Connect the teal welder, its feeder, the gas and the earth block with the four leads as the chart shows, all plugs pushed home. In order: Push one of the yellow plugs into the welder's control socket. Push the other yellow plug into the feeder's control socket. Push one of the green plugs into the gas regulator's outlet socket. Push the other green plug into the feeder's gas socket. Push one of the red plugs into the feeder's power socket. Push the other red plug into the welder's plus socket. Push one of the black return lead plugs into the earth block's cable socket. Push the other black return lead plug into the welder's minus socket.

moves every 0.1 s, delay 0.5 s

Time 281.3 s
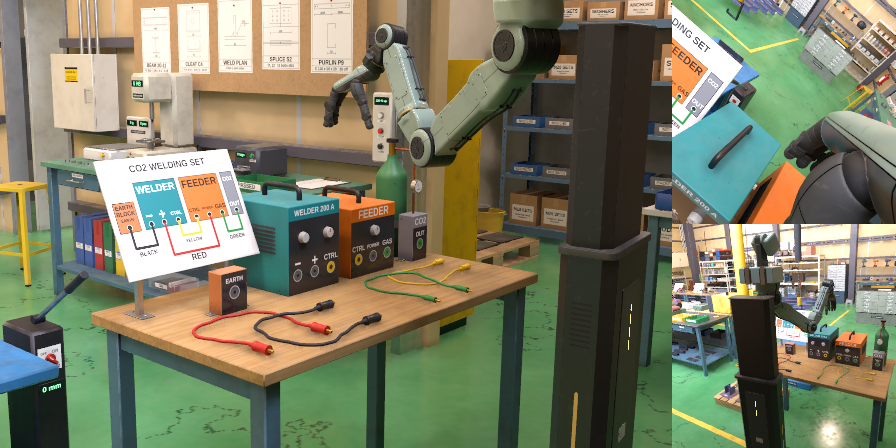C511 R508539849500600500418500558115t519487648i527625649m505626650r484626645e561549790

hold
R509507500502500499500
R523517500505501497500
R535527500507502495500
R542532500510502494500
R545534499512502493500
R545535499513503491500
R544536499514503490500
R544536500515503489500
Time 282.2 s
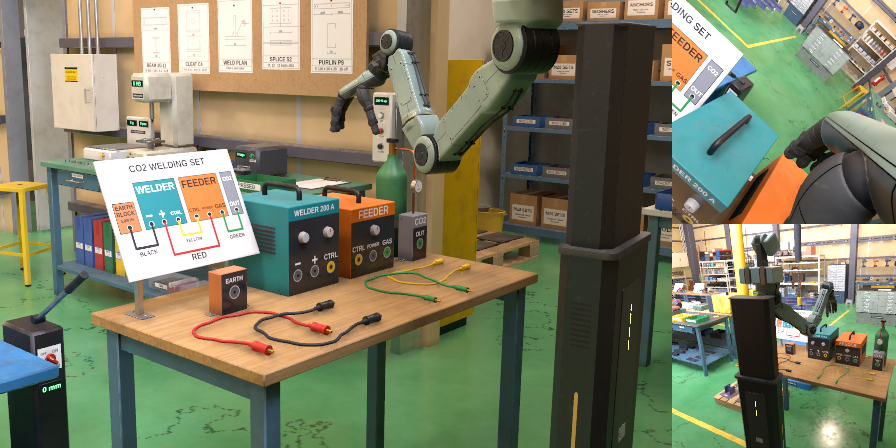C511 R515544849503600505419499558115t519487648i527625649m505626650r484626645e564553788

R544536500515504489500
R544536500514504489500
R545537500514504489500
R544537500514504489500
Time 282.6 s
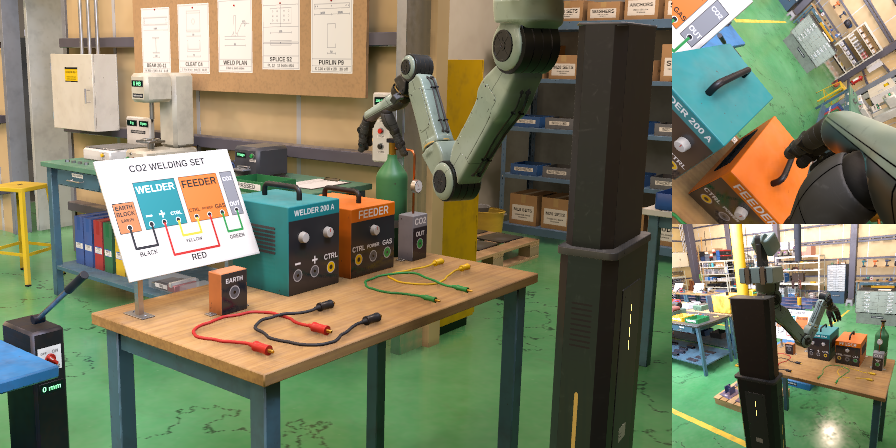C511 R535559850514596523421497561115t519487648i527625649m505626650r484626645e574568775

R543536500513503490500
R542535501511503491500
R538531501509503492500
R533527501507502494500
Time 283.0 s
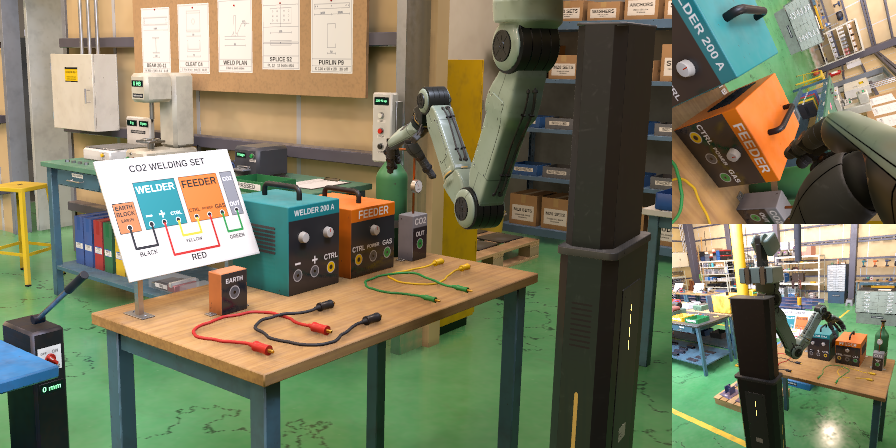C511 R555574851530586542424495565115t519487648i527625649m505626650r484626645e585582755

R522519501505501496500
R509509500
hold
hold
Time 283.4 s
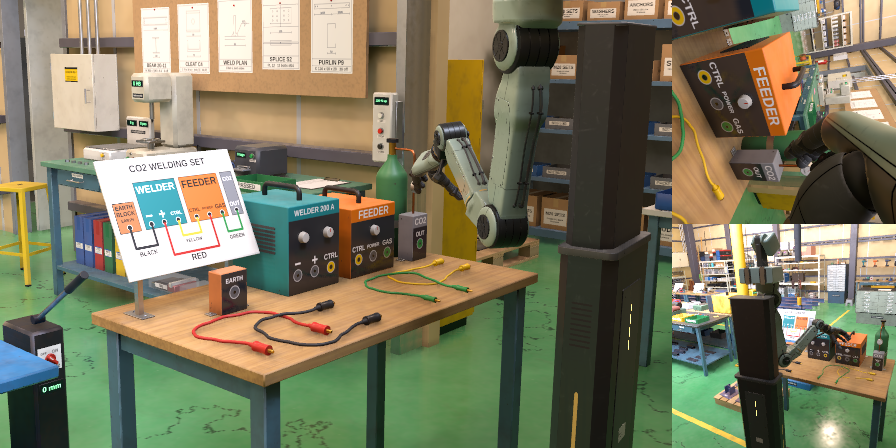C511 R575589852543572554426494568115t519487648i527625649m505626650r484626645e595589734

hold
hold
R499500500
hold
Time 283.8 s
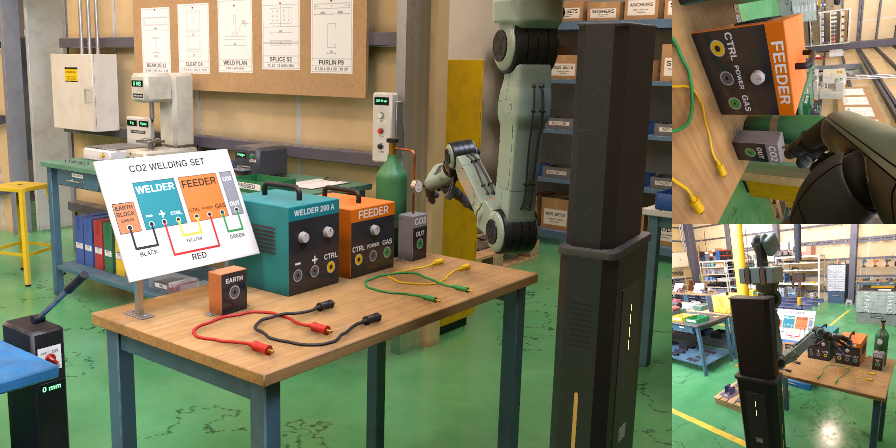C511 R583595852547567558427493568115t519487648i527625649m505626650r484626645e599590724

B500500499
B500500497
R499500500 B500500496
R498500500 B500500496
R497500499500499500500 B500500496
R496500499 B500500495
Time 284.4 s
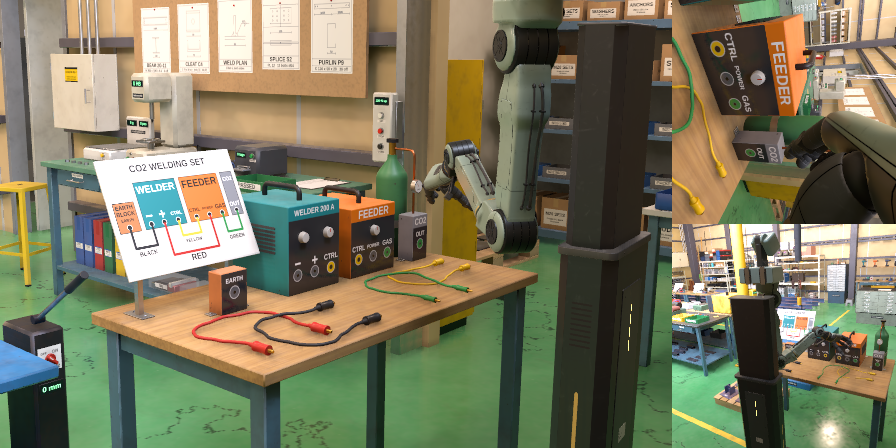C511 R582595852547567557427493568115t519487648i527625649m505626650r484626645e599590724

R496500499500499500500 B500500495
R495500499500499500500 B500500494
R495500498500499500500 B500500493
R495500498500499500500 B500500492
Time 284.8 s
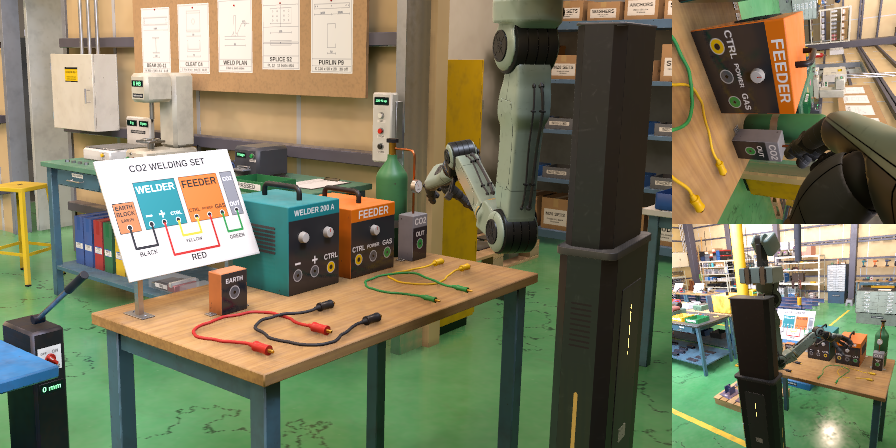C511 R583595852548567557428493569115t519487648i527625649m505626650r484626645e599590725

R493500498500498500500 B500500492
R492499498 B500500491
R492499498500499500500 B500500491
R492500498500498501500 B500500490
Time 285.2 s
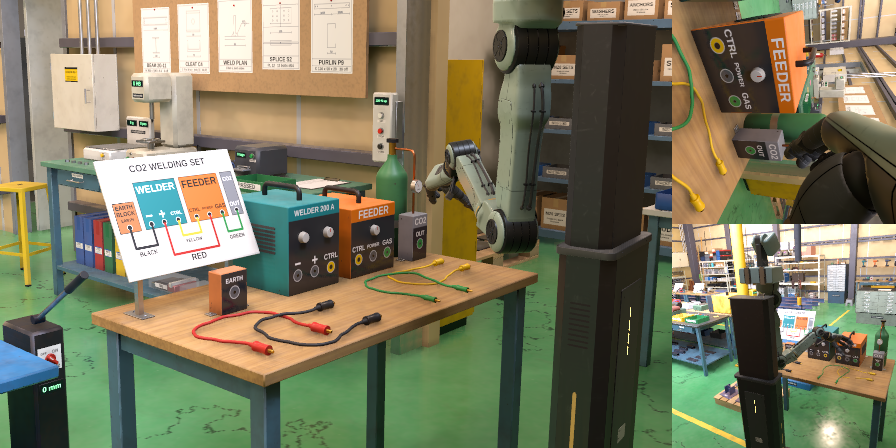C511 R583595852548567557428493569115t519487648i527625649m505626650r484626645e599590725

R490500498500498501500 B500500489
R490500498500498500500 B500500489
R490500498500498500500 B500500489
R489500497500497500500 B500500488
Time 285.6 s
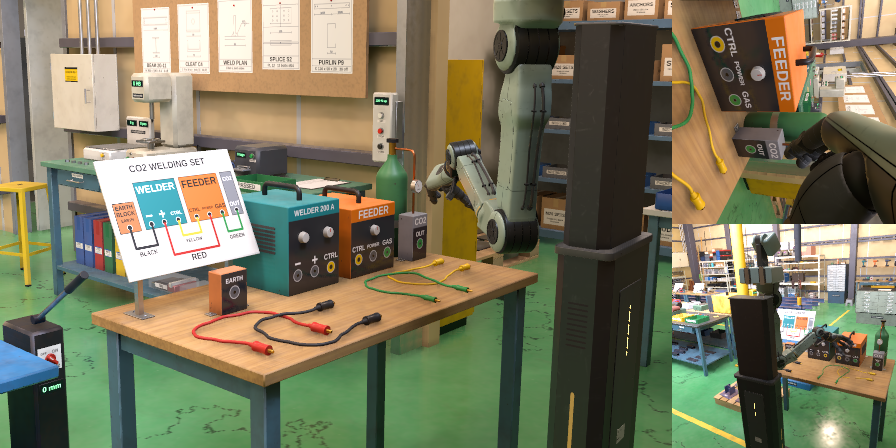C511 R584595852548567557428493569115t519487648i527625649m505626650r484626645e599590725

R488500497500497500500 B500500487
R488500497500498500500 B500500486
R488500497500498500500 B500500486
R487500497500497500500 B500500485
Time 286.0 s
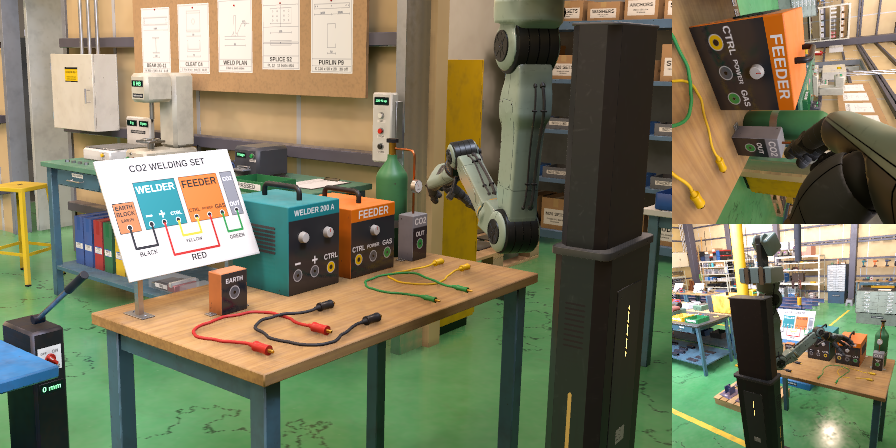C511 R585595853548567557428493569115t519487648i527625649m505626650r484626645e600590725

R486500497500497500500 B500500484
R486500496500497500500 B500500484
R485500496500497500500 B500500484
R484500496500497501500 B500500483
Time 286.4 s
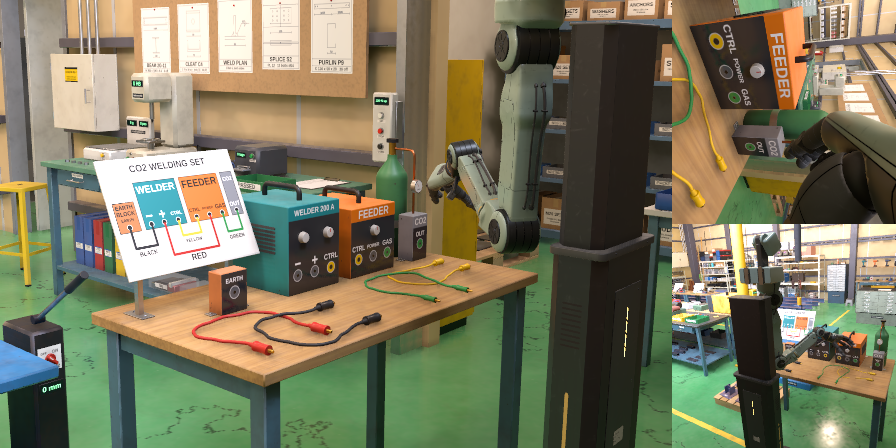C511 R585595853549567556429493570115t519487648i527625649m505626650r484626645e601590725

R484500496500496501500 B500500483
R484500496500496500500 B500500482
R483500496500497500500 B500500482
R482500496500497500500 B500500481
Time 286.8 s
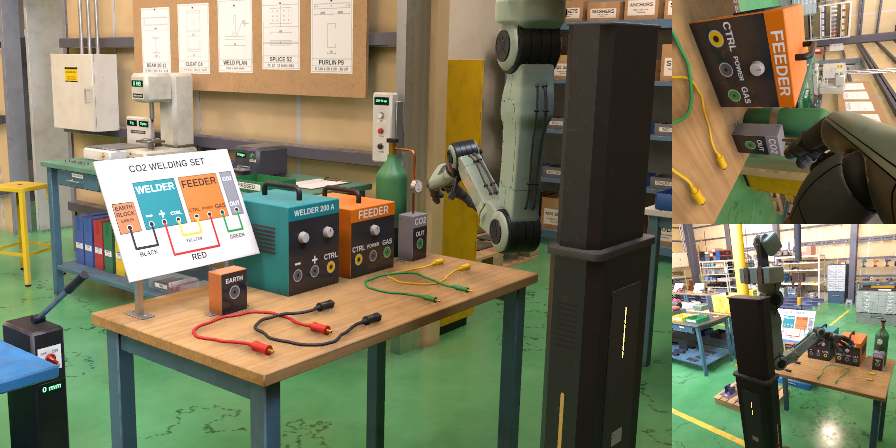C511 R586595853549566556429493570115t519487648i527625649m505626650r484626645e601590725

R482500496500496500500 B500500481
R482500496500496500500 B500500480
R481500495500496500500 B500500480
R480500495499496500500 B500500480
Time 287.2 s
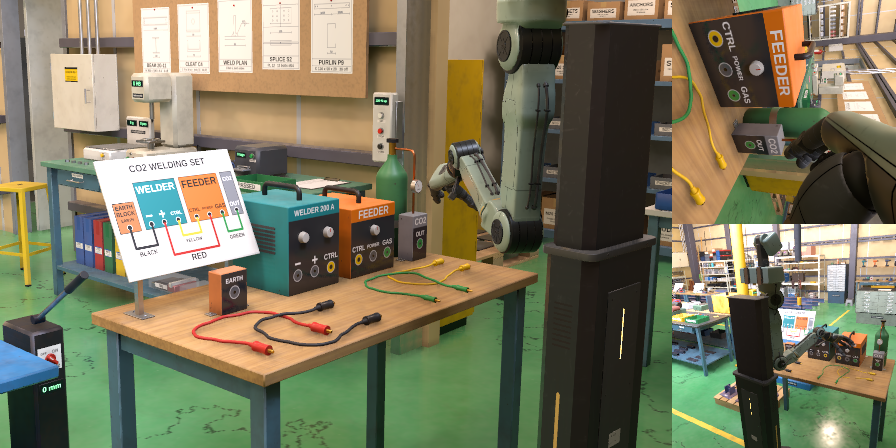C511 R586595853549567556429493570115t519487648i527625649m505626650r484626645e602590725

R480500495499496501500 B500500479
R480500496500496501500 B500500479
R480500496500495500500 B500500479
R479500495500495500500 B500500478
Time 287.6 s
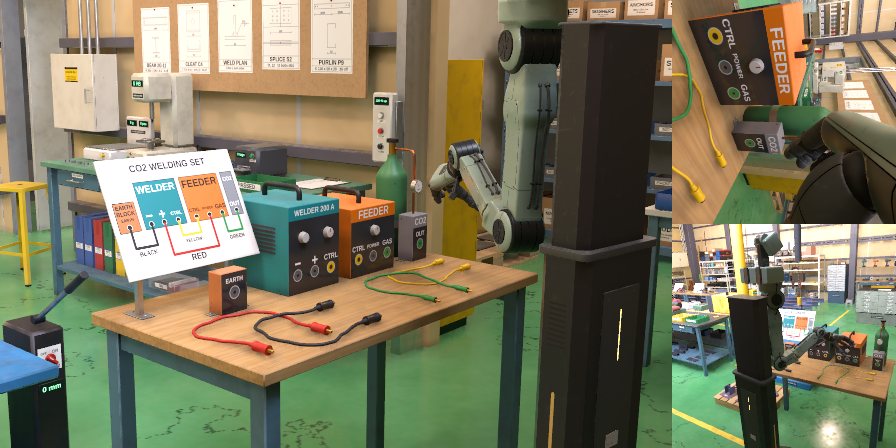C511 R587595853549566556429493570115t519487648i527625649m505626650r484626645e603590726

R479500495500496500500 B500500477
R479500495500496500500 B500500477
R478500495500495501500 B500500477
R477500494500495501500 B500500477
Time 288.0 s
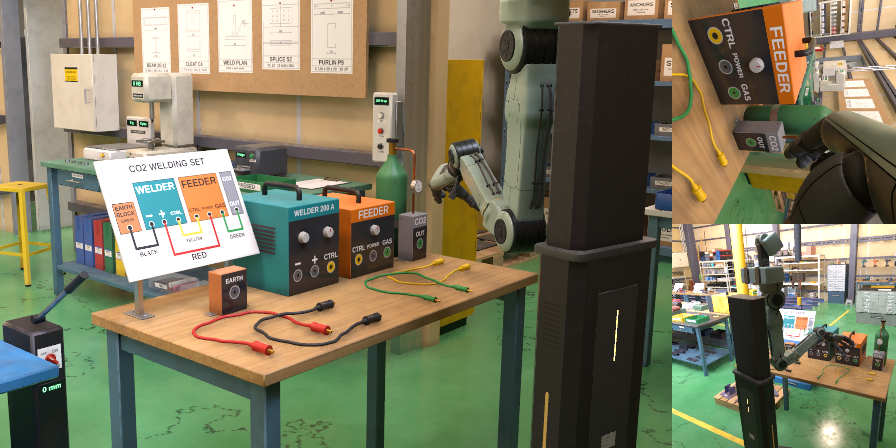C511 R587595853549567555430493571115t519487648i527625649m505626650r484626645e604590726

R477500494500495500500 B500500477
R477500495500495500500 B500500476
R477500495500495500500 B500500476
R477500495500495500500 B500500476
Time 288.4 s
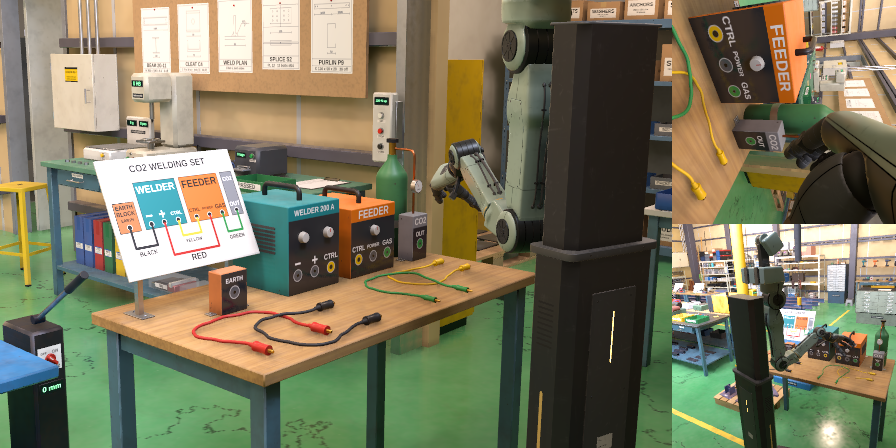C511 R588595853550567555430493571115t519487648i527625649m505626650r484626645e605590727

R477500495500495501500 B500500476
R476500494500495501500 B500500475
R476500494500495500500 B500500475
R476500494500495500500 B500500475
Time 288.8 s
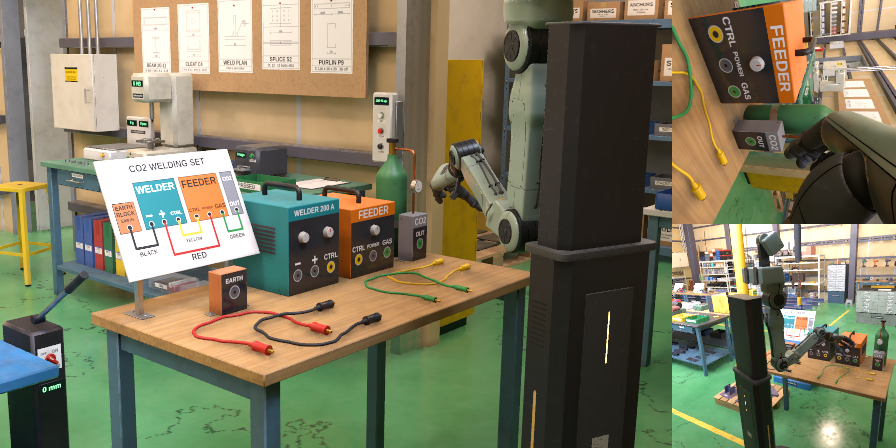C511 R588595853550567556430493571115t519487648i527625649m505626650r484626645e607590727

R475500495500495500500 B500500475
R475500495500495500500 B500500475
R475500494500495501500 B500500475
R475500494499495501500 B500500475
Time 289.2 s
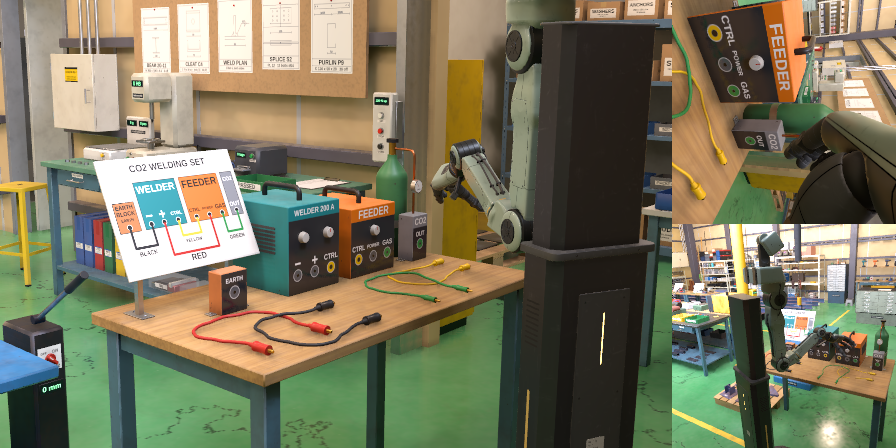C511 R588595853550567556430493571115t519487648i527625649m505626650r484626645e608590727

R476500494499495500500 B500500475
R475500495500495500500 B500500475
R475500494500495501500 B500500475
R476500494500494501500 B500500475
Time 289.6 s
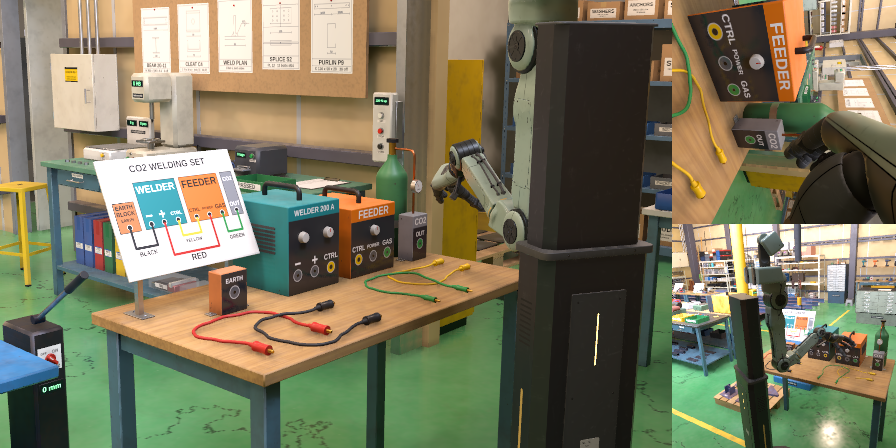C511 R588595853550566556430493571115t519487648i527625649m505626650r484626645e610590728

R476500494500494500500 B500500475
R475500494500495500500 B500500474
R475500495500495500500 B500500474
R475500495500495500500 B500500475
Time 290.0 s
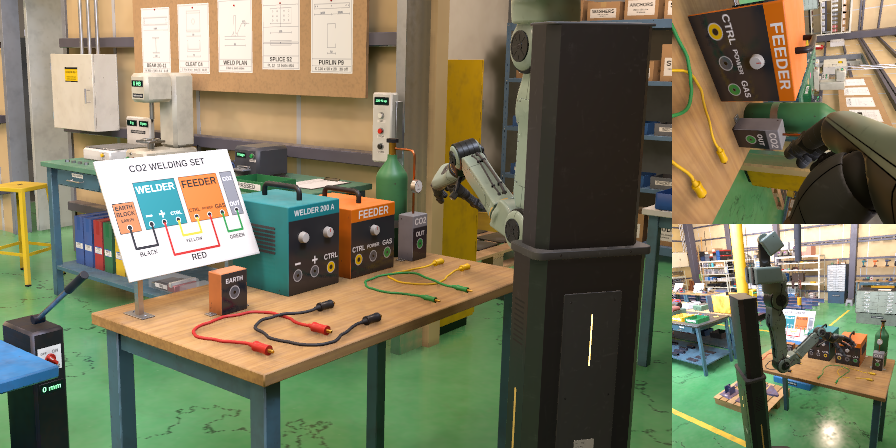C511 R588595853550567555430493571115t519487648i527625649m505626650r484626645e611590729

R475500494500495501500 B500500475
R475500494500495501500 B500500475
R475500494500495500500 B500500475
R475500495500494500500 B500500476
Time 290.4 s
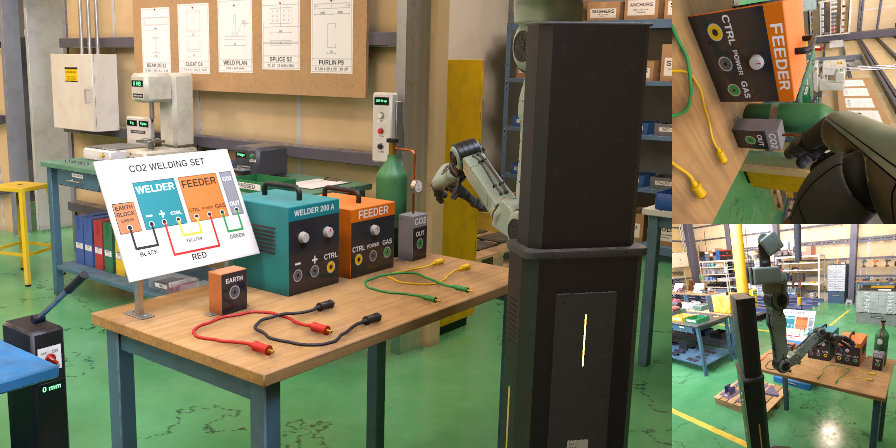C511 R589595853550567555430493571115t519487648i527625649m505626650r484626645e612590729

R475500495500494500500 B500500476
R476500494499495500500 B500500476
R476500494499495501500 B500500476
R477500495500495501500 B500500476
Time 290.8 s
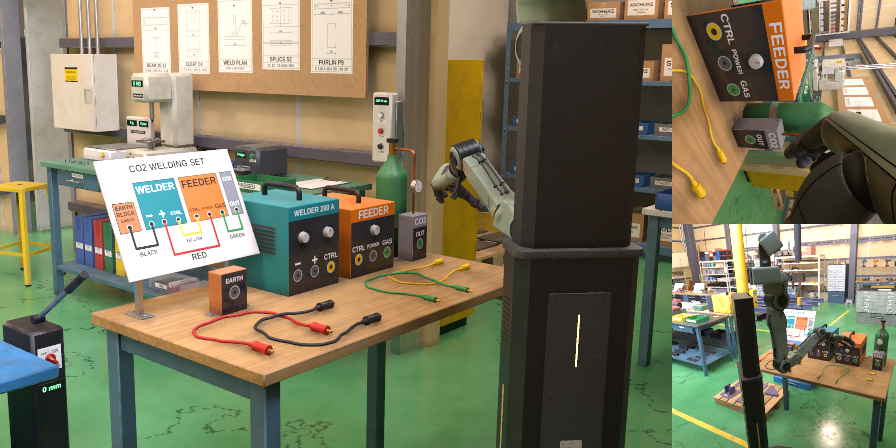C511 R589595853550567555430493571115t519487648i527625649m505626650r484626645e614590729

R477500495500495500500 B500500476
R476500494500495500500 B500500477
R476500494500495500500 B500500477
R477501495500495501500 B500500477
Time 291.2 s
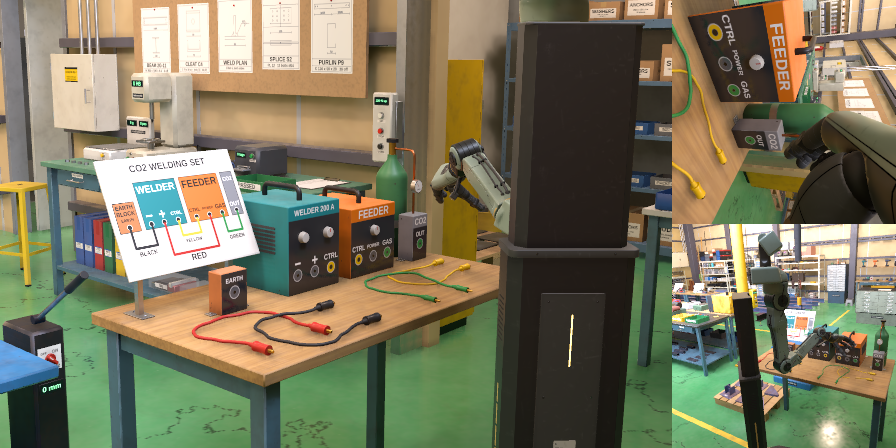C511 R588595853550566555430494571115t519487648i527625649m505626650r484626645e615590730

R478500495500496501500 B500500477
R478500495500496500500 B500500478
R478500495500495500500 B500500478
R477500495500495500500 B500500478
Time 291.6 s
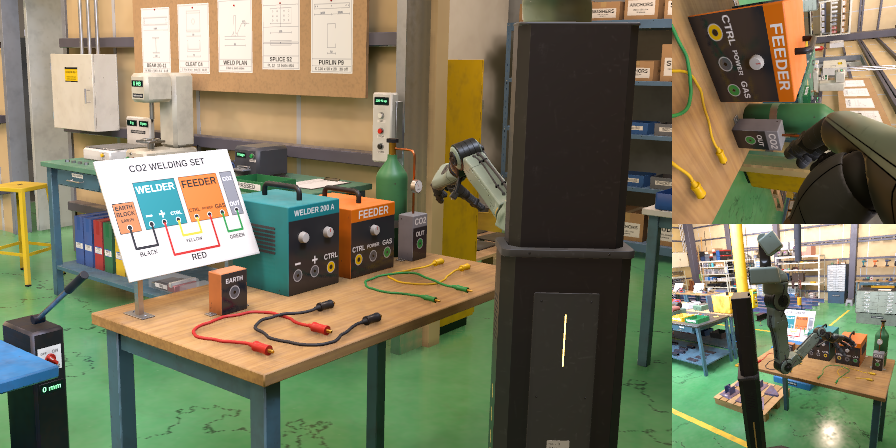C511 R588595853550566556430493571115t519487648i527625649m505626650r484626645e616590731

R478500495500495500500 B500500479
R479500495500495501500 B500500480
R479500495500496501500 B500500480
R479500495499496500500 B500500480
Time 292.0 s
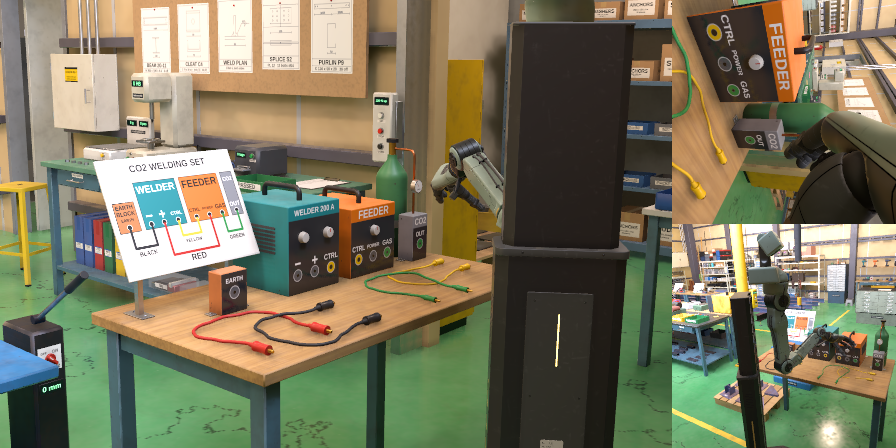C511 R588595853550566556430493571115t519487648i527625649m505626650r484626645e617590731

R480500495499496500500 B500500480
R481500496500496500500 B500500480
R481500496500496500500 B500500481
R481500495500496501500 B500500482
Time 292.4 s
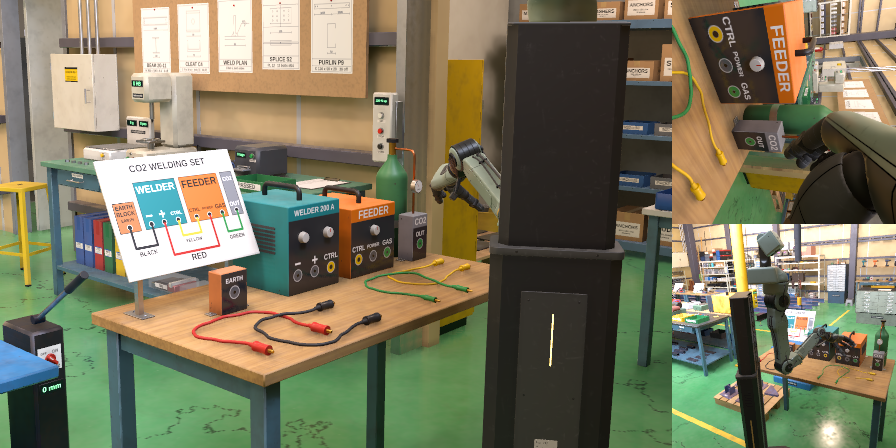C511 R588595853549566556429493570115t519487648i527625649m505626650r484626645e618590731

R481500495500496501500 B500500483
R482500496500496500500 B500500483
R483500496500496500500 B500500483
R483500496500496500500 B500500483
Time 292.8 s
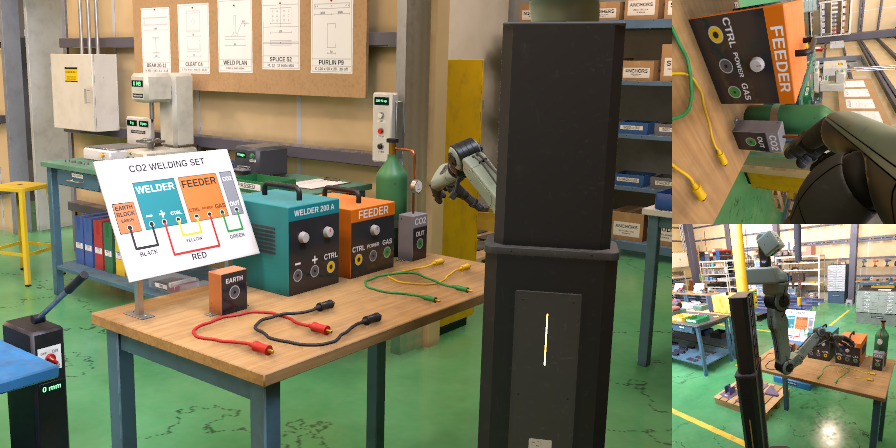C511 R587595853550567556430493571115t519487648i527625649m505626650r484626645e619590732

R483500496500496500500 B500500484
R484500496500497500500 B500500485
R484500496500497501500 B500500486
R485500497500497501500 B500500486
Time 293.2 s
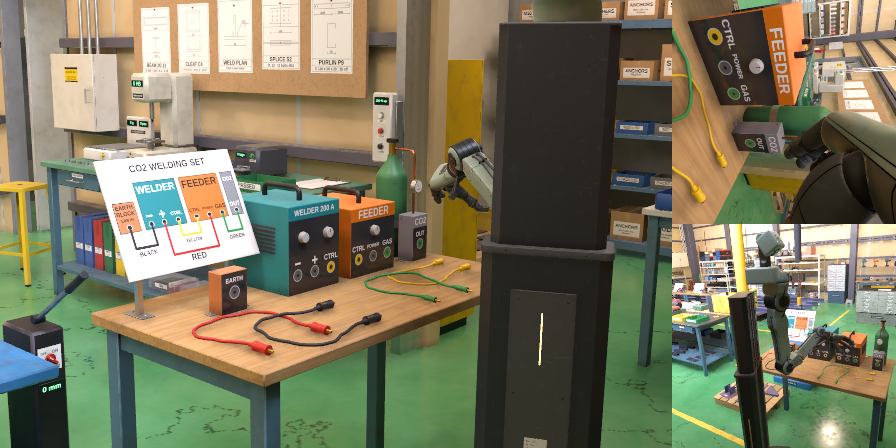C511 R587595853549567556429493570115t519487648i527625649m505626650r484626645e619590732

R485500497500497500500 B500500486
R486500497500497500500 B500500487
R487500497500497500500 B500500488
R487500497500497500500 B500500488
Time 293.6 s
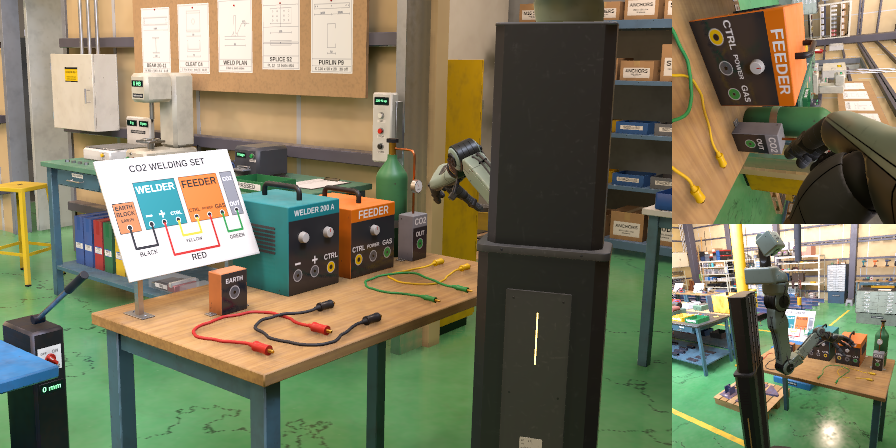C511 R587595853549566556429493570115t519487648i527625649m505626650r484626645e620590732

R488499497500497500500 B500500489
R489500497 B500500490
R489500497499498501500 B500500490
R490500498499498500500 B500500491
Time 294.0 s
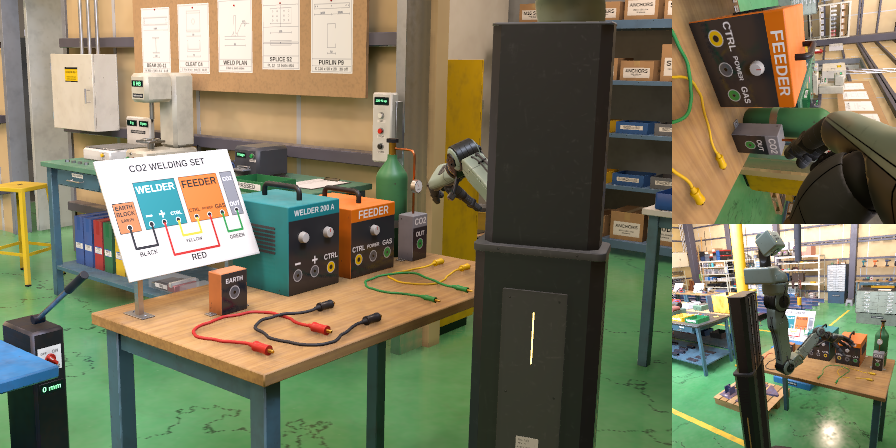C511 R586595853549566556429493570115t519487648i527625649m505626650r484626645e620590733

R490500498500498500500 B500500491
R491500497500498500500 B500500492
R492500498500498500500 B500500493
R492500498500498500500 B500500494
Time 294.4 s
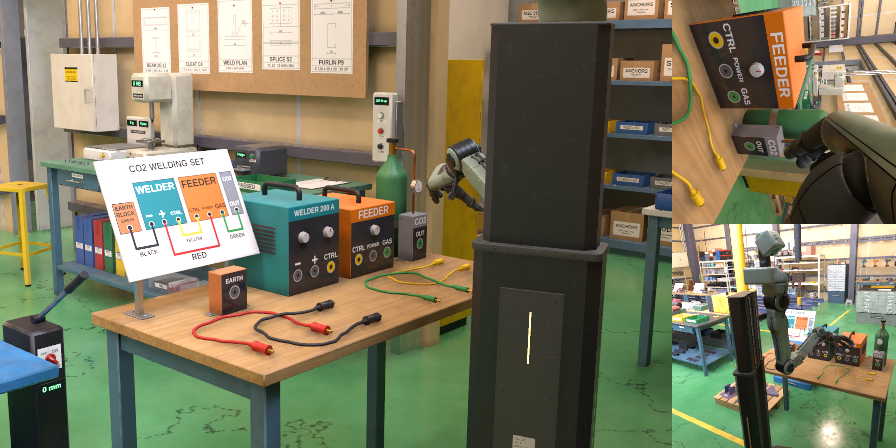C511 R585595853549566557429493570115t519487648i527625649m505626650r484626645e621590733

R492500498 B500500494
R494500498500499500500 B500500494
R495500499 B500500495
R495500499500498500500 B500500496
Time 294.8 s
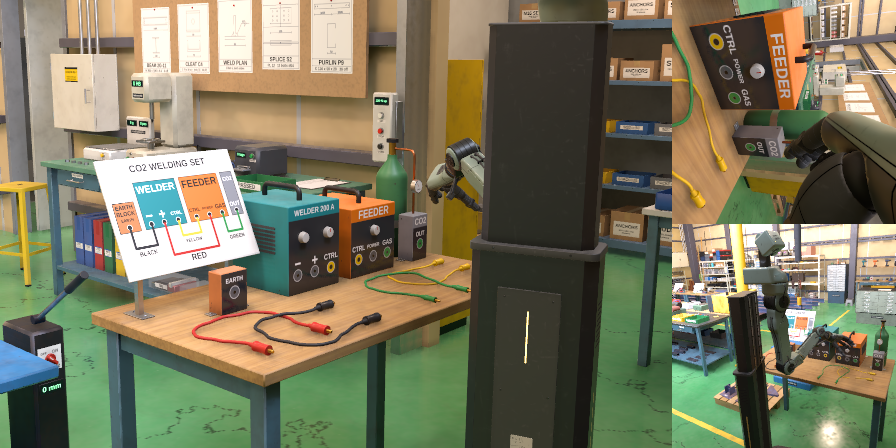C511 R585595852549567556428493569115t519487648i527625649m505626650r484626645e621589733

R495500499 B500500497
R496500499 B500500497
R497500499
R497500499500499501500 B500500499
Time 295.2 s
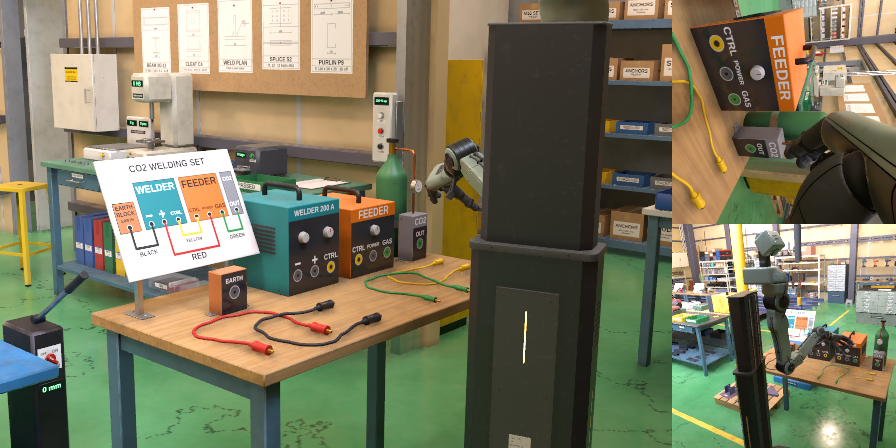C511 R584595852549567557428493569115t519487648i527625649m505626650r484626645e621589733

R497500499
R497500499
R497500498 B502500500
R497500497 B503500500
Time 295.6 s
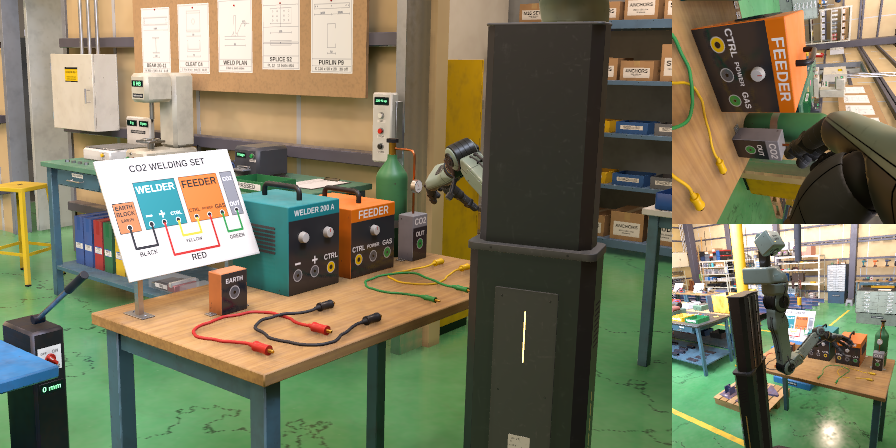C511 R584595852548567557428493569115t519487648i527625649m505626650r484626645e621589733

R498500496 B504500500
R498500495 B506500500
R497500494 B507500500
R496500493 B508500500
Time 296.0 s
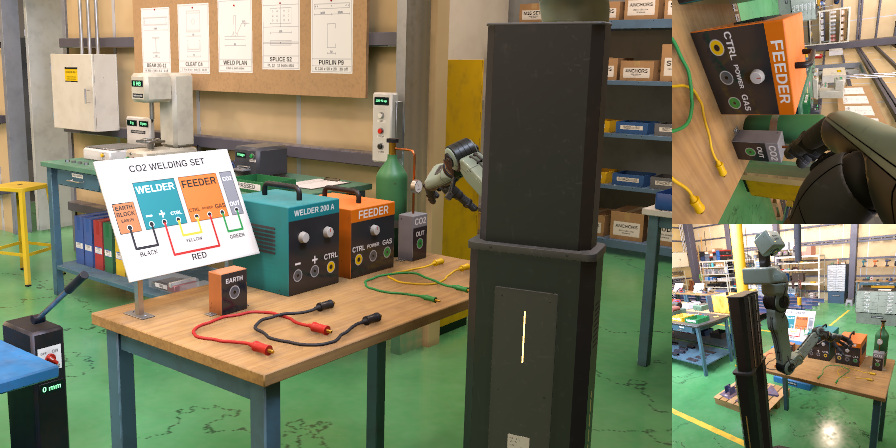C511 R583595852547567557427493568115t519487648i527625649m505626650r484626645e621589733

R496500492 B509500500
R496500491 B511500500
R495500490 B512500500
R494500489 B513500500
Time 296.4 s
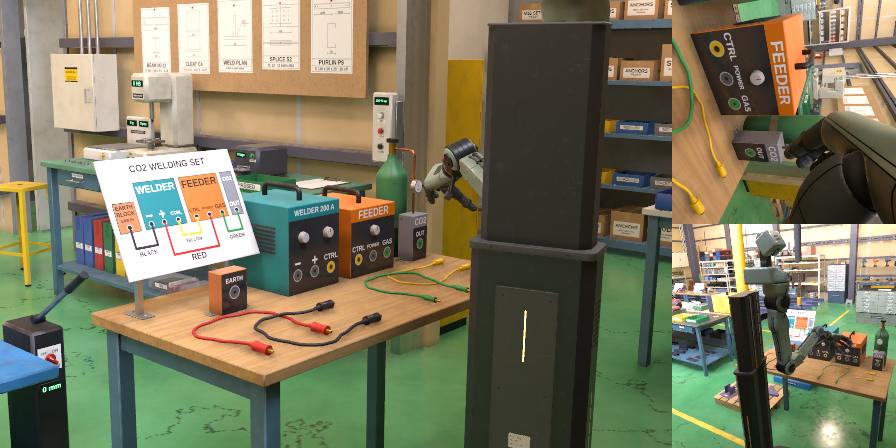C511 R582595852547567557427493568115t519487648i527625649m505626650r484626645e622589734

R494500488 B513500500
R493500487 B514500500
R493500487 B515500500
R492500487 B516500500
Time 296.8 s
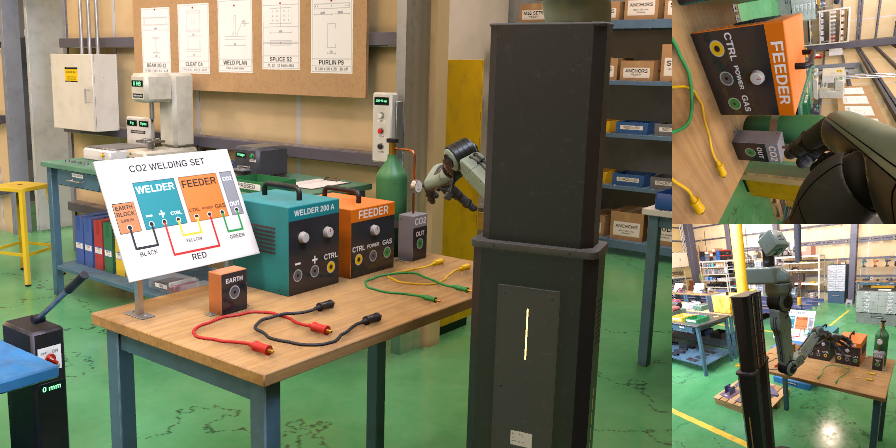C511 R582595852547567557427493568115t519487648i527625649m505626650r484626645e625590736

R492500487 B516500499
R493500486 B516500499
R493500485 B516500500
R492500485 B517500500
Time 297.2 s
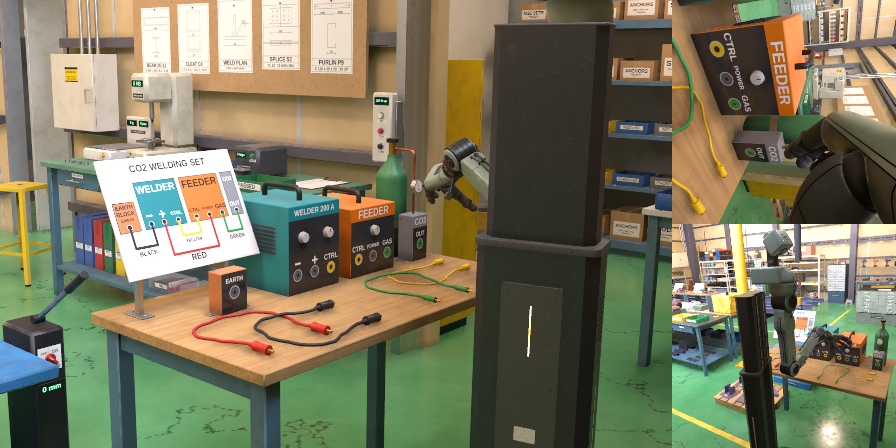C511 R582595851547567557427493568115t519487648i527625649m505626650r484626645e629590739

R492500485 B517500500
R492500486 B517500500
R492500487 B516500500
R492501486 B516500500
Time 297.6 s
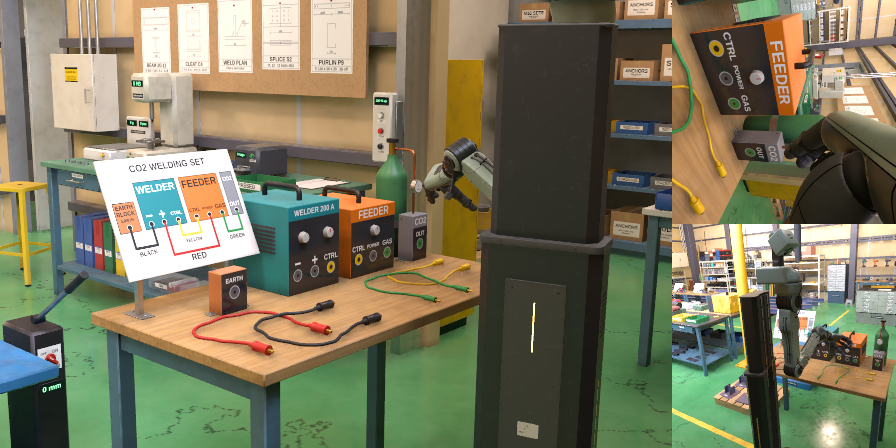C511 R583595852547567557428493569115t519487648i527625649m505626650r484626645e633590743

R493500486 B515500500
R493500487 B515500500
R494500488 B514500499
R494500489 B513500499
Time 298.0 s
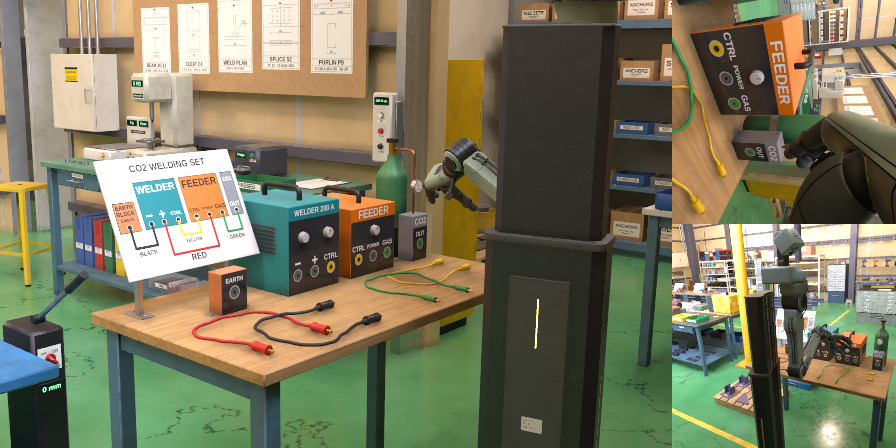C511 R582595852547567557427493568115t519487648i527625649m505626650r484626645e638590748

R494500489 B512500500
R494500490 B512500500
R494500491 B511500500
R496500492 B509500500
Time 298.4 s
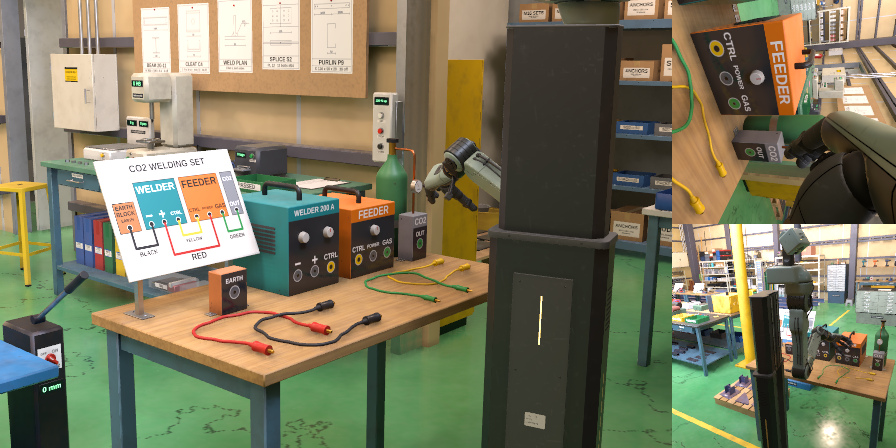C511 R582595852547567557428493568115t519487648i527625649m505626650r484626645e642590753

R497500493 B508500500
R497500494 B507500500
R497500495 B506500500
R497500496 B504500500
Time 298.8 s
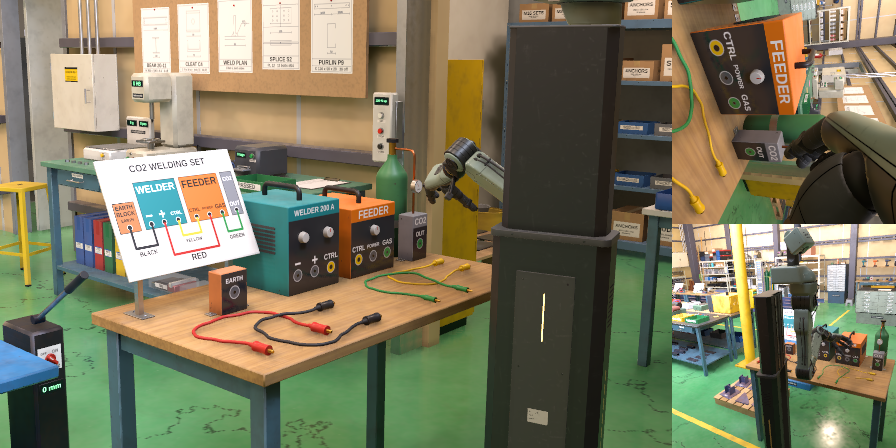C511 R583595852547567557428493568115t519487648i527625649m505626650r484626645e646590757

B502500500
R499500499
R500499499
hold
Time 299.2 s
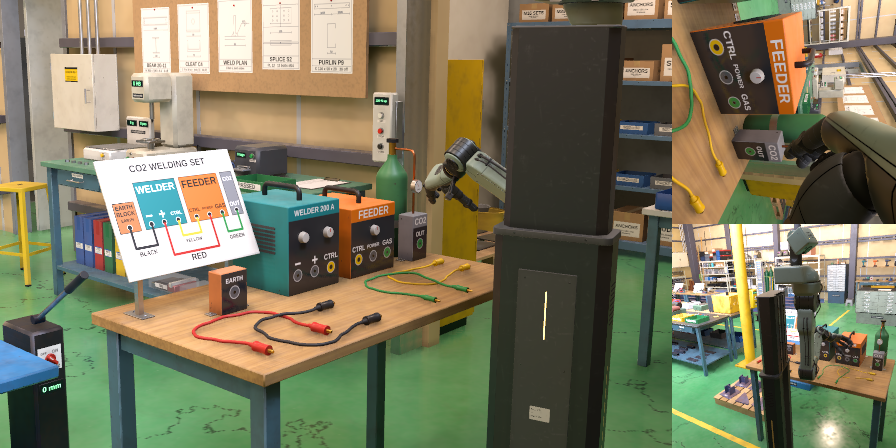C511 R583595852547567557428493569115t519487648i527625649m505626650r484626645e648590761

hold
hold
Rm500498500
Ri497500500m500477498r500488501
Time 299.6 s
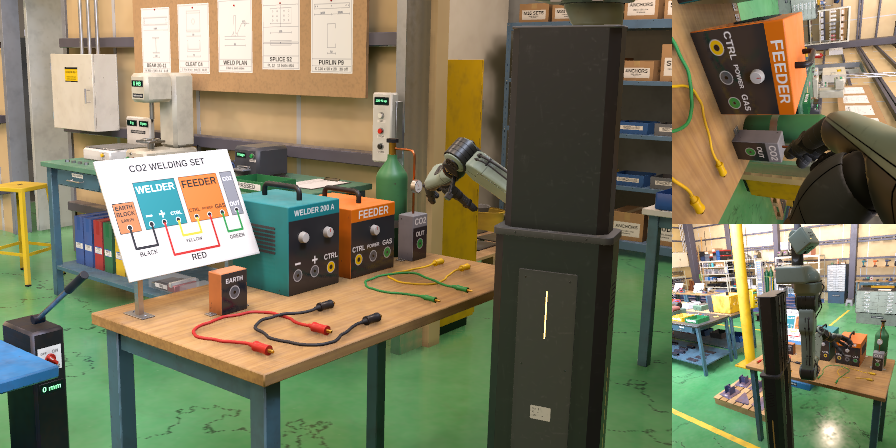C511 R583595852547567557428493569115t519487648i527625649m505626650r484626645e648590762

Ri495500500m501448482r500451492
Ri493500499m502436455r501430465
Rm502455450r503441438
Rm502481465r502473446
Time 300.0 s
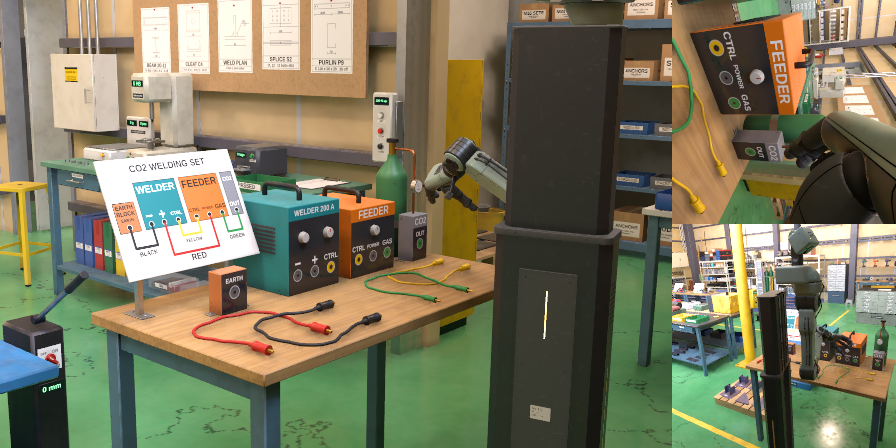C511 R583595852547567557428493569115t519487648i527625649m505626650r484626645e648590762

Rm501496487
Rm500498492r501500491
Ri500501500m500500494
R500506508t500503501i500497500m500500496
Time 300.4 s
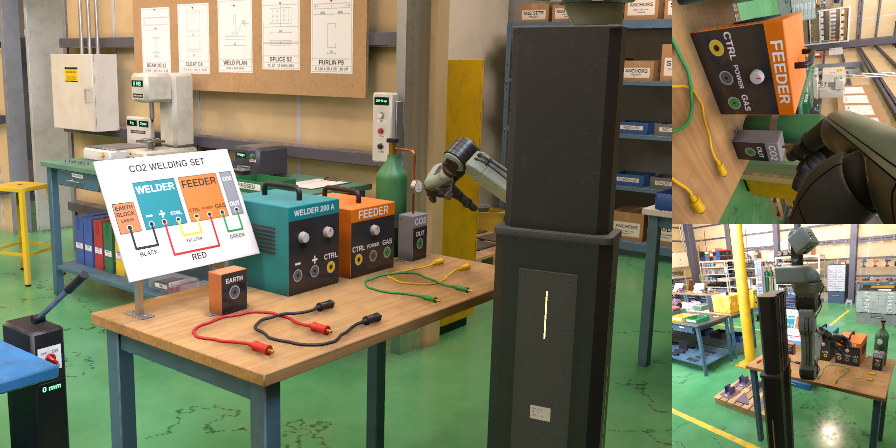C511 R583595852547567557428493569091t519487648i522623649m506572629r485575635e648590762

R499515522t500507501i500493500
R498524535t500510501i500491500
R498531543t500511500i500491500
R498534546t500510500i500490500
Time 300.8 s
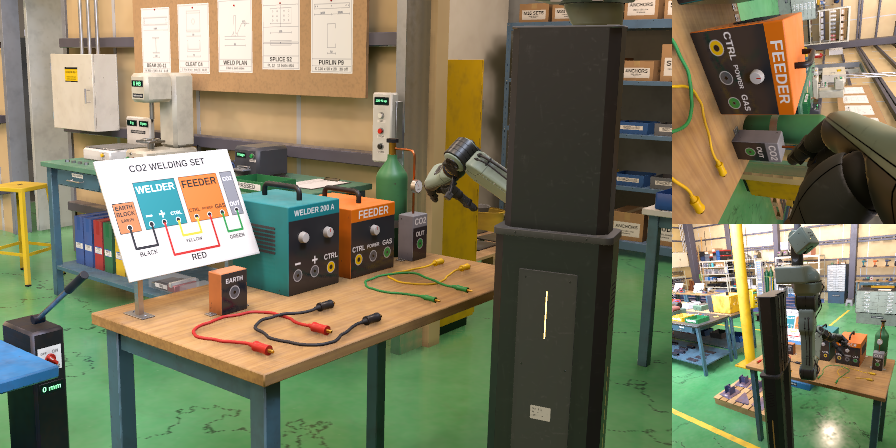C511 R583595852547567557428493569081t520487647i520621650m508553594r487548581e648590762

R498534547t500510500i500489498
R497534548t500510500i500489492
R497534549t500510495i501490486
R498535548t500511488i502491484
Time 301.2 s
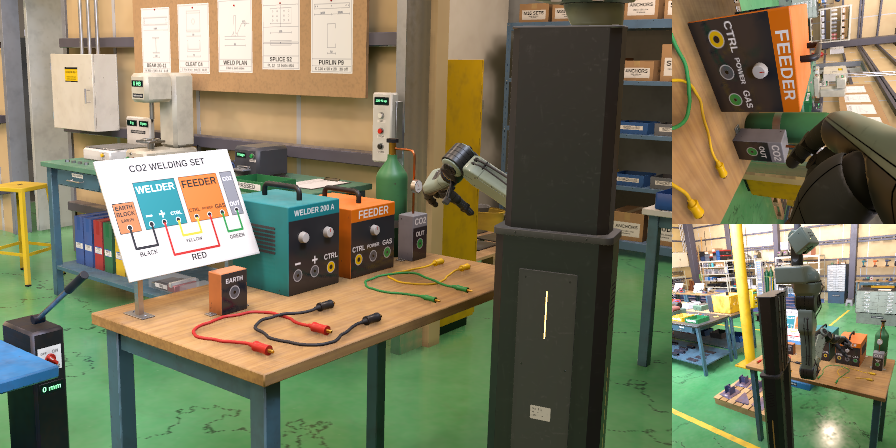C511 R582601860548567557428493569070t520494649i520613650m508553590r487548580e645590763

R498535548t501510484i502492489
R498533544t502507486i501497495
R499530538t501505491i500497498
R500529529t501505496
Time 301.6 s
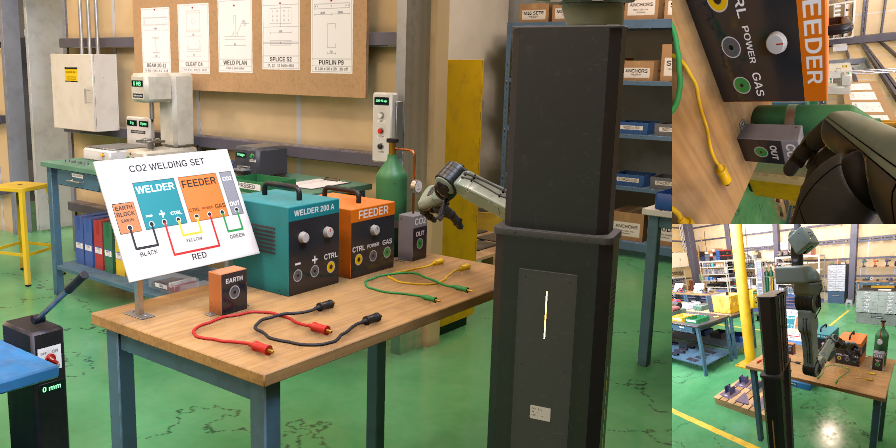C511 R581616881548567556428494569050t520507649i520599647m508553590r487548580e638589771

R501528519
R501520510t500501500
R501509503t499500501i500497499m500500499r500501499
R500501500t500498499i500500501m500499500r500501500
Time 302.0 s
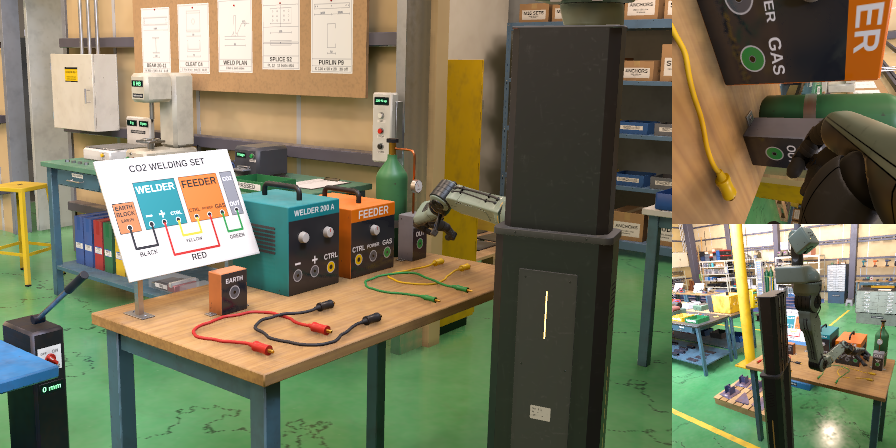C511 R580631902548567556428494569031t521521633i522588631m508553590r487548580e630586784

R500500499500499500500t501501499
Rr500500501
Rt500500501i500499500
R501508499t500502500i501496499m500501500
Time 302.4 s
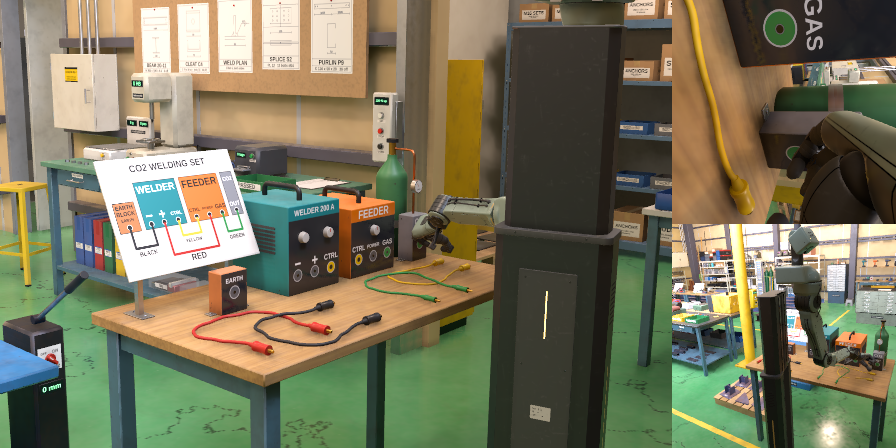C511 R581642912548567557428493569025t522525629i522586630m508553590r487548580e626583792

R502520498500498500500t500505500i501494500
R502526498
R501524499t500504500i500495500
R500516499500499500500i501495500
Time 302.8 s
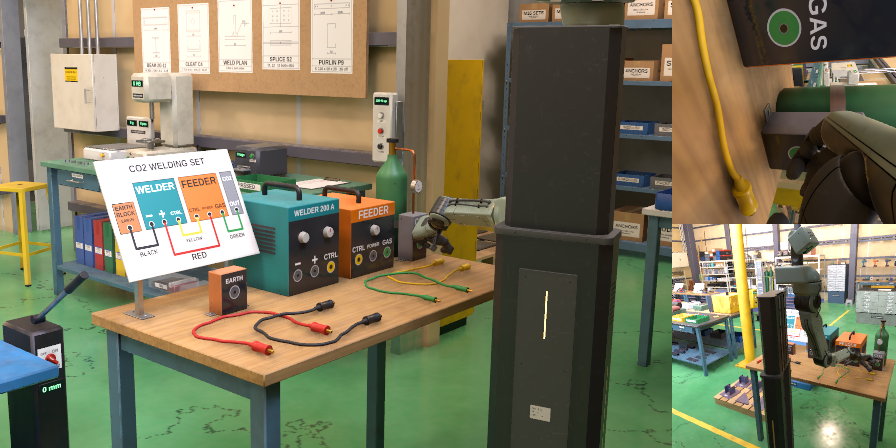C511 R581643912547567557427493568024t522526628i522586631m508552590r487549580e626583792

R500507499t500502500i501495500
Rt500503500i501495500
Rt500504500i500495500
Rt500504500i500495500
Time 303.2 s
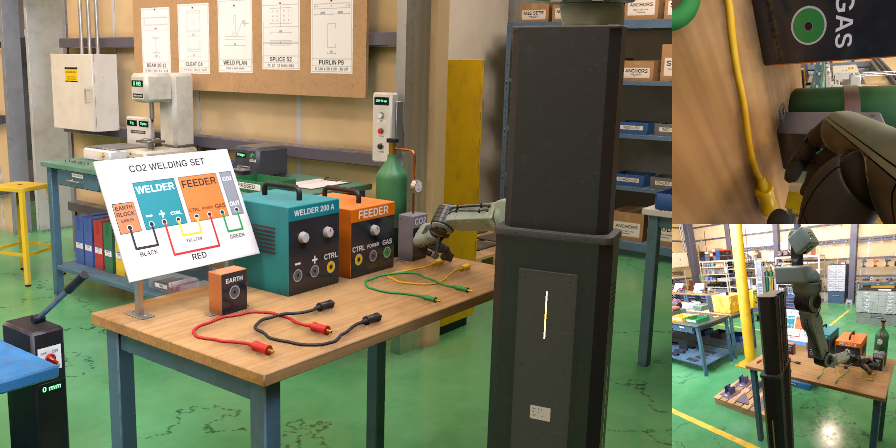C511 R581650911547567558426493567018t523529629i523581631m508553590r487549580e626583793

Rt500504500i500495500
Rt500499500i500499500
Rt501503498i501496497m500500498r500500498
Rt501508496i502492495m500499496r500500496
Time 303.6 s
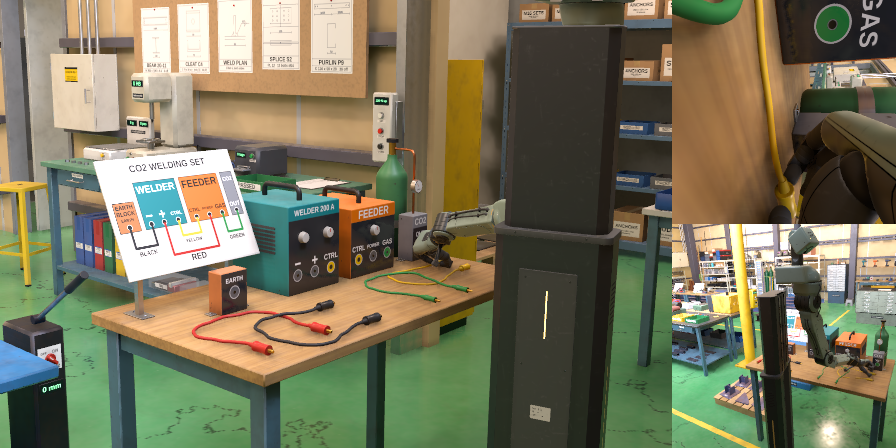C511 R581654911546567558426493566012t522533629i524575631m508553590r487549580e625583794

Rt501511496i502490495
Rm500500496r500500496
Rm500500496r500500497
Rt501505498i501494497m500500496r500500497
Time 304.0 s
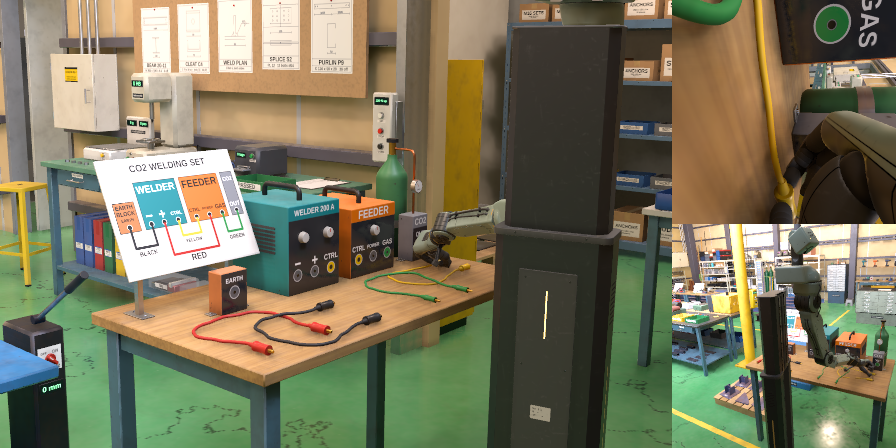C511 R581654911546567558426493566008t522535629i524571631m508553590r487549580e625583794

Rt500504499i500495498m500500496r500500497
Rm500500496r500501497
Rt500504498m500500496r500501497
Rm500500497r500501497
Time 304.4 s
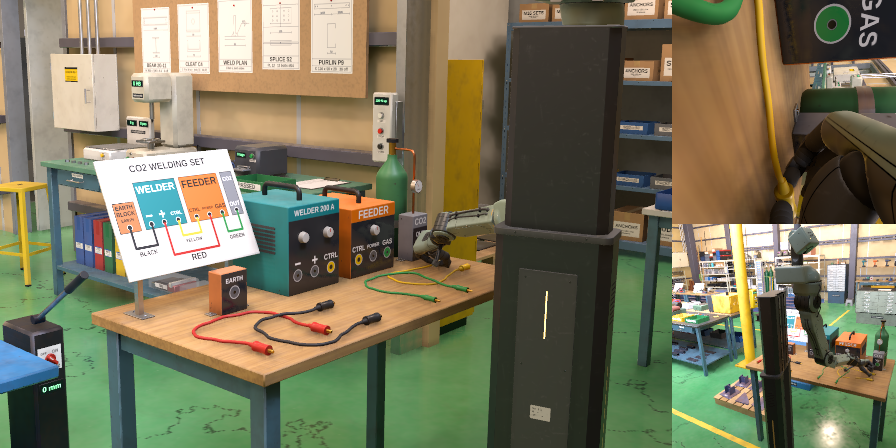C511 R581654911546567558426493566006t522537628i525571630m508552585r487549576e625583794

R506495505
R515488513m500501498r499501498
R524482521
R531479527
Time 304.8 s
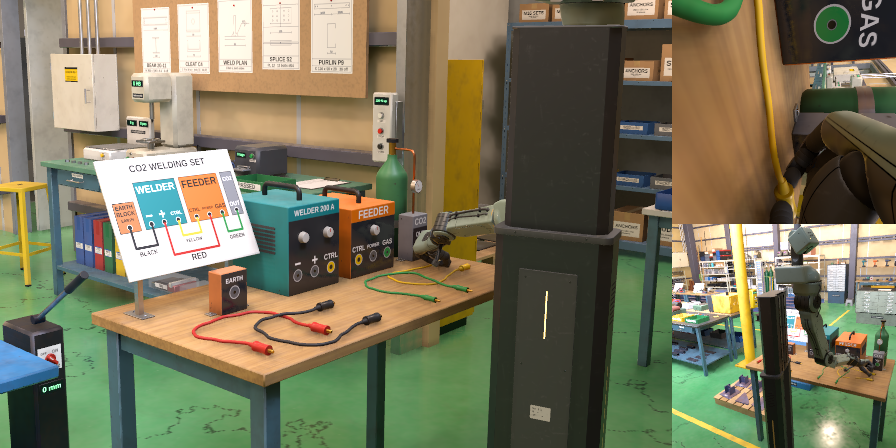C511 R581654911546567558426493566006t522537629i524571631m508552580r487549571e625583794

R536479530t500505498i501493497m500501500r500501499
R538482531t501506497i502492496
R539484532t501507497i502491496r500501500
R540483532t501509496i502490495
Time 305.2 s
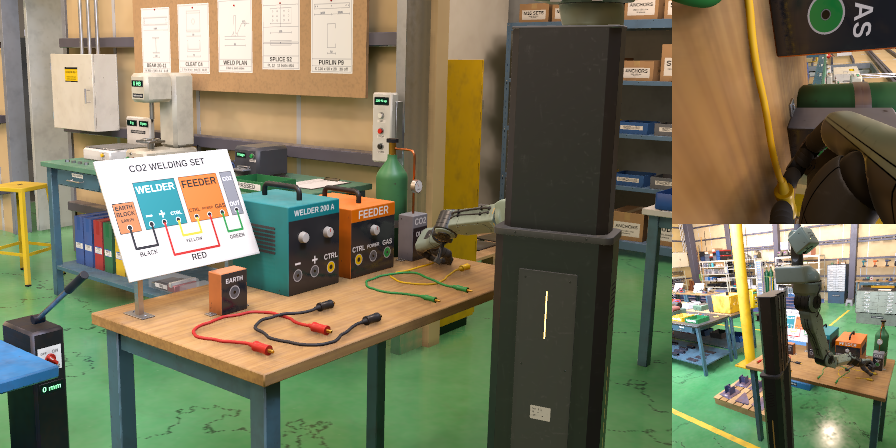C511 R584652913546567558425493566006t522537629i524571631m508553577r487550568e626583794

R540482529t501510496i502489495
R540480528i502489494
R539477526
R538475525i501489494
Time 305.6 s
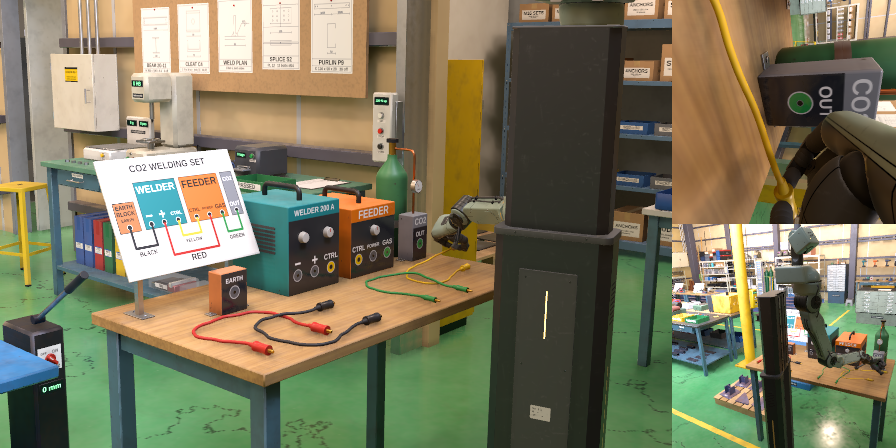C511 R599643926546567558425493566006t522537629i524571631m508554576r486552567e631582798

R536475523
R533475521
R522483514t501507497i501492496m500500499
R509492506t501506497i501493496
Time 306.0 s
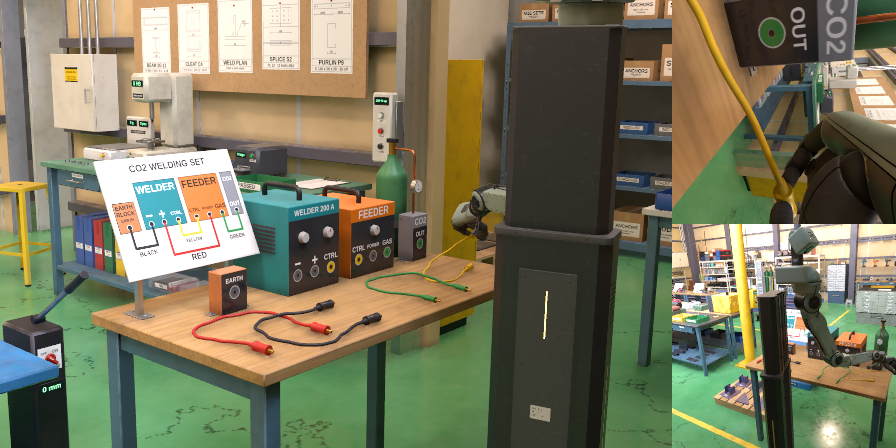C511 R617635939546567558425493566006t522537629i525570631m508554576r486552567e636579806

Rt501505498i501494497
Rt500504498i501495497
hold
hold
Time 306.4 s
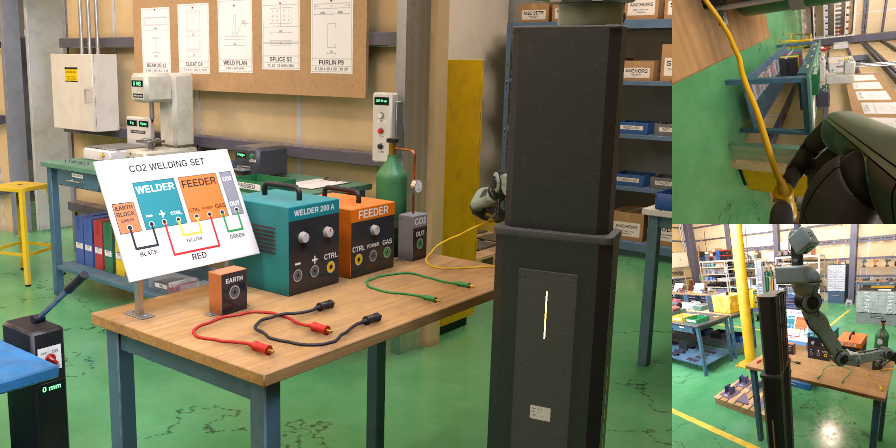C511 R632625950546567559425493566006t522537629i524570631m508554576r486552567e641576813

R493491488
R485481475
R480475467500497500500
R479474465500494500500t500505498i501494497
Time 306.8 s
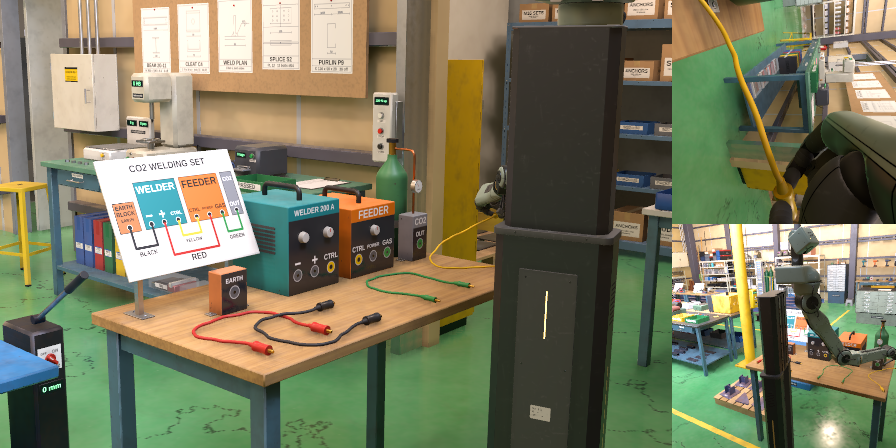C511 R635623951546567558426493566007t523537629i524570631m508554575r486552567e642575815

R478475464500493500500i501493497m500500501
R477477463499493500500t500507497i501492496
R476479463499492500500t501507497
R475481462499491499500t501508496i502491495
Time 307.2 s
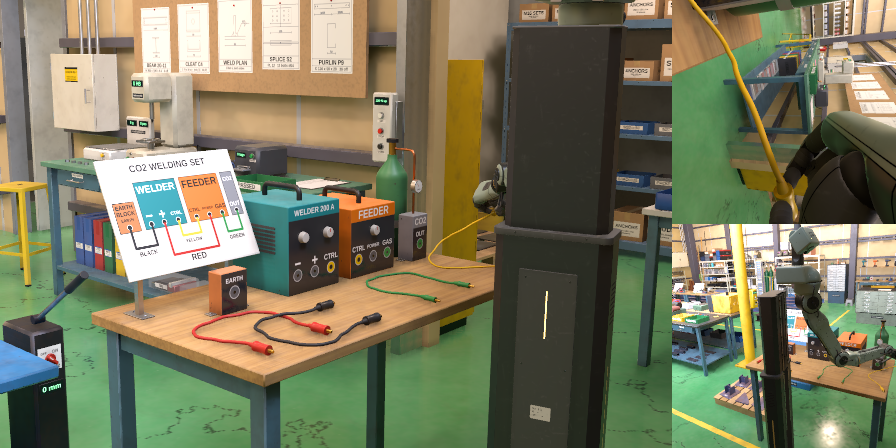C511 R632619946546567559425493566007t523537629i524571631m508554575r486552567e641578809

R474483461499491499500
R474484461499491500500
R473486461499490500500
R472488461499489500500
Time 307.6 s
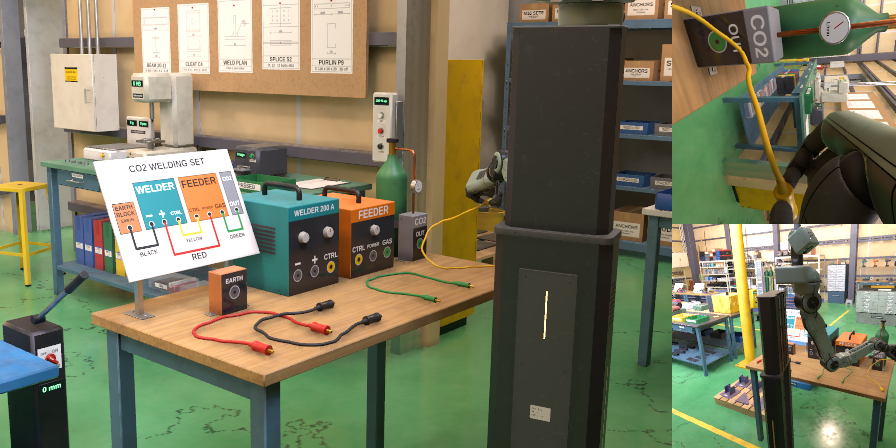C511 R621608930540567563419493558006t522537629i524571631m508554576r486552567e641584796

R472491461499489500500
R472493461499489500500
R471494461499489500500
R470495461499488499500
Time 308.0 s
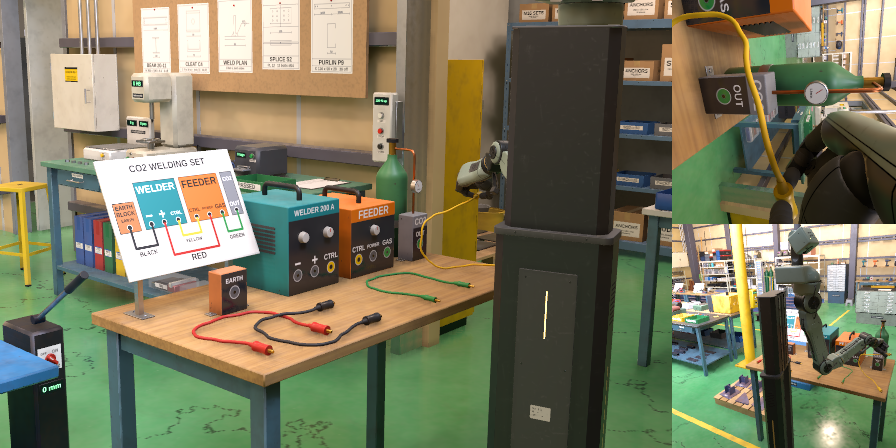C511 R610600914531567567412494547006t523537629i524571631m508554576r486552567e641587785

R469497461499488499500
R469498462499488500500
R468499463499488500500
R468499463499488500500
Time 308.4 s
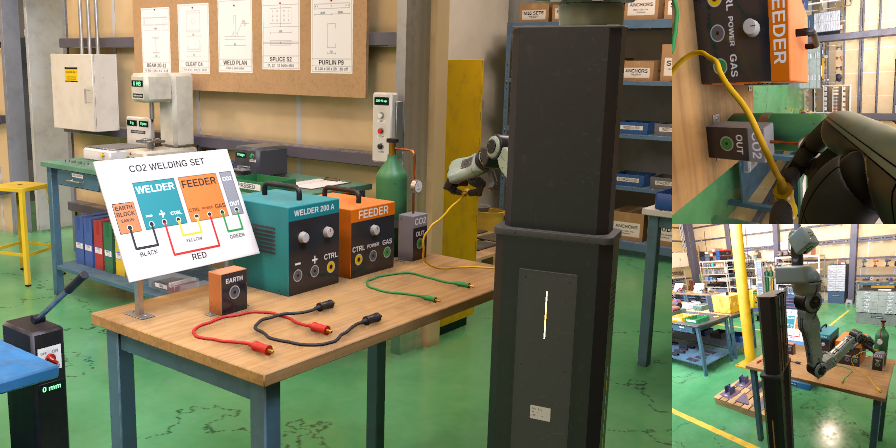C511 R597596897520567571405495532006t523537629i525571631m508554576r486552567e642589775

R468500463499488500500
R468500463499488500500
R467500464499488500500
R467501464499488500500
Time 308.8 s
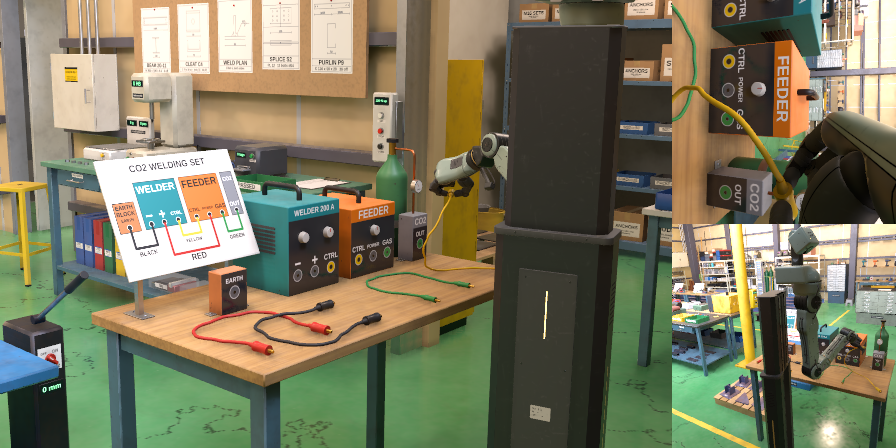C511 R583594880509567574401496515006t523537629i525571631m508554576r486552567e644590767

R466501464499488500500
R466501464499488500500
R466501465499488500500
R466502465499489500500
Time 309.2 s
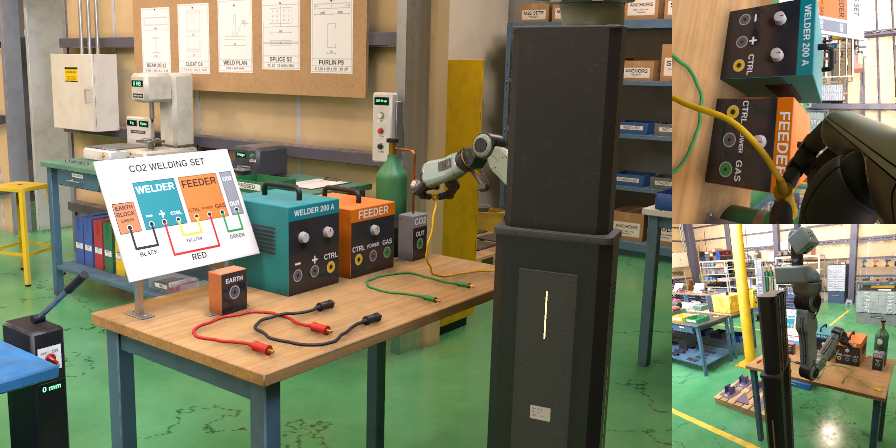C511 R569594863496568574400497498006t523537629i525571631m508554576r486552567e647590763

R466502465499489500500
R465502465499489500500
R465502465499490500500
R465502465499491500500
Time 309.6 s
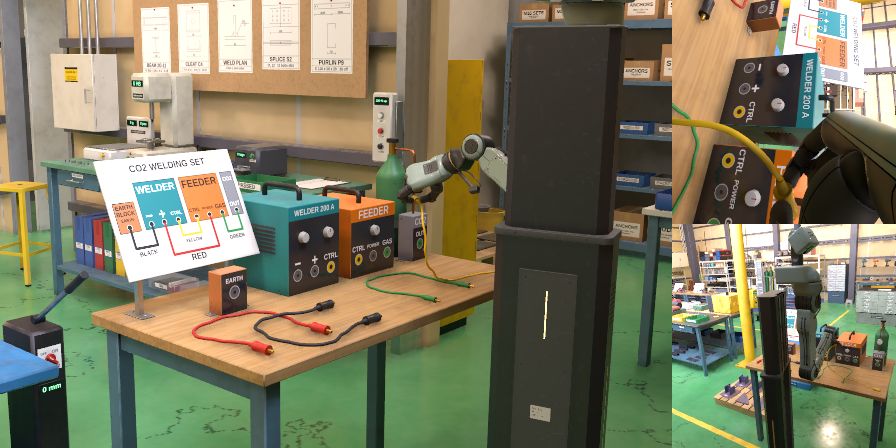C511 R554594848484568572402498481006t523537628i525571631m508554576r486552567e647590762

R465502465499491500500
R465503466500491500500
R465503466499492500500
R468505471499493500500
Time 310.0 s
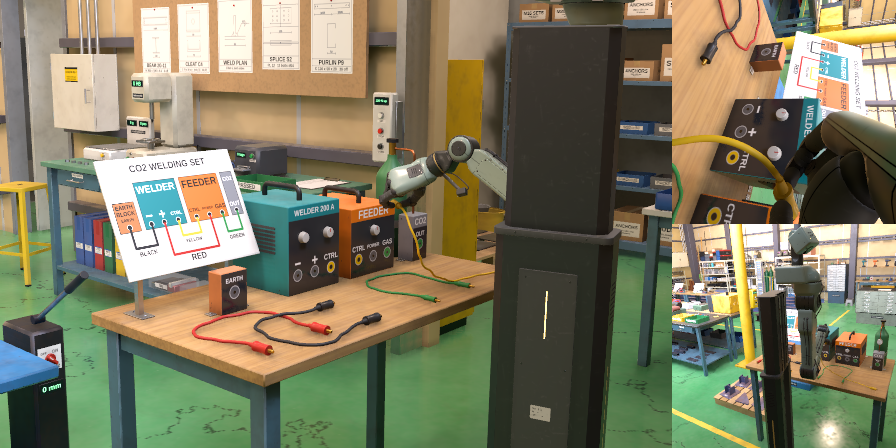C511 R539595832474568568406498465006t523537628i525571631m508554576r486552567e645590764

R481519493500493500500
R494534516499492500500
R501543529499491500500
R501546532500490501500
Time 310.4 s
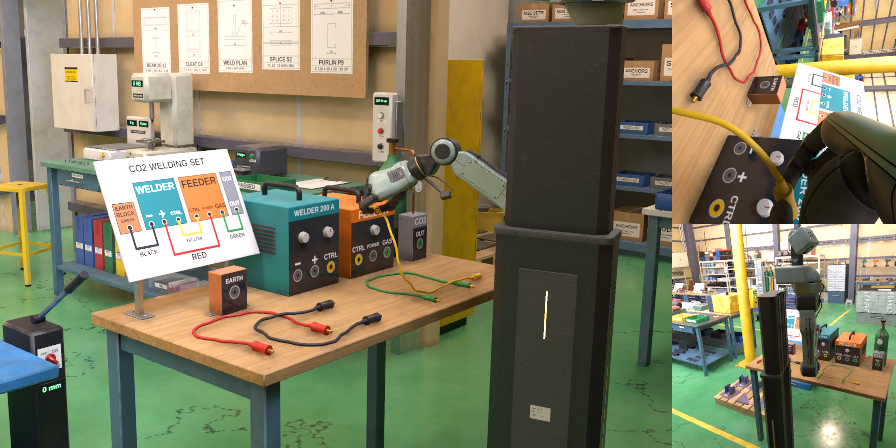C511 R523596817466569564411499454006t523537628i525571631m508554576r486552567e639590766

R498546533500489500500
R496543532500489500500
R494537530500491500500
R493531528500493499500
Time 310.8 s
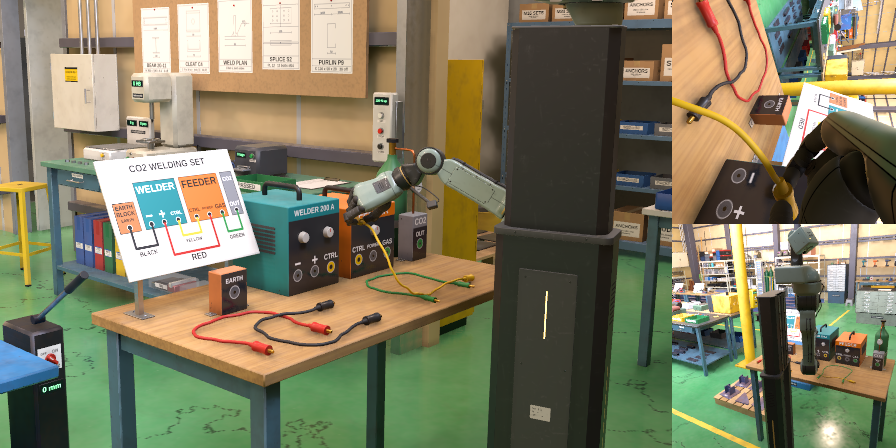C511 R514604812460569560417500445006t523537628i525571631m508554576r486552567e635589767

R490523524500495499500
R489515519500496500500
R493507511
R498502503
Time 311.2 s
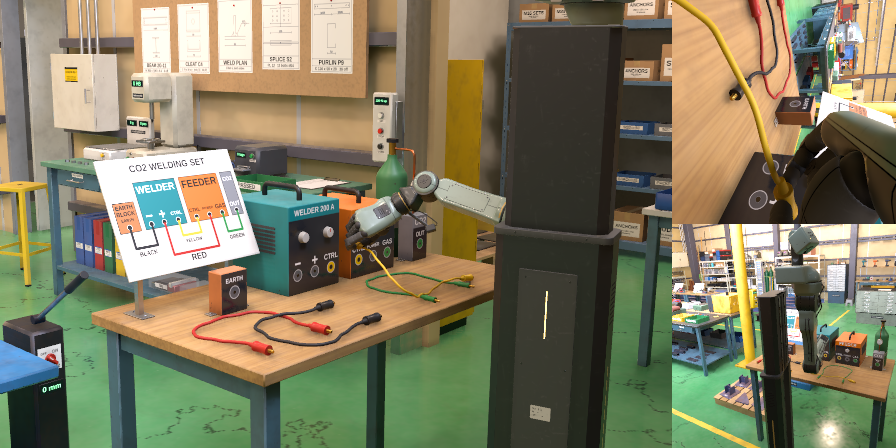C511 R512624826451569553427500432006t523537628i525571631m508554576r486552567e632588772

Rt500506497i501492496
Rt500503499i501495498m500500499
hold
Rm500500501
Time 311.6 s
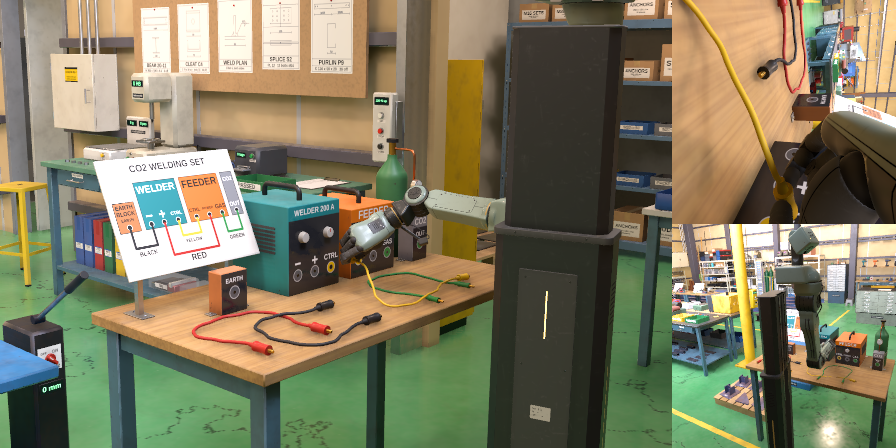C511 R508635837446569548433500426006t523537628i525571631m508554576r486552567e623586781

R498505502i500495498
R494513505
R491517508
R490516509i501495497
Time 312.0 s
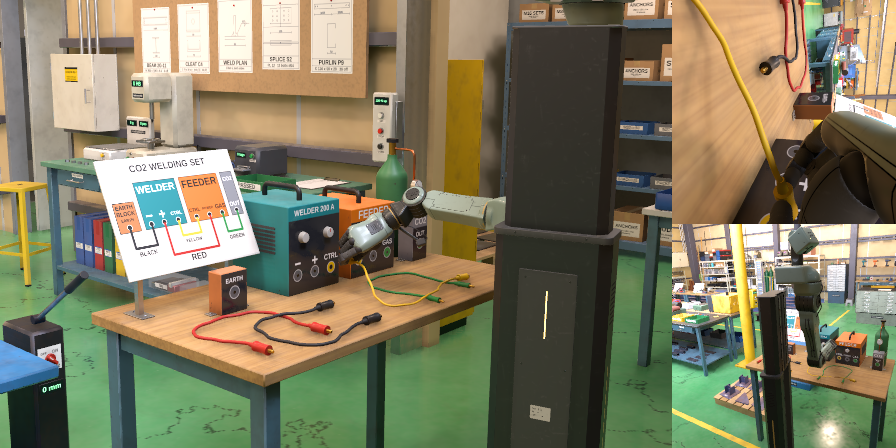C511 R507635837446569548433500426006t523537629i524571631m508554576r486552567e623585782

R492510507t500504498i501494497
R496504503t500505498i501493497m500500499
R500500500t500506497i501493496
hold
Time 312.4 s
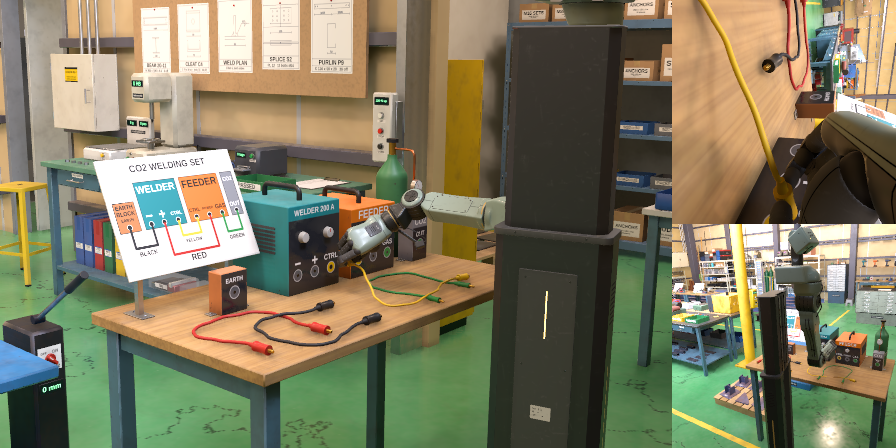C511 R506638838446569548433500426007t523537629i524571631m508554577r486552567e621585783

hold
hold
R499500501499500499500t500504498i501494497
R498500502t500503499i501495498
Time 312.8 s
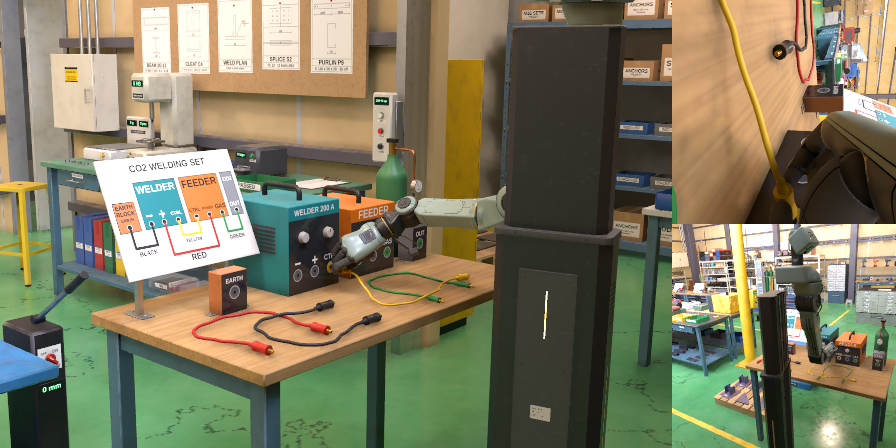C511 R502643841446569548433500426007t523537629i524571631m508554577r486552567e617582786

R497499502
R497499503m500500501
R496499503
R496500503
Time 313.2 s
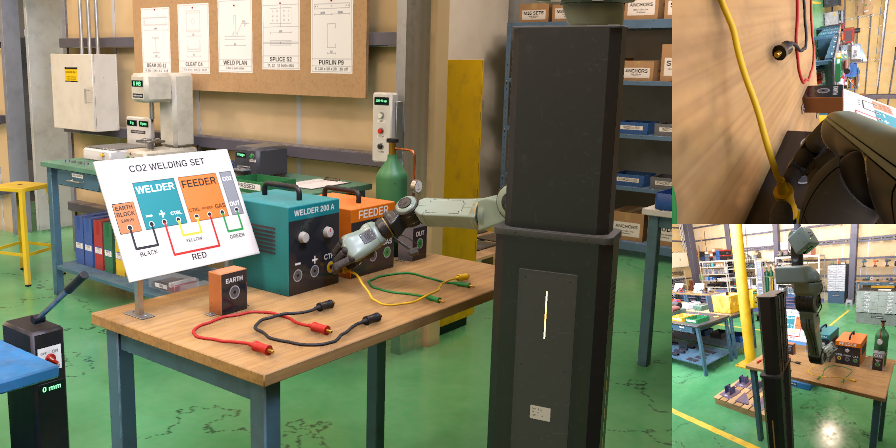C511 R503643841446569548433500426006t523537629i524571631m508554576r486552567e617583786

R496500503
R496499504t500504498
Rt500505498i501494497m500500499
Rt500506498i501493497
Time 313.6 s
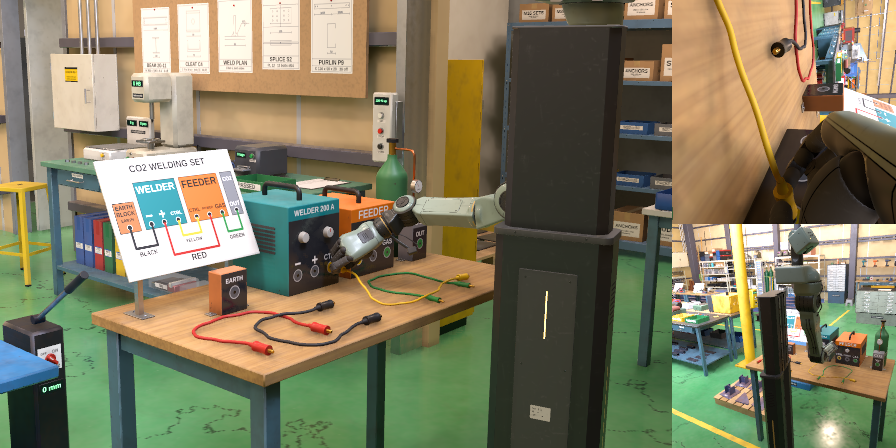C511 R502643842447570548433500426007t522537629i524571631m508554576r486552567e615582788

Rt500506497i501492496
Rt500507497i502491496
Rt500508497
R499499501
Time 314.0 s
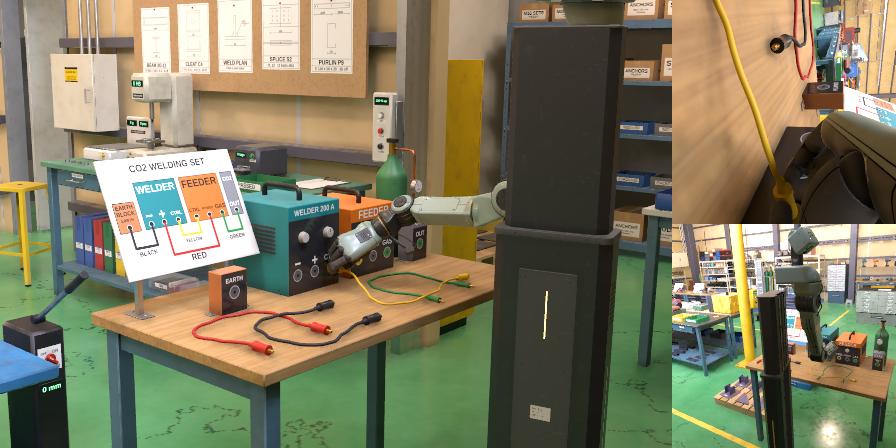C511 R500643843447570547433500425007t523537629i524571631m508554577r486552567e614581789

R500500499
hold
R500500499t500507497i501492496
R499499500t500504498i500495497
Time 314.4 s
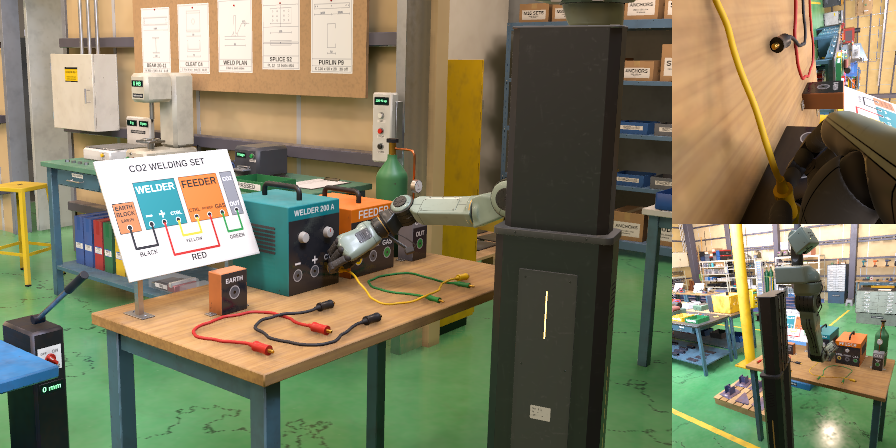C511 R500643843447570547433500425006t523537628i524571631m508554576r486552567e614581789

R498500501t500503499i500496498
R497500502
R497499503t499504498i501494497
Rt499505498i501493497
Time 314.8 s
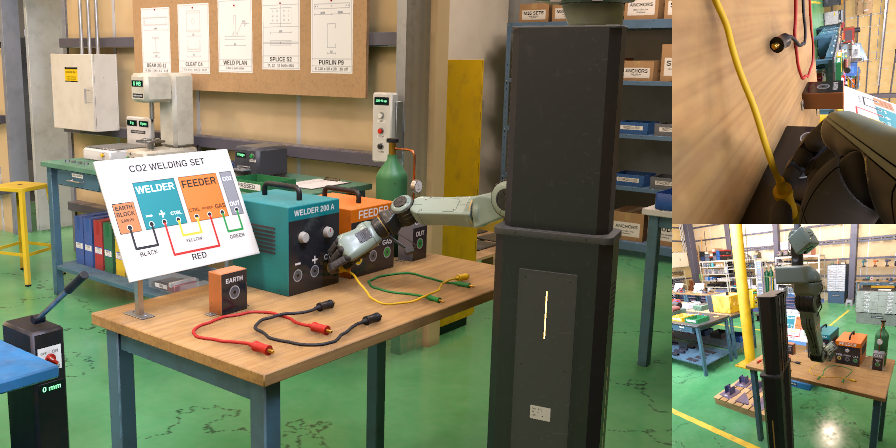C511 R500643843447570548433500426006t523537629i525570631m508554576r486552567e614581789

Rt499506497
Rt499507497i502492496
Rt499508497i502491496
Rt499510496i502489495
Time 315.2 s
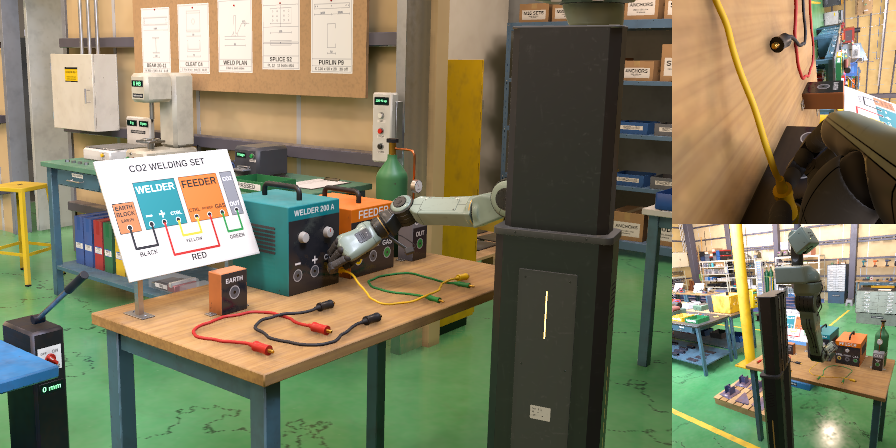C511 R500643843447570548433500426007t523537629i524571631m508554576r486552567e613581789

Rt500516493i503484492
R498499503t500517492i503484491
Rt500518492i501483491
R497500500
R496500501500499500500
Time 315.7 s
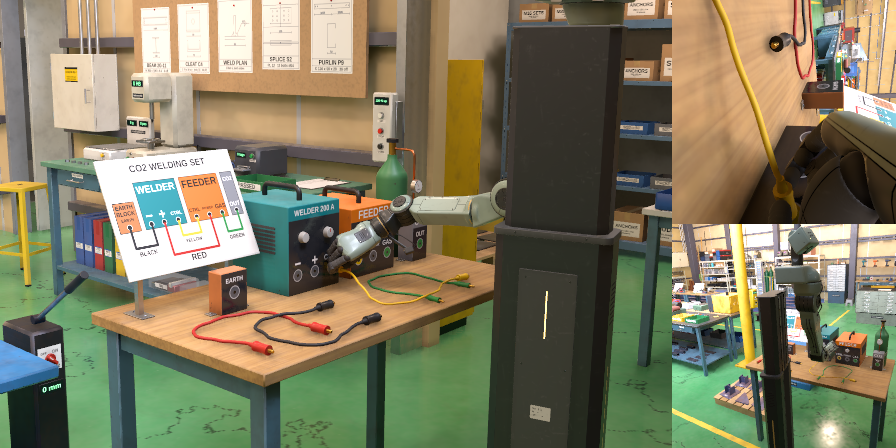C511 R500643843447570548433500426006t524537628i525570630m508554576r486552567e613581789

R494497505501498500500
R494498507500498500500
R493498508500498500500
R491497509
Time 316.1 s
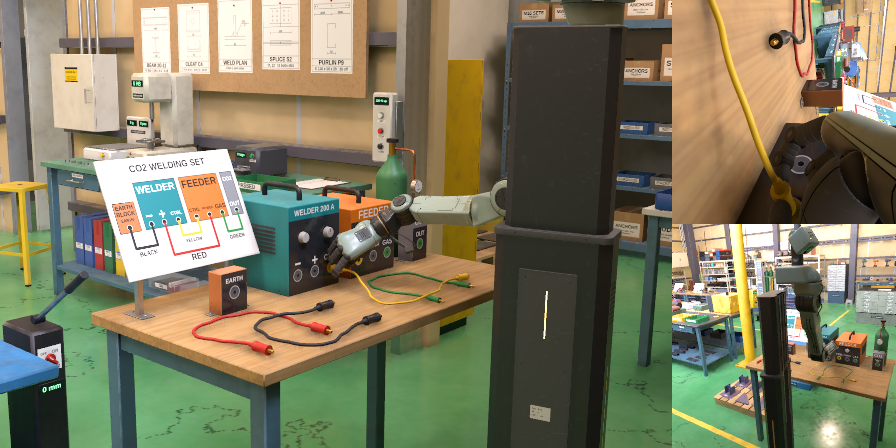C511 R500643844447570548433500426005t523537628i531568630m508554576r486552567e613580789

R491498509500498500500
R491498509
R490498510
R490498509
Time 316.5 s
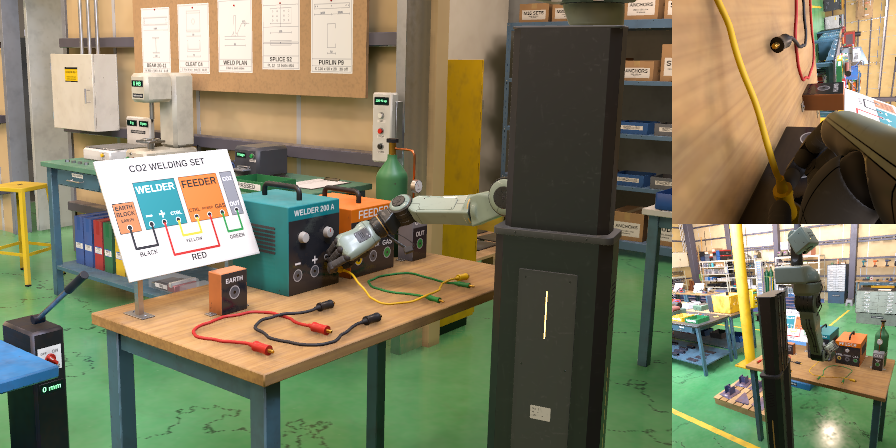C511 R499643843446570546435500424006t524537629i524570631m508554576r486552567e612580790

R490498509
hold
hold
R493498507t499509497i502491496
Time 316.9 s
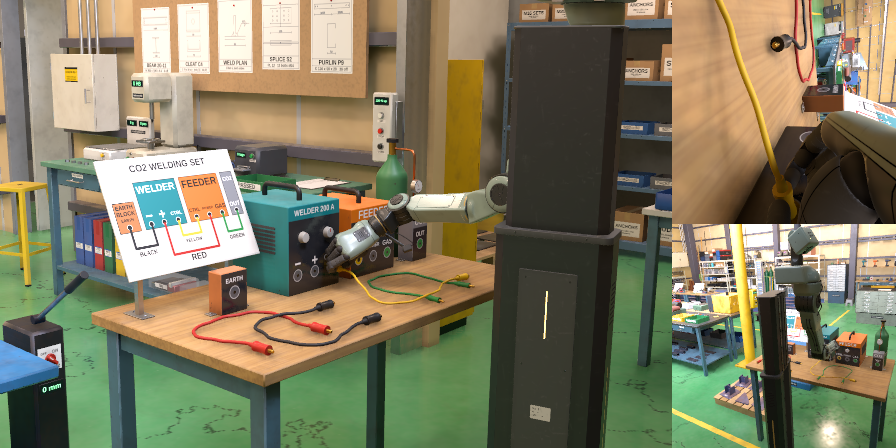C511 R498643845445571544437500422006t525537628i524570631m508554576r486552567e610578793

R495498505t499500500i500499500
R496498503t500499500i500501500
R499499501
R502500498t500499500i500501500
R503500497t500498500
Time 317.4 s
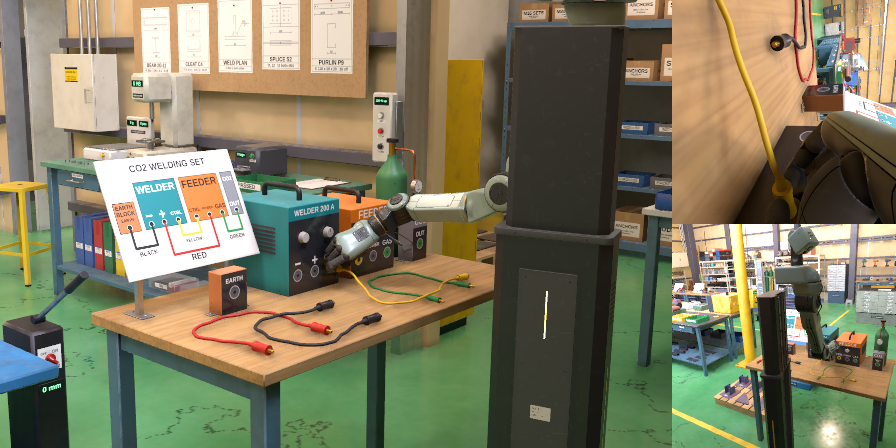C511 R498643845445571544437500422006t526537628i524570631m508554576r486552567e610578793

R503500497t499495499i499505499m500500501r500500501
R503499497500501500500t498492499i498512499m500499506r500498505
R509491496500505501500t497491500i498514499m500498509r500499506
R517482493500509501500t497493501m500498509r500499506
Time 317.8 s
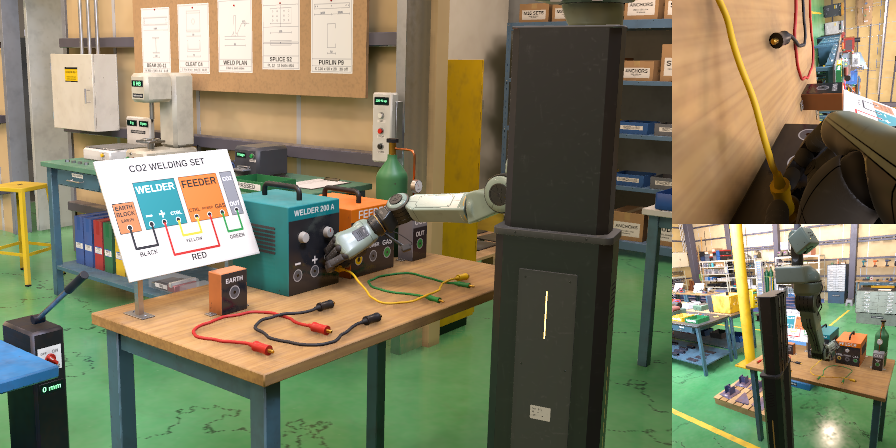C511 R498642845445570545437500423008t526535629i524571631m508554576r486552567e610578792

R527481494500513501500t498497501m500500507r500499506
R539486500500518501500t499501500r500498505
R547492506500523501500m500501503r500498504
R548498511501526501500t500502500
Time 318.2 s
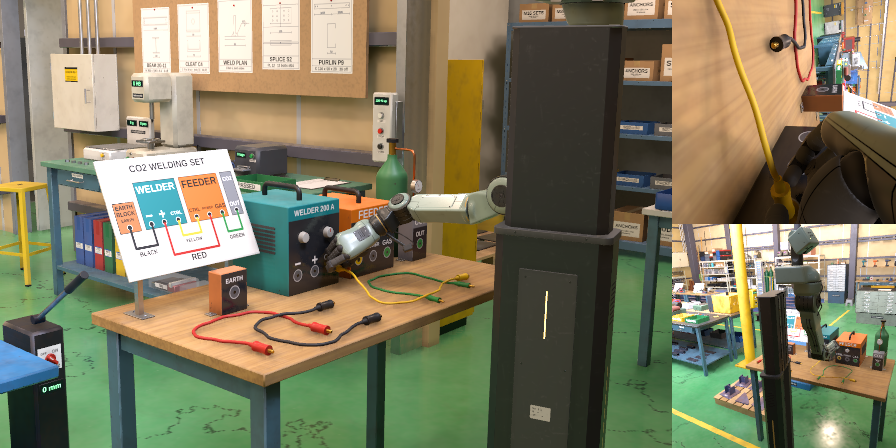C511 R499642844445570545436500423016t525530628i523577630m508554578r486551569e612579791

R546501513501527501500m500500501
R541502512501526501500
R536502510501523501500
R534501510501522501500
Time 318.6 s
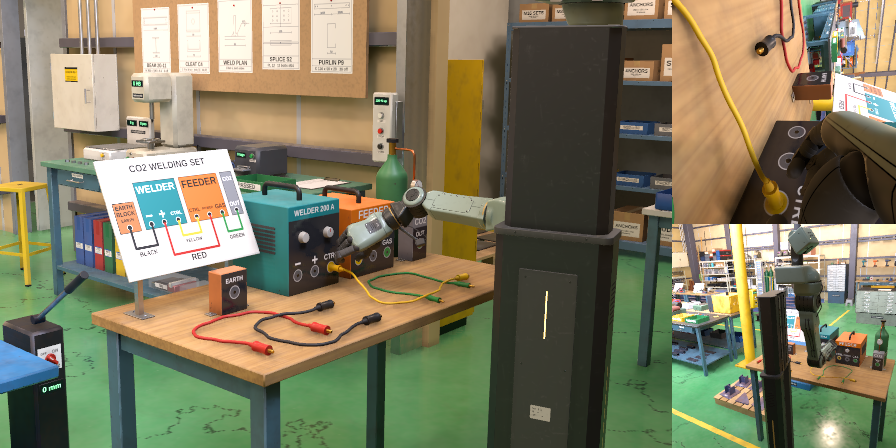C511 R511635843454570555423499437026t522524629i522587630m508552588r486549577e625586780

R533501510501522500500
R532502510502522500500
R531502510502521500500
R533501511502522501500
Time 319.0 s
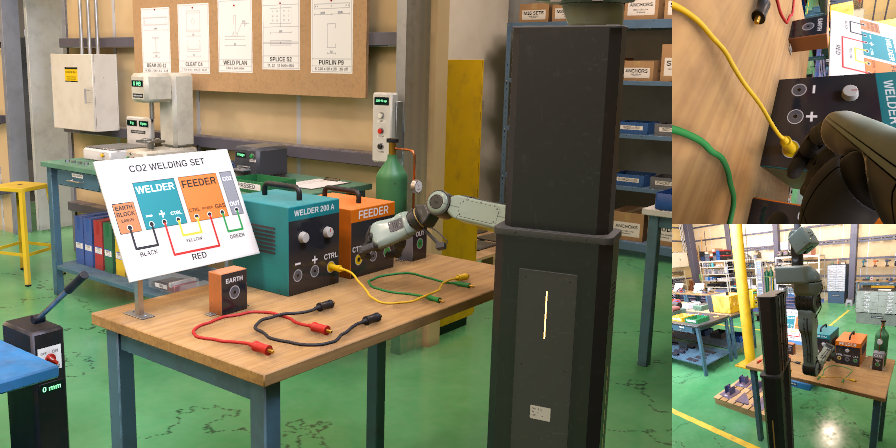C511 R532635849477570568404498470025t522526629i522587630m508553590r486548579e640590768

R536501512501524500500
R538501513501525500500
R544502515502527500500
R551503517502529500500
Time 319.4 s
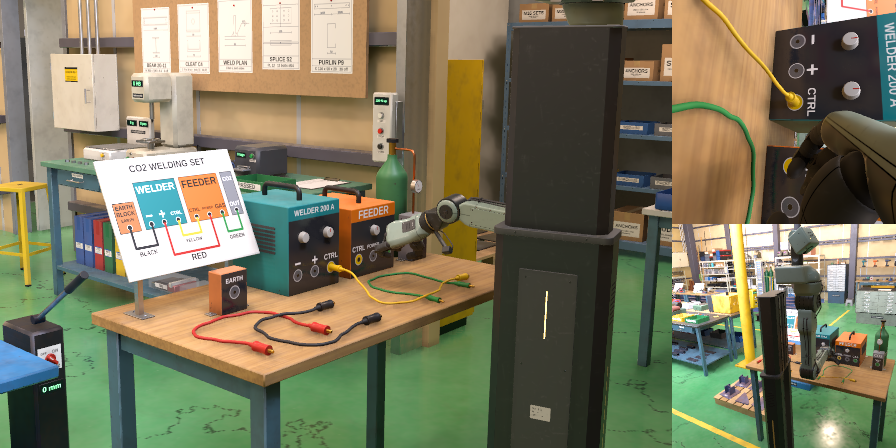C511 R547635853499569572400496502025t522526629i522587630m508553590r486548579e647590763

R552504518502528499500
R548505517502525499500
R537511514501519499500
R527518511501514499500
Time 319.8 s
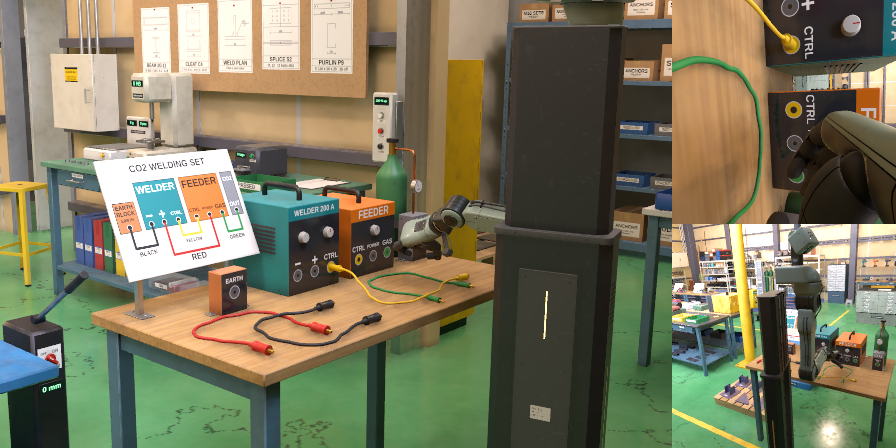C511 R563636858523569569407495536025t522526629i522587630m508553590r486548579e650590760

R515515506501508499500
hold
R500501500500501499500
hold
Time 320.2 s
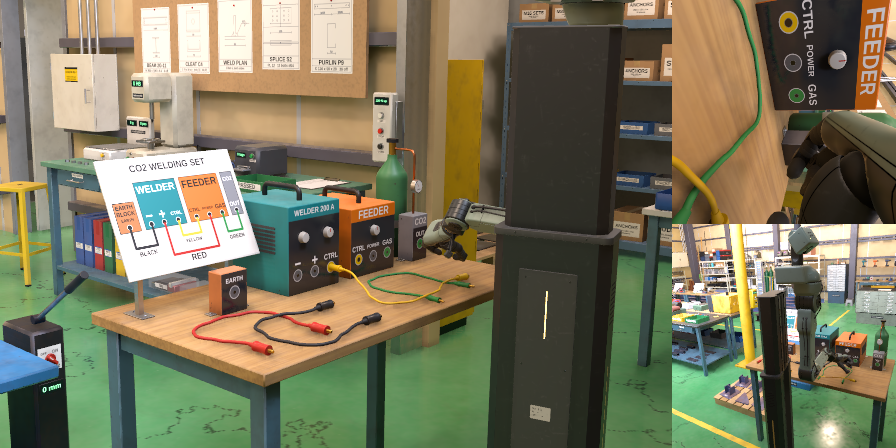C511 R586637865548568556428493569025t522526629i522587630m508553590r486548579e650590760

hold
R500512494500498500500t500501500i500499500
R500524489500496500500t500504500i501496500
R501527490500496500500t500505500i501495500
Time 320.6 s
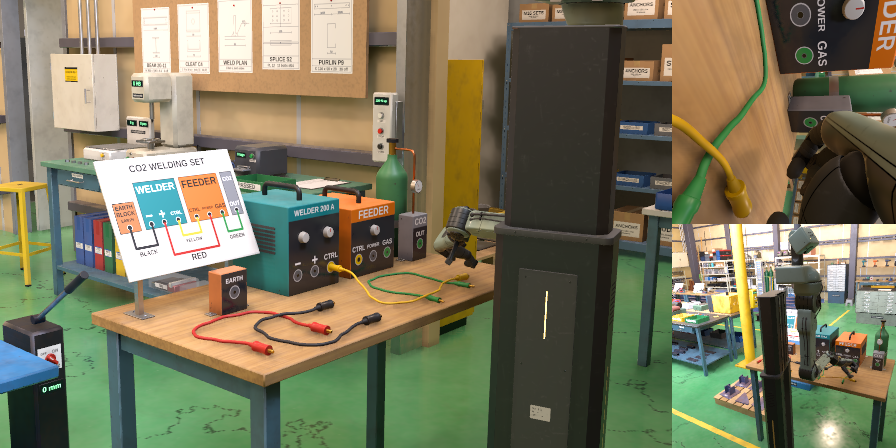C511 R594642868555567550438493578025t522526629i522587630m508553590r486548579e648590761

R500523494i501495500
R500514497i500496500
Rt500502500i500496500
Rt500502500i500496500
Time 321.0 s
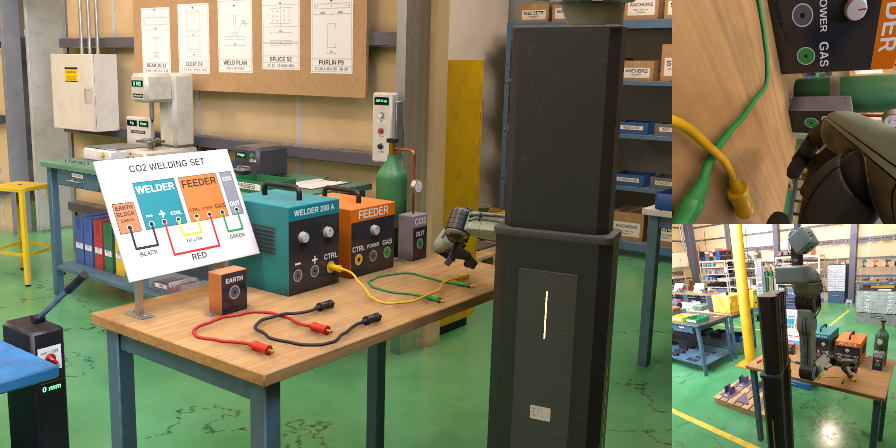C511 R593644867555567550437493578025t522526629i522587630m508553590r486548579e648590761

Rt500503500i500496500
Rt500503500i500496500
Rt500503500i500496500
Rt500503500i500496500
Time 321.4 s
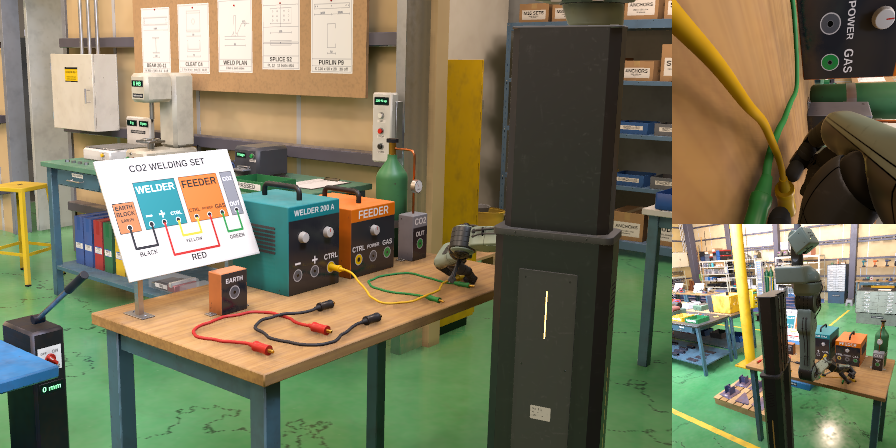C511 R594654864553566552435493575017t522531629i523581630m508553590r486548579e649590761

Rt500503500i500496500
Rt500503500i500495500
Rt500500499i500499499
Rt501504497i501495497m500500497r500501498
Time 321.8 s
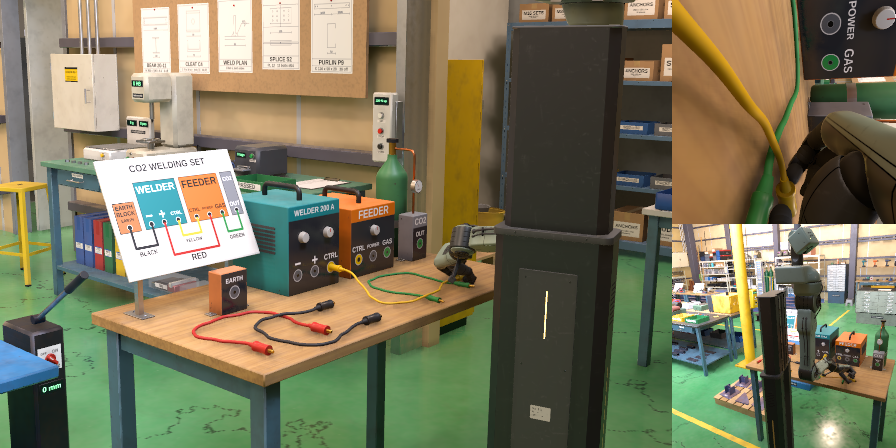C511 R594654864553567552435493575011t522534629i524576630m508553589r486548579e649590760

Rt502509496i502492495m500500496r501500496
Rt501510496i501491496
Rt500507498i501493497m500500496r500500497
Rt500504499i501496499m500500496r500500497
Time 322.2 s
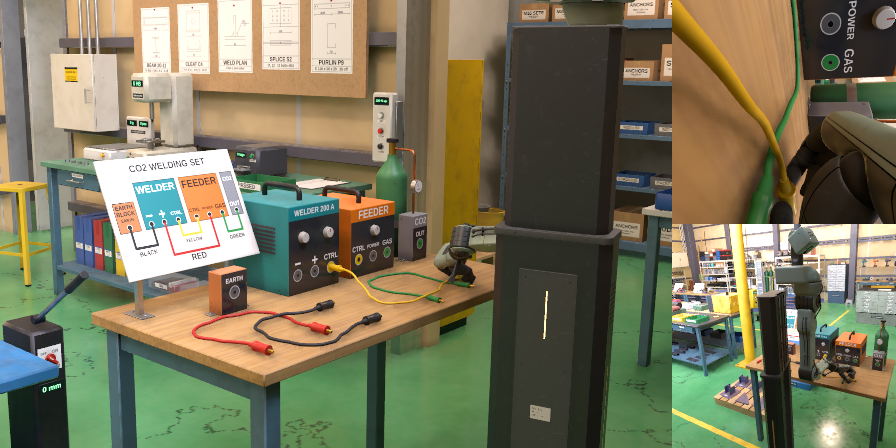C511 R594654864553567552435493575007t522537629i524572631m508553589r486548579e649590760

Rm500500496r500500497
R500498500500499500500m500500496r500501497
R498485499500494500500m500500496r500501497
R495471498499487500500t500503499r500501497
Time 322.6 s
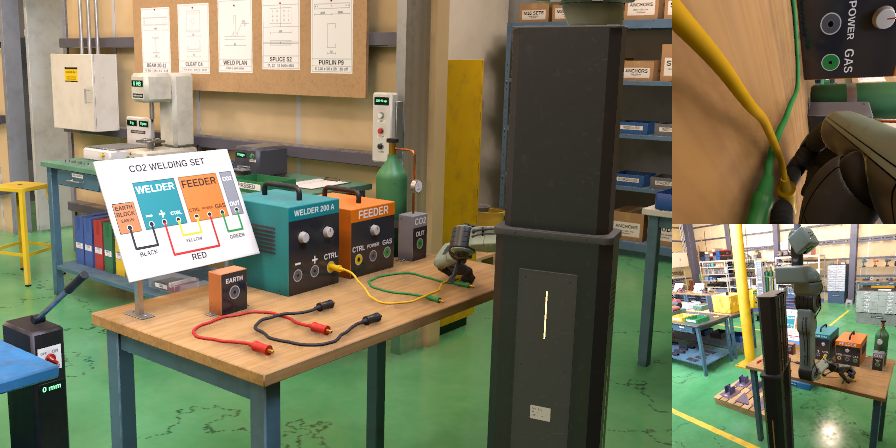C511 R594654864553567552435493575006t523538628i524572630m508553586r487548576e649590760

R487467497499482500500t500504499m500501497r500501497
R480471496499479499500i501495497
R475477497499479499500t501506498i501493497m500501498r500501498
R473485498500480500500t501507497r500502499
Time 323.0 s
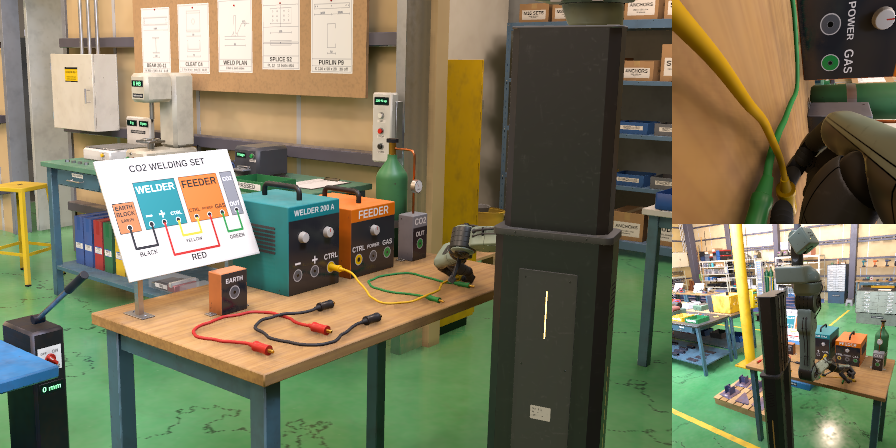C511 R594654864553567553434493575006t522537628i525572631m508553581r487549572e649590760

R473491497499480500500t501508497i501492496
R474494497499480500500
R475495498499481500500t501509497i501491496
R476497498499481500500
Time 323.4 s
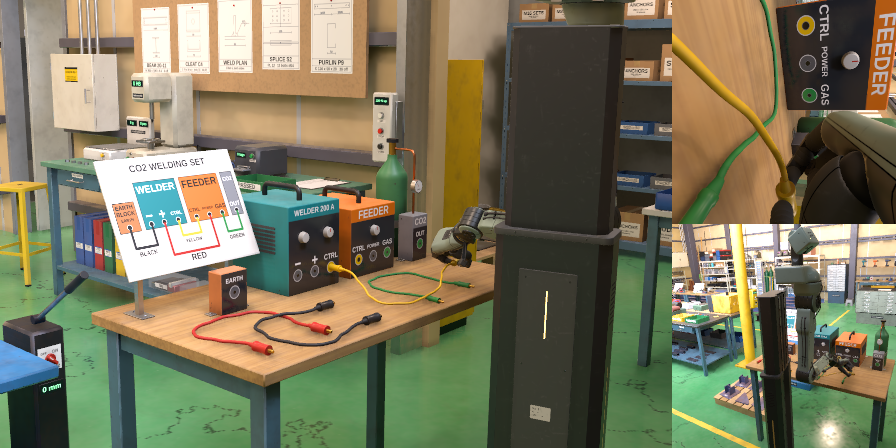C511 R587641863539567563417495556006t522537628i525572630m508554577r487550569e655589755

R475499498499481500500
R475500498499481500500
R475501498499481500500
R475502498499480499500
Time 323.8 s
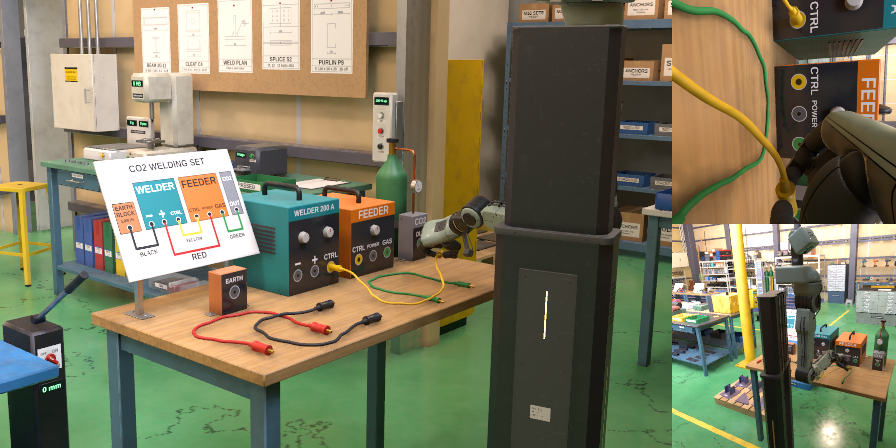C511 R575636862519567571404496529006t522538628i524571630m508554576r487552568e655589754

R472502498499478499500
R468503498498476499500
R464507499498473499500
R460511499499471499500
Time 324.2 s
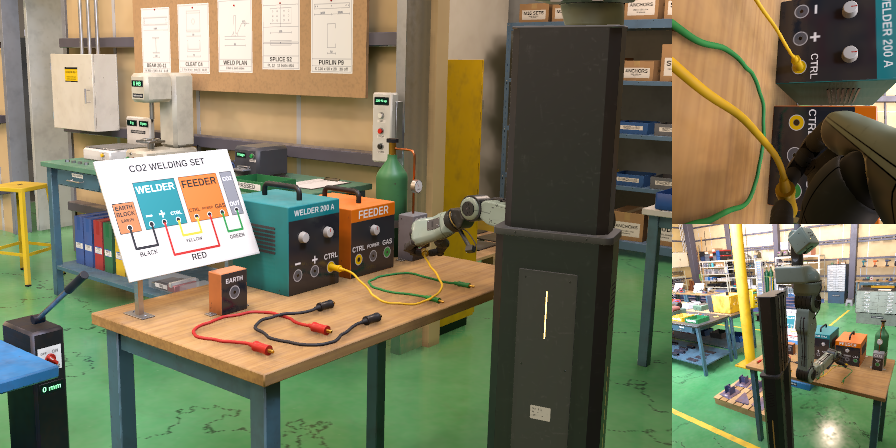C511 R563635861499568574400497501006t522538628i524571631m508554576r487552568e651590757

R459512503499472499500
R462512508499476499500
R468511512499480499500
R474509515499484499500
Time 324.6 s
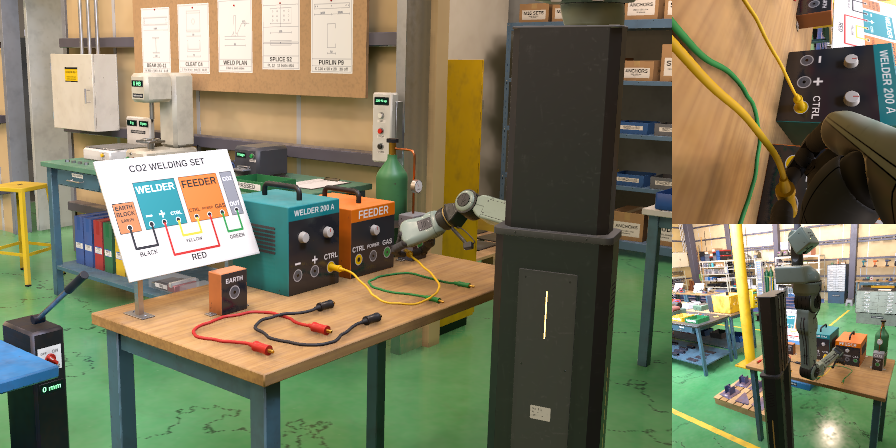C511 R550635859476568569405499469006t522538628i524571631m508554576r487552568e644590765

R482505513499489499500
R492502506
hold
R501499499499500500500t501507498i502492496
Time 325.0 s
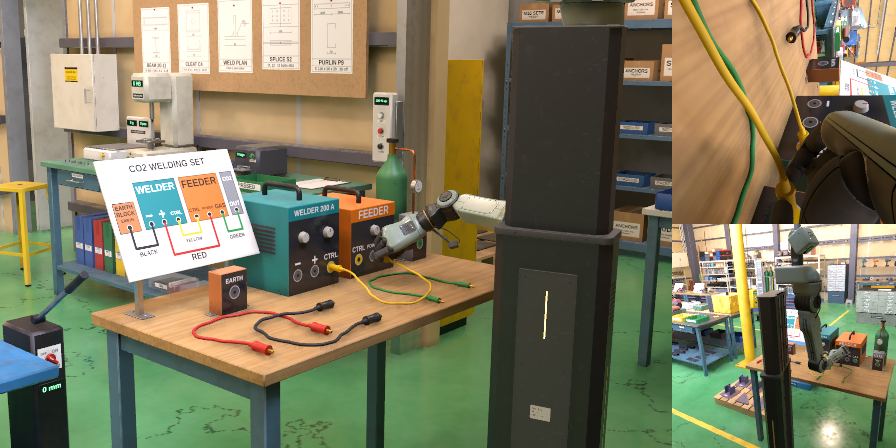C511 R532640860452568555424500435006t522538628i524571631m508554576r487552568e631587783

Rt500504499i501494497
Ri501495497
R500501500t500504499
Rm500500501r500499500
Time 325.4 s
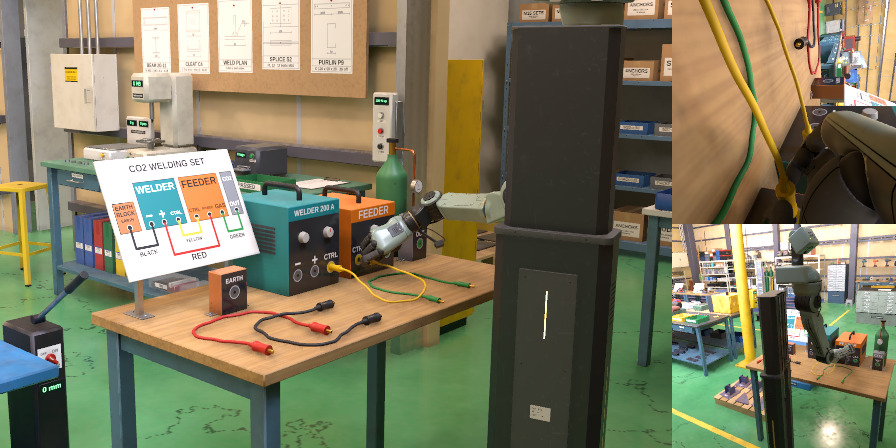C511 R523643865445569546436500423006t522538628i524571631m508554576r487552568e621581797

R500499500501500501500
R499499501
R497500502
R496500503
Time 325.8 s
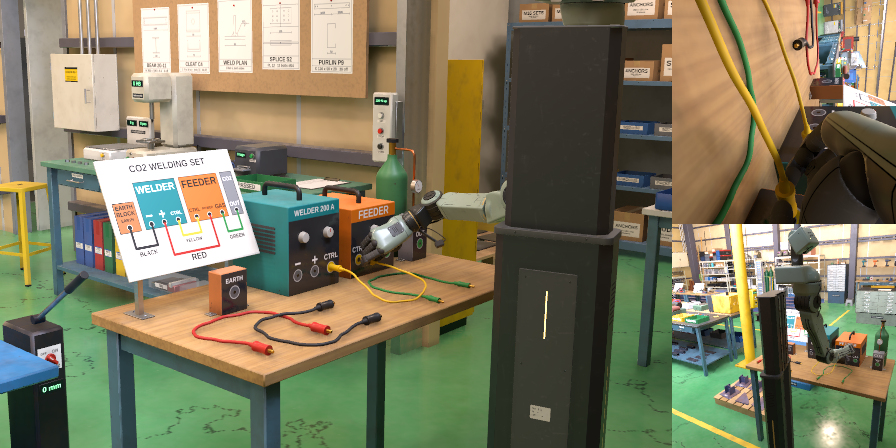C511 R523643865444569546436500423006t522537629i524571631m508554576r487552568e621580797

R496500503
R496499503
R496499503
R497499503
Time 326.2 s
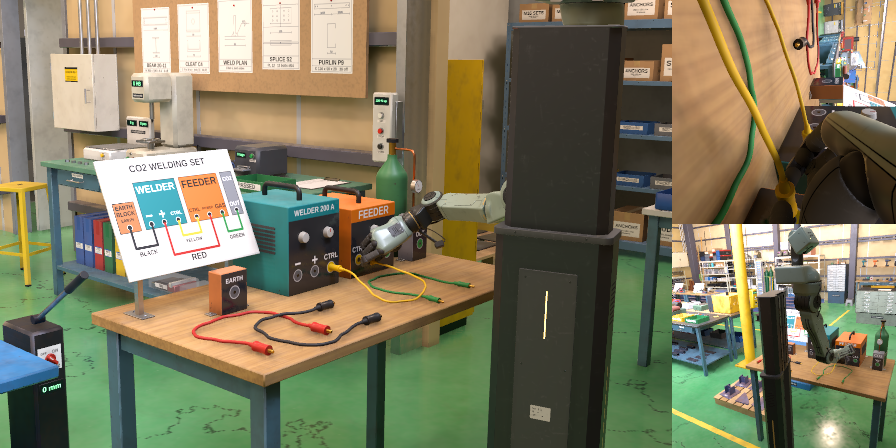C511 R523643865444569546436500423007t522537629i524571631m508554577r487551568e621581797

Ri501495498
Rt500506498i501494498
Ri501493497m500500499
Rt500507497r500501500
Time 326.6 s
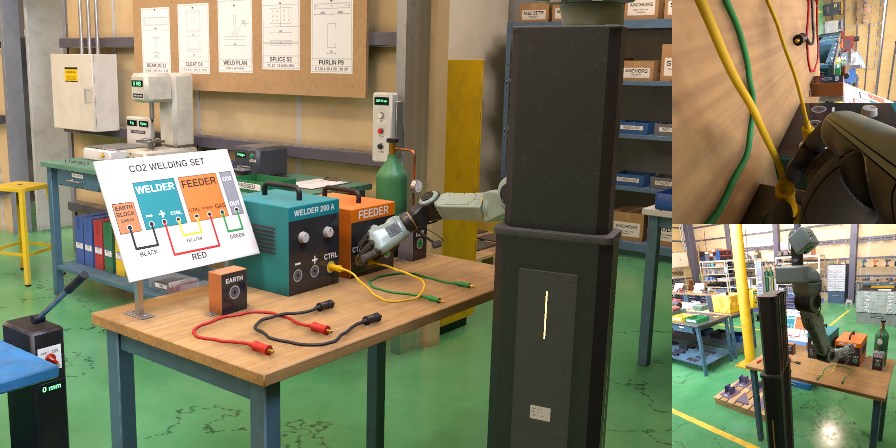C511 R521643866444569546436500423007t522537629i524571631m508554577r487551568e620579799

Rt501512495i502488494m500499500r500500501
Rt501518492i503484491m500500501
Ri503483491
R498500502m500501499r500500499
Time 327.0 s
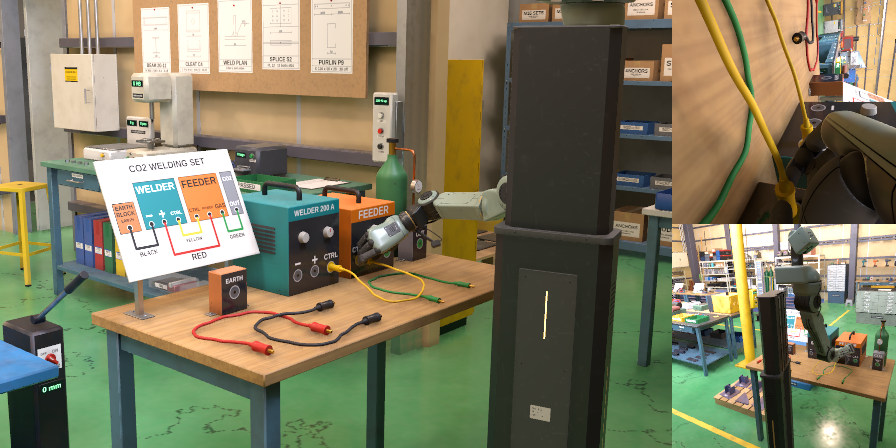C511 R521643867444569546436500423006t523537629i524571630m508554577r487551568e619579800

R497500503
R497500503500499500500i503483490
R496500504500498500500
R495500505500497500500
R493500503
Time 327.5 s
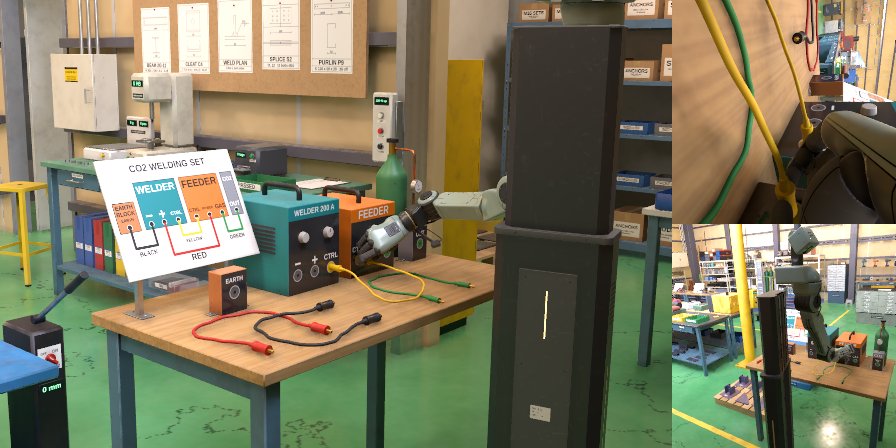C511 R521643867444569546436500423006t523538629i524571630m508554577r487551568e619579800

R492499503500498499500
R491499505t502517493
R489500506501498500500t501518493i492488493
R489500506
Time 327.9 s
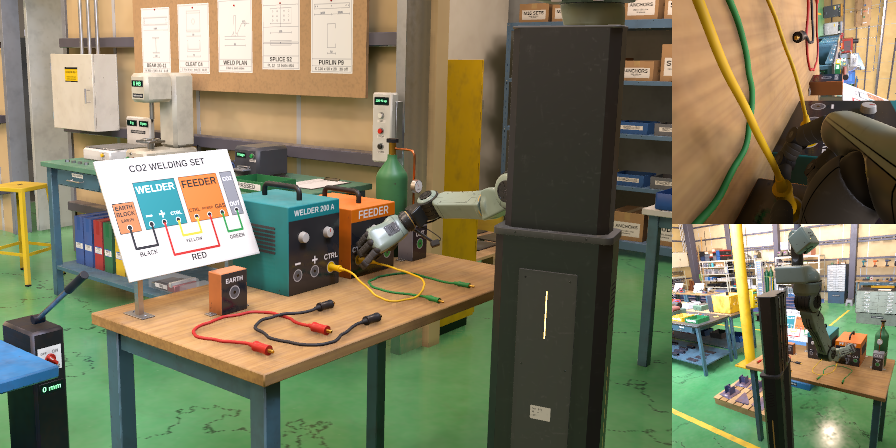C511 R520643868443569545437500422004t523538628i534568630m508554576r487551567e618578801

R489499506
R492498507i504483491
R494497506500500500500
hold
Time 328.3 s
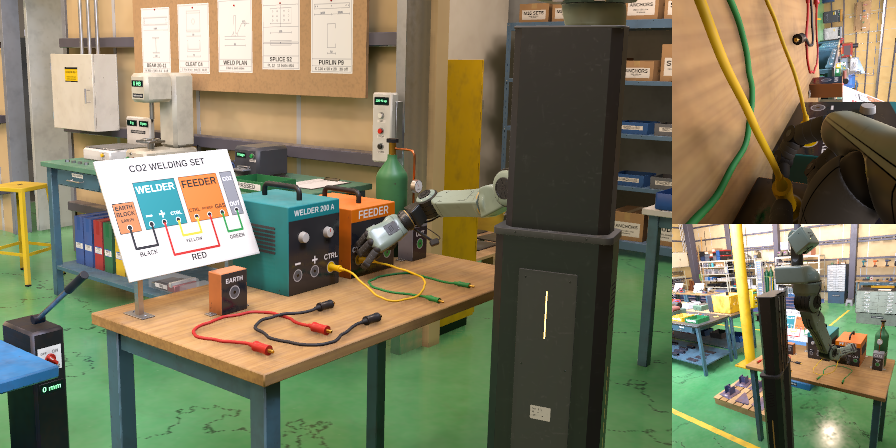C511 R520643869442569544439500421004t524538627i534568629m508554576r487551567e617576804

hold
hold
R496499502t499509497i495488494
R497499501t501500500i499500500
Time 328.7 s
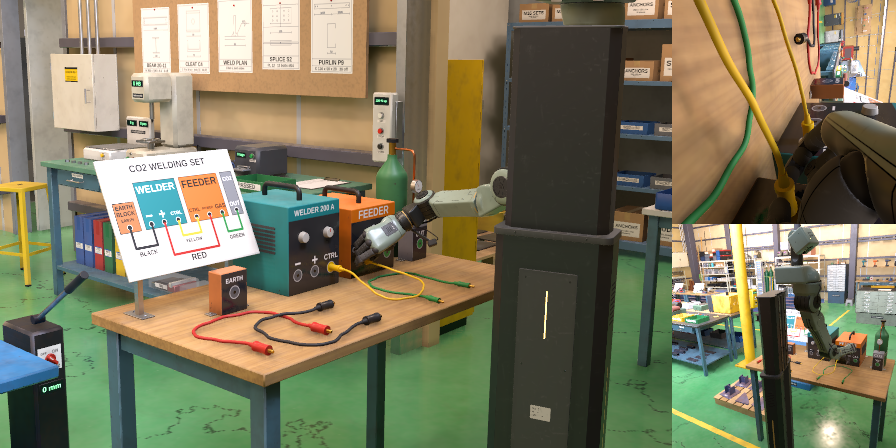C511 R518643869442569544440500420005t526538628i529571630m508554576r487551567e616576804

R498500500t500499500i500501500
R500500500
R501500499t499499500
Rt499499500i500501500m500500501r500500501
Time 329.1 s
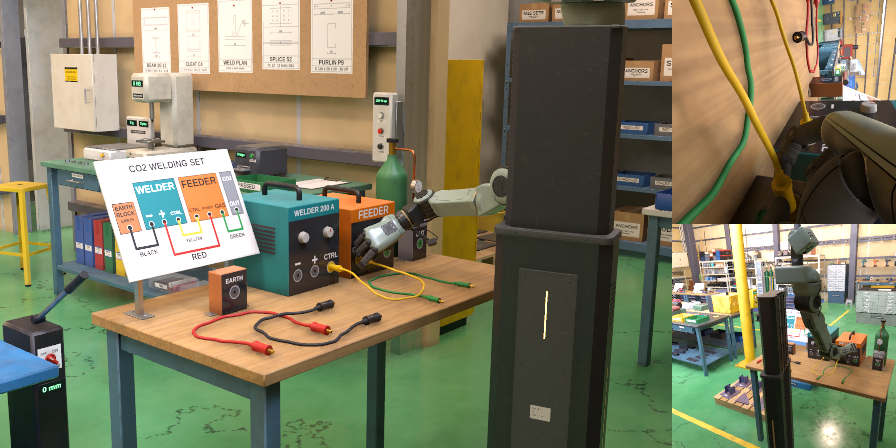C511 R518643869442569544439500420005t527538628i533570630m508554576r487551567e616575805

R501500498t497495500i497507500m500499506r500498506
R503498497t496493499i493512499m500499507r500499506
R508488491497500496500t496490502i491512500m500500507r500499507
R514478485493501491500t498495501i494506500m500500507r500499506
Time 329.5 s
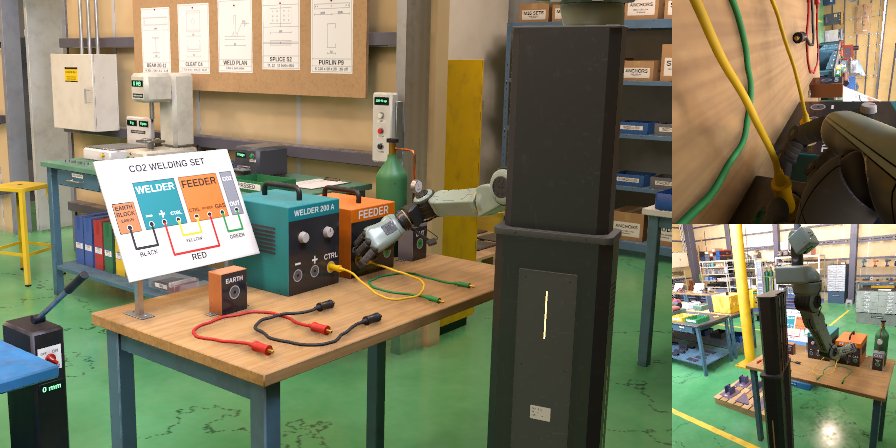C511 R518643869442569544440500420008t527537628i533572631m508554576r487551567e616576804

R521481473488502484500t499499501i497502500m500499506r500499505
R527489463484503479500i498500500r500499503
R528497460482503477500m500499502
R526503460481503476500m500500501r500500501
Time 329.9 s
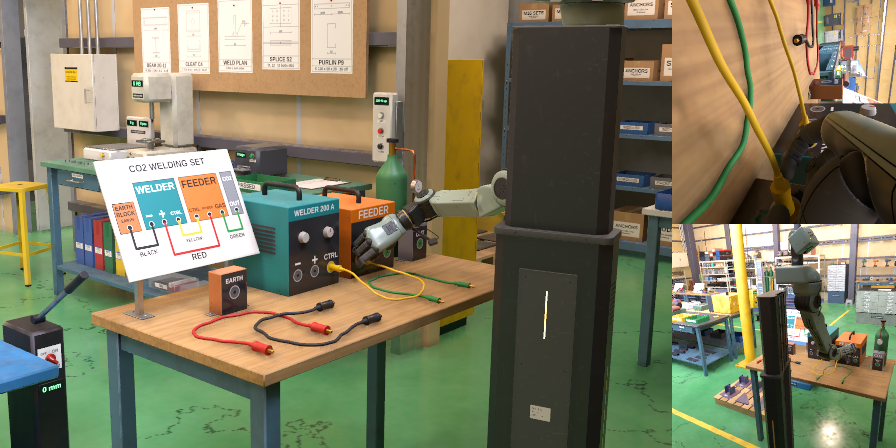C511 R519642868443570543440500420018t524530628i529581630m508553582r487550573e617576803

R525506461480503475500
R525506462479503475500
R526507461479503476500
R526507461480503477500
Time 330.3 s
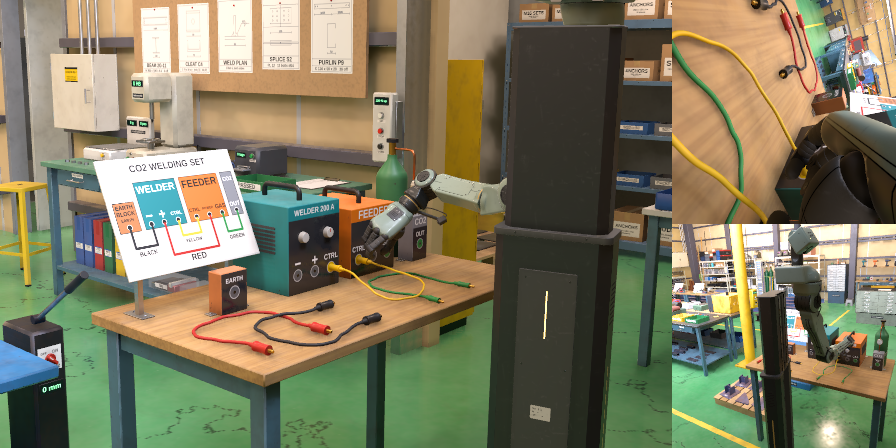C511 R530636854463588530437500422022t522527629i523585630m508552588r487548579e620580797

R525509462481503479500
R524511466483502482500
R521515472487502486500
R517517480491502490500
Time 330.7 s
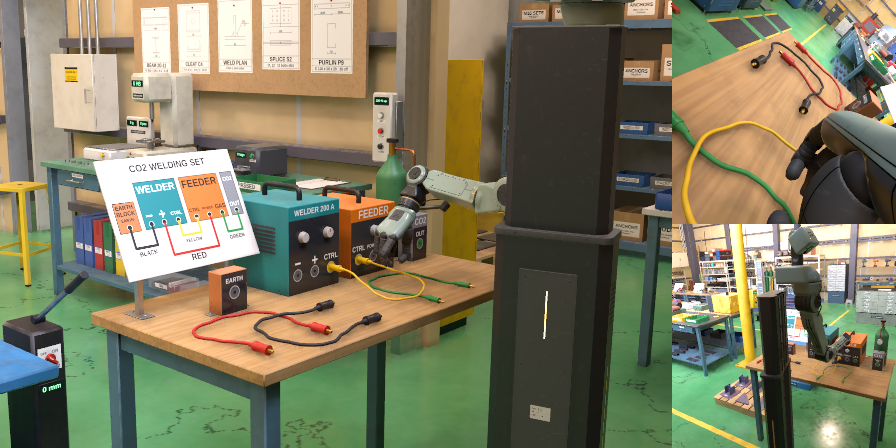C511 R543639836499600503434501425022t522528629i523585630m508552589r487549580e617579797

R510511489495501494500
R503503497498500498500
R500500500
hold
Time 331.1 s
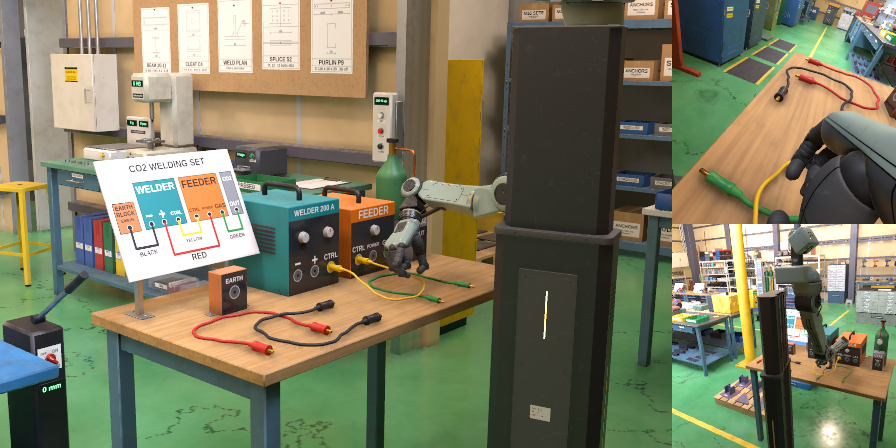C511 R555643820526594477432501427022t522528629i523585630m508552589r487549580e615579796

R501501499t500502500i500499500
R506505493500503500500t500505500i500495500
R511510486500507500500
R514513483500507500500i501495500
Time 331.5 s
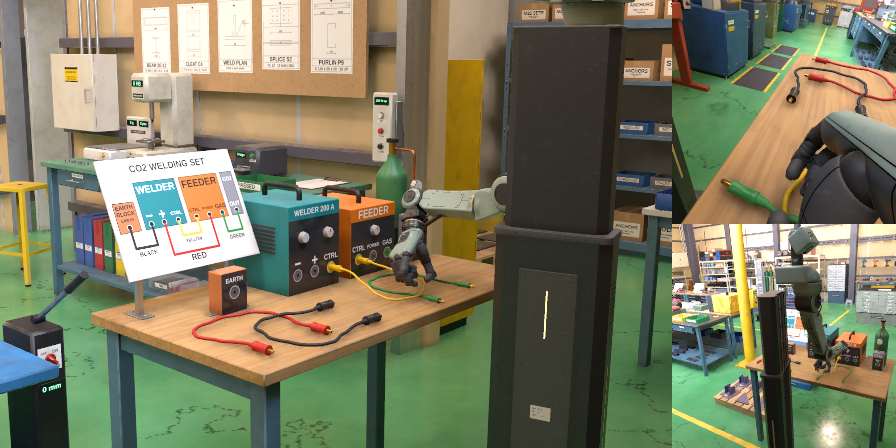C511 R559647815533590471431502428022t522528629i523585630m508552589r487549580e615579796

R513515484500505500500t500502500i501495500
R509516489500503500500i501495500
R505516493t500502500i500495500
R502510497t500503500i500495500
R501503499t500504500i500495500
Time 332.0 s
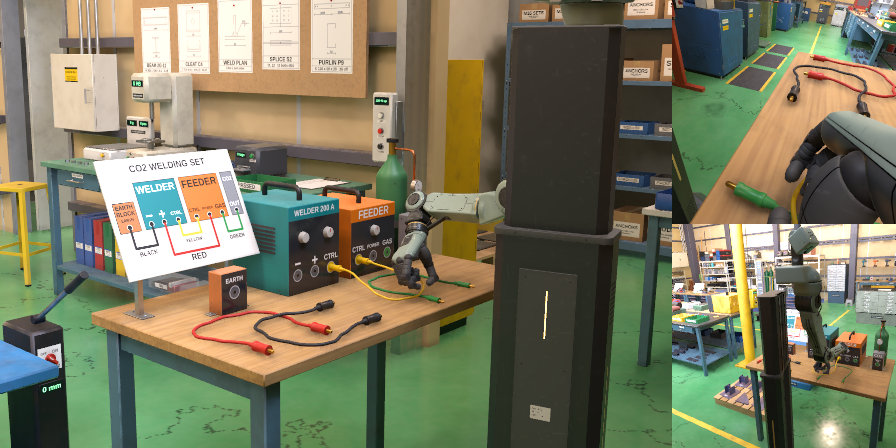C511 R561649812531590469427502431016t522531629i523581631m508552589r487549580e619581793

R501502499t500504500i501495500
Ri501495500
Rt499503500i500495500
Rt500503498i501496498m500500499
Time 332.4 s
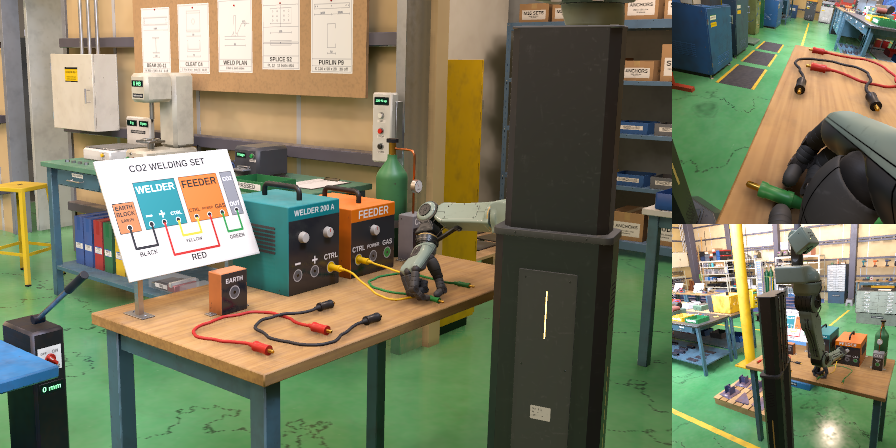C511 R565656807530590468424502435011t522534629i524575631m508552589r487549579e624584788

Rt500509496i501491495m500500496r500500497
Rt501515493i503486492
Rt501514494m500500496r500500497
Rm500500496r500500497
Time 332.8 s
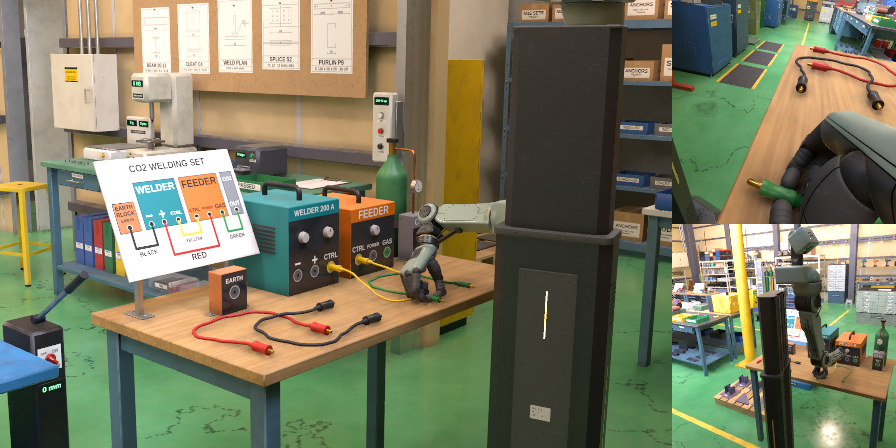C511 R565656807530590468424502435004t523538629i525569631m508552589r487549579e624584787

Rm500500496r500500497
Rt501514494m500500496r500500497
Rm500500496r500500497
hold
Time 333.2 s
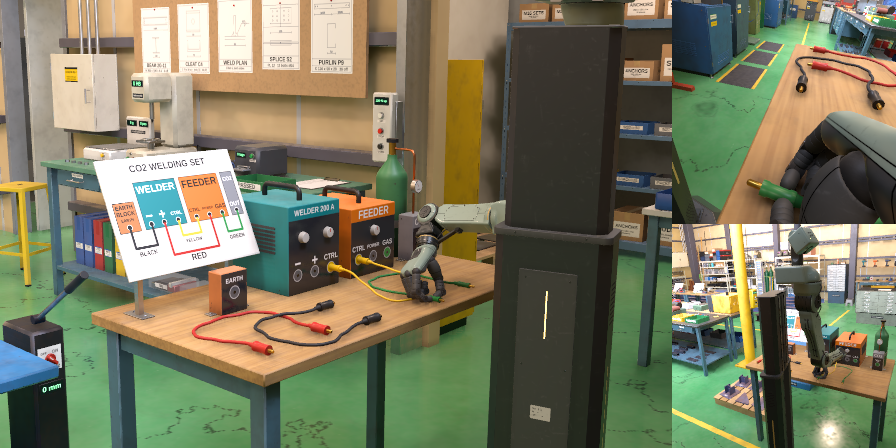C511 R565656807530590468424502435002t523539628i525567630m508553586r487549577e624584787

Rm500500497r500501497
hold
Rm500501498r500501497
hold
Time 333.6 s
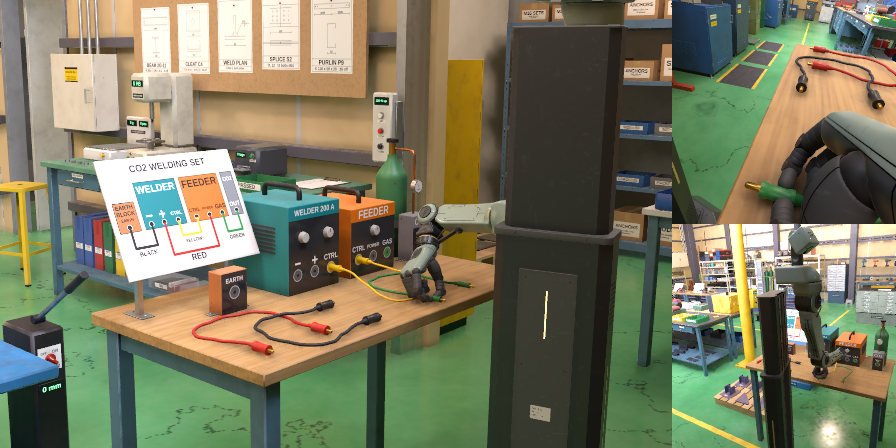C511 R565656807530590468424502435001t523539628i527567630m508553581r487549573e624584787

R501499500m500501499r500501498
R505486503500503500500
R511474508500506500500t502512495i500489494r499501499
R523482517500512500500t502511496i500490495
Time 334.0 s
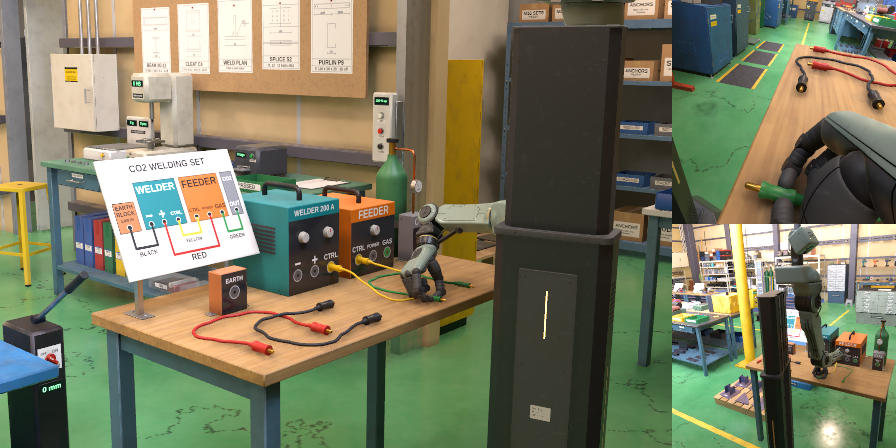C511 R565656807530590468424502435001t523539628i527567630m508553577r487550570e624584787

R534496526500518500500t502512495i500489494r500501500
R538501532499522500500t502514494i501487493
R537500535500525500500t503515494i502486493
R535495536501526500500
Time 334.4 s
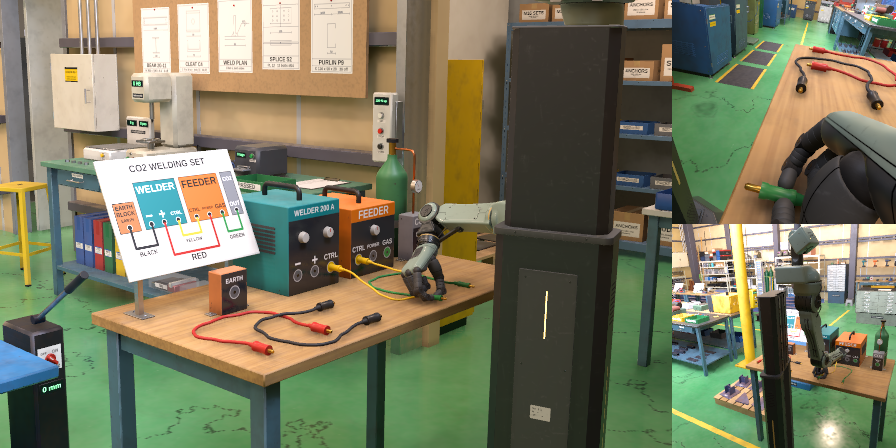C511 R566654807529590467423502437002t522540628i527567630m508554576r487551568e626585786

R533489536501527499500
R528482536500529499500
R523477534500529499500
R518473533501529499500
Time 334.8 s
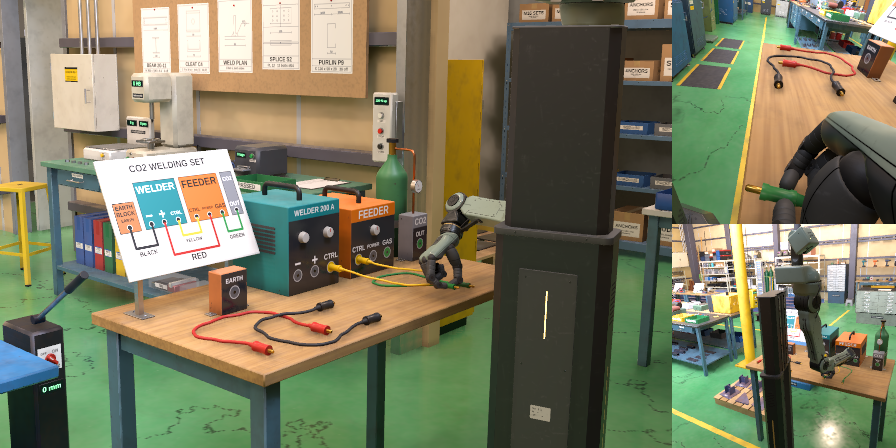C511 R578649817519590461409501458002t521540628i525567630m508554576r486552568e635587783

R515470532501529500500
R513468530501529500500
R511466529501529499500
R510464529501530499500
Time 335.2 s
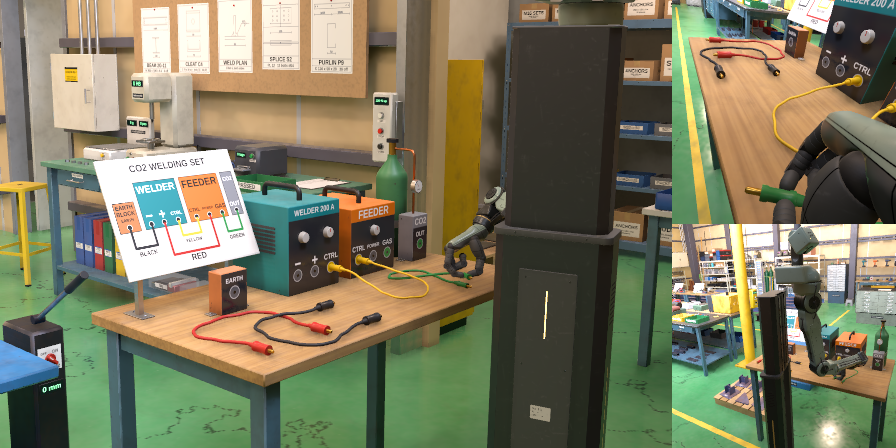C511 R591645833501590456400501499002t520540629i525567631m508554576r486552568e642588780

R510464529500530500500
R508463528500529500500
R507462528501527499500
R506461528501526499500
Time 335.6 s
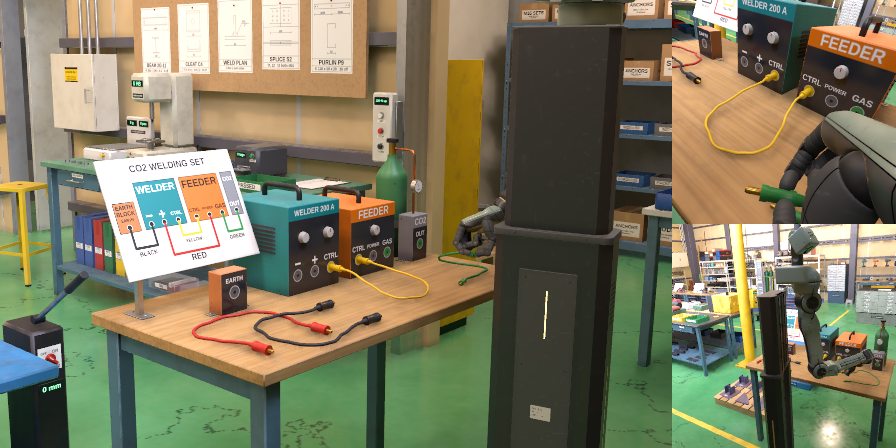C511 R598632847482590461409500542002t520540629i525567631m508554576r486552568e646589776

R506461528501524500500
R505461528501521500500
R503467528501518499500
R496495528500514499500
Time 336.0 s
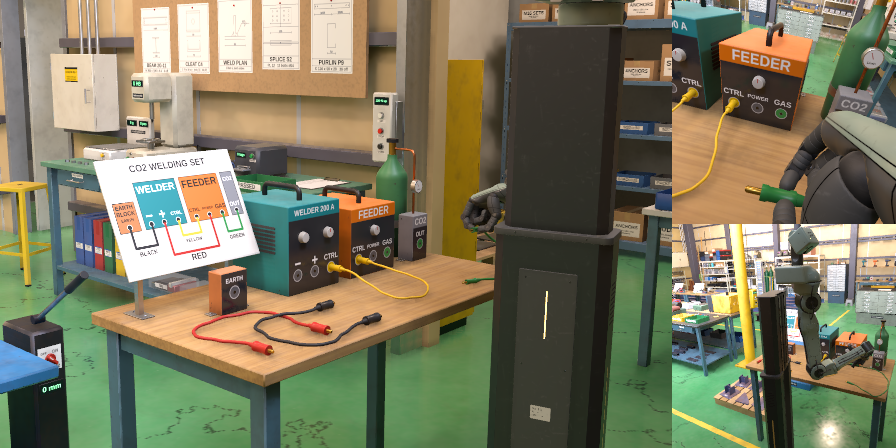C511 R601616860468590472436501577002t520540629i525567631m508554576r486552568e646589773

R489525529500512500500
R485540529501517500500
R484543529501524499500
R485540525501527499500
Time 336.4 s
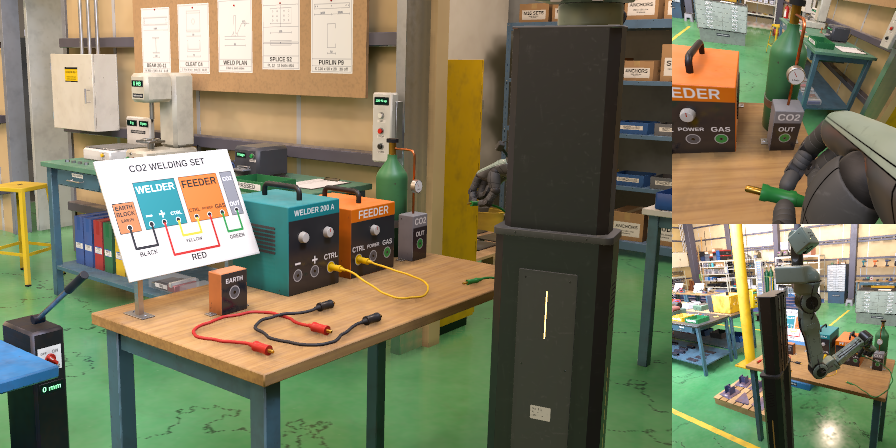C511 R604599873460591486468501595002t520540629i525567631m508554576r486552568e646589778

R486536523502527499500
R487534522502526499500
R488533521501525499500
R488532521501524499500
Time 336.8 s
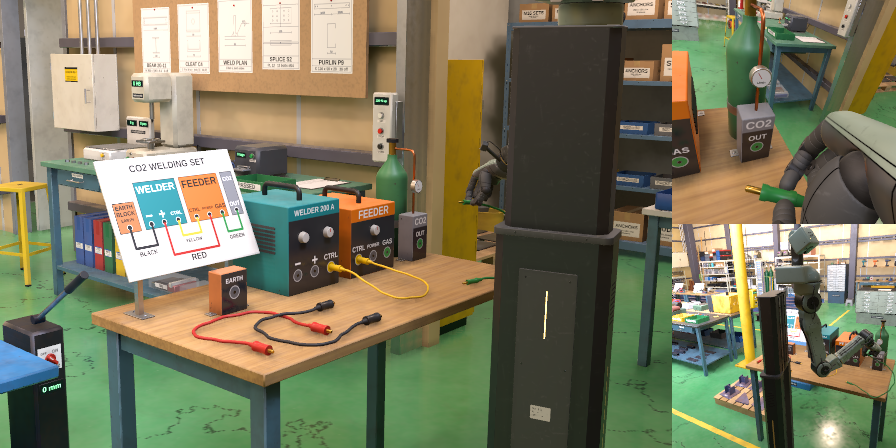C511 R600605886459591495491501600002t520540629i525566631m508554576r486552567e644588781

R487532521501523499500
R487531520500522499500
R486527520500519499500
R485522519501515499500
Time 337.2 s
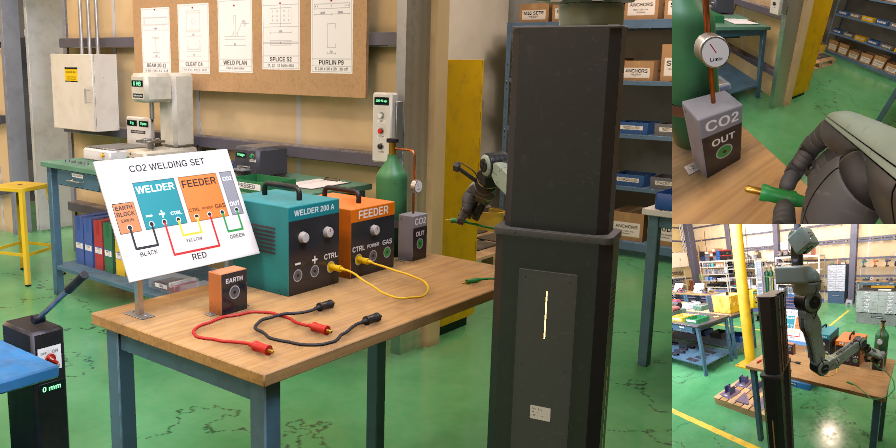C511 R594621898461591511530501595002t520540629i525566631m508554576r486552567e640588782

R484518518500513499500
R482514518500509499500
R481510518
R488506512500501500500
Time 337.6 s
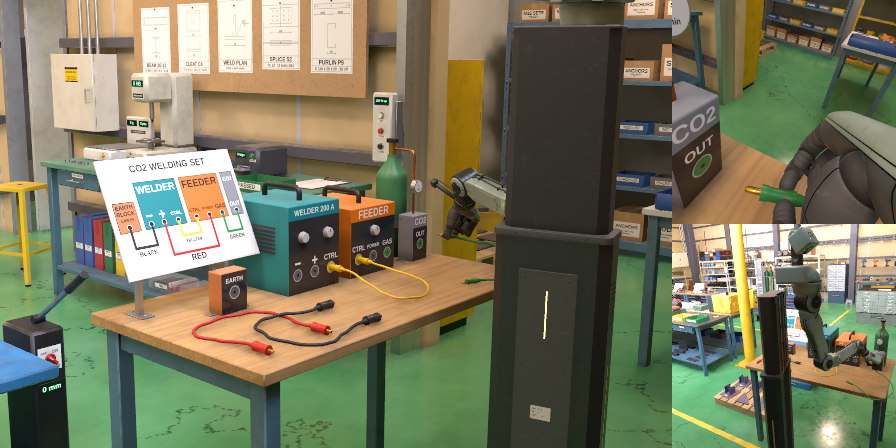C511 R589635908467591524561501579002t520540629i525566631m508554576r486552567e632585791

R495501504
hold
Rt503510496i502491495
Rt502507497i501493497
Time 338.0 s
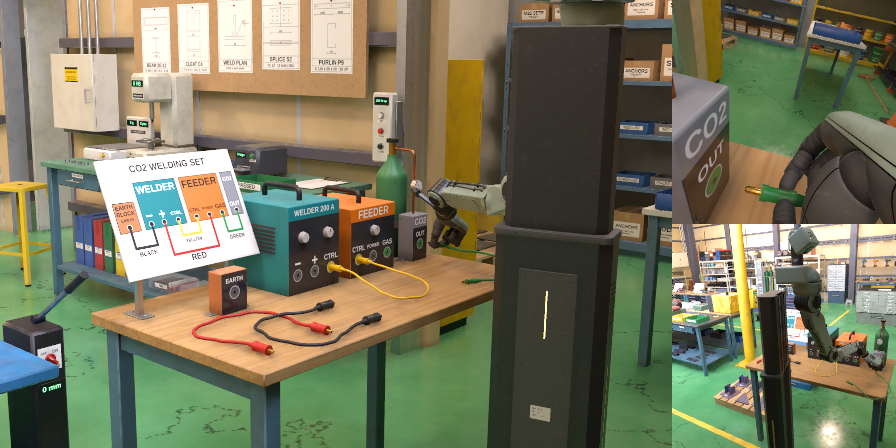C511 R582643917474591531575500566002t520540629i525566631m508554576r486552567e621577804

R500501500
hold
hold
hold
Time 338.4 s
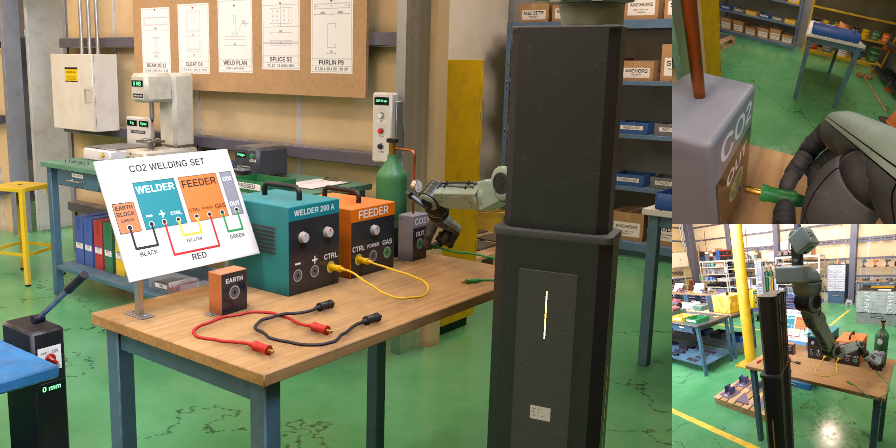C511 R578644920474591531576500565002t520540629i525566631m508554576r486552567e617574809

R499499501499504499500
R497500503499507499500
R496500504t503509497i502492496
R497500503t502508497i501493496
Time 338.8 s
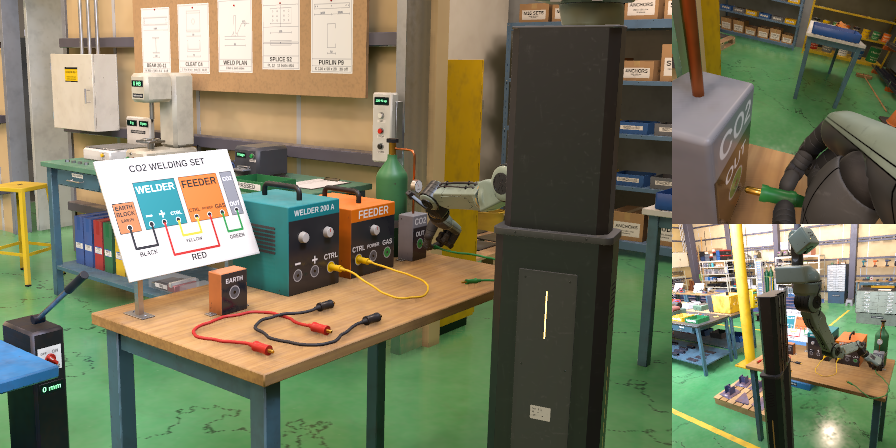C511 R578645920474591531576500565002t520539629i524567631m508554576r486552567e618574809

R497499503i501493496
R497499503
R497500502
R497500502
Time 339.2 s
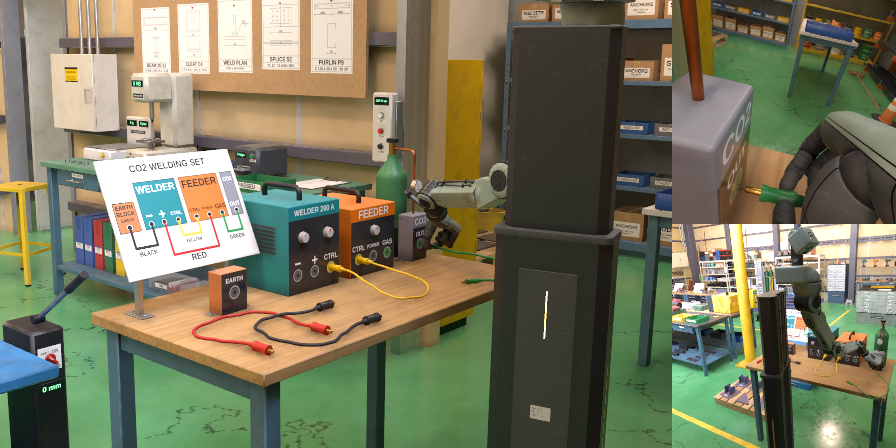C511 R578644921476592531579500561002t520539629i524567631m508554576r486552567e615572811

R498499502
hold
Rt503509497i502492496
Rt503510496i502491495
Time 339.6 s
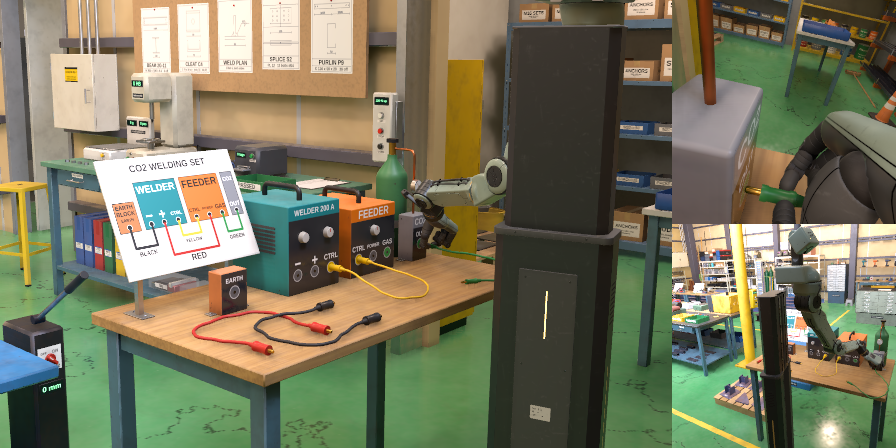C511 R576645922476592532579500561002t520539629i524567631m508554576r486552567e613570813

Rt502508497i501493496
Rt502509496i501491495
Rt503512495i502489494
Rt503509496i502491495
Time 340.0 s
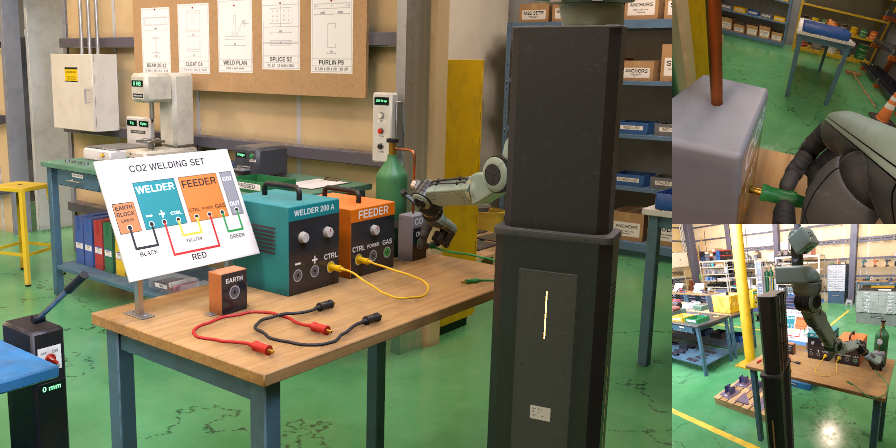C511 R576645923476592532579500561002t520539629i524567631m508554576r486552567e613569814

R499499501
hold
R497499502500501500500t503510496i502490495
R496499503500502500500t503512495i502488494
R495499504500503500500t503514494i502487492
R494499504500503500500t504515493i502485491
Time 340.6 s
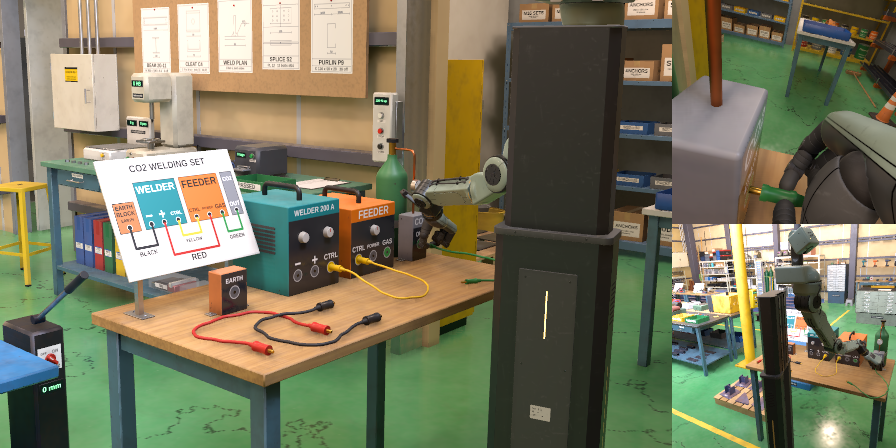C511 R576644923476592532579500561002t520539629i525567631m508554576r486552567e613569814

R493499504500502500500t504517492i502484490
R493498504500502500500t505518491i503483489
R492498506500502500500
R491498506500502500500
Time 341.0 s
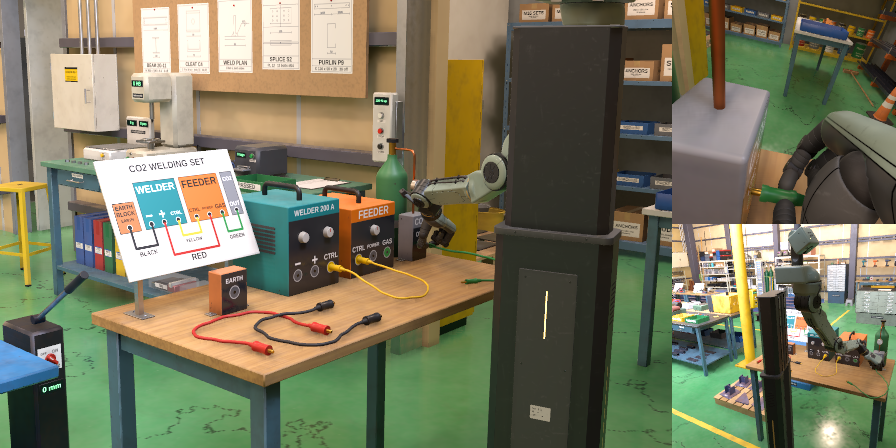C511 R575644923477592532581500559002t520540629i526567631m508554576r486552567e612568815

R490498507
R489498508
hold
hold
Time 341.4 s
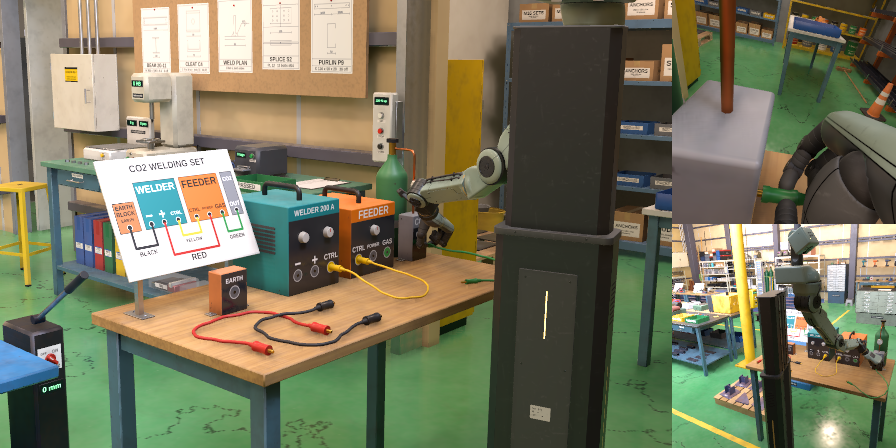C511 R574644924478592533583500556001t519541628i525567631m508554576r486552567e609564818

hold
hold
R494499504t504509497i502491496
R496499503t500499500i500499500
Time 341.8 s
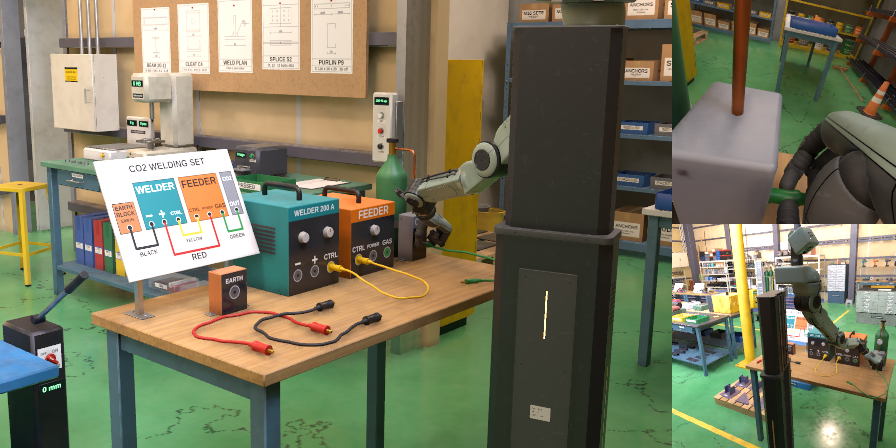C511 R573644925479592533584500554000t517541627i525567630m508554576r486552567e606560822

R497499501i499500500
R499499500i499500500
R501500498t501499500i500500499
R502500497
Rt501494501i500504499m500500501r500500501
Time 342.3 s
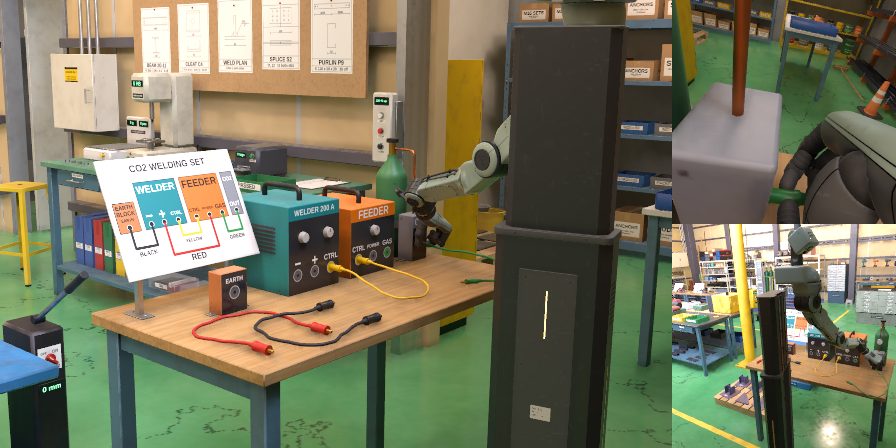C511 R573644925479592533584500554000t517541627i526567630m508554576r486552567e606560822

R502500497t503492500i499511499m500499506r500498505
R504495495500497500500t504490501i498516499m500498509r500499506
R507490493500495500500t504492502i498512500m500498509r500499506
R510488491501494500500t503496500i499505500m500500507r500499506
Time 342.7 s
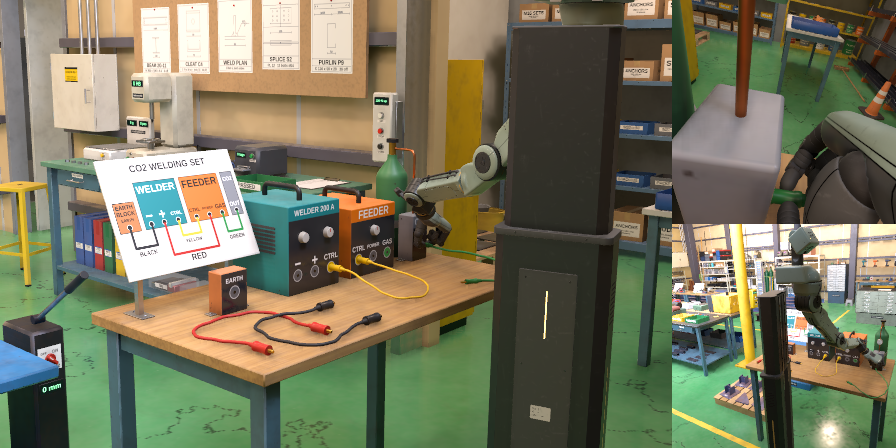C511 R572644926478592533584500555003t516539628i525569631m508554576r486552567e607562820

R510487490501493500500t501500500r500498505
R512491486500491500500m500501503r500498504
R514494481500488501500t500501500
R516496477500487501500
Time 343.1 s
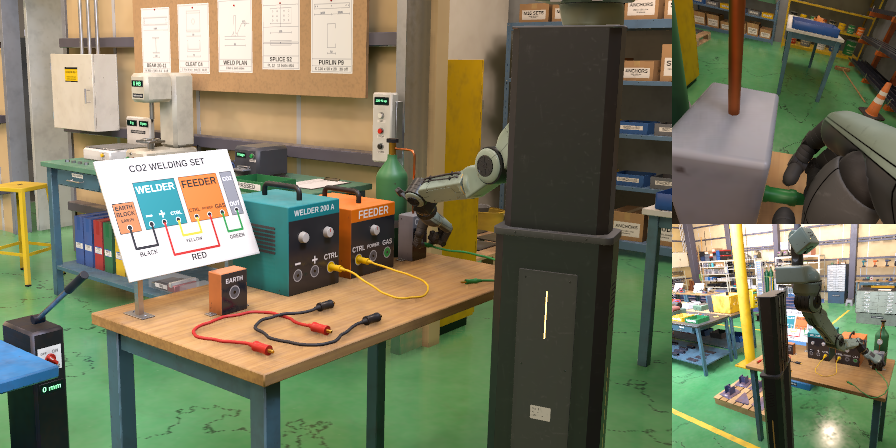C511 R573643924478592532583500556016t519531628i524579630m508553581r487551572e609565818

R517497475500486501500
R520500471500482501500
R522503465500477501500
R522504465500476501500
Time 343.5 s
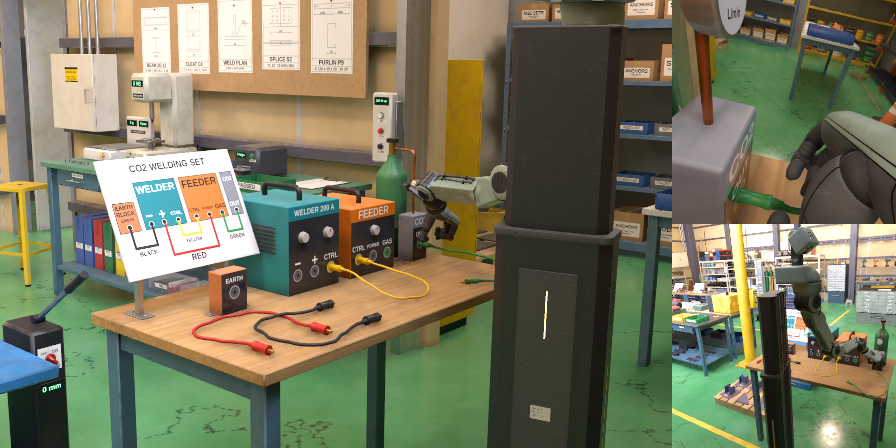C511 R578638919475592530576499565022t522528629i523585630m508552589r487549578e618575807

R520504468501478502500
R519504470500479502500
R518504471500479501500
R517503471500479501500
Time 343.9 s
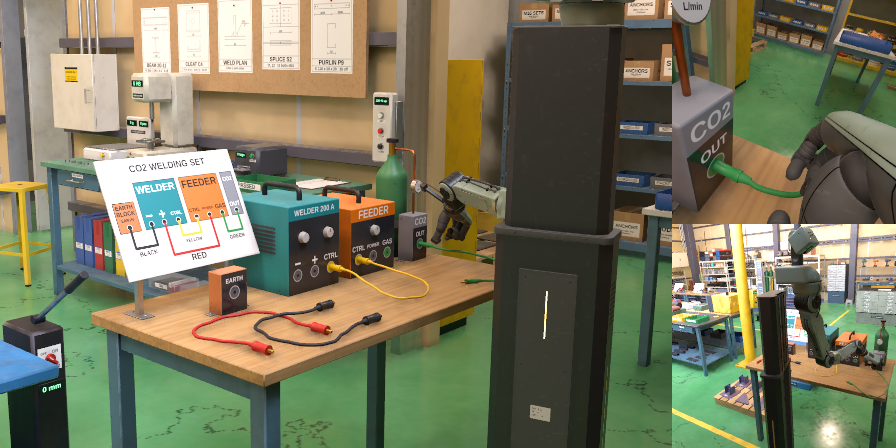C511 R585637908468592523559500581022t522528629i523585630m508553589r487548579e630584792

R518504471499480501500
R519504470499480501500
R519504468499479501500
R518504467499479501500
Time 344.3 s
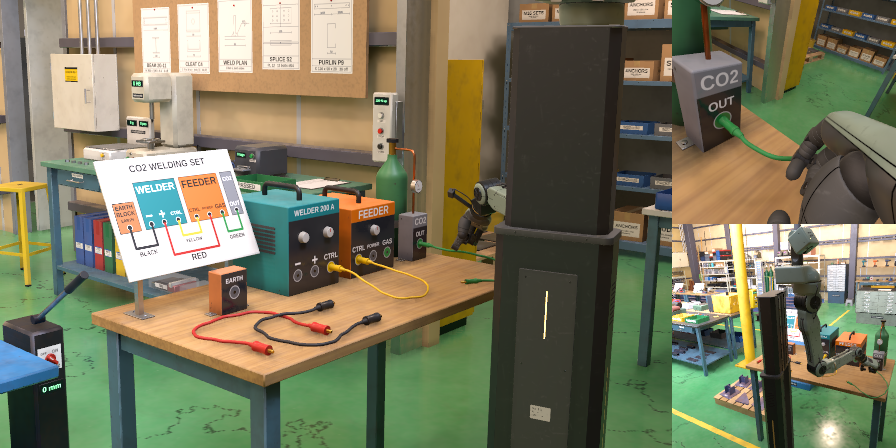C511 R594638893460591511528501596022t522528629i523585630m508553589r487548579e642589775

R518506465499480501500
R514510466499481501500
R503514473499485500500
R496517482498490500500
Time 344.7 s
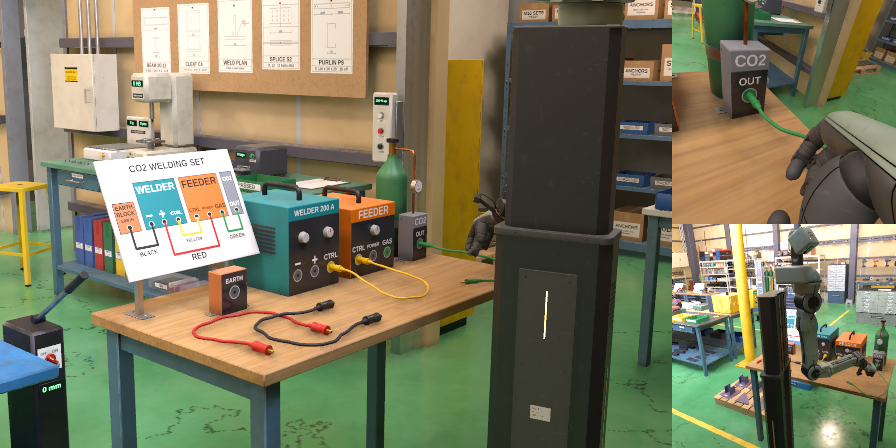C511 R601640879458591498498501600022t522528629i523585630m508553589r487548579e646590765

R496511491498495500500
hold
hold
R493506496500502500500
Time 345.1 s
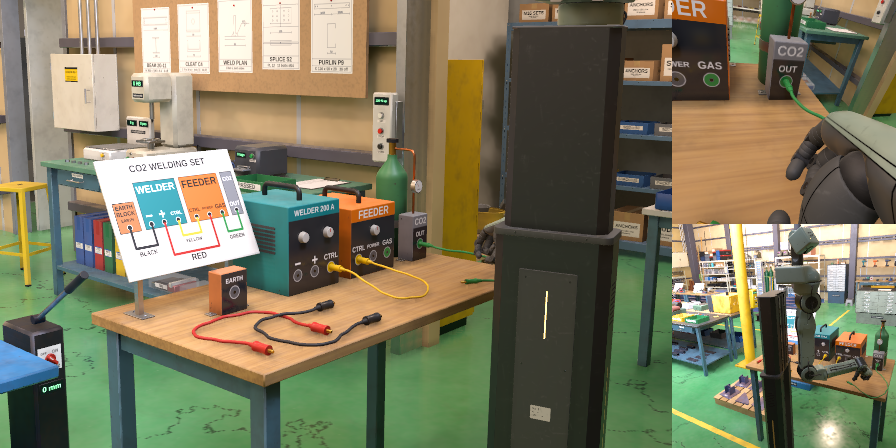C511 R609642864459590486468500595022t522528629i523585630m508553589r487548579e647590759

R485512492500505500500t500504500i500496501
R483516491500505500500t500505500
R486517492500504500500i500495500
R490516495i500495500
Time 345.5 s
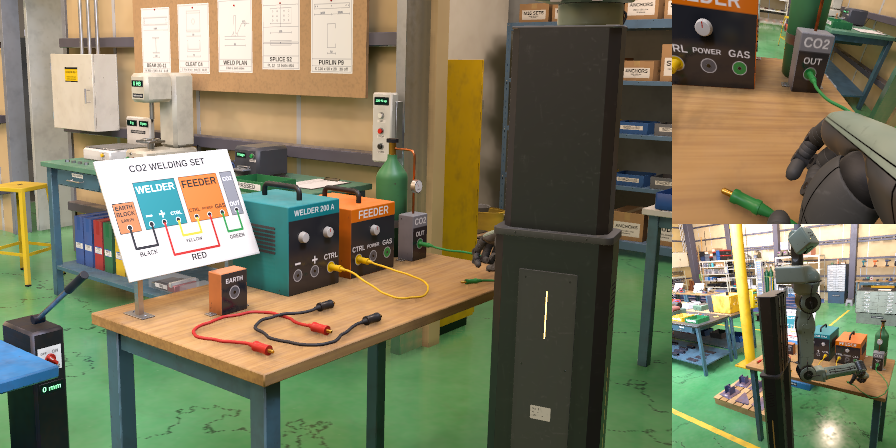C511 R608646859460590481459502591022t522528629i523585630m508553589r487548579e647590758

R494514497t500501500i501495500
R498508499t500502500i501495500
Rt500503500i500495500
Rt500504500i500495500
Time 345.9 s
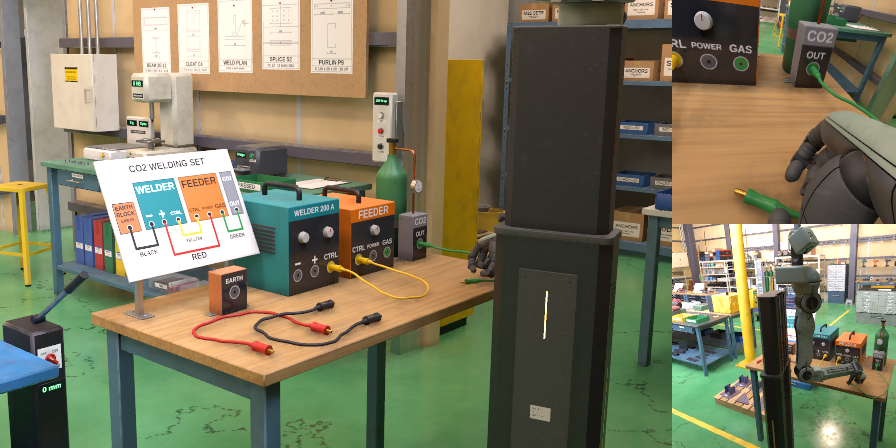C511 R603651856460590483464502593017t522531629i523582631m508553589r487548579e647590754

Rt500504500i501495500
Ri501495500
Rt499503500i500495500
Rt500498500i499500500
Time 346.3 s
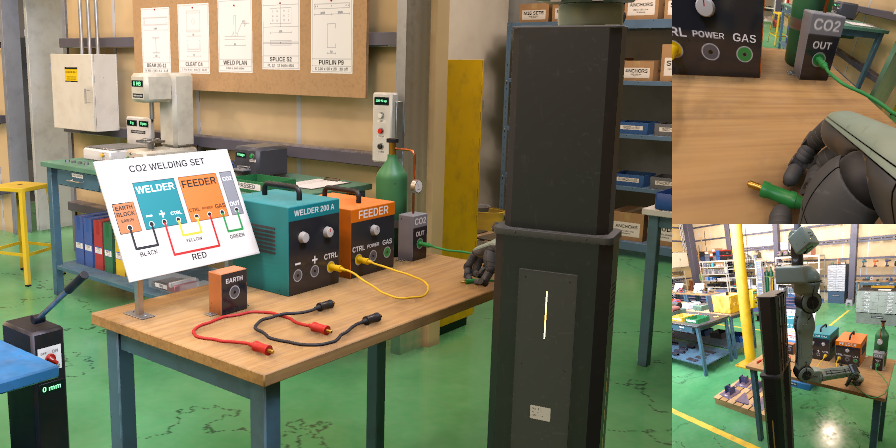C511 R600656855459590483466502594012t522533629i524576630m508553589r487548579e648590754

Rt500503498i501496498m500500498r500500499
Rt501509496i502492495m500499496r500500497
Rt501513495i502489494r500500496
Rm500500496
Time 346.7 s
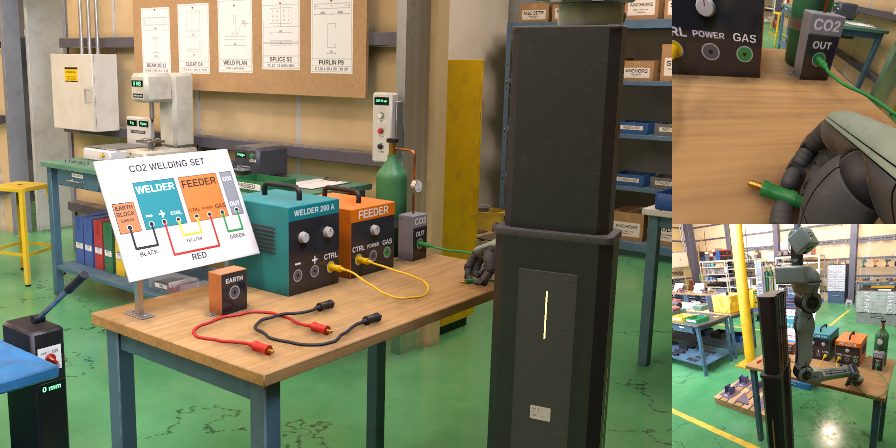C511 R600656855459590484466502594005t523538628i525570630m508553589r487548579e648590753

Rt501513495i502488494m500500496r500500497
Rm500500496r500500497
Rm500500496r500500497
R499498500m500500496r500501497
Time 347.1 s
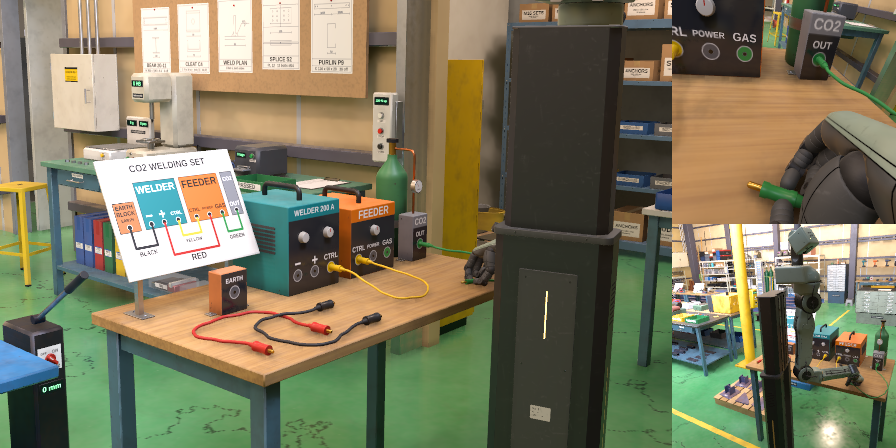C511 R600656855459590484466502594003t523539627i525568630m508553588r487548578e648590753

R497485501500502500500
R494472503500505500500t501511496i502489495m500500497r500501497
R488475507500510499500t502509497i502491496m500501497r500501497
R481485512500514499500t502510496i502489495
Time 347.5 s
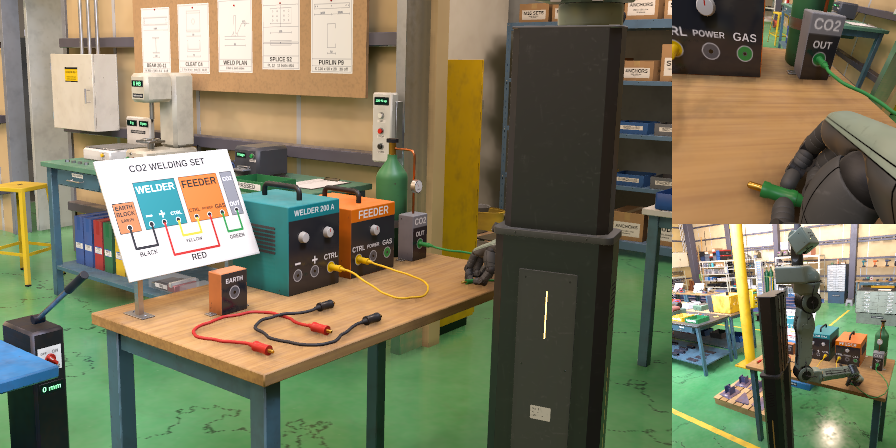C511 R600656855459590484466502594001t523540627i525567630m508552582r487548574e648590753

R476490514501516500500t502512495i502488493m500502499r500502498
R476492515501516500500t502513494i502487492
R478495513500516500500
R479498512500517500500
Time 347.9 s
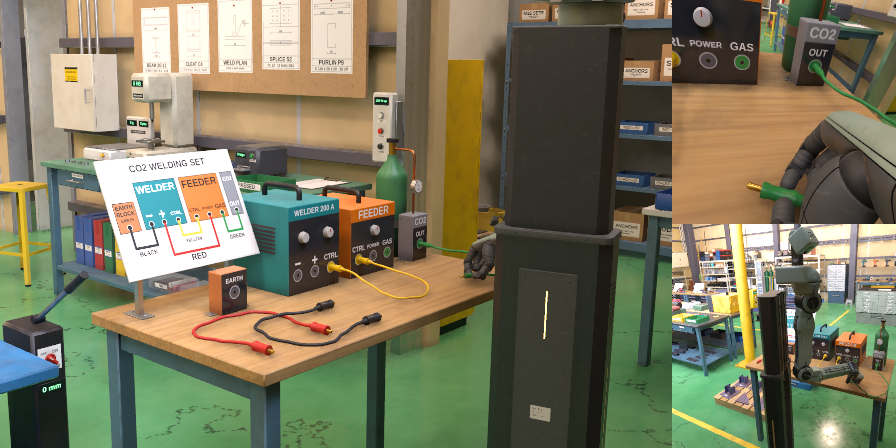C511 R598650855459590485469502595001t522540628i525567630m508552578r487549570e648589752

R478498512501517499500
R477498513501517499500
R477498514500518500500
R477498514500518500500
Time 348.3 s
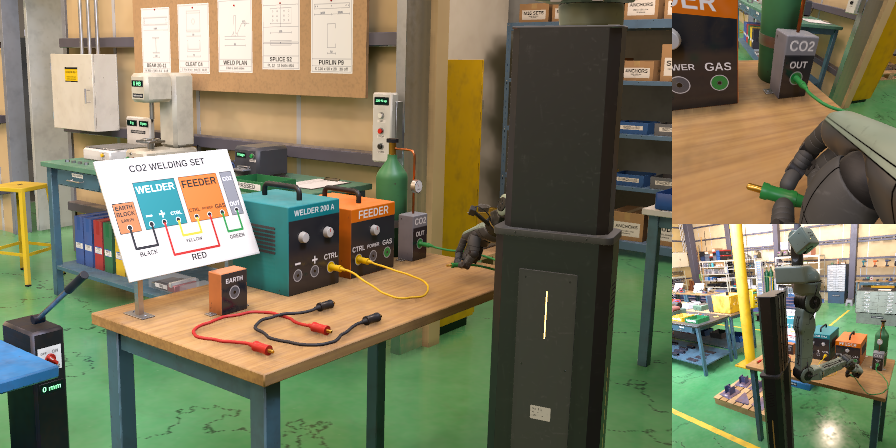C511 R589645861458590495492502600002t522540628i525567630m508554576r486551567e650590754

R474498515500520499500
R470498517500523499500
R467498519500523499500
R466499521500521499500
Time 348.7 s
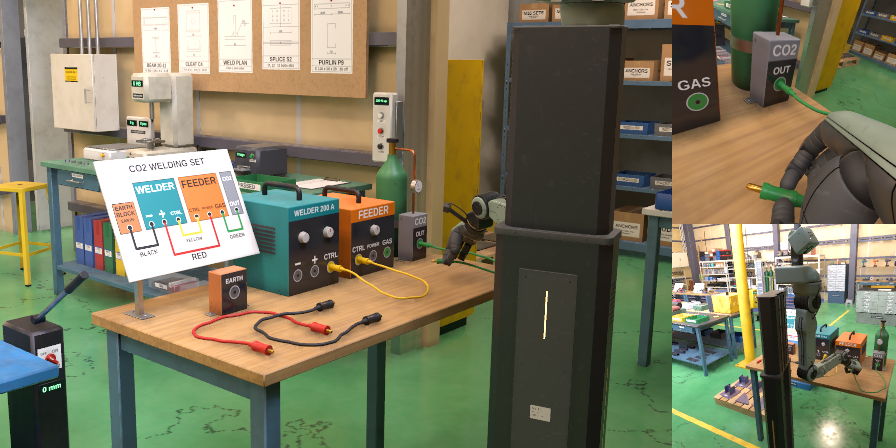C511 R579644867459591506517501598002t522540628i525567630m508554576r487552567e648590761

R467501522500519499500
R471502521500514499500
R475502519499507499500
R484502514
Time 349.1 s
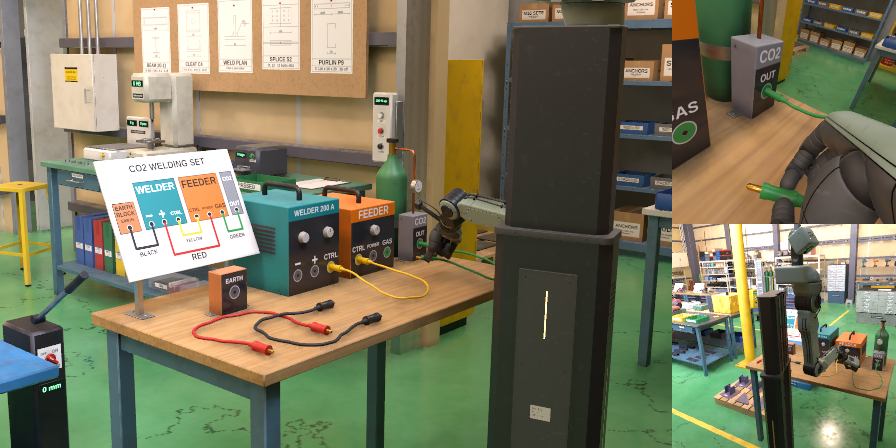C511 R568643875463591519547501588002t522540628i525567630m508554576r487552567e637589773

R494500506
hold
Rt502510496i502490494
Rt502506498i501493497m500500499
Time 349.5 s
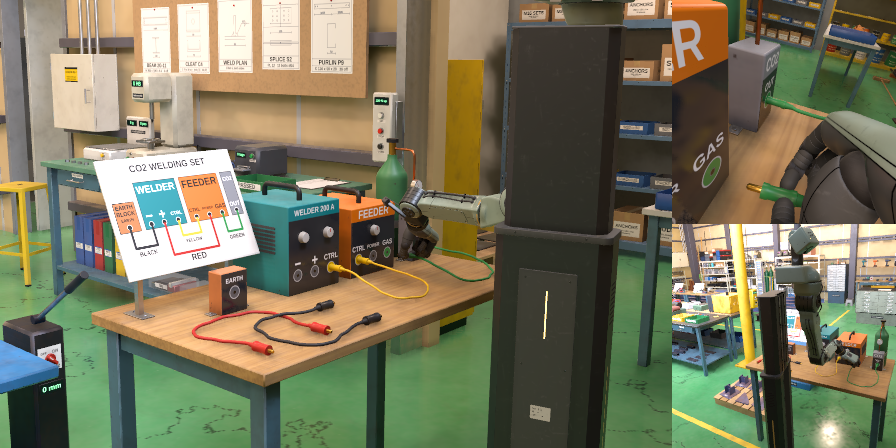C511 R554644885471591529569500572002t522540628i525567630m508554576r486552567e617582788

Rt502505498i501495497
hold
R500500500
Ri501494497
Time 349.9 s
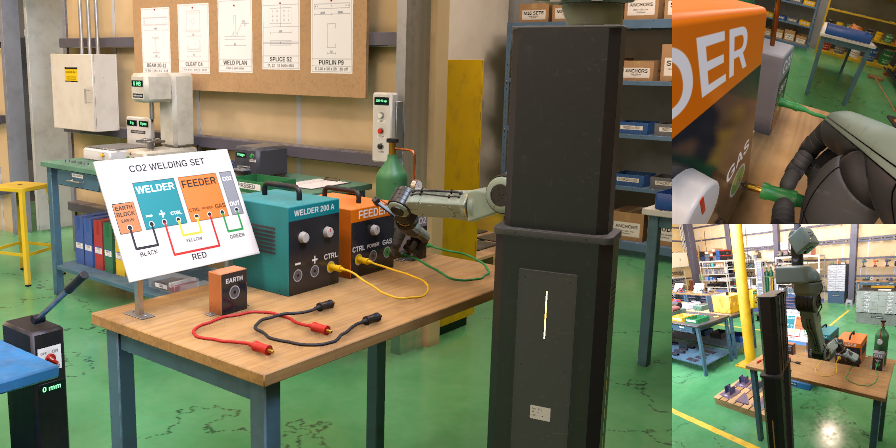C511 R550644888472592528571500571002t522540628i525567630m508554576r487552567e611579792

hold
R500500500500501501500
R499500501498502502500
R499499501496502504500
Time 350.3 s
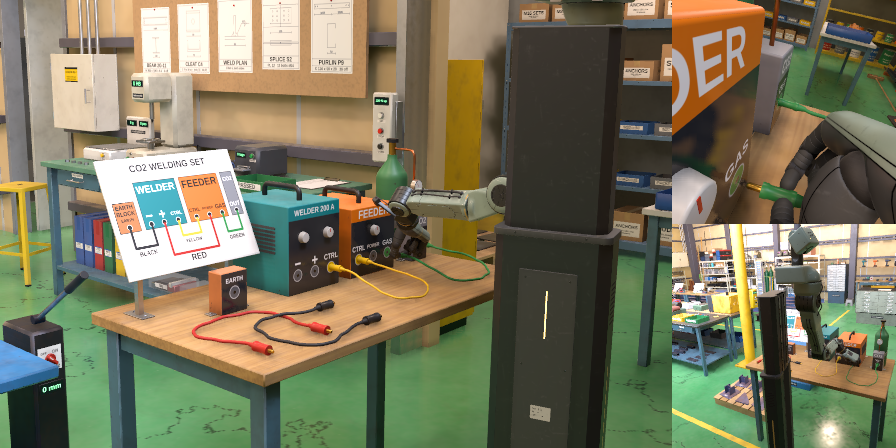C511 R550645888472592528571500571003t523539628i525568631m508554575r487552567e612579792

R499498501495502505500
R498499501495502504500
R497499502
R497500503
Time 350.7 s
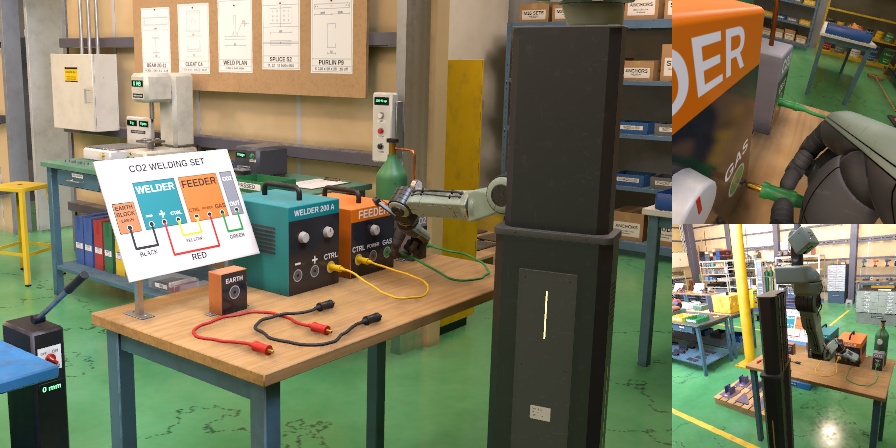C511 R550645888471592528571500570003t523539628i525568631m508554575r487552567e612579792

R497500503
R497499503
R497500503
R498500503
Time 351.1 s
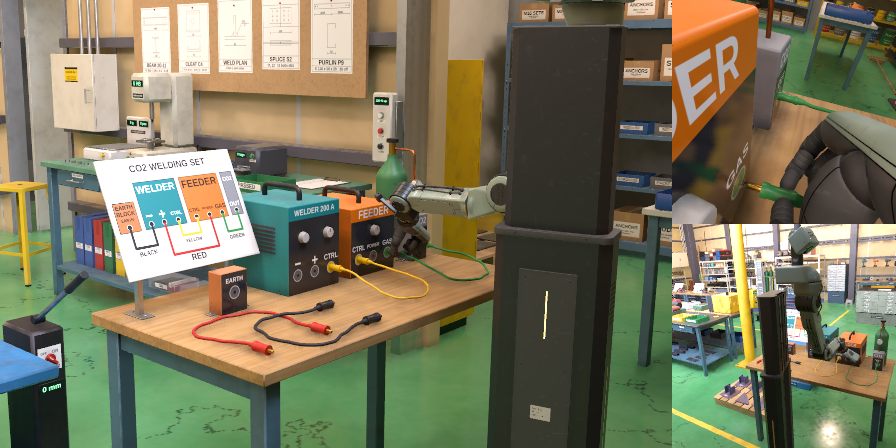C511 R549644888467591523573509568003t523539628i525568631m508554575r487552567e611578794

hold
hold
R500499500500501501500
Rt501506498i501493496m500500501
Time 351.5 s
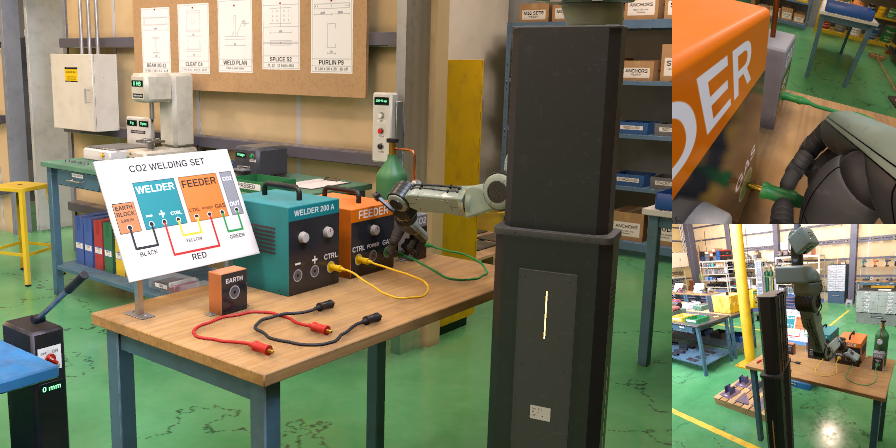C511 R547644890467591523573510568003t523539628i525568631m508554575r487552567e610577796

R499500500500500500500t501507498
hold
R499499501
R498499502500501500500i502492496
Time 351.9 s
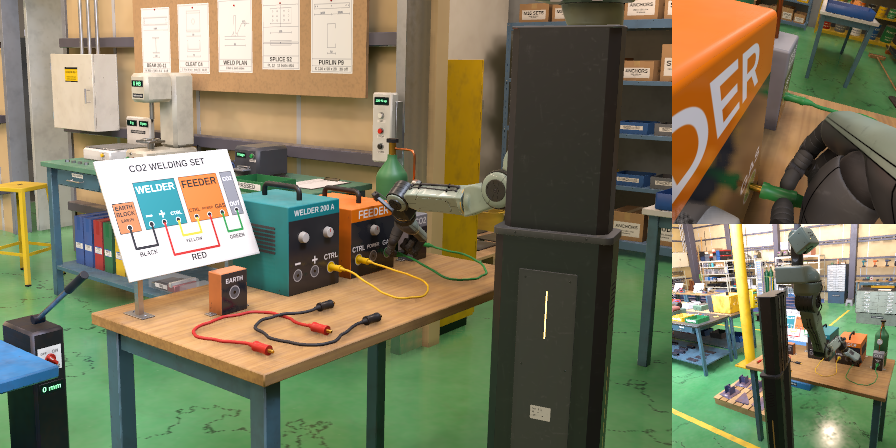C511 R547644890467591523573510568003t523539628i525568631m508554575r487552567e609576797

R497500502500502500500t502508497
R496500503500502500500t502509496i502490494
R495499504500502500500t503511495i502488493
R493499504500502500500t503512494i502487492
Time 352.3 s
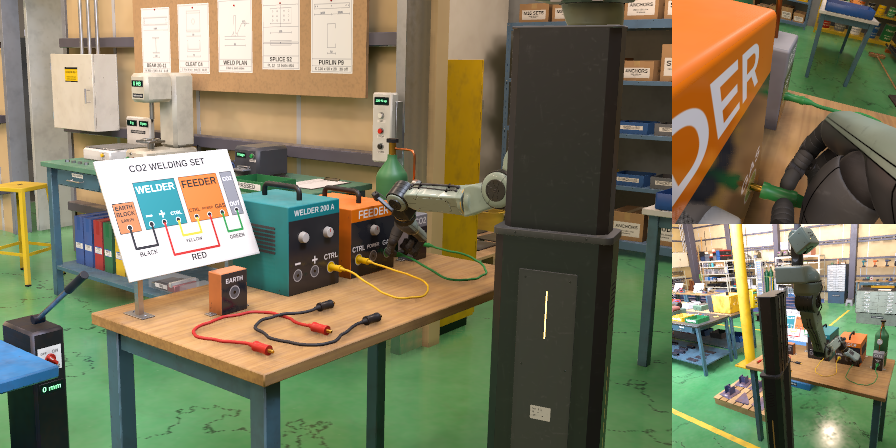C511 R547644890466591523573510567003t522539628i525568630m508554576r487552567e609576797

R493499504500502500500t503514494i502486492
R493499505500502500500t504516493i503484490
R492498505500502500500
R490498506500501500500
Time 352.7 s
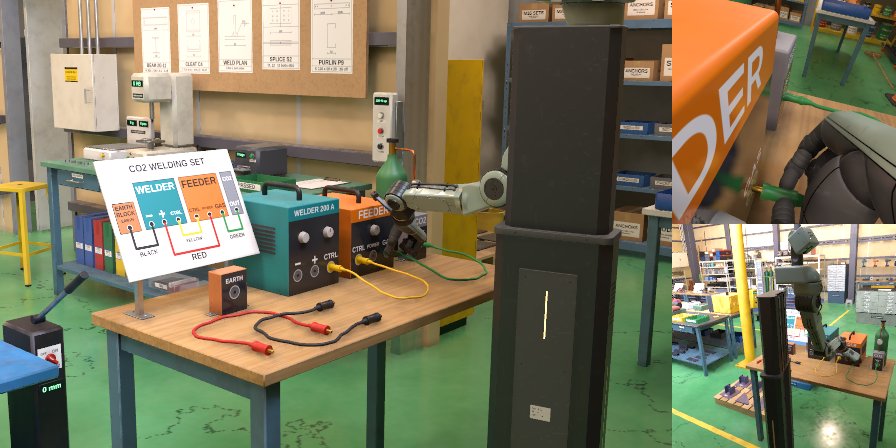C511 R546644891467591524575510566002t522540628i525568630m508554576r487552567e608575798

R491499506
R492499506
R493499505500500500500
hold
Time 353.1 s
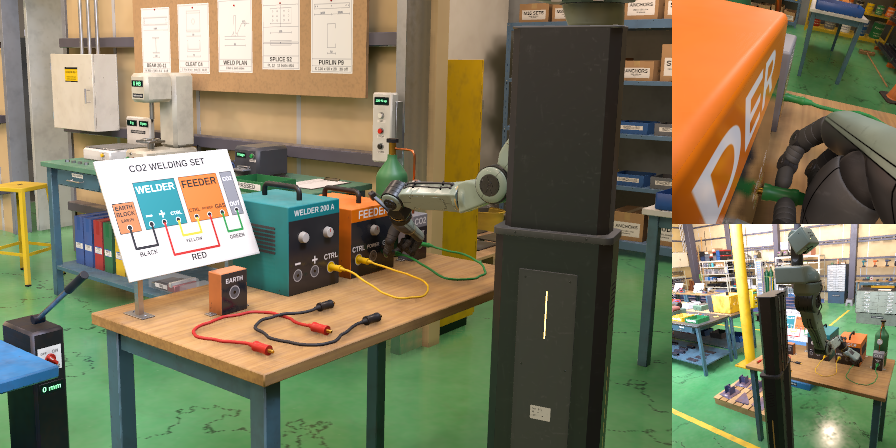C511 R545644892468591525577510563001t520541627i531567630m508554576r487552567e605573800

Rt508515494
Rt508514494i502485491
R495499503t504507497i501492496
R496499502t499500500i501500500
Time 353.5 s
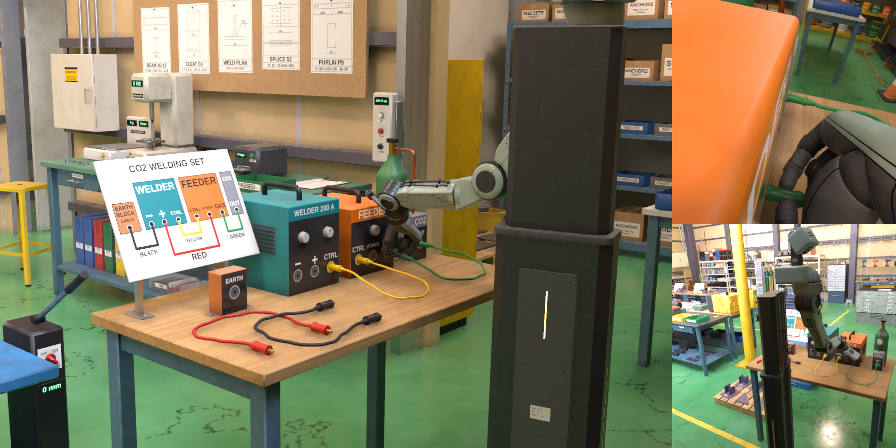C511 R544644893468591525578510562001t519541627i526567630m508554576r487552567e603571801

R498499500t500499500i501500500
R499499499i500501500
R500500498t501499500
R501500498t500498500i500501500
R502500498t500495500i499505499m500500501r500499501
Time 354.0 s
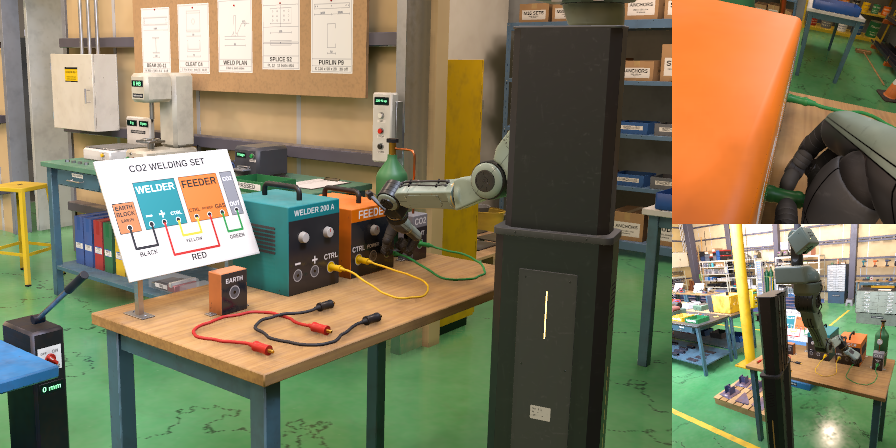C511 R543644893468591525578510562001t519541627i525567630m508554576r487552567e602571801

Rt501491502i498512499m500499506r500498506
R505494495t503490502i497515499m500498509
R511483490500499500500t502490502i497513501m500498509r500499507
R517476486501497500500t501492501m500500507r500499506
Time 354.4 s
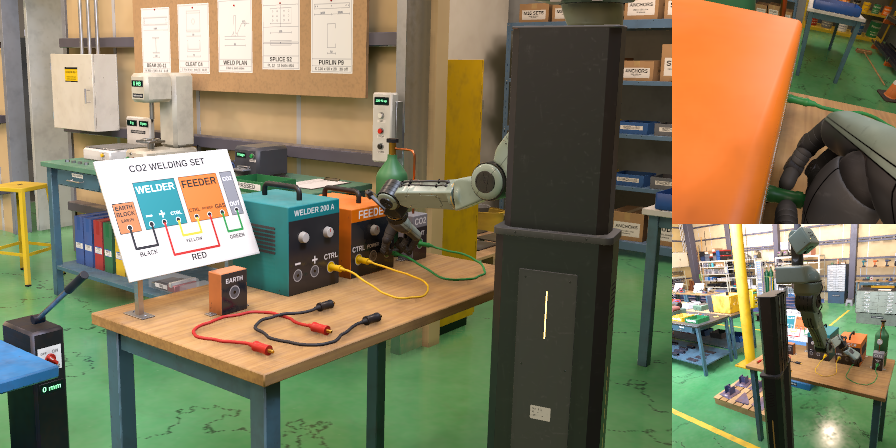C511 R543644893468591525578510562003t519539627i526569631m508554576r487552567e603572801

R521475484502495500500t501496499m500500504r500499506
R523476483503493500500t501499499i500501500m500500503
R525477483503492500500t501501499
R528477481503491500500
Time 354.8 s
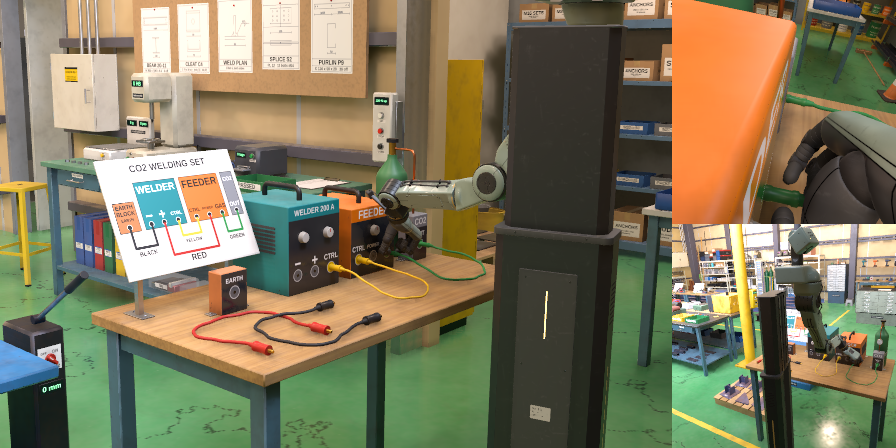C511 R544643892468591525578510562017t520531629i524581630m508553582r487550572e604573800

R530476479504489500500
R532474478505488501500
R535472476505487501500
R537471475504487501500
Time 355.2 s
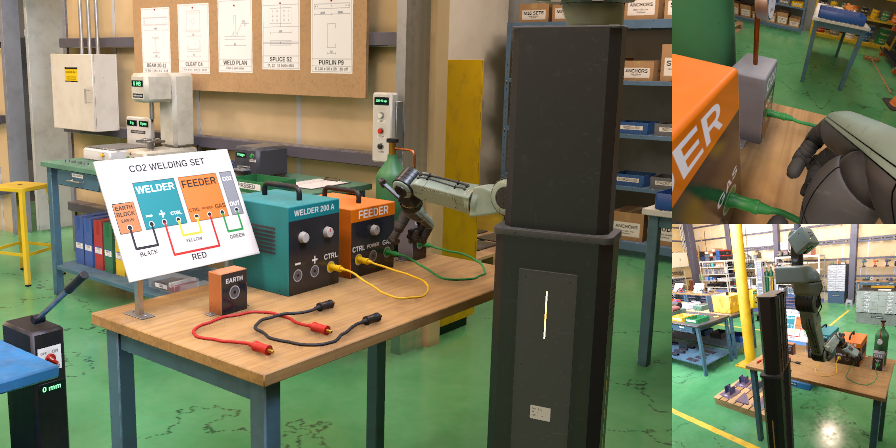C511 R553632885466591525573508568028t522524629i522588631m508552589r487548579e616581790

R537470474504488501500
R535472475503491501500
R532474478502495501500
R522482485501497500500
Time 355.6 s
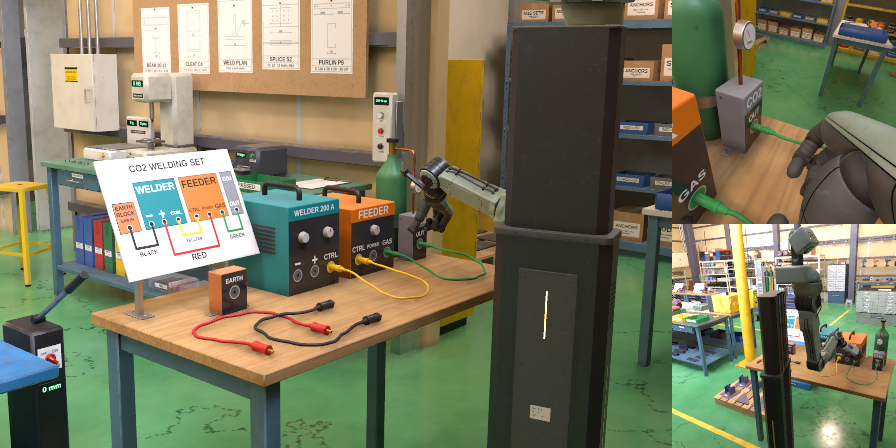C511 R565621877462589525561504579027t522524628i522588631m508552590r487548579e632588777

R509493494500499500500
R502499500
hold
R500500500
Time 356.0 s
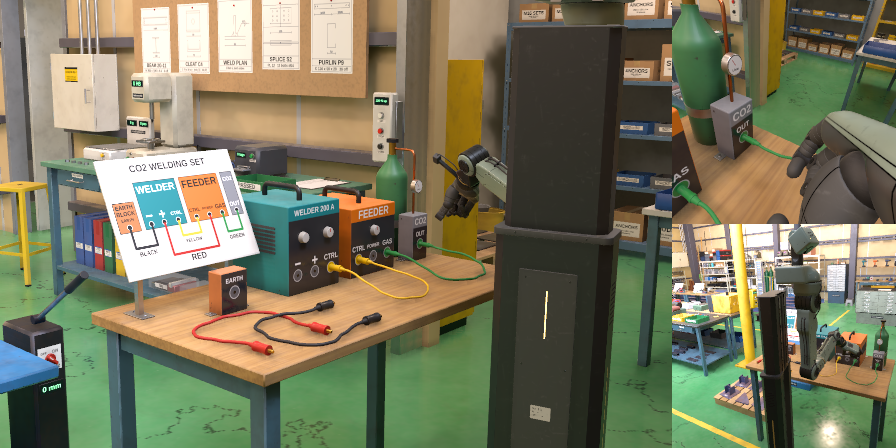C511 R581608865456587523547501588027t522524628i522588631m508552590r487548579e647590762

B497500500
B490500500
B479500500
B469500500
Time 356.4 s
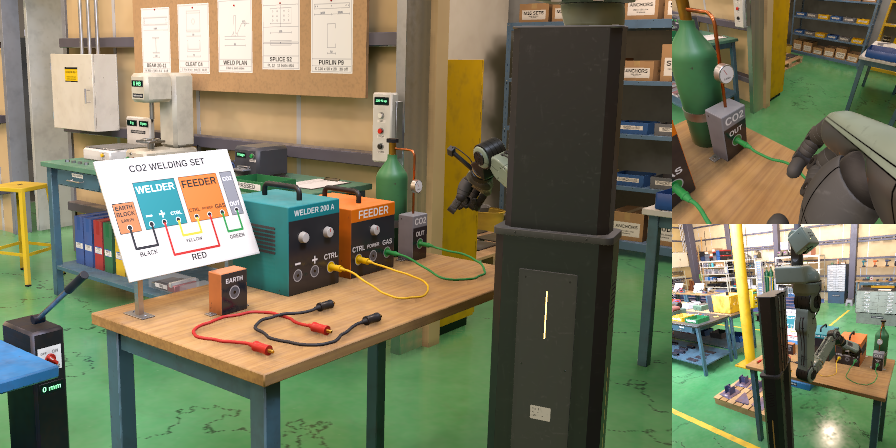C511 R586603861455587522545500589027t522524628i522588631m508552590r487548579e651590757

B460500500
B453500500
B447500500
B444500500
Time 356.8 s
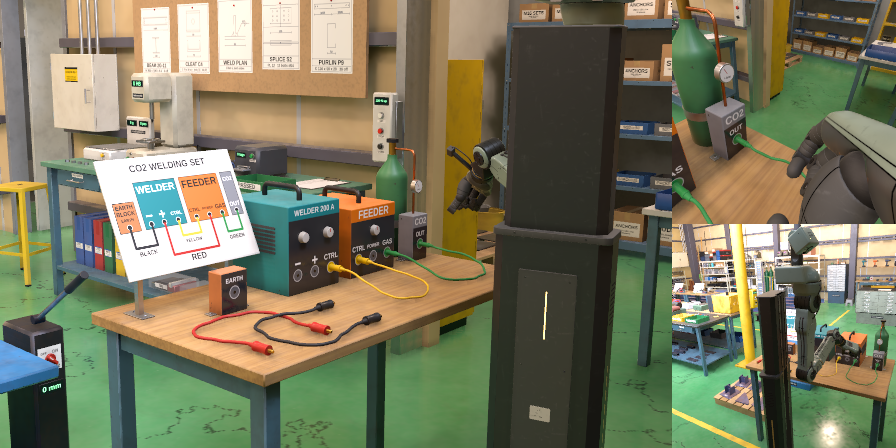C511 R586604860455587522545500589027t522525628i522588631m508552590r487548579e650590756

B442500501
B442500501
B444500500
B449500500
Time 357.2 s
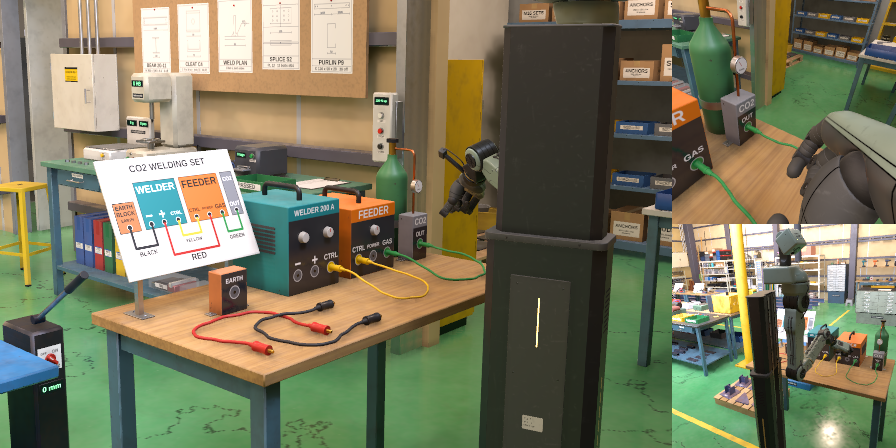C511 R578603845455587522545500589027t522524628i522588631m508552590r487548579e642590741

B455500500
B463500500
B472500500
B482500500
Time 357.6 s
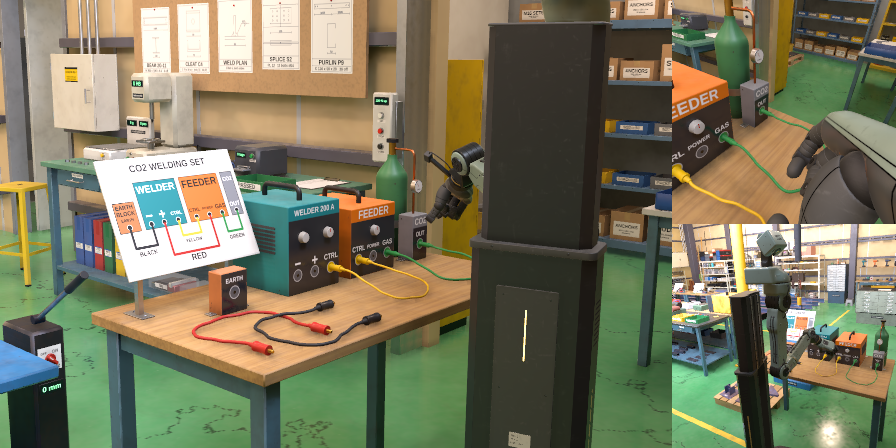C511 R565603823455587522545500589027t522524628i522588631m508552590r487548579e630590719

B492500500
B499500503
B501500509
B500500517
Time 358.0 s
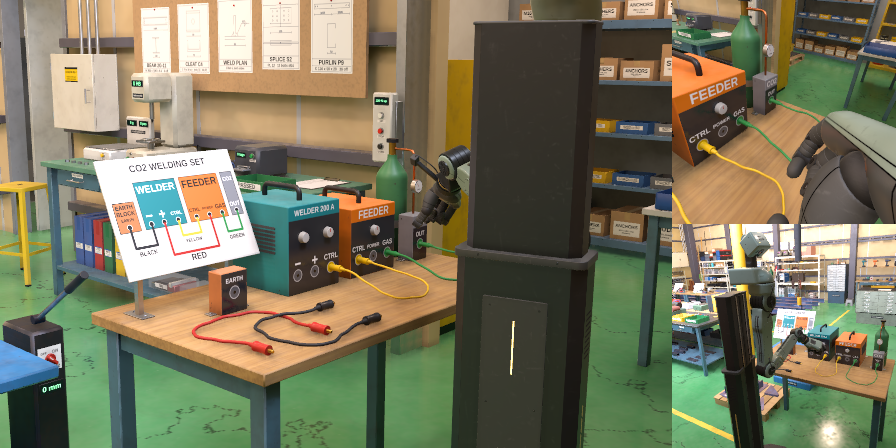C511 R556603805456587523545500589027t522524628i522588631m508552590r487548579e620590701

B500500524
R498499498 B500500530
B500500536
B500500542
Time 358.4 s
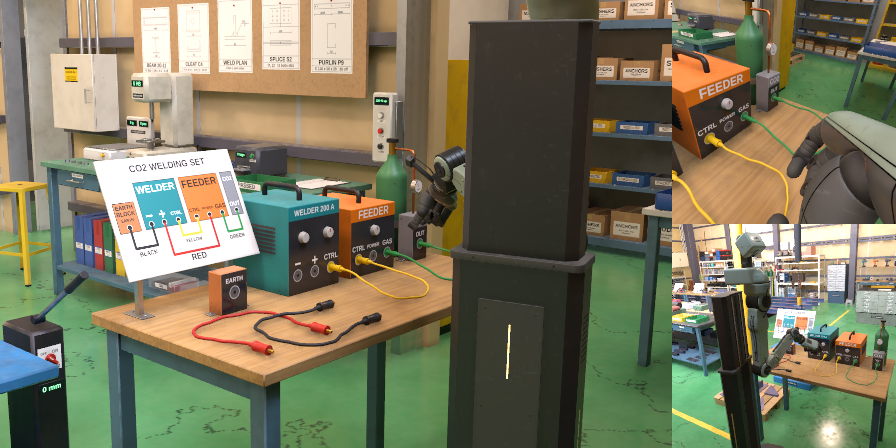C511 R553603801455587522545500589027t522524628i522588631m508552590r487548579e618590697

B500500547
B500500552
R499500499 B500500557
B500500561
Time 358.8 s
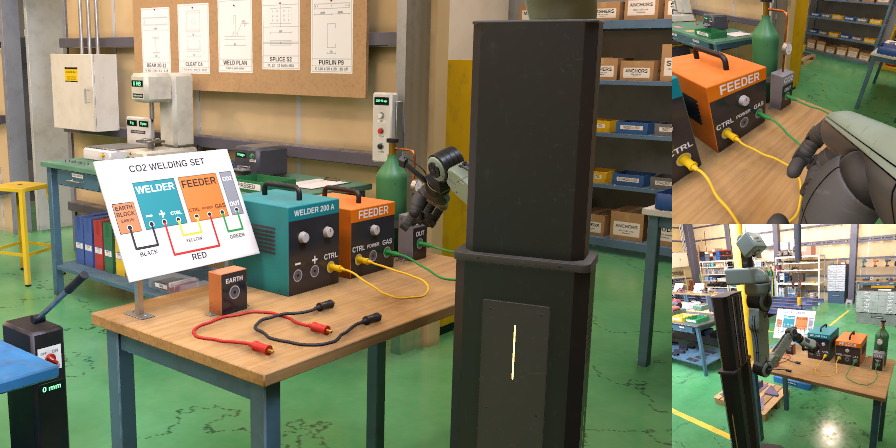C511 R545603797454587519538500592027t522524628i522588631m508552590r487548579e617590698

B500500563
R500500500 B500500565
R500500500500499500500 B500500567
B500500568
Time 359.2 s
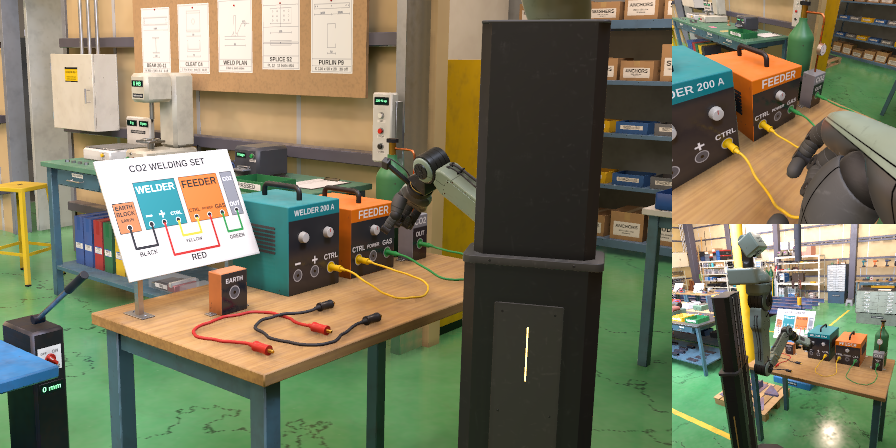C511 R530603788452587512525500597027t522524628i522588631m508552590r487548579e615590700

B500500567
B500500567
B500500565
B500500563
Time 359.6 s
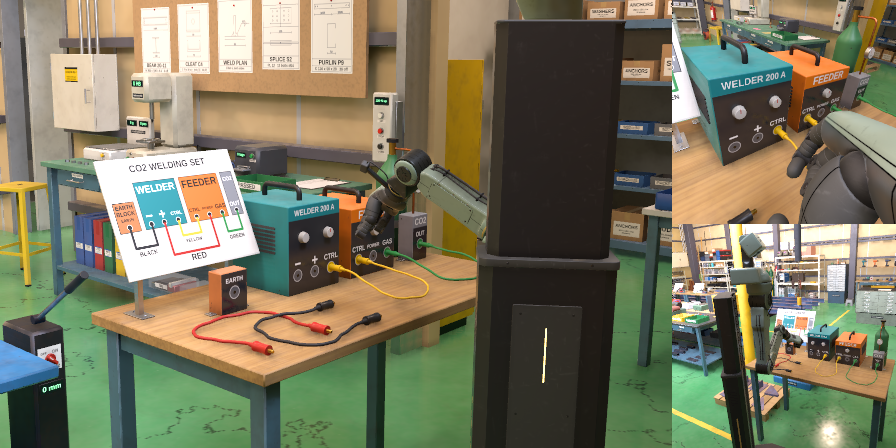C511 R512603771450587503506500600027t522524628i522588631m508552590r487548579e612590702

B500500560
B500500556
B500500552
B500500547
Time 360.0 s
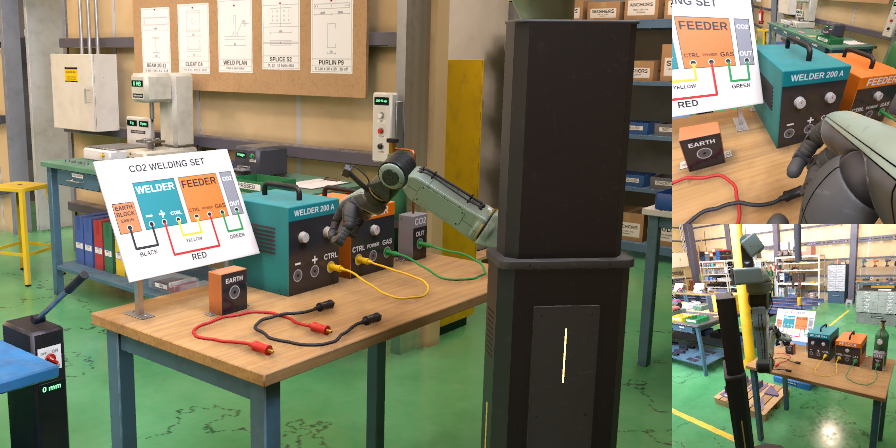C511 R496603750451587492485500599027t522524628i522588631m508552590r487548579e608590703

B500500542
B500500536
B500500530
B500500523
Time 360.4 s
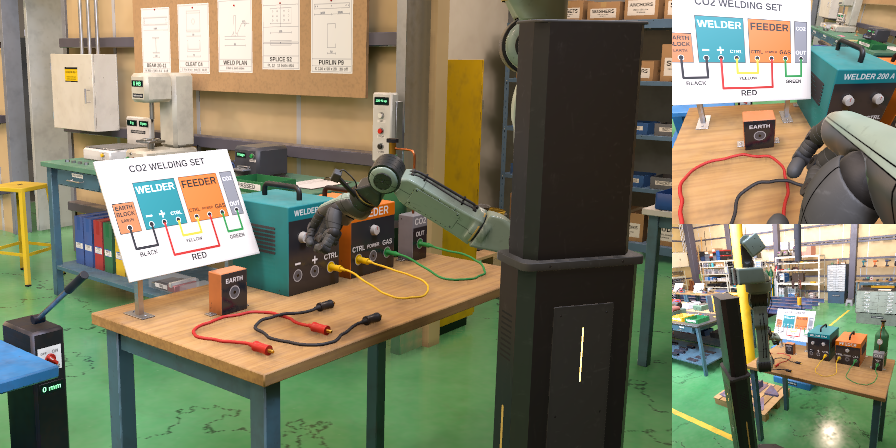C511 R485603729453587483467500594027t522524628i522588631m508552590r487548579e605590703

R501500501 B500500516
R501500502500501500500 B500500509
hold
hold
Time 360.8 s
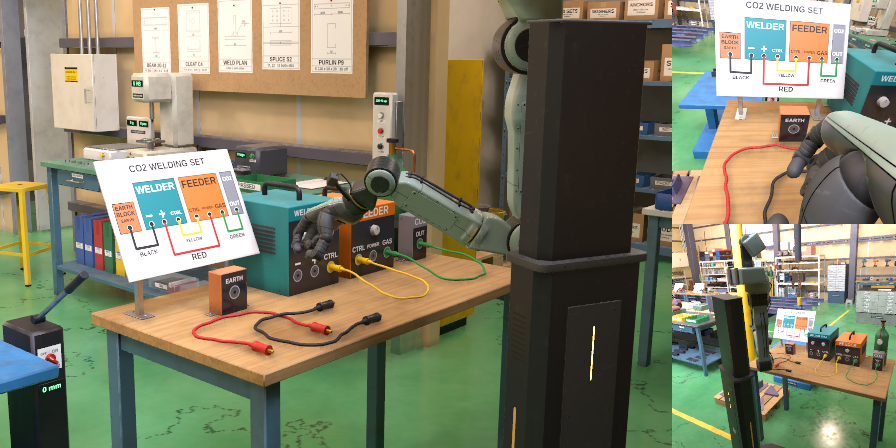C511 R481603713456587477455500589027t522524628i522588631m508552590r487548579e602590703

hold
R500503500e500503500
R500510500e500510500
R500517500e500517500
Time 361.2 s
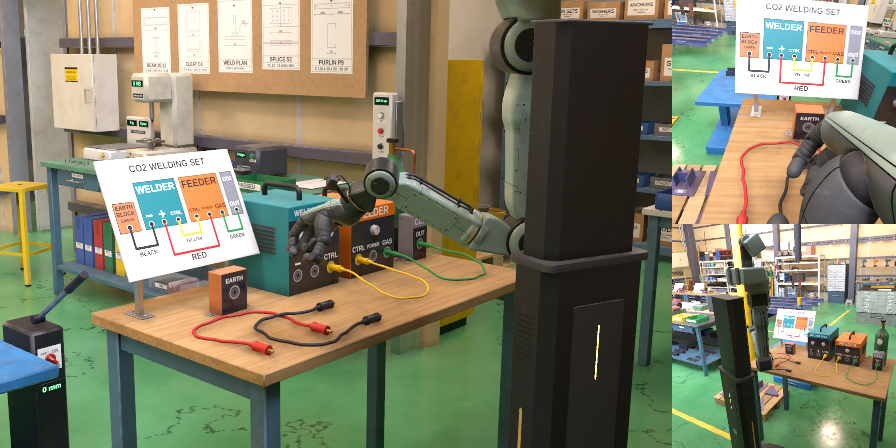C511 R479603707457587475450500587027t522524628i522588631m508552590r487548579e601590703

R500523500e501520500
R500526500e503520500
R500523500e502520500
R500519500e500520500
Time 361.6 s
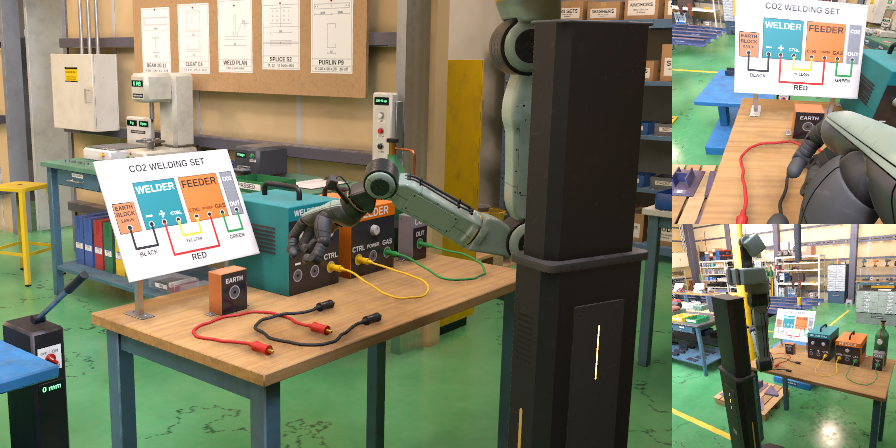C511 R479605707457587475451500587027t522524628i522588631m508552590r487548579e601590703

R500519500e500520500
R500519500e500520500
R500519500e499520500
R500518499e499520500
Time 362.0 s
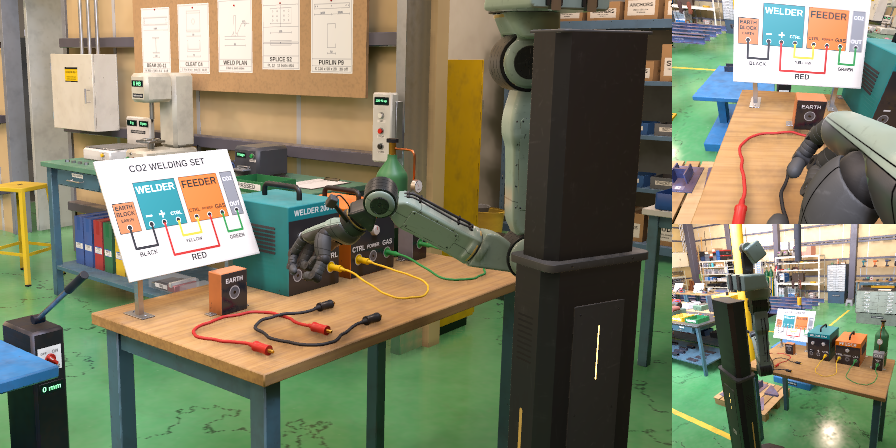C511 R479615707457587475451500587027t522524628i522588631m508552590r487548579e602598703

R500514499e498520500
R500507500e497513500
hold
hold
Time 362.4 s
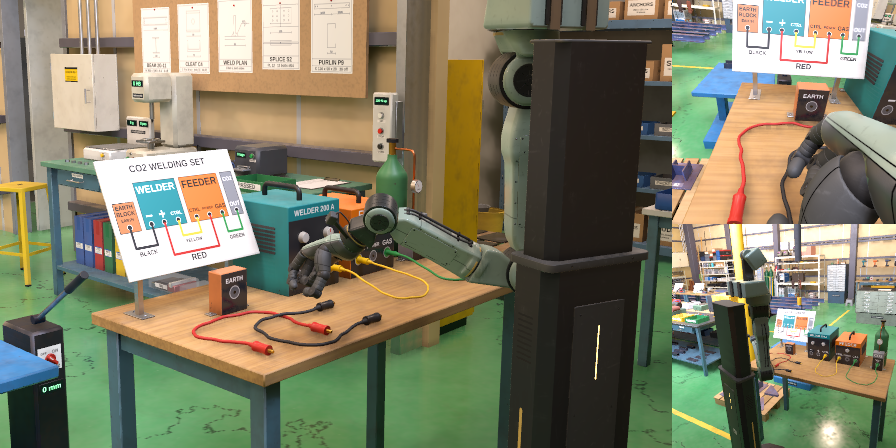C511 R479624707457587475451500587027t522524628i522588631m508552590r487548579e602607703

hold
hold
R490505503500492500500
R480509505500484500500
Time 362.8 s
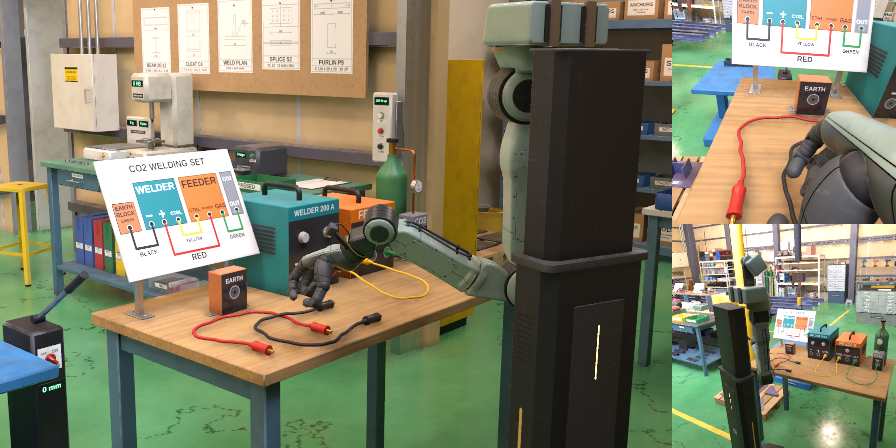C511 R479628707457587475451500587027t522524628i522588631m508552590r487548579e601615703

R478508506500478500500
R482506505500475500500
R485505505500474500500
R486504504499473500500
R485505504499471500500
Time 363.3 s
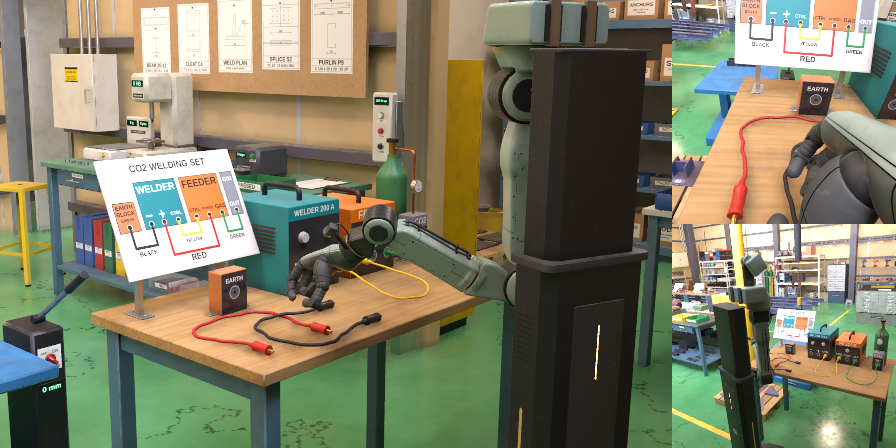C511 R478629707458587473446500584027t522524628i522588631m508552590r487548579e601615702

R484505504500470501500
R484505504500470501500
R485505503500470500500
R485505502500469500500
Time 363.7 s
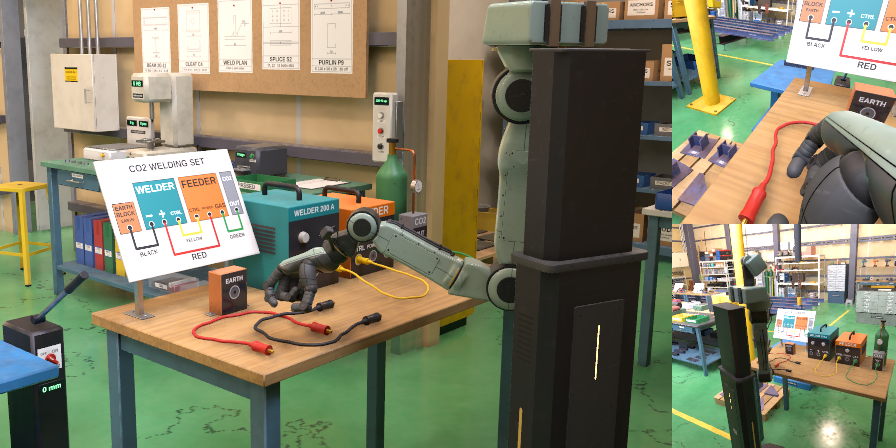C511 R470633708471587460420501560027t522524628i522588631m508552590r487548579e593615703

R485505502500469500500
R485505502500471499500
R486505502500473499500
R487506501500475500500
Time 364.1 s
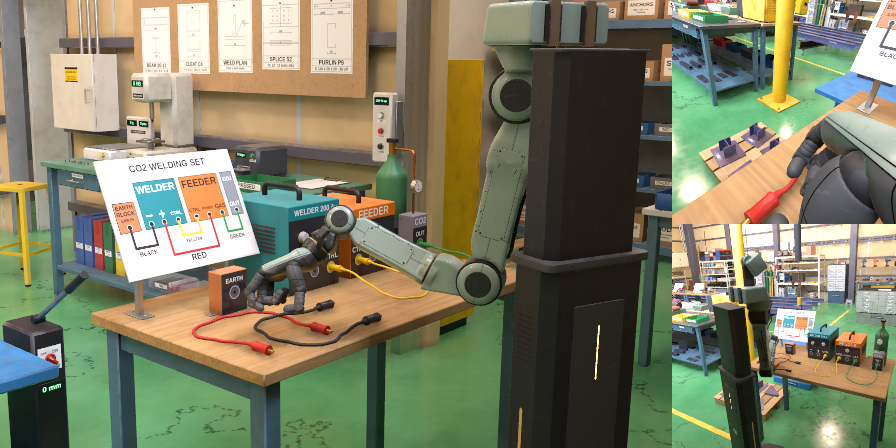C511 R464635709491587451402501519027t522524628i522588631m508552590r487548580e577613708

R488506500500478500500
R489506499500480500500
R489507499500481500500
R490511498501483500500
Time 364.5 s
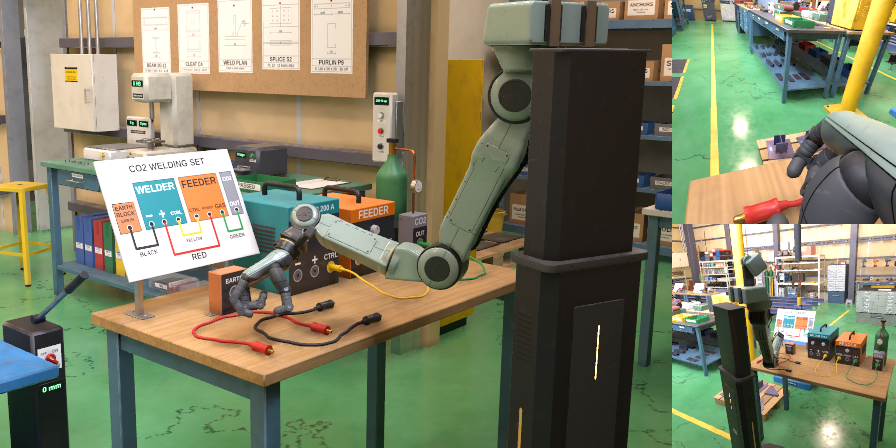C511 R459638710514587452404501473027t522524628i522588631m508552590r487548580e557606718

R492514497501486500500
R495511497501491500500
hold
hold
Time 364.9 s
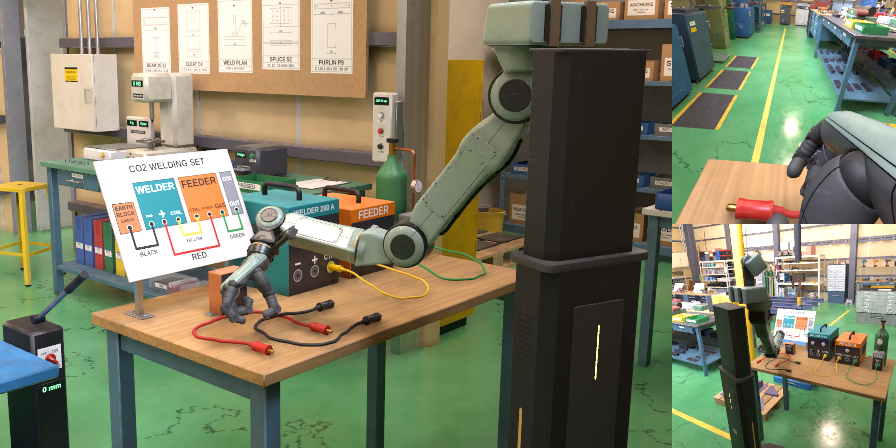C511 R454641710531586460419501441027t522524628i522588631m508552590r487548580e539595724

R501500500
Ri500499500
R504504496t500504500i500496500
R510509491t500505500i500495500
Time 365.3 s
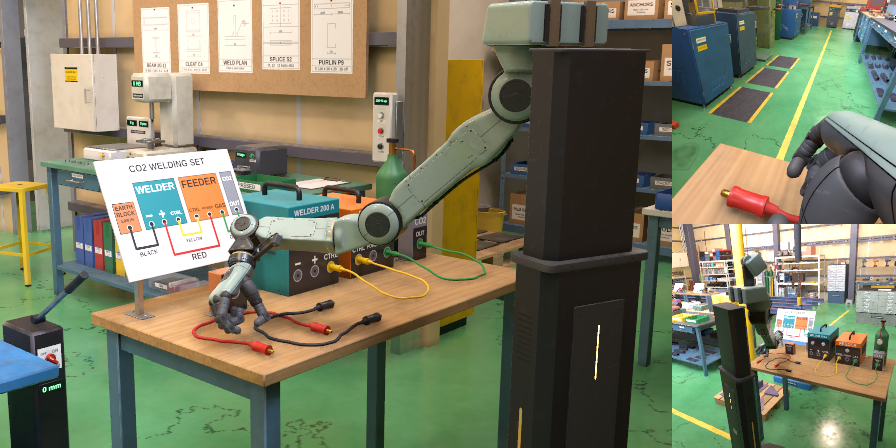C511 R451646710539586468433502425027t522524628i522588631m508552590r487548579e526584726

R514514488i500495500
R514515489t500503500i501495500
R511516492t500502500i501495500
R507516495t500502500i501495500
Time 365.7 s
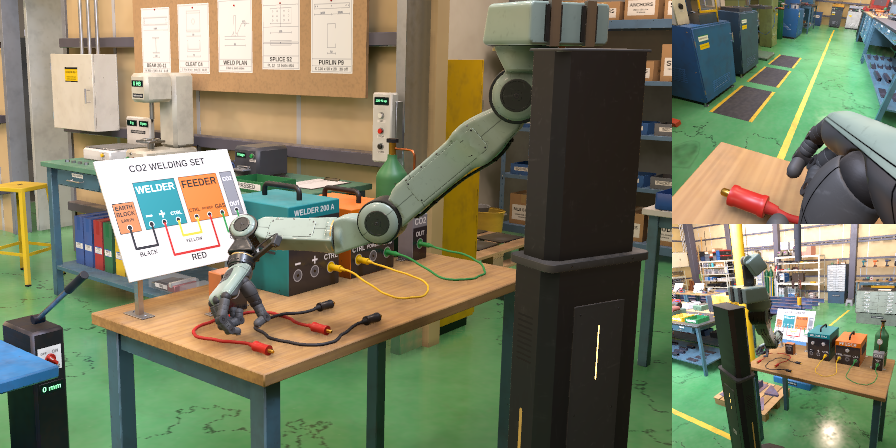C511 R451646710539587468434502425027t522524628i522588631m508552590r487548579e526584726

R503511497t500503500i500495500
R501505499t500503500i500495500
Rt500504500i500495500
Rt500504500i501495500
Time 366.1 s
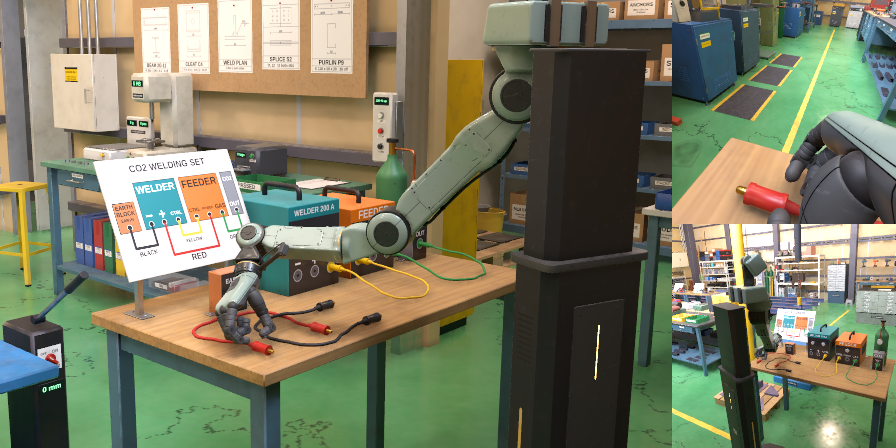C511 R456651705539587469434502425018t522529629i523582631m508552590r487548579e532590723

Rt500501499i500498499
Rt500505498i501494497m500500499r500500497
Rt501510496i502491495m500500496r500500496
Rt501511495i502490495
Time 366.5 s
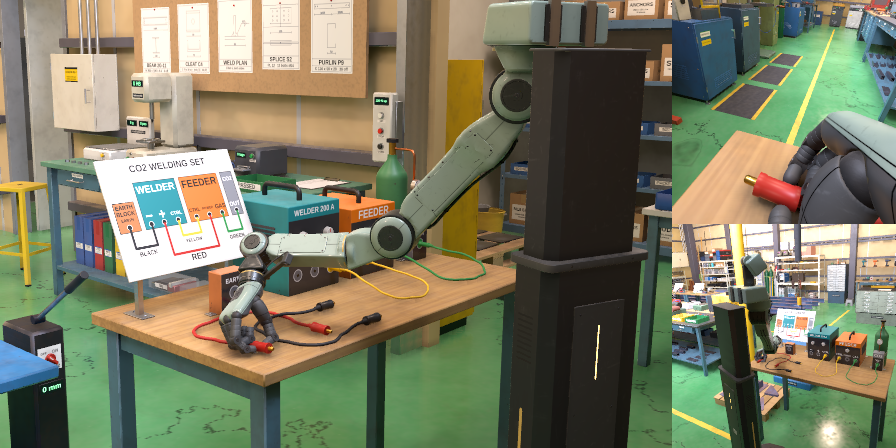C511 R458655704538587468434502425012t522533629i524575631m508552588r487548579e533591722

Rt501512495i502489495m500500496r500500497
Rm500500496r500500497
Rt501510496i502490496r500500497
Rt501508497i502491497m500500496r500501497
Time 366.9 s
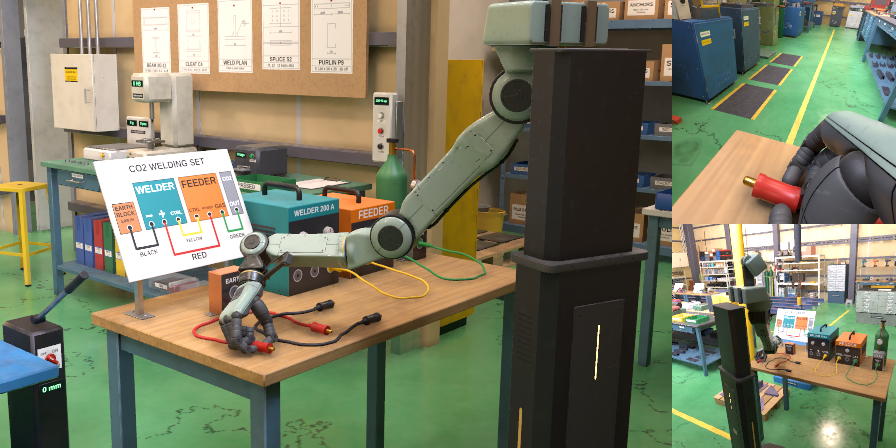C511 R458655704538587468434502425009t522534629i524573630m508552588r487548579e533591722

Rt501510496i502489496m500500496r500501497
Rt501511496i502488495r500501497
Rt501512495i502487494m500501498r500501497
R500492501499504500500i501488494
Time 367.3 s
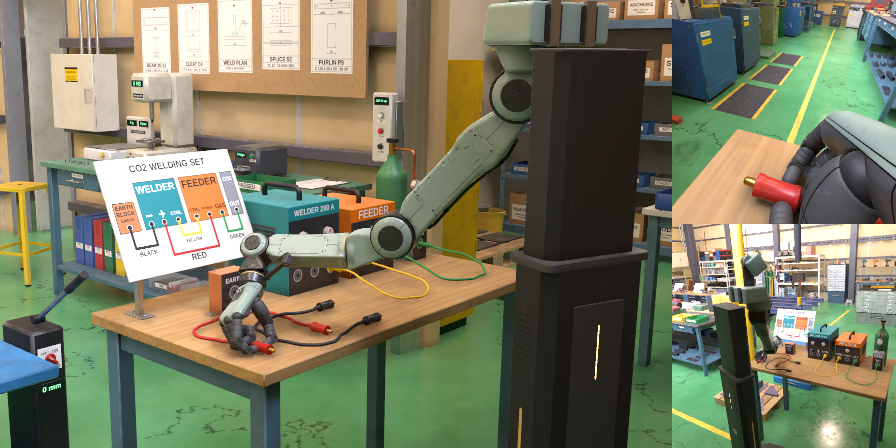C511 R458656704538587468434502425008t523536628i524572630m508552582r487549574e533592722

R500479503499509501500t501511496i501489495m500501499r500501498
R500467505499512502500t501508497i501491497m500501499r500502498
R501459507499513501500i502491496
R501454509499514500500t501510496i501489495
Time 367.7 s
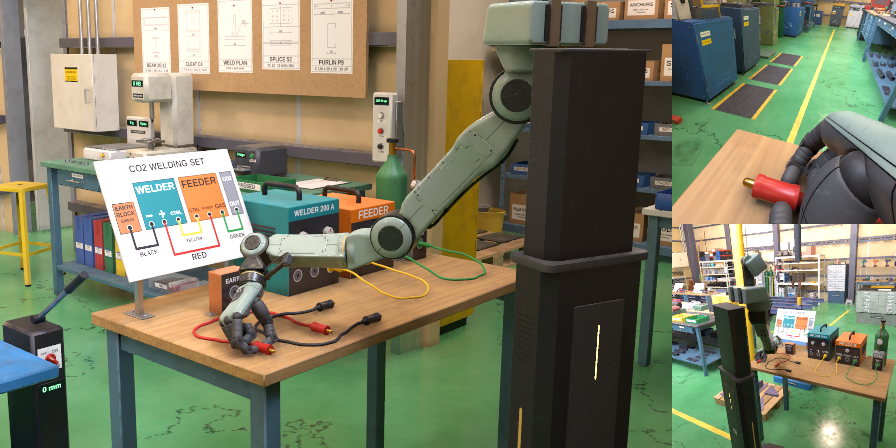C511 R458656704538587468433502425008t523536629i525573631m508552577r487550570e533592722

R500450512496515497500
R499446515492515495500
R500444518490515495500
R502445521489516495500
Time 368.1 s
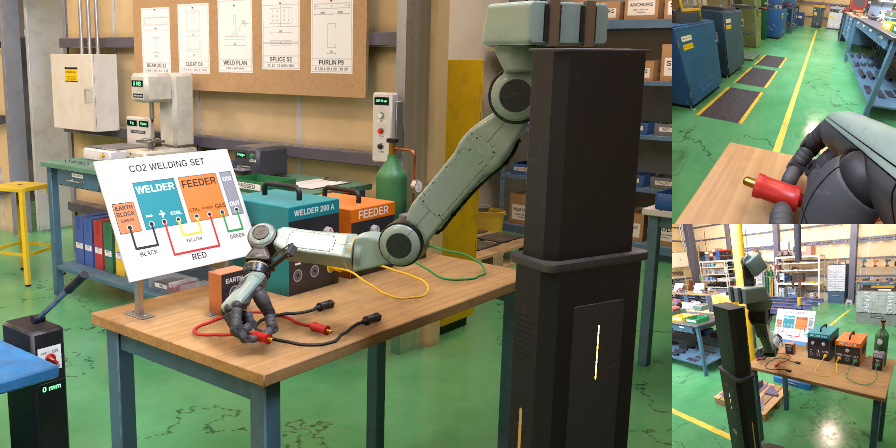C511 R458648705533587464425501433008t522536629i524573631m508554576r487551567e540596721

R502446522488516495500
R502446523488516496500
R502447524488516497500
R503448525487516497500
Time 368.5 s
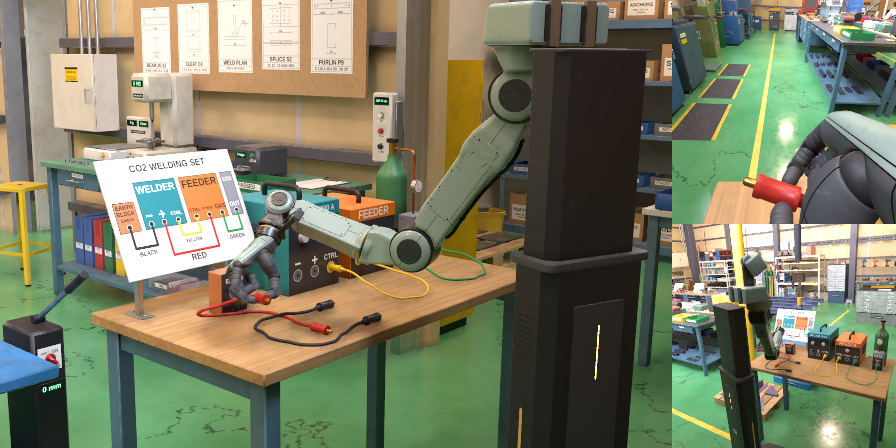C511 R457626709526584452412500452008t522536629i524573631m508554576r487552567e545599723

R504449526487516498500
R505450528488516499500
R505450529488516500500
R505451529487516501500
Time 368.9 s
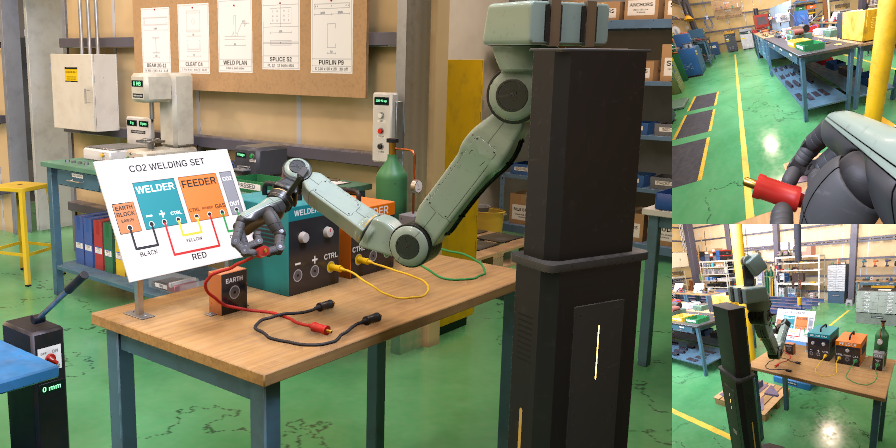C511 R458601718517573434403500475008t521536629i524573631m508554576r487552567e545598730

R506452530487516502500
R506453531488515502500
R506454532489516503500
R506454532489516504500
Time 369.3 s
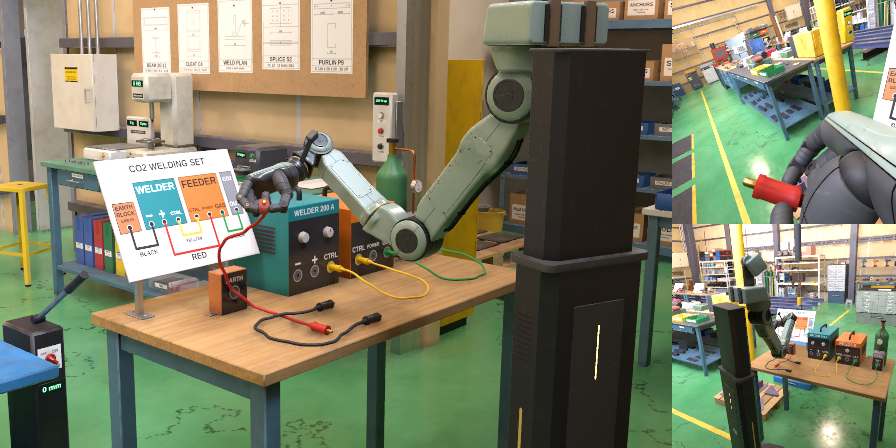C511 R459578729500559419400500500008t521536629i524573631m508554576r487552567e547596737

R508454531488516505500
R509453530489516505500
R509453529489516506500
R509452527490516507500
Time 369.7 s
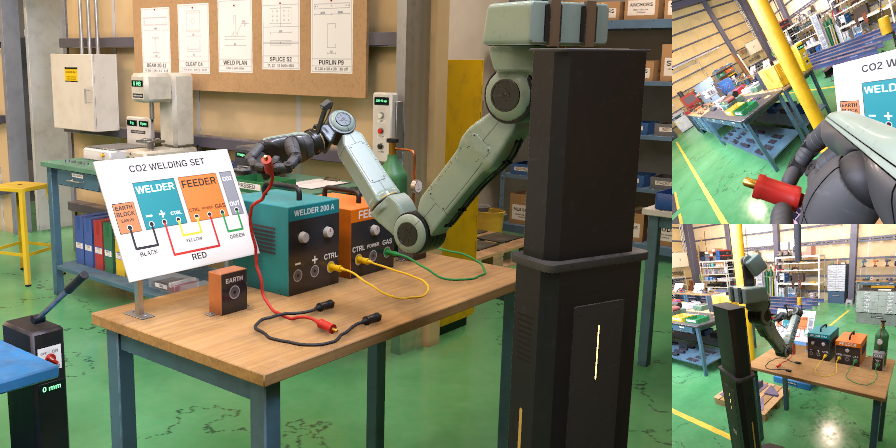C511 R460556742478543412403500524008t521536629i524573631m508554576r487552567e549594744

R510452525492516506500
R511452524494516505500
R511455520496517504500
R510460516498516502500
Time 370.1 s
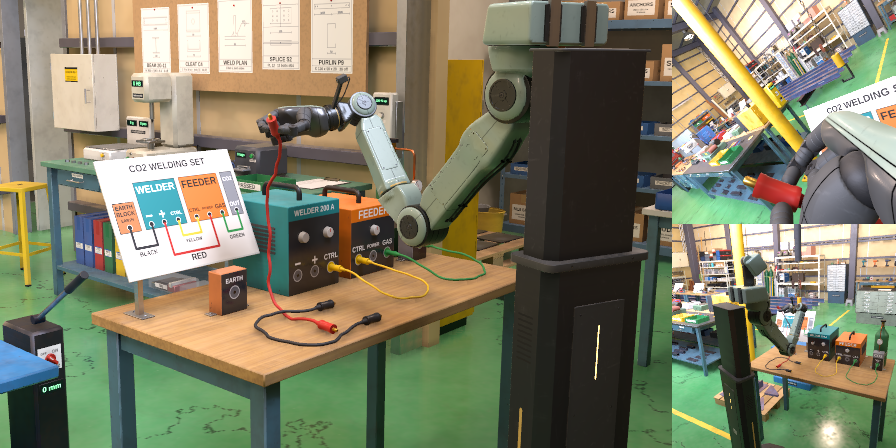C511 R462535756454526415412500548008t521536629i524573631m508554576r487552567e552591751

R506474509500511501500
R502491503
hold
hold
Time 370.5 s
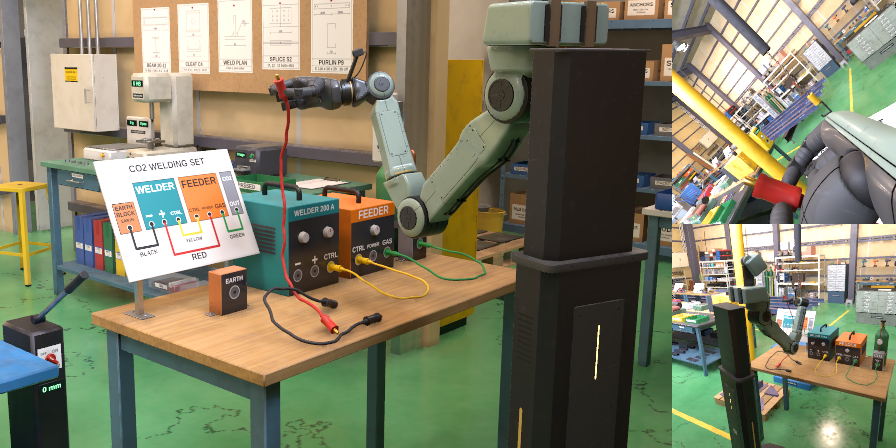C511 R466513769433511427426500567008t522536629i524573631m508554576r487552567e552587758

hold
hold
hold
hold
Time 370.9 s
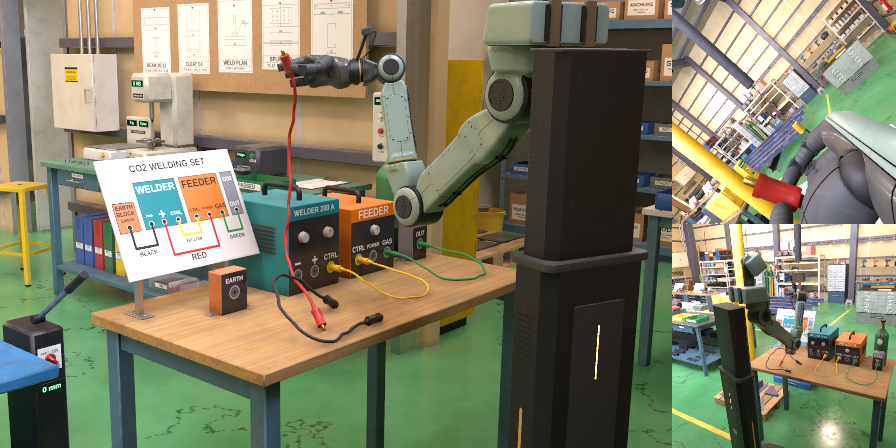C511 R468501774422509438438500579009t522536629i524573631m508554576r487552567e550582762

hold
hold
hold
hold
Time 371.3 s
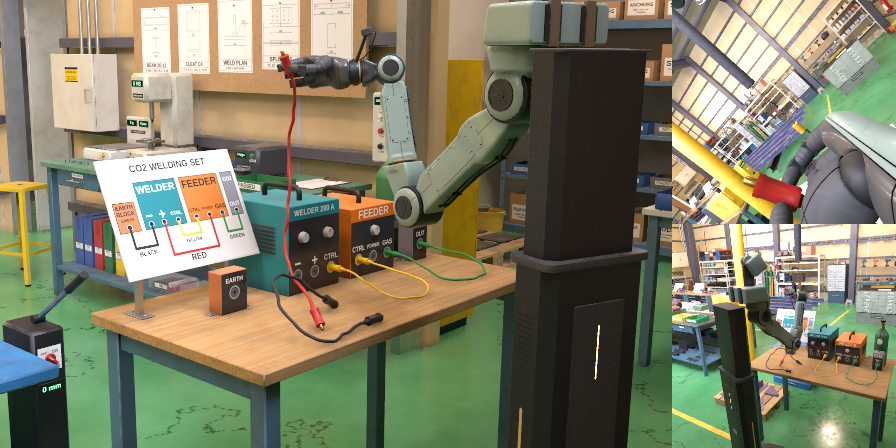C511 R468502774422509438438500578009t522536629i524573631m508554576r487552567e550582762

R494484504499501501500
R488469509498502503500
R485463511497503504500
R485463511496504505500
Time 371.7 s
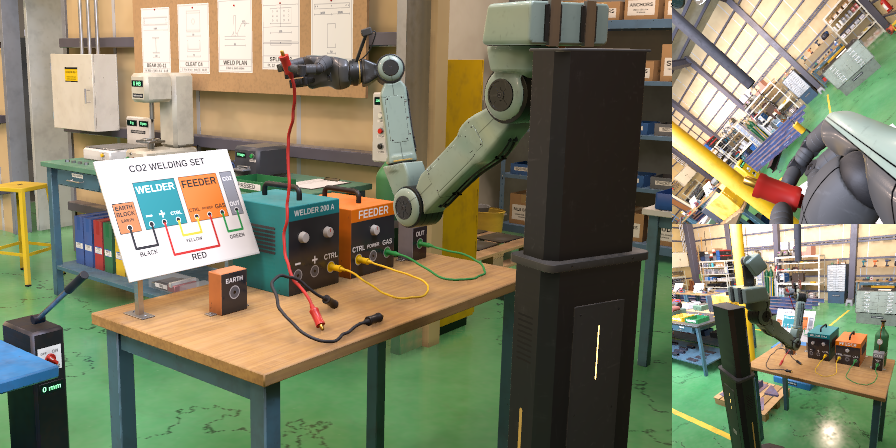C511 R468502774422509438438500578009t522536629i524573631m508554576r487552567e550582762

R485461511496504506500
R485462511496504506500
R486464510496503505500
R488468509497503504500
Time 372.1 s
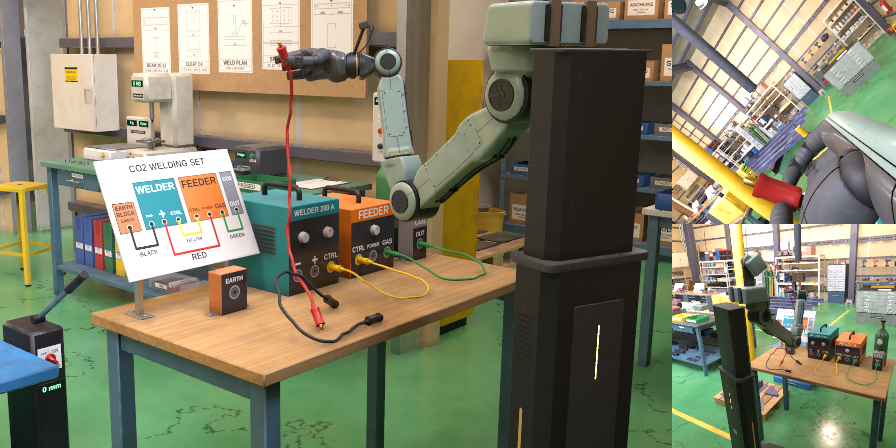C511 R465495776421506439439500579009t522536629i524573631m508554576r487552567e547577765

R493481505
hold
hold
hold
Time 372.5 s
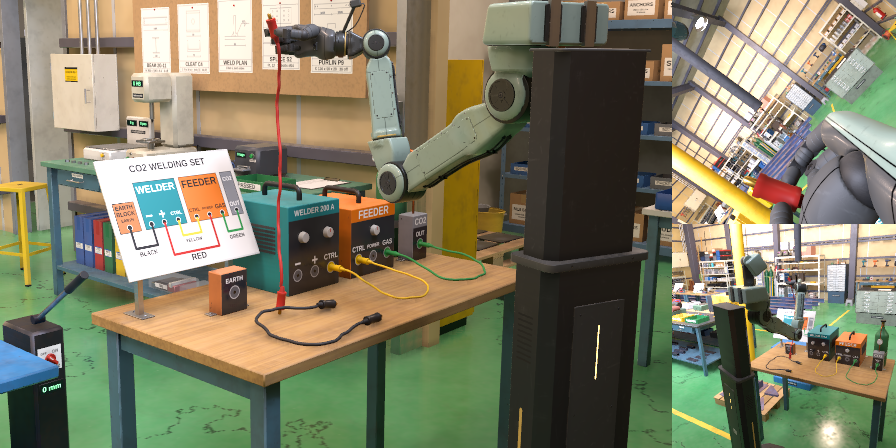C511 R458478781418496443443500582009t522536629i524573631m508554576r487552567e539567769

hold
hold
hold
R501499500
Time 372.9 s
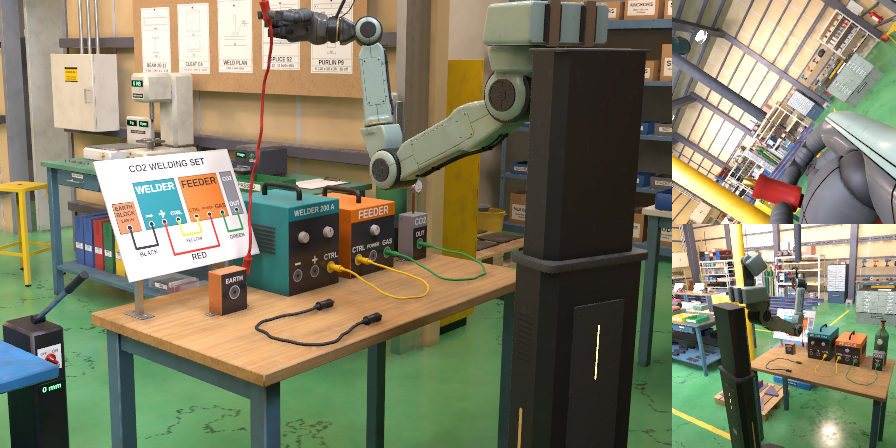C511 R455469783417492445445500583008t522536629i524573631m508554576r487552567e536561770

hold
hold
hold
hold
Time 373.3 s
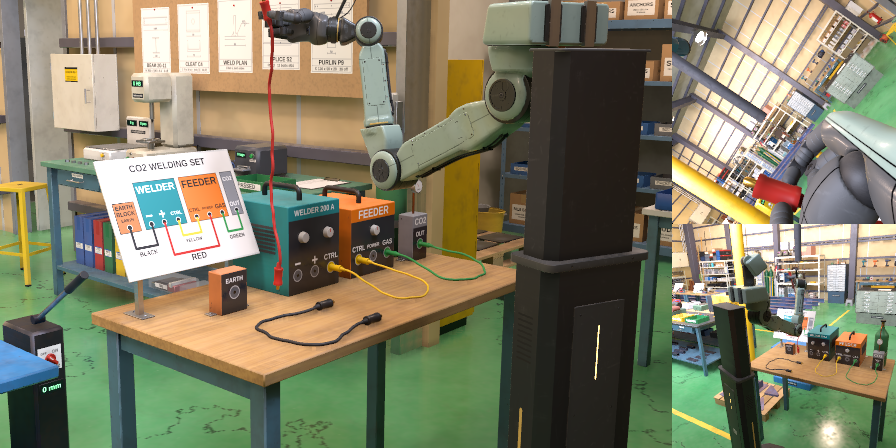C511 R455469783417492445445500584008t522536629i524573631m508554576r487552567e536561770

hold
hold
hold
R516500497500504500500t501509496i502489494
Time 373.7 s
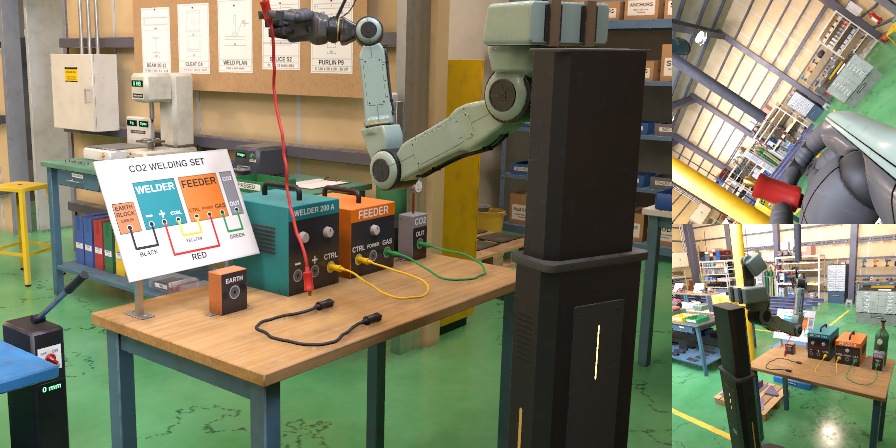C511 R455469783417492445445500584009t522536629i524573631m508554576r487552567e536561770

R534500495500508500500
R548500494500509500500
R555501493501508500500t501508497i502490495
R558503495501508499500
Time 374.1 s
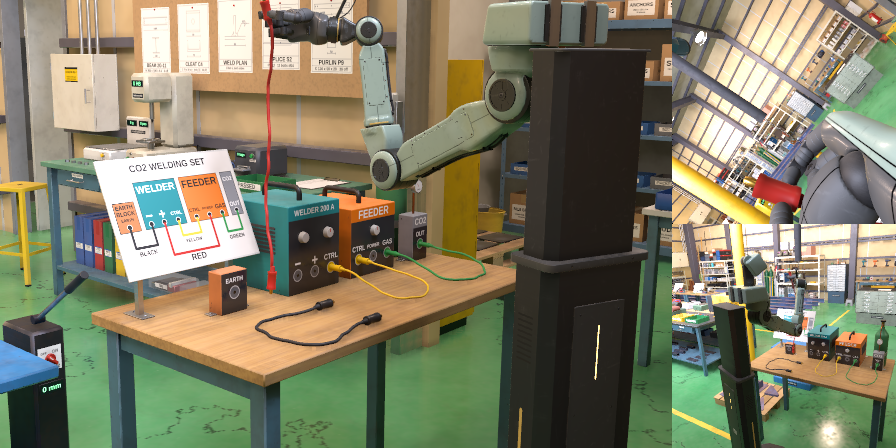C511 R455469783417492445445500584009t522536629i524573631m508554576r487552567e536561770

R557505497500508499500
R556506500500508499500
R556508502501508498500
R556512506501508498500
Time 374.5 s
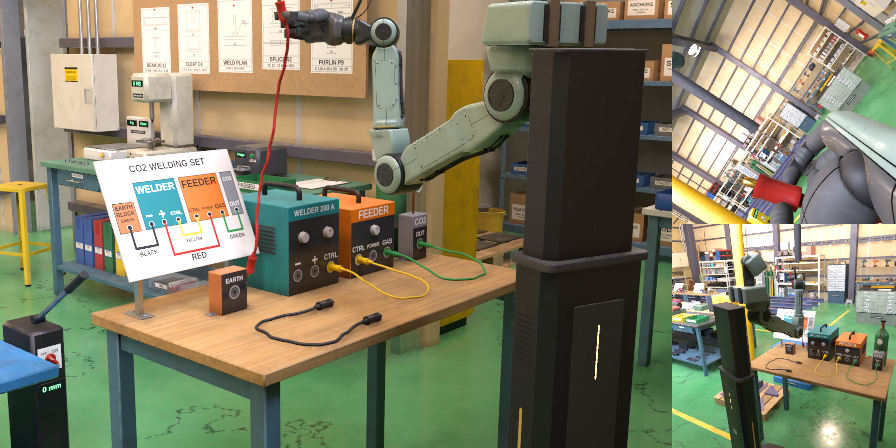C511 R467470782412491454453500588008t521536629i524573631m508554576r487552567e540564771

R554516511501508498500
R547520515501507497500
R527514511501504497500
R508506504
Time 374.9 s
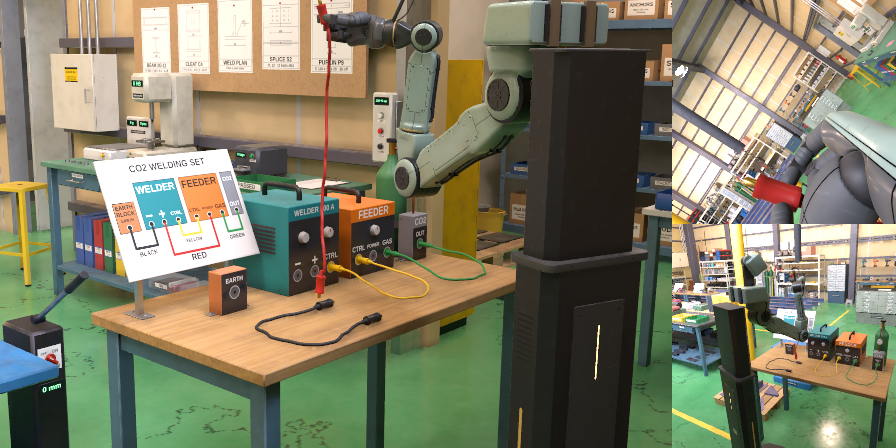C511 R492472782406492466466500594009t521536629i524573631m508554576r487552567e553567778

hold
hold
R500499500
hold
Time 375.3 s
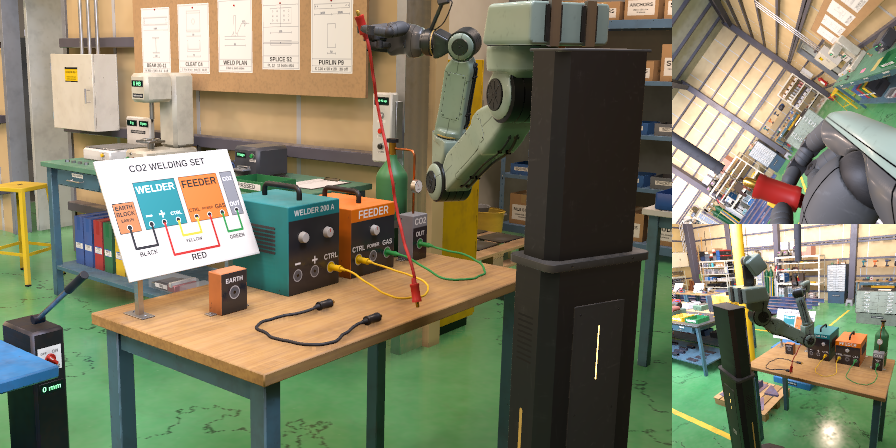C511 R515479787402495478478500598009t521536629i524573631m508554576r487552567e573571783

hold
hold
R500499499
hold
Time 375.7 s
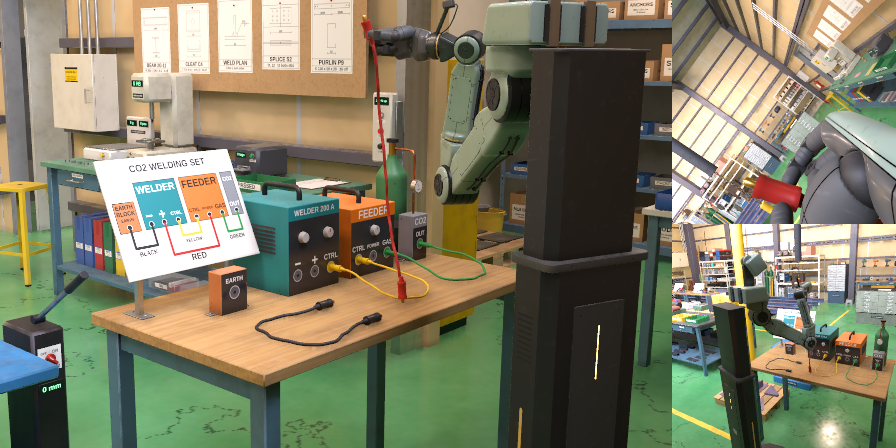C511 R516481788402496479479500598009t521536629i524573631m508554576r487552567e576572783

hold
hold
hold
hold
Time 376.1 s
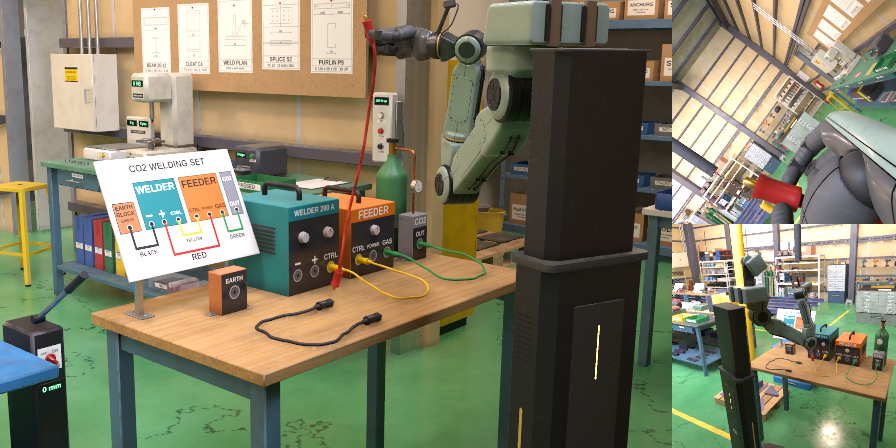C511 R517480788402496479479500598009t521536629i524573631m508554576r487552567e576572783

R500500500
hold
hold
hold
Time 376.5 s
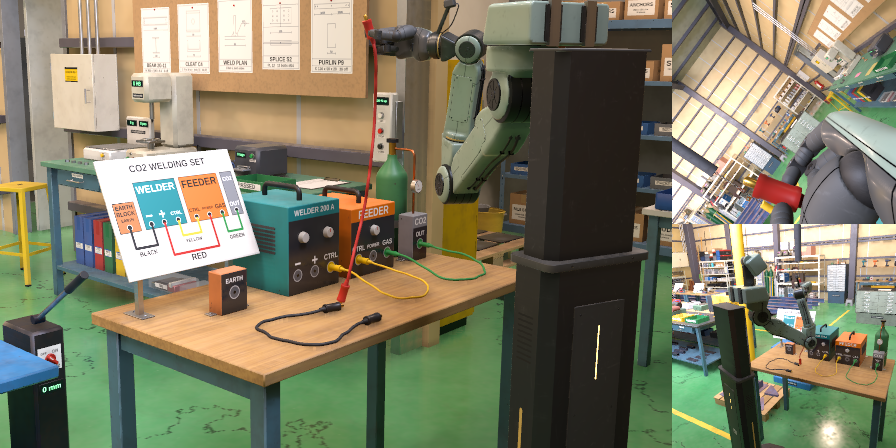C511 R517480788402496479479500598009t521536629i524573631m508554576r487552567e576572784

hold
hold
hold
hold
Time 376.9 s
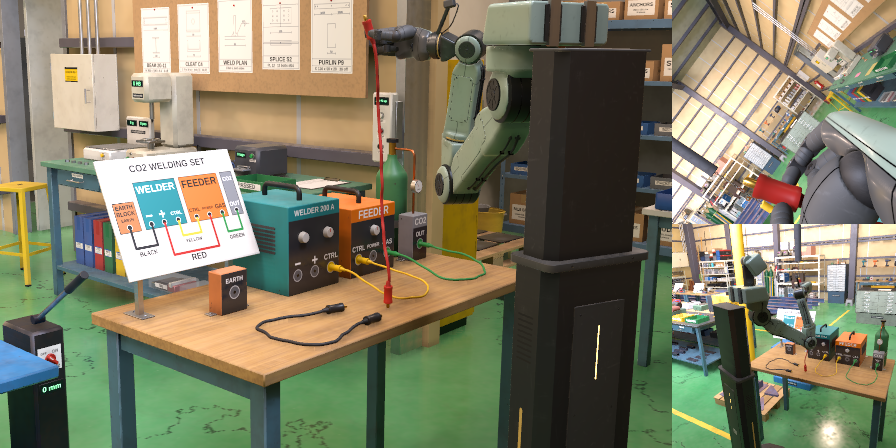C511 R517480788402496479479500598009t521536629i524573631m508554576r487552567e576572783

hold
hold
hold
hold
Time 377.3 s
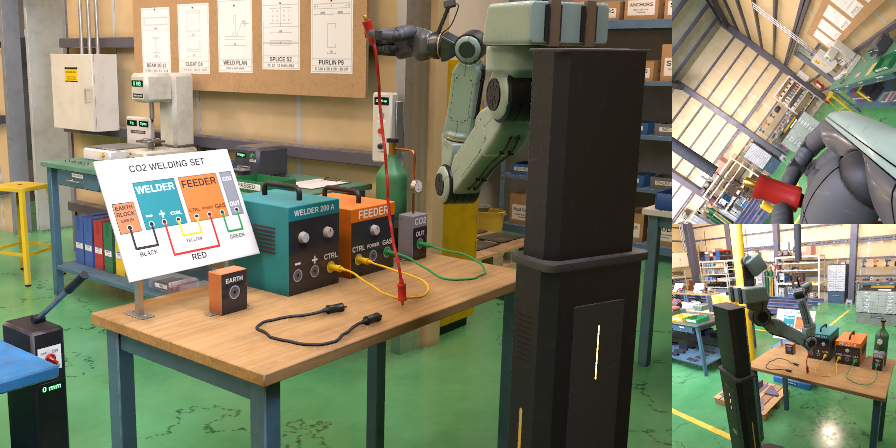C511 R517480788402496479479500598009t521536629i524573631m508554576r487552567e576572784

hold
hold
hold
hold
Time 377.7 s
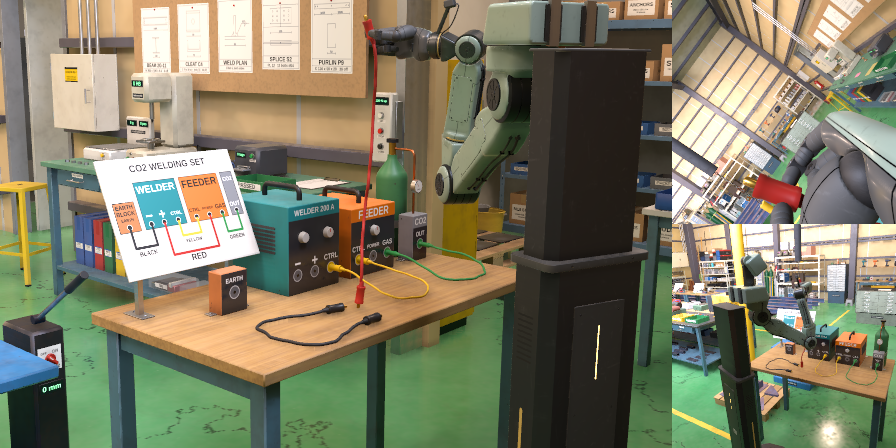C511 R517480788402496479479500598009t521536629i524573631m508554576r487552567e576572784

hold
hold
hold
hold
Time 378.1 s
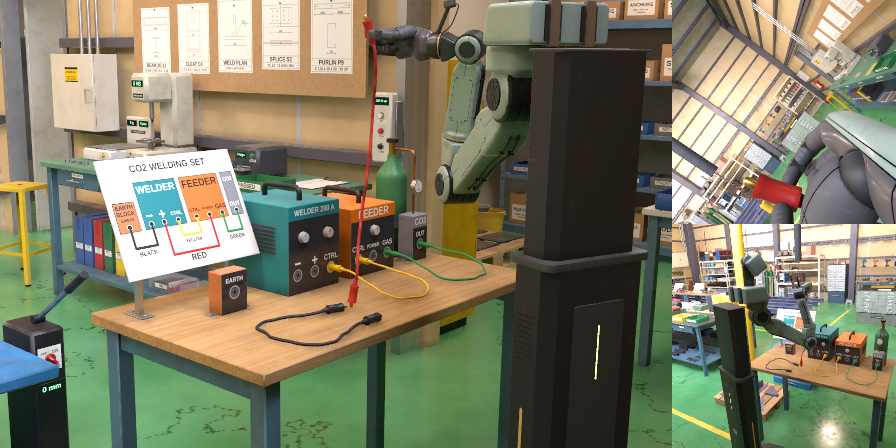C511 R517480788402496479479500598009t521536629i524573631m508554576r487552567e576572783

hold
hold
hold
hold
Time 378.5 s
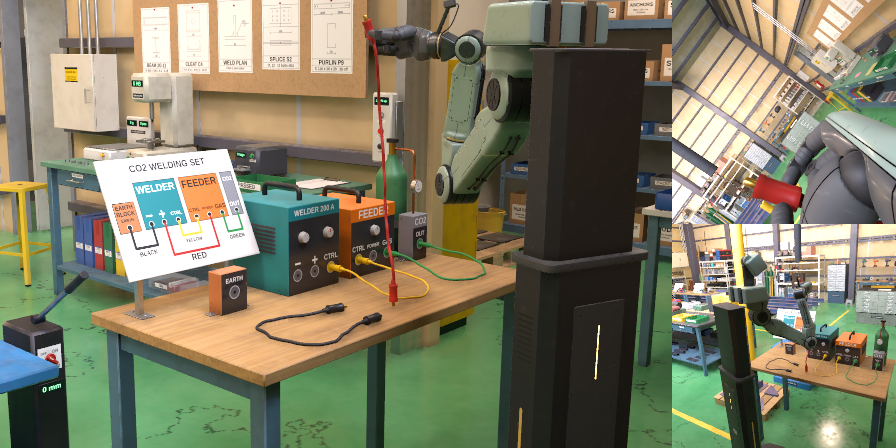C511 R517480788402496479479500598009t521536629i524573631m508554576r487552567e576572783

hold
hold
hold
hold
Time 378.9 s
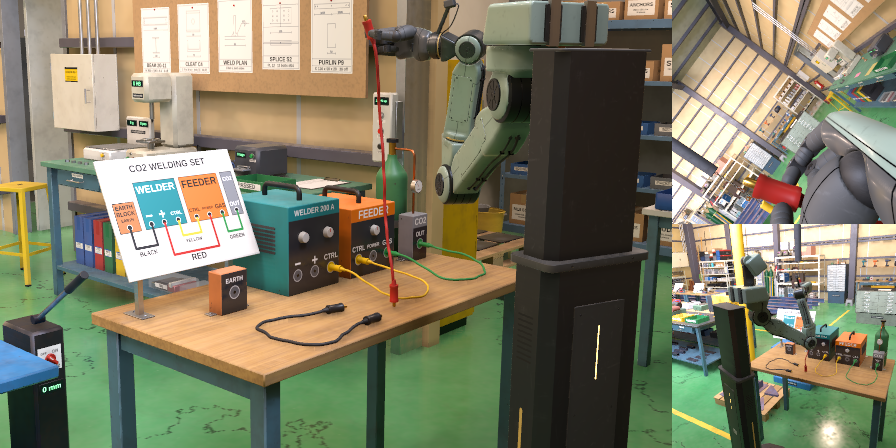C511 R517480788402496479479500598009t521536629i524573631m508554576r487552567e576572784

hold
hold
hold
hold
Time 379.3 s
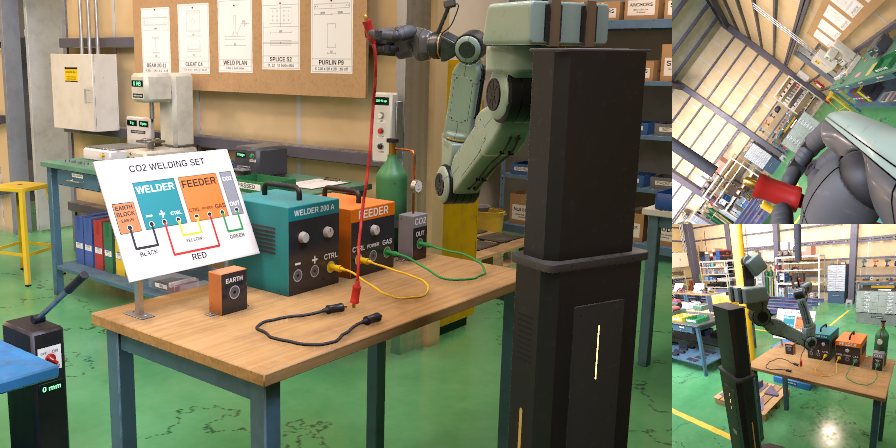C511 R517480788402496479479500598009t521536629i524573631m508554576r487552567e576572783

hold
hold
hold
hold
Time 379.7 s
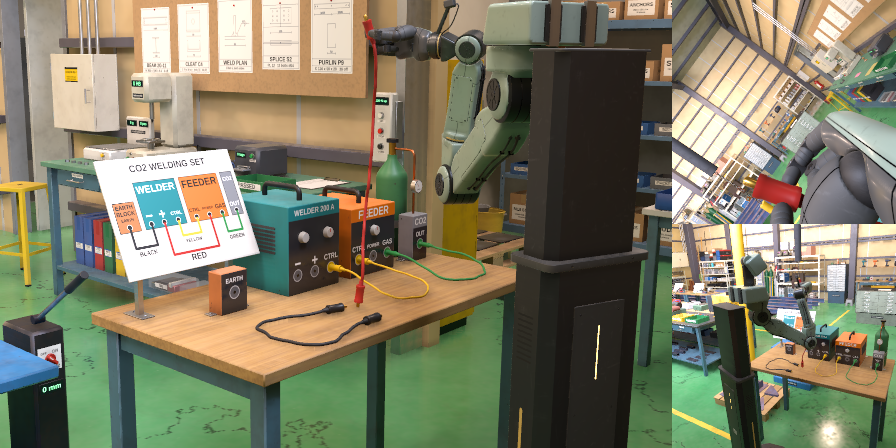C511 R517480788402496479479500598009t521536629i524573631m508554576r487552567e576572783

hold
hold
hold
hold
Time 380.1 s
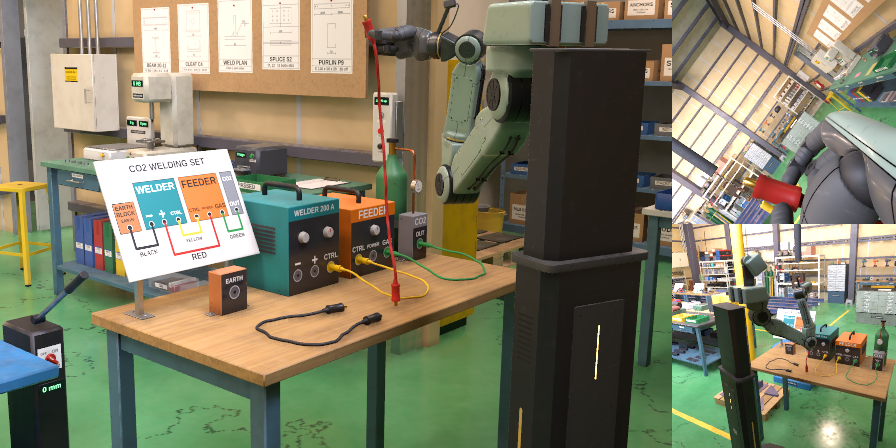C511 R517480788402496479479500598009t521536629i524573631m508554576r487552567e576572783

hold
hold
hold
hold
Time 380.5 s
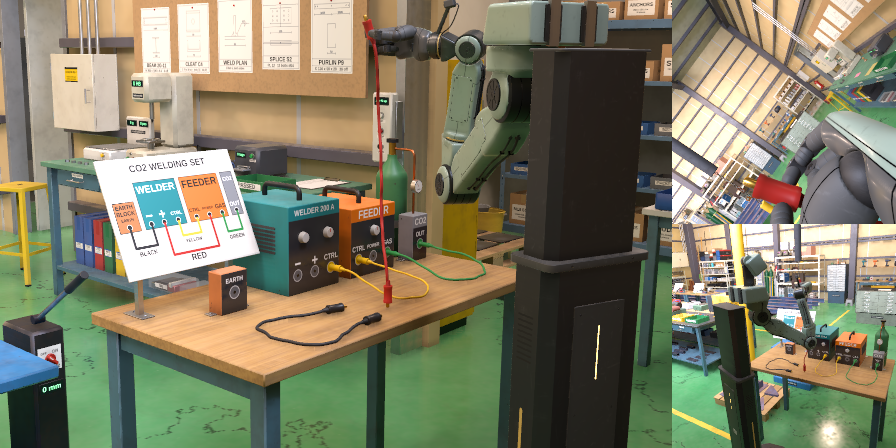C511 R517480788402496479479500598009t521536629i524573631m508554576r487552567e576572784

R501511509501504492500
R502524518502508485500
R503534525502509486500
R504540528501508489500
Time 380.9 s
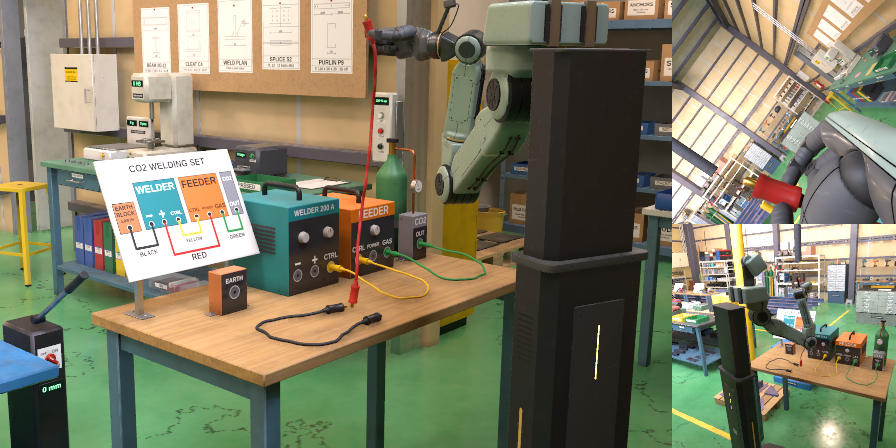C511 R517480788402496479479500598009t521536629i524573631m508554576r487552567e576572783

R506543528501508491500
R507544527500509491500
R509545525500509491500
R510546523500509491500
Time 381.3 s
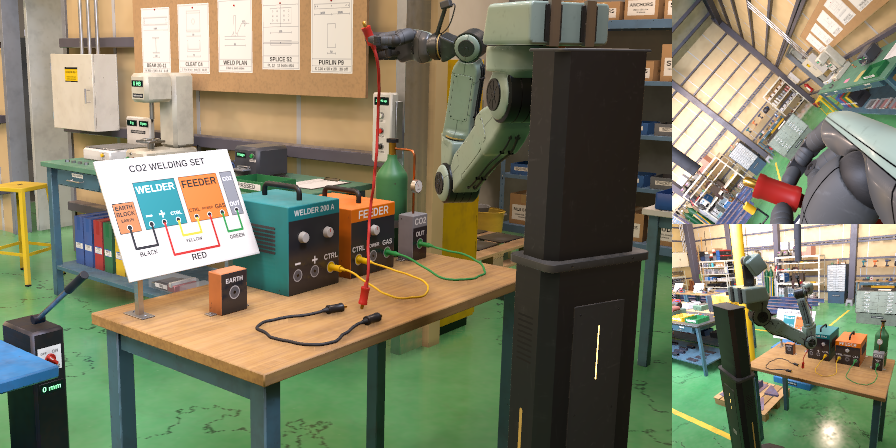C511 R518486792401507485485500599009t521536629i524573631m508554576r487552567e576571784

R512546521500509490500
R514546520499509490500
R516547519499509490500
R516547517499509490500
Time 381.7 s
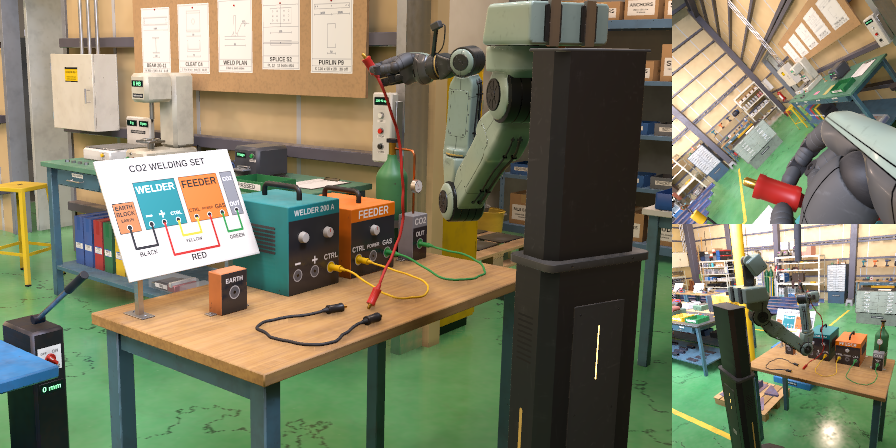C511 R520505805402521497497500600009t521536629i524573631m508554576r487552567e578583775

R516546517498509490500
R515546517497509490500
R515547518497509490500
R515547518497509489500t503508497
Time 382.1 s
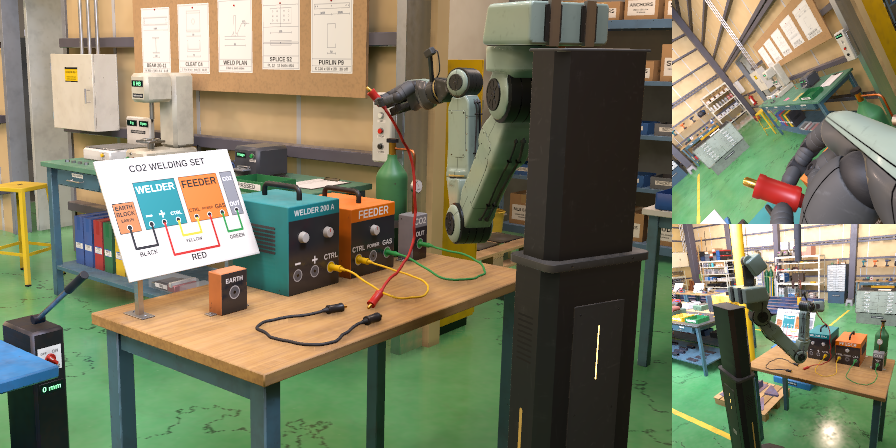C511 R526526816407535509510500599009t521536629i524573631m508554576r487552567e581594762

R514547517497509489500
R513546517497510490500
R513547518497510490500
R512548519496509490500
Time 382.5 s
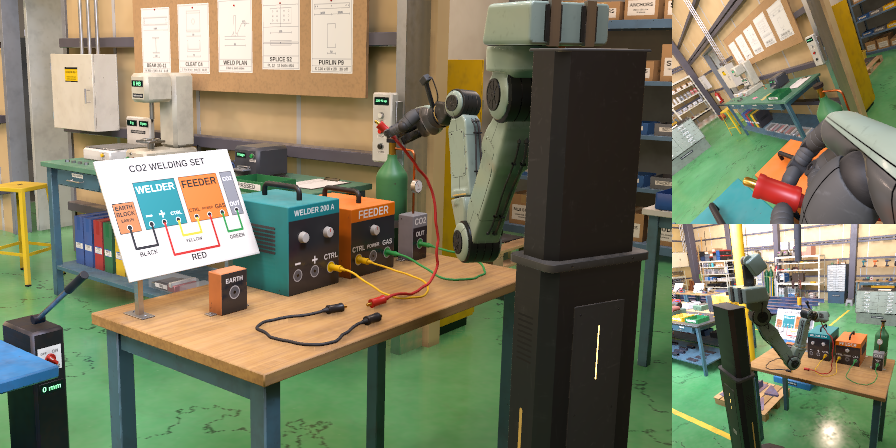C511 R533547824415549519523501597009t521536629i524573631m508554576r487552567e584602750

R511548520496509491500
R511547520496510491500
R510547520495510491500
R510547521495509491500
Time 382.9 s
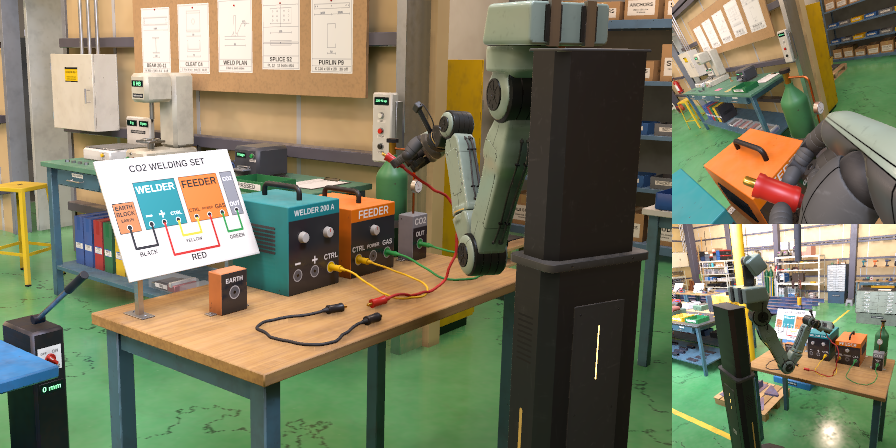C511 R540569832427562527535501594009t522536629i524572631m508554576r487552567e586607739

R509546521495509491500
R507546522495509492500
R501545524495507496500
R494545526495505499500
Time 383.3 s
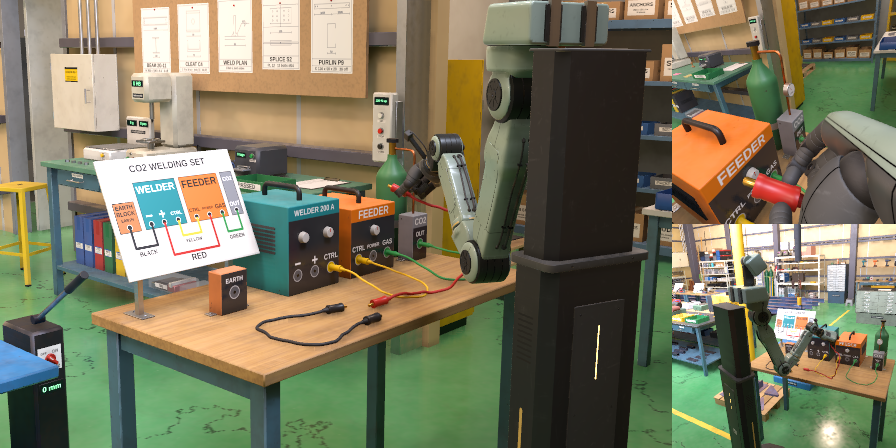C511 R546591841440574532547500588009t522536629i524572631m508554576r487552567e586610733

R490544529495505500500
R487543530494505501500
R485539530495504501500
R484534528496504501500t501509496i502491496
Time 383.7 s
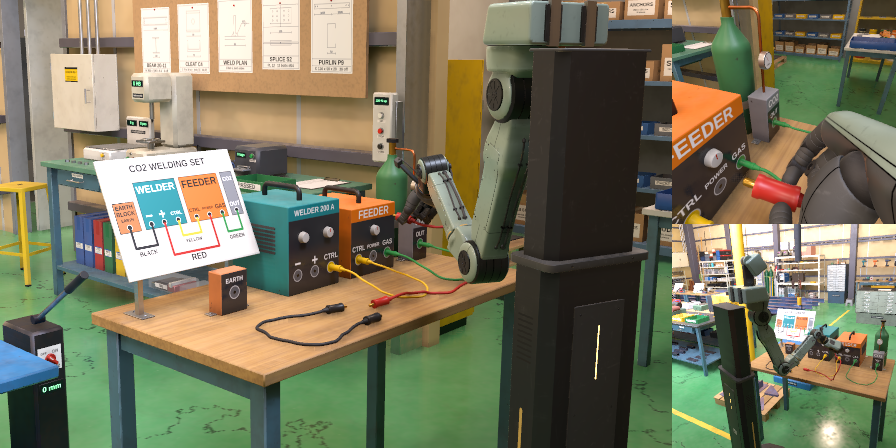C511 R551612850455583532558500581009t522536629i524572631m508554576r487552567e585609734

R483525525497504501500
R483515522498503501500
R488506514
R495500505500501500500
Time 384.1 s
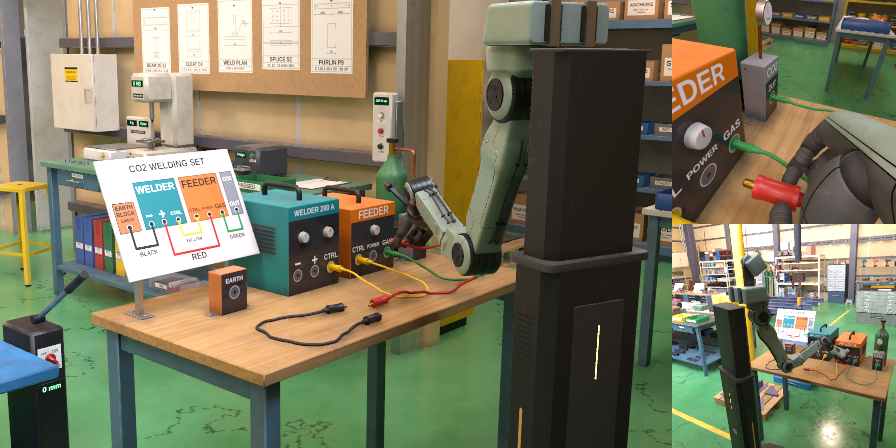C511 R547633862458586527564507577009t522536629i524572631m508554576r487552567e582606742

hold
R499497500
hold
hold
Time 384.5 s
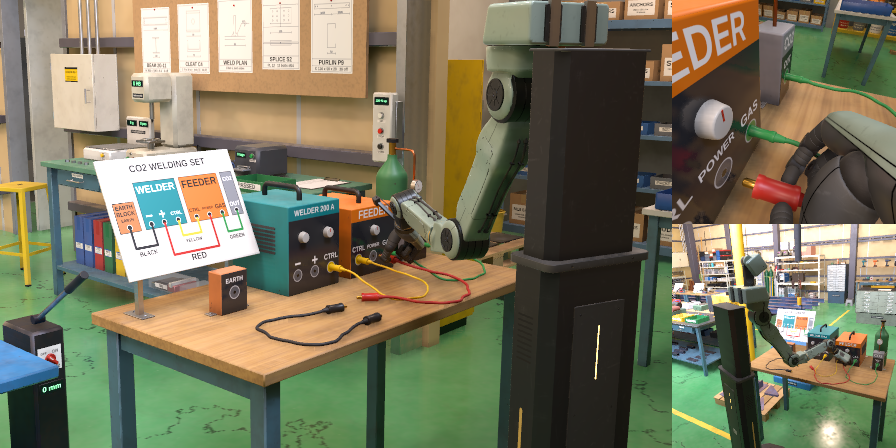C511 R540645873458588524567512574009t522536629i525573631m508554576r487552567e576599753

R499500501
R498500501
hold
R499499500
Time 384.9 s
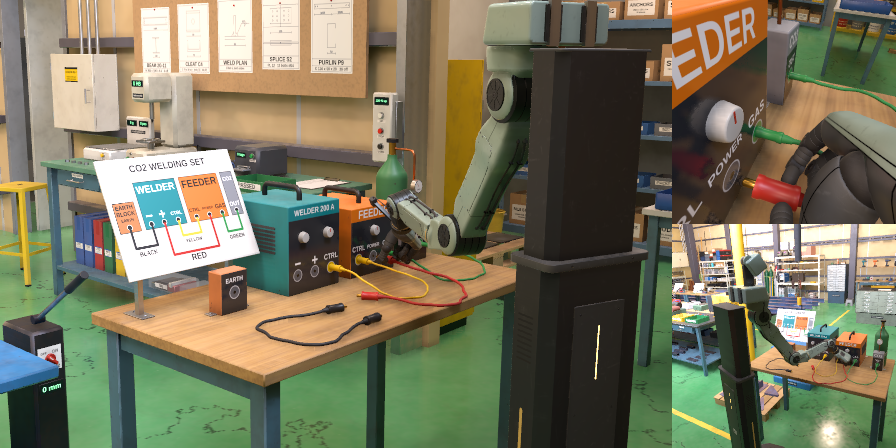C511 R539645874458588524567512573009t522536629i525573631m508554576r487552567e575598755

hold
hold
R499499501500501500500
R498499503500502500500
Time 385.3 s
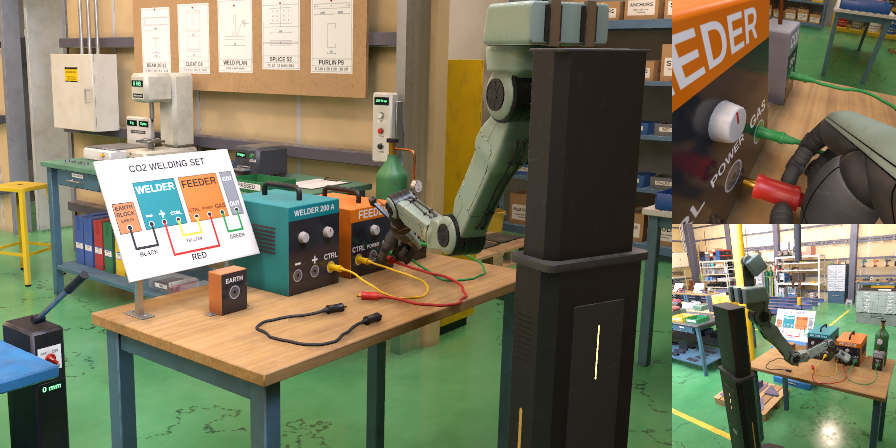C511 R539645874458588524567512573009t522536629i525573631m508554576r487552567e575598755

R497499504500502500500
R497499503
R497500503
R497500503
R497499503
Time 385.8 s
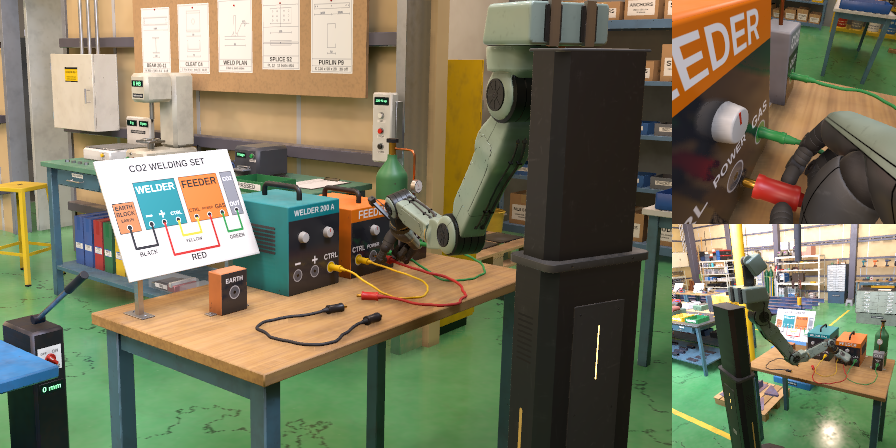C511 R538645874458588524568512573009t522536629i525573631m508554576r487552567e575598755

R497499503
hold
hold
R498499500
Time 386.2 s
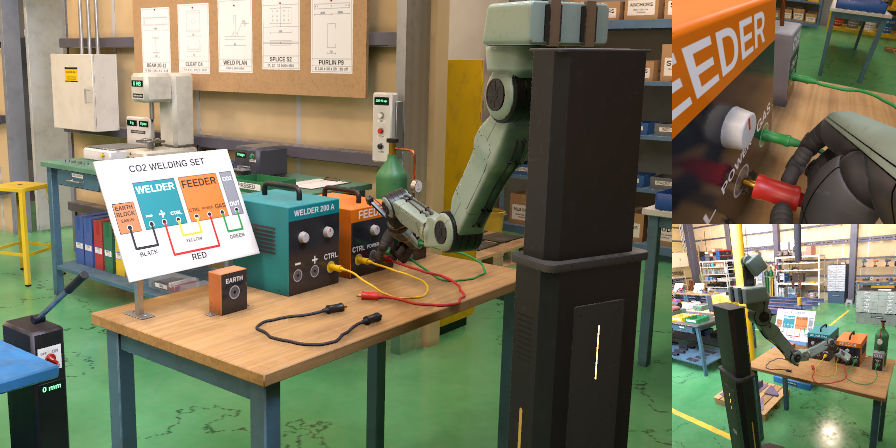C511 R537645876459588525569512571009t522536629i525573631m508554576r487552567e574596757

hold
Rt501510496i501488495r500499501
R498499501t502516493i502483492m500500501
R497499501t503518491i503482490
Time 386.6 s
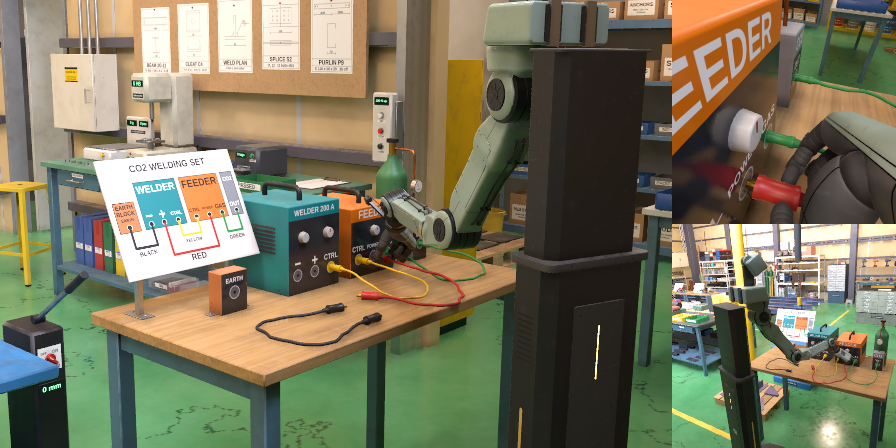C511 R536645877459588525569512571009t522536629i525573631m508554576r487552567e573595758

R497499502500501500500i504482490
R496499502500502500500m500500499
R494498503500502500500
R492498504500502500500
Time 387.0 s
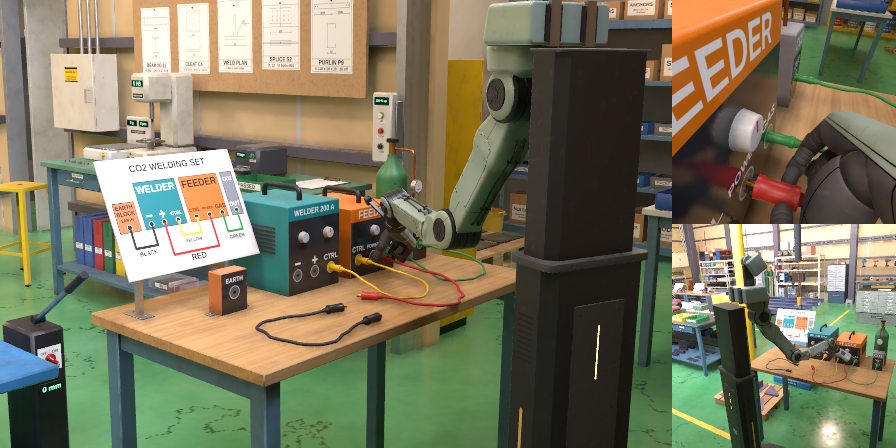C511 R536645877459588525569512571008t521536629i524573631m508554576r487552567e573595758

R492498503
R490497504501501500500
R489497505501502500500
R488497506
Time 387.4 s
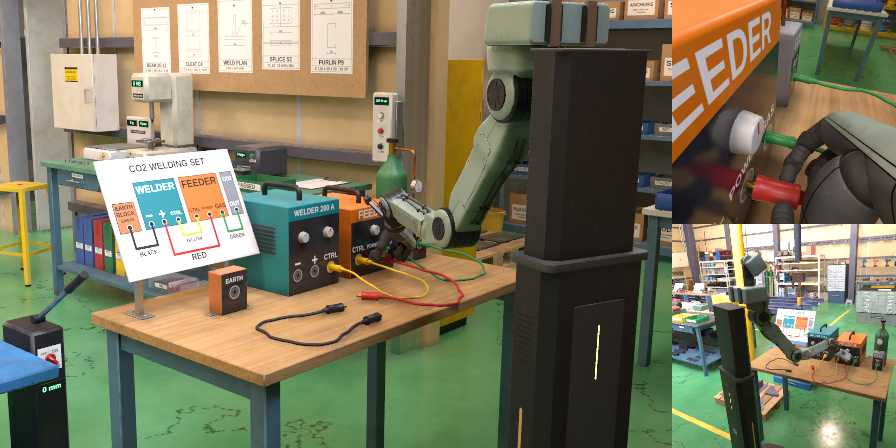C511 R536645878459588526571512570007t522537628i528572631m508554576r487551568e572595759

R489498506500500500500
R490498506
hold
hold
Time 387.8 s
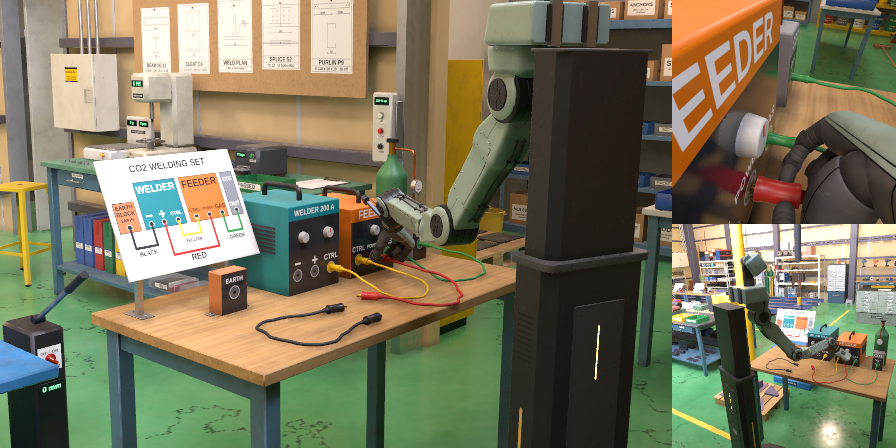C511 R535645878460588527573512567007t520538628i528572631m508554575r487551568e571593760

hold
R493498504t504514494i499483491m500500501r500500501
R494498503t504503500i498494496m500499506r500498505
R496499501t503492501i496510499m500497510r500499506
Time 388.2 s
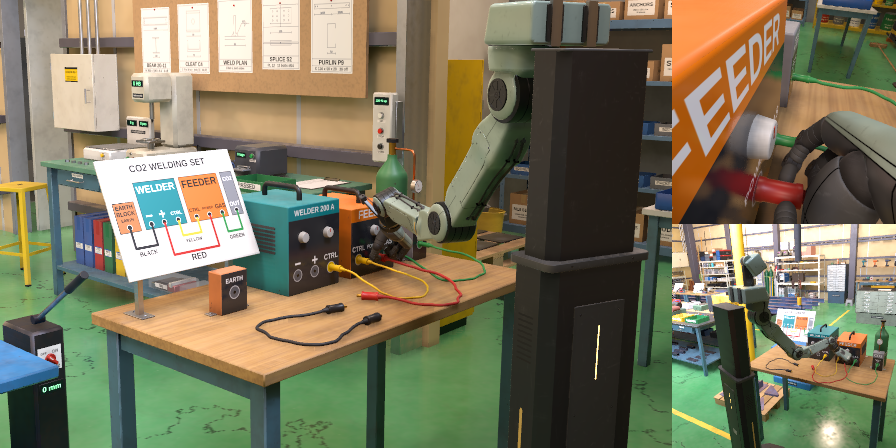C511 R534645879461588527574513566007t519538627i528573631m508554575r487551568e570592762

R499499499t504488502i498515500m499499509r500497509
R502500499t503488502i498515500m499501508r500498508
R503501498t501491502i499508500m500500503r500499507
R503501498t500494500i500502500m500501504
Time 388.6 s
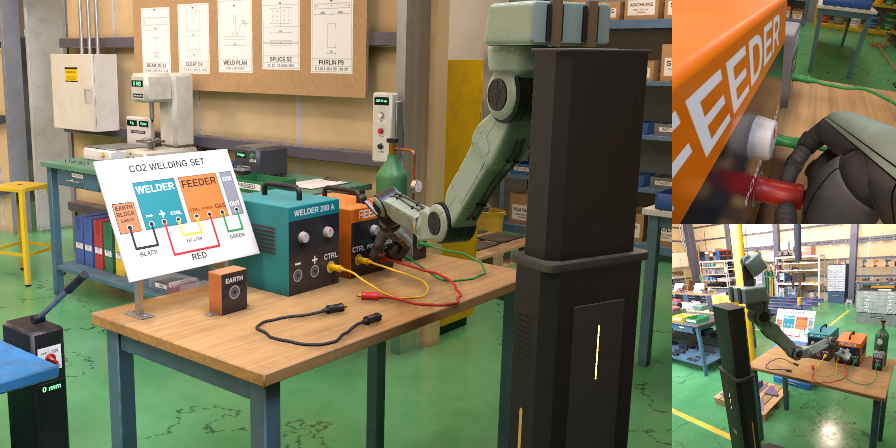C511 R533645879460588528574513566007t518538627i525573631m508554576r487551568e570592761

R503500497t499496499i500499500m500500504
R507490490501495499500t499497498m500500502
R511480481502489499500r500500499
R511481470502484499500t499501500
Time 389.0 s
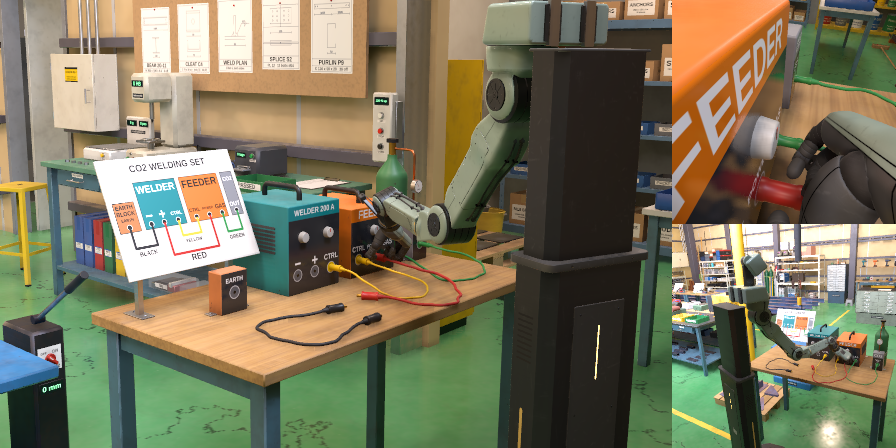C511 R533644879460588527573512567025t523526630i522589630m508553587r487548579e570593761

R507489461502481500500t500503500
R503497454503477500500
R499502447504472500500t500501500
R498504443504471500500
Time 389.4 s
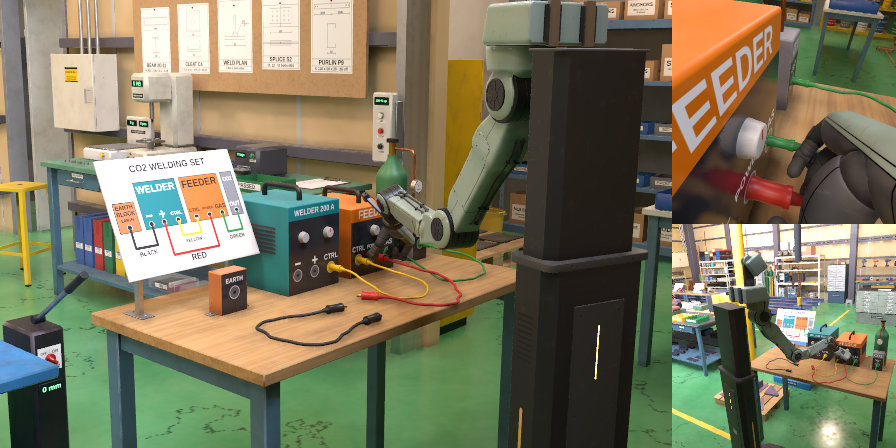C511 R536641876460588526570511570030t522522628i522588630m508552591r487548581e572595758

R499504442503472500500
R499504441502475501500
R499504441502482502500
R497505444501490501500
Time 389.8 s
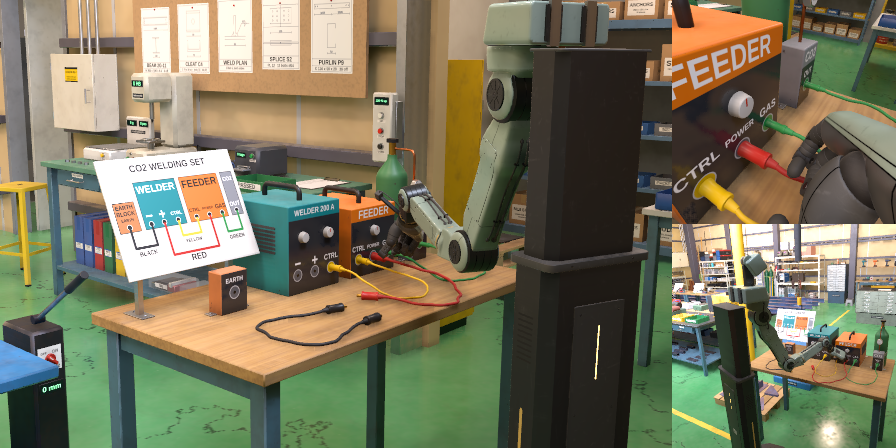C511 R538637857454587516545507589027t522524628i522588630m508552590r487548580e581605743

R496506449
R493510459499498501500
R488515474
R487515487
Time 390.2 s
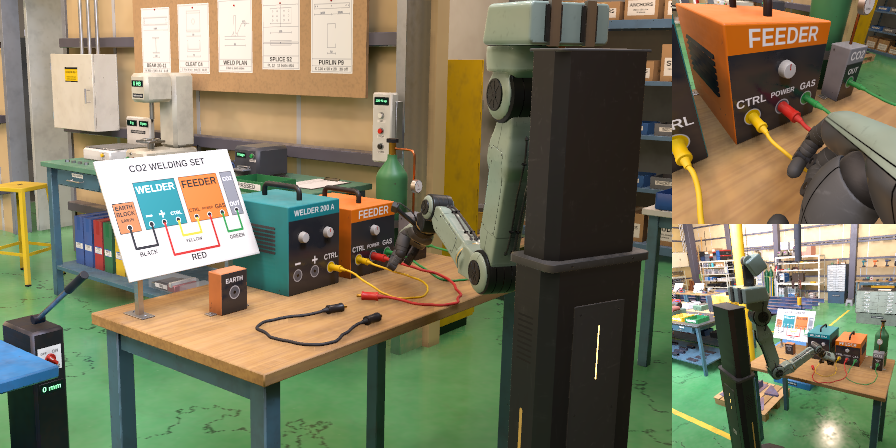C511 R538639831451587502509502600027t522524628i522588630m508552590r487548580e589613722

R492509495
hold
hold
hold
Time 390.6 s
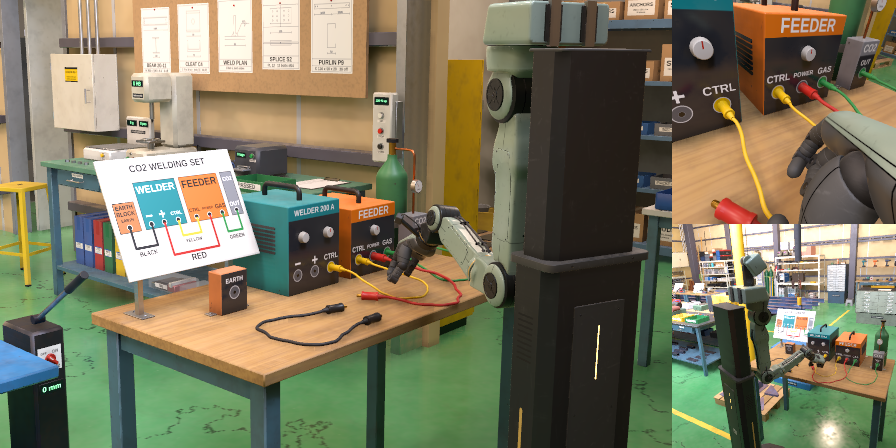C511 R535643811450587500503501600027t522524628i522588630m508552590r487548580e595615703

hold
hold
R501500500
R501500500
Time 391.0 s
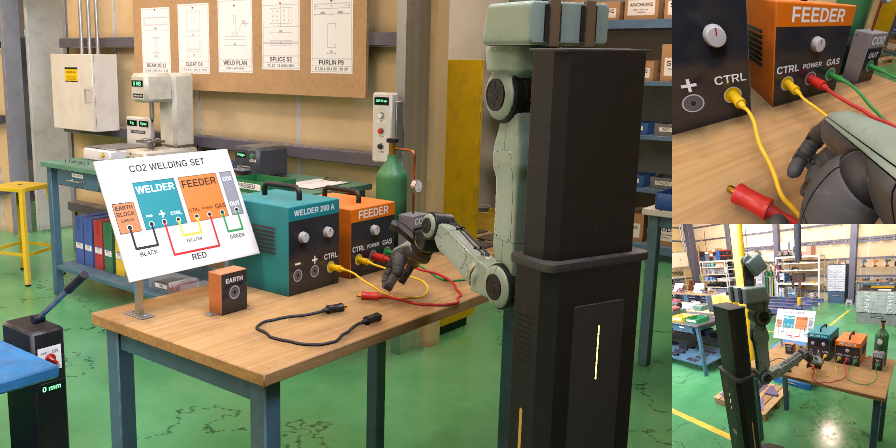C511 R532646809450587500502502600027t522524628i522588630m508552590r487548580e596615701

hold
hold
R489506501500505500500t500503500i500497500
R478511501500510500500t500505500i500495500
R474513500500509500500
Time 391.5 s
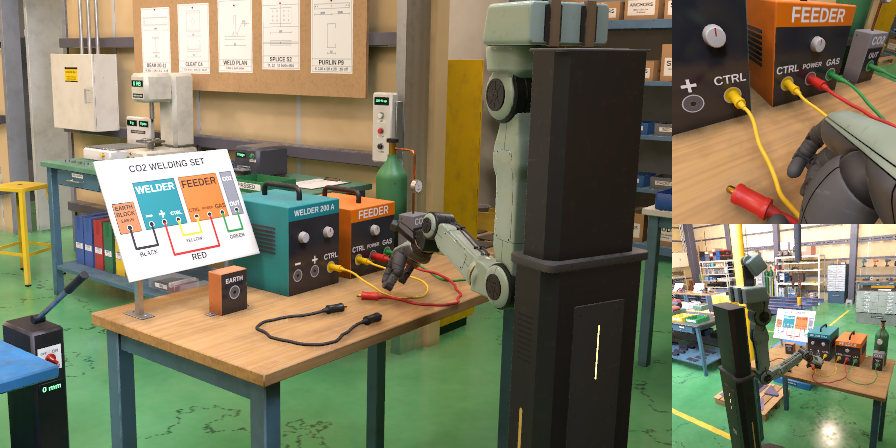C511 R533646809450586499502502600027t522524628i522588630m508552590r487548580e596615701

R477515500500507500500t500501500i500499500m500500499
R483517500t501504499i501496498m500500497r500500497
R490516500t500500501i500499500m500500499r500500499
R499511499500500500500t500501500i500498500
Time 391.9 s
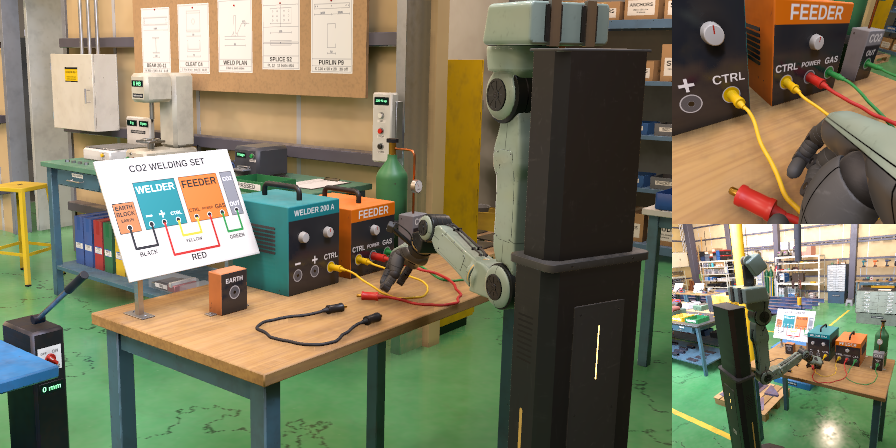C511 R530648809450586502508502600025t522525628i522587630m508552590r487548580e596615701

R505508497t500503499i501495499m500500502r500501498
R508508497t499500500i500501501m500500505r500500501
R510508497t500499500m500500506
R511507497t500498501i499505502
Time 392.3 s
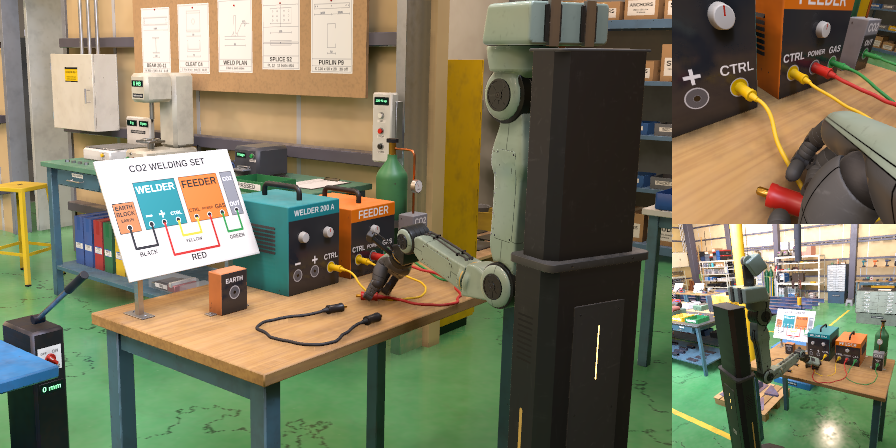C511 R521654810450586506516502599018t523530628i523582629m508552586r487548579e594615703

R510504497i499503501m499501504
R507504497
R505505498
Rm500500501
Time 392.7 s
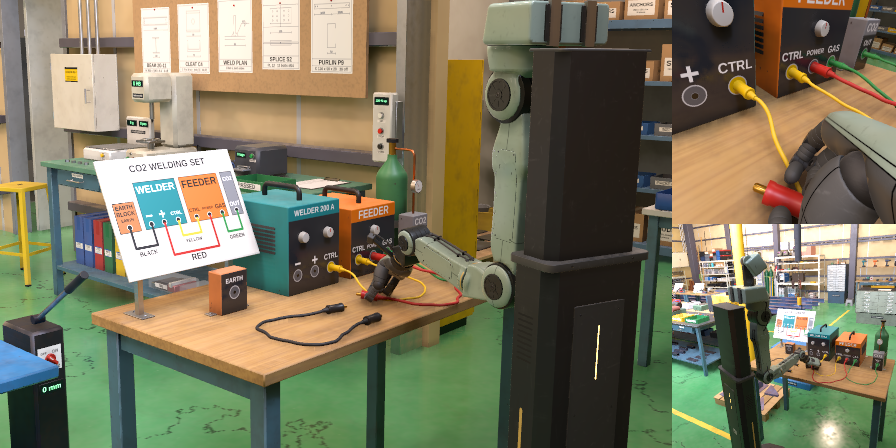C511 R522655810451587506516502599016t522531628i523581630m508552586r487548578e595615703

Ri499499500r500501501
Ri498498500m501500500
hold
Ri498497499m500500499
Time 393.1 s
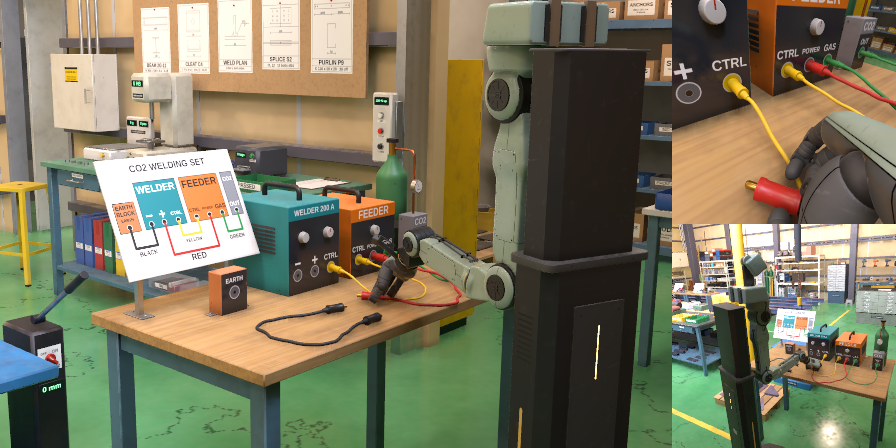C511 R525655809450586507515501599020t522530629i523585631m507553591r487548579e596615701

R503505499t500503500i499499499r500500501
R501505499t500504500i500499499
R499504498t500504500m500500499
Rt500498500
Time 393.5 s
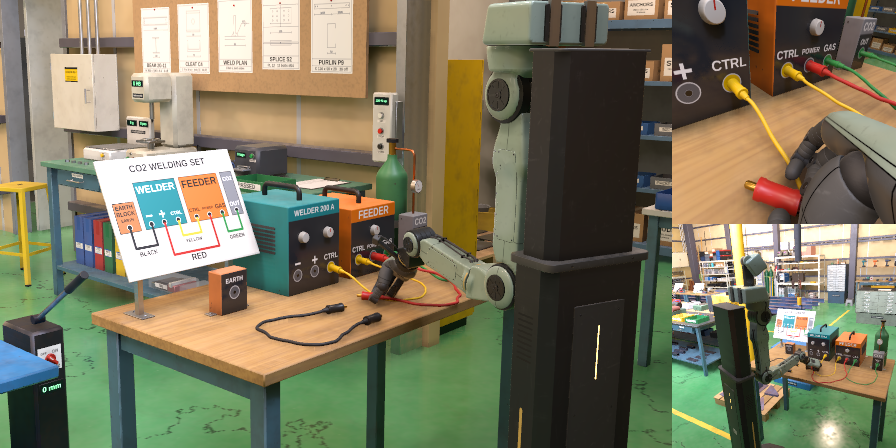C511 R525655809450586507515501599021t522529629i523585631m508553591r487549579e596615701

Rt500501499i500496499m500499498r500500499
Rt501506497i501491497m500500496r500500496
Rt501510496i502488496m500500496
Rt500510496i501490497m500500496r500500496
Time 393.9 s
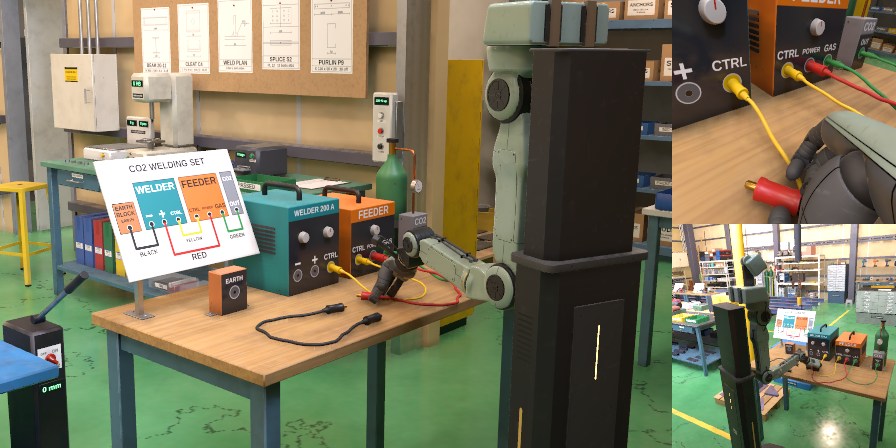C511 R524655809450587507516501599018t522532629i523585630m508553590r487549579e596615701

Rt500509498m500500496r500500497
Rt500508498i501494499r500500497
Rt500508498m500500496r500501497
Rt500509497i501492498m500500496r500501497
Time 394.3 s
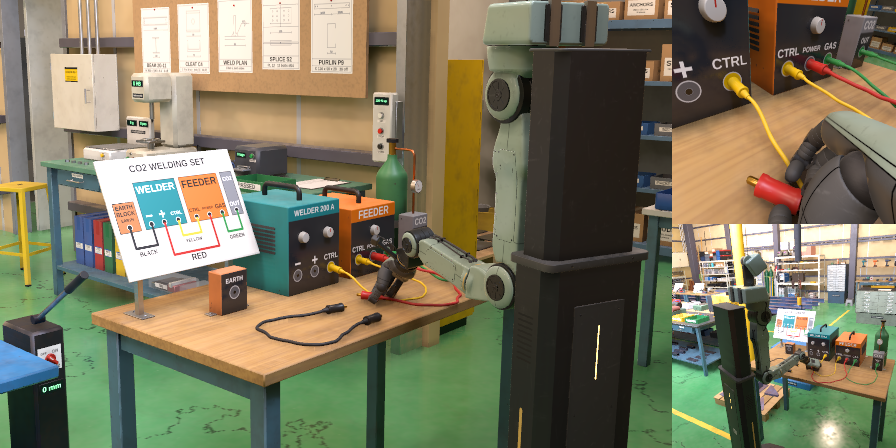C511 R524655809450587507516502599013t523534628i524579628m508553587r487549577e596615701

Rt501509497i501491497r500501497
Ri501490497m500500497r500501497
Rt501509497m500501497
Rr500501498
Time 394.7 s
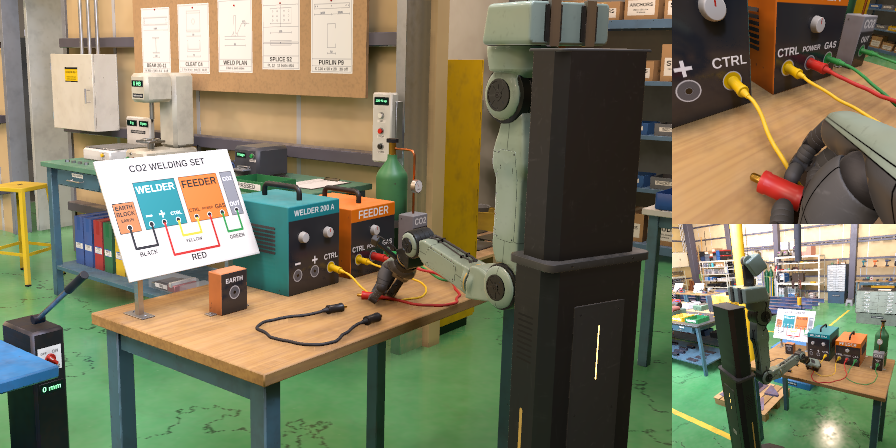C511 R524655809450587506516502599008t523538627i524576628m508553582r487549573e596615701

hold
R499496500500501500500
R496484501500504499500t501508497i502491497r499501500
R489475504502508499500i501492497
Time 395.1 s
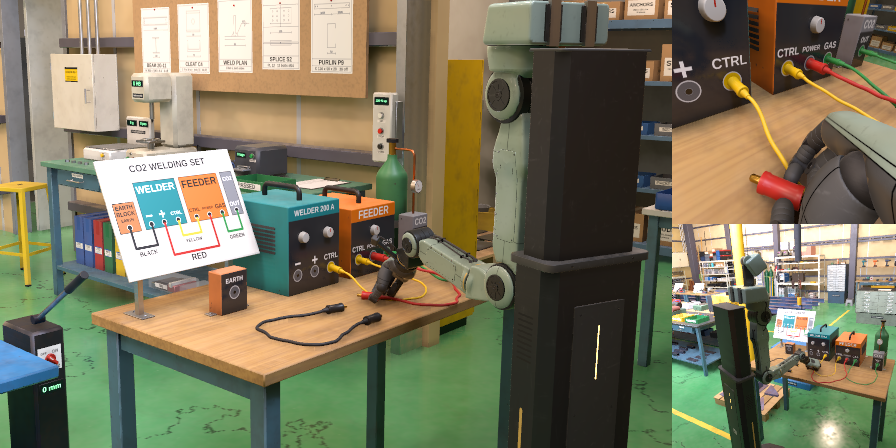C511 R524655809450586507516502599007t523539627i524576629m508553578r487550569e596615701

R479475509503514498500
R470480512504519498500
R463487516505522497500t501507497
R461495517504523496500
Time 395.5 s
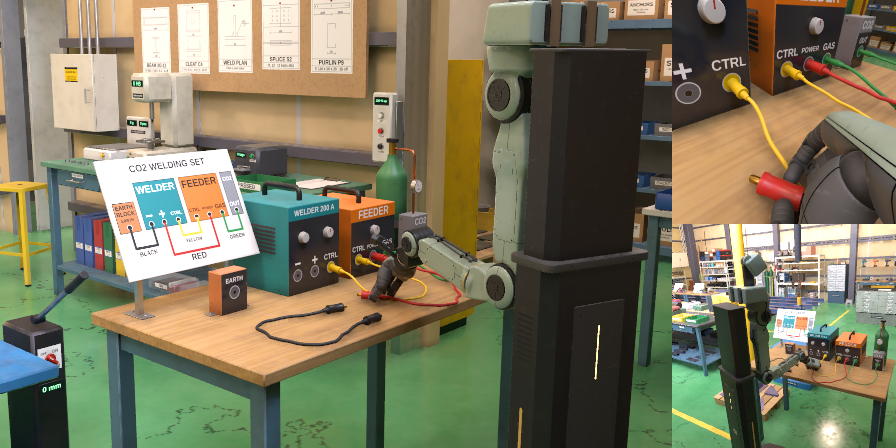C511 R524654809451587507518502598007t522539628i524576630m508554576r487551568e596615701

R462499518504521496500
R466501518503517497500i501493497
R473501517502511498500
R480502515501505499500
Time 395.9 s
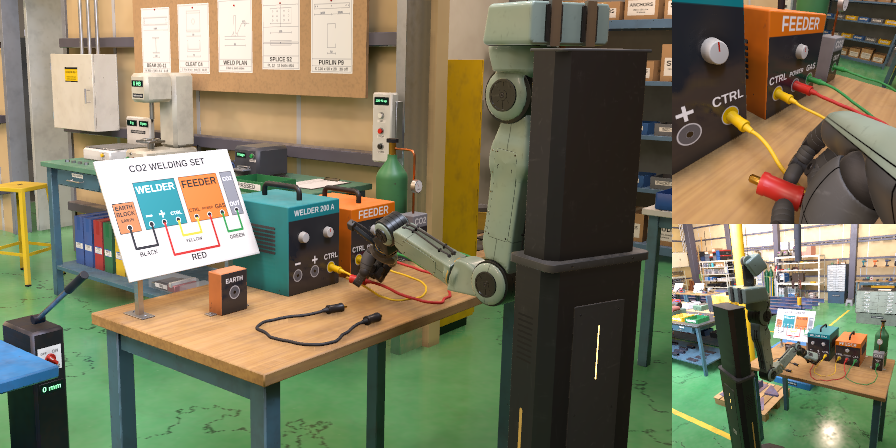C511 R514644814456587523540496592007t522539628i524576630m508554576r486552568e590615708

R489501509500502500500
hold
hold
hold
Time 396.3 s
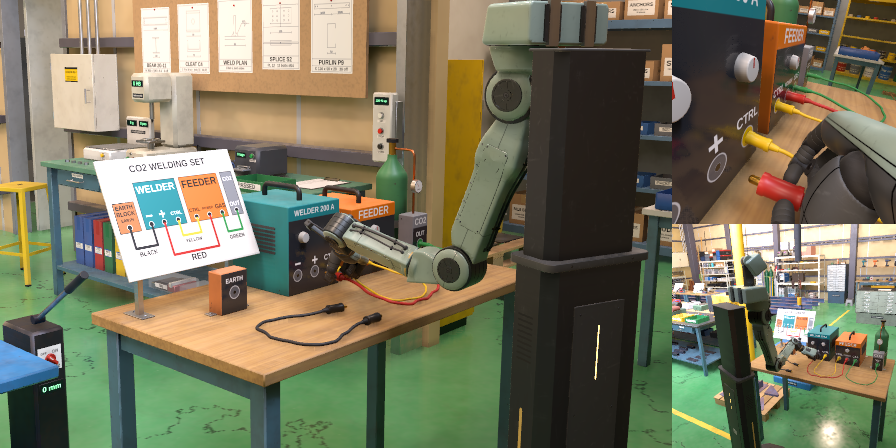C511 R499644823470587539564489576008t521539628i524576630m508554576r486552568e570610722

hold
R500501500
R499501501499499499500
R498500503498498498500
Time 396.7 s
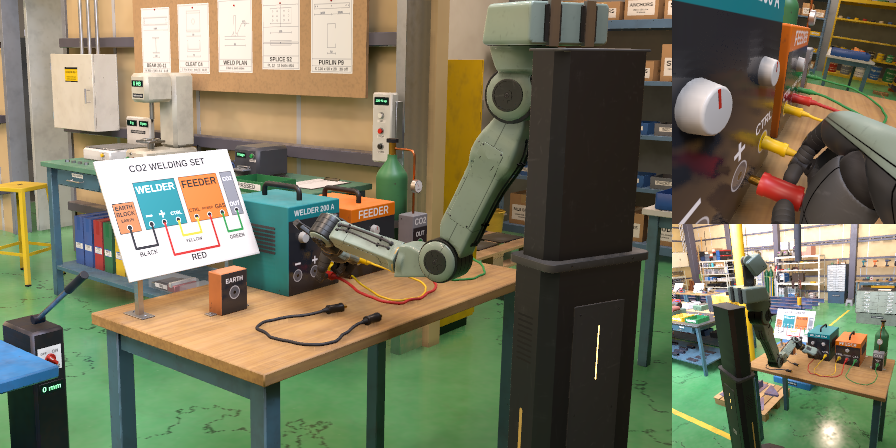C511 R495645826471587540567488574007t521539628i524576630m508554576r486552568e562606727

R497500504
R497500504
R496499504
R496499503
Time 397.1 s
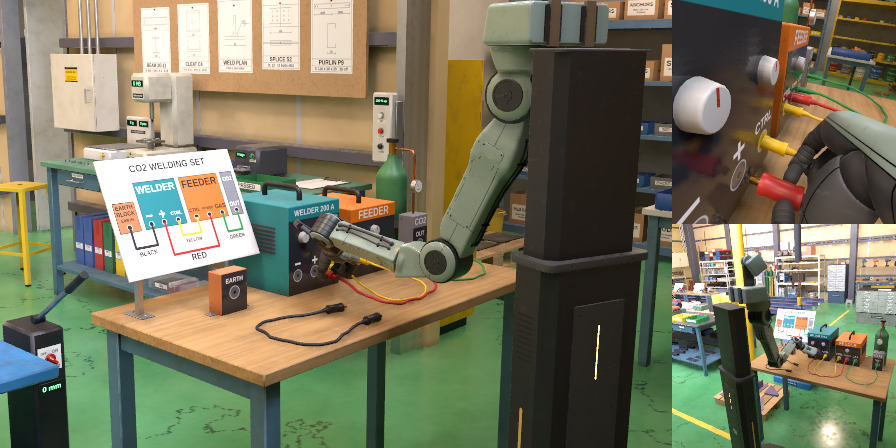C511 R495645826471587540566488574007t521539628i524576630m508554576r486552568e563607726

R497500503
R497500503
R497499502
R497499502
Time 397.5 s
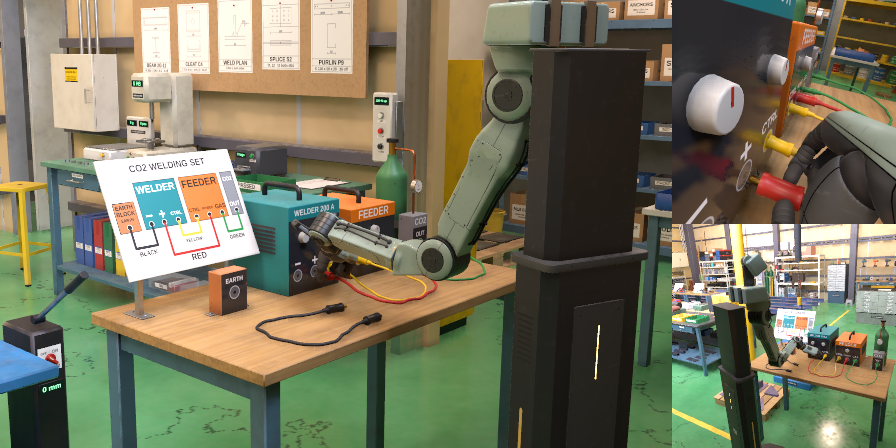C511 R494645827472588538565488575007t521539628i524576630m508554576r486552568e561606728

hold
hold
R499499499
R501499498
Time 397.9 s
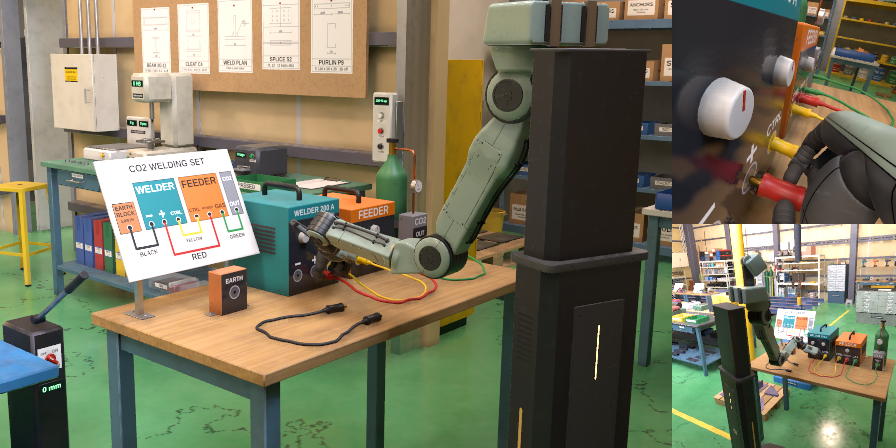C511 R493645828472588538565488575007t521539628i524576630m508554576r486552568e560605729

R502500497
R504500496
R503500497500500499500
R502500499
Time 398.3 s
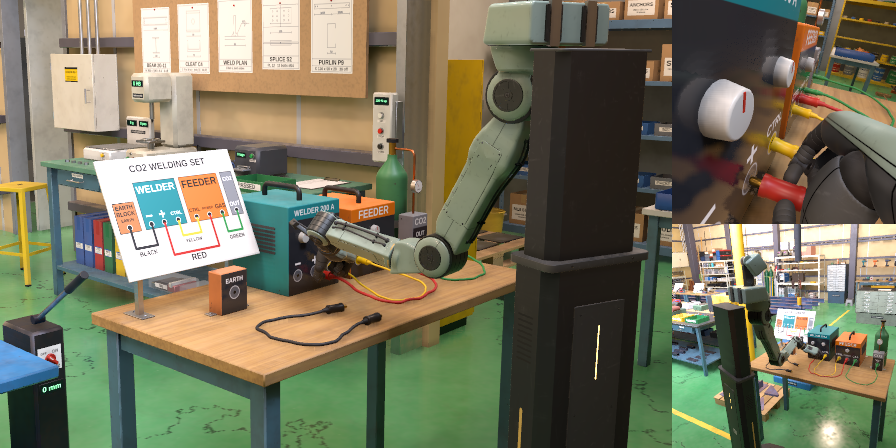C511 R493645829472588538565488575007t521539628i524576630m508554576r486552568e560605729

hold
hold
R501501500499503500500
R502502500499506499500
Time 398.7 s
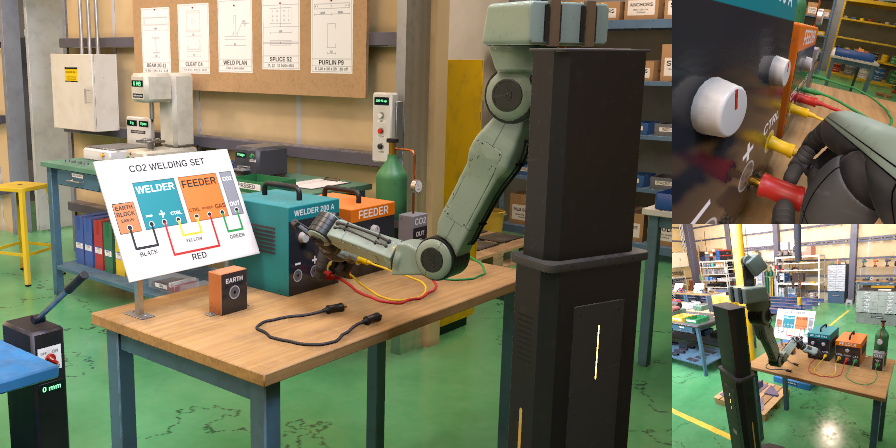C511 R494645827472588538565488575007t521539628i524576630m508554576r486552568e561605728

R500501501
R497500503
R496500503
R496499503500501500500t503507498i501493498
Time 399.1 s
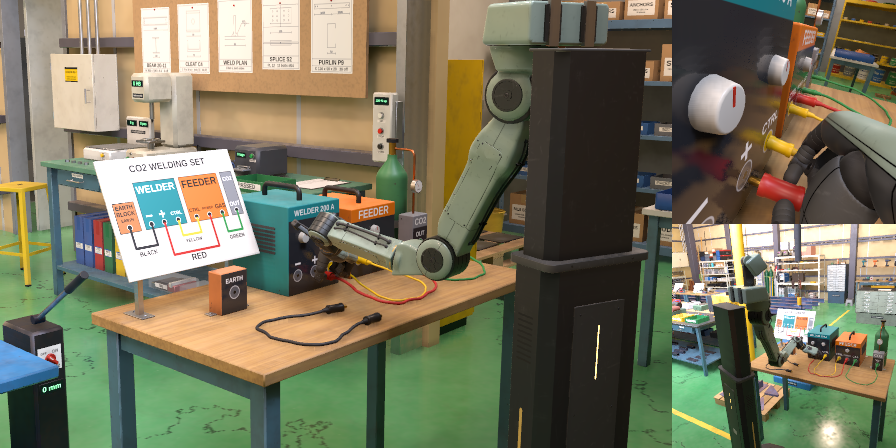C511 R494645827473588538565488575007t521539628i524576630m508554576r486552568e561606728

R497499503
R497500503
hold
R497499502
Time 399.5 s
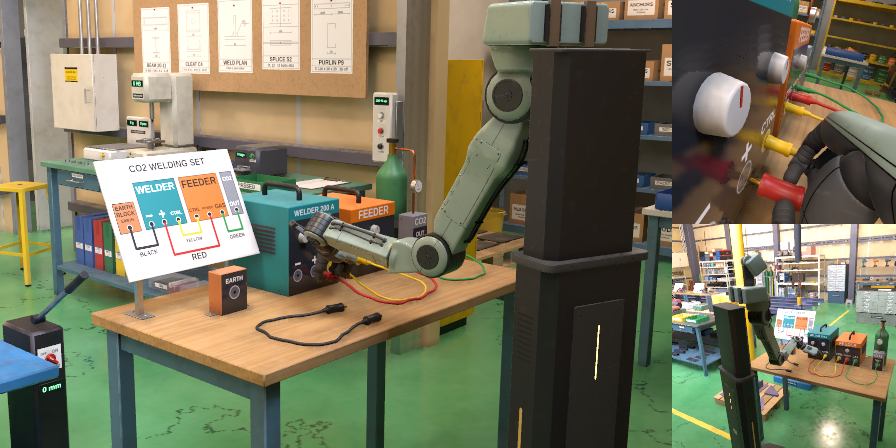C511 R494646828475589539568488572007t521539628i524576630m508554576r486552568e559604730

hold
hold
R499499500
R501500498
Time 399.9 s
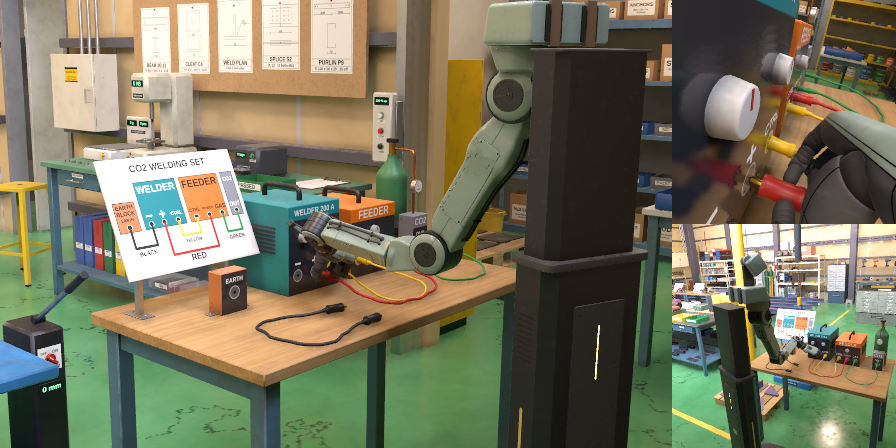C511 R493646829476589539569488571007t521539628i524576630m508554576r486552568e557603731

R502500497
R504500497
hold
R502500499
hold
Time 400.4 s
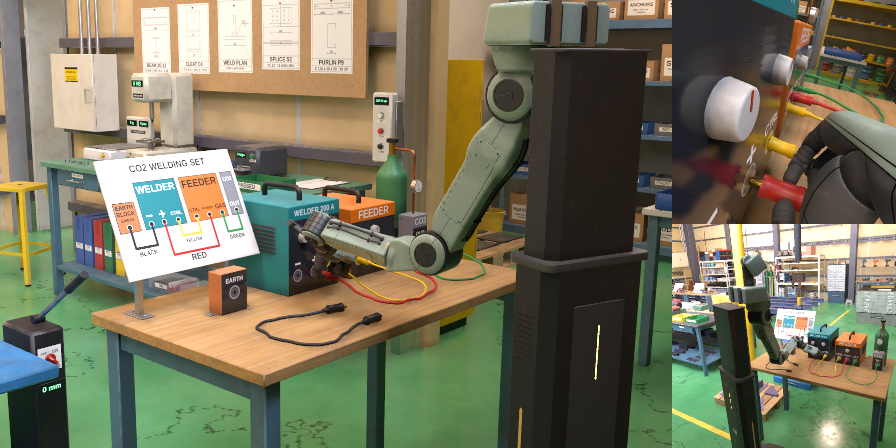C511 R493646829476589539569488571007t522539628i524576630m508554576r486552568e557603731

hold
R499497498
R499495496
R498496498
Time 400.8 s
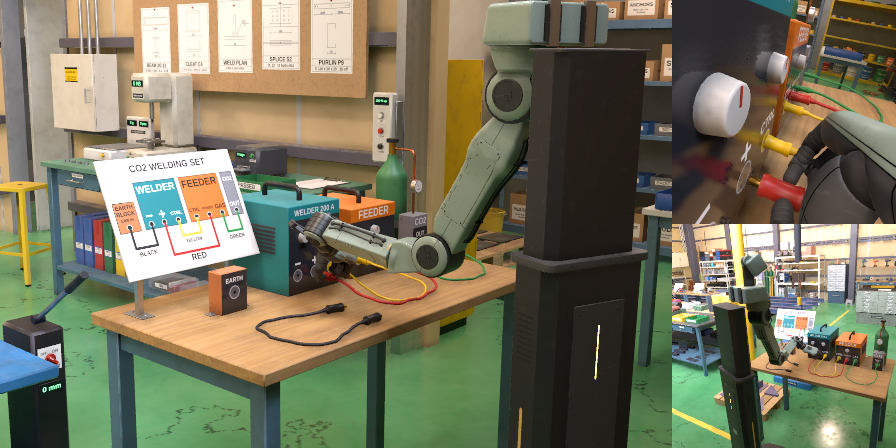C511 R494646828476589539569488571007t523539628i524576630m508554576r486552568e559604730

R497498502
R496499504
R497500503
R497500503
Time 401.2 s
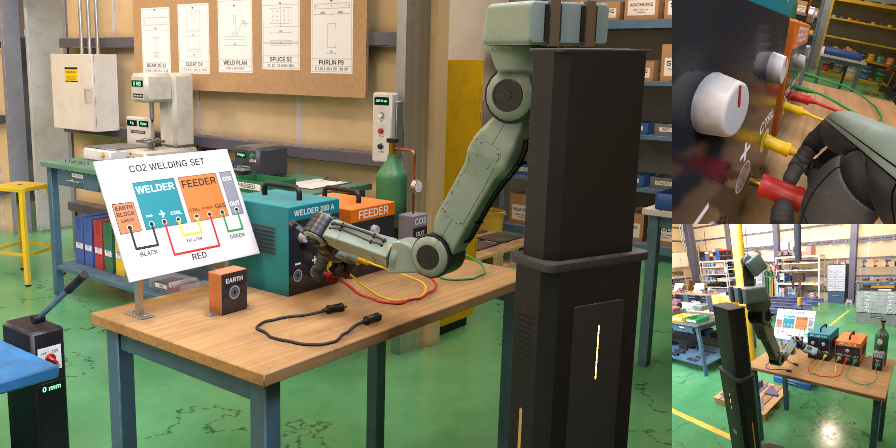C511 R494645827476589539569488571007t523539628i524576630m508554576r486552568e559604729

R497499503
hold
hold
R498500500
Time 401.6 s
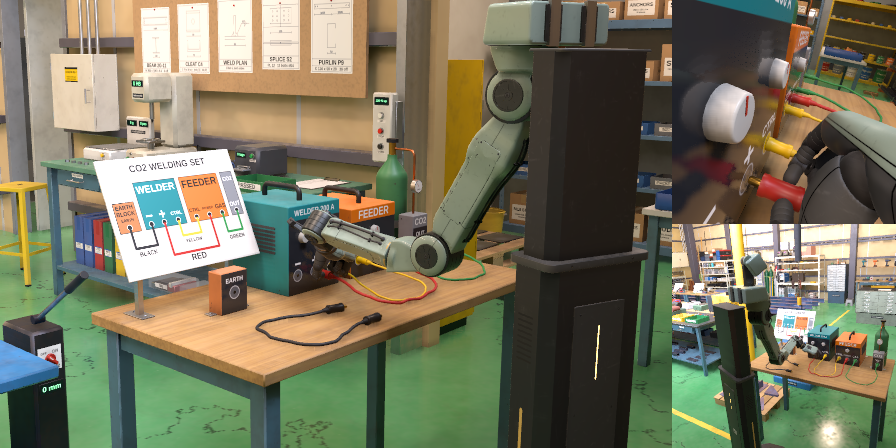C511 R493644828476589539569488571007t523539628i524576630m508554576r486552568e558604730

hold
hold
R499499501t502509496i502491496
R499498501t502514493i503486493m500500501
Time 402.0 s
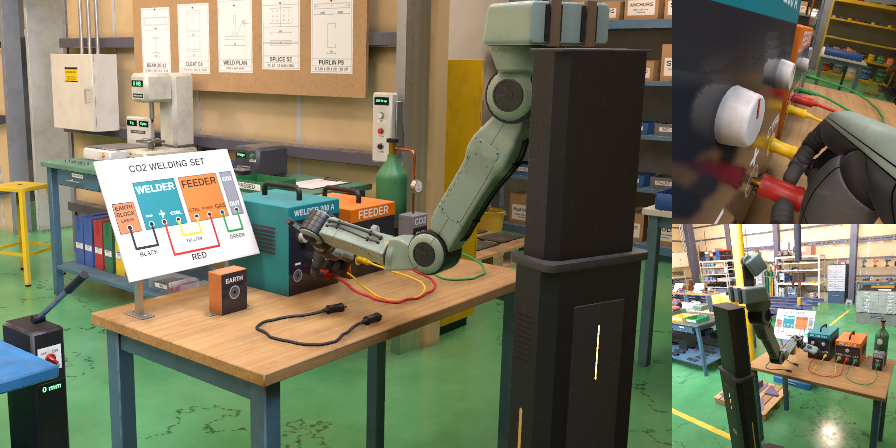C511 R492644829476589539569488571007t522539628i524576630m508554576r486552568e557603731

R498497502t502516492i503485492
R497498502i503484492m501500500
R496498502500501500500t503516493
R495498503500502500500m500500499
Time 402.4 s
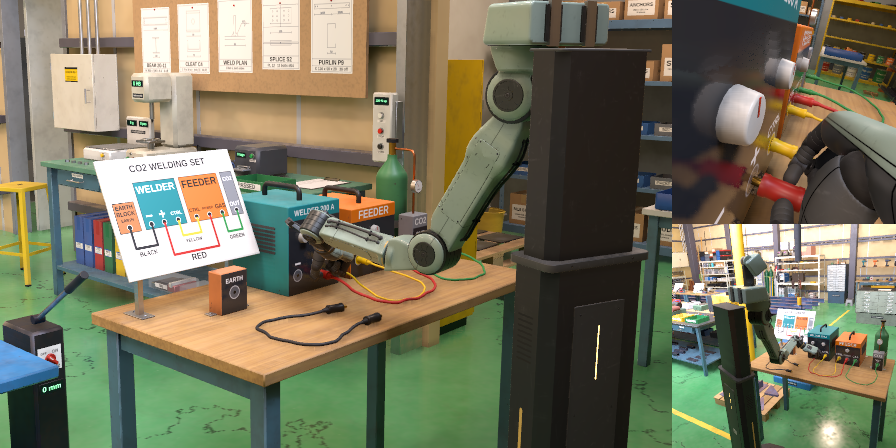C511 R492645828476589539569488571007t522539628i524576630m508554576r486552568e556603731

R493498504500503500500
R493499504
R493498504500502500500
R492499505500502500500
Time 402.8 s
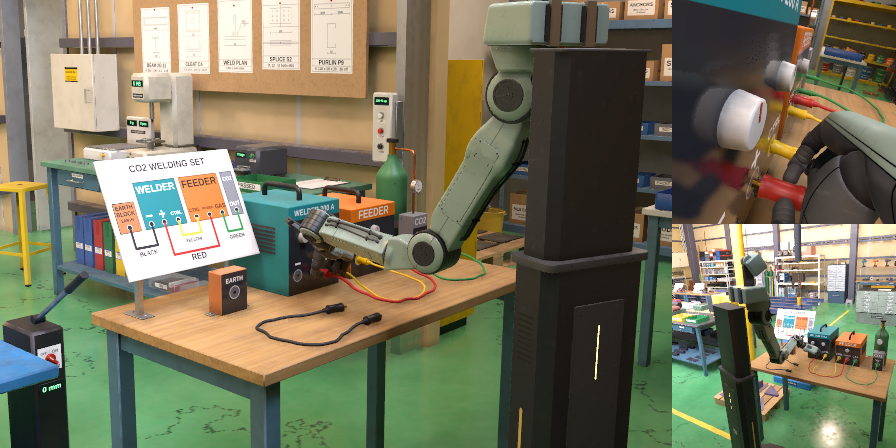C511 R492644829476589539569488571006t522540628i524576630m508554577r486552568e556603731

R491499506500502500500
R490499506
R489498507
hold
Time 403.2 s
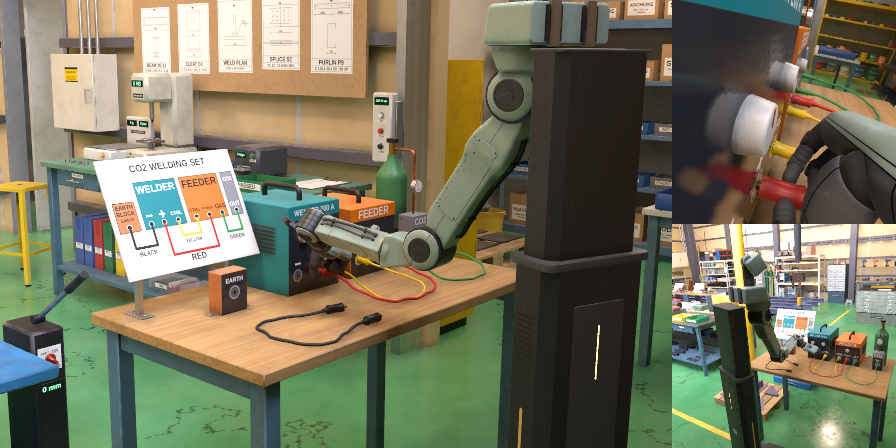C511 R491644830478589539572488569006t521540628i525576630m508554576r486552568e553601733

hold
hold
R494498503t503508497i501491497
R495498502t500499500i500499500
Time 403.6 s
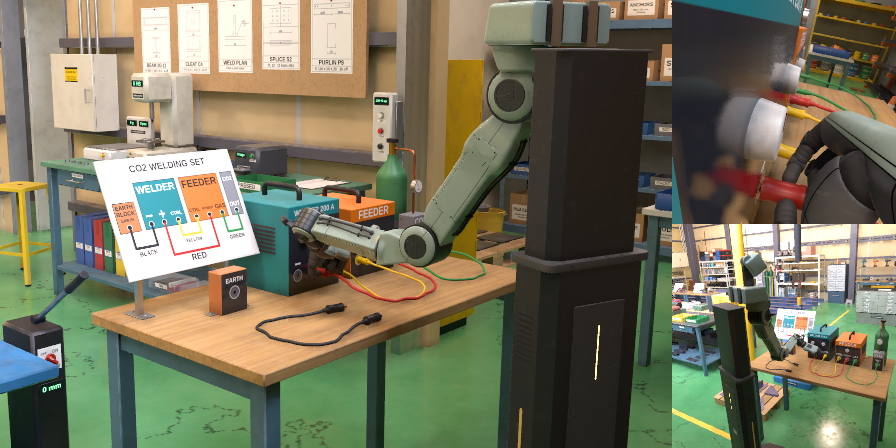C511 R490644831479589540574488566006t519540628i525576630m508554576r486552568e551599734

R497499500i500501500
R499500498
R502501497t500499500i500500499
Rt500498500i500500499
R503500498t500494501i500504499m500500501r500500501
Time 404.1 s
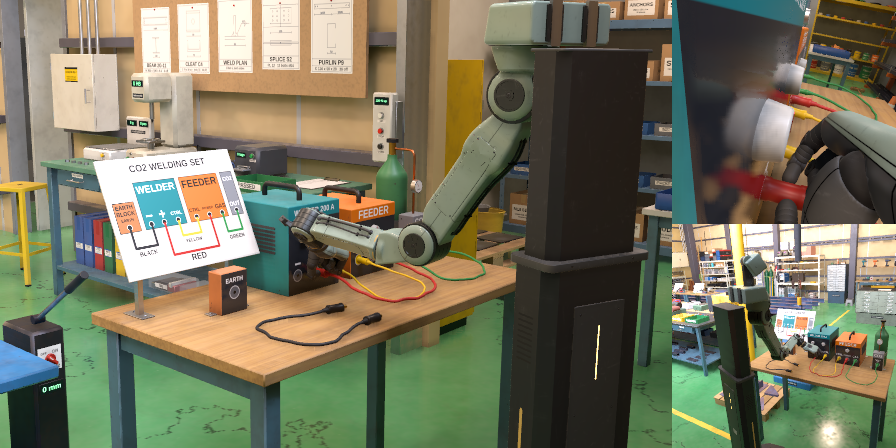C511 R489644831479589540574488566006t519540628i525576630m508554576r486552568e551599735

R503498497500499500500t502490502i499508500m500499506r500498505
R506490490497496498500t503490501i498511500m500499507r500499506
R510482482494493494500t503491501i498506500m500500507r500499506
R510483477490487489500m500500507r501499506
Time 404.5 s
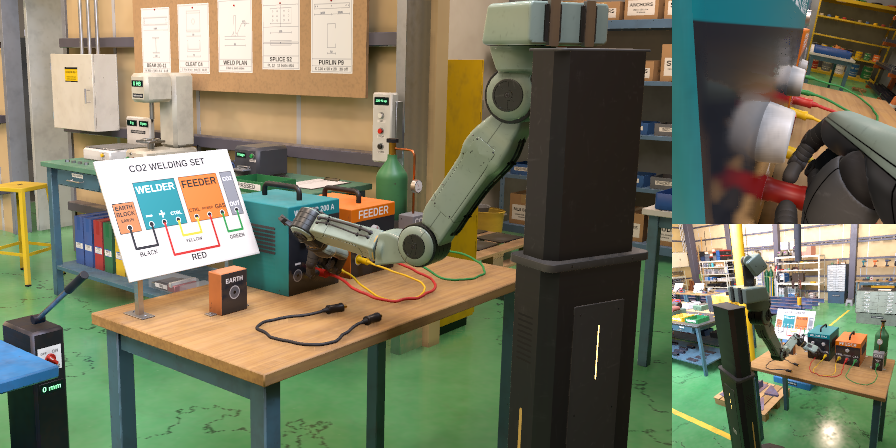C511 R489643831478589540574488567008t519539628i525578631m508554576r486552568e551599734

R506488475487481485500t500497499m500499506r501498505
R503493476487479482500t500499499r501498504
R500495477488479481500m500500502r500499502
R498497478489479480500m500500501
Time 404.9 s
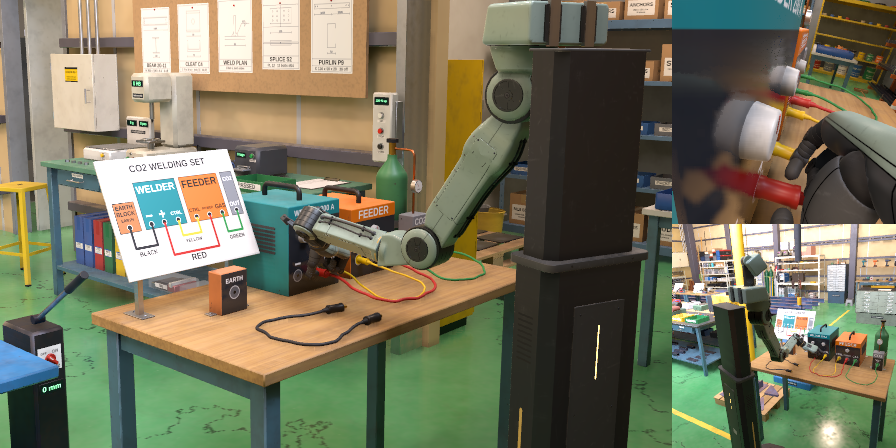C511 R491642828479590538572488569021t520530629i524586630m508553581r486550572e553601732

R498499478491479479500
R498500478494479479500
R498501477495480479500
R498502476497480478500
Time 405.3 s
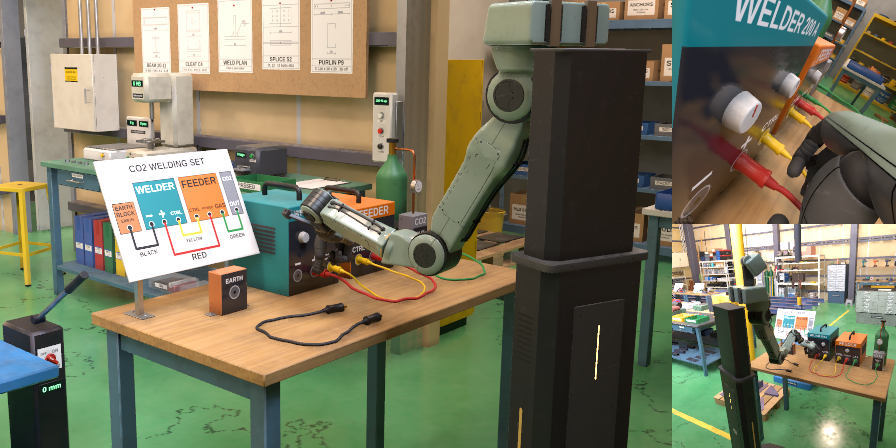C511 R494636817491598518550488586027t522525628i522589630m508552588r487549579e556603730

R498502476499479478500
R499504474501479478500
R500505472503479479500
R501507470505479479500
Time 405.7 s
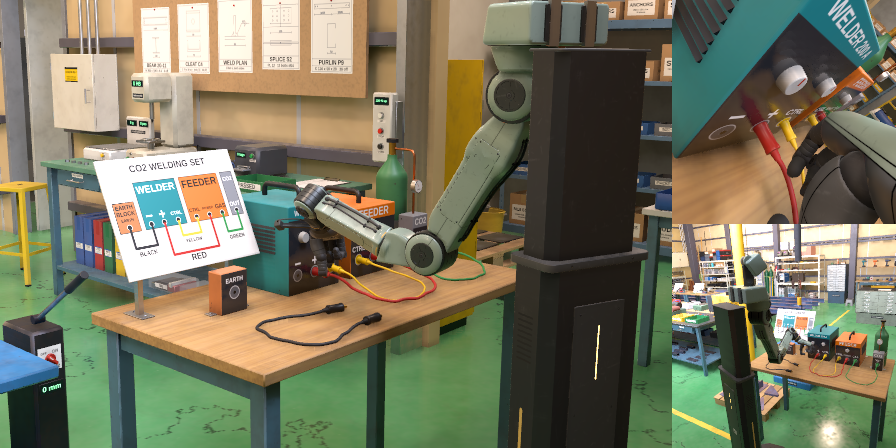C511 R495636807519598507516490598027t522525628i522589630m508552589r487548579e554603728

R501509469507480481500
R503514472506486486500
R504517478503492492500
R503511488
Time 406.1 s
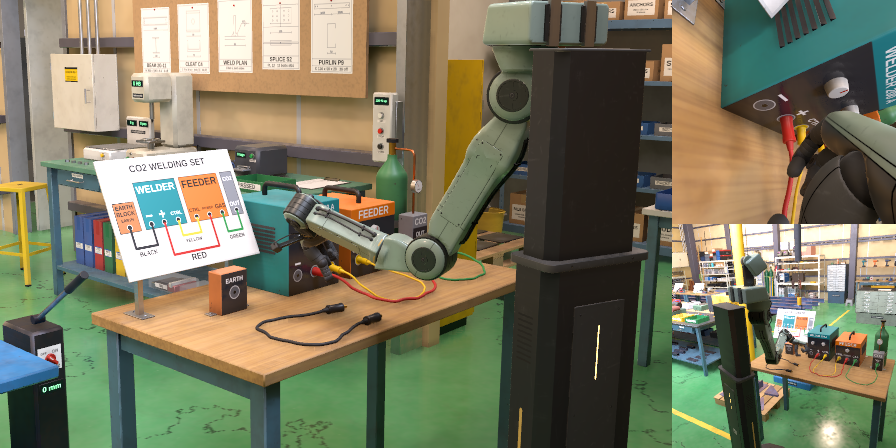C511 R495636796547587516481492598027t522525628i522589630m508552589r487548579e554604722

R501504497
R500500501500500500500
hold
hold
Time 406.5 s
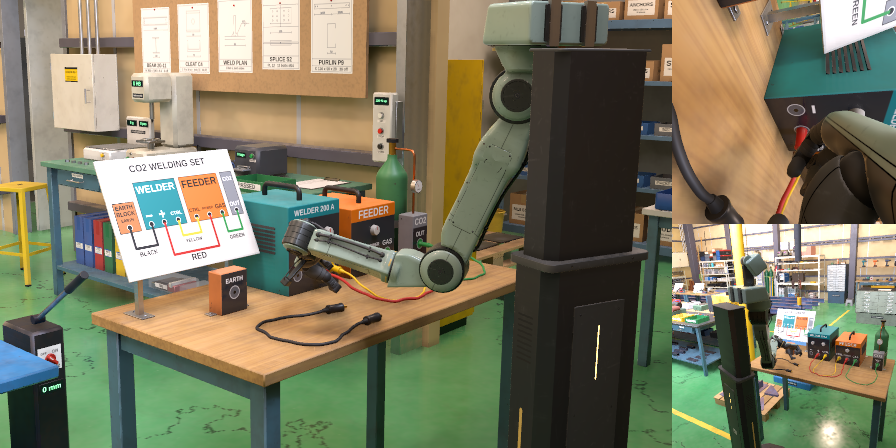C511 R497640784561569539452493588027t522525628i522589630m508552589r487548579e561608712

R504513498499497500500t501501500i500499500
R508525497500494500500t500505500i500495500
R508528498500495500500t500505500
R504523499t500504500i500495500
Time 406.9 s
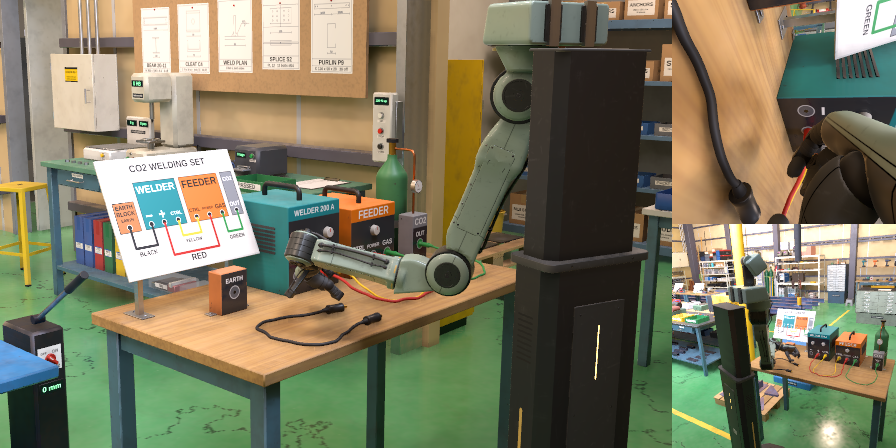C511 R497642781562567542449493586027t522525628i522589630m508552589r487548579e563609711

R502513499500499501500t500502500i500495500
R500504500t500502500i500495500
R500500500t500502500i500495500
Rt500503500i500495500
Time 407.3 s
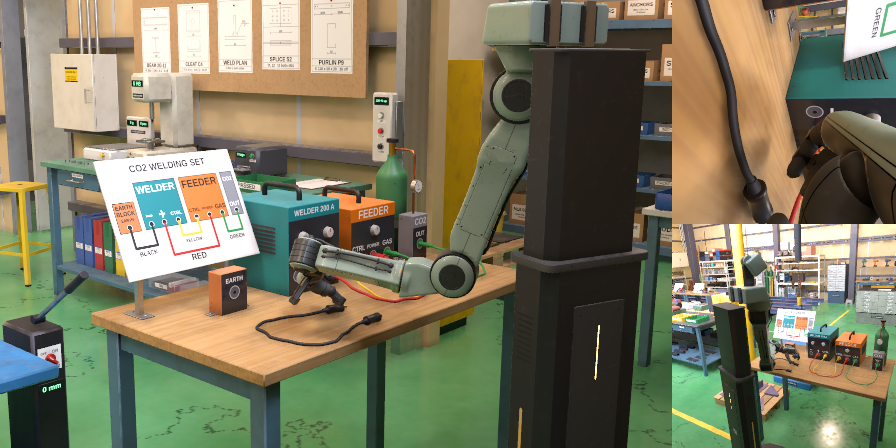C511 R499648781560566544446494584025t522526628i522587630m508552589r487548579e567611710

Rt500503500i500495500
Rt500503500i500495500
Rt500503500i500495500
Rt500500499i500499499
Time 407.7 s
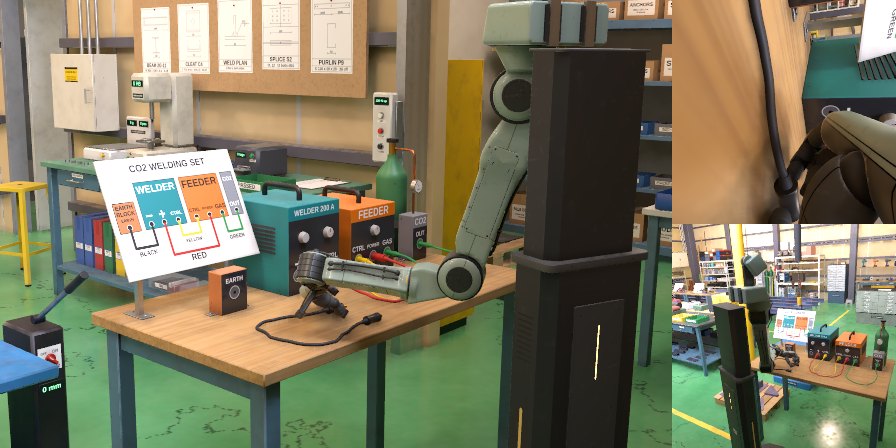C511 R500654781559567546444493582017t522530628i523580630m508552589r487548579e569611709

Rt501505498i501495497m500500498r500500498
Rt502509496i502491495m500500496r500500496
Rt501511496i502490495
Rt501511496i502489495m500500496r500500496
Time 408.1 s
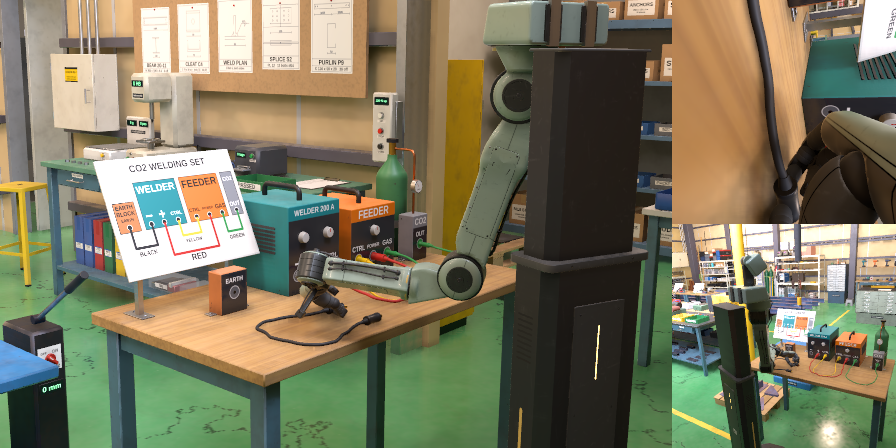C511 R500654781559567546444493582010t522534629i524574631m508552589r487548579e569611709

Ri502488495m500500496r500500497
Rm500500496r500500497
Rm500500496r500501497
hold
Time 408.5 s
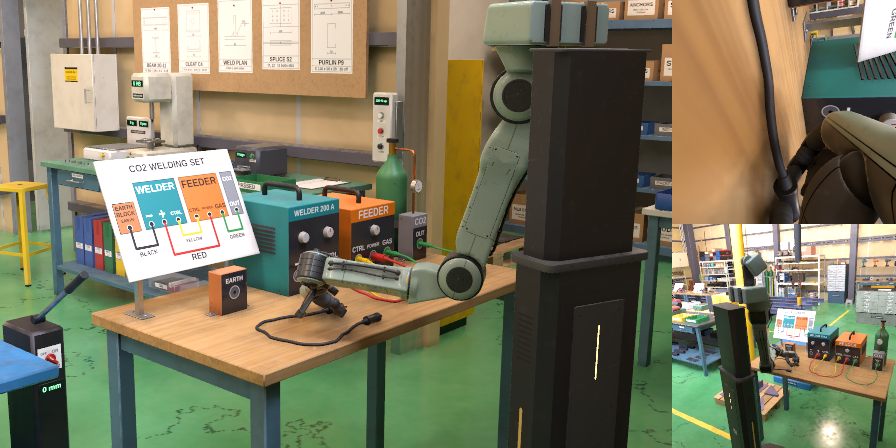C511 R500654781559567546444493582008t523536628i524573630m508552586r487548577e569611709

R500497500500499500500i502489495m500500496r500501497
R499483499500493500500t501509496r500501497
R497468497499486500500t500508497i501490496m500501497
R492458494499479499500r500501498
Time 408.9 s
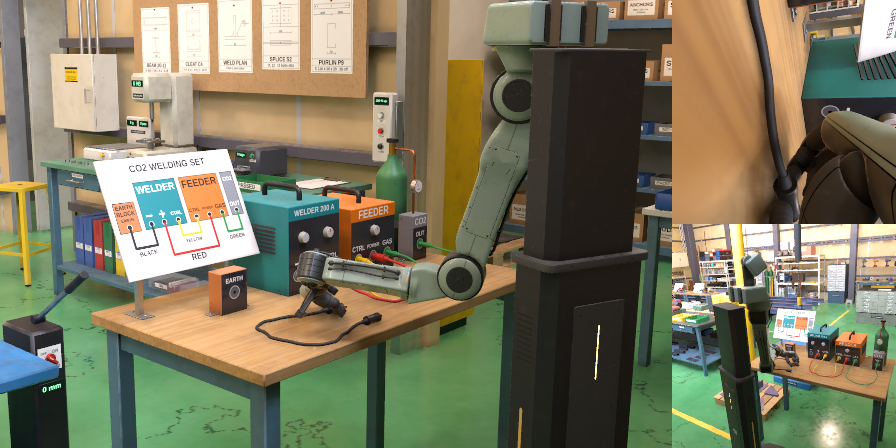C511 R500654781559567546444493582008t523536628i524573630m508552582r487548573e569611709

R487454493499474499500t500507497i501491496m500501499r500502499
R481457491499472500500
R476463490499470500500
R471472489499470499500
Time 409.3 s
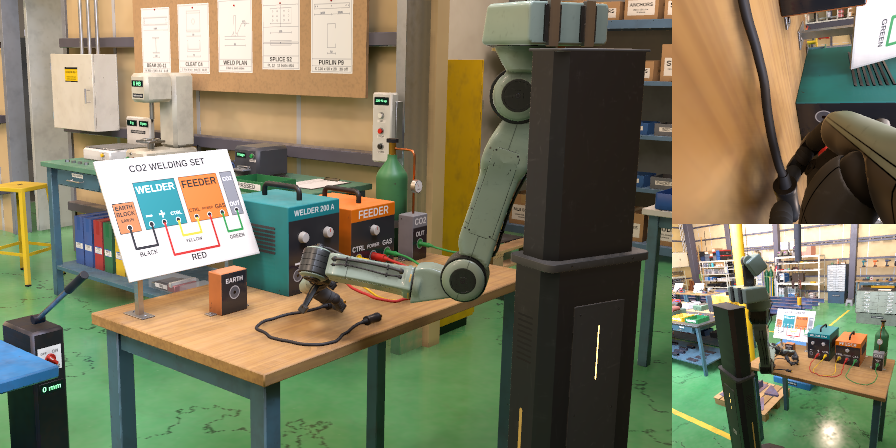C511 R499649780555567550438493578008t523536628i524573631m508553577r487550569e571612708

R467480488499470499500
R464489487499469500500
R463497487499469500500
R464506488499470499500
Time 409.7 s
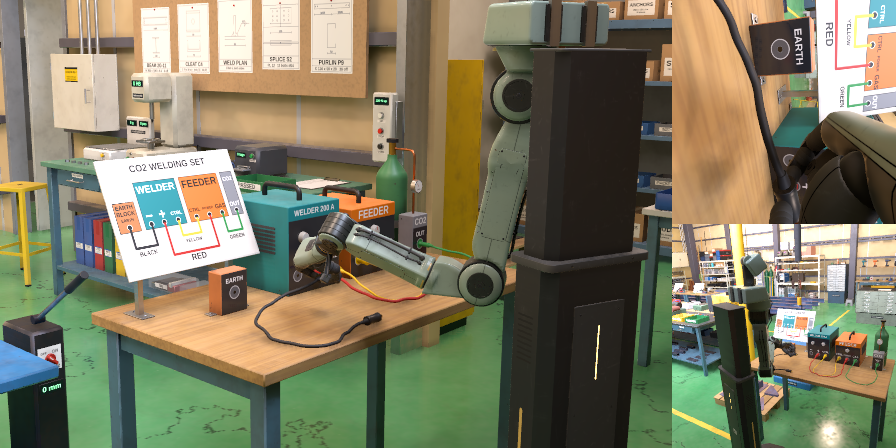C511 R491630777532568566412495548008t523536628i524573631m508554576r487552567e580614706

R465513489499470499500
R468522491499471500500
R472528492499472500500
R474532496499473499500
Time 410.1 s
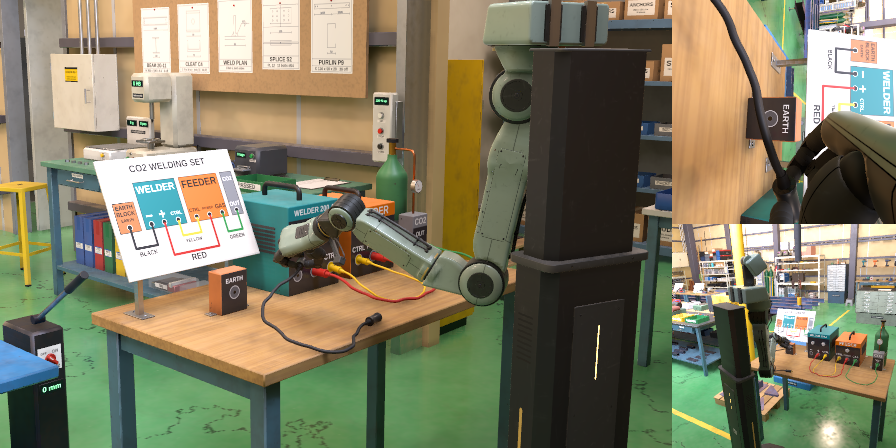C511 R475623772500568573400497503008t523536628i524573631m508554576r487552568e581614707

R472533503499475499500
R472528510498478500500
R475520515498483500500
R483511513499489499500
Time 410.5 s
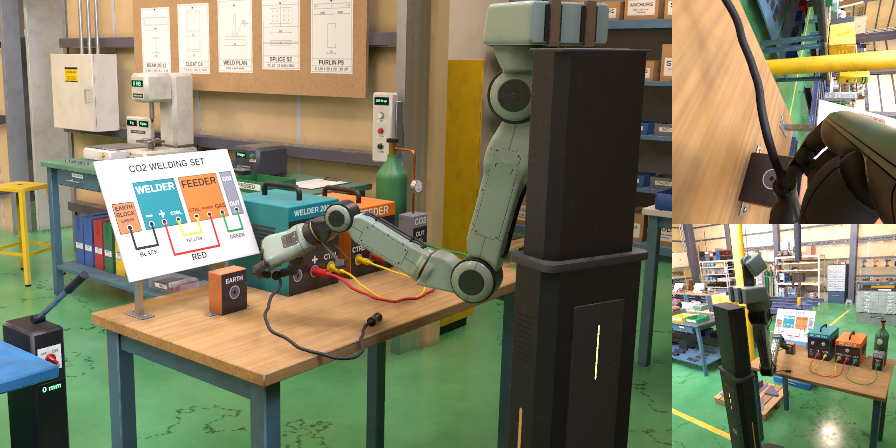C511 R459629767471568567408499461008t523536628i524573631m508554576r487552568e578613710

R493504506
R499501501499499500500
hold
hold
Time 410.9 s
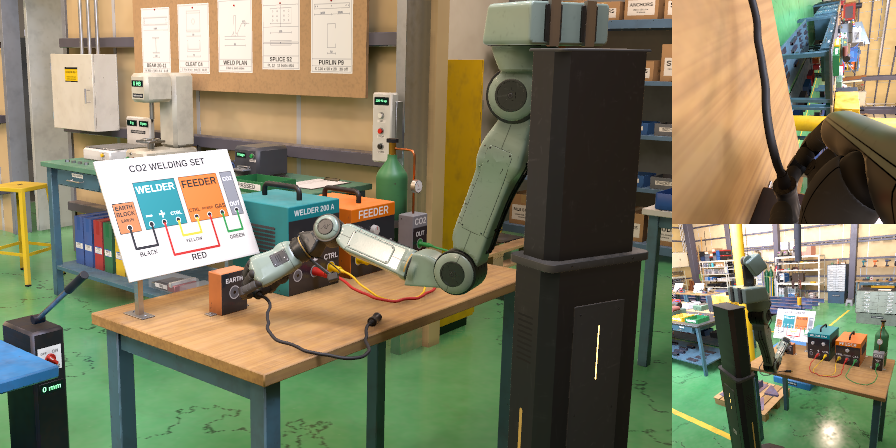C511 R446641769450569553427500432008t523536628i524573631m508554576r487552568e570611717

R500502502499497499500
R499502503499494499500
R498501504
R497500503500498500500
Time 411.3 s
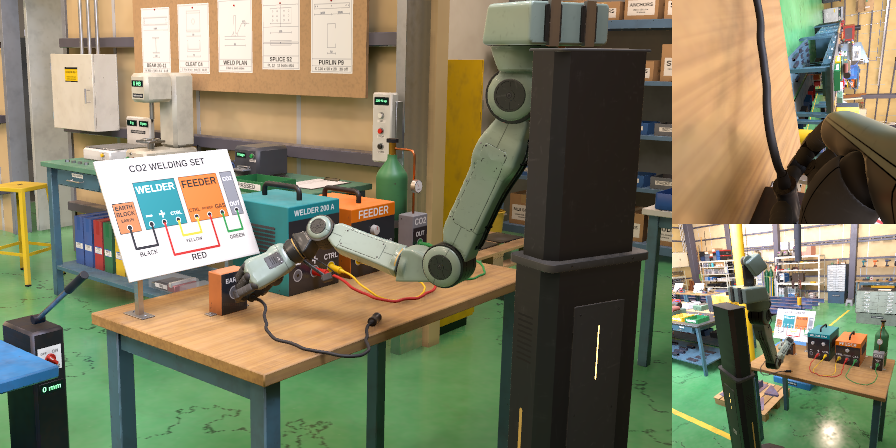C511 R443643771447569549432500427008t523536628i524573631m508554576r487552568e564608722

R497499503
R496499503
R496500503
R497500503
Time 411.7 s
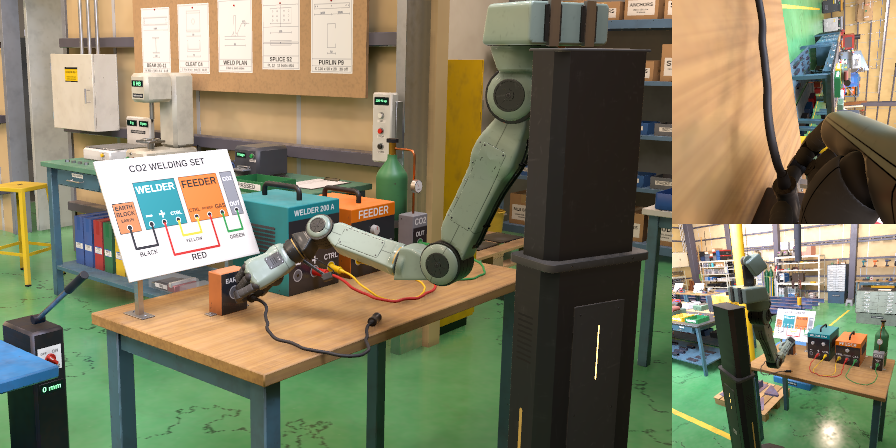C511 R443644772445570546436500423008t523536628i524573631m508554576r487552568e563607724

hold
R499499501
hold
Rt500506498i502491495
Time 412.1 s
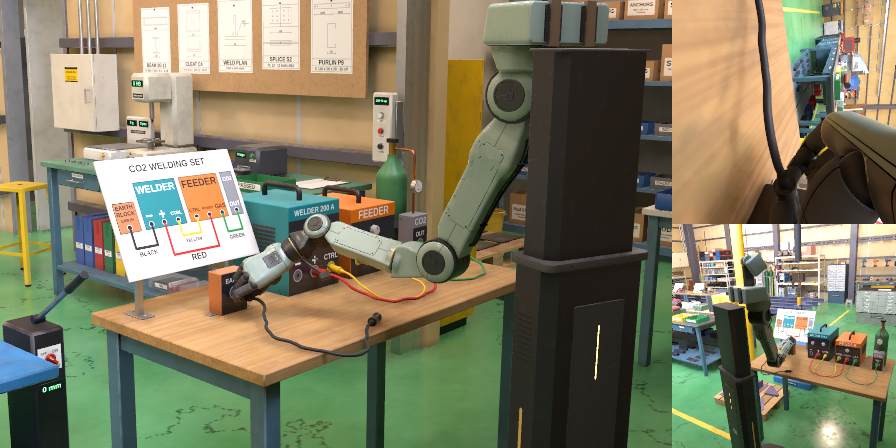C511 R441644773445570546436500423008t523536628i524573631m508554576r487552568e561606725

Rt500508497i502489494
Rt500514494i503484491m500500501
R499499502t501516493i504483490
R498499503t501517493i504482490m500501500
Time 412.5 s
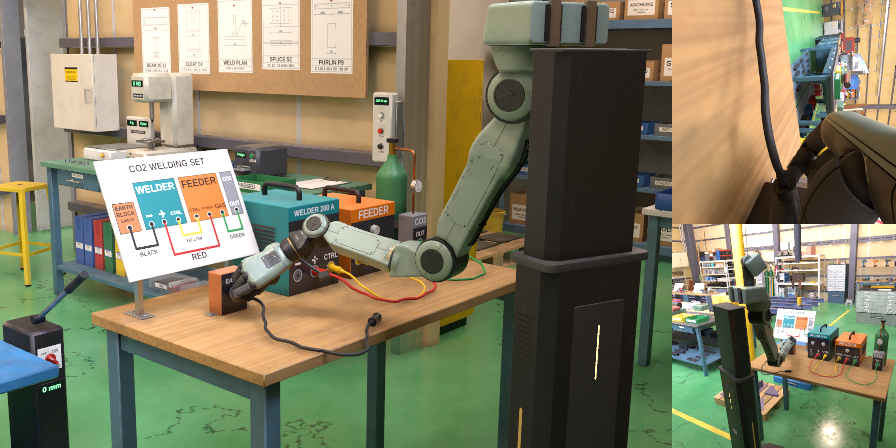C511 R441644774445570546436500423008t523536628i524573631m508554576r487552568e560606726

R497499503500499500500m500500499
R496500503500498500500
R494501502
R493501502500498499500
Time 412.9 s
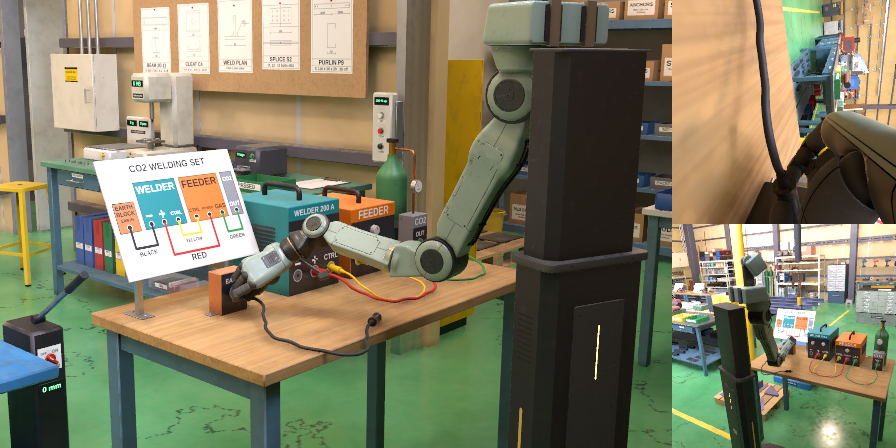C511 R440644774445570546436500423008t523536628i524573631m508554576r487552568e560606726

R492501503499497499500
R492501504
R491501505500498500500
R489501506t501517493i494485492
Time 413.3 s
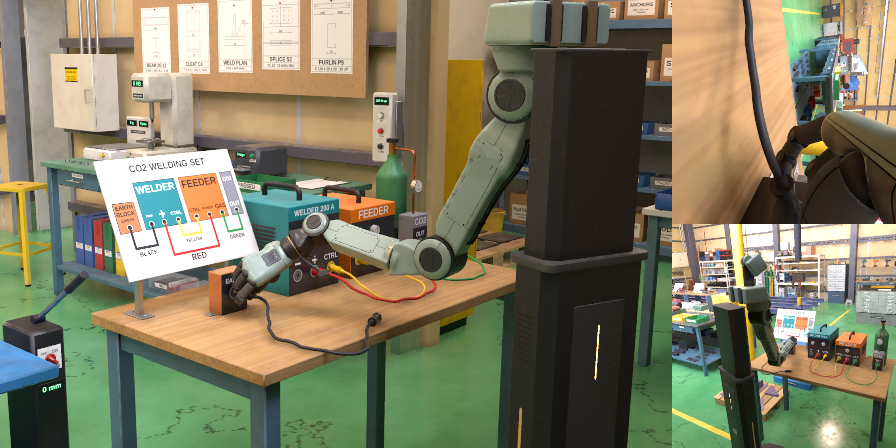C511 R440643776444569545437500422007t523537628i533571630m508554576r487552568e559605727

R489500507
R490500507
hold
hold
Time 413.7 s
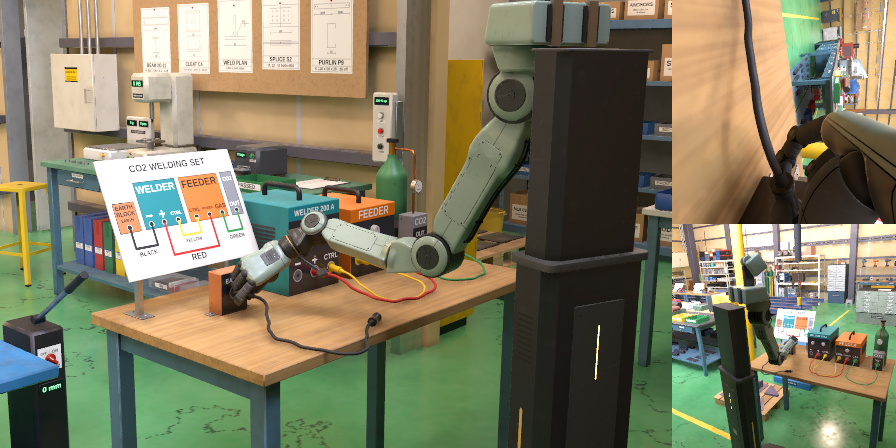C511 R439643776443570543439499421007t524537628i534571630m508554576r487552568e557604729

hold
hold
R496499505t499509496i499491496
R498499504t500500501i500499500
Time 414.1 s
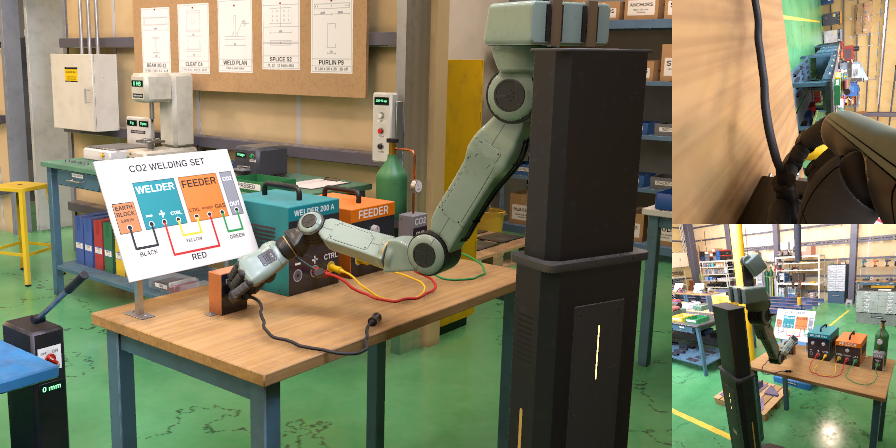C511 R438644776443570543440499420008t525536628i528572630m508554576r487552568e556603730

R499499503t500499500i501500500
R500499502i501500500
R501500501t500499499
R502500499t500498500i500499499
Rt500494501i500503499m500500501r500500501
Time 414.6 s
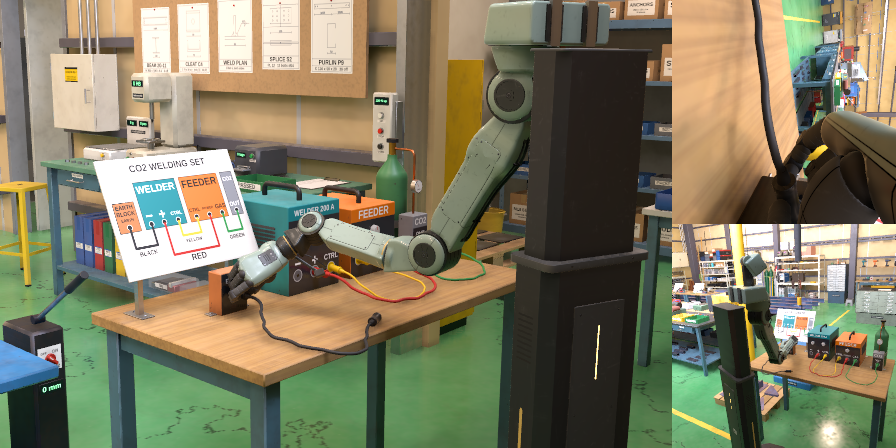C511 R438643776443570543440500420008t524537628i527573630m508554576r487552568e556603730

R503499498t499491502i497510499m500499506r500498505
R508489494500502500500t498491501i496514499m500498509r500497508
R515479491500505500500t498494499i495511500m500498509r500497508
R523475492500511501500t499498499i497504500m500500507r500499506
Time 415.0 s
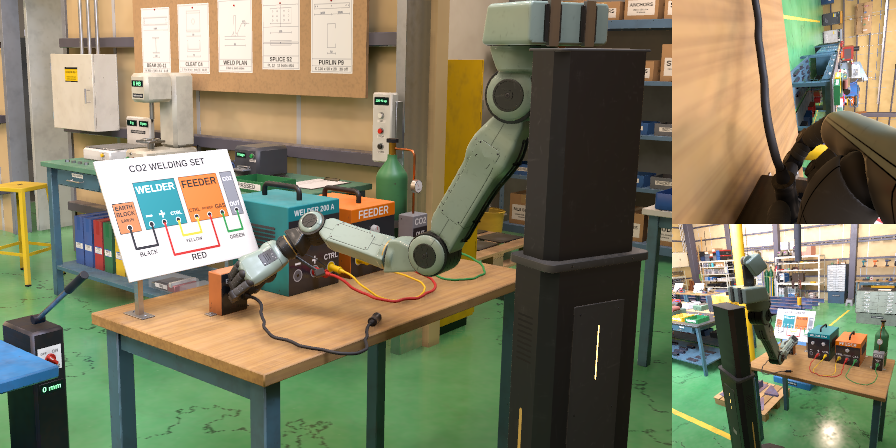C511 R438643776443570543440500420011t525535628i528575631m508554576r487552568e557603729

R529476495500516501500i498500501m500501505r500500504
R536482499500521501500t499500500
R542489504500525501500t499500500
R546496507500526502500
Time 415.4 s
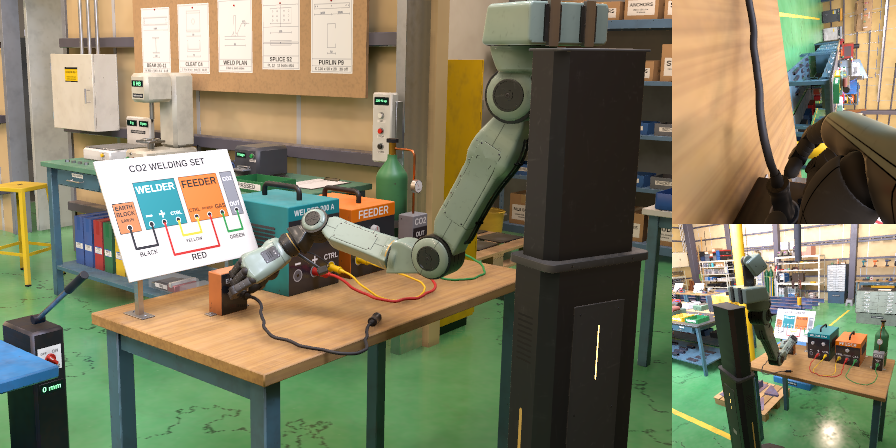C511 R440640775444570544438500422026t523525630i525587630m508552583r487549574e558605728

R546500508500524502500
R544502507501519501500
R540503507501512500500
R527503505501506500500
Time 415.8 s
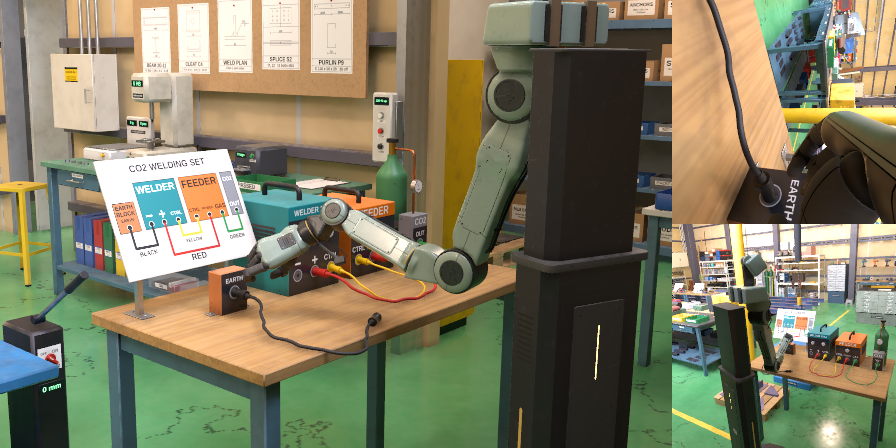C511 R455631774456569557419498441028t522524629i522589631m508553589r487549579e570610719

hold
R501501501500501499500
hold
hold
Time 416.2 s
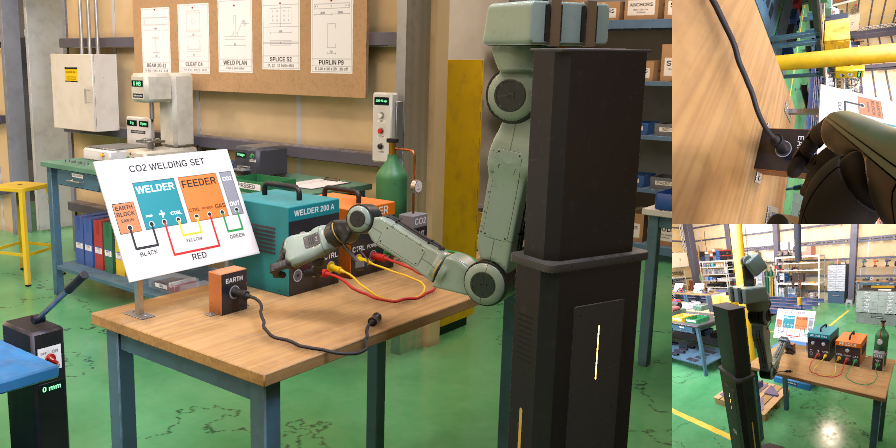C511 R475630777474569568405496468028t522524629i522589631m508553589r487549579e585614708

hold
R501500500 B494500501
B482500501
B469500501
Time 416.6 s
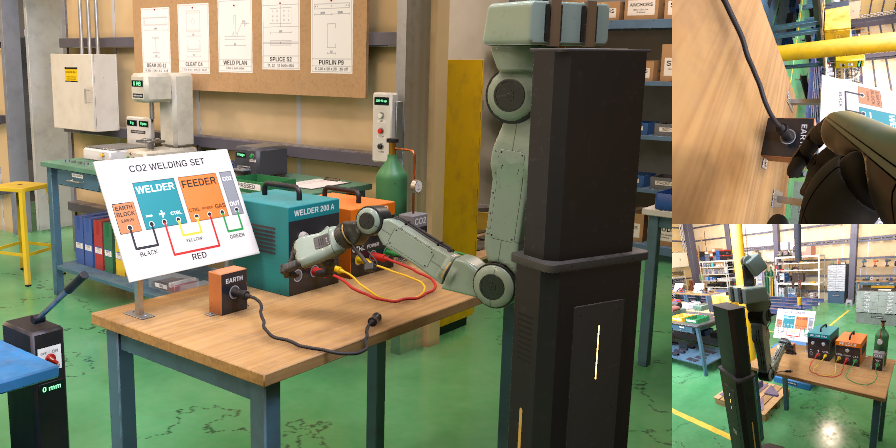C511 R480631779477569569404496472028t522524629i522589631m508553589r487549579e590615706

B459500500
B456500500
B460500501
B470500501
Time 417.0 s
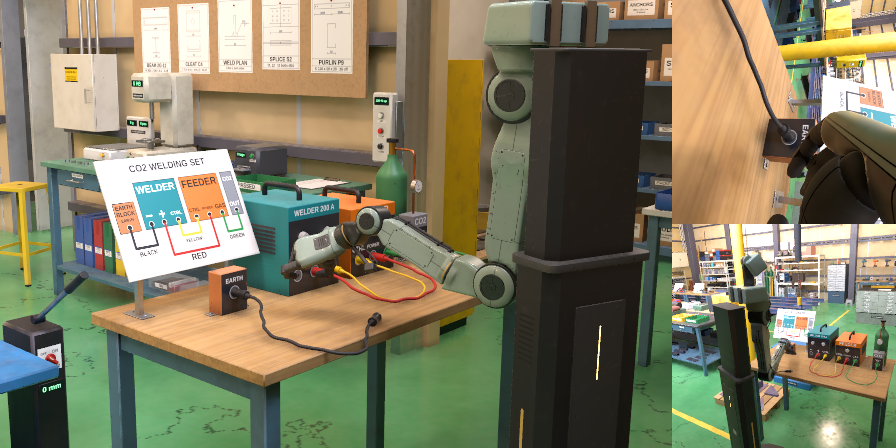C511 R481631777477569569404496472028t522524629i522589631m508553589r487549579e590615705

B484500500
R498502503
hold
hold
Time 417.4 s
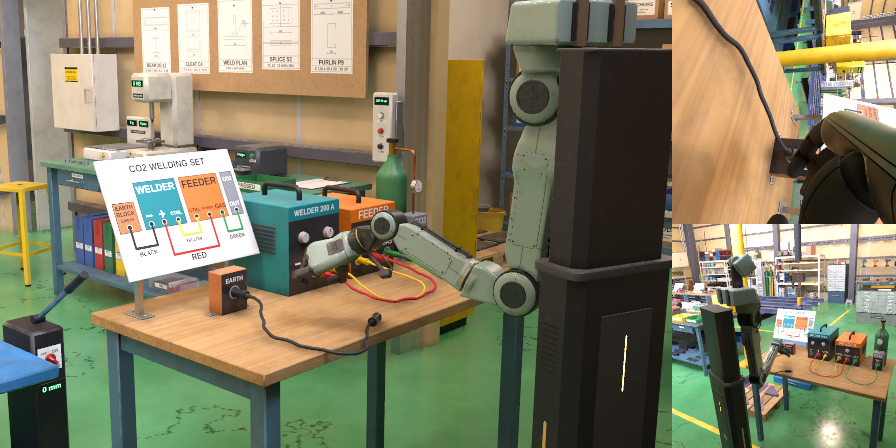C511 R490631761477568569404496472028t522524629i522589631m508553589r487549579e598615691

hold
hold
hold
hold
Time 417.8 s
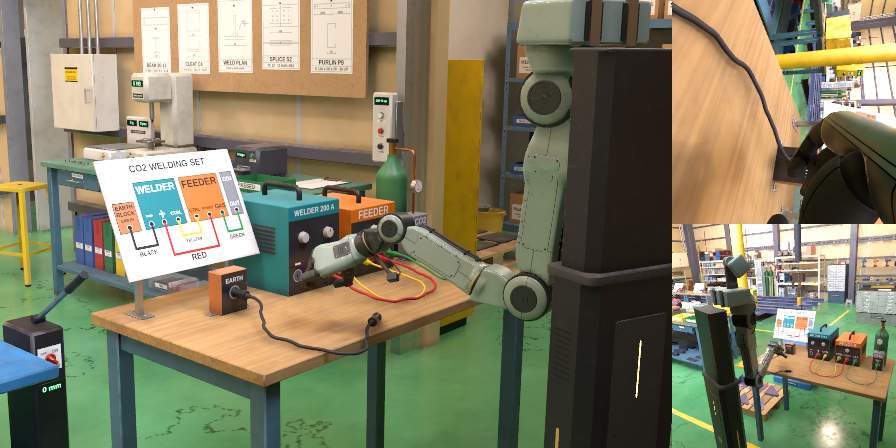C511 R492631756477569569404496471028t522524629i522589631m508553589r487549579e602615683

R515504501500506500500
R531507501500513501500
R534507500501518501500
R531507500501522501500
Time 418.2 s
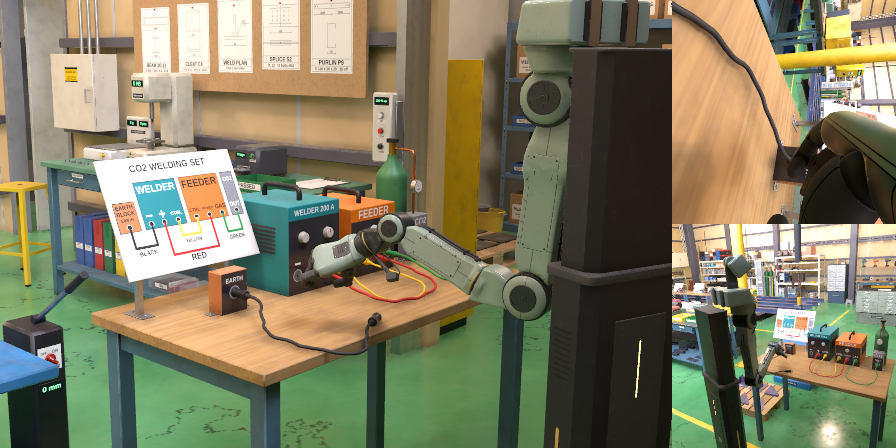C511 R492631756477569569404496471028t522524629i522589631m508553589r487549579e602615683

R528509502501524501500
R528511503502525501500
R528512503502524501500
R525513503502519501500
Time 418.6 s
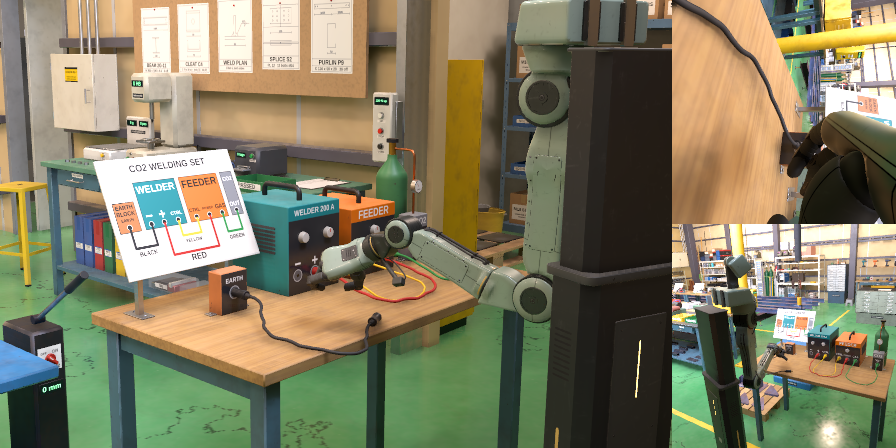C511 R501633756485569571401496484028t522524629i522589631m508553589r487549579e607615680

R521516504501513500500
R513512503
hold
hold
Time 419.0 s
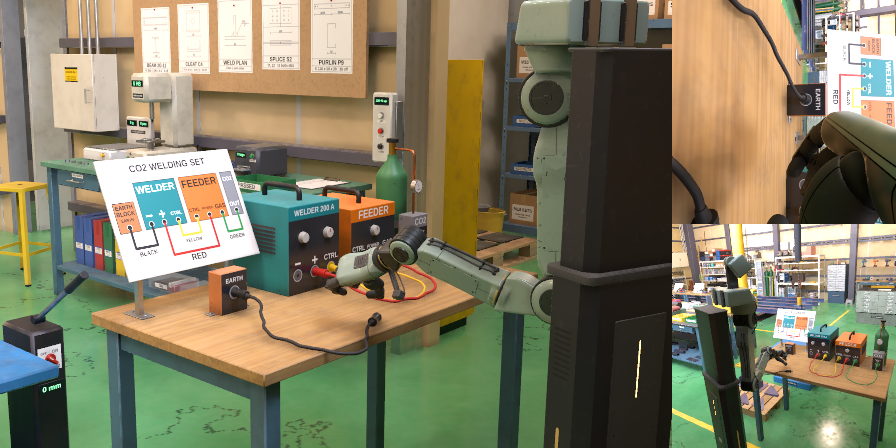C511 R514637757510568573402494519028t522524629i522589631m508553589r487549579e614615676

hold
hold
R502513500500498500500t500502500i500498500
R504526499500496500500t500505500i500495500
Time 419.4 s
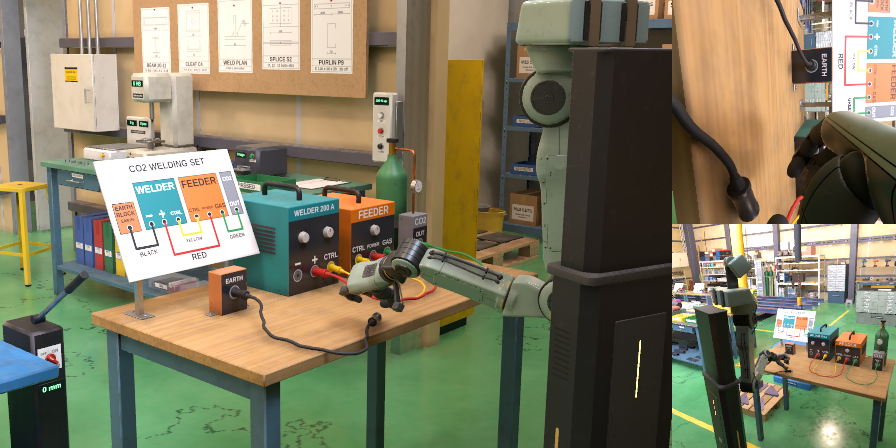C511 R522642759521567571406493534028t522524629i522589631m508553589r487549579e618614675

R505528499500496500500
R503522500t500504500i500495500
R501512500i500495500
Rt500502500i500495500
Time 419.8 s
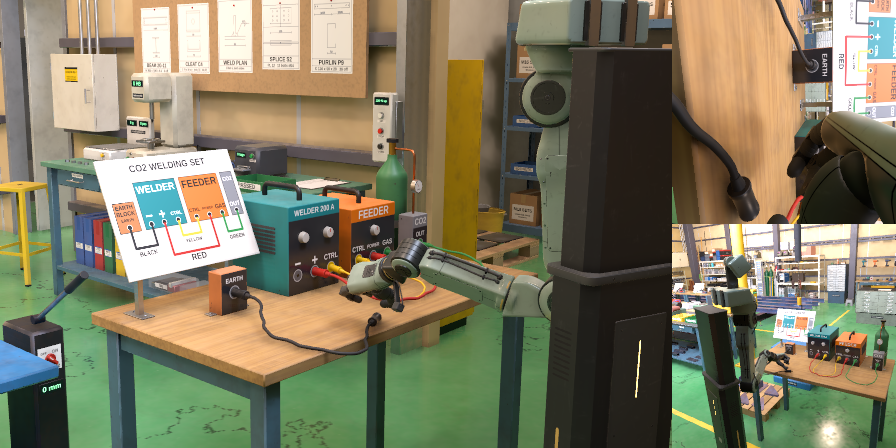C511 R522643758520567571406493534028t522524629i522589631m508553589r487549579e618614675

Rt501502500i501495500
R500500500t501503500i501495500
Rt500503500i501495500
Rt500503500i501495500
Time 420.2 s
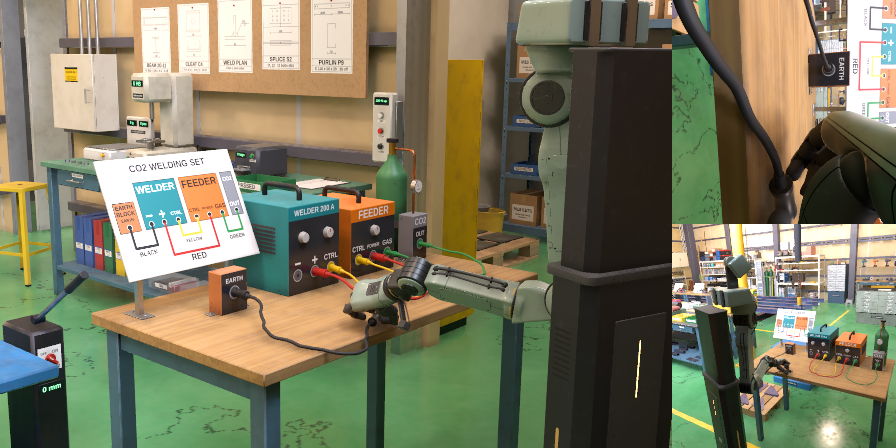C511 R524654758518567572405493530020t522529629i523583631m508553589r487549579e621614673

Rt500504500i500495500
Rt500500499i500498499
Rt501504498i501496497m500500498r500500498
Rt501507497i502492496m500500496r500500496
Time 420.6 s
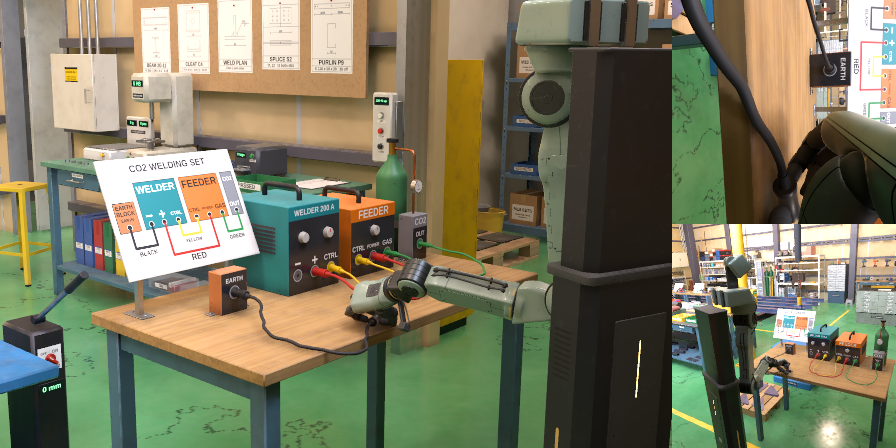C511 R524654758518567572405493530013t522532629i524576631m508553589r487549579e621614673

Rt500504499i500496498
Ri500496498m500500496r500500497
Rm500500496r500500497
Rm500500496r500500497
Rm500500496r500501497
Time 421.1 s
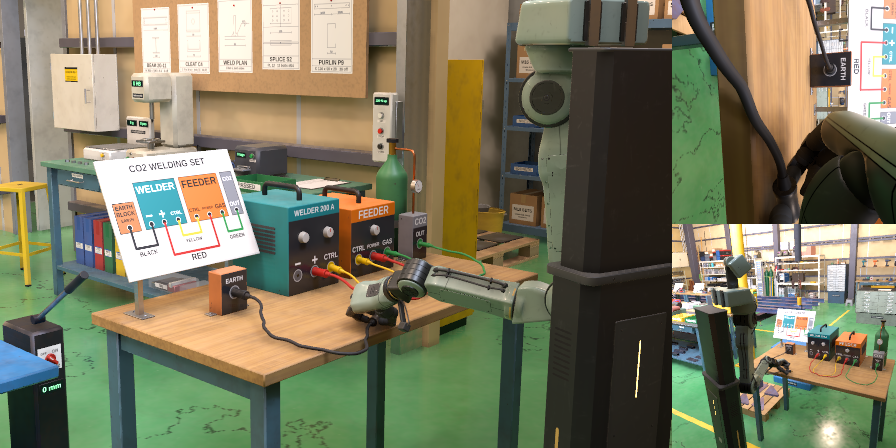C511 R524654758518567572405493530010t522534628i524573630m508553589r487549579e621614673

Rm500500496r500501497
R500498500
R499485502500499500500m500500497r500501497
R497472505500497499500t500501499m500501497
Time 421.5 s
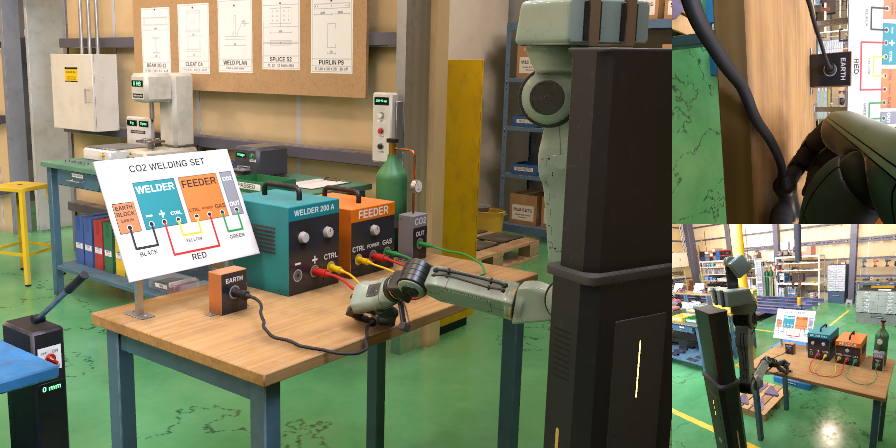C511 R524654758518567572405493530009t522536629i524574631m508553583r487549574e621614673

R494470510499493497500r500501498
R491474516498488495500t500503498i501494497r500501499
R489476520498486495500t500504498i501493497
R487482522499484494500t500505497
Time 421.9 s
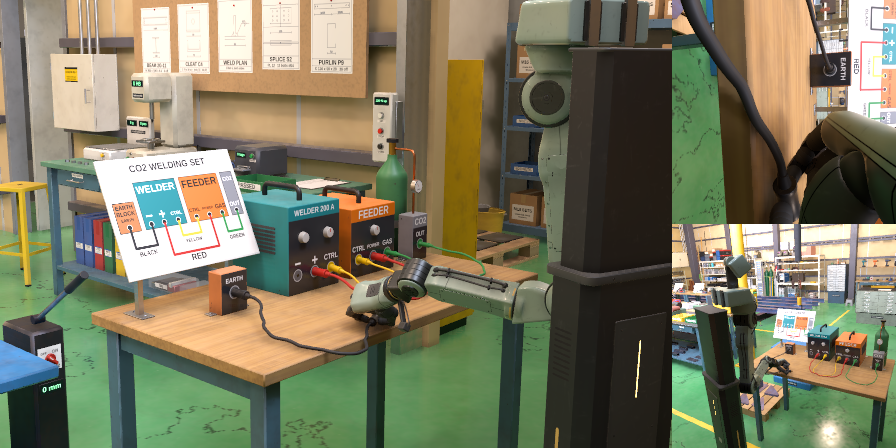C511 R524654758518567572405493530009t522536629i524574631m508553579r487550570e621614673

R485489524500483493500t500506497i501492496
R485492527500482493500
R484495528500480493500
R483497530500479492500
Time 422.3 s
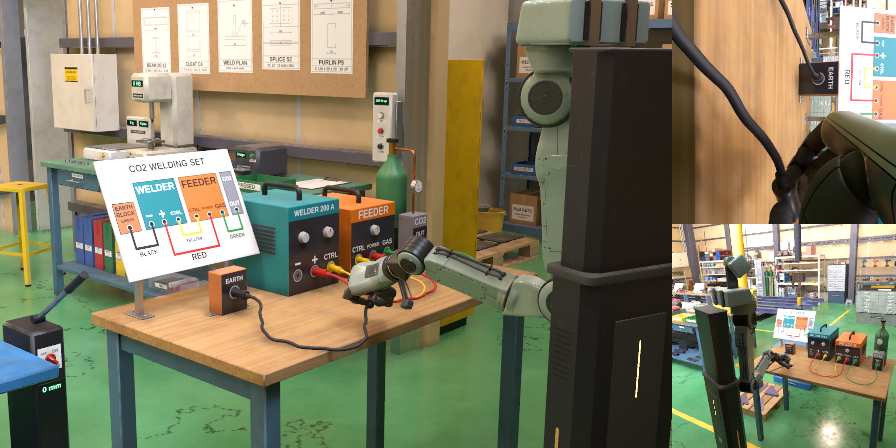C511 R521642762512567573402498519009t523536629i524574630m508554576r487551568e617614674

R482498533501477492500
R480498535502475491500
R478498538503474491500
R477498540504474491500
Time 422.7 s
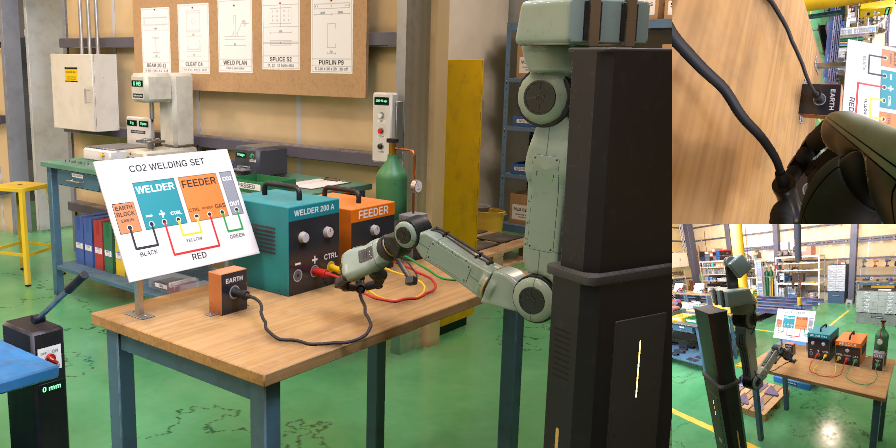C511 R514636773500567574401508494008t523536628i524574630m508554576r487552568e605615681

R477498539504476492500
R476499535504480494500
R476501531503485496500
R478503525502492498500
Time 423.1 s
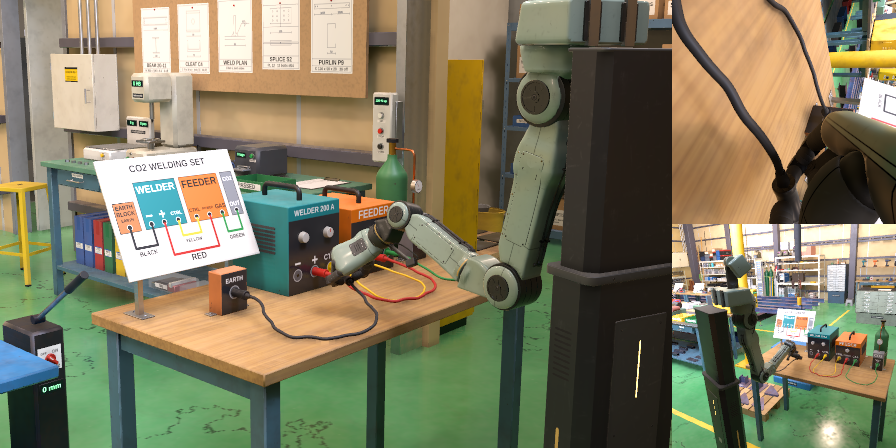C511 R505635787483567573411521460008t523536628i524574630m508554576r487552568e592612698

R483503517
R491501507
hold
hold
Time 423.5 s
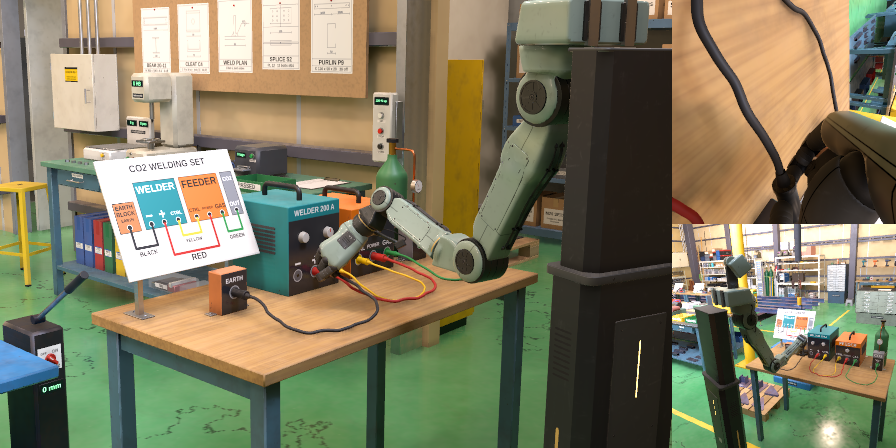C511 R494635804466565568433533434008t523536628i524574630m508554576r487552568e579603719

hold
hold
R496510503
R492518506
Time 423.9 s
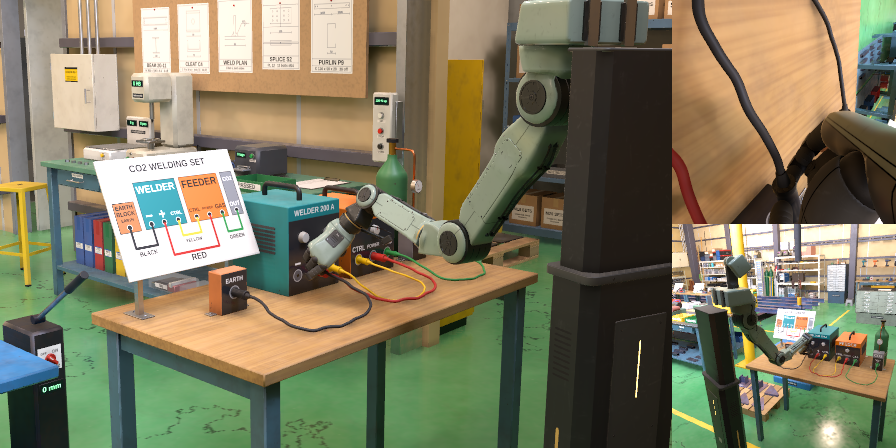C511 R486636812462565566439536430008t523536628i524574630m508554576r487552568e573596728

R490517509
R490513509
R494507505
R499502501
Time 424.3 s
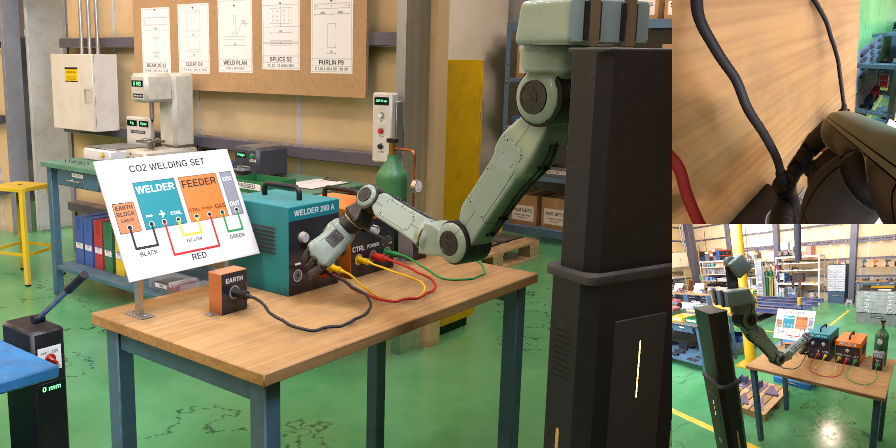C511 R486636812462565566438536430008t523536628i524574630m508554576r487552568e573596728

hold
hold
hold
R500501501499499499500
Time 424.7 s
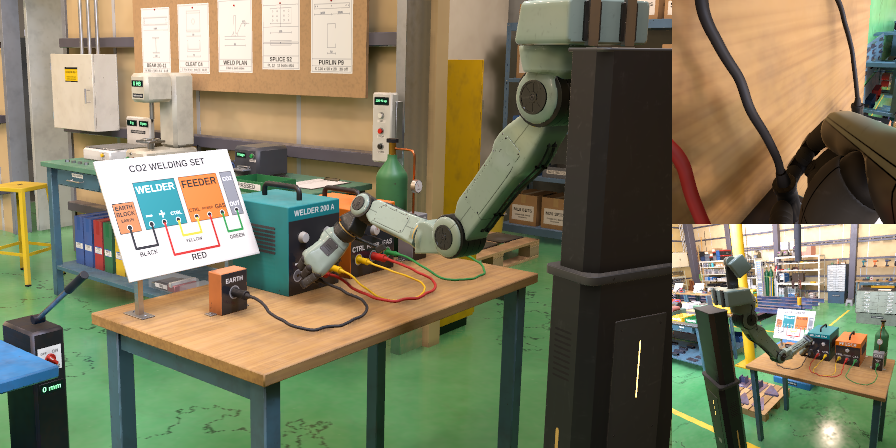C511 R482643815462565566438536430008t523536628i524574630m508554576r487552568e570593731

R499500502498499498500i502491496
R498499504
R497500503
R497500503
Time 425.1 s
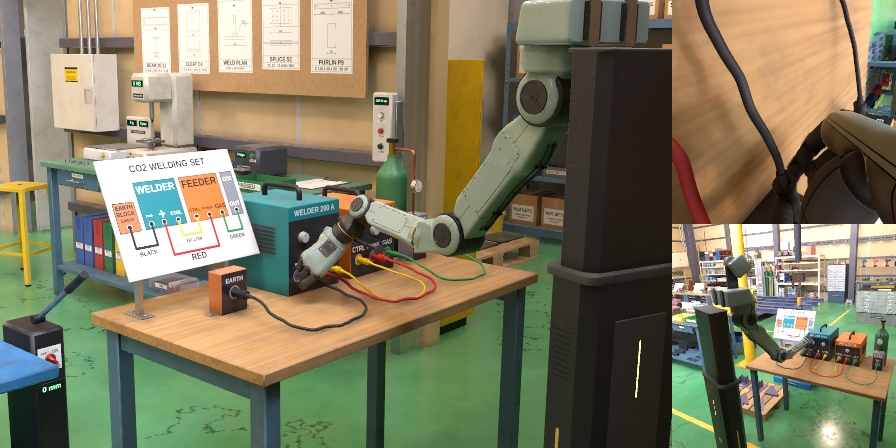C511 R482643816462565566438536430008t523536628i524574630m508554576r487552568e570593731

R496500503
R496500503
R497500503
hold
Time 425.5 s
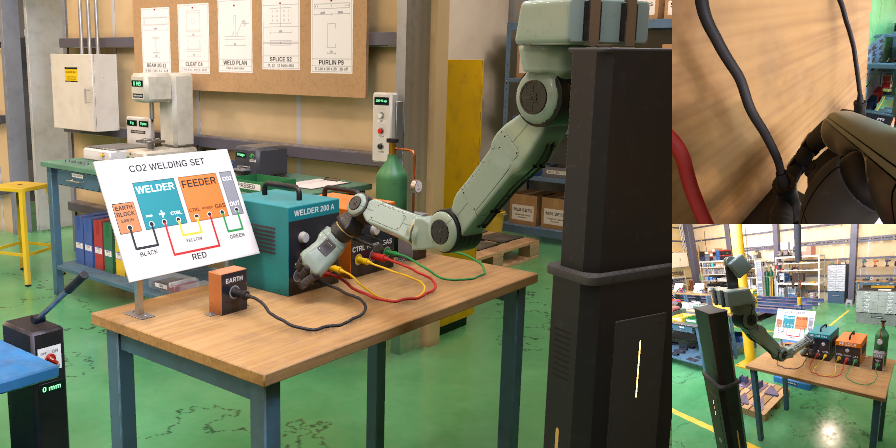C511 R481644817463566565439535429008t523536628i524574630m508554576r487552568e568591733

hold
R499499501
hold
Rt500507497i502489494
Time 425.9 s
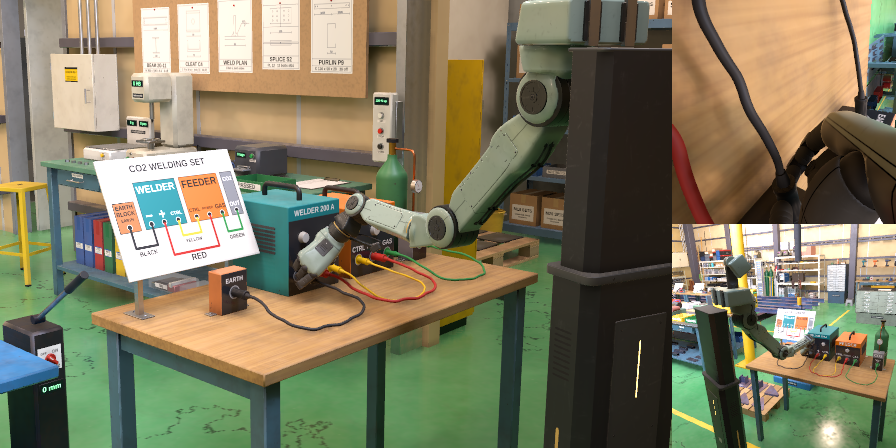C511 R480644818463566565439535429008t523537628i524574630m508554576r487552568e567589735

R499499501t500512495i502484492m500500501
R498498502t501513494i503484491
R497498503500499500500t501515494i504481491
R496498504m500500499
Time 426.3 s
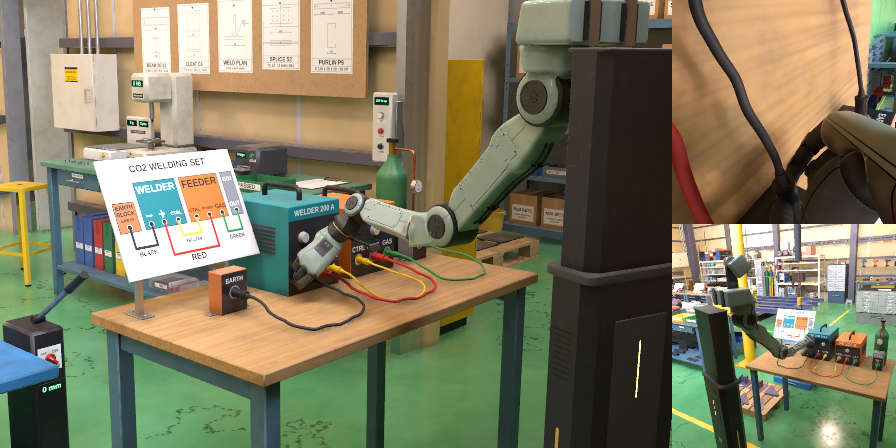C511 R479644818463566565440535429008t523537628i524574630m508554576r487552568e566588735

R496499503500498500500
R495502502
R493502503500498499500
R492501504500498499500
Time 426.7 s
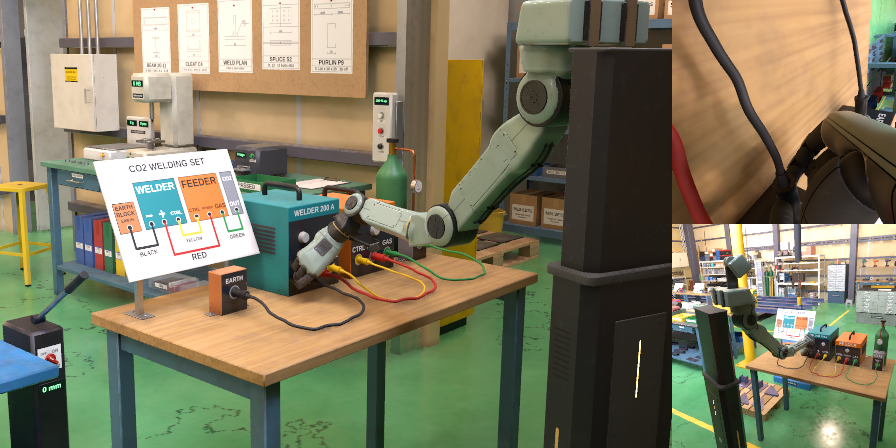C511 R479644818463566565440535429008t523537628i524574630m508554576r487552568e566588735

R491502505t501515494
R491502506500498500500i490487492
R490501507
R488501508
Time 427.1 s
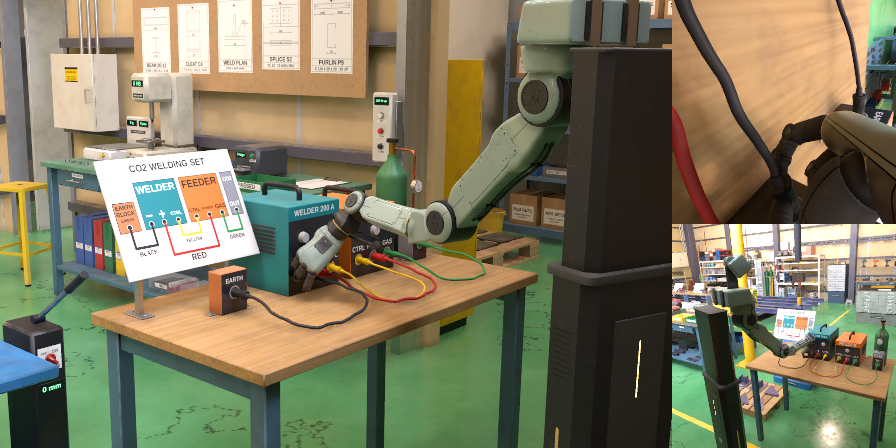C511 R479643820461566564441535428006t523537627i537570630m508554575r487552568e565586737

Ri500482491
hold
R496495503500500500500
hold
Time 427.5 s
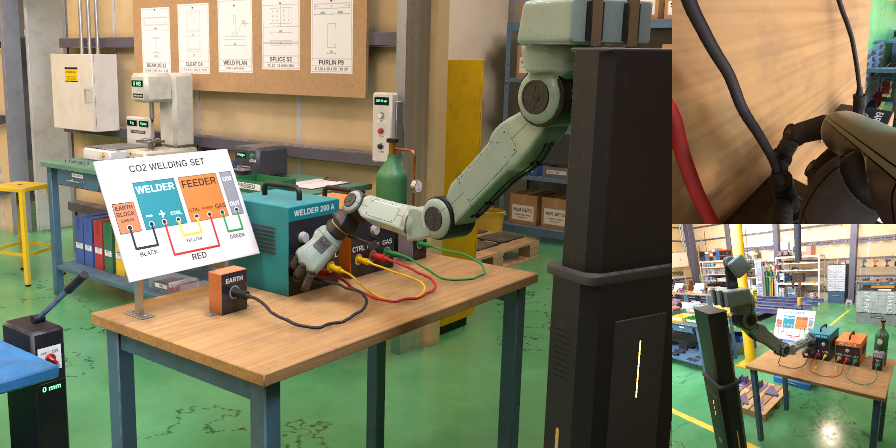C511 R478643820460566563442536427006t523538627i535572631m508554575r487552568e564584739

Rt499511496i498486493
R497497502t500504499i499495498
R497497501t500499500i501500500
R498496501i502500500
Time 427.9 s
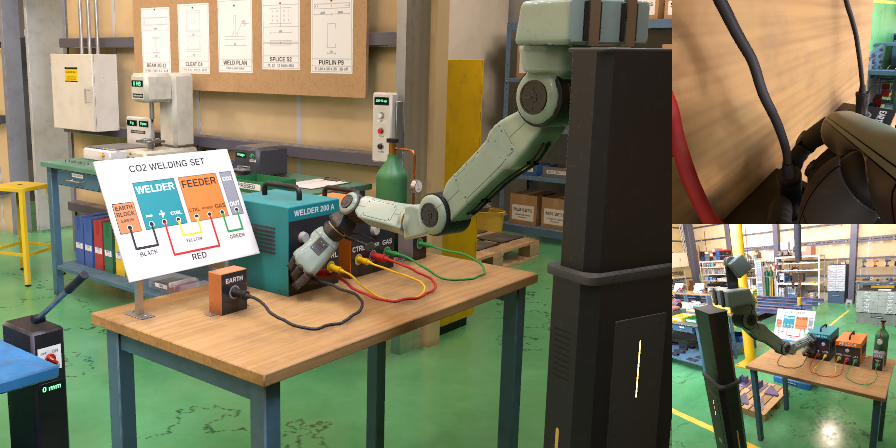C511 R476644821460566563443536426005t525539626i528572630m508554575r487552568e563582740

R499497500t500499500
R500498500t499499500i500500499
R501499499t499497501i500502499
Rt499493502i499508499m500499504r500499503
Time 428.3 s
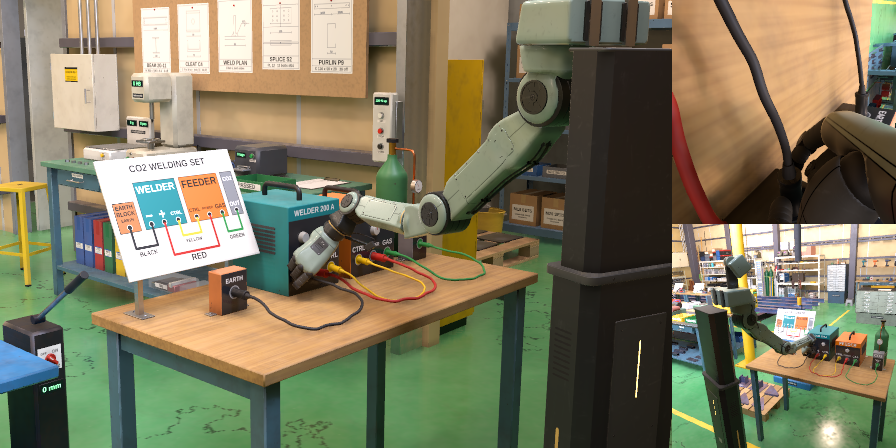C511 R476644821460566563443536426006t525538627i527572631m508554575r487552568e563582740

Rt498492502i497508499m500499507r500499506
R501500499t498496500i495506499m500501508r500499506
Rt498500500i496501500m500500507r500499507
Ri497499500m500500506r500499506
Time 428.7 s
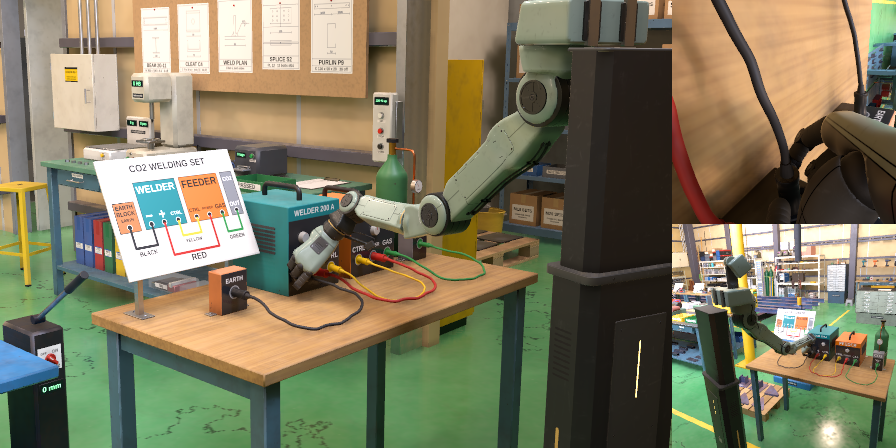C511 R476643821460566563443536426009t526537627i529575632m508554575r487552568e563583740

Rt499502500m500499505r500498505
R501498499t499498500i499502500
R507489494t499494500i499506500
R514480488t499491503i499509503
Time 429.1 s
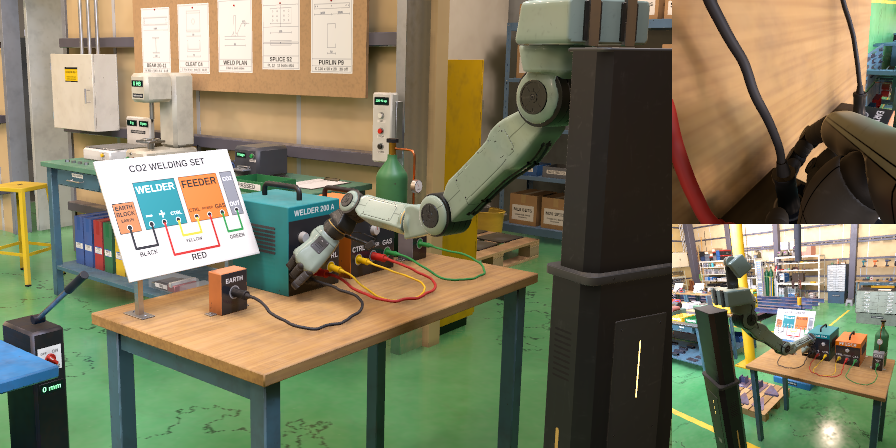C511 R476643821460566563443536426020t524529629i526583630m508553582r487550573e563583740

R519475483t495490509i498507507
R522472480t496490514i497510514
R523471479t499490515i498509514m500500501
R525471478
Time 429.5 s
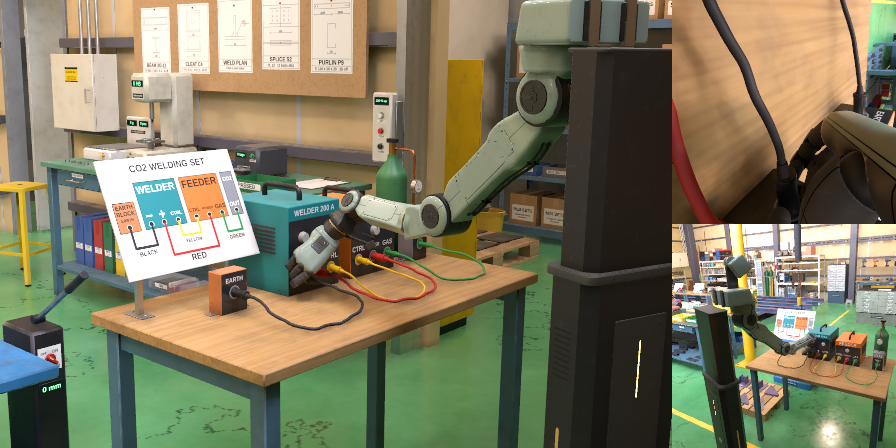C511 R476643821460566563443536426019t522530629i523583630m508553589r487548579e564583740

R528469476
R530467474i500500501
R530467473
R528470475
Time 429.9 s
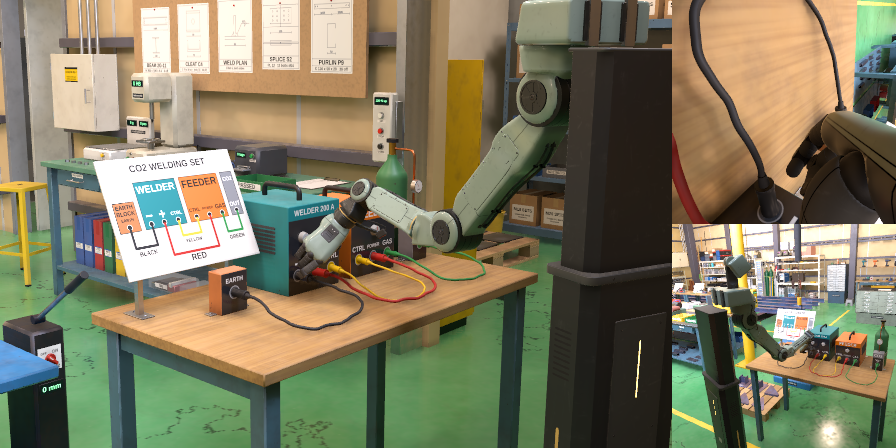C511 R484632814459566563443536426036t518518638i520594639m508552589r487548580e570592732

R524474478
R515484486
R506494495
hold
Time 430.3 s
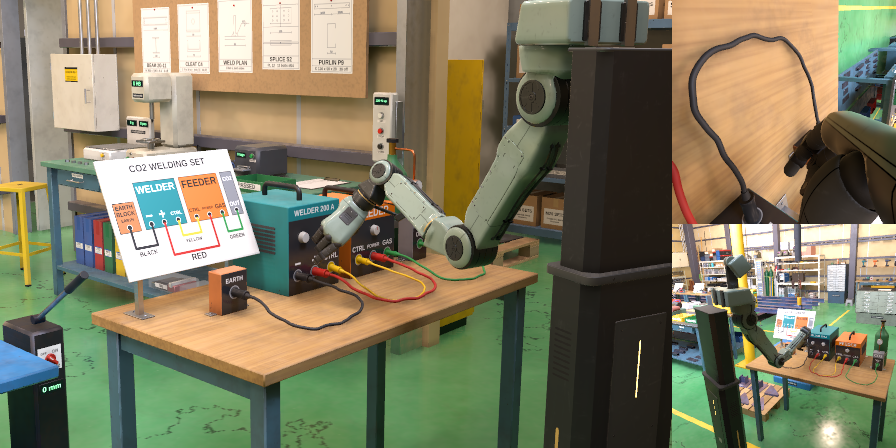C511 R496618803459566563443536426046t520512648i519600648m508552590r487548580e577599725

hold
hold
hold
hold
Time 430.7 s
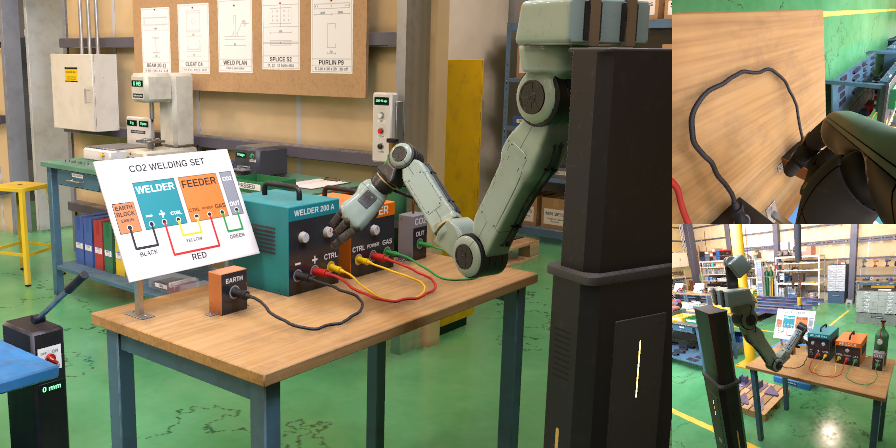C511 R506608794459566563443536426046t520512648i519600648m508552590r487548580e581603721

hold
hold
hold
hold
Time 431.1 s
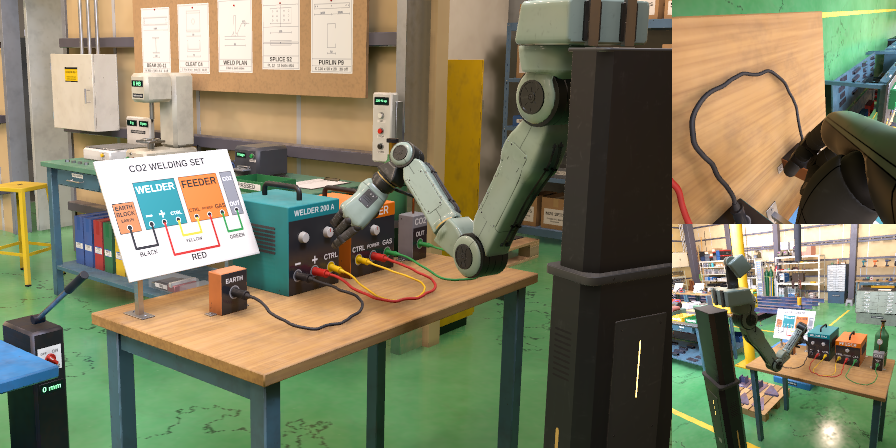C511 R506607794460566563443536426046t520512647i519600648m508552590r487548580e581603721

hold
hold
hold
hold
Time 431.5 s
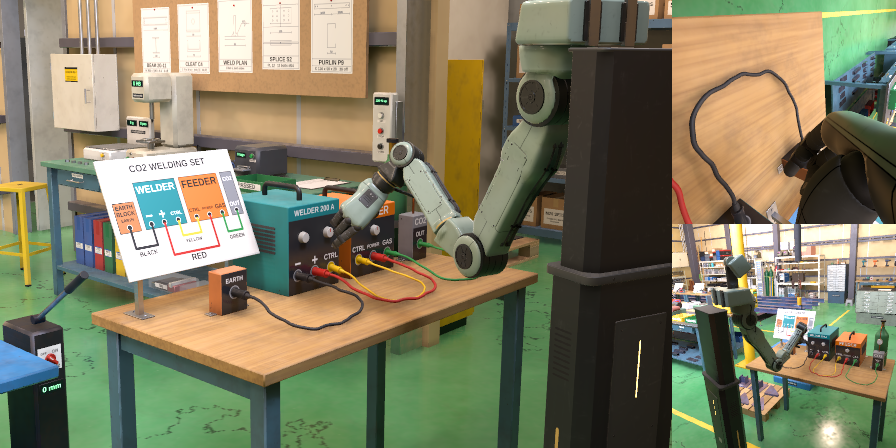C511 R506607794460566563443536426046t520512647i519600648m508552590r487548580e581603721

hold
hold
hold
hold
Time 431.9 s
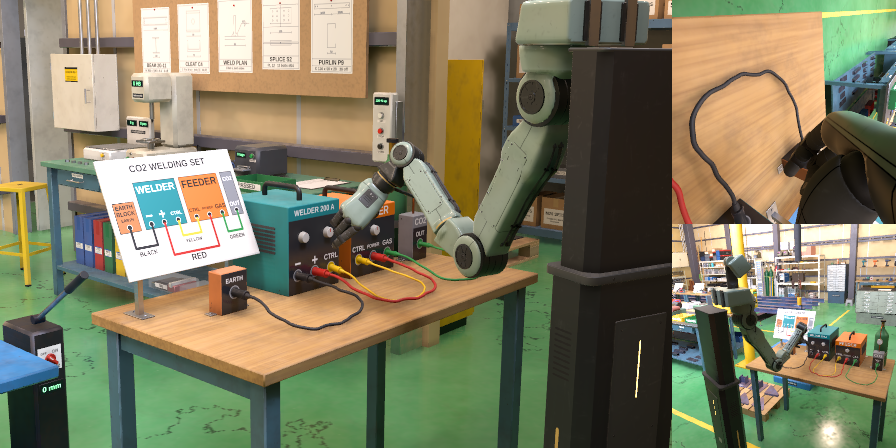C511 R506607794460566563443536426046t520512647i519600648m508552590r487548580e581603721

done
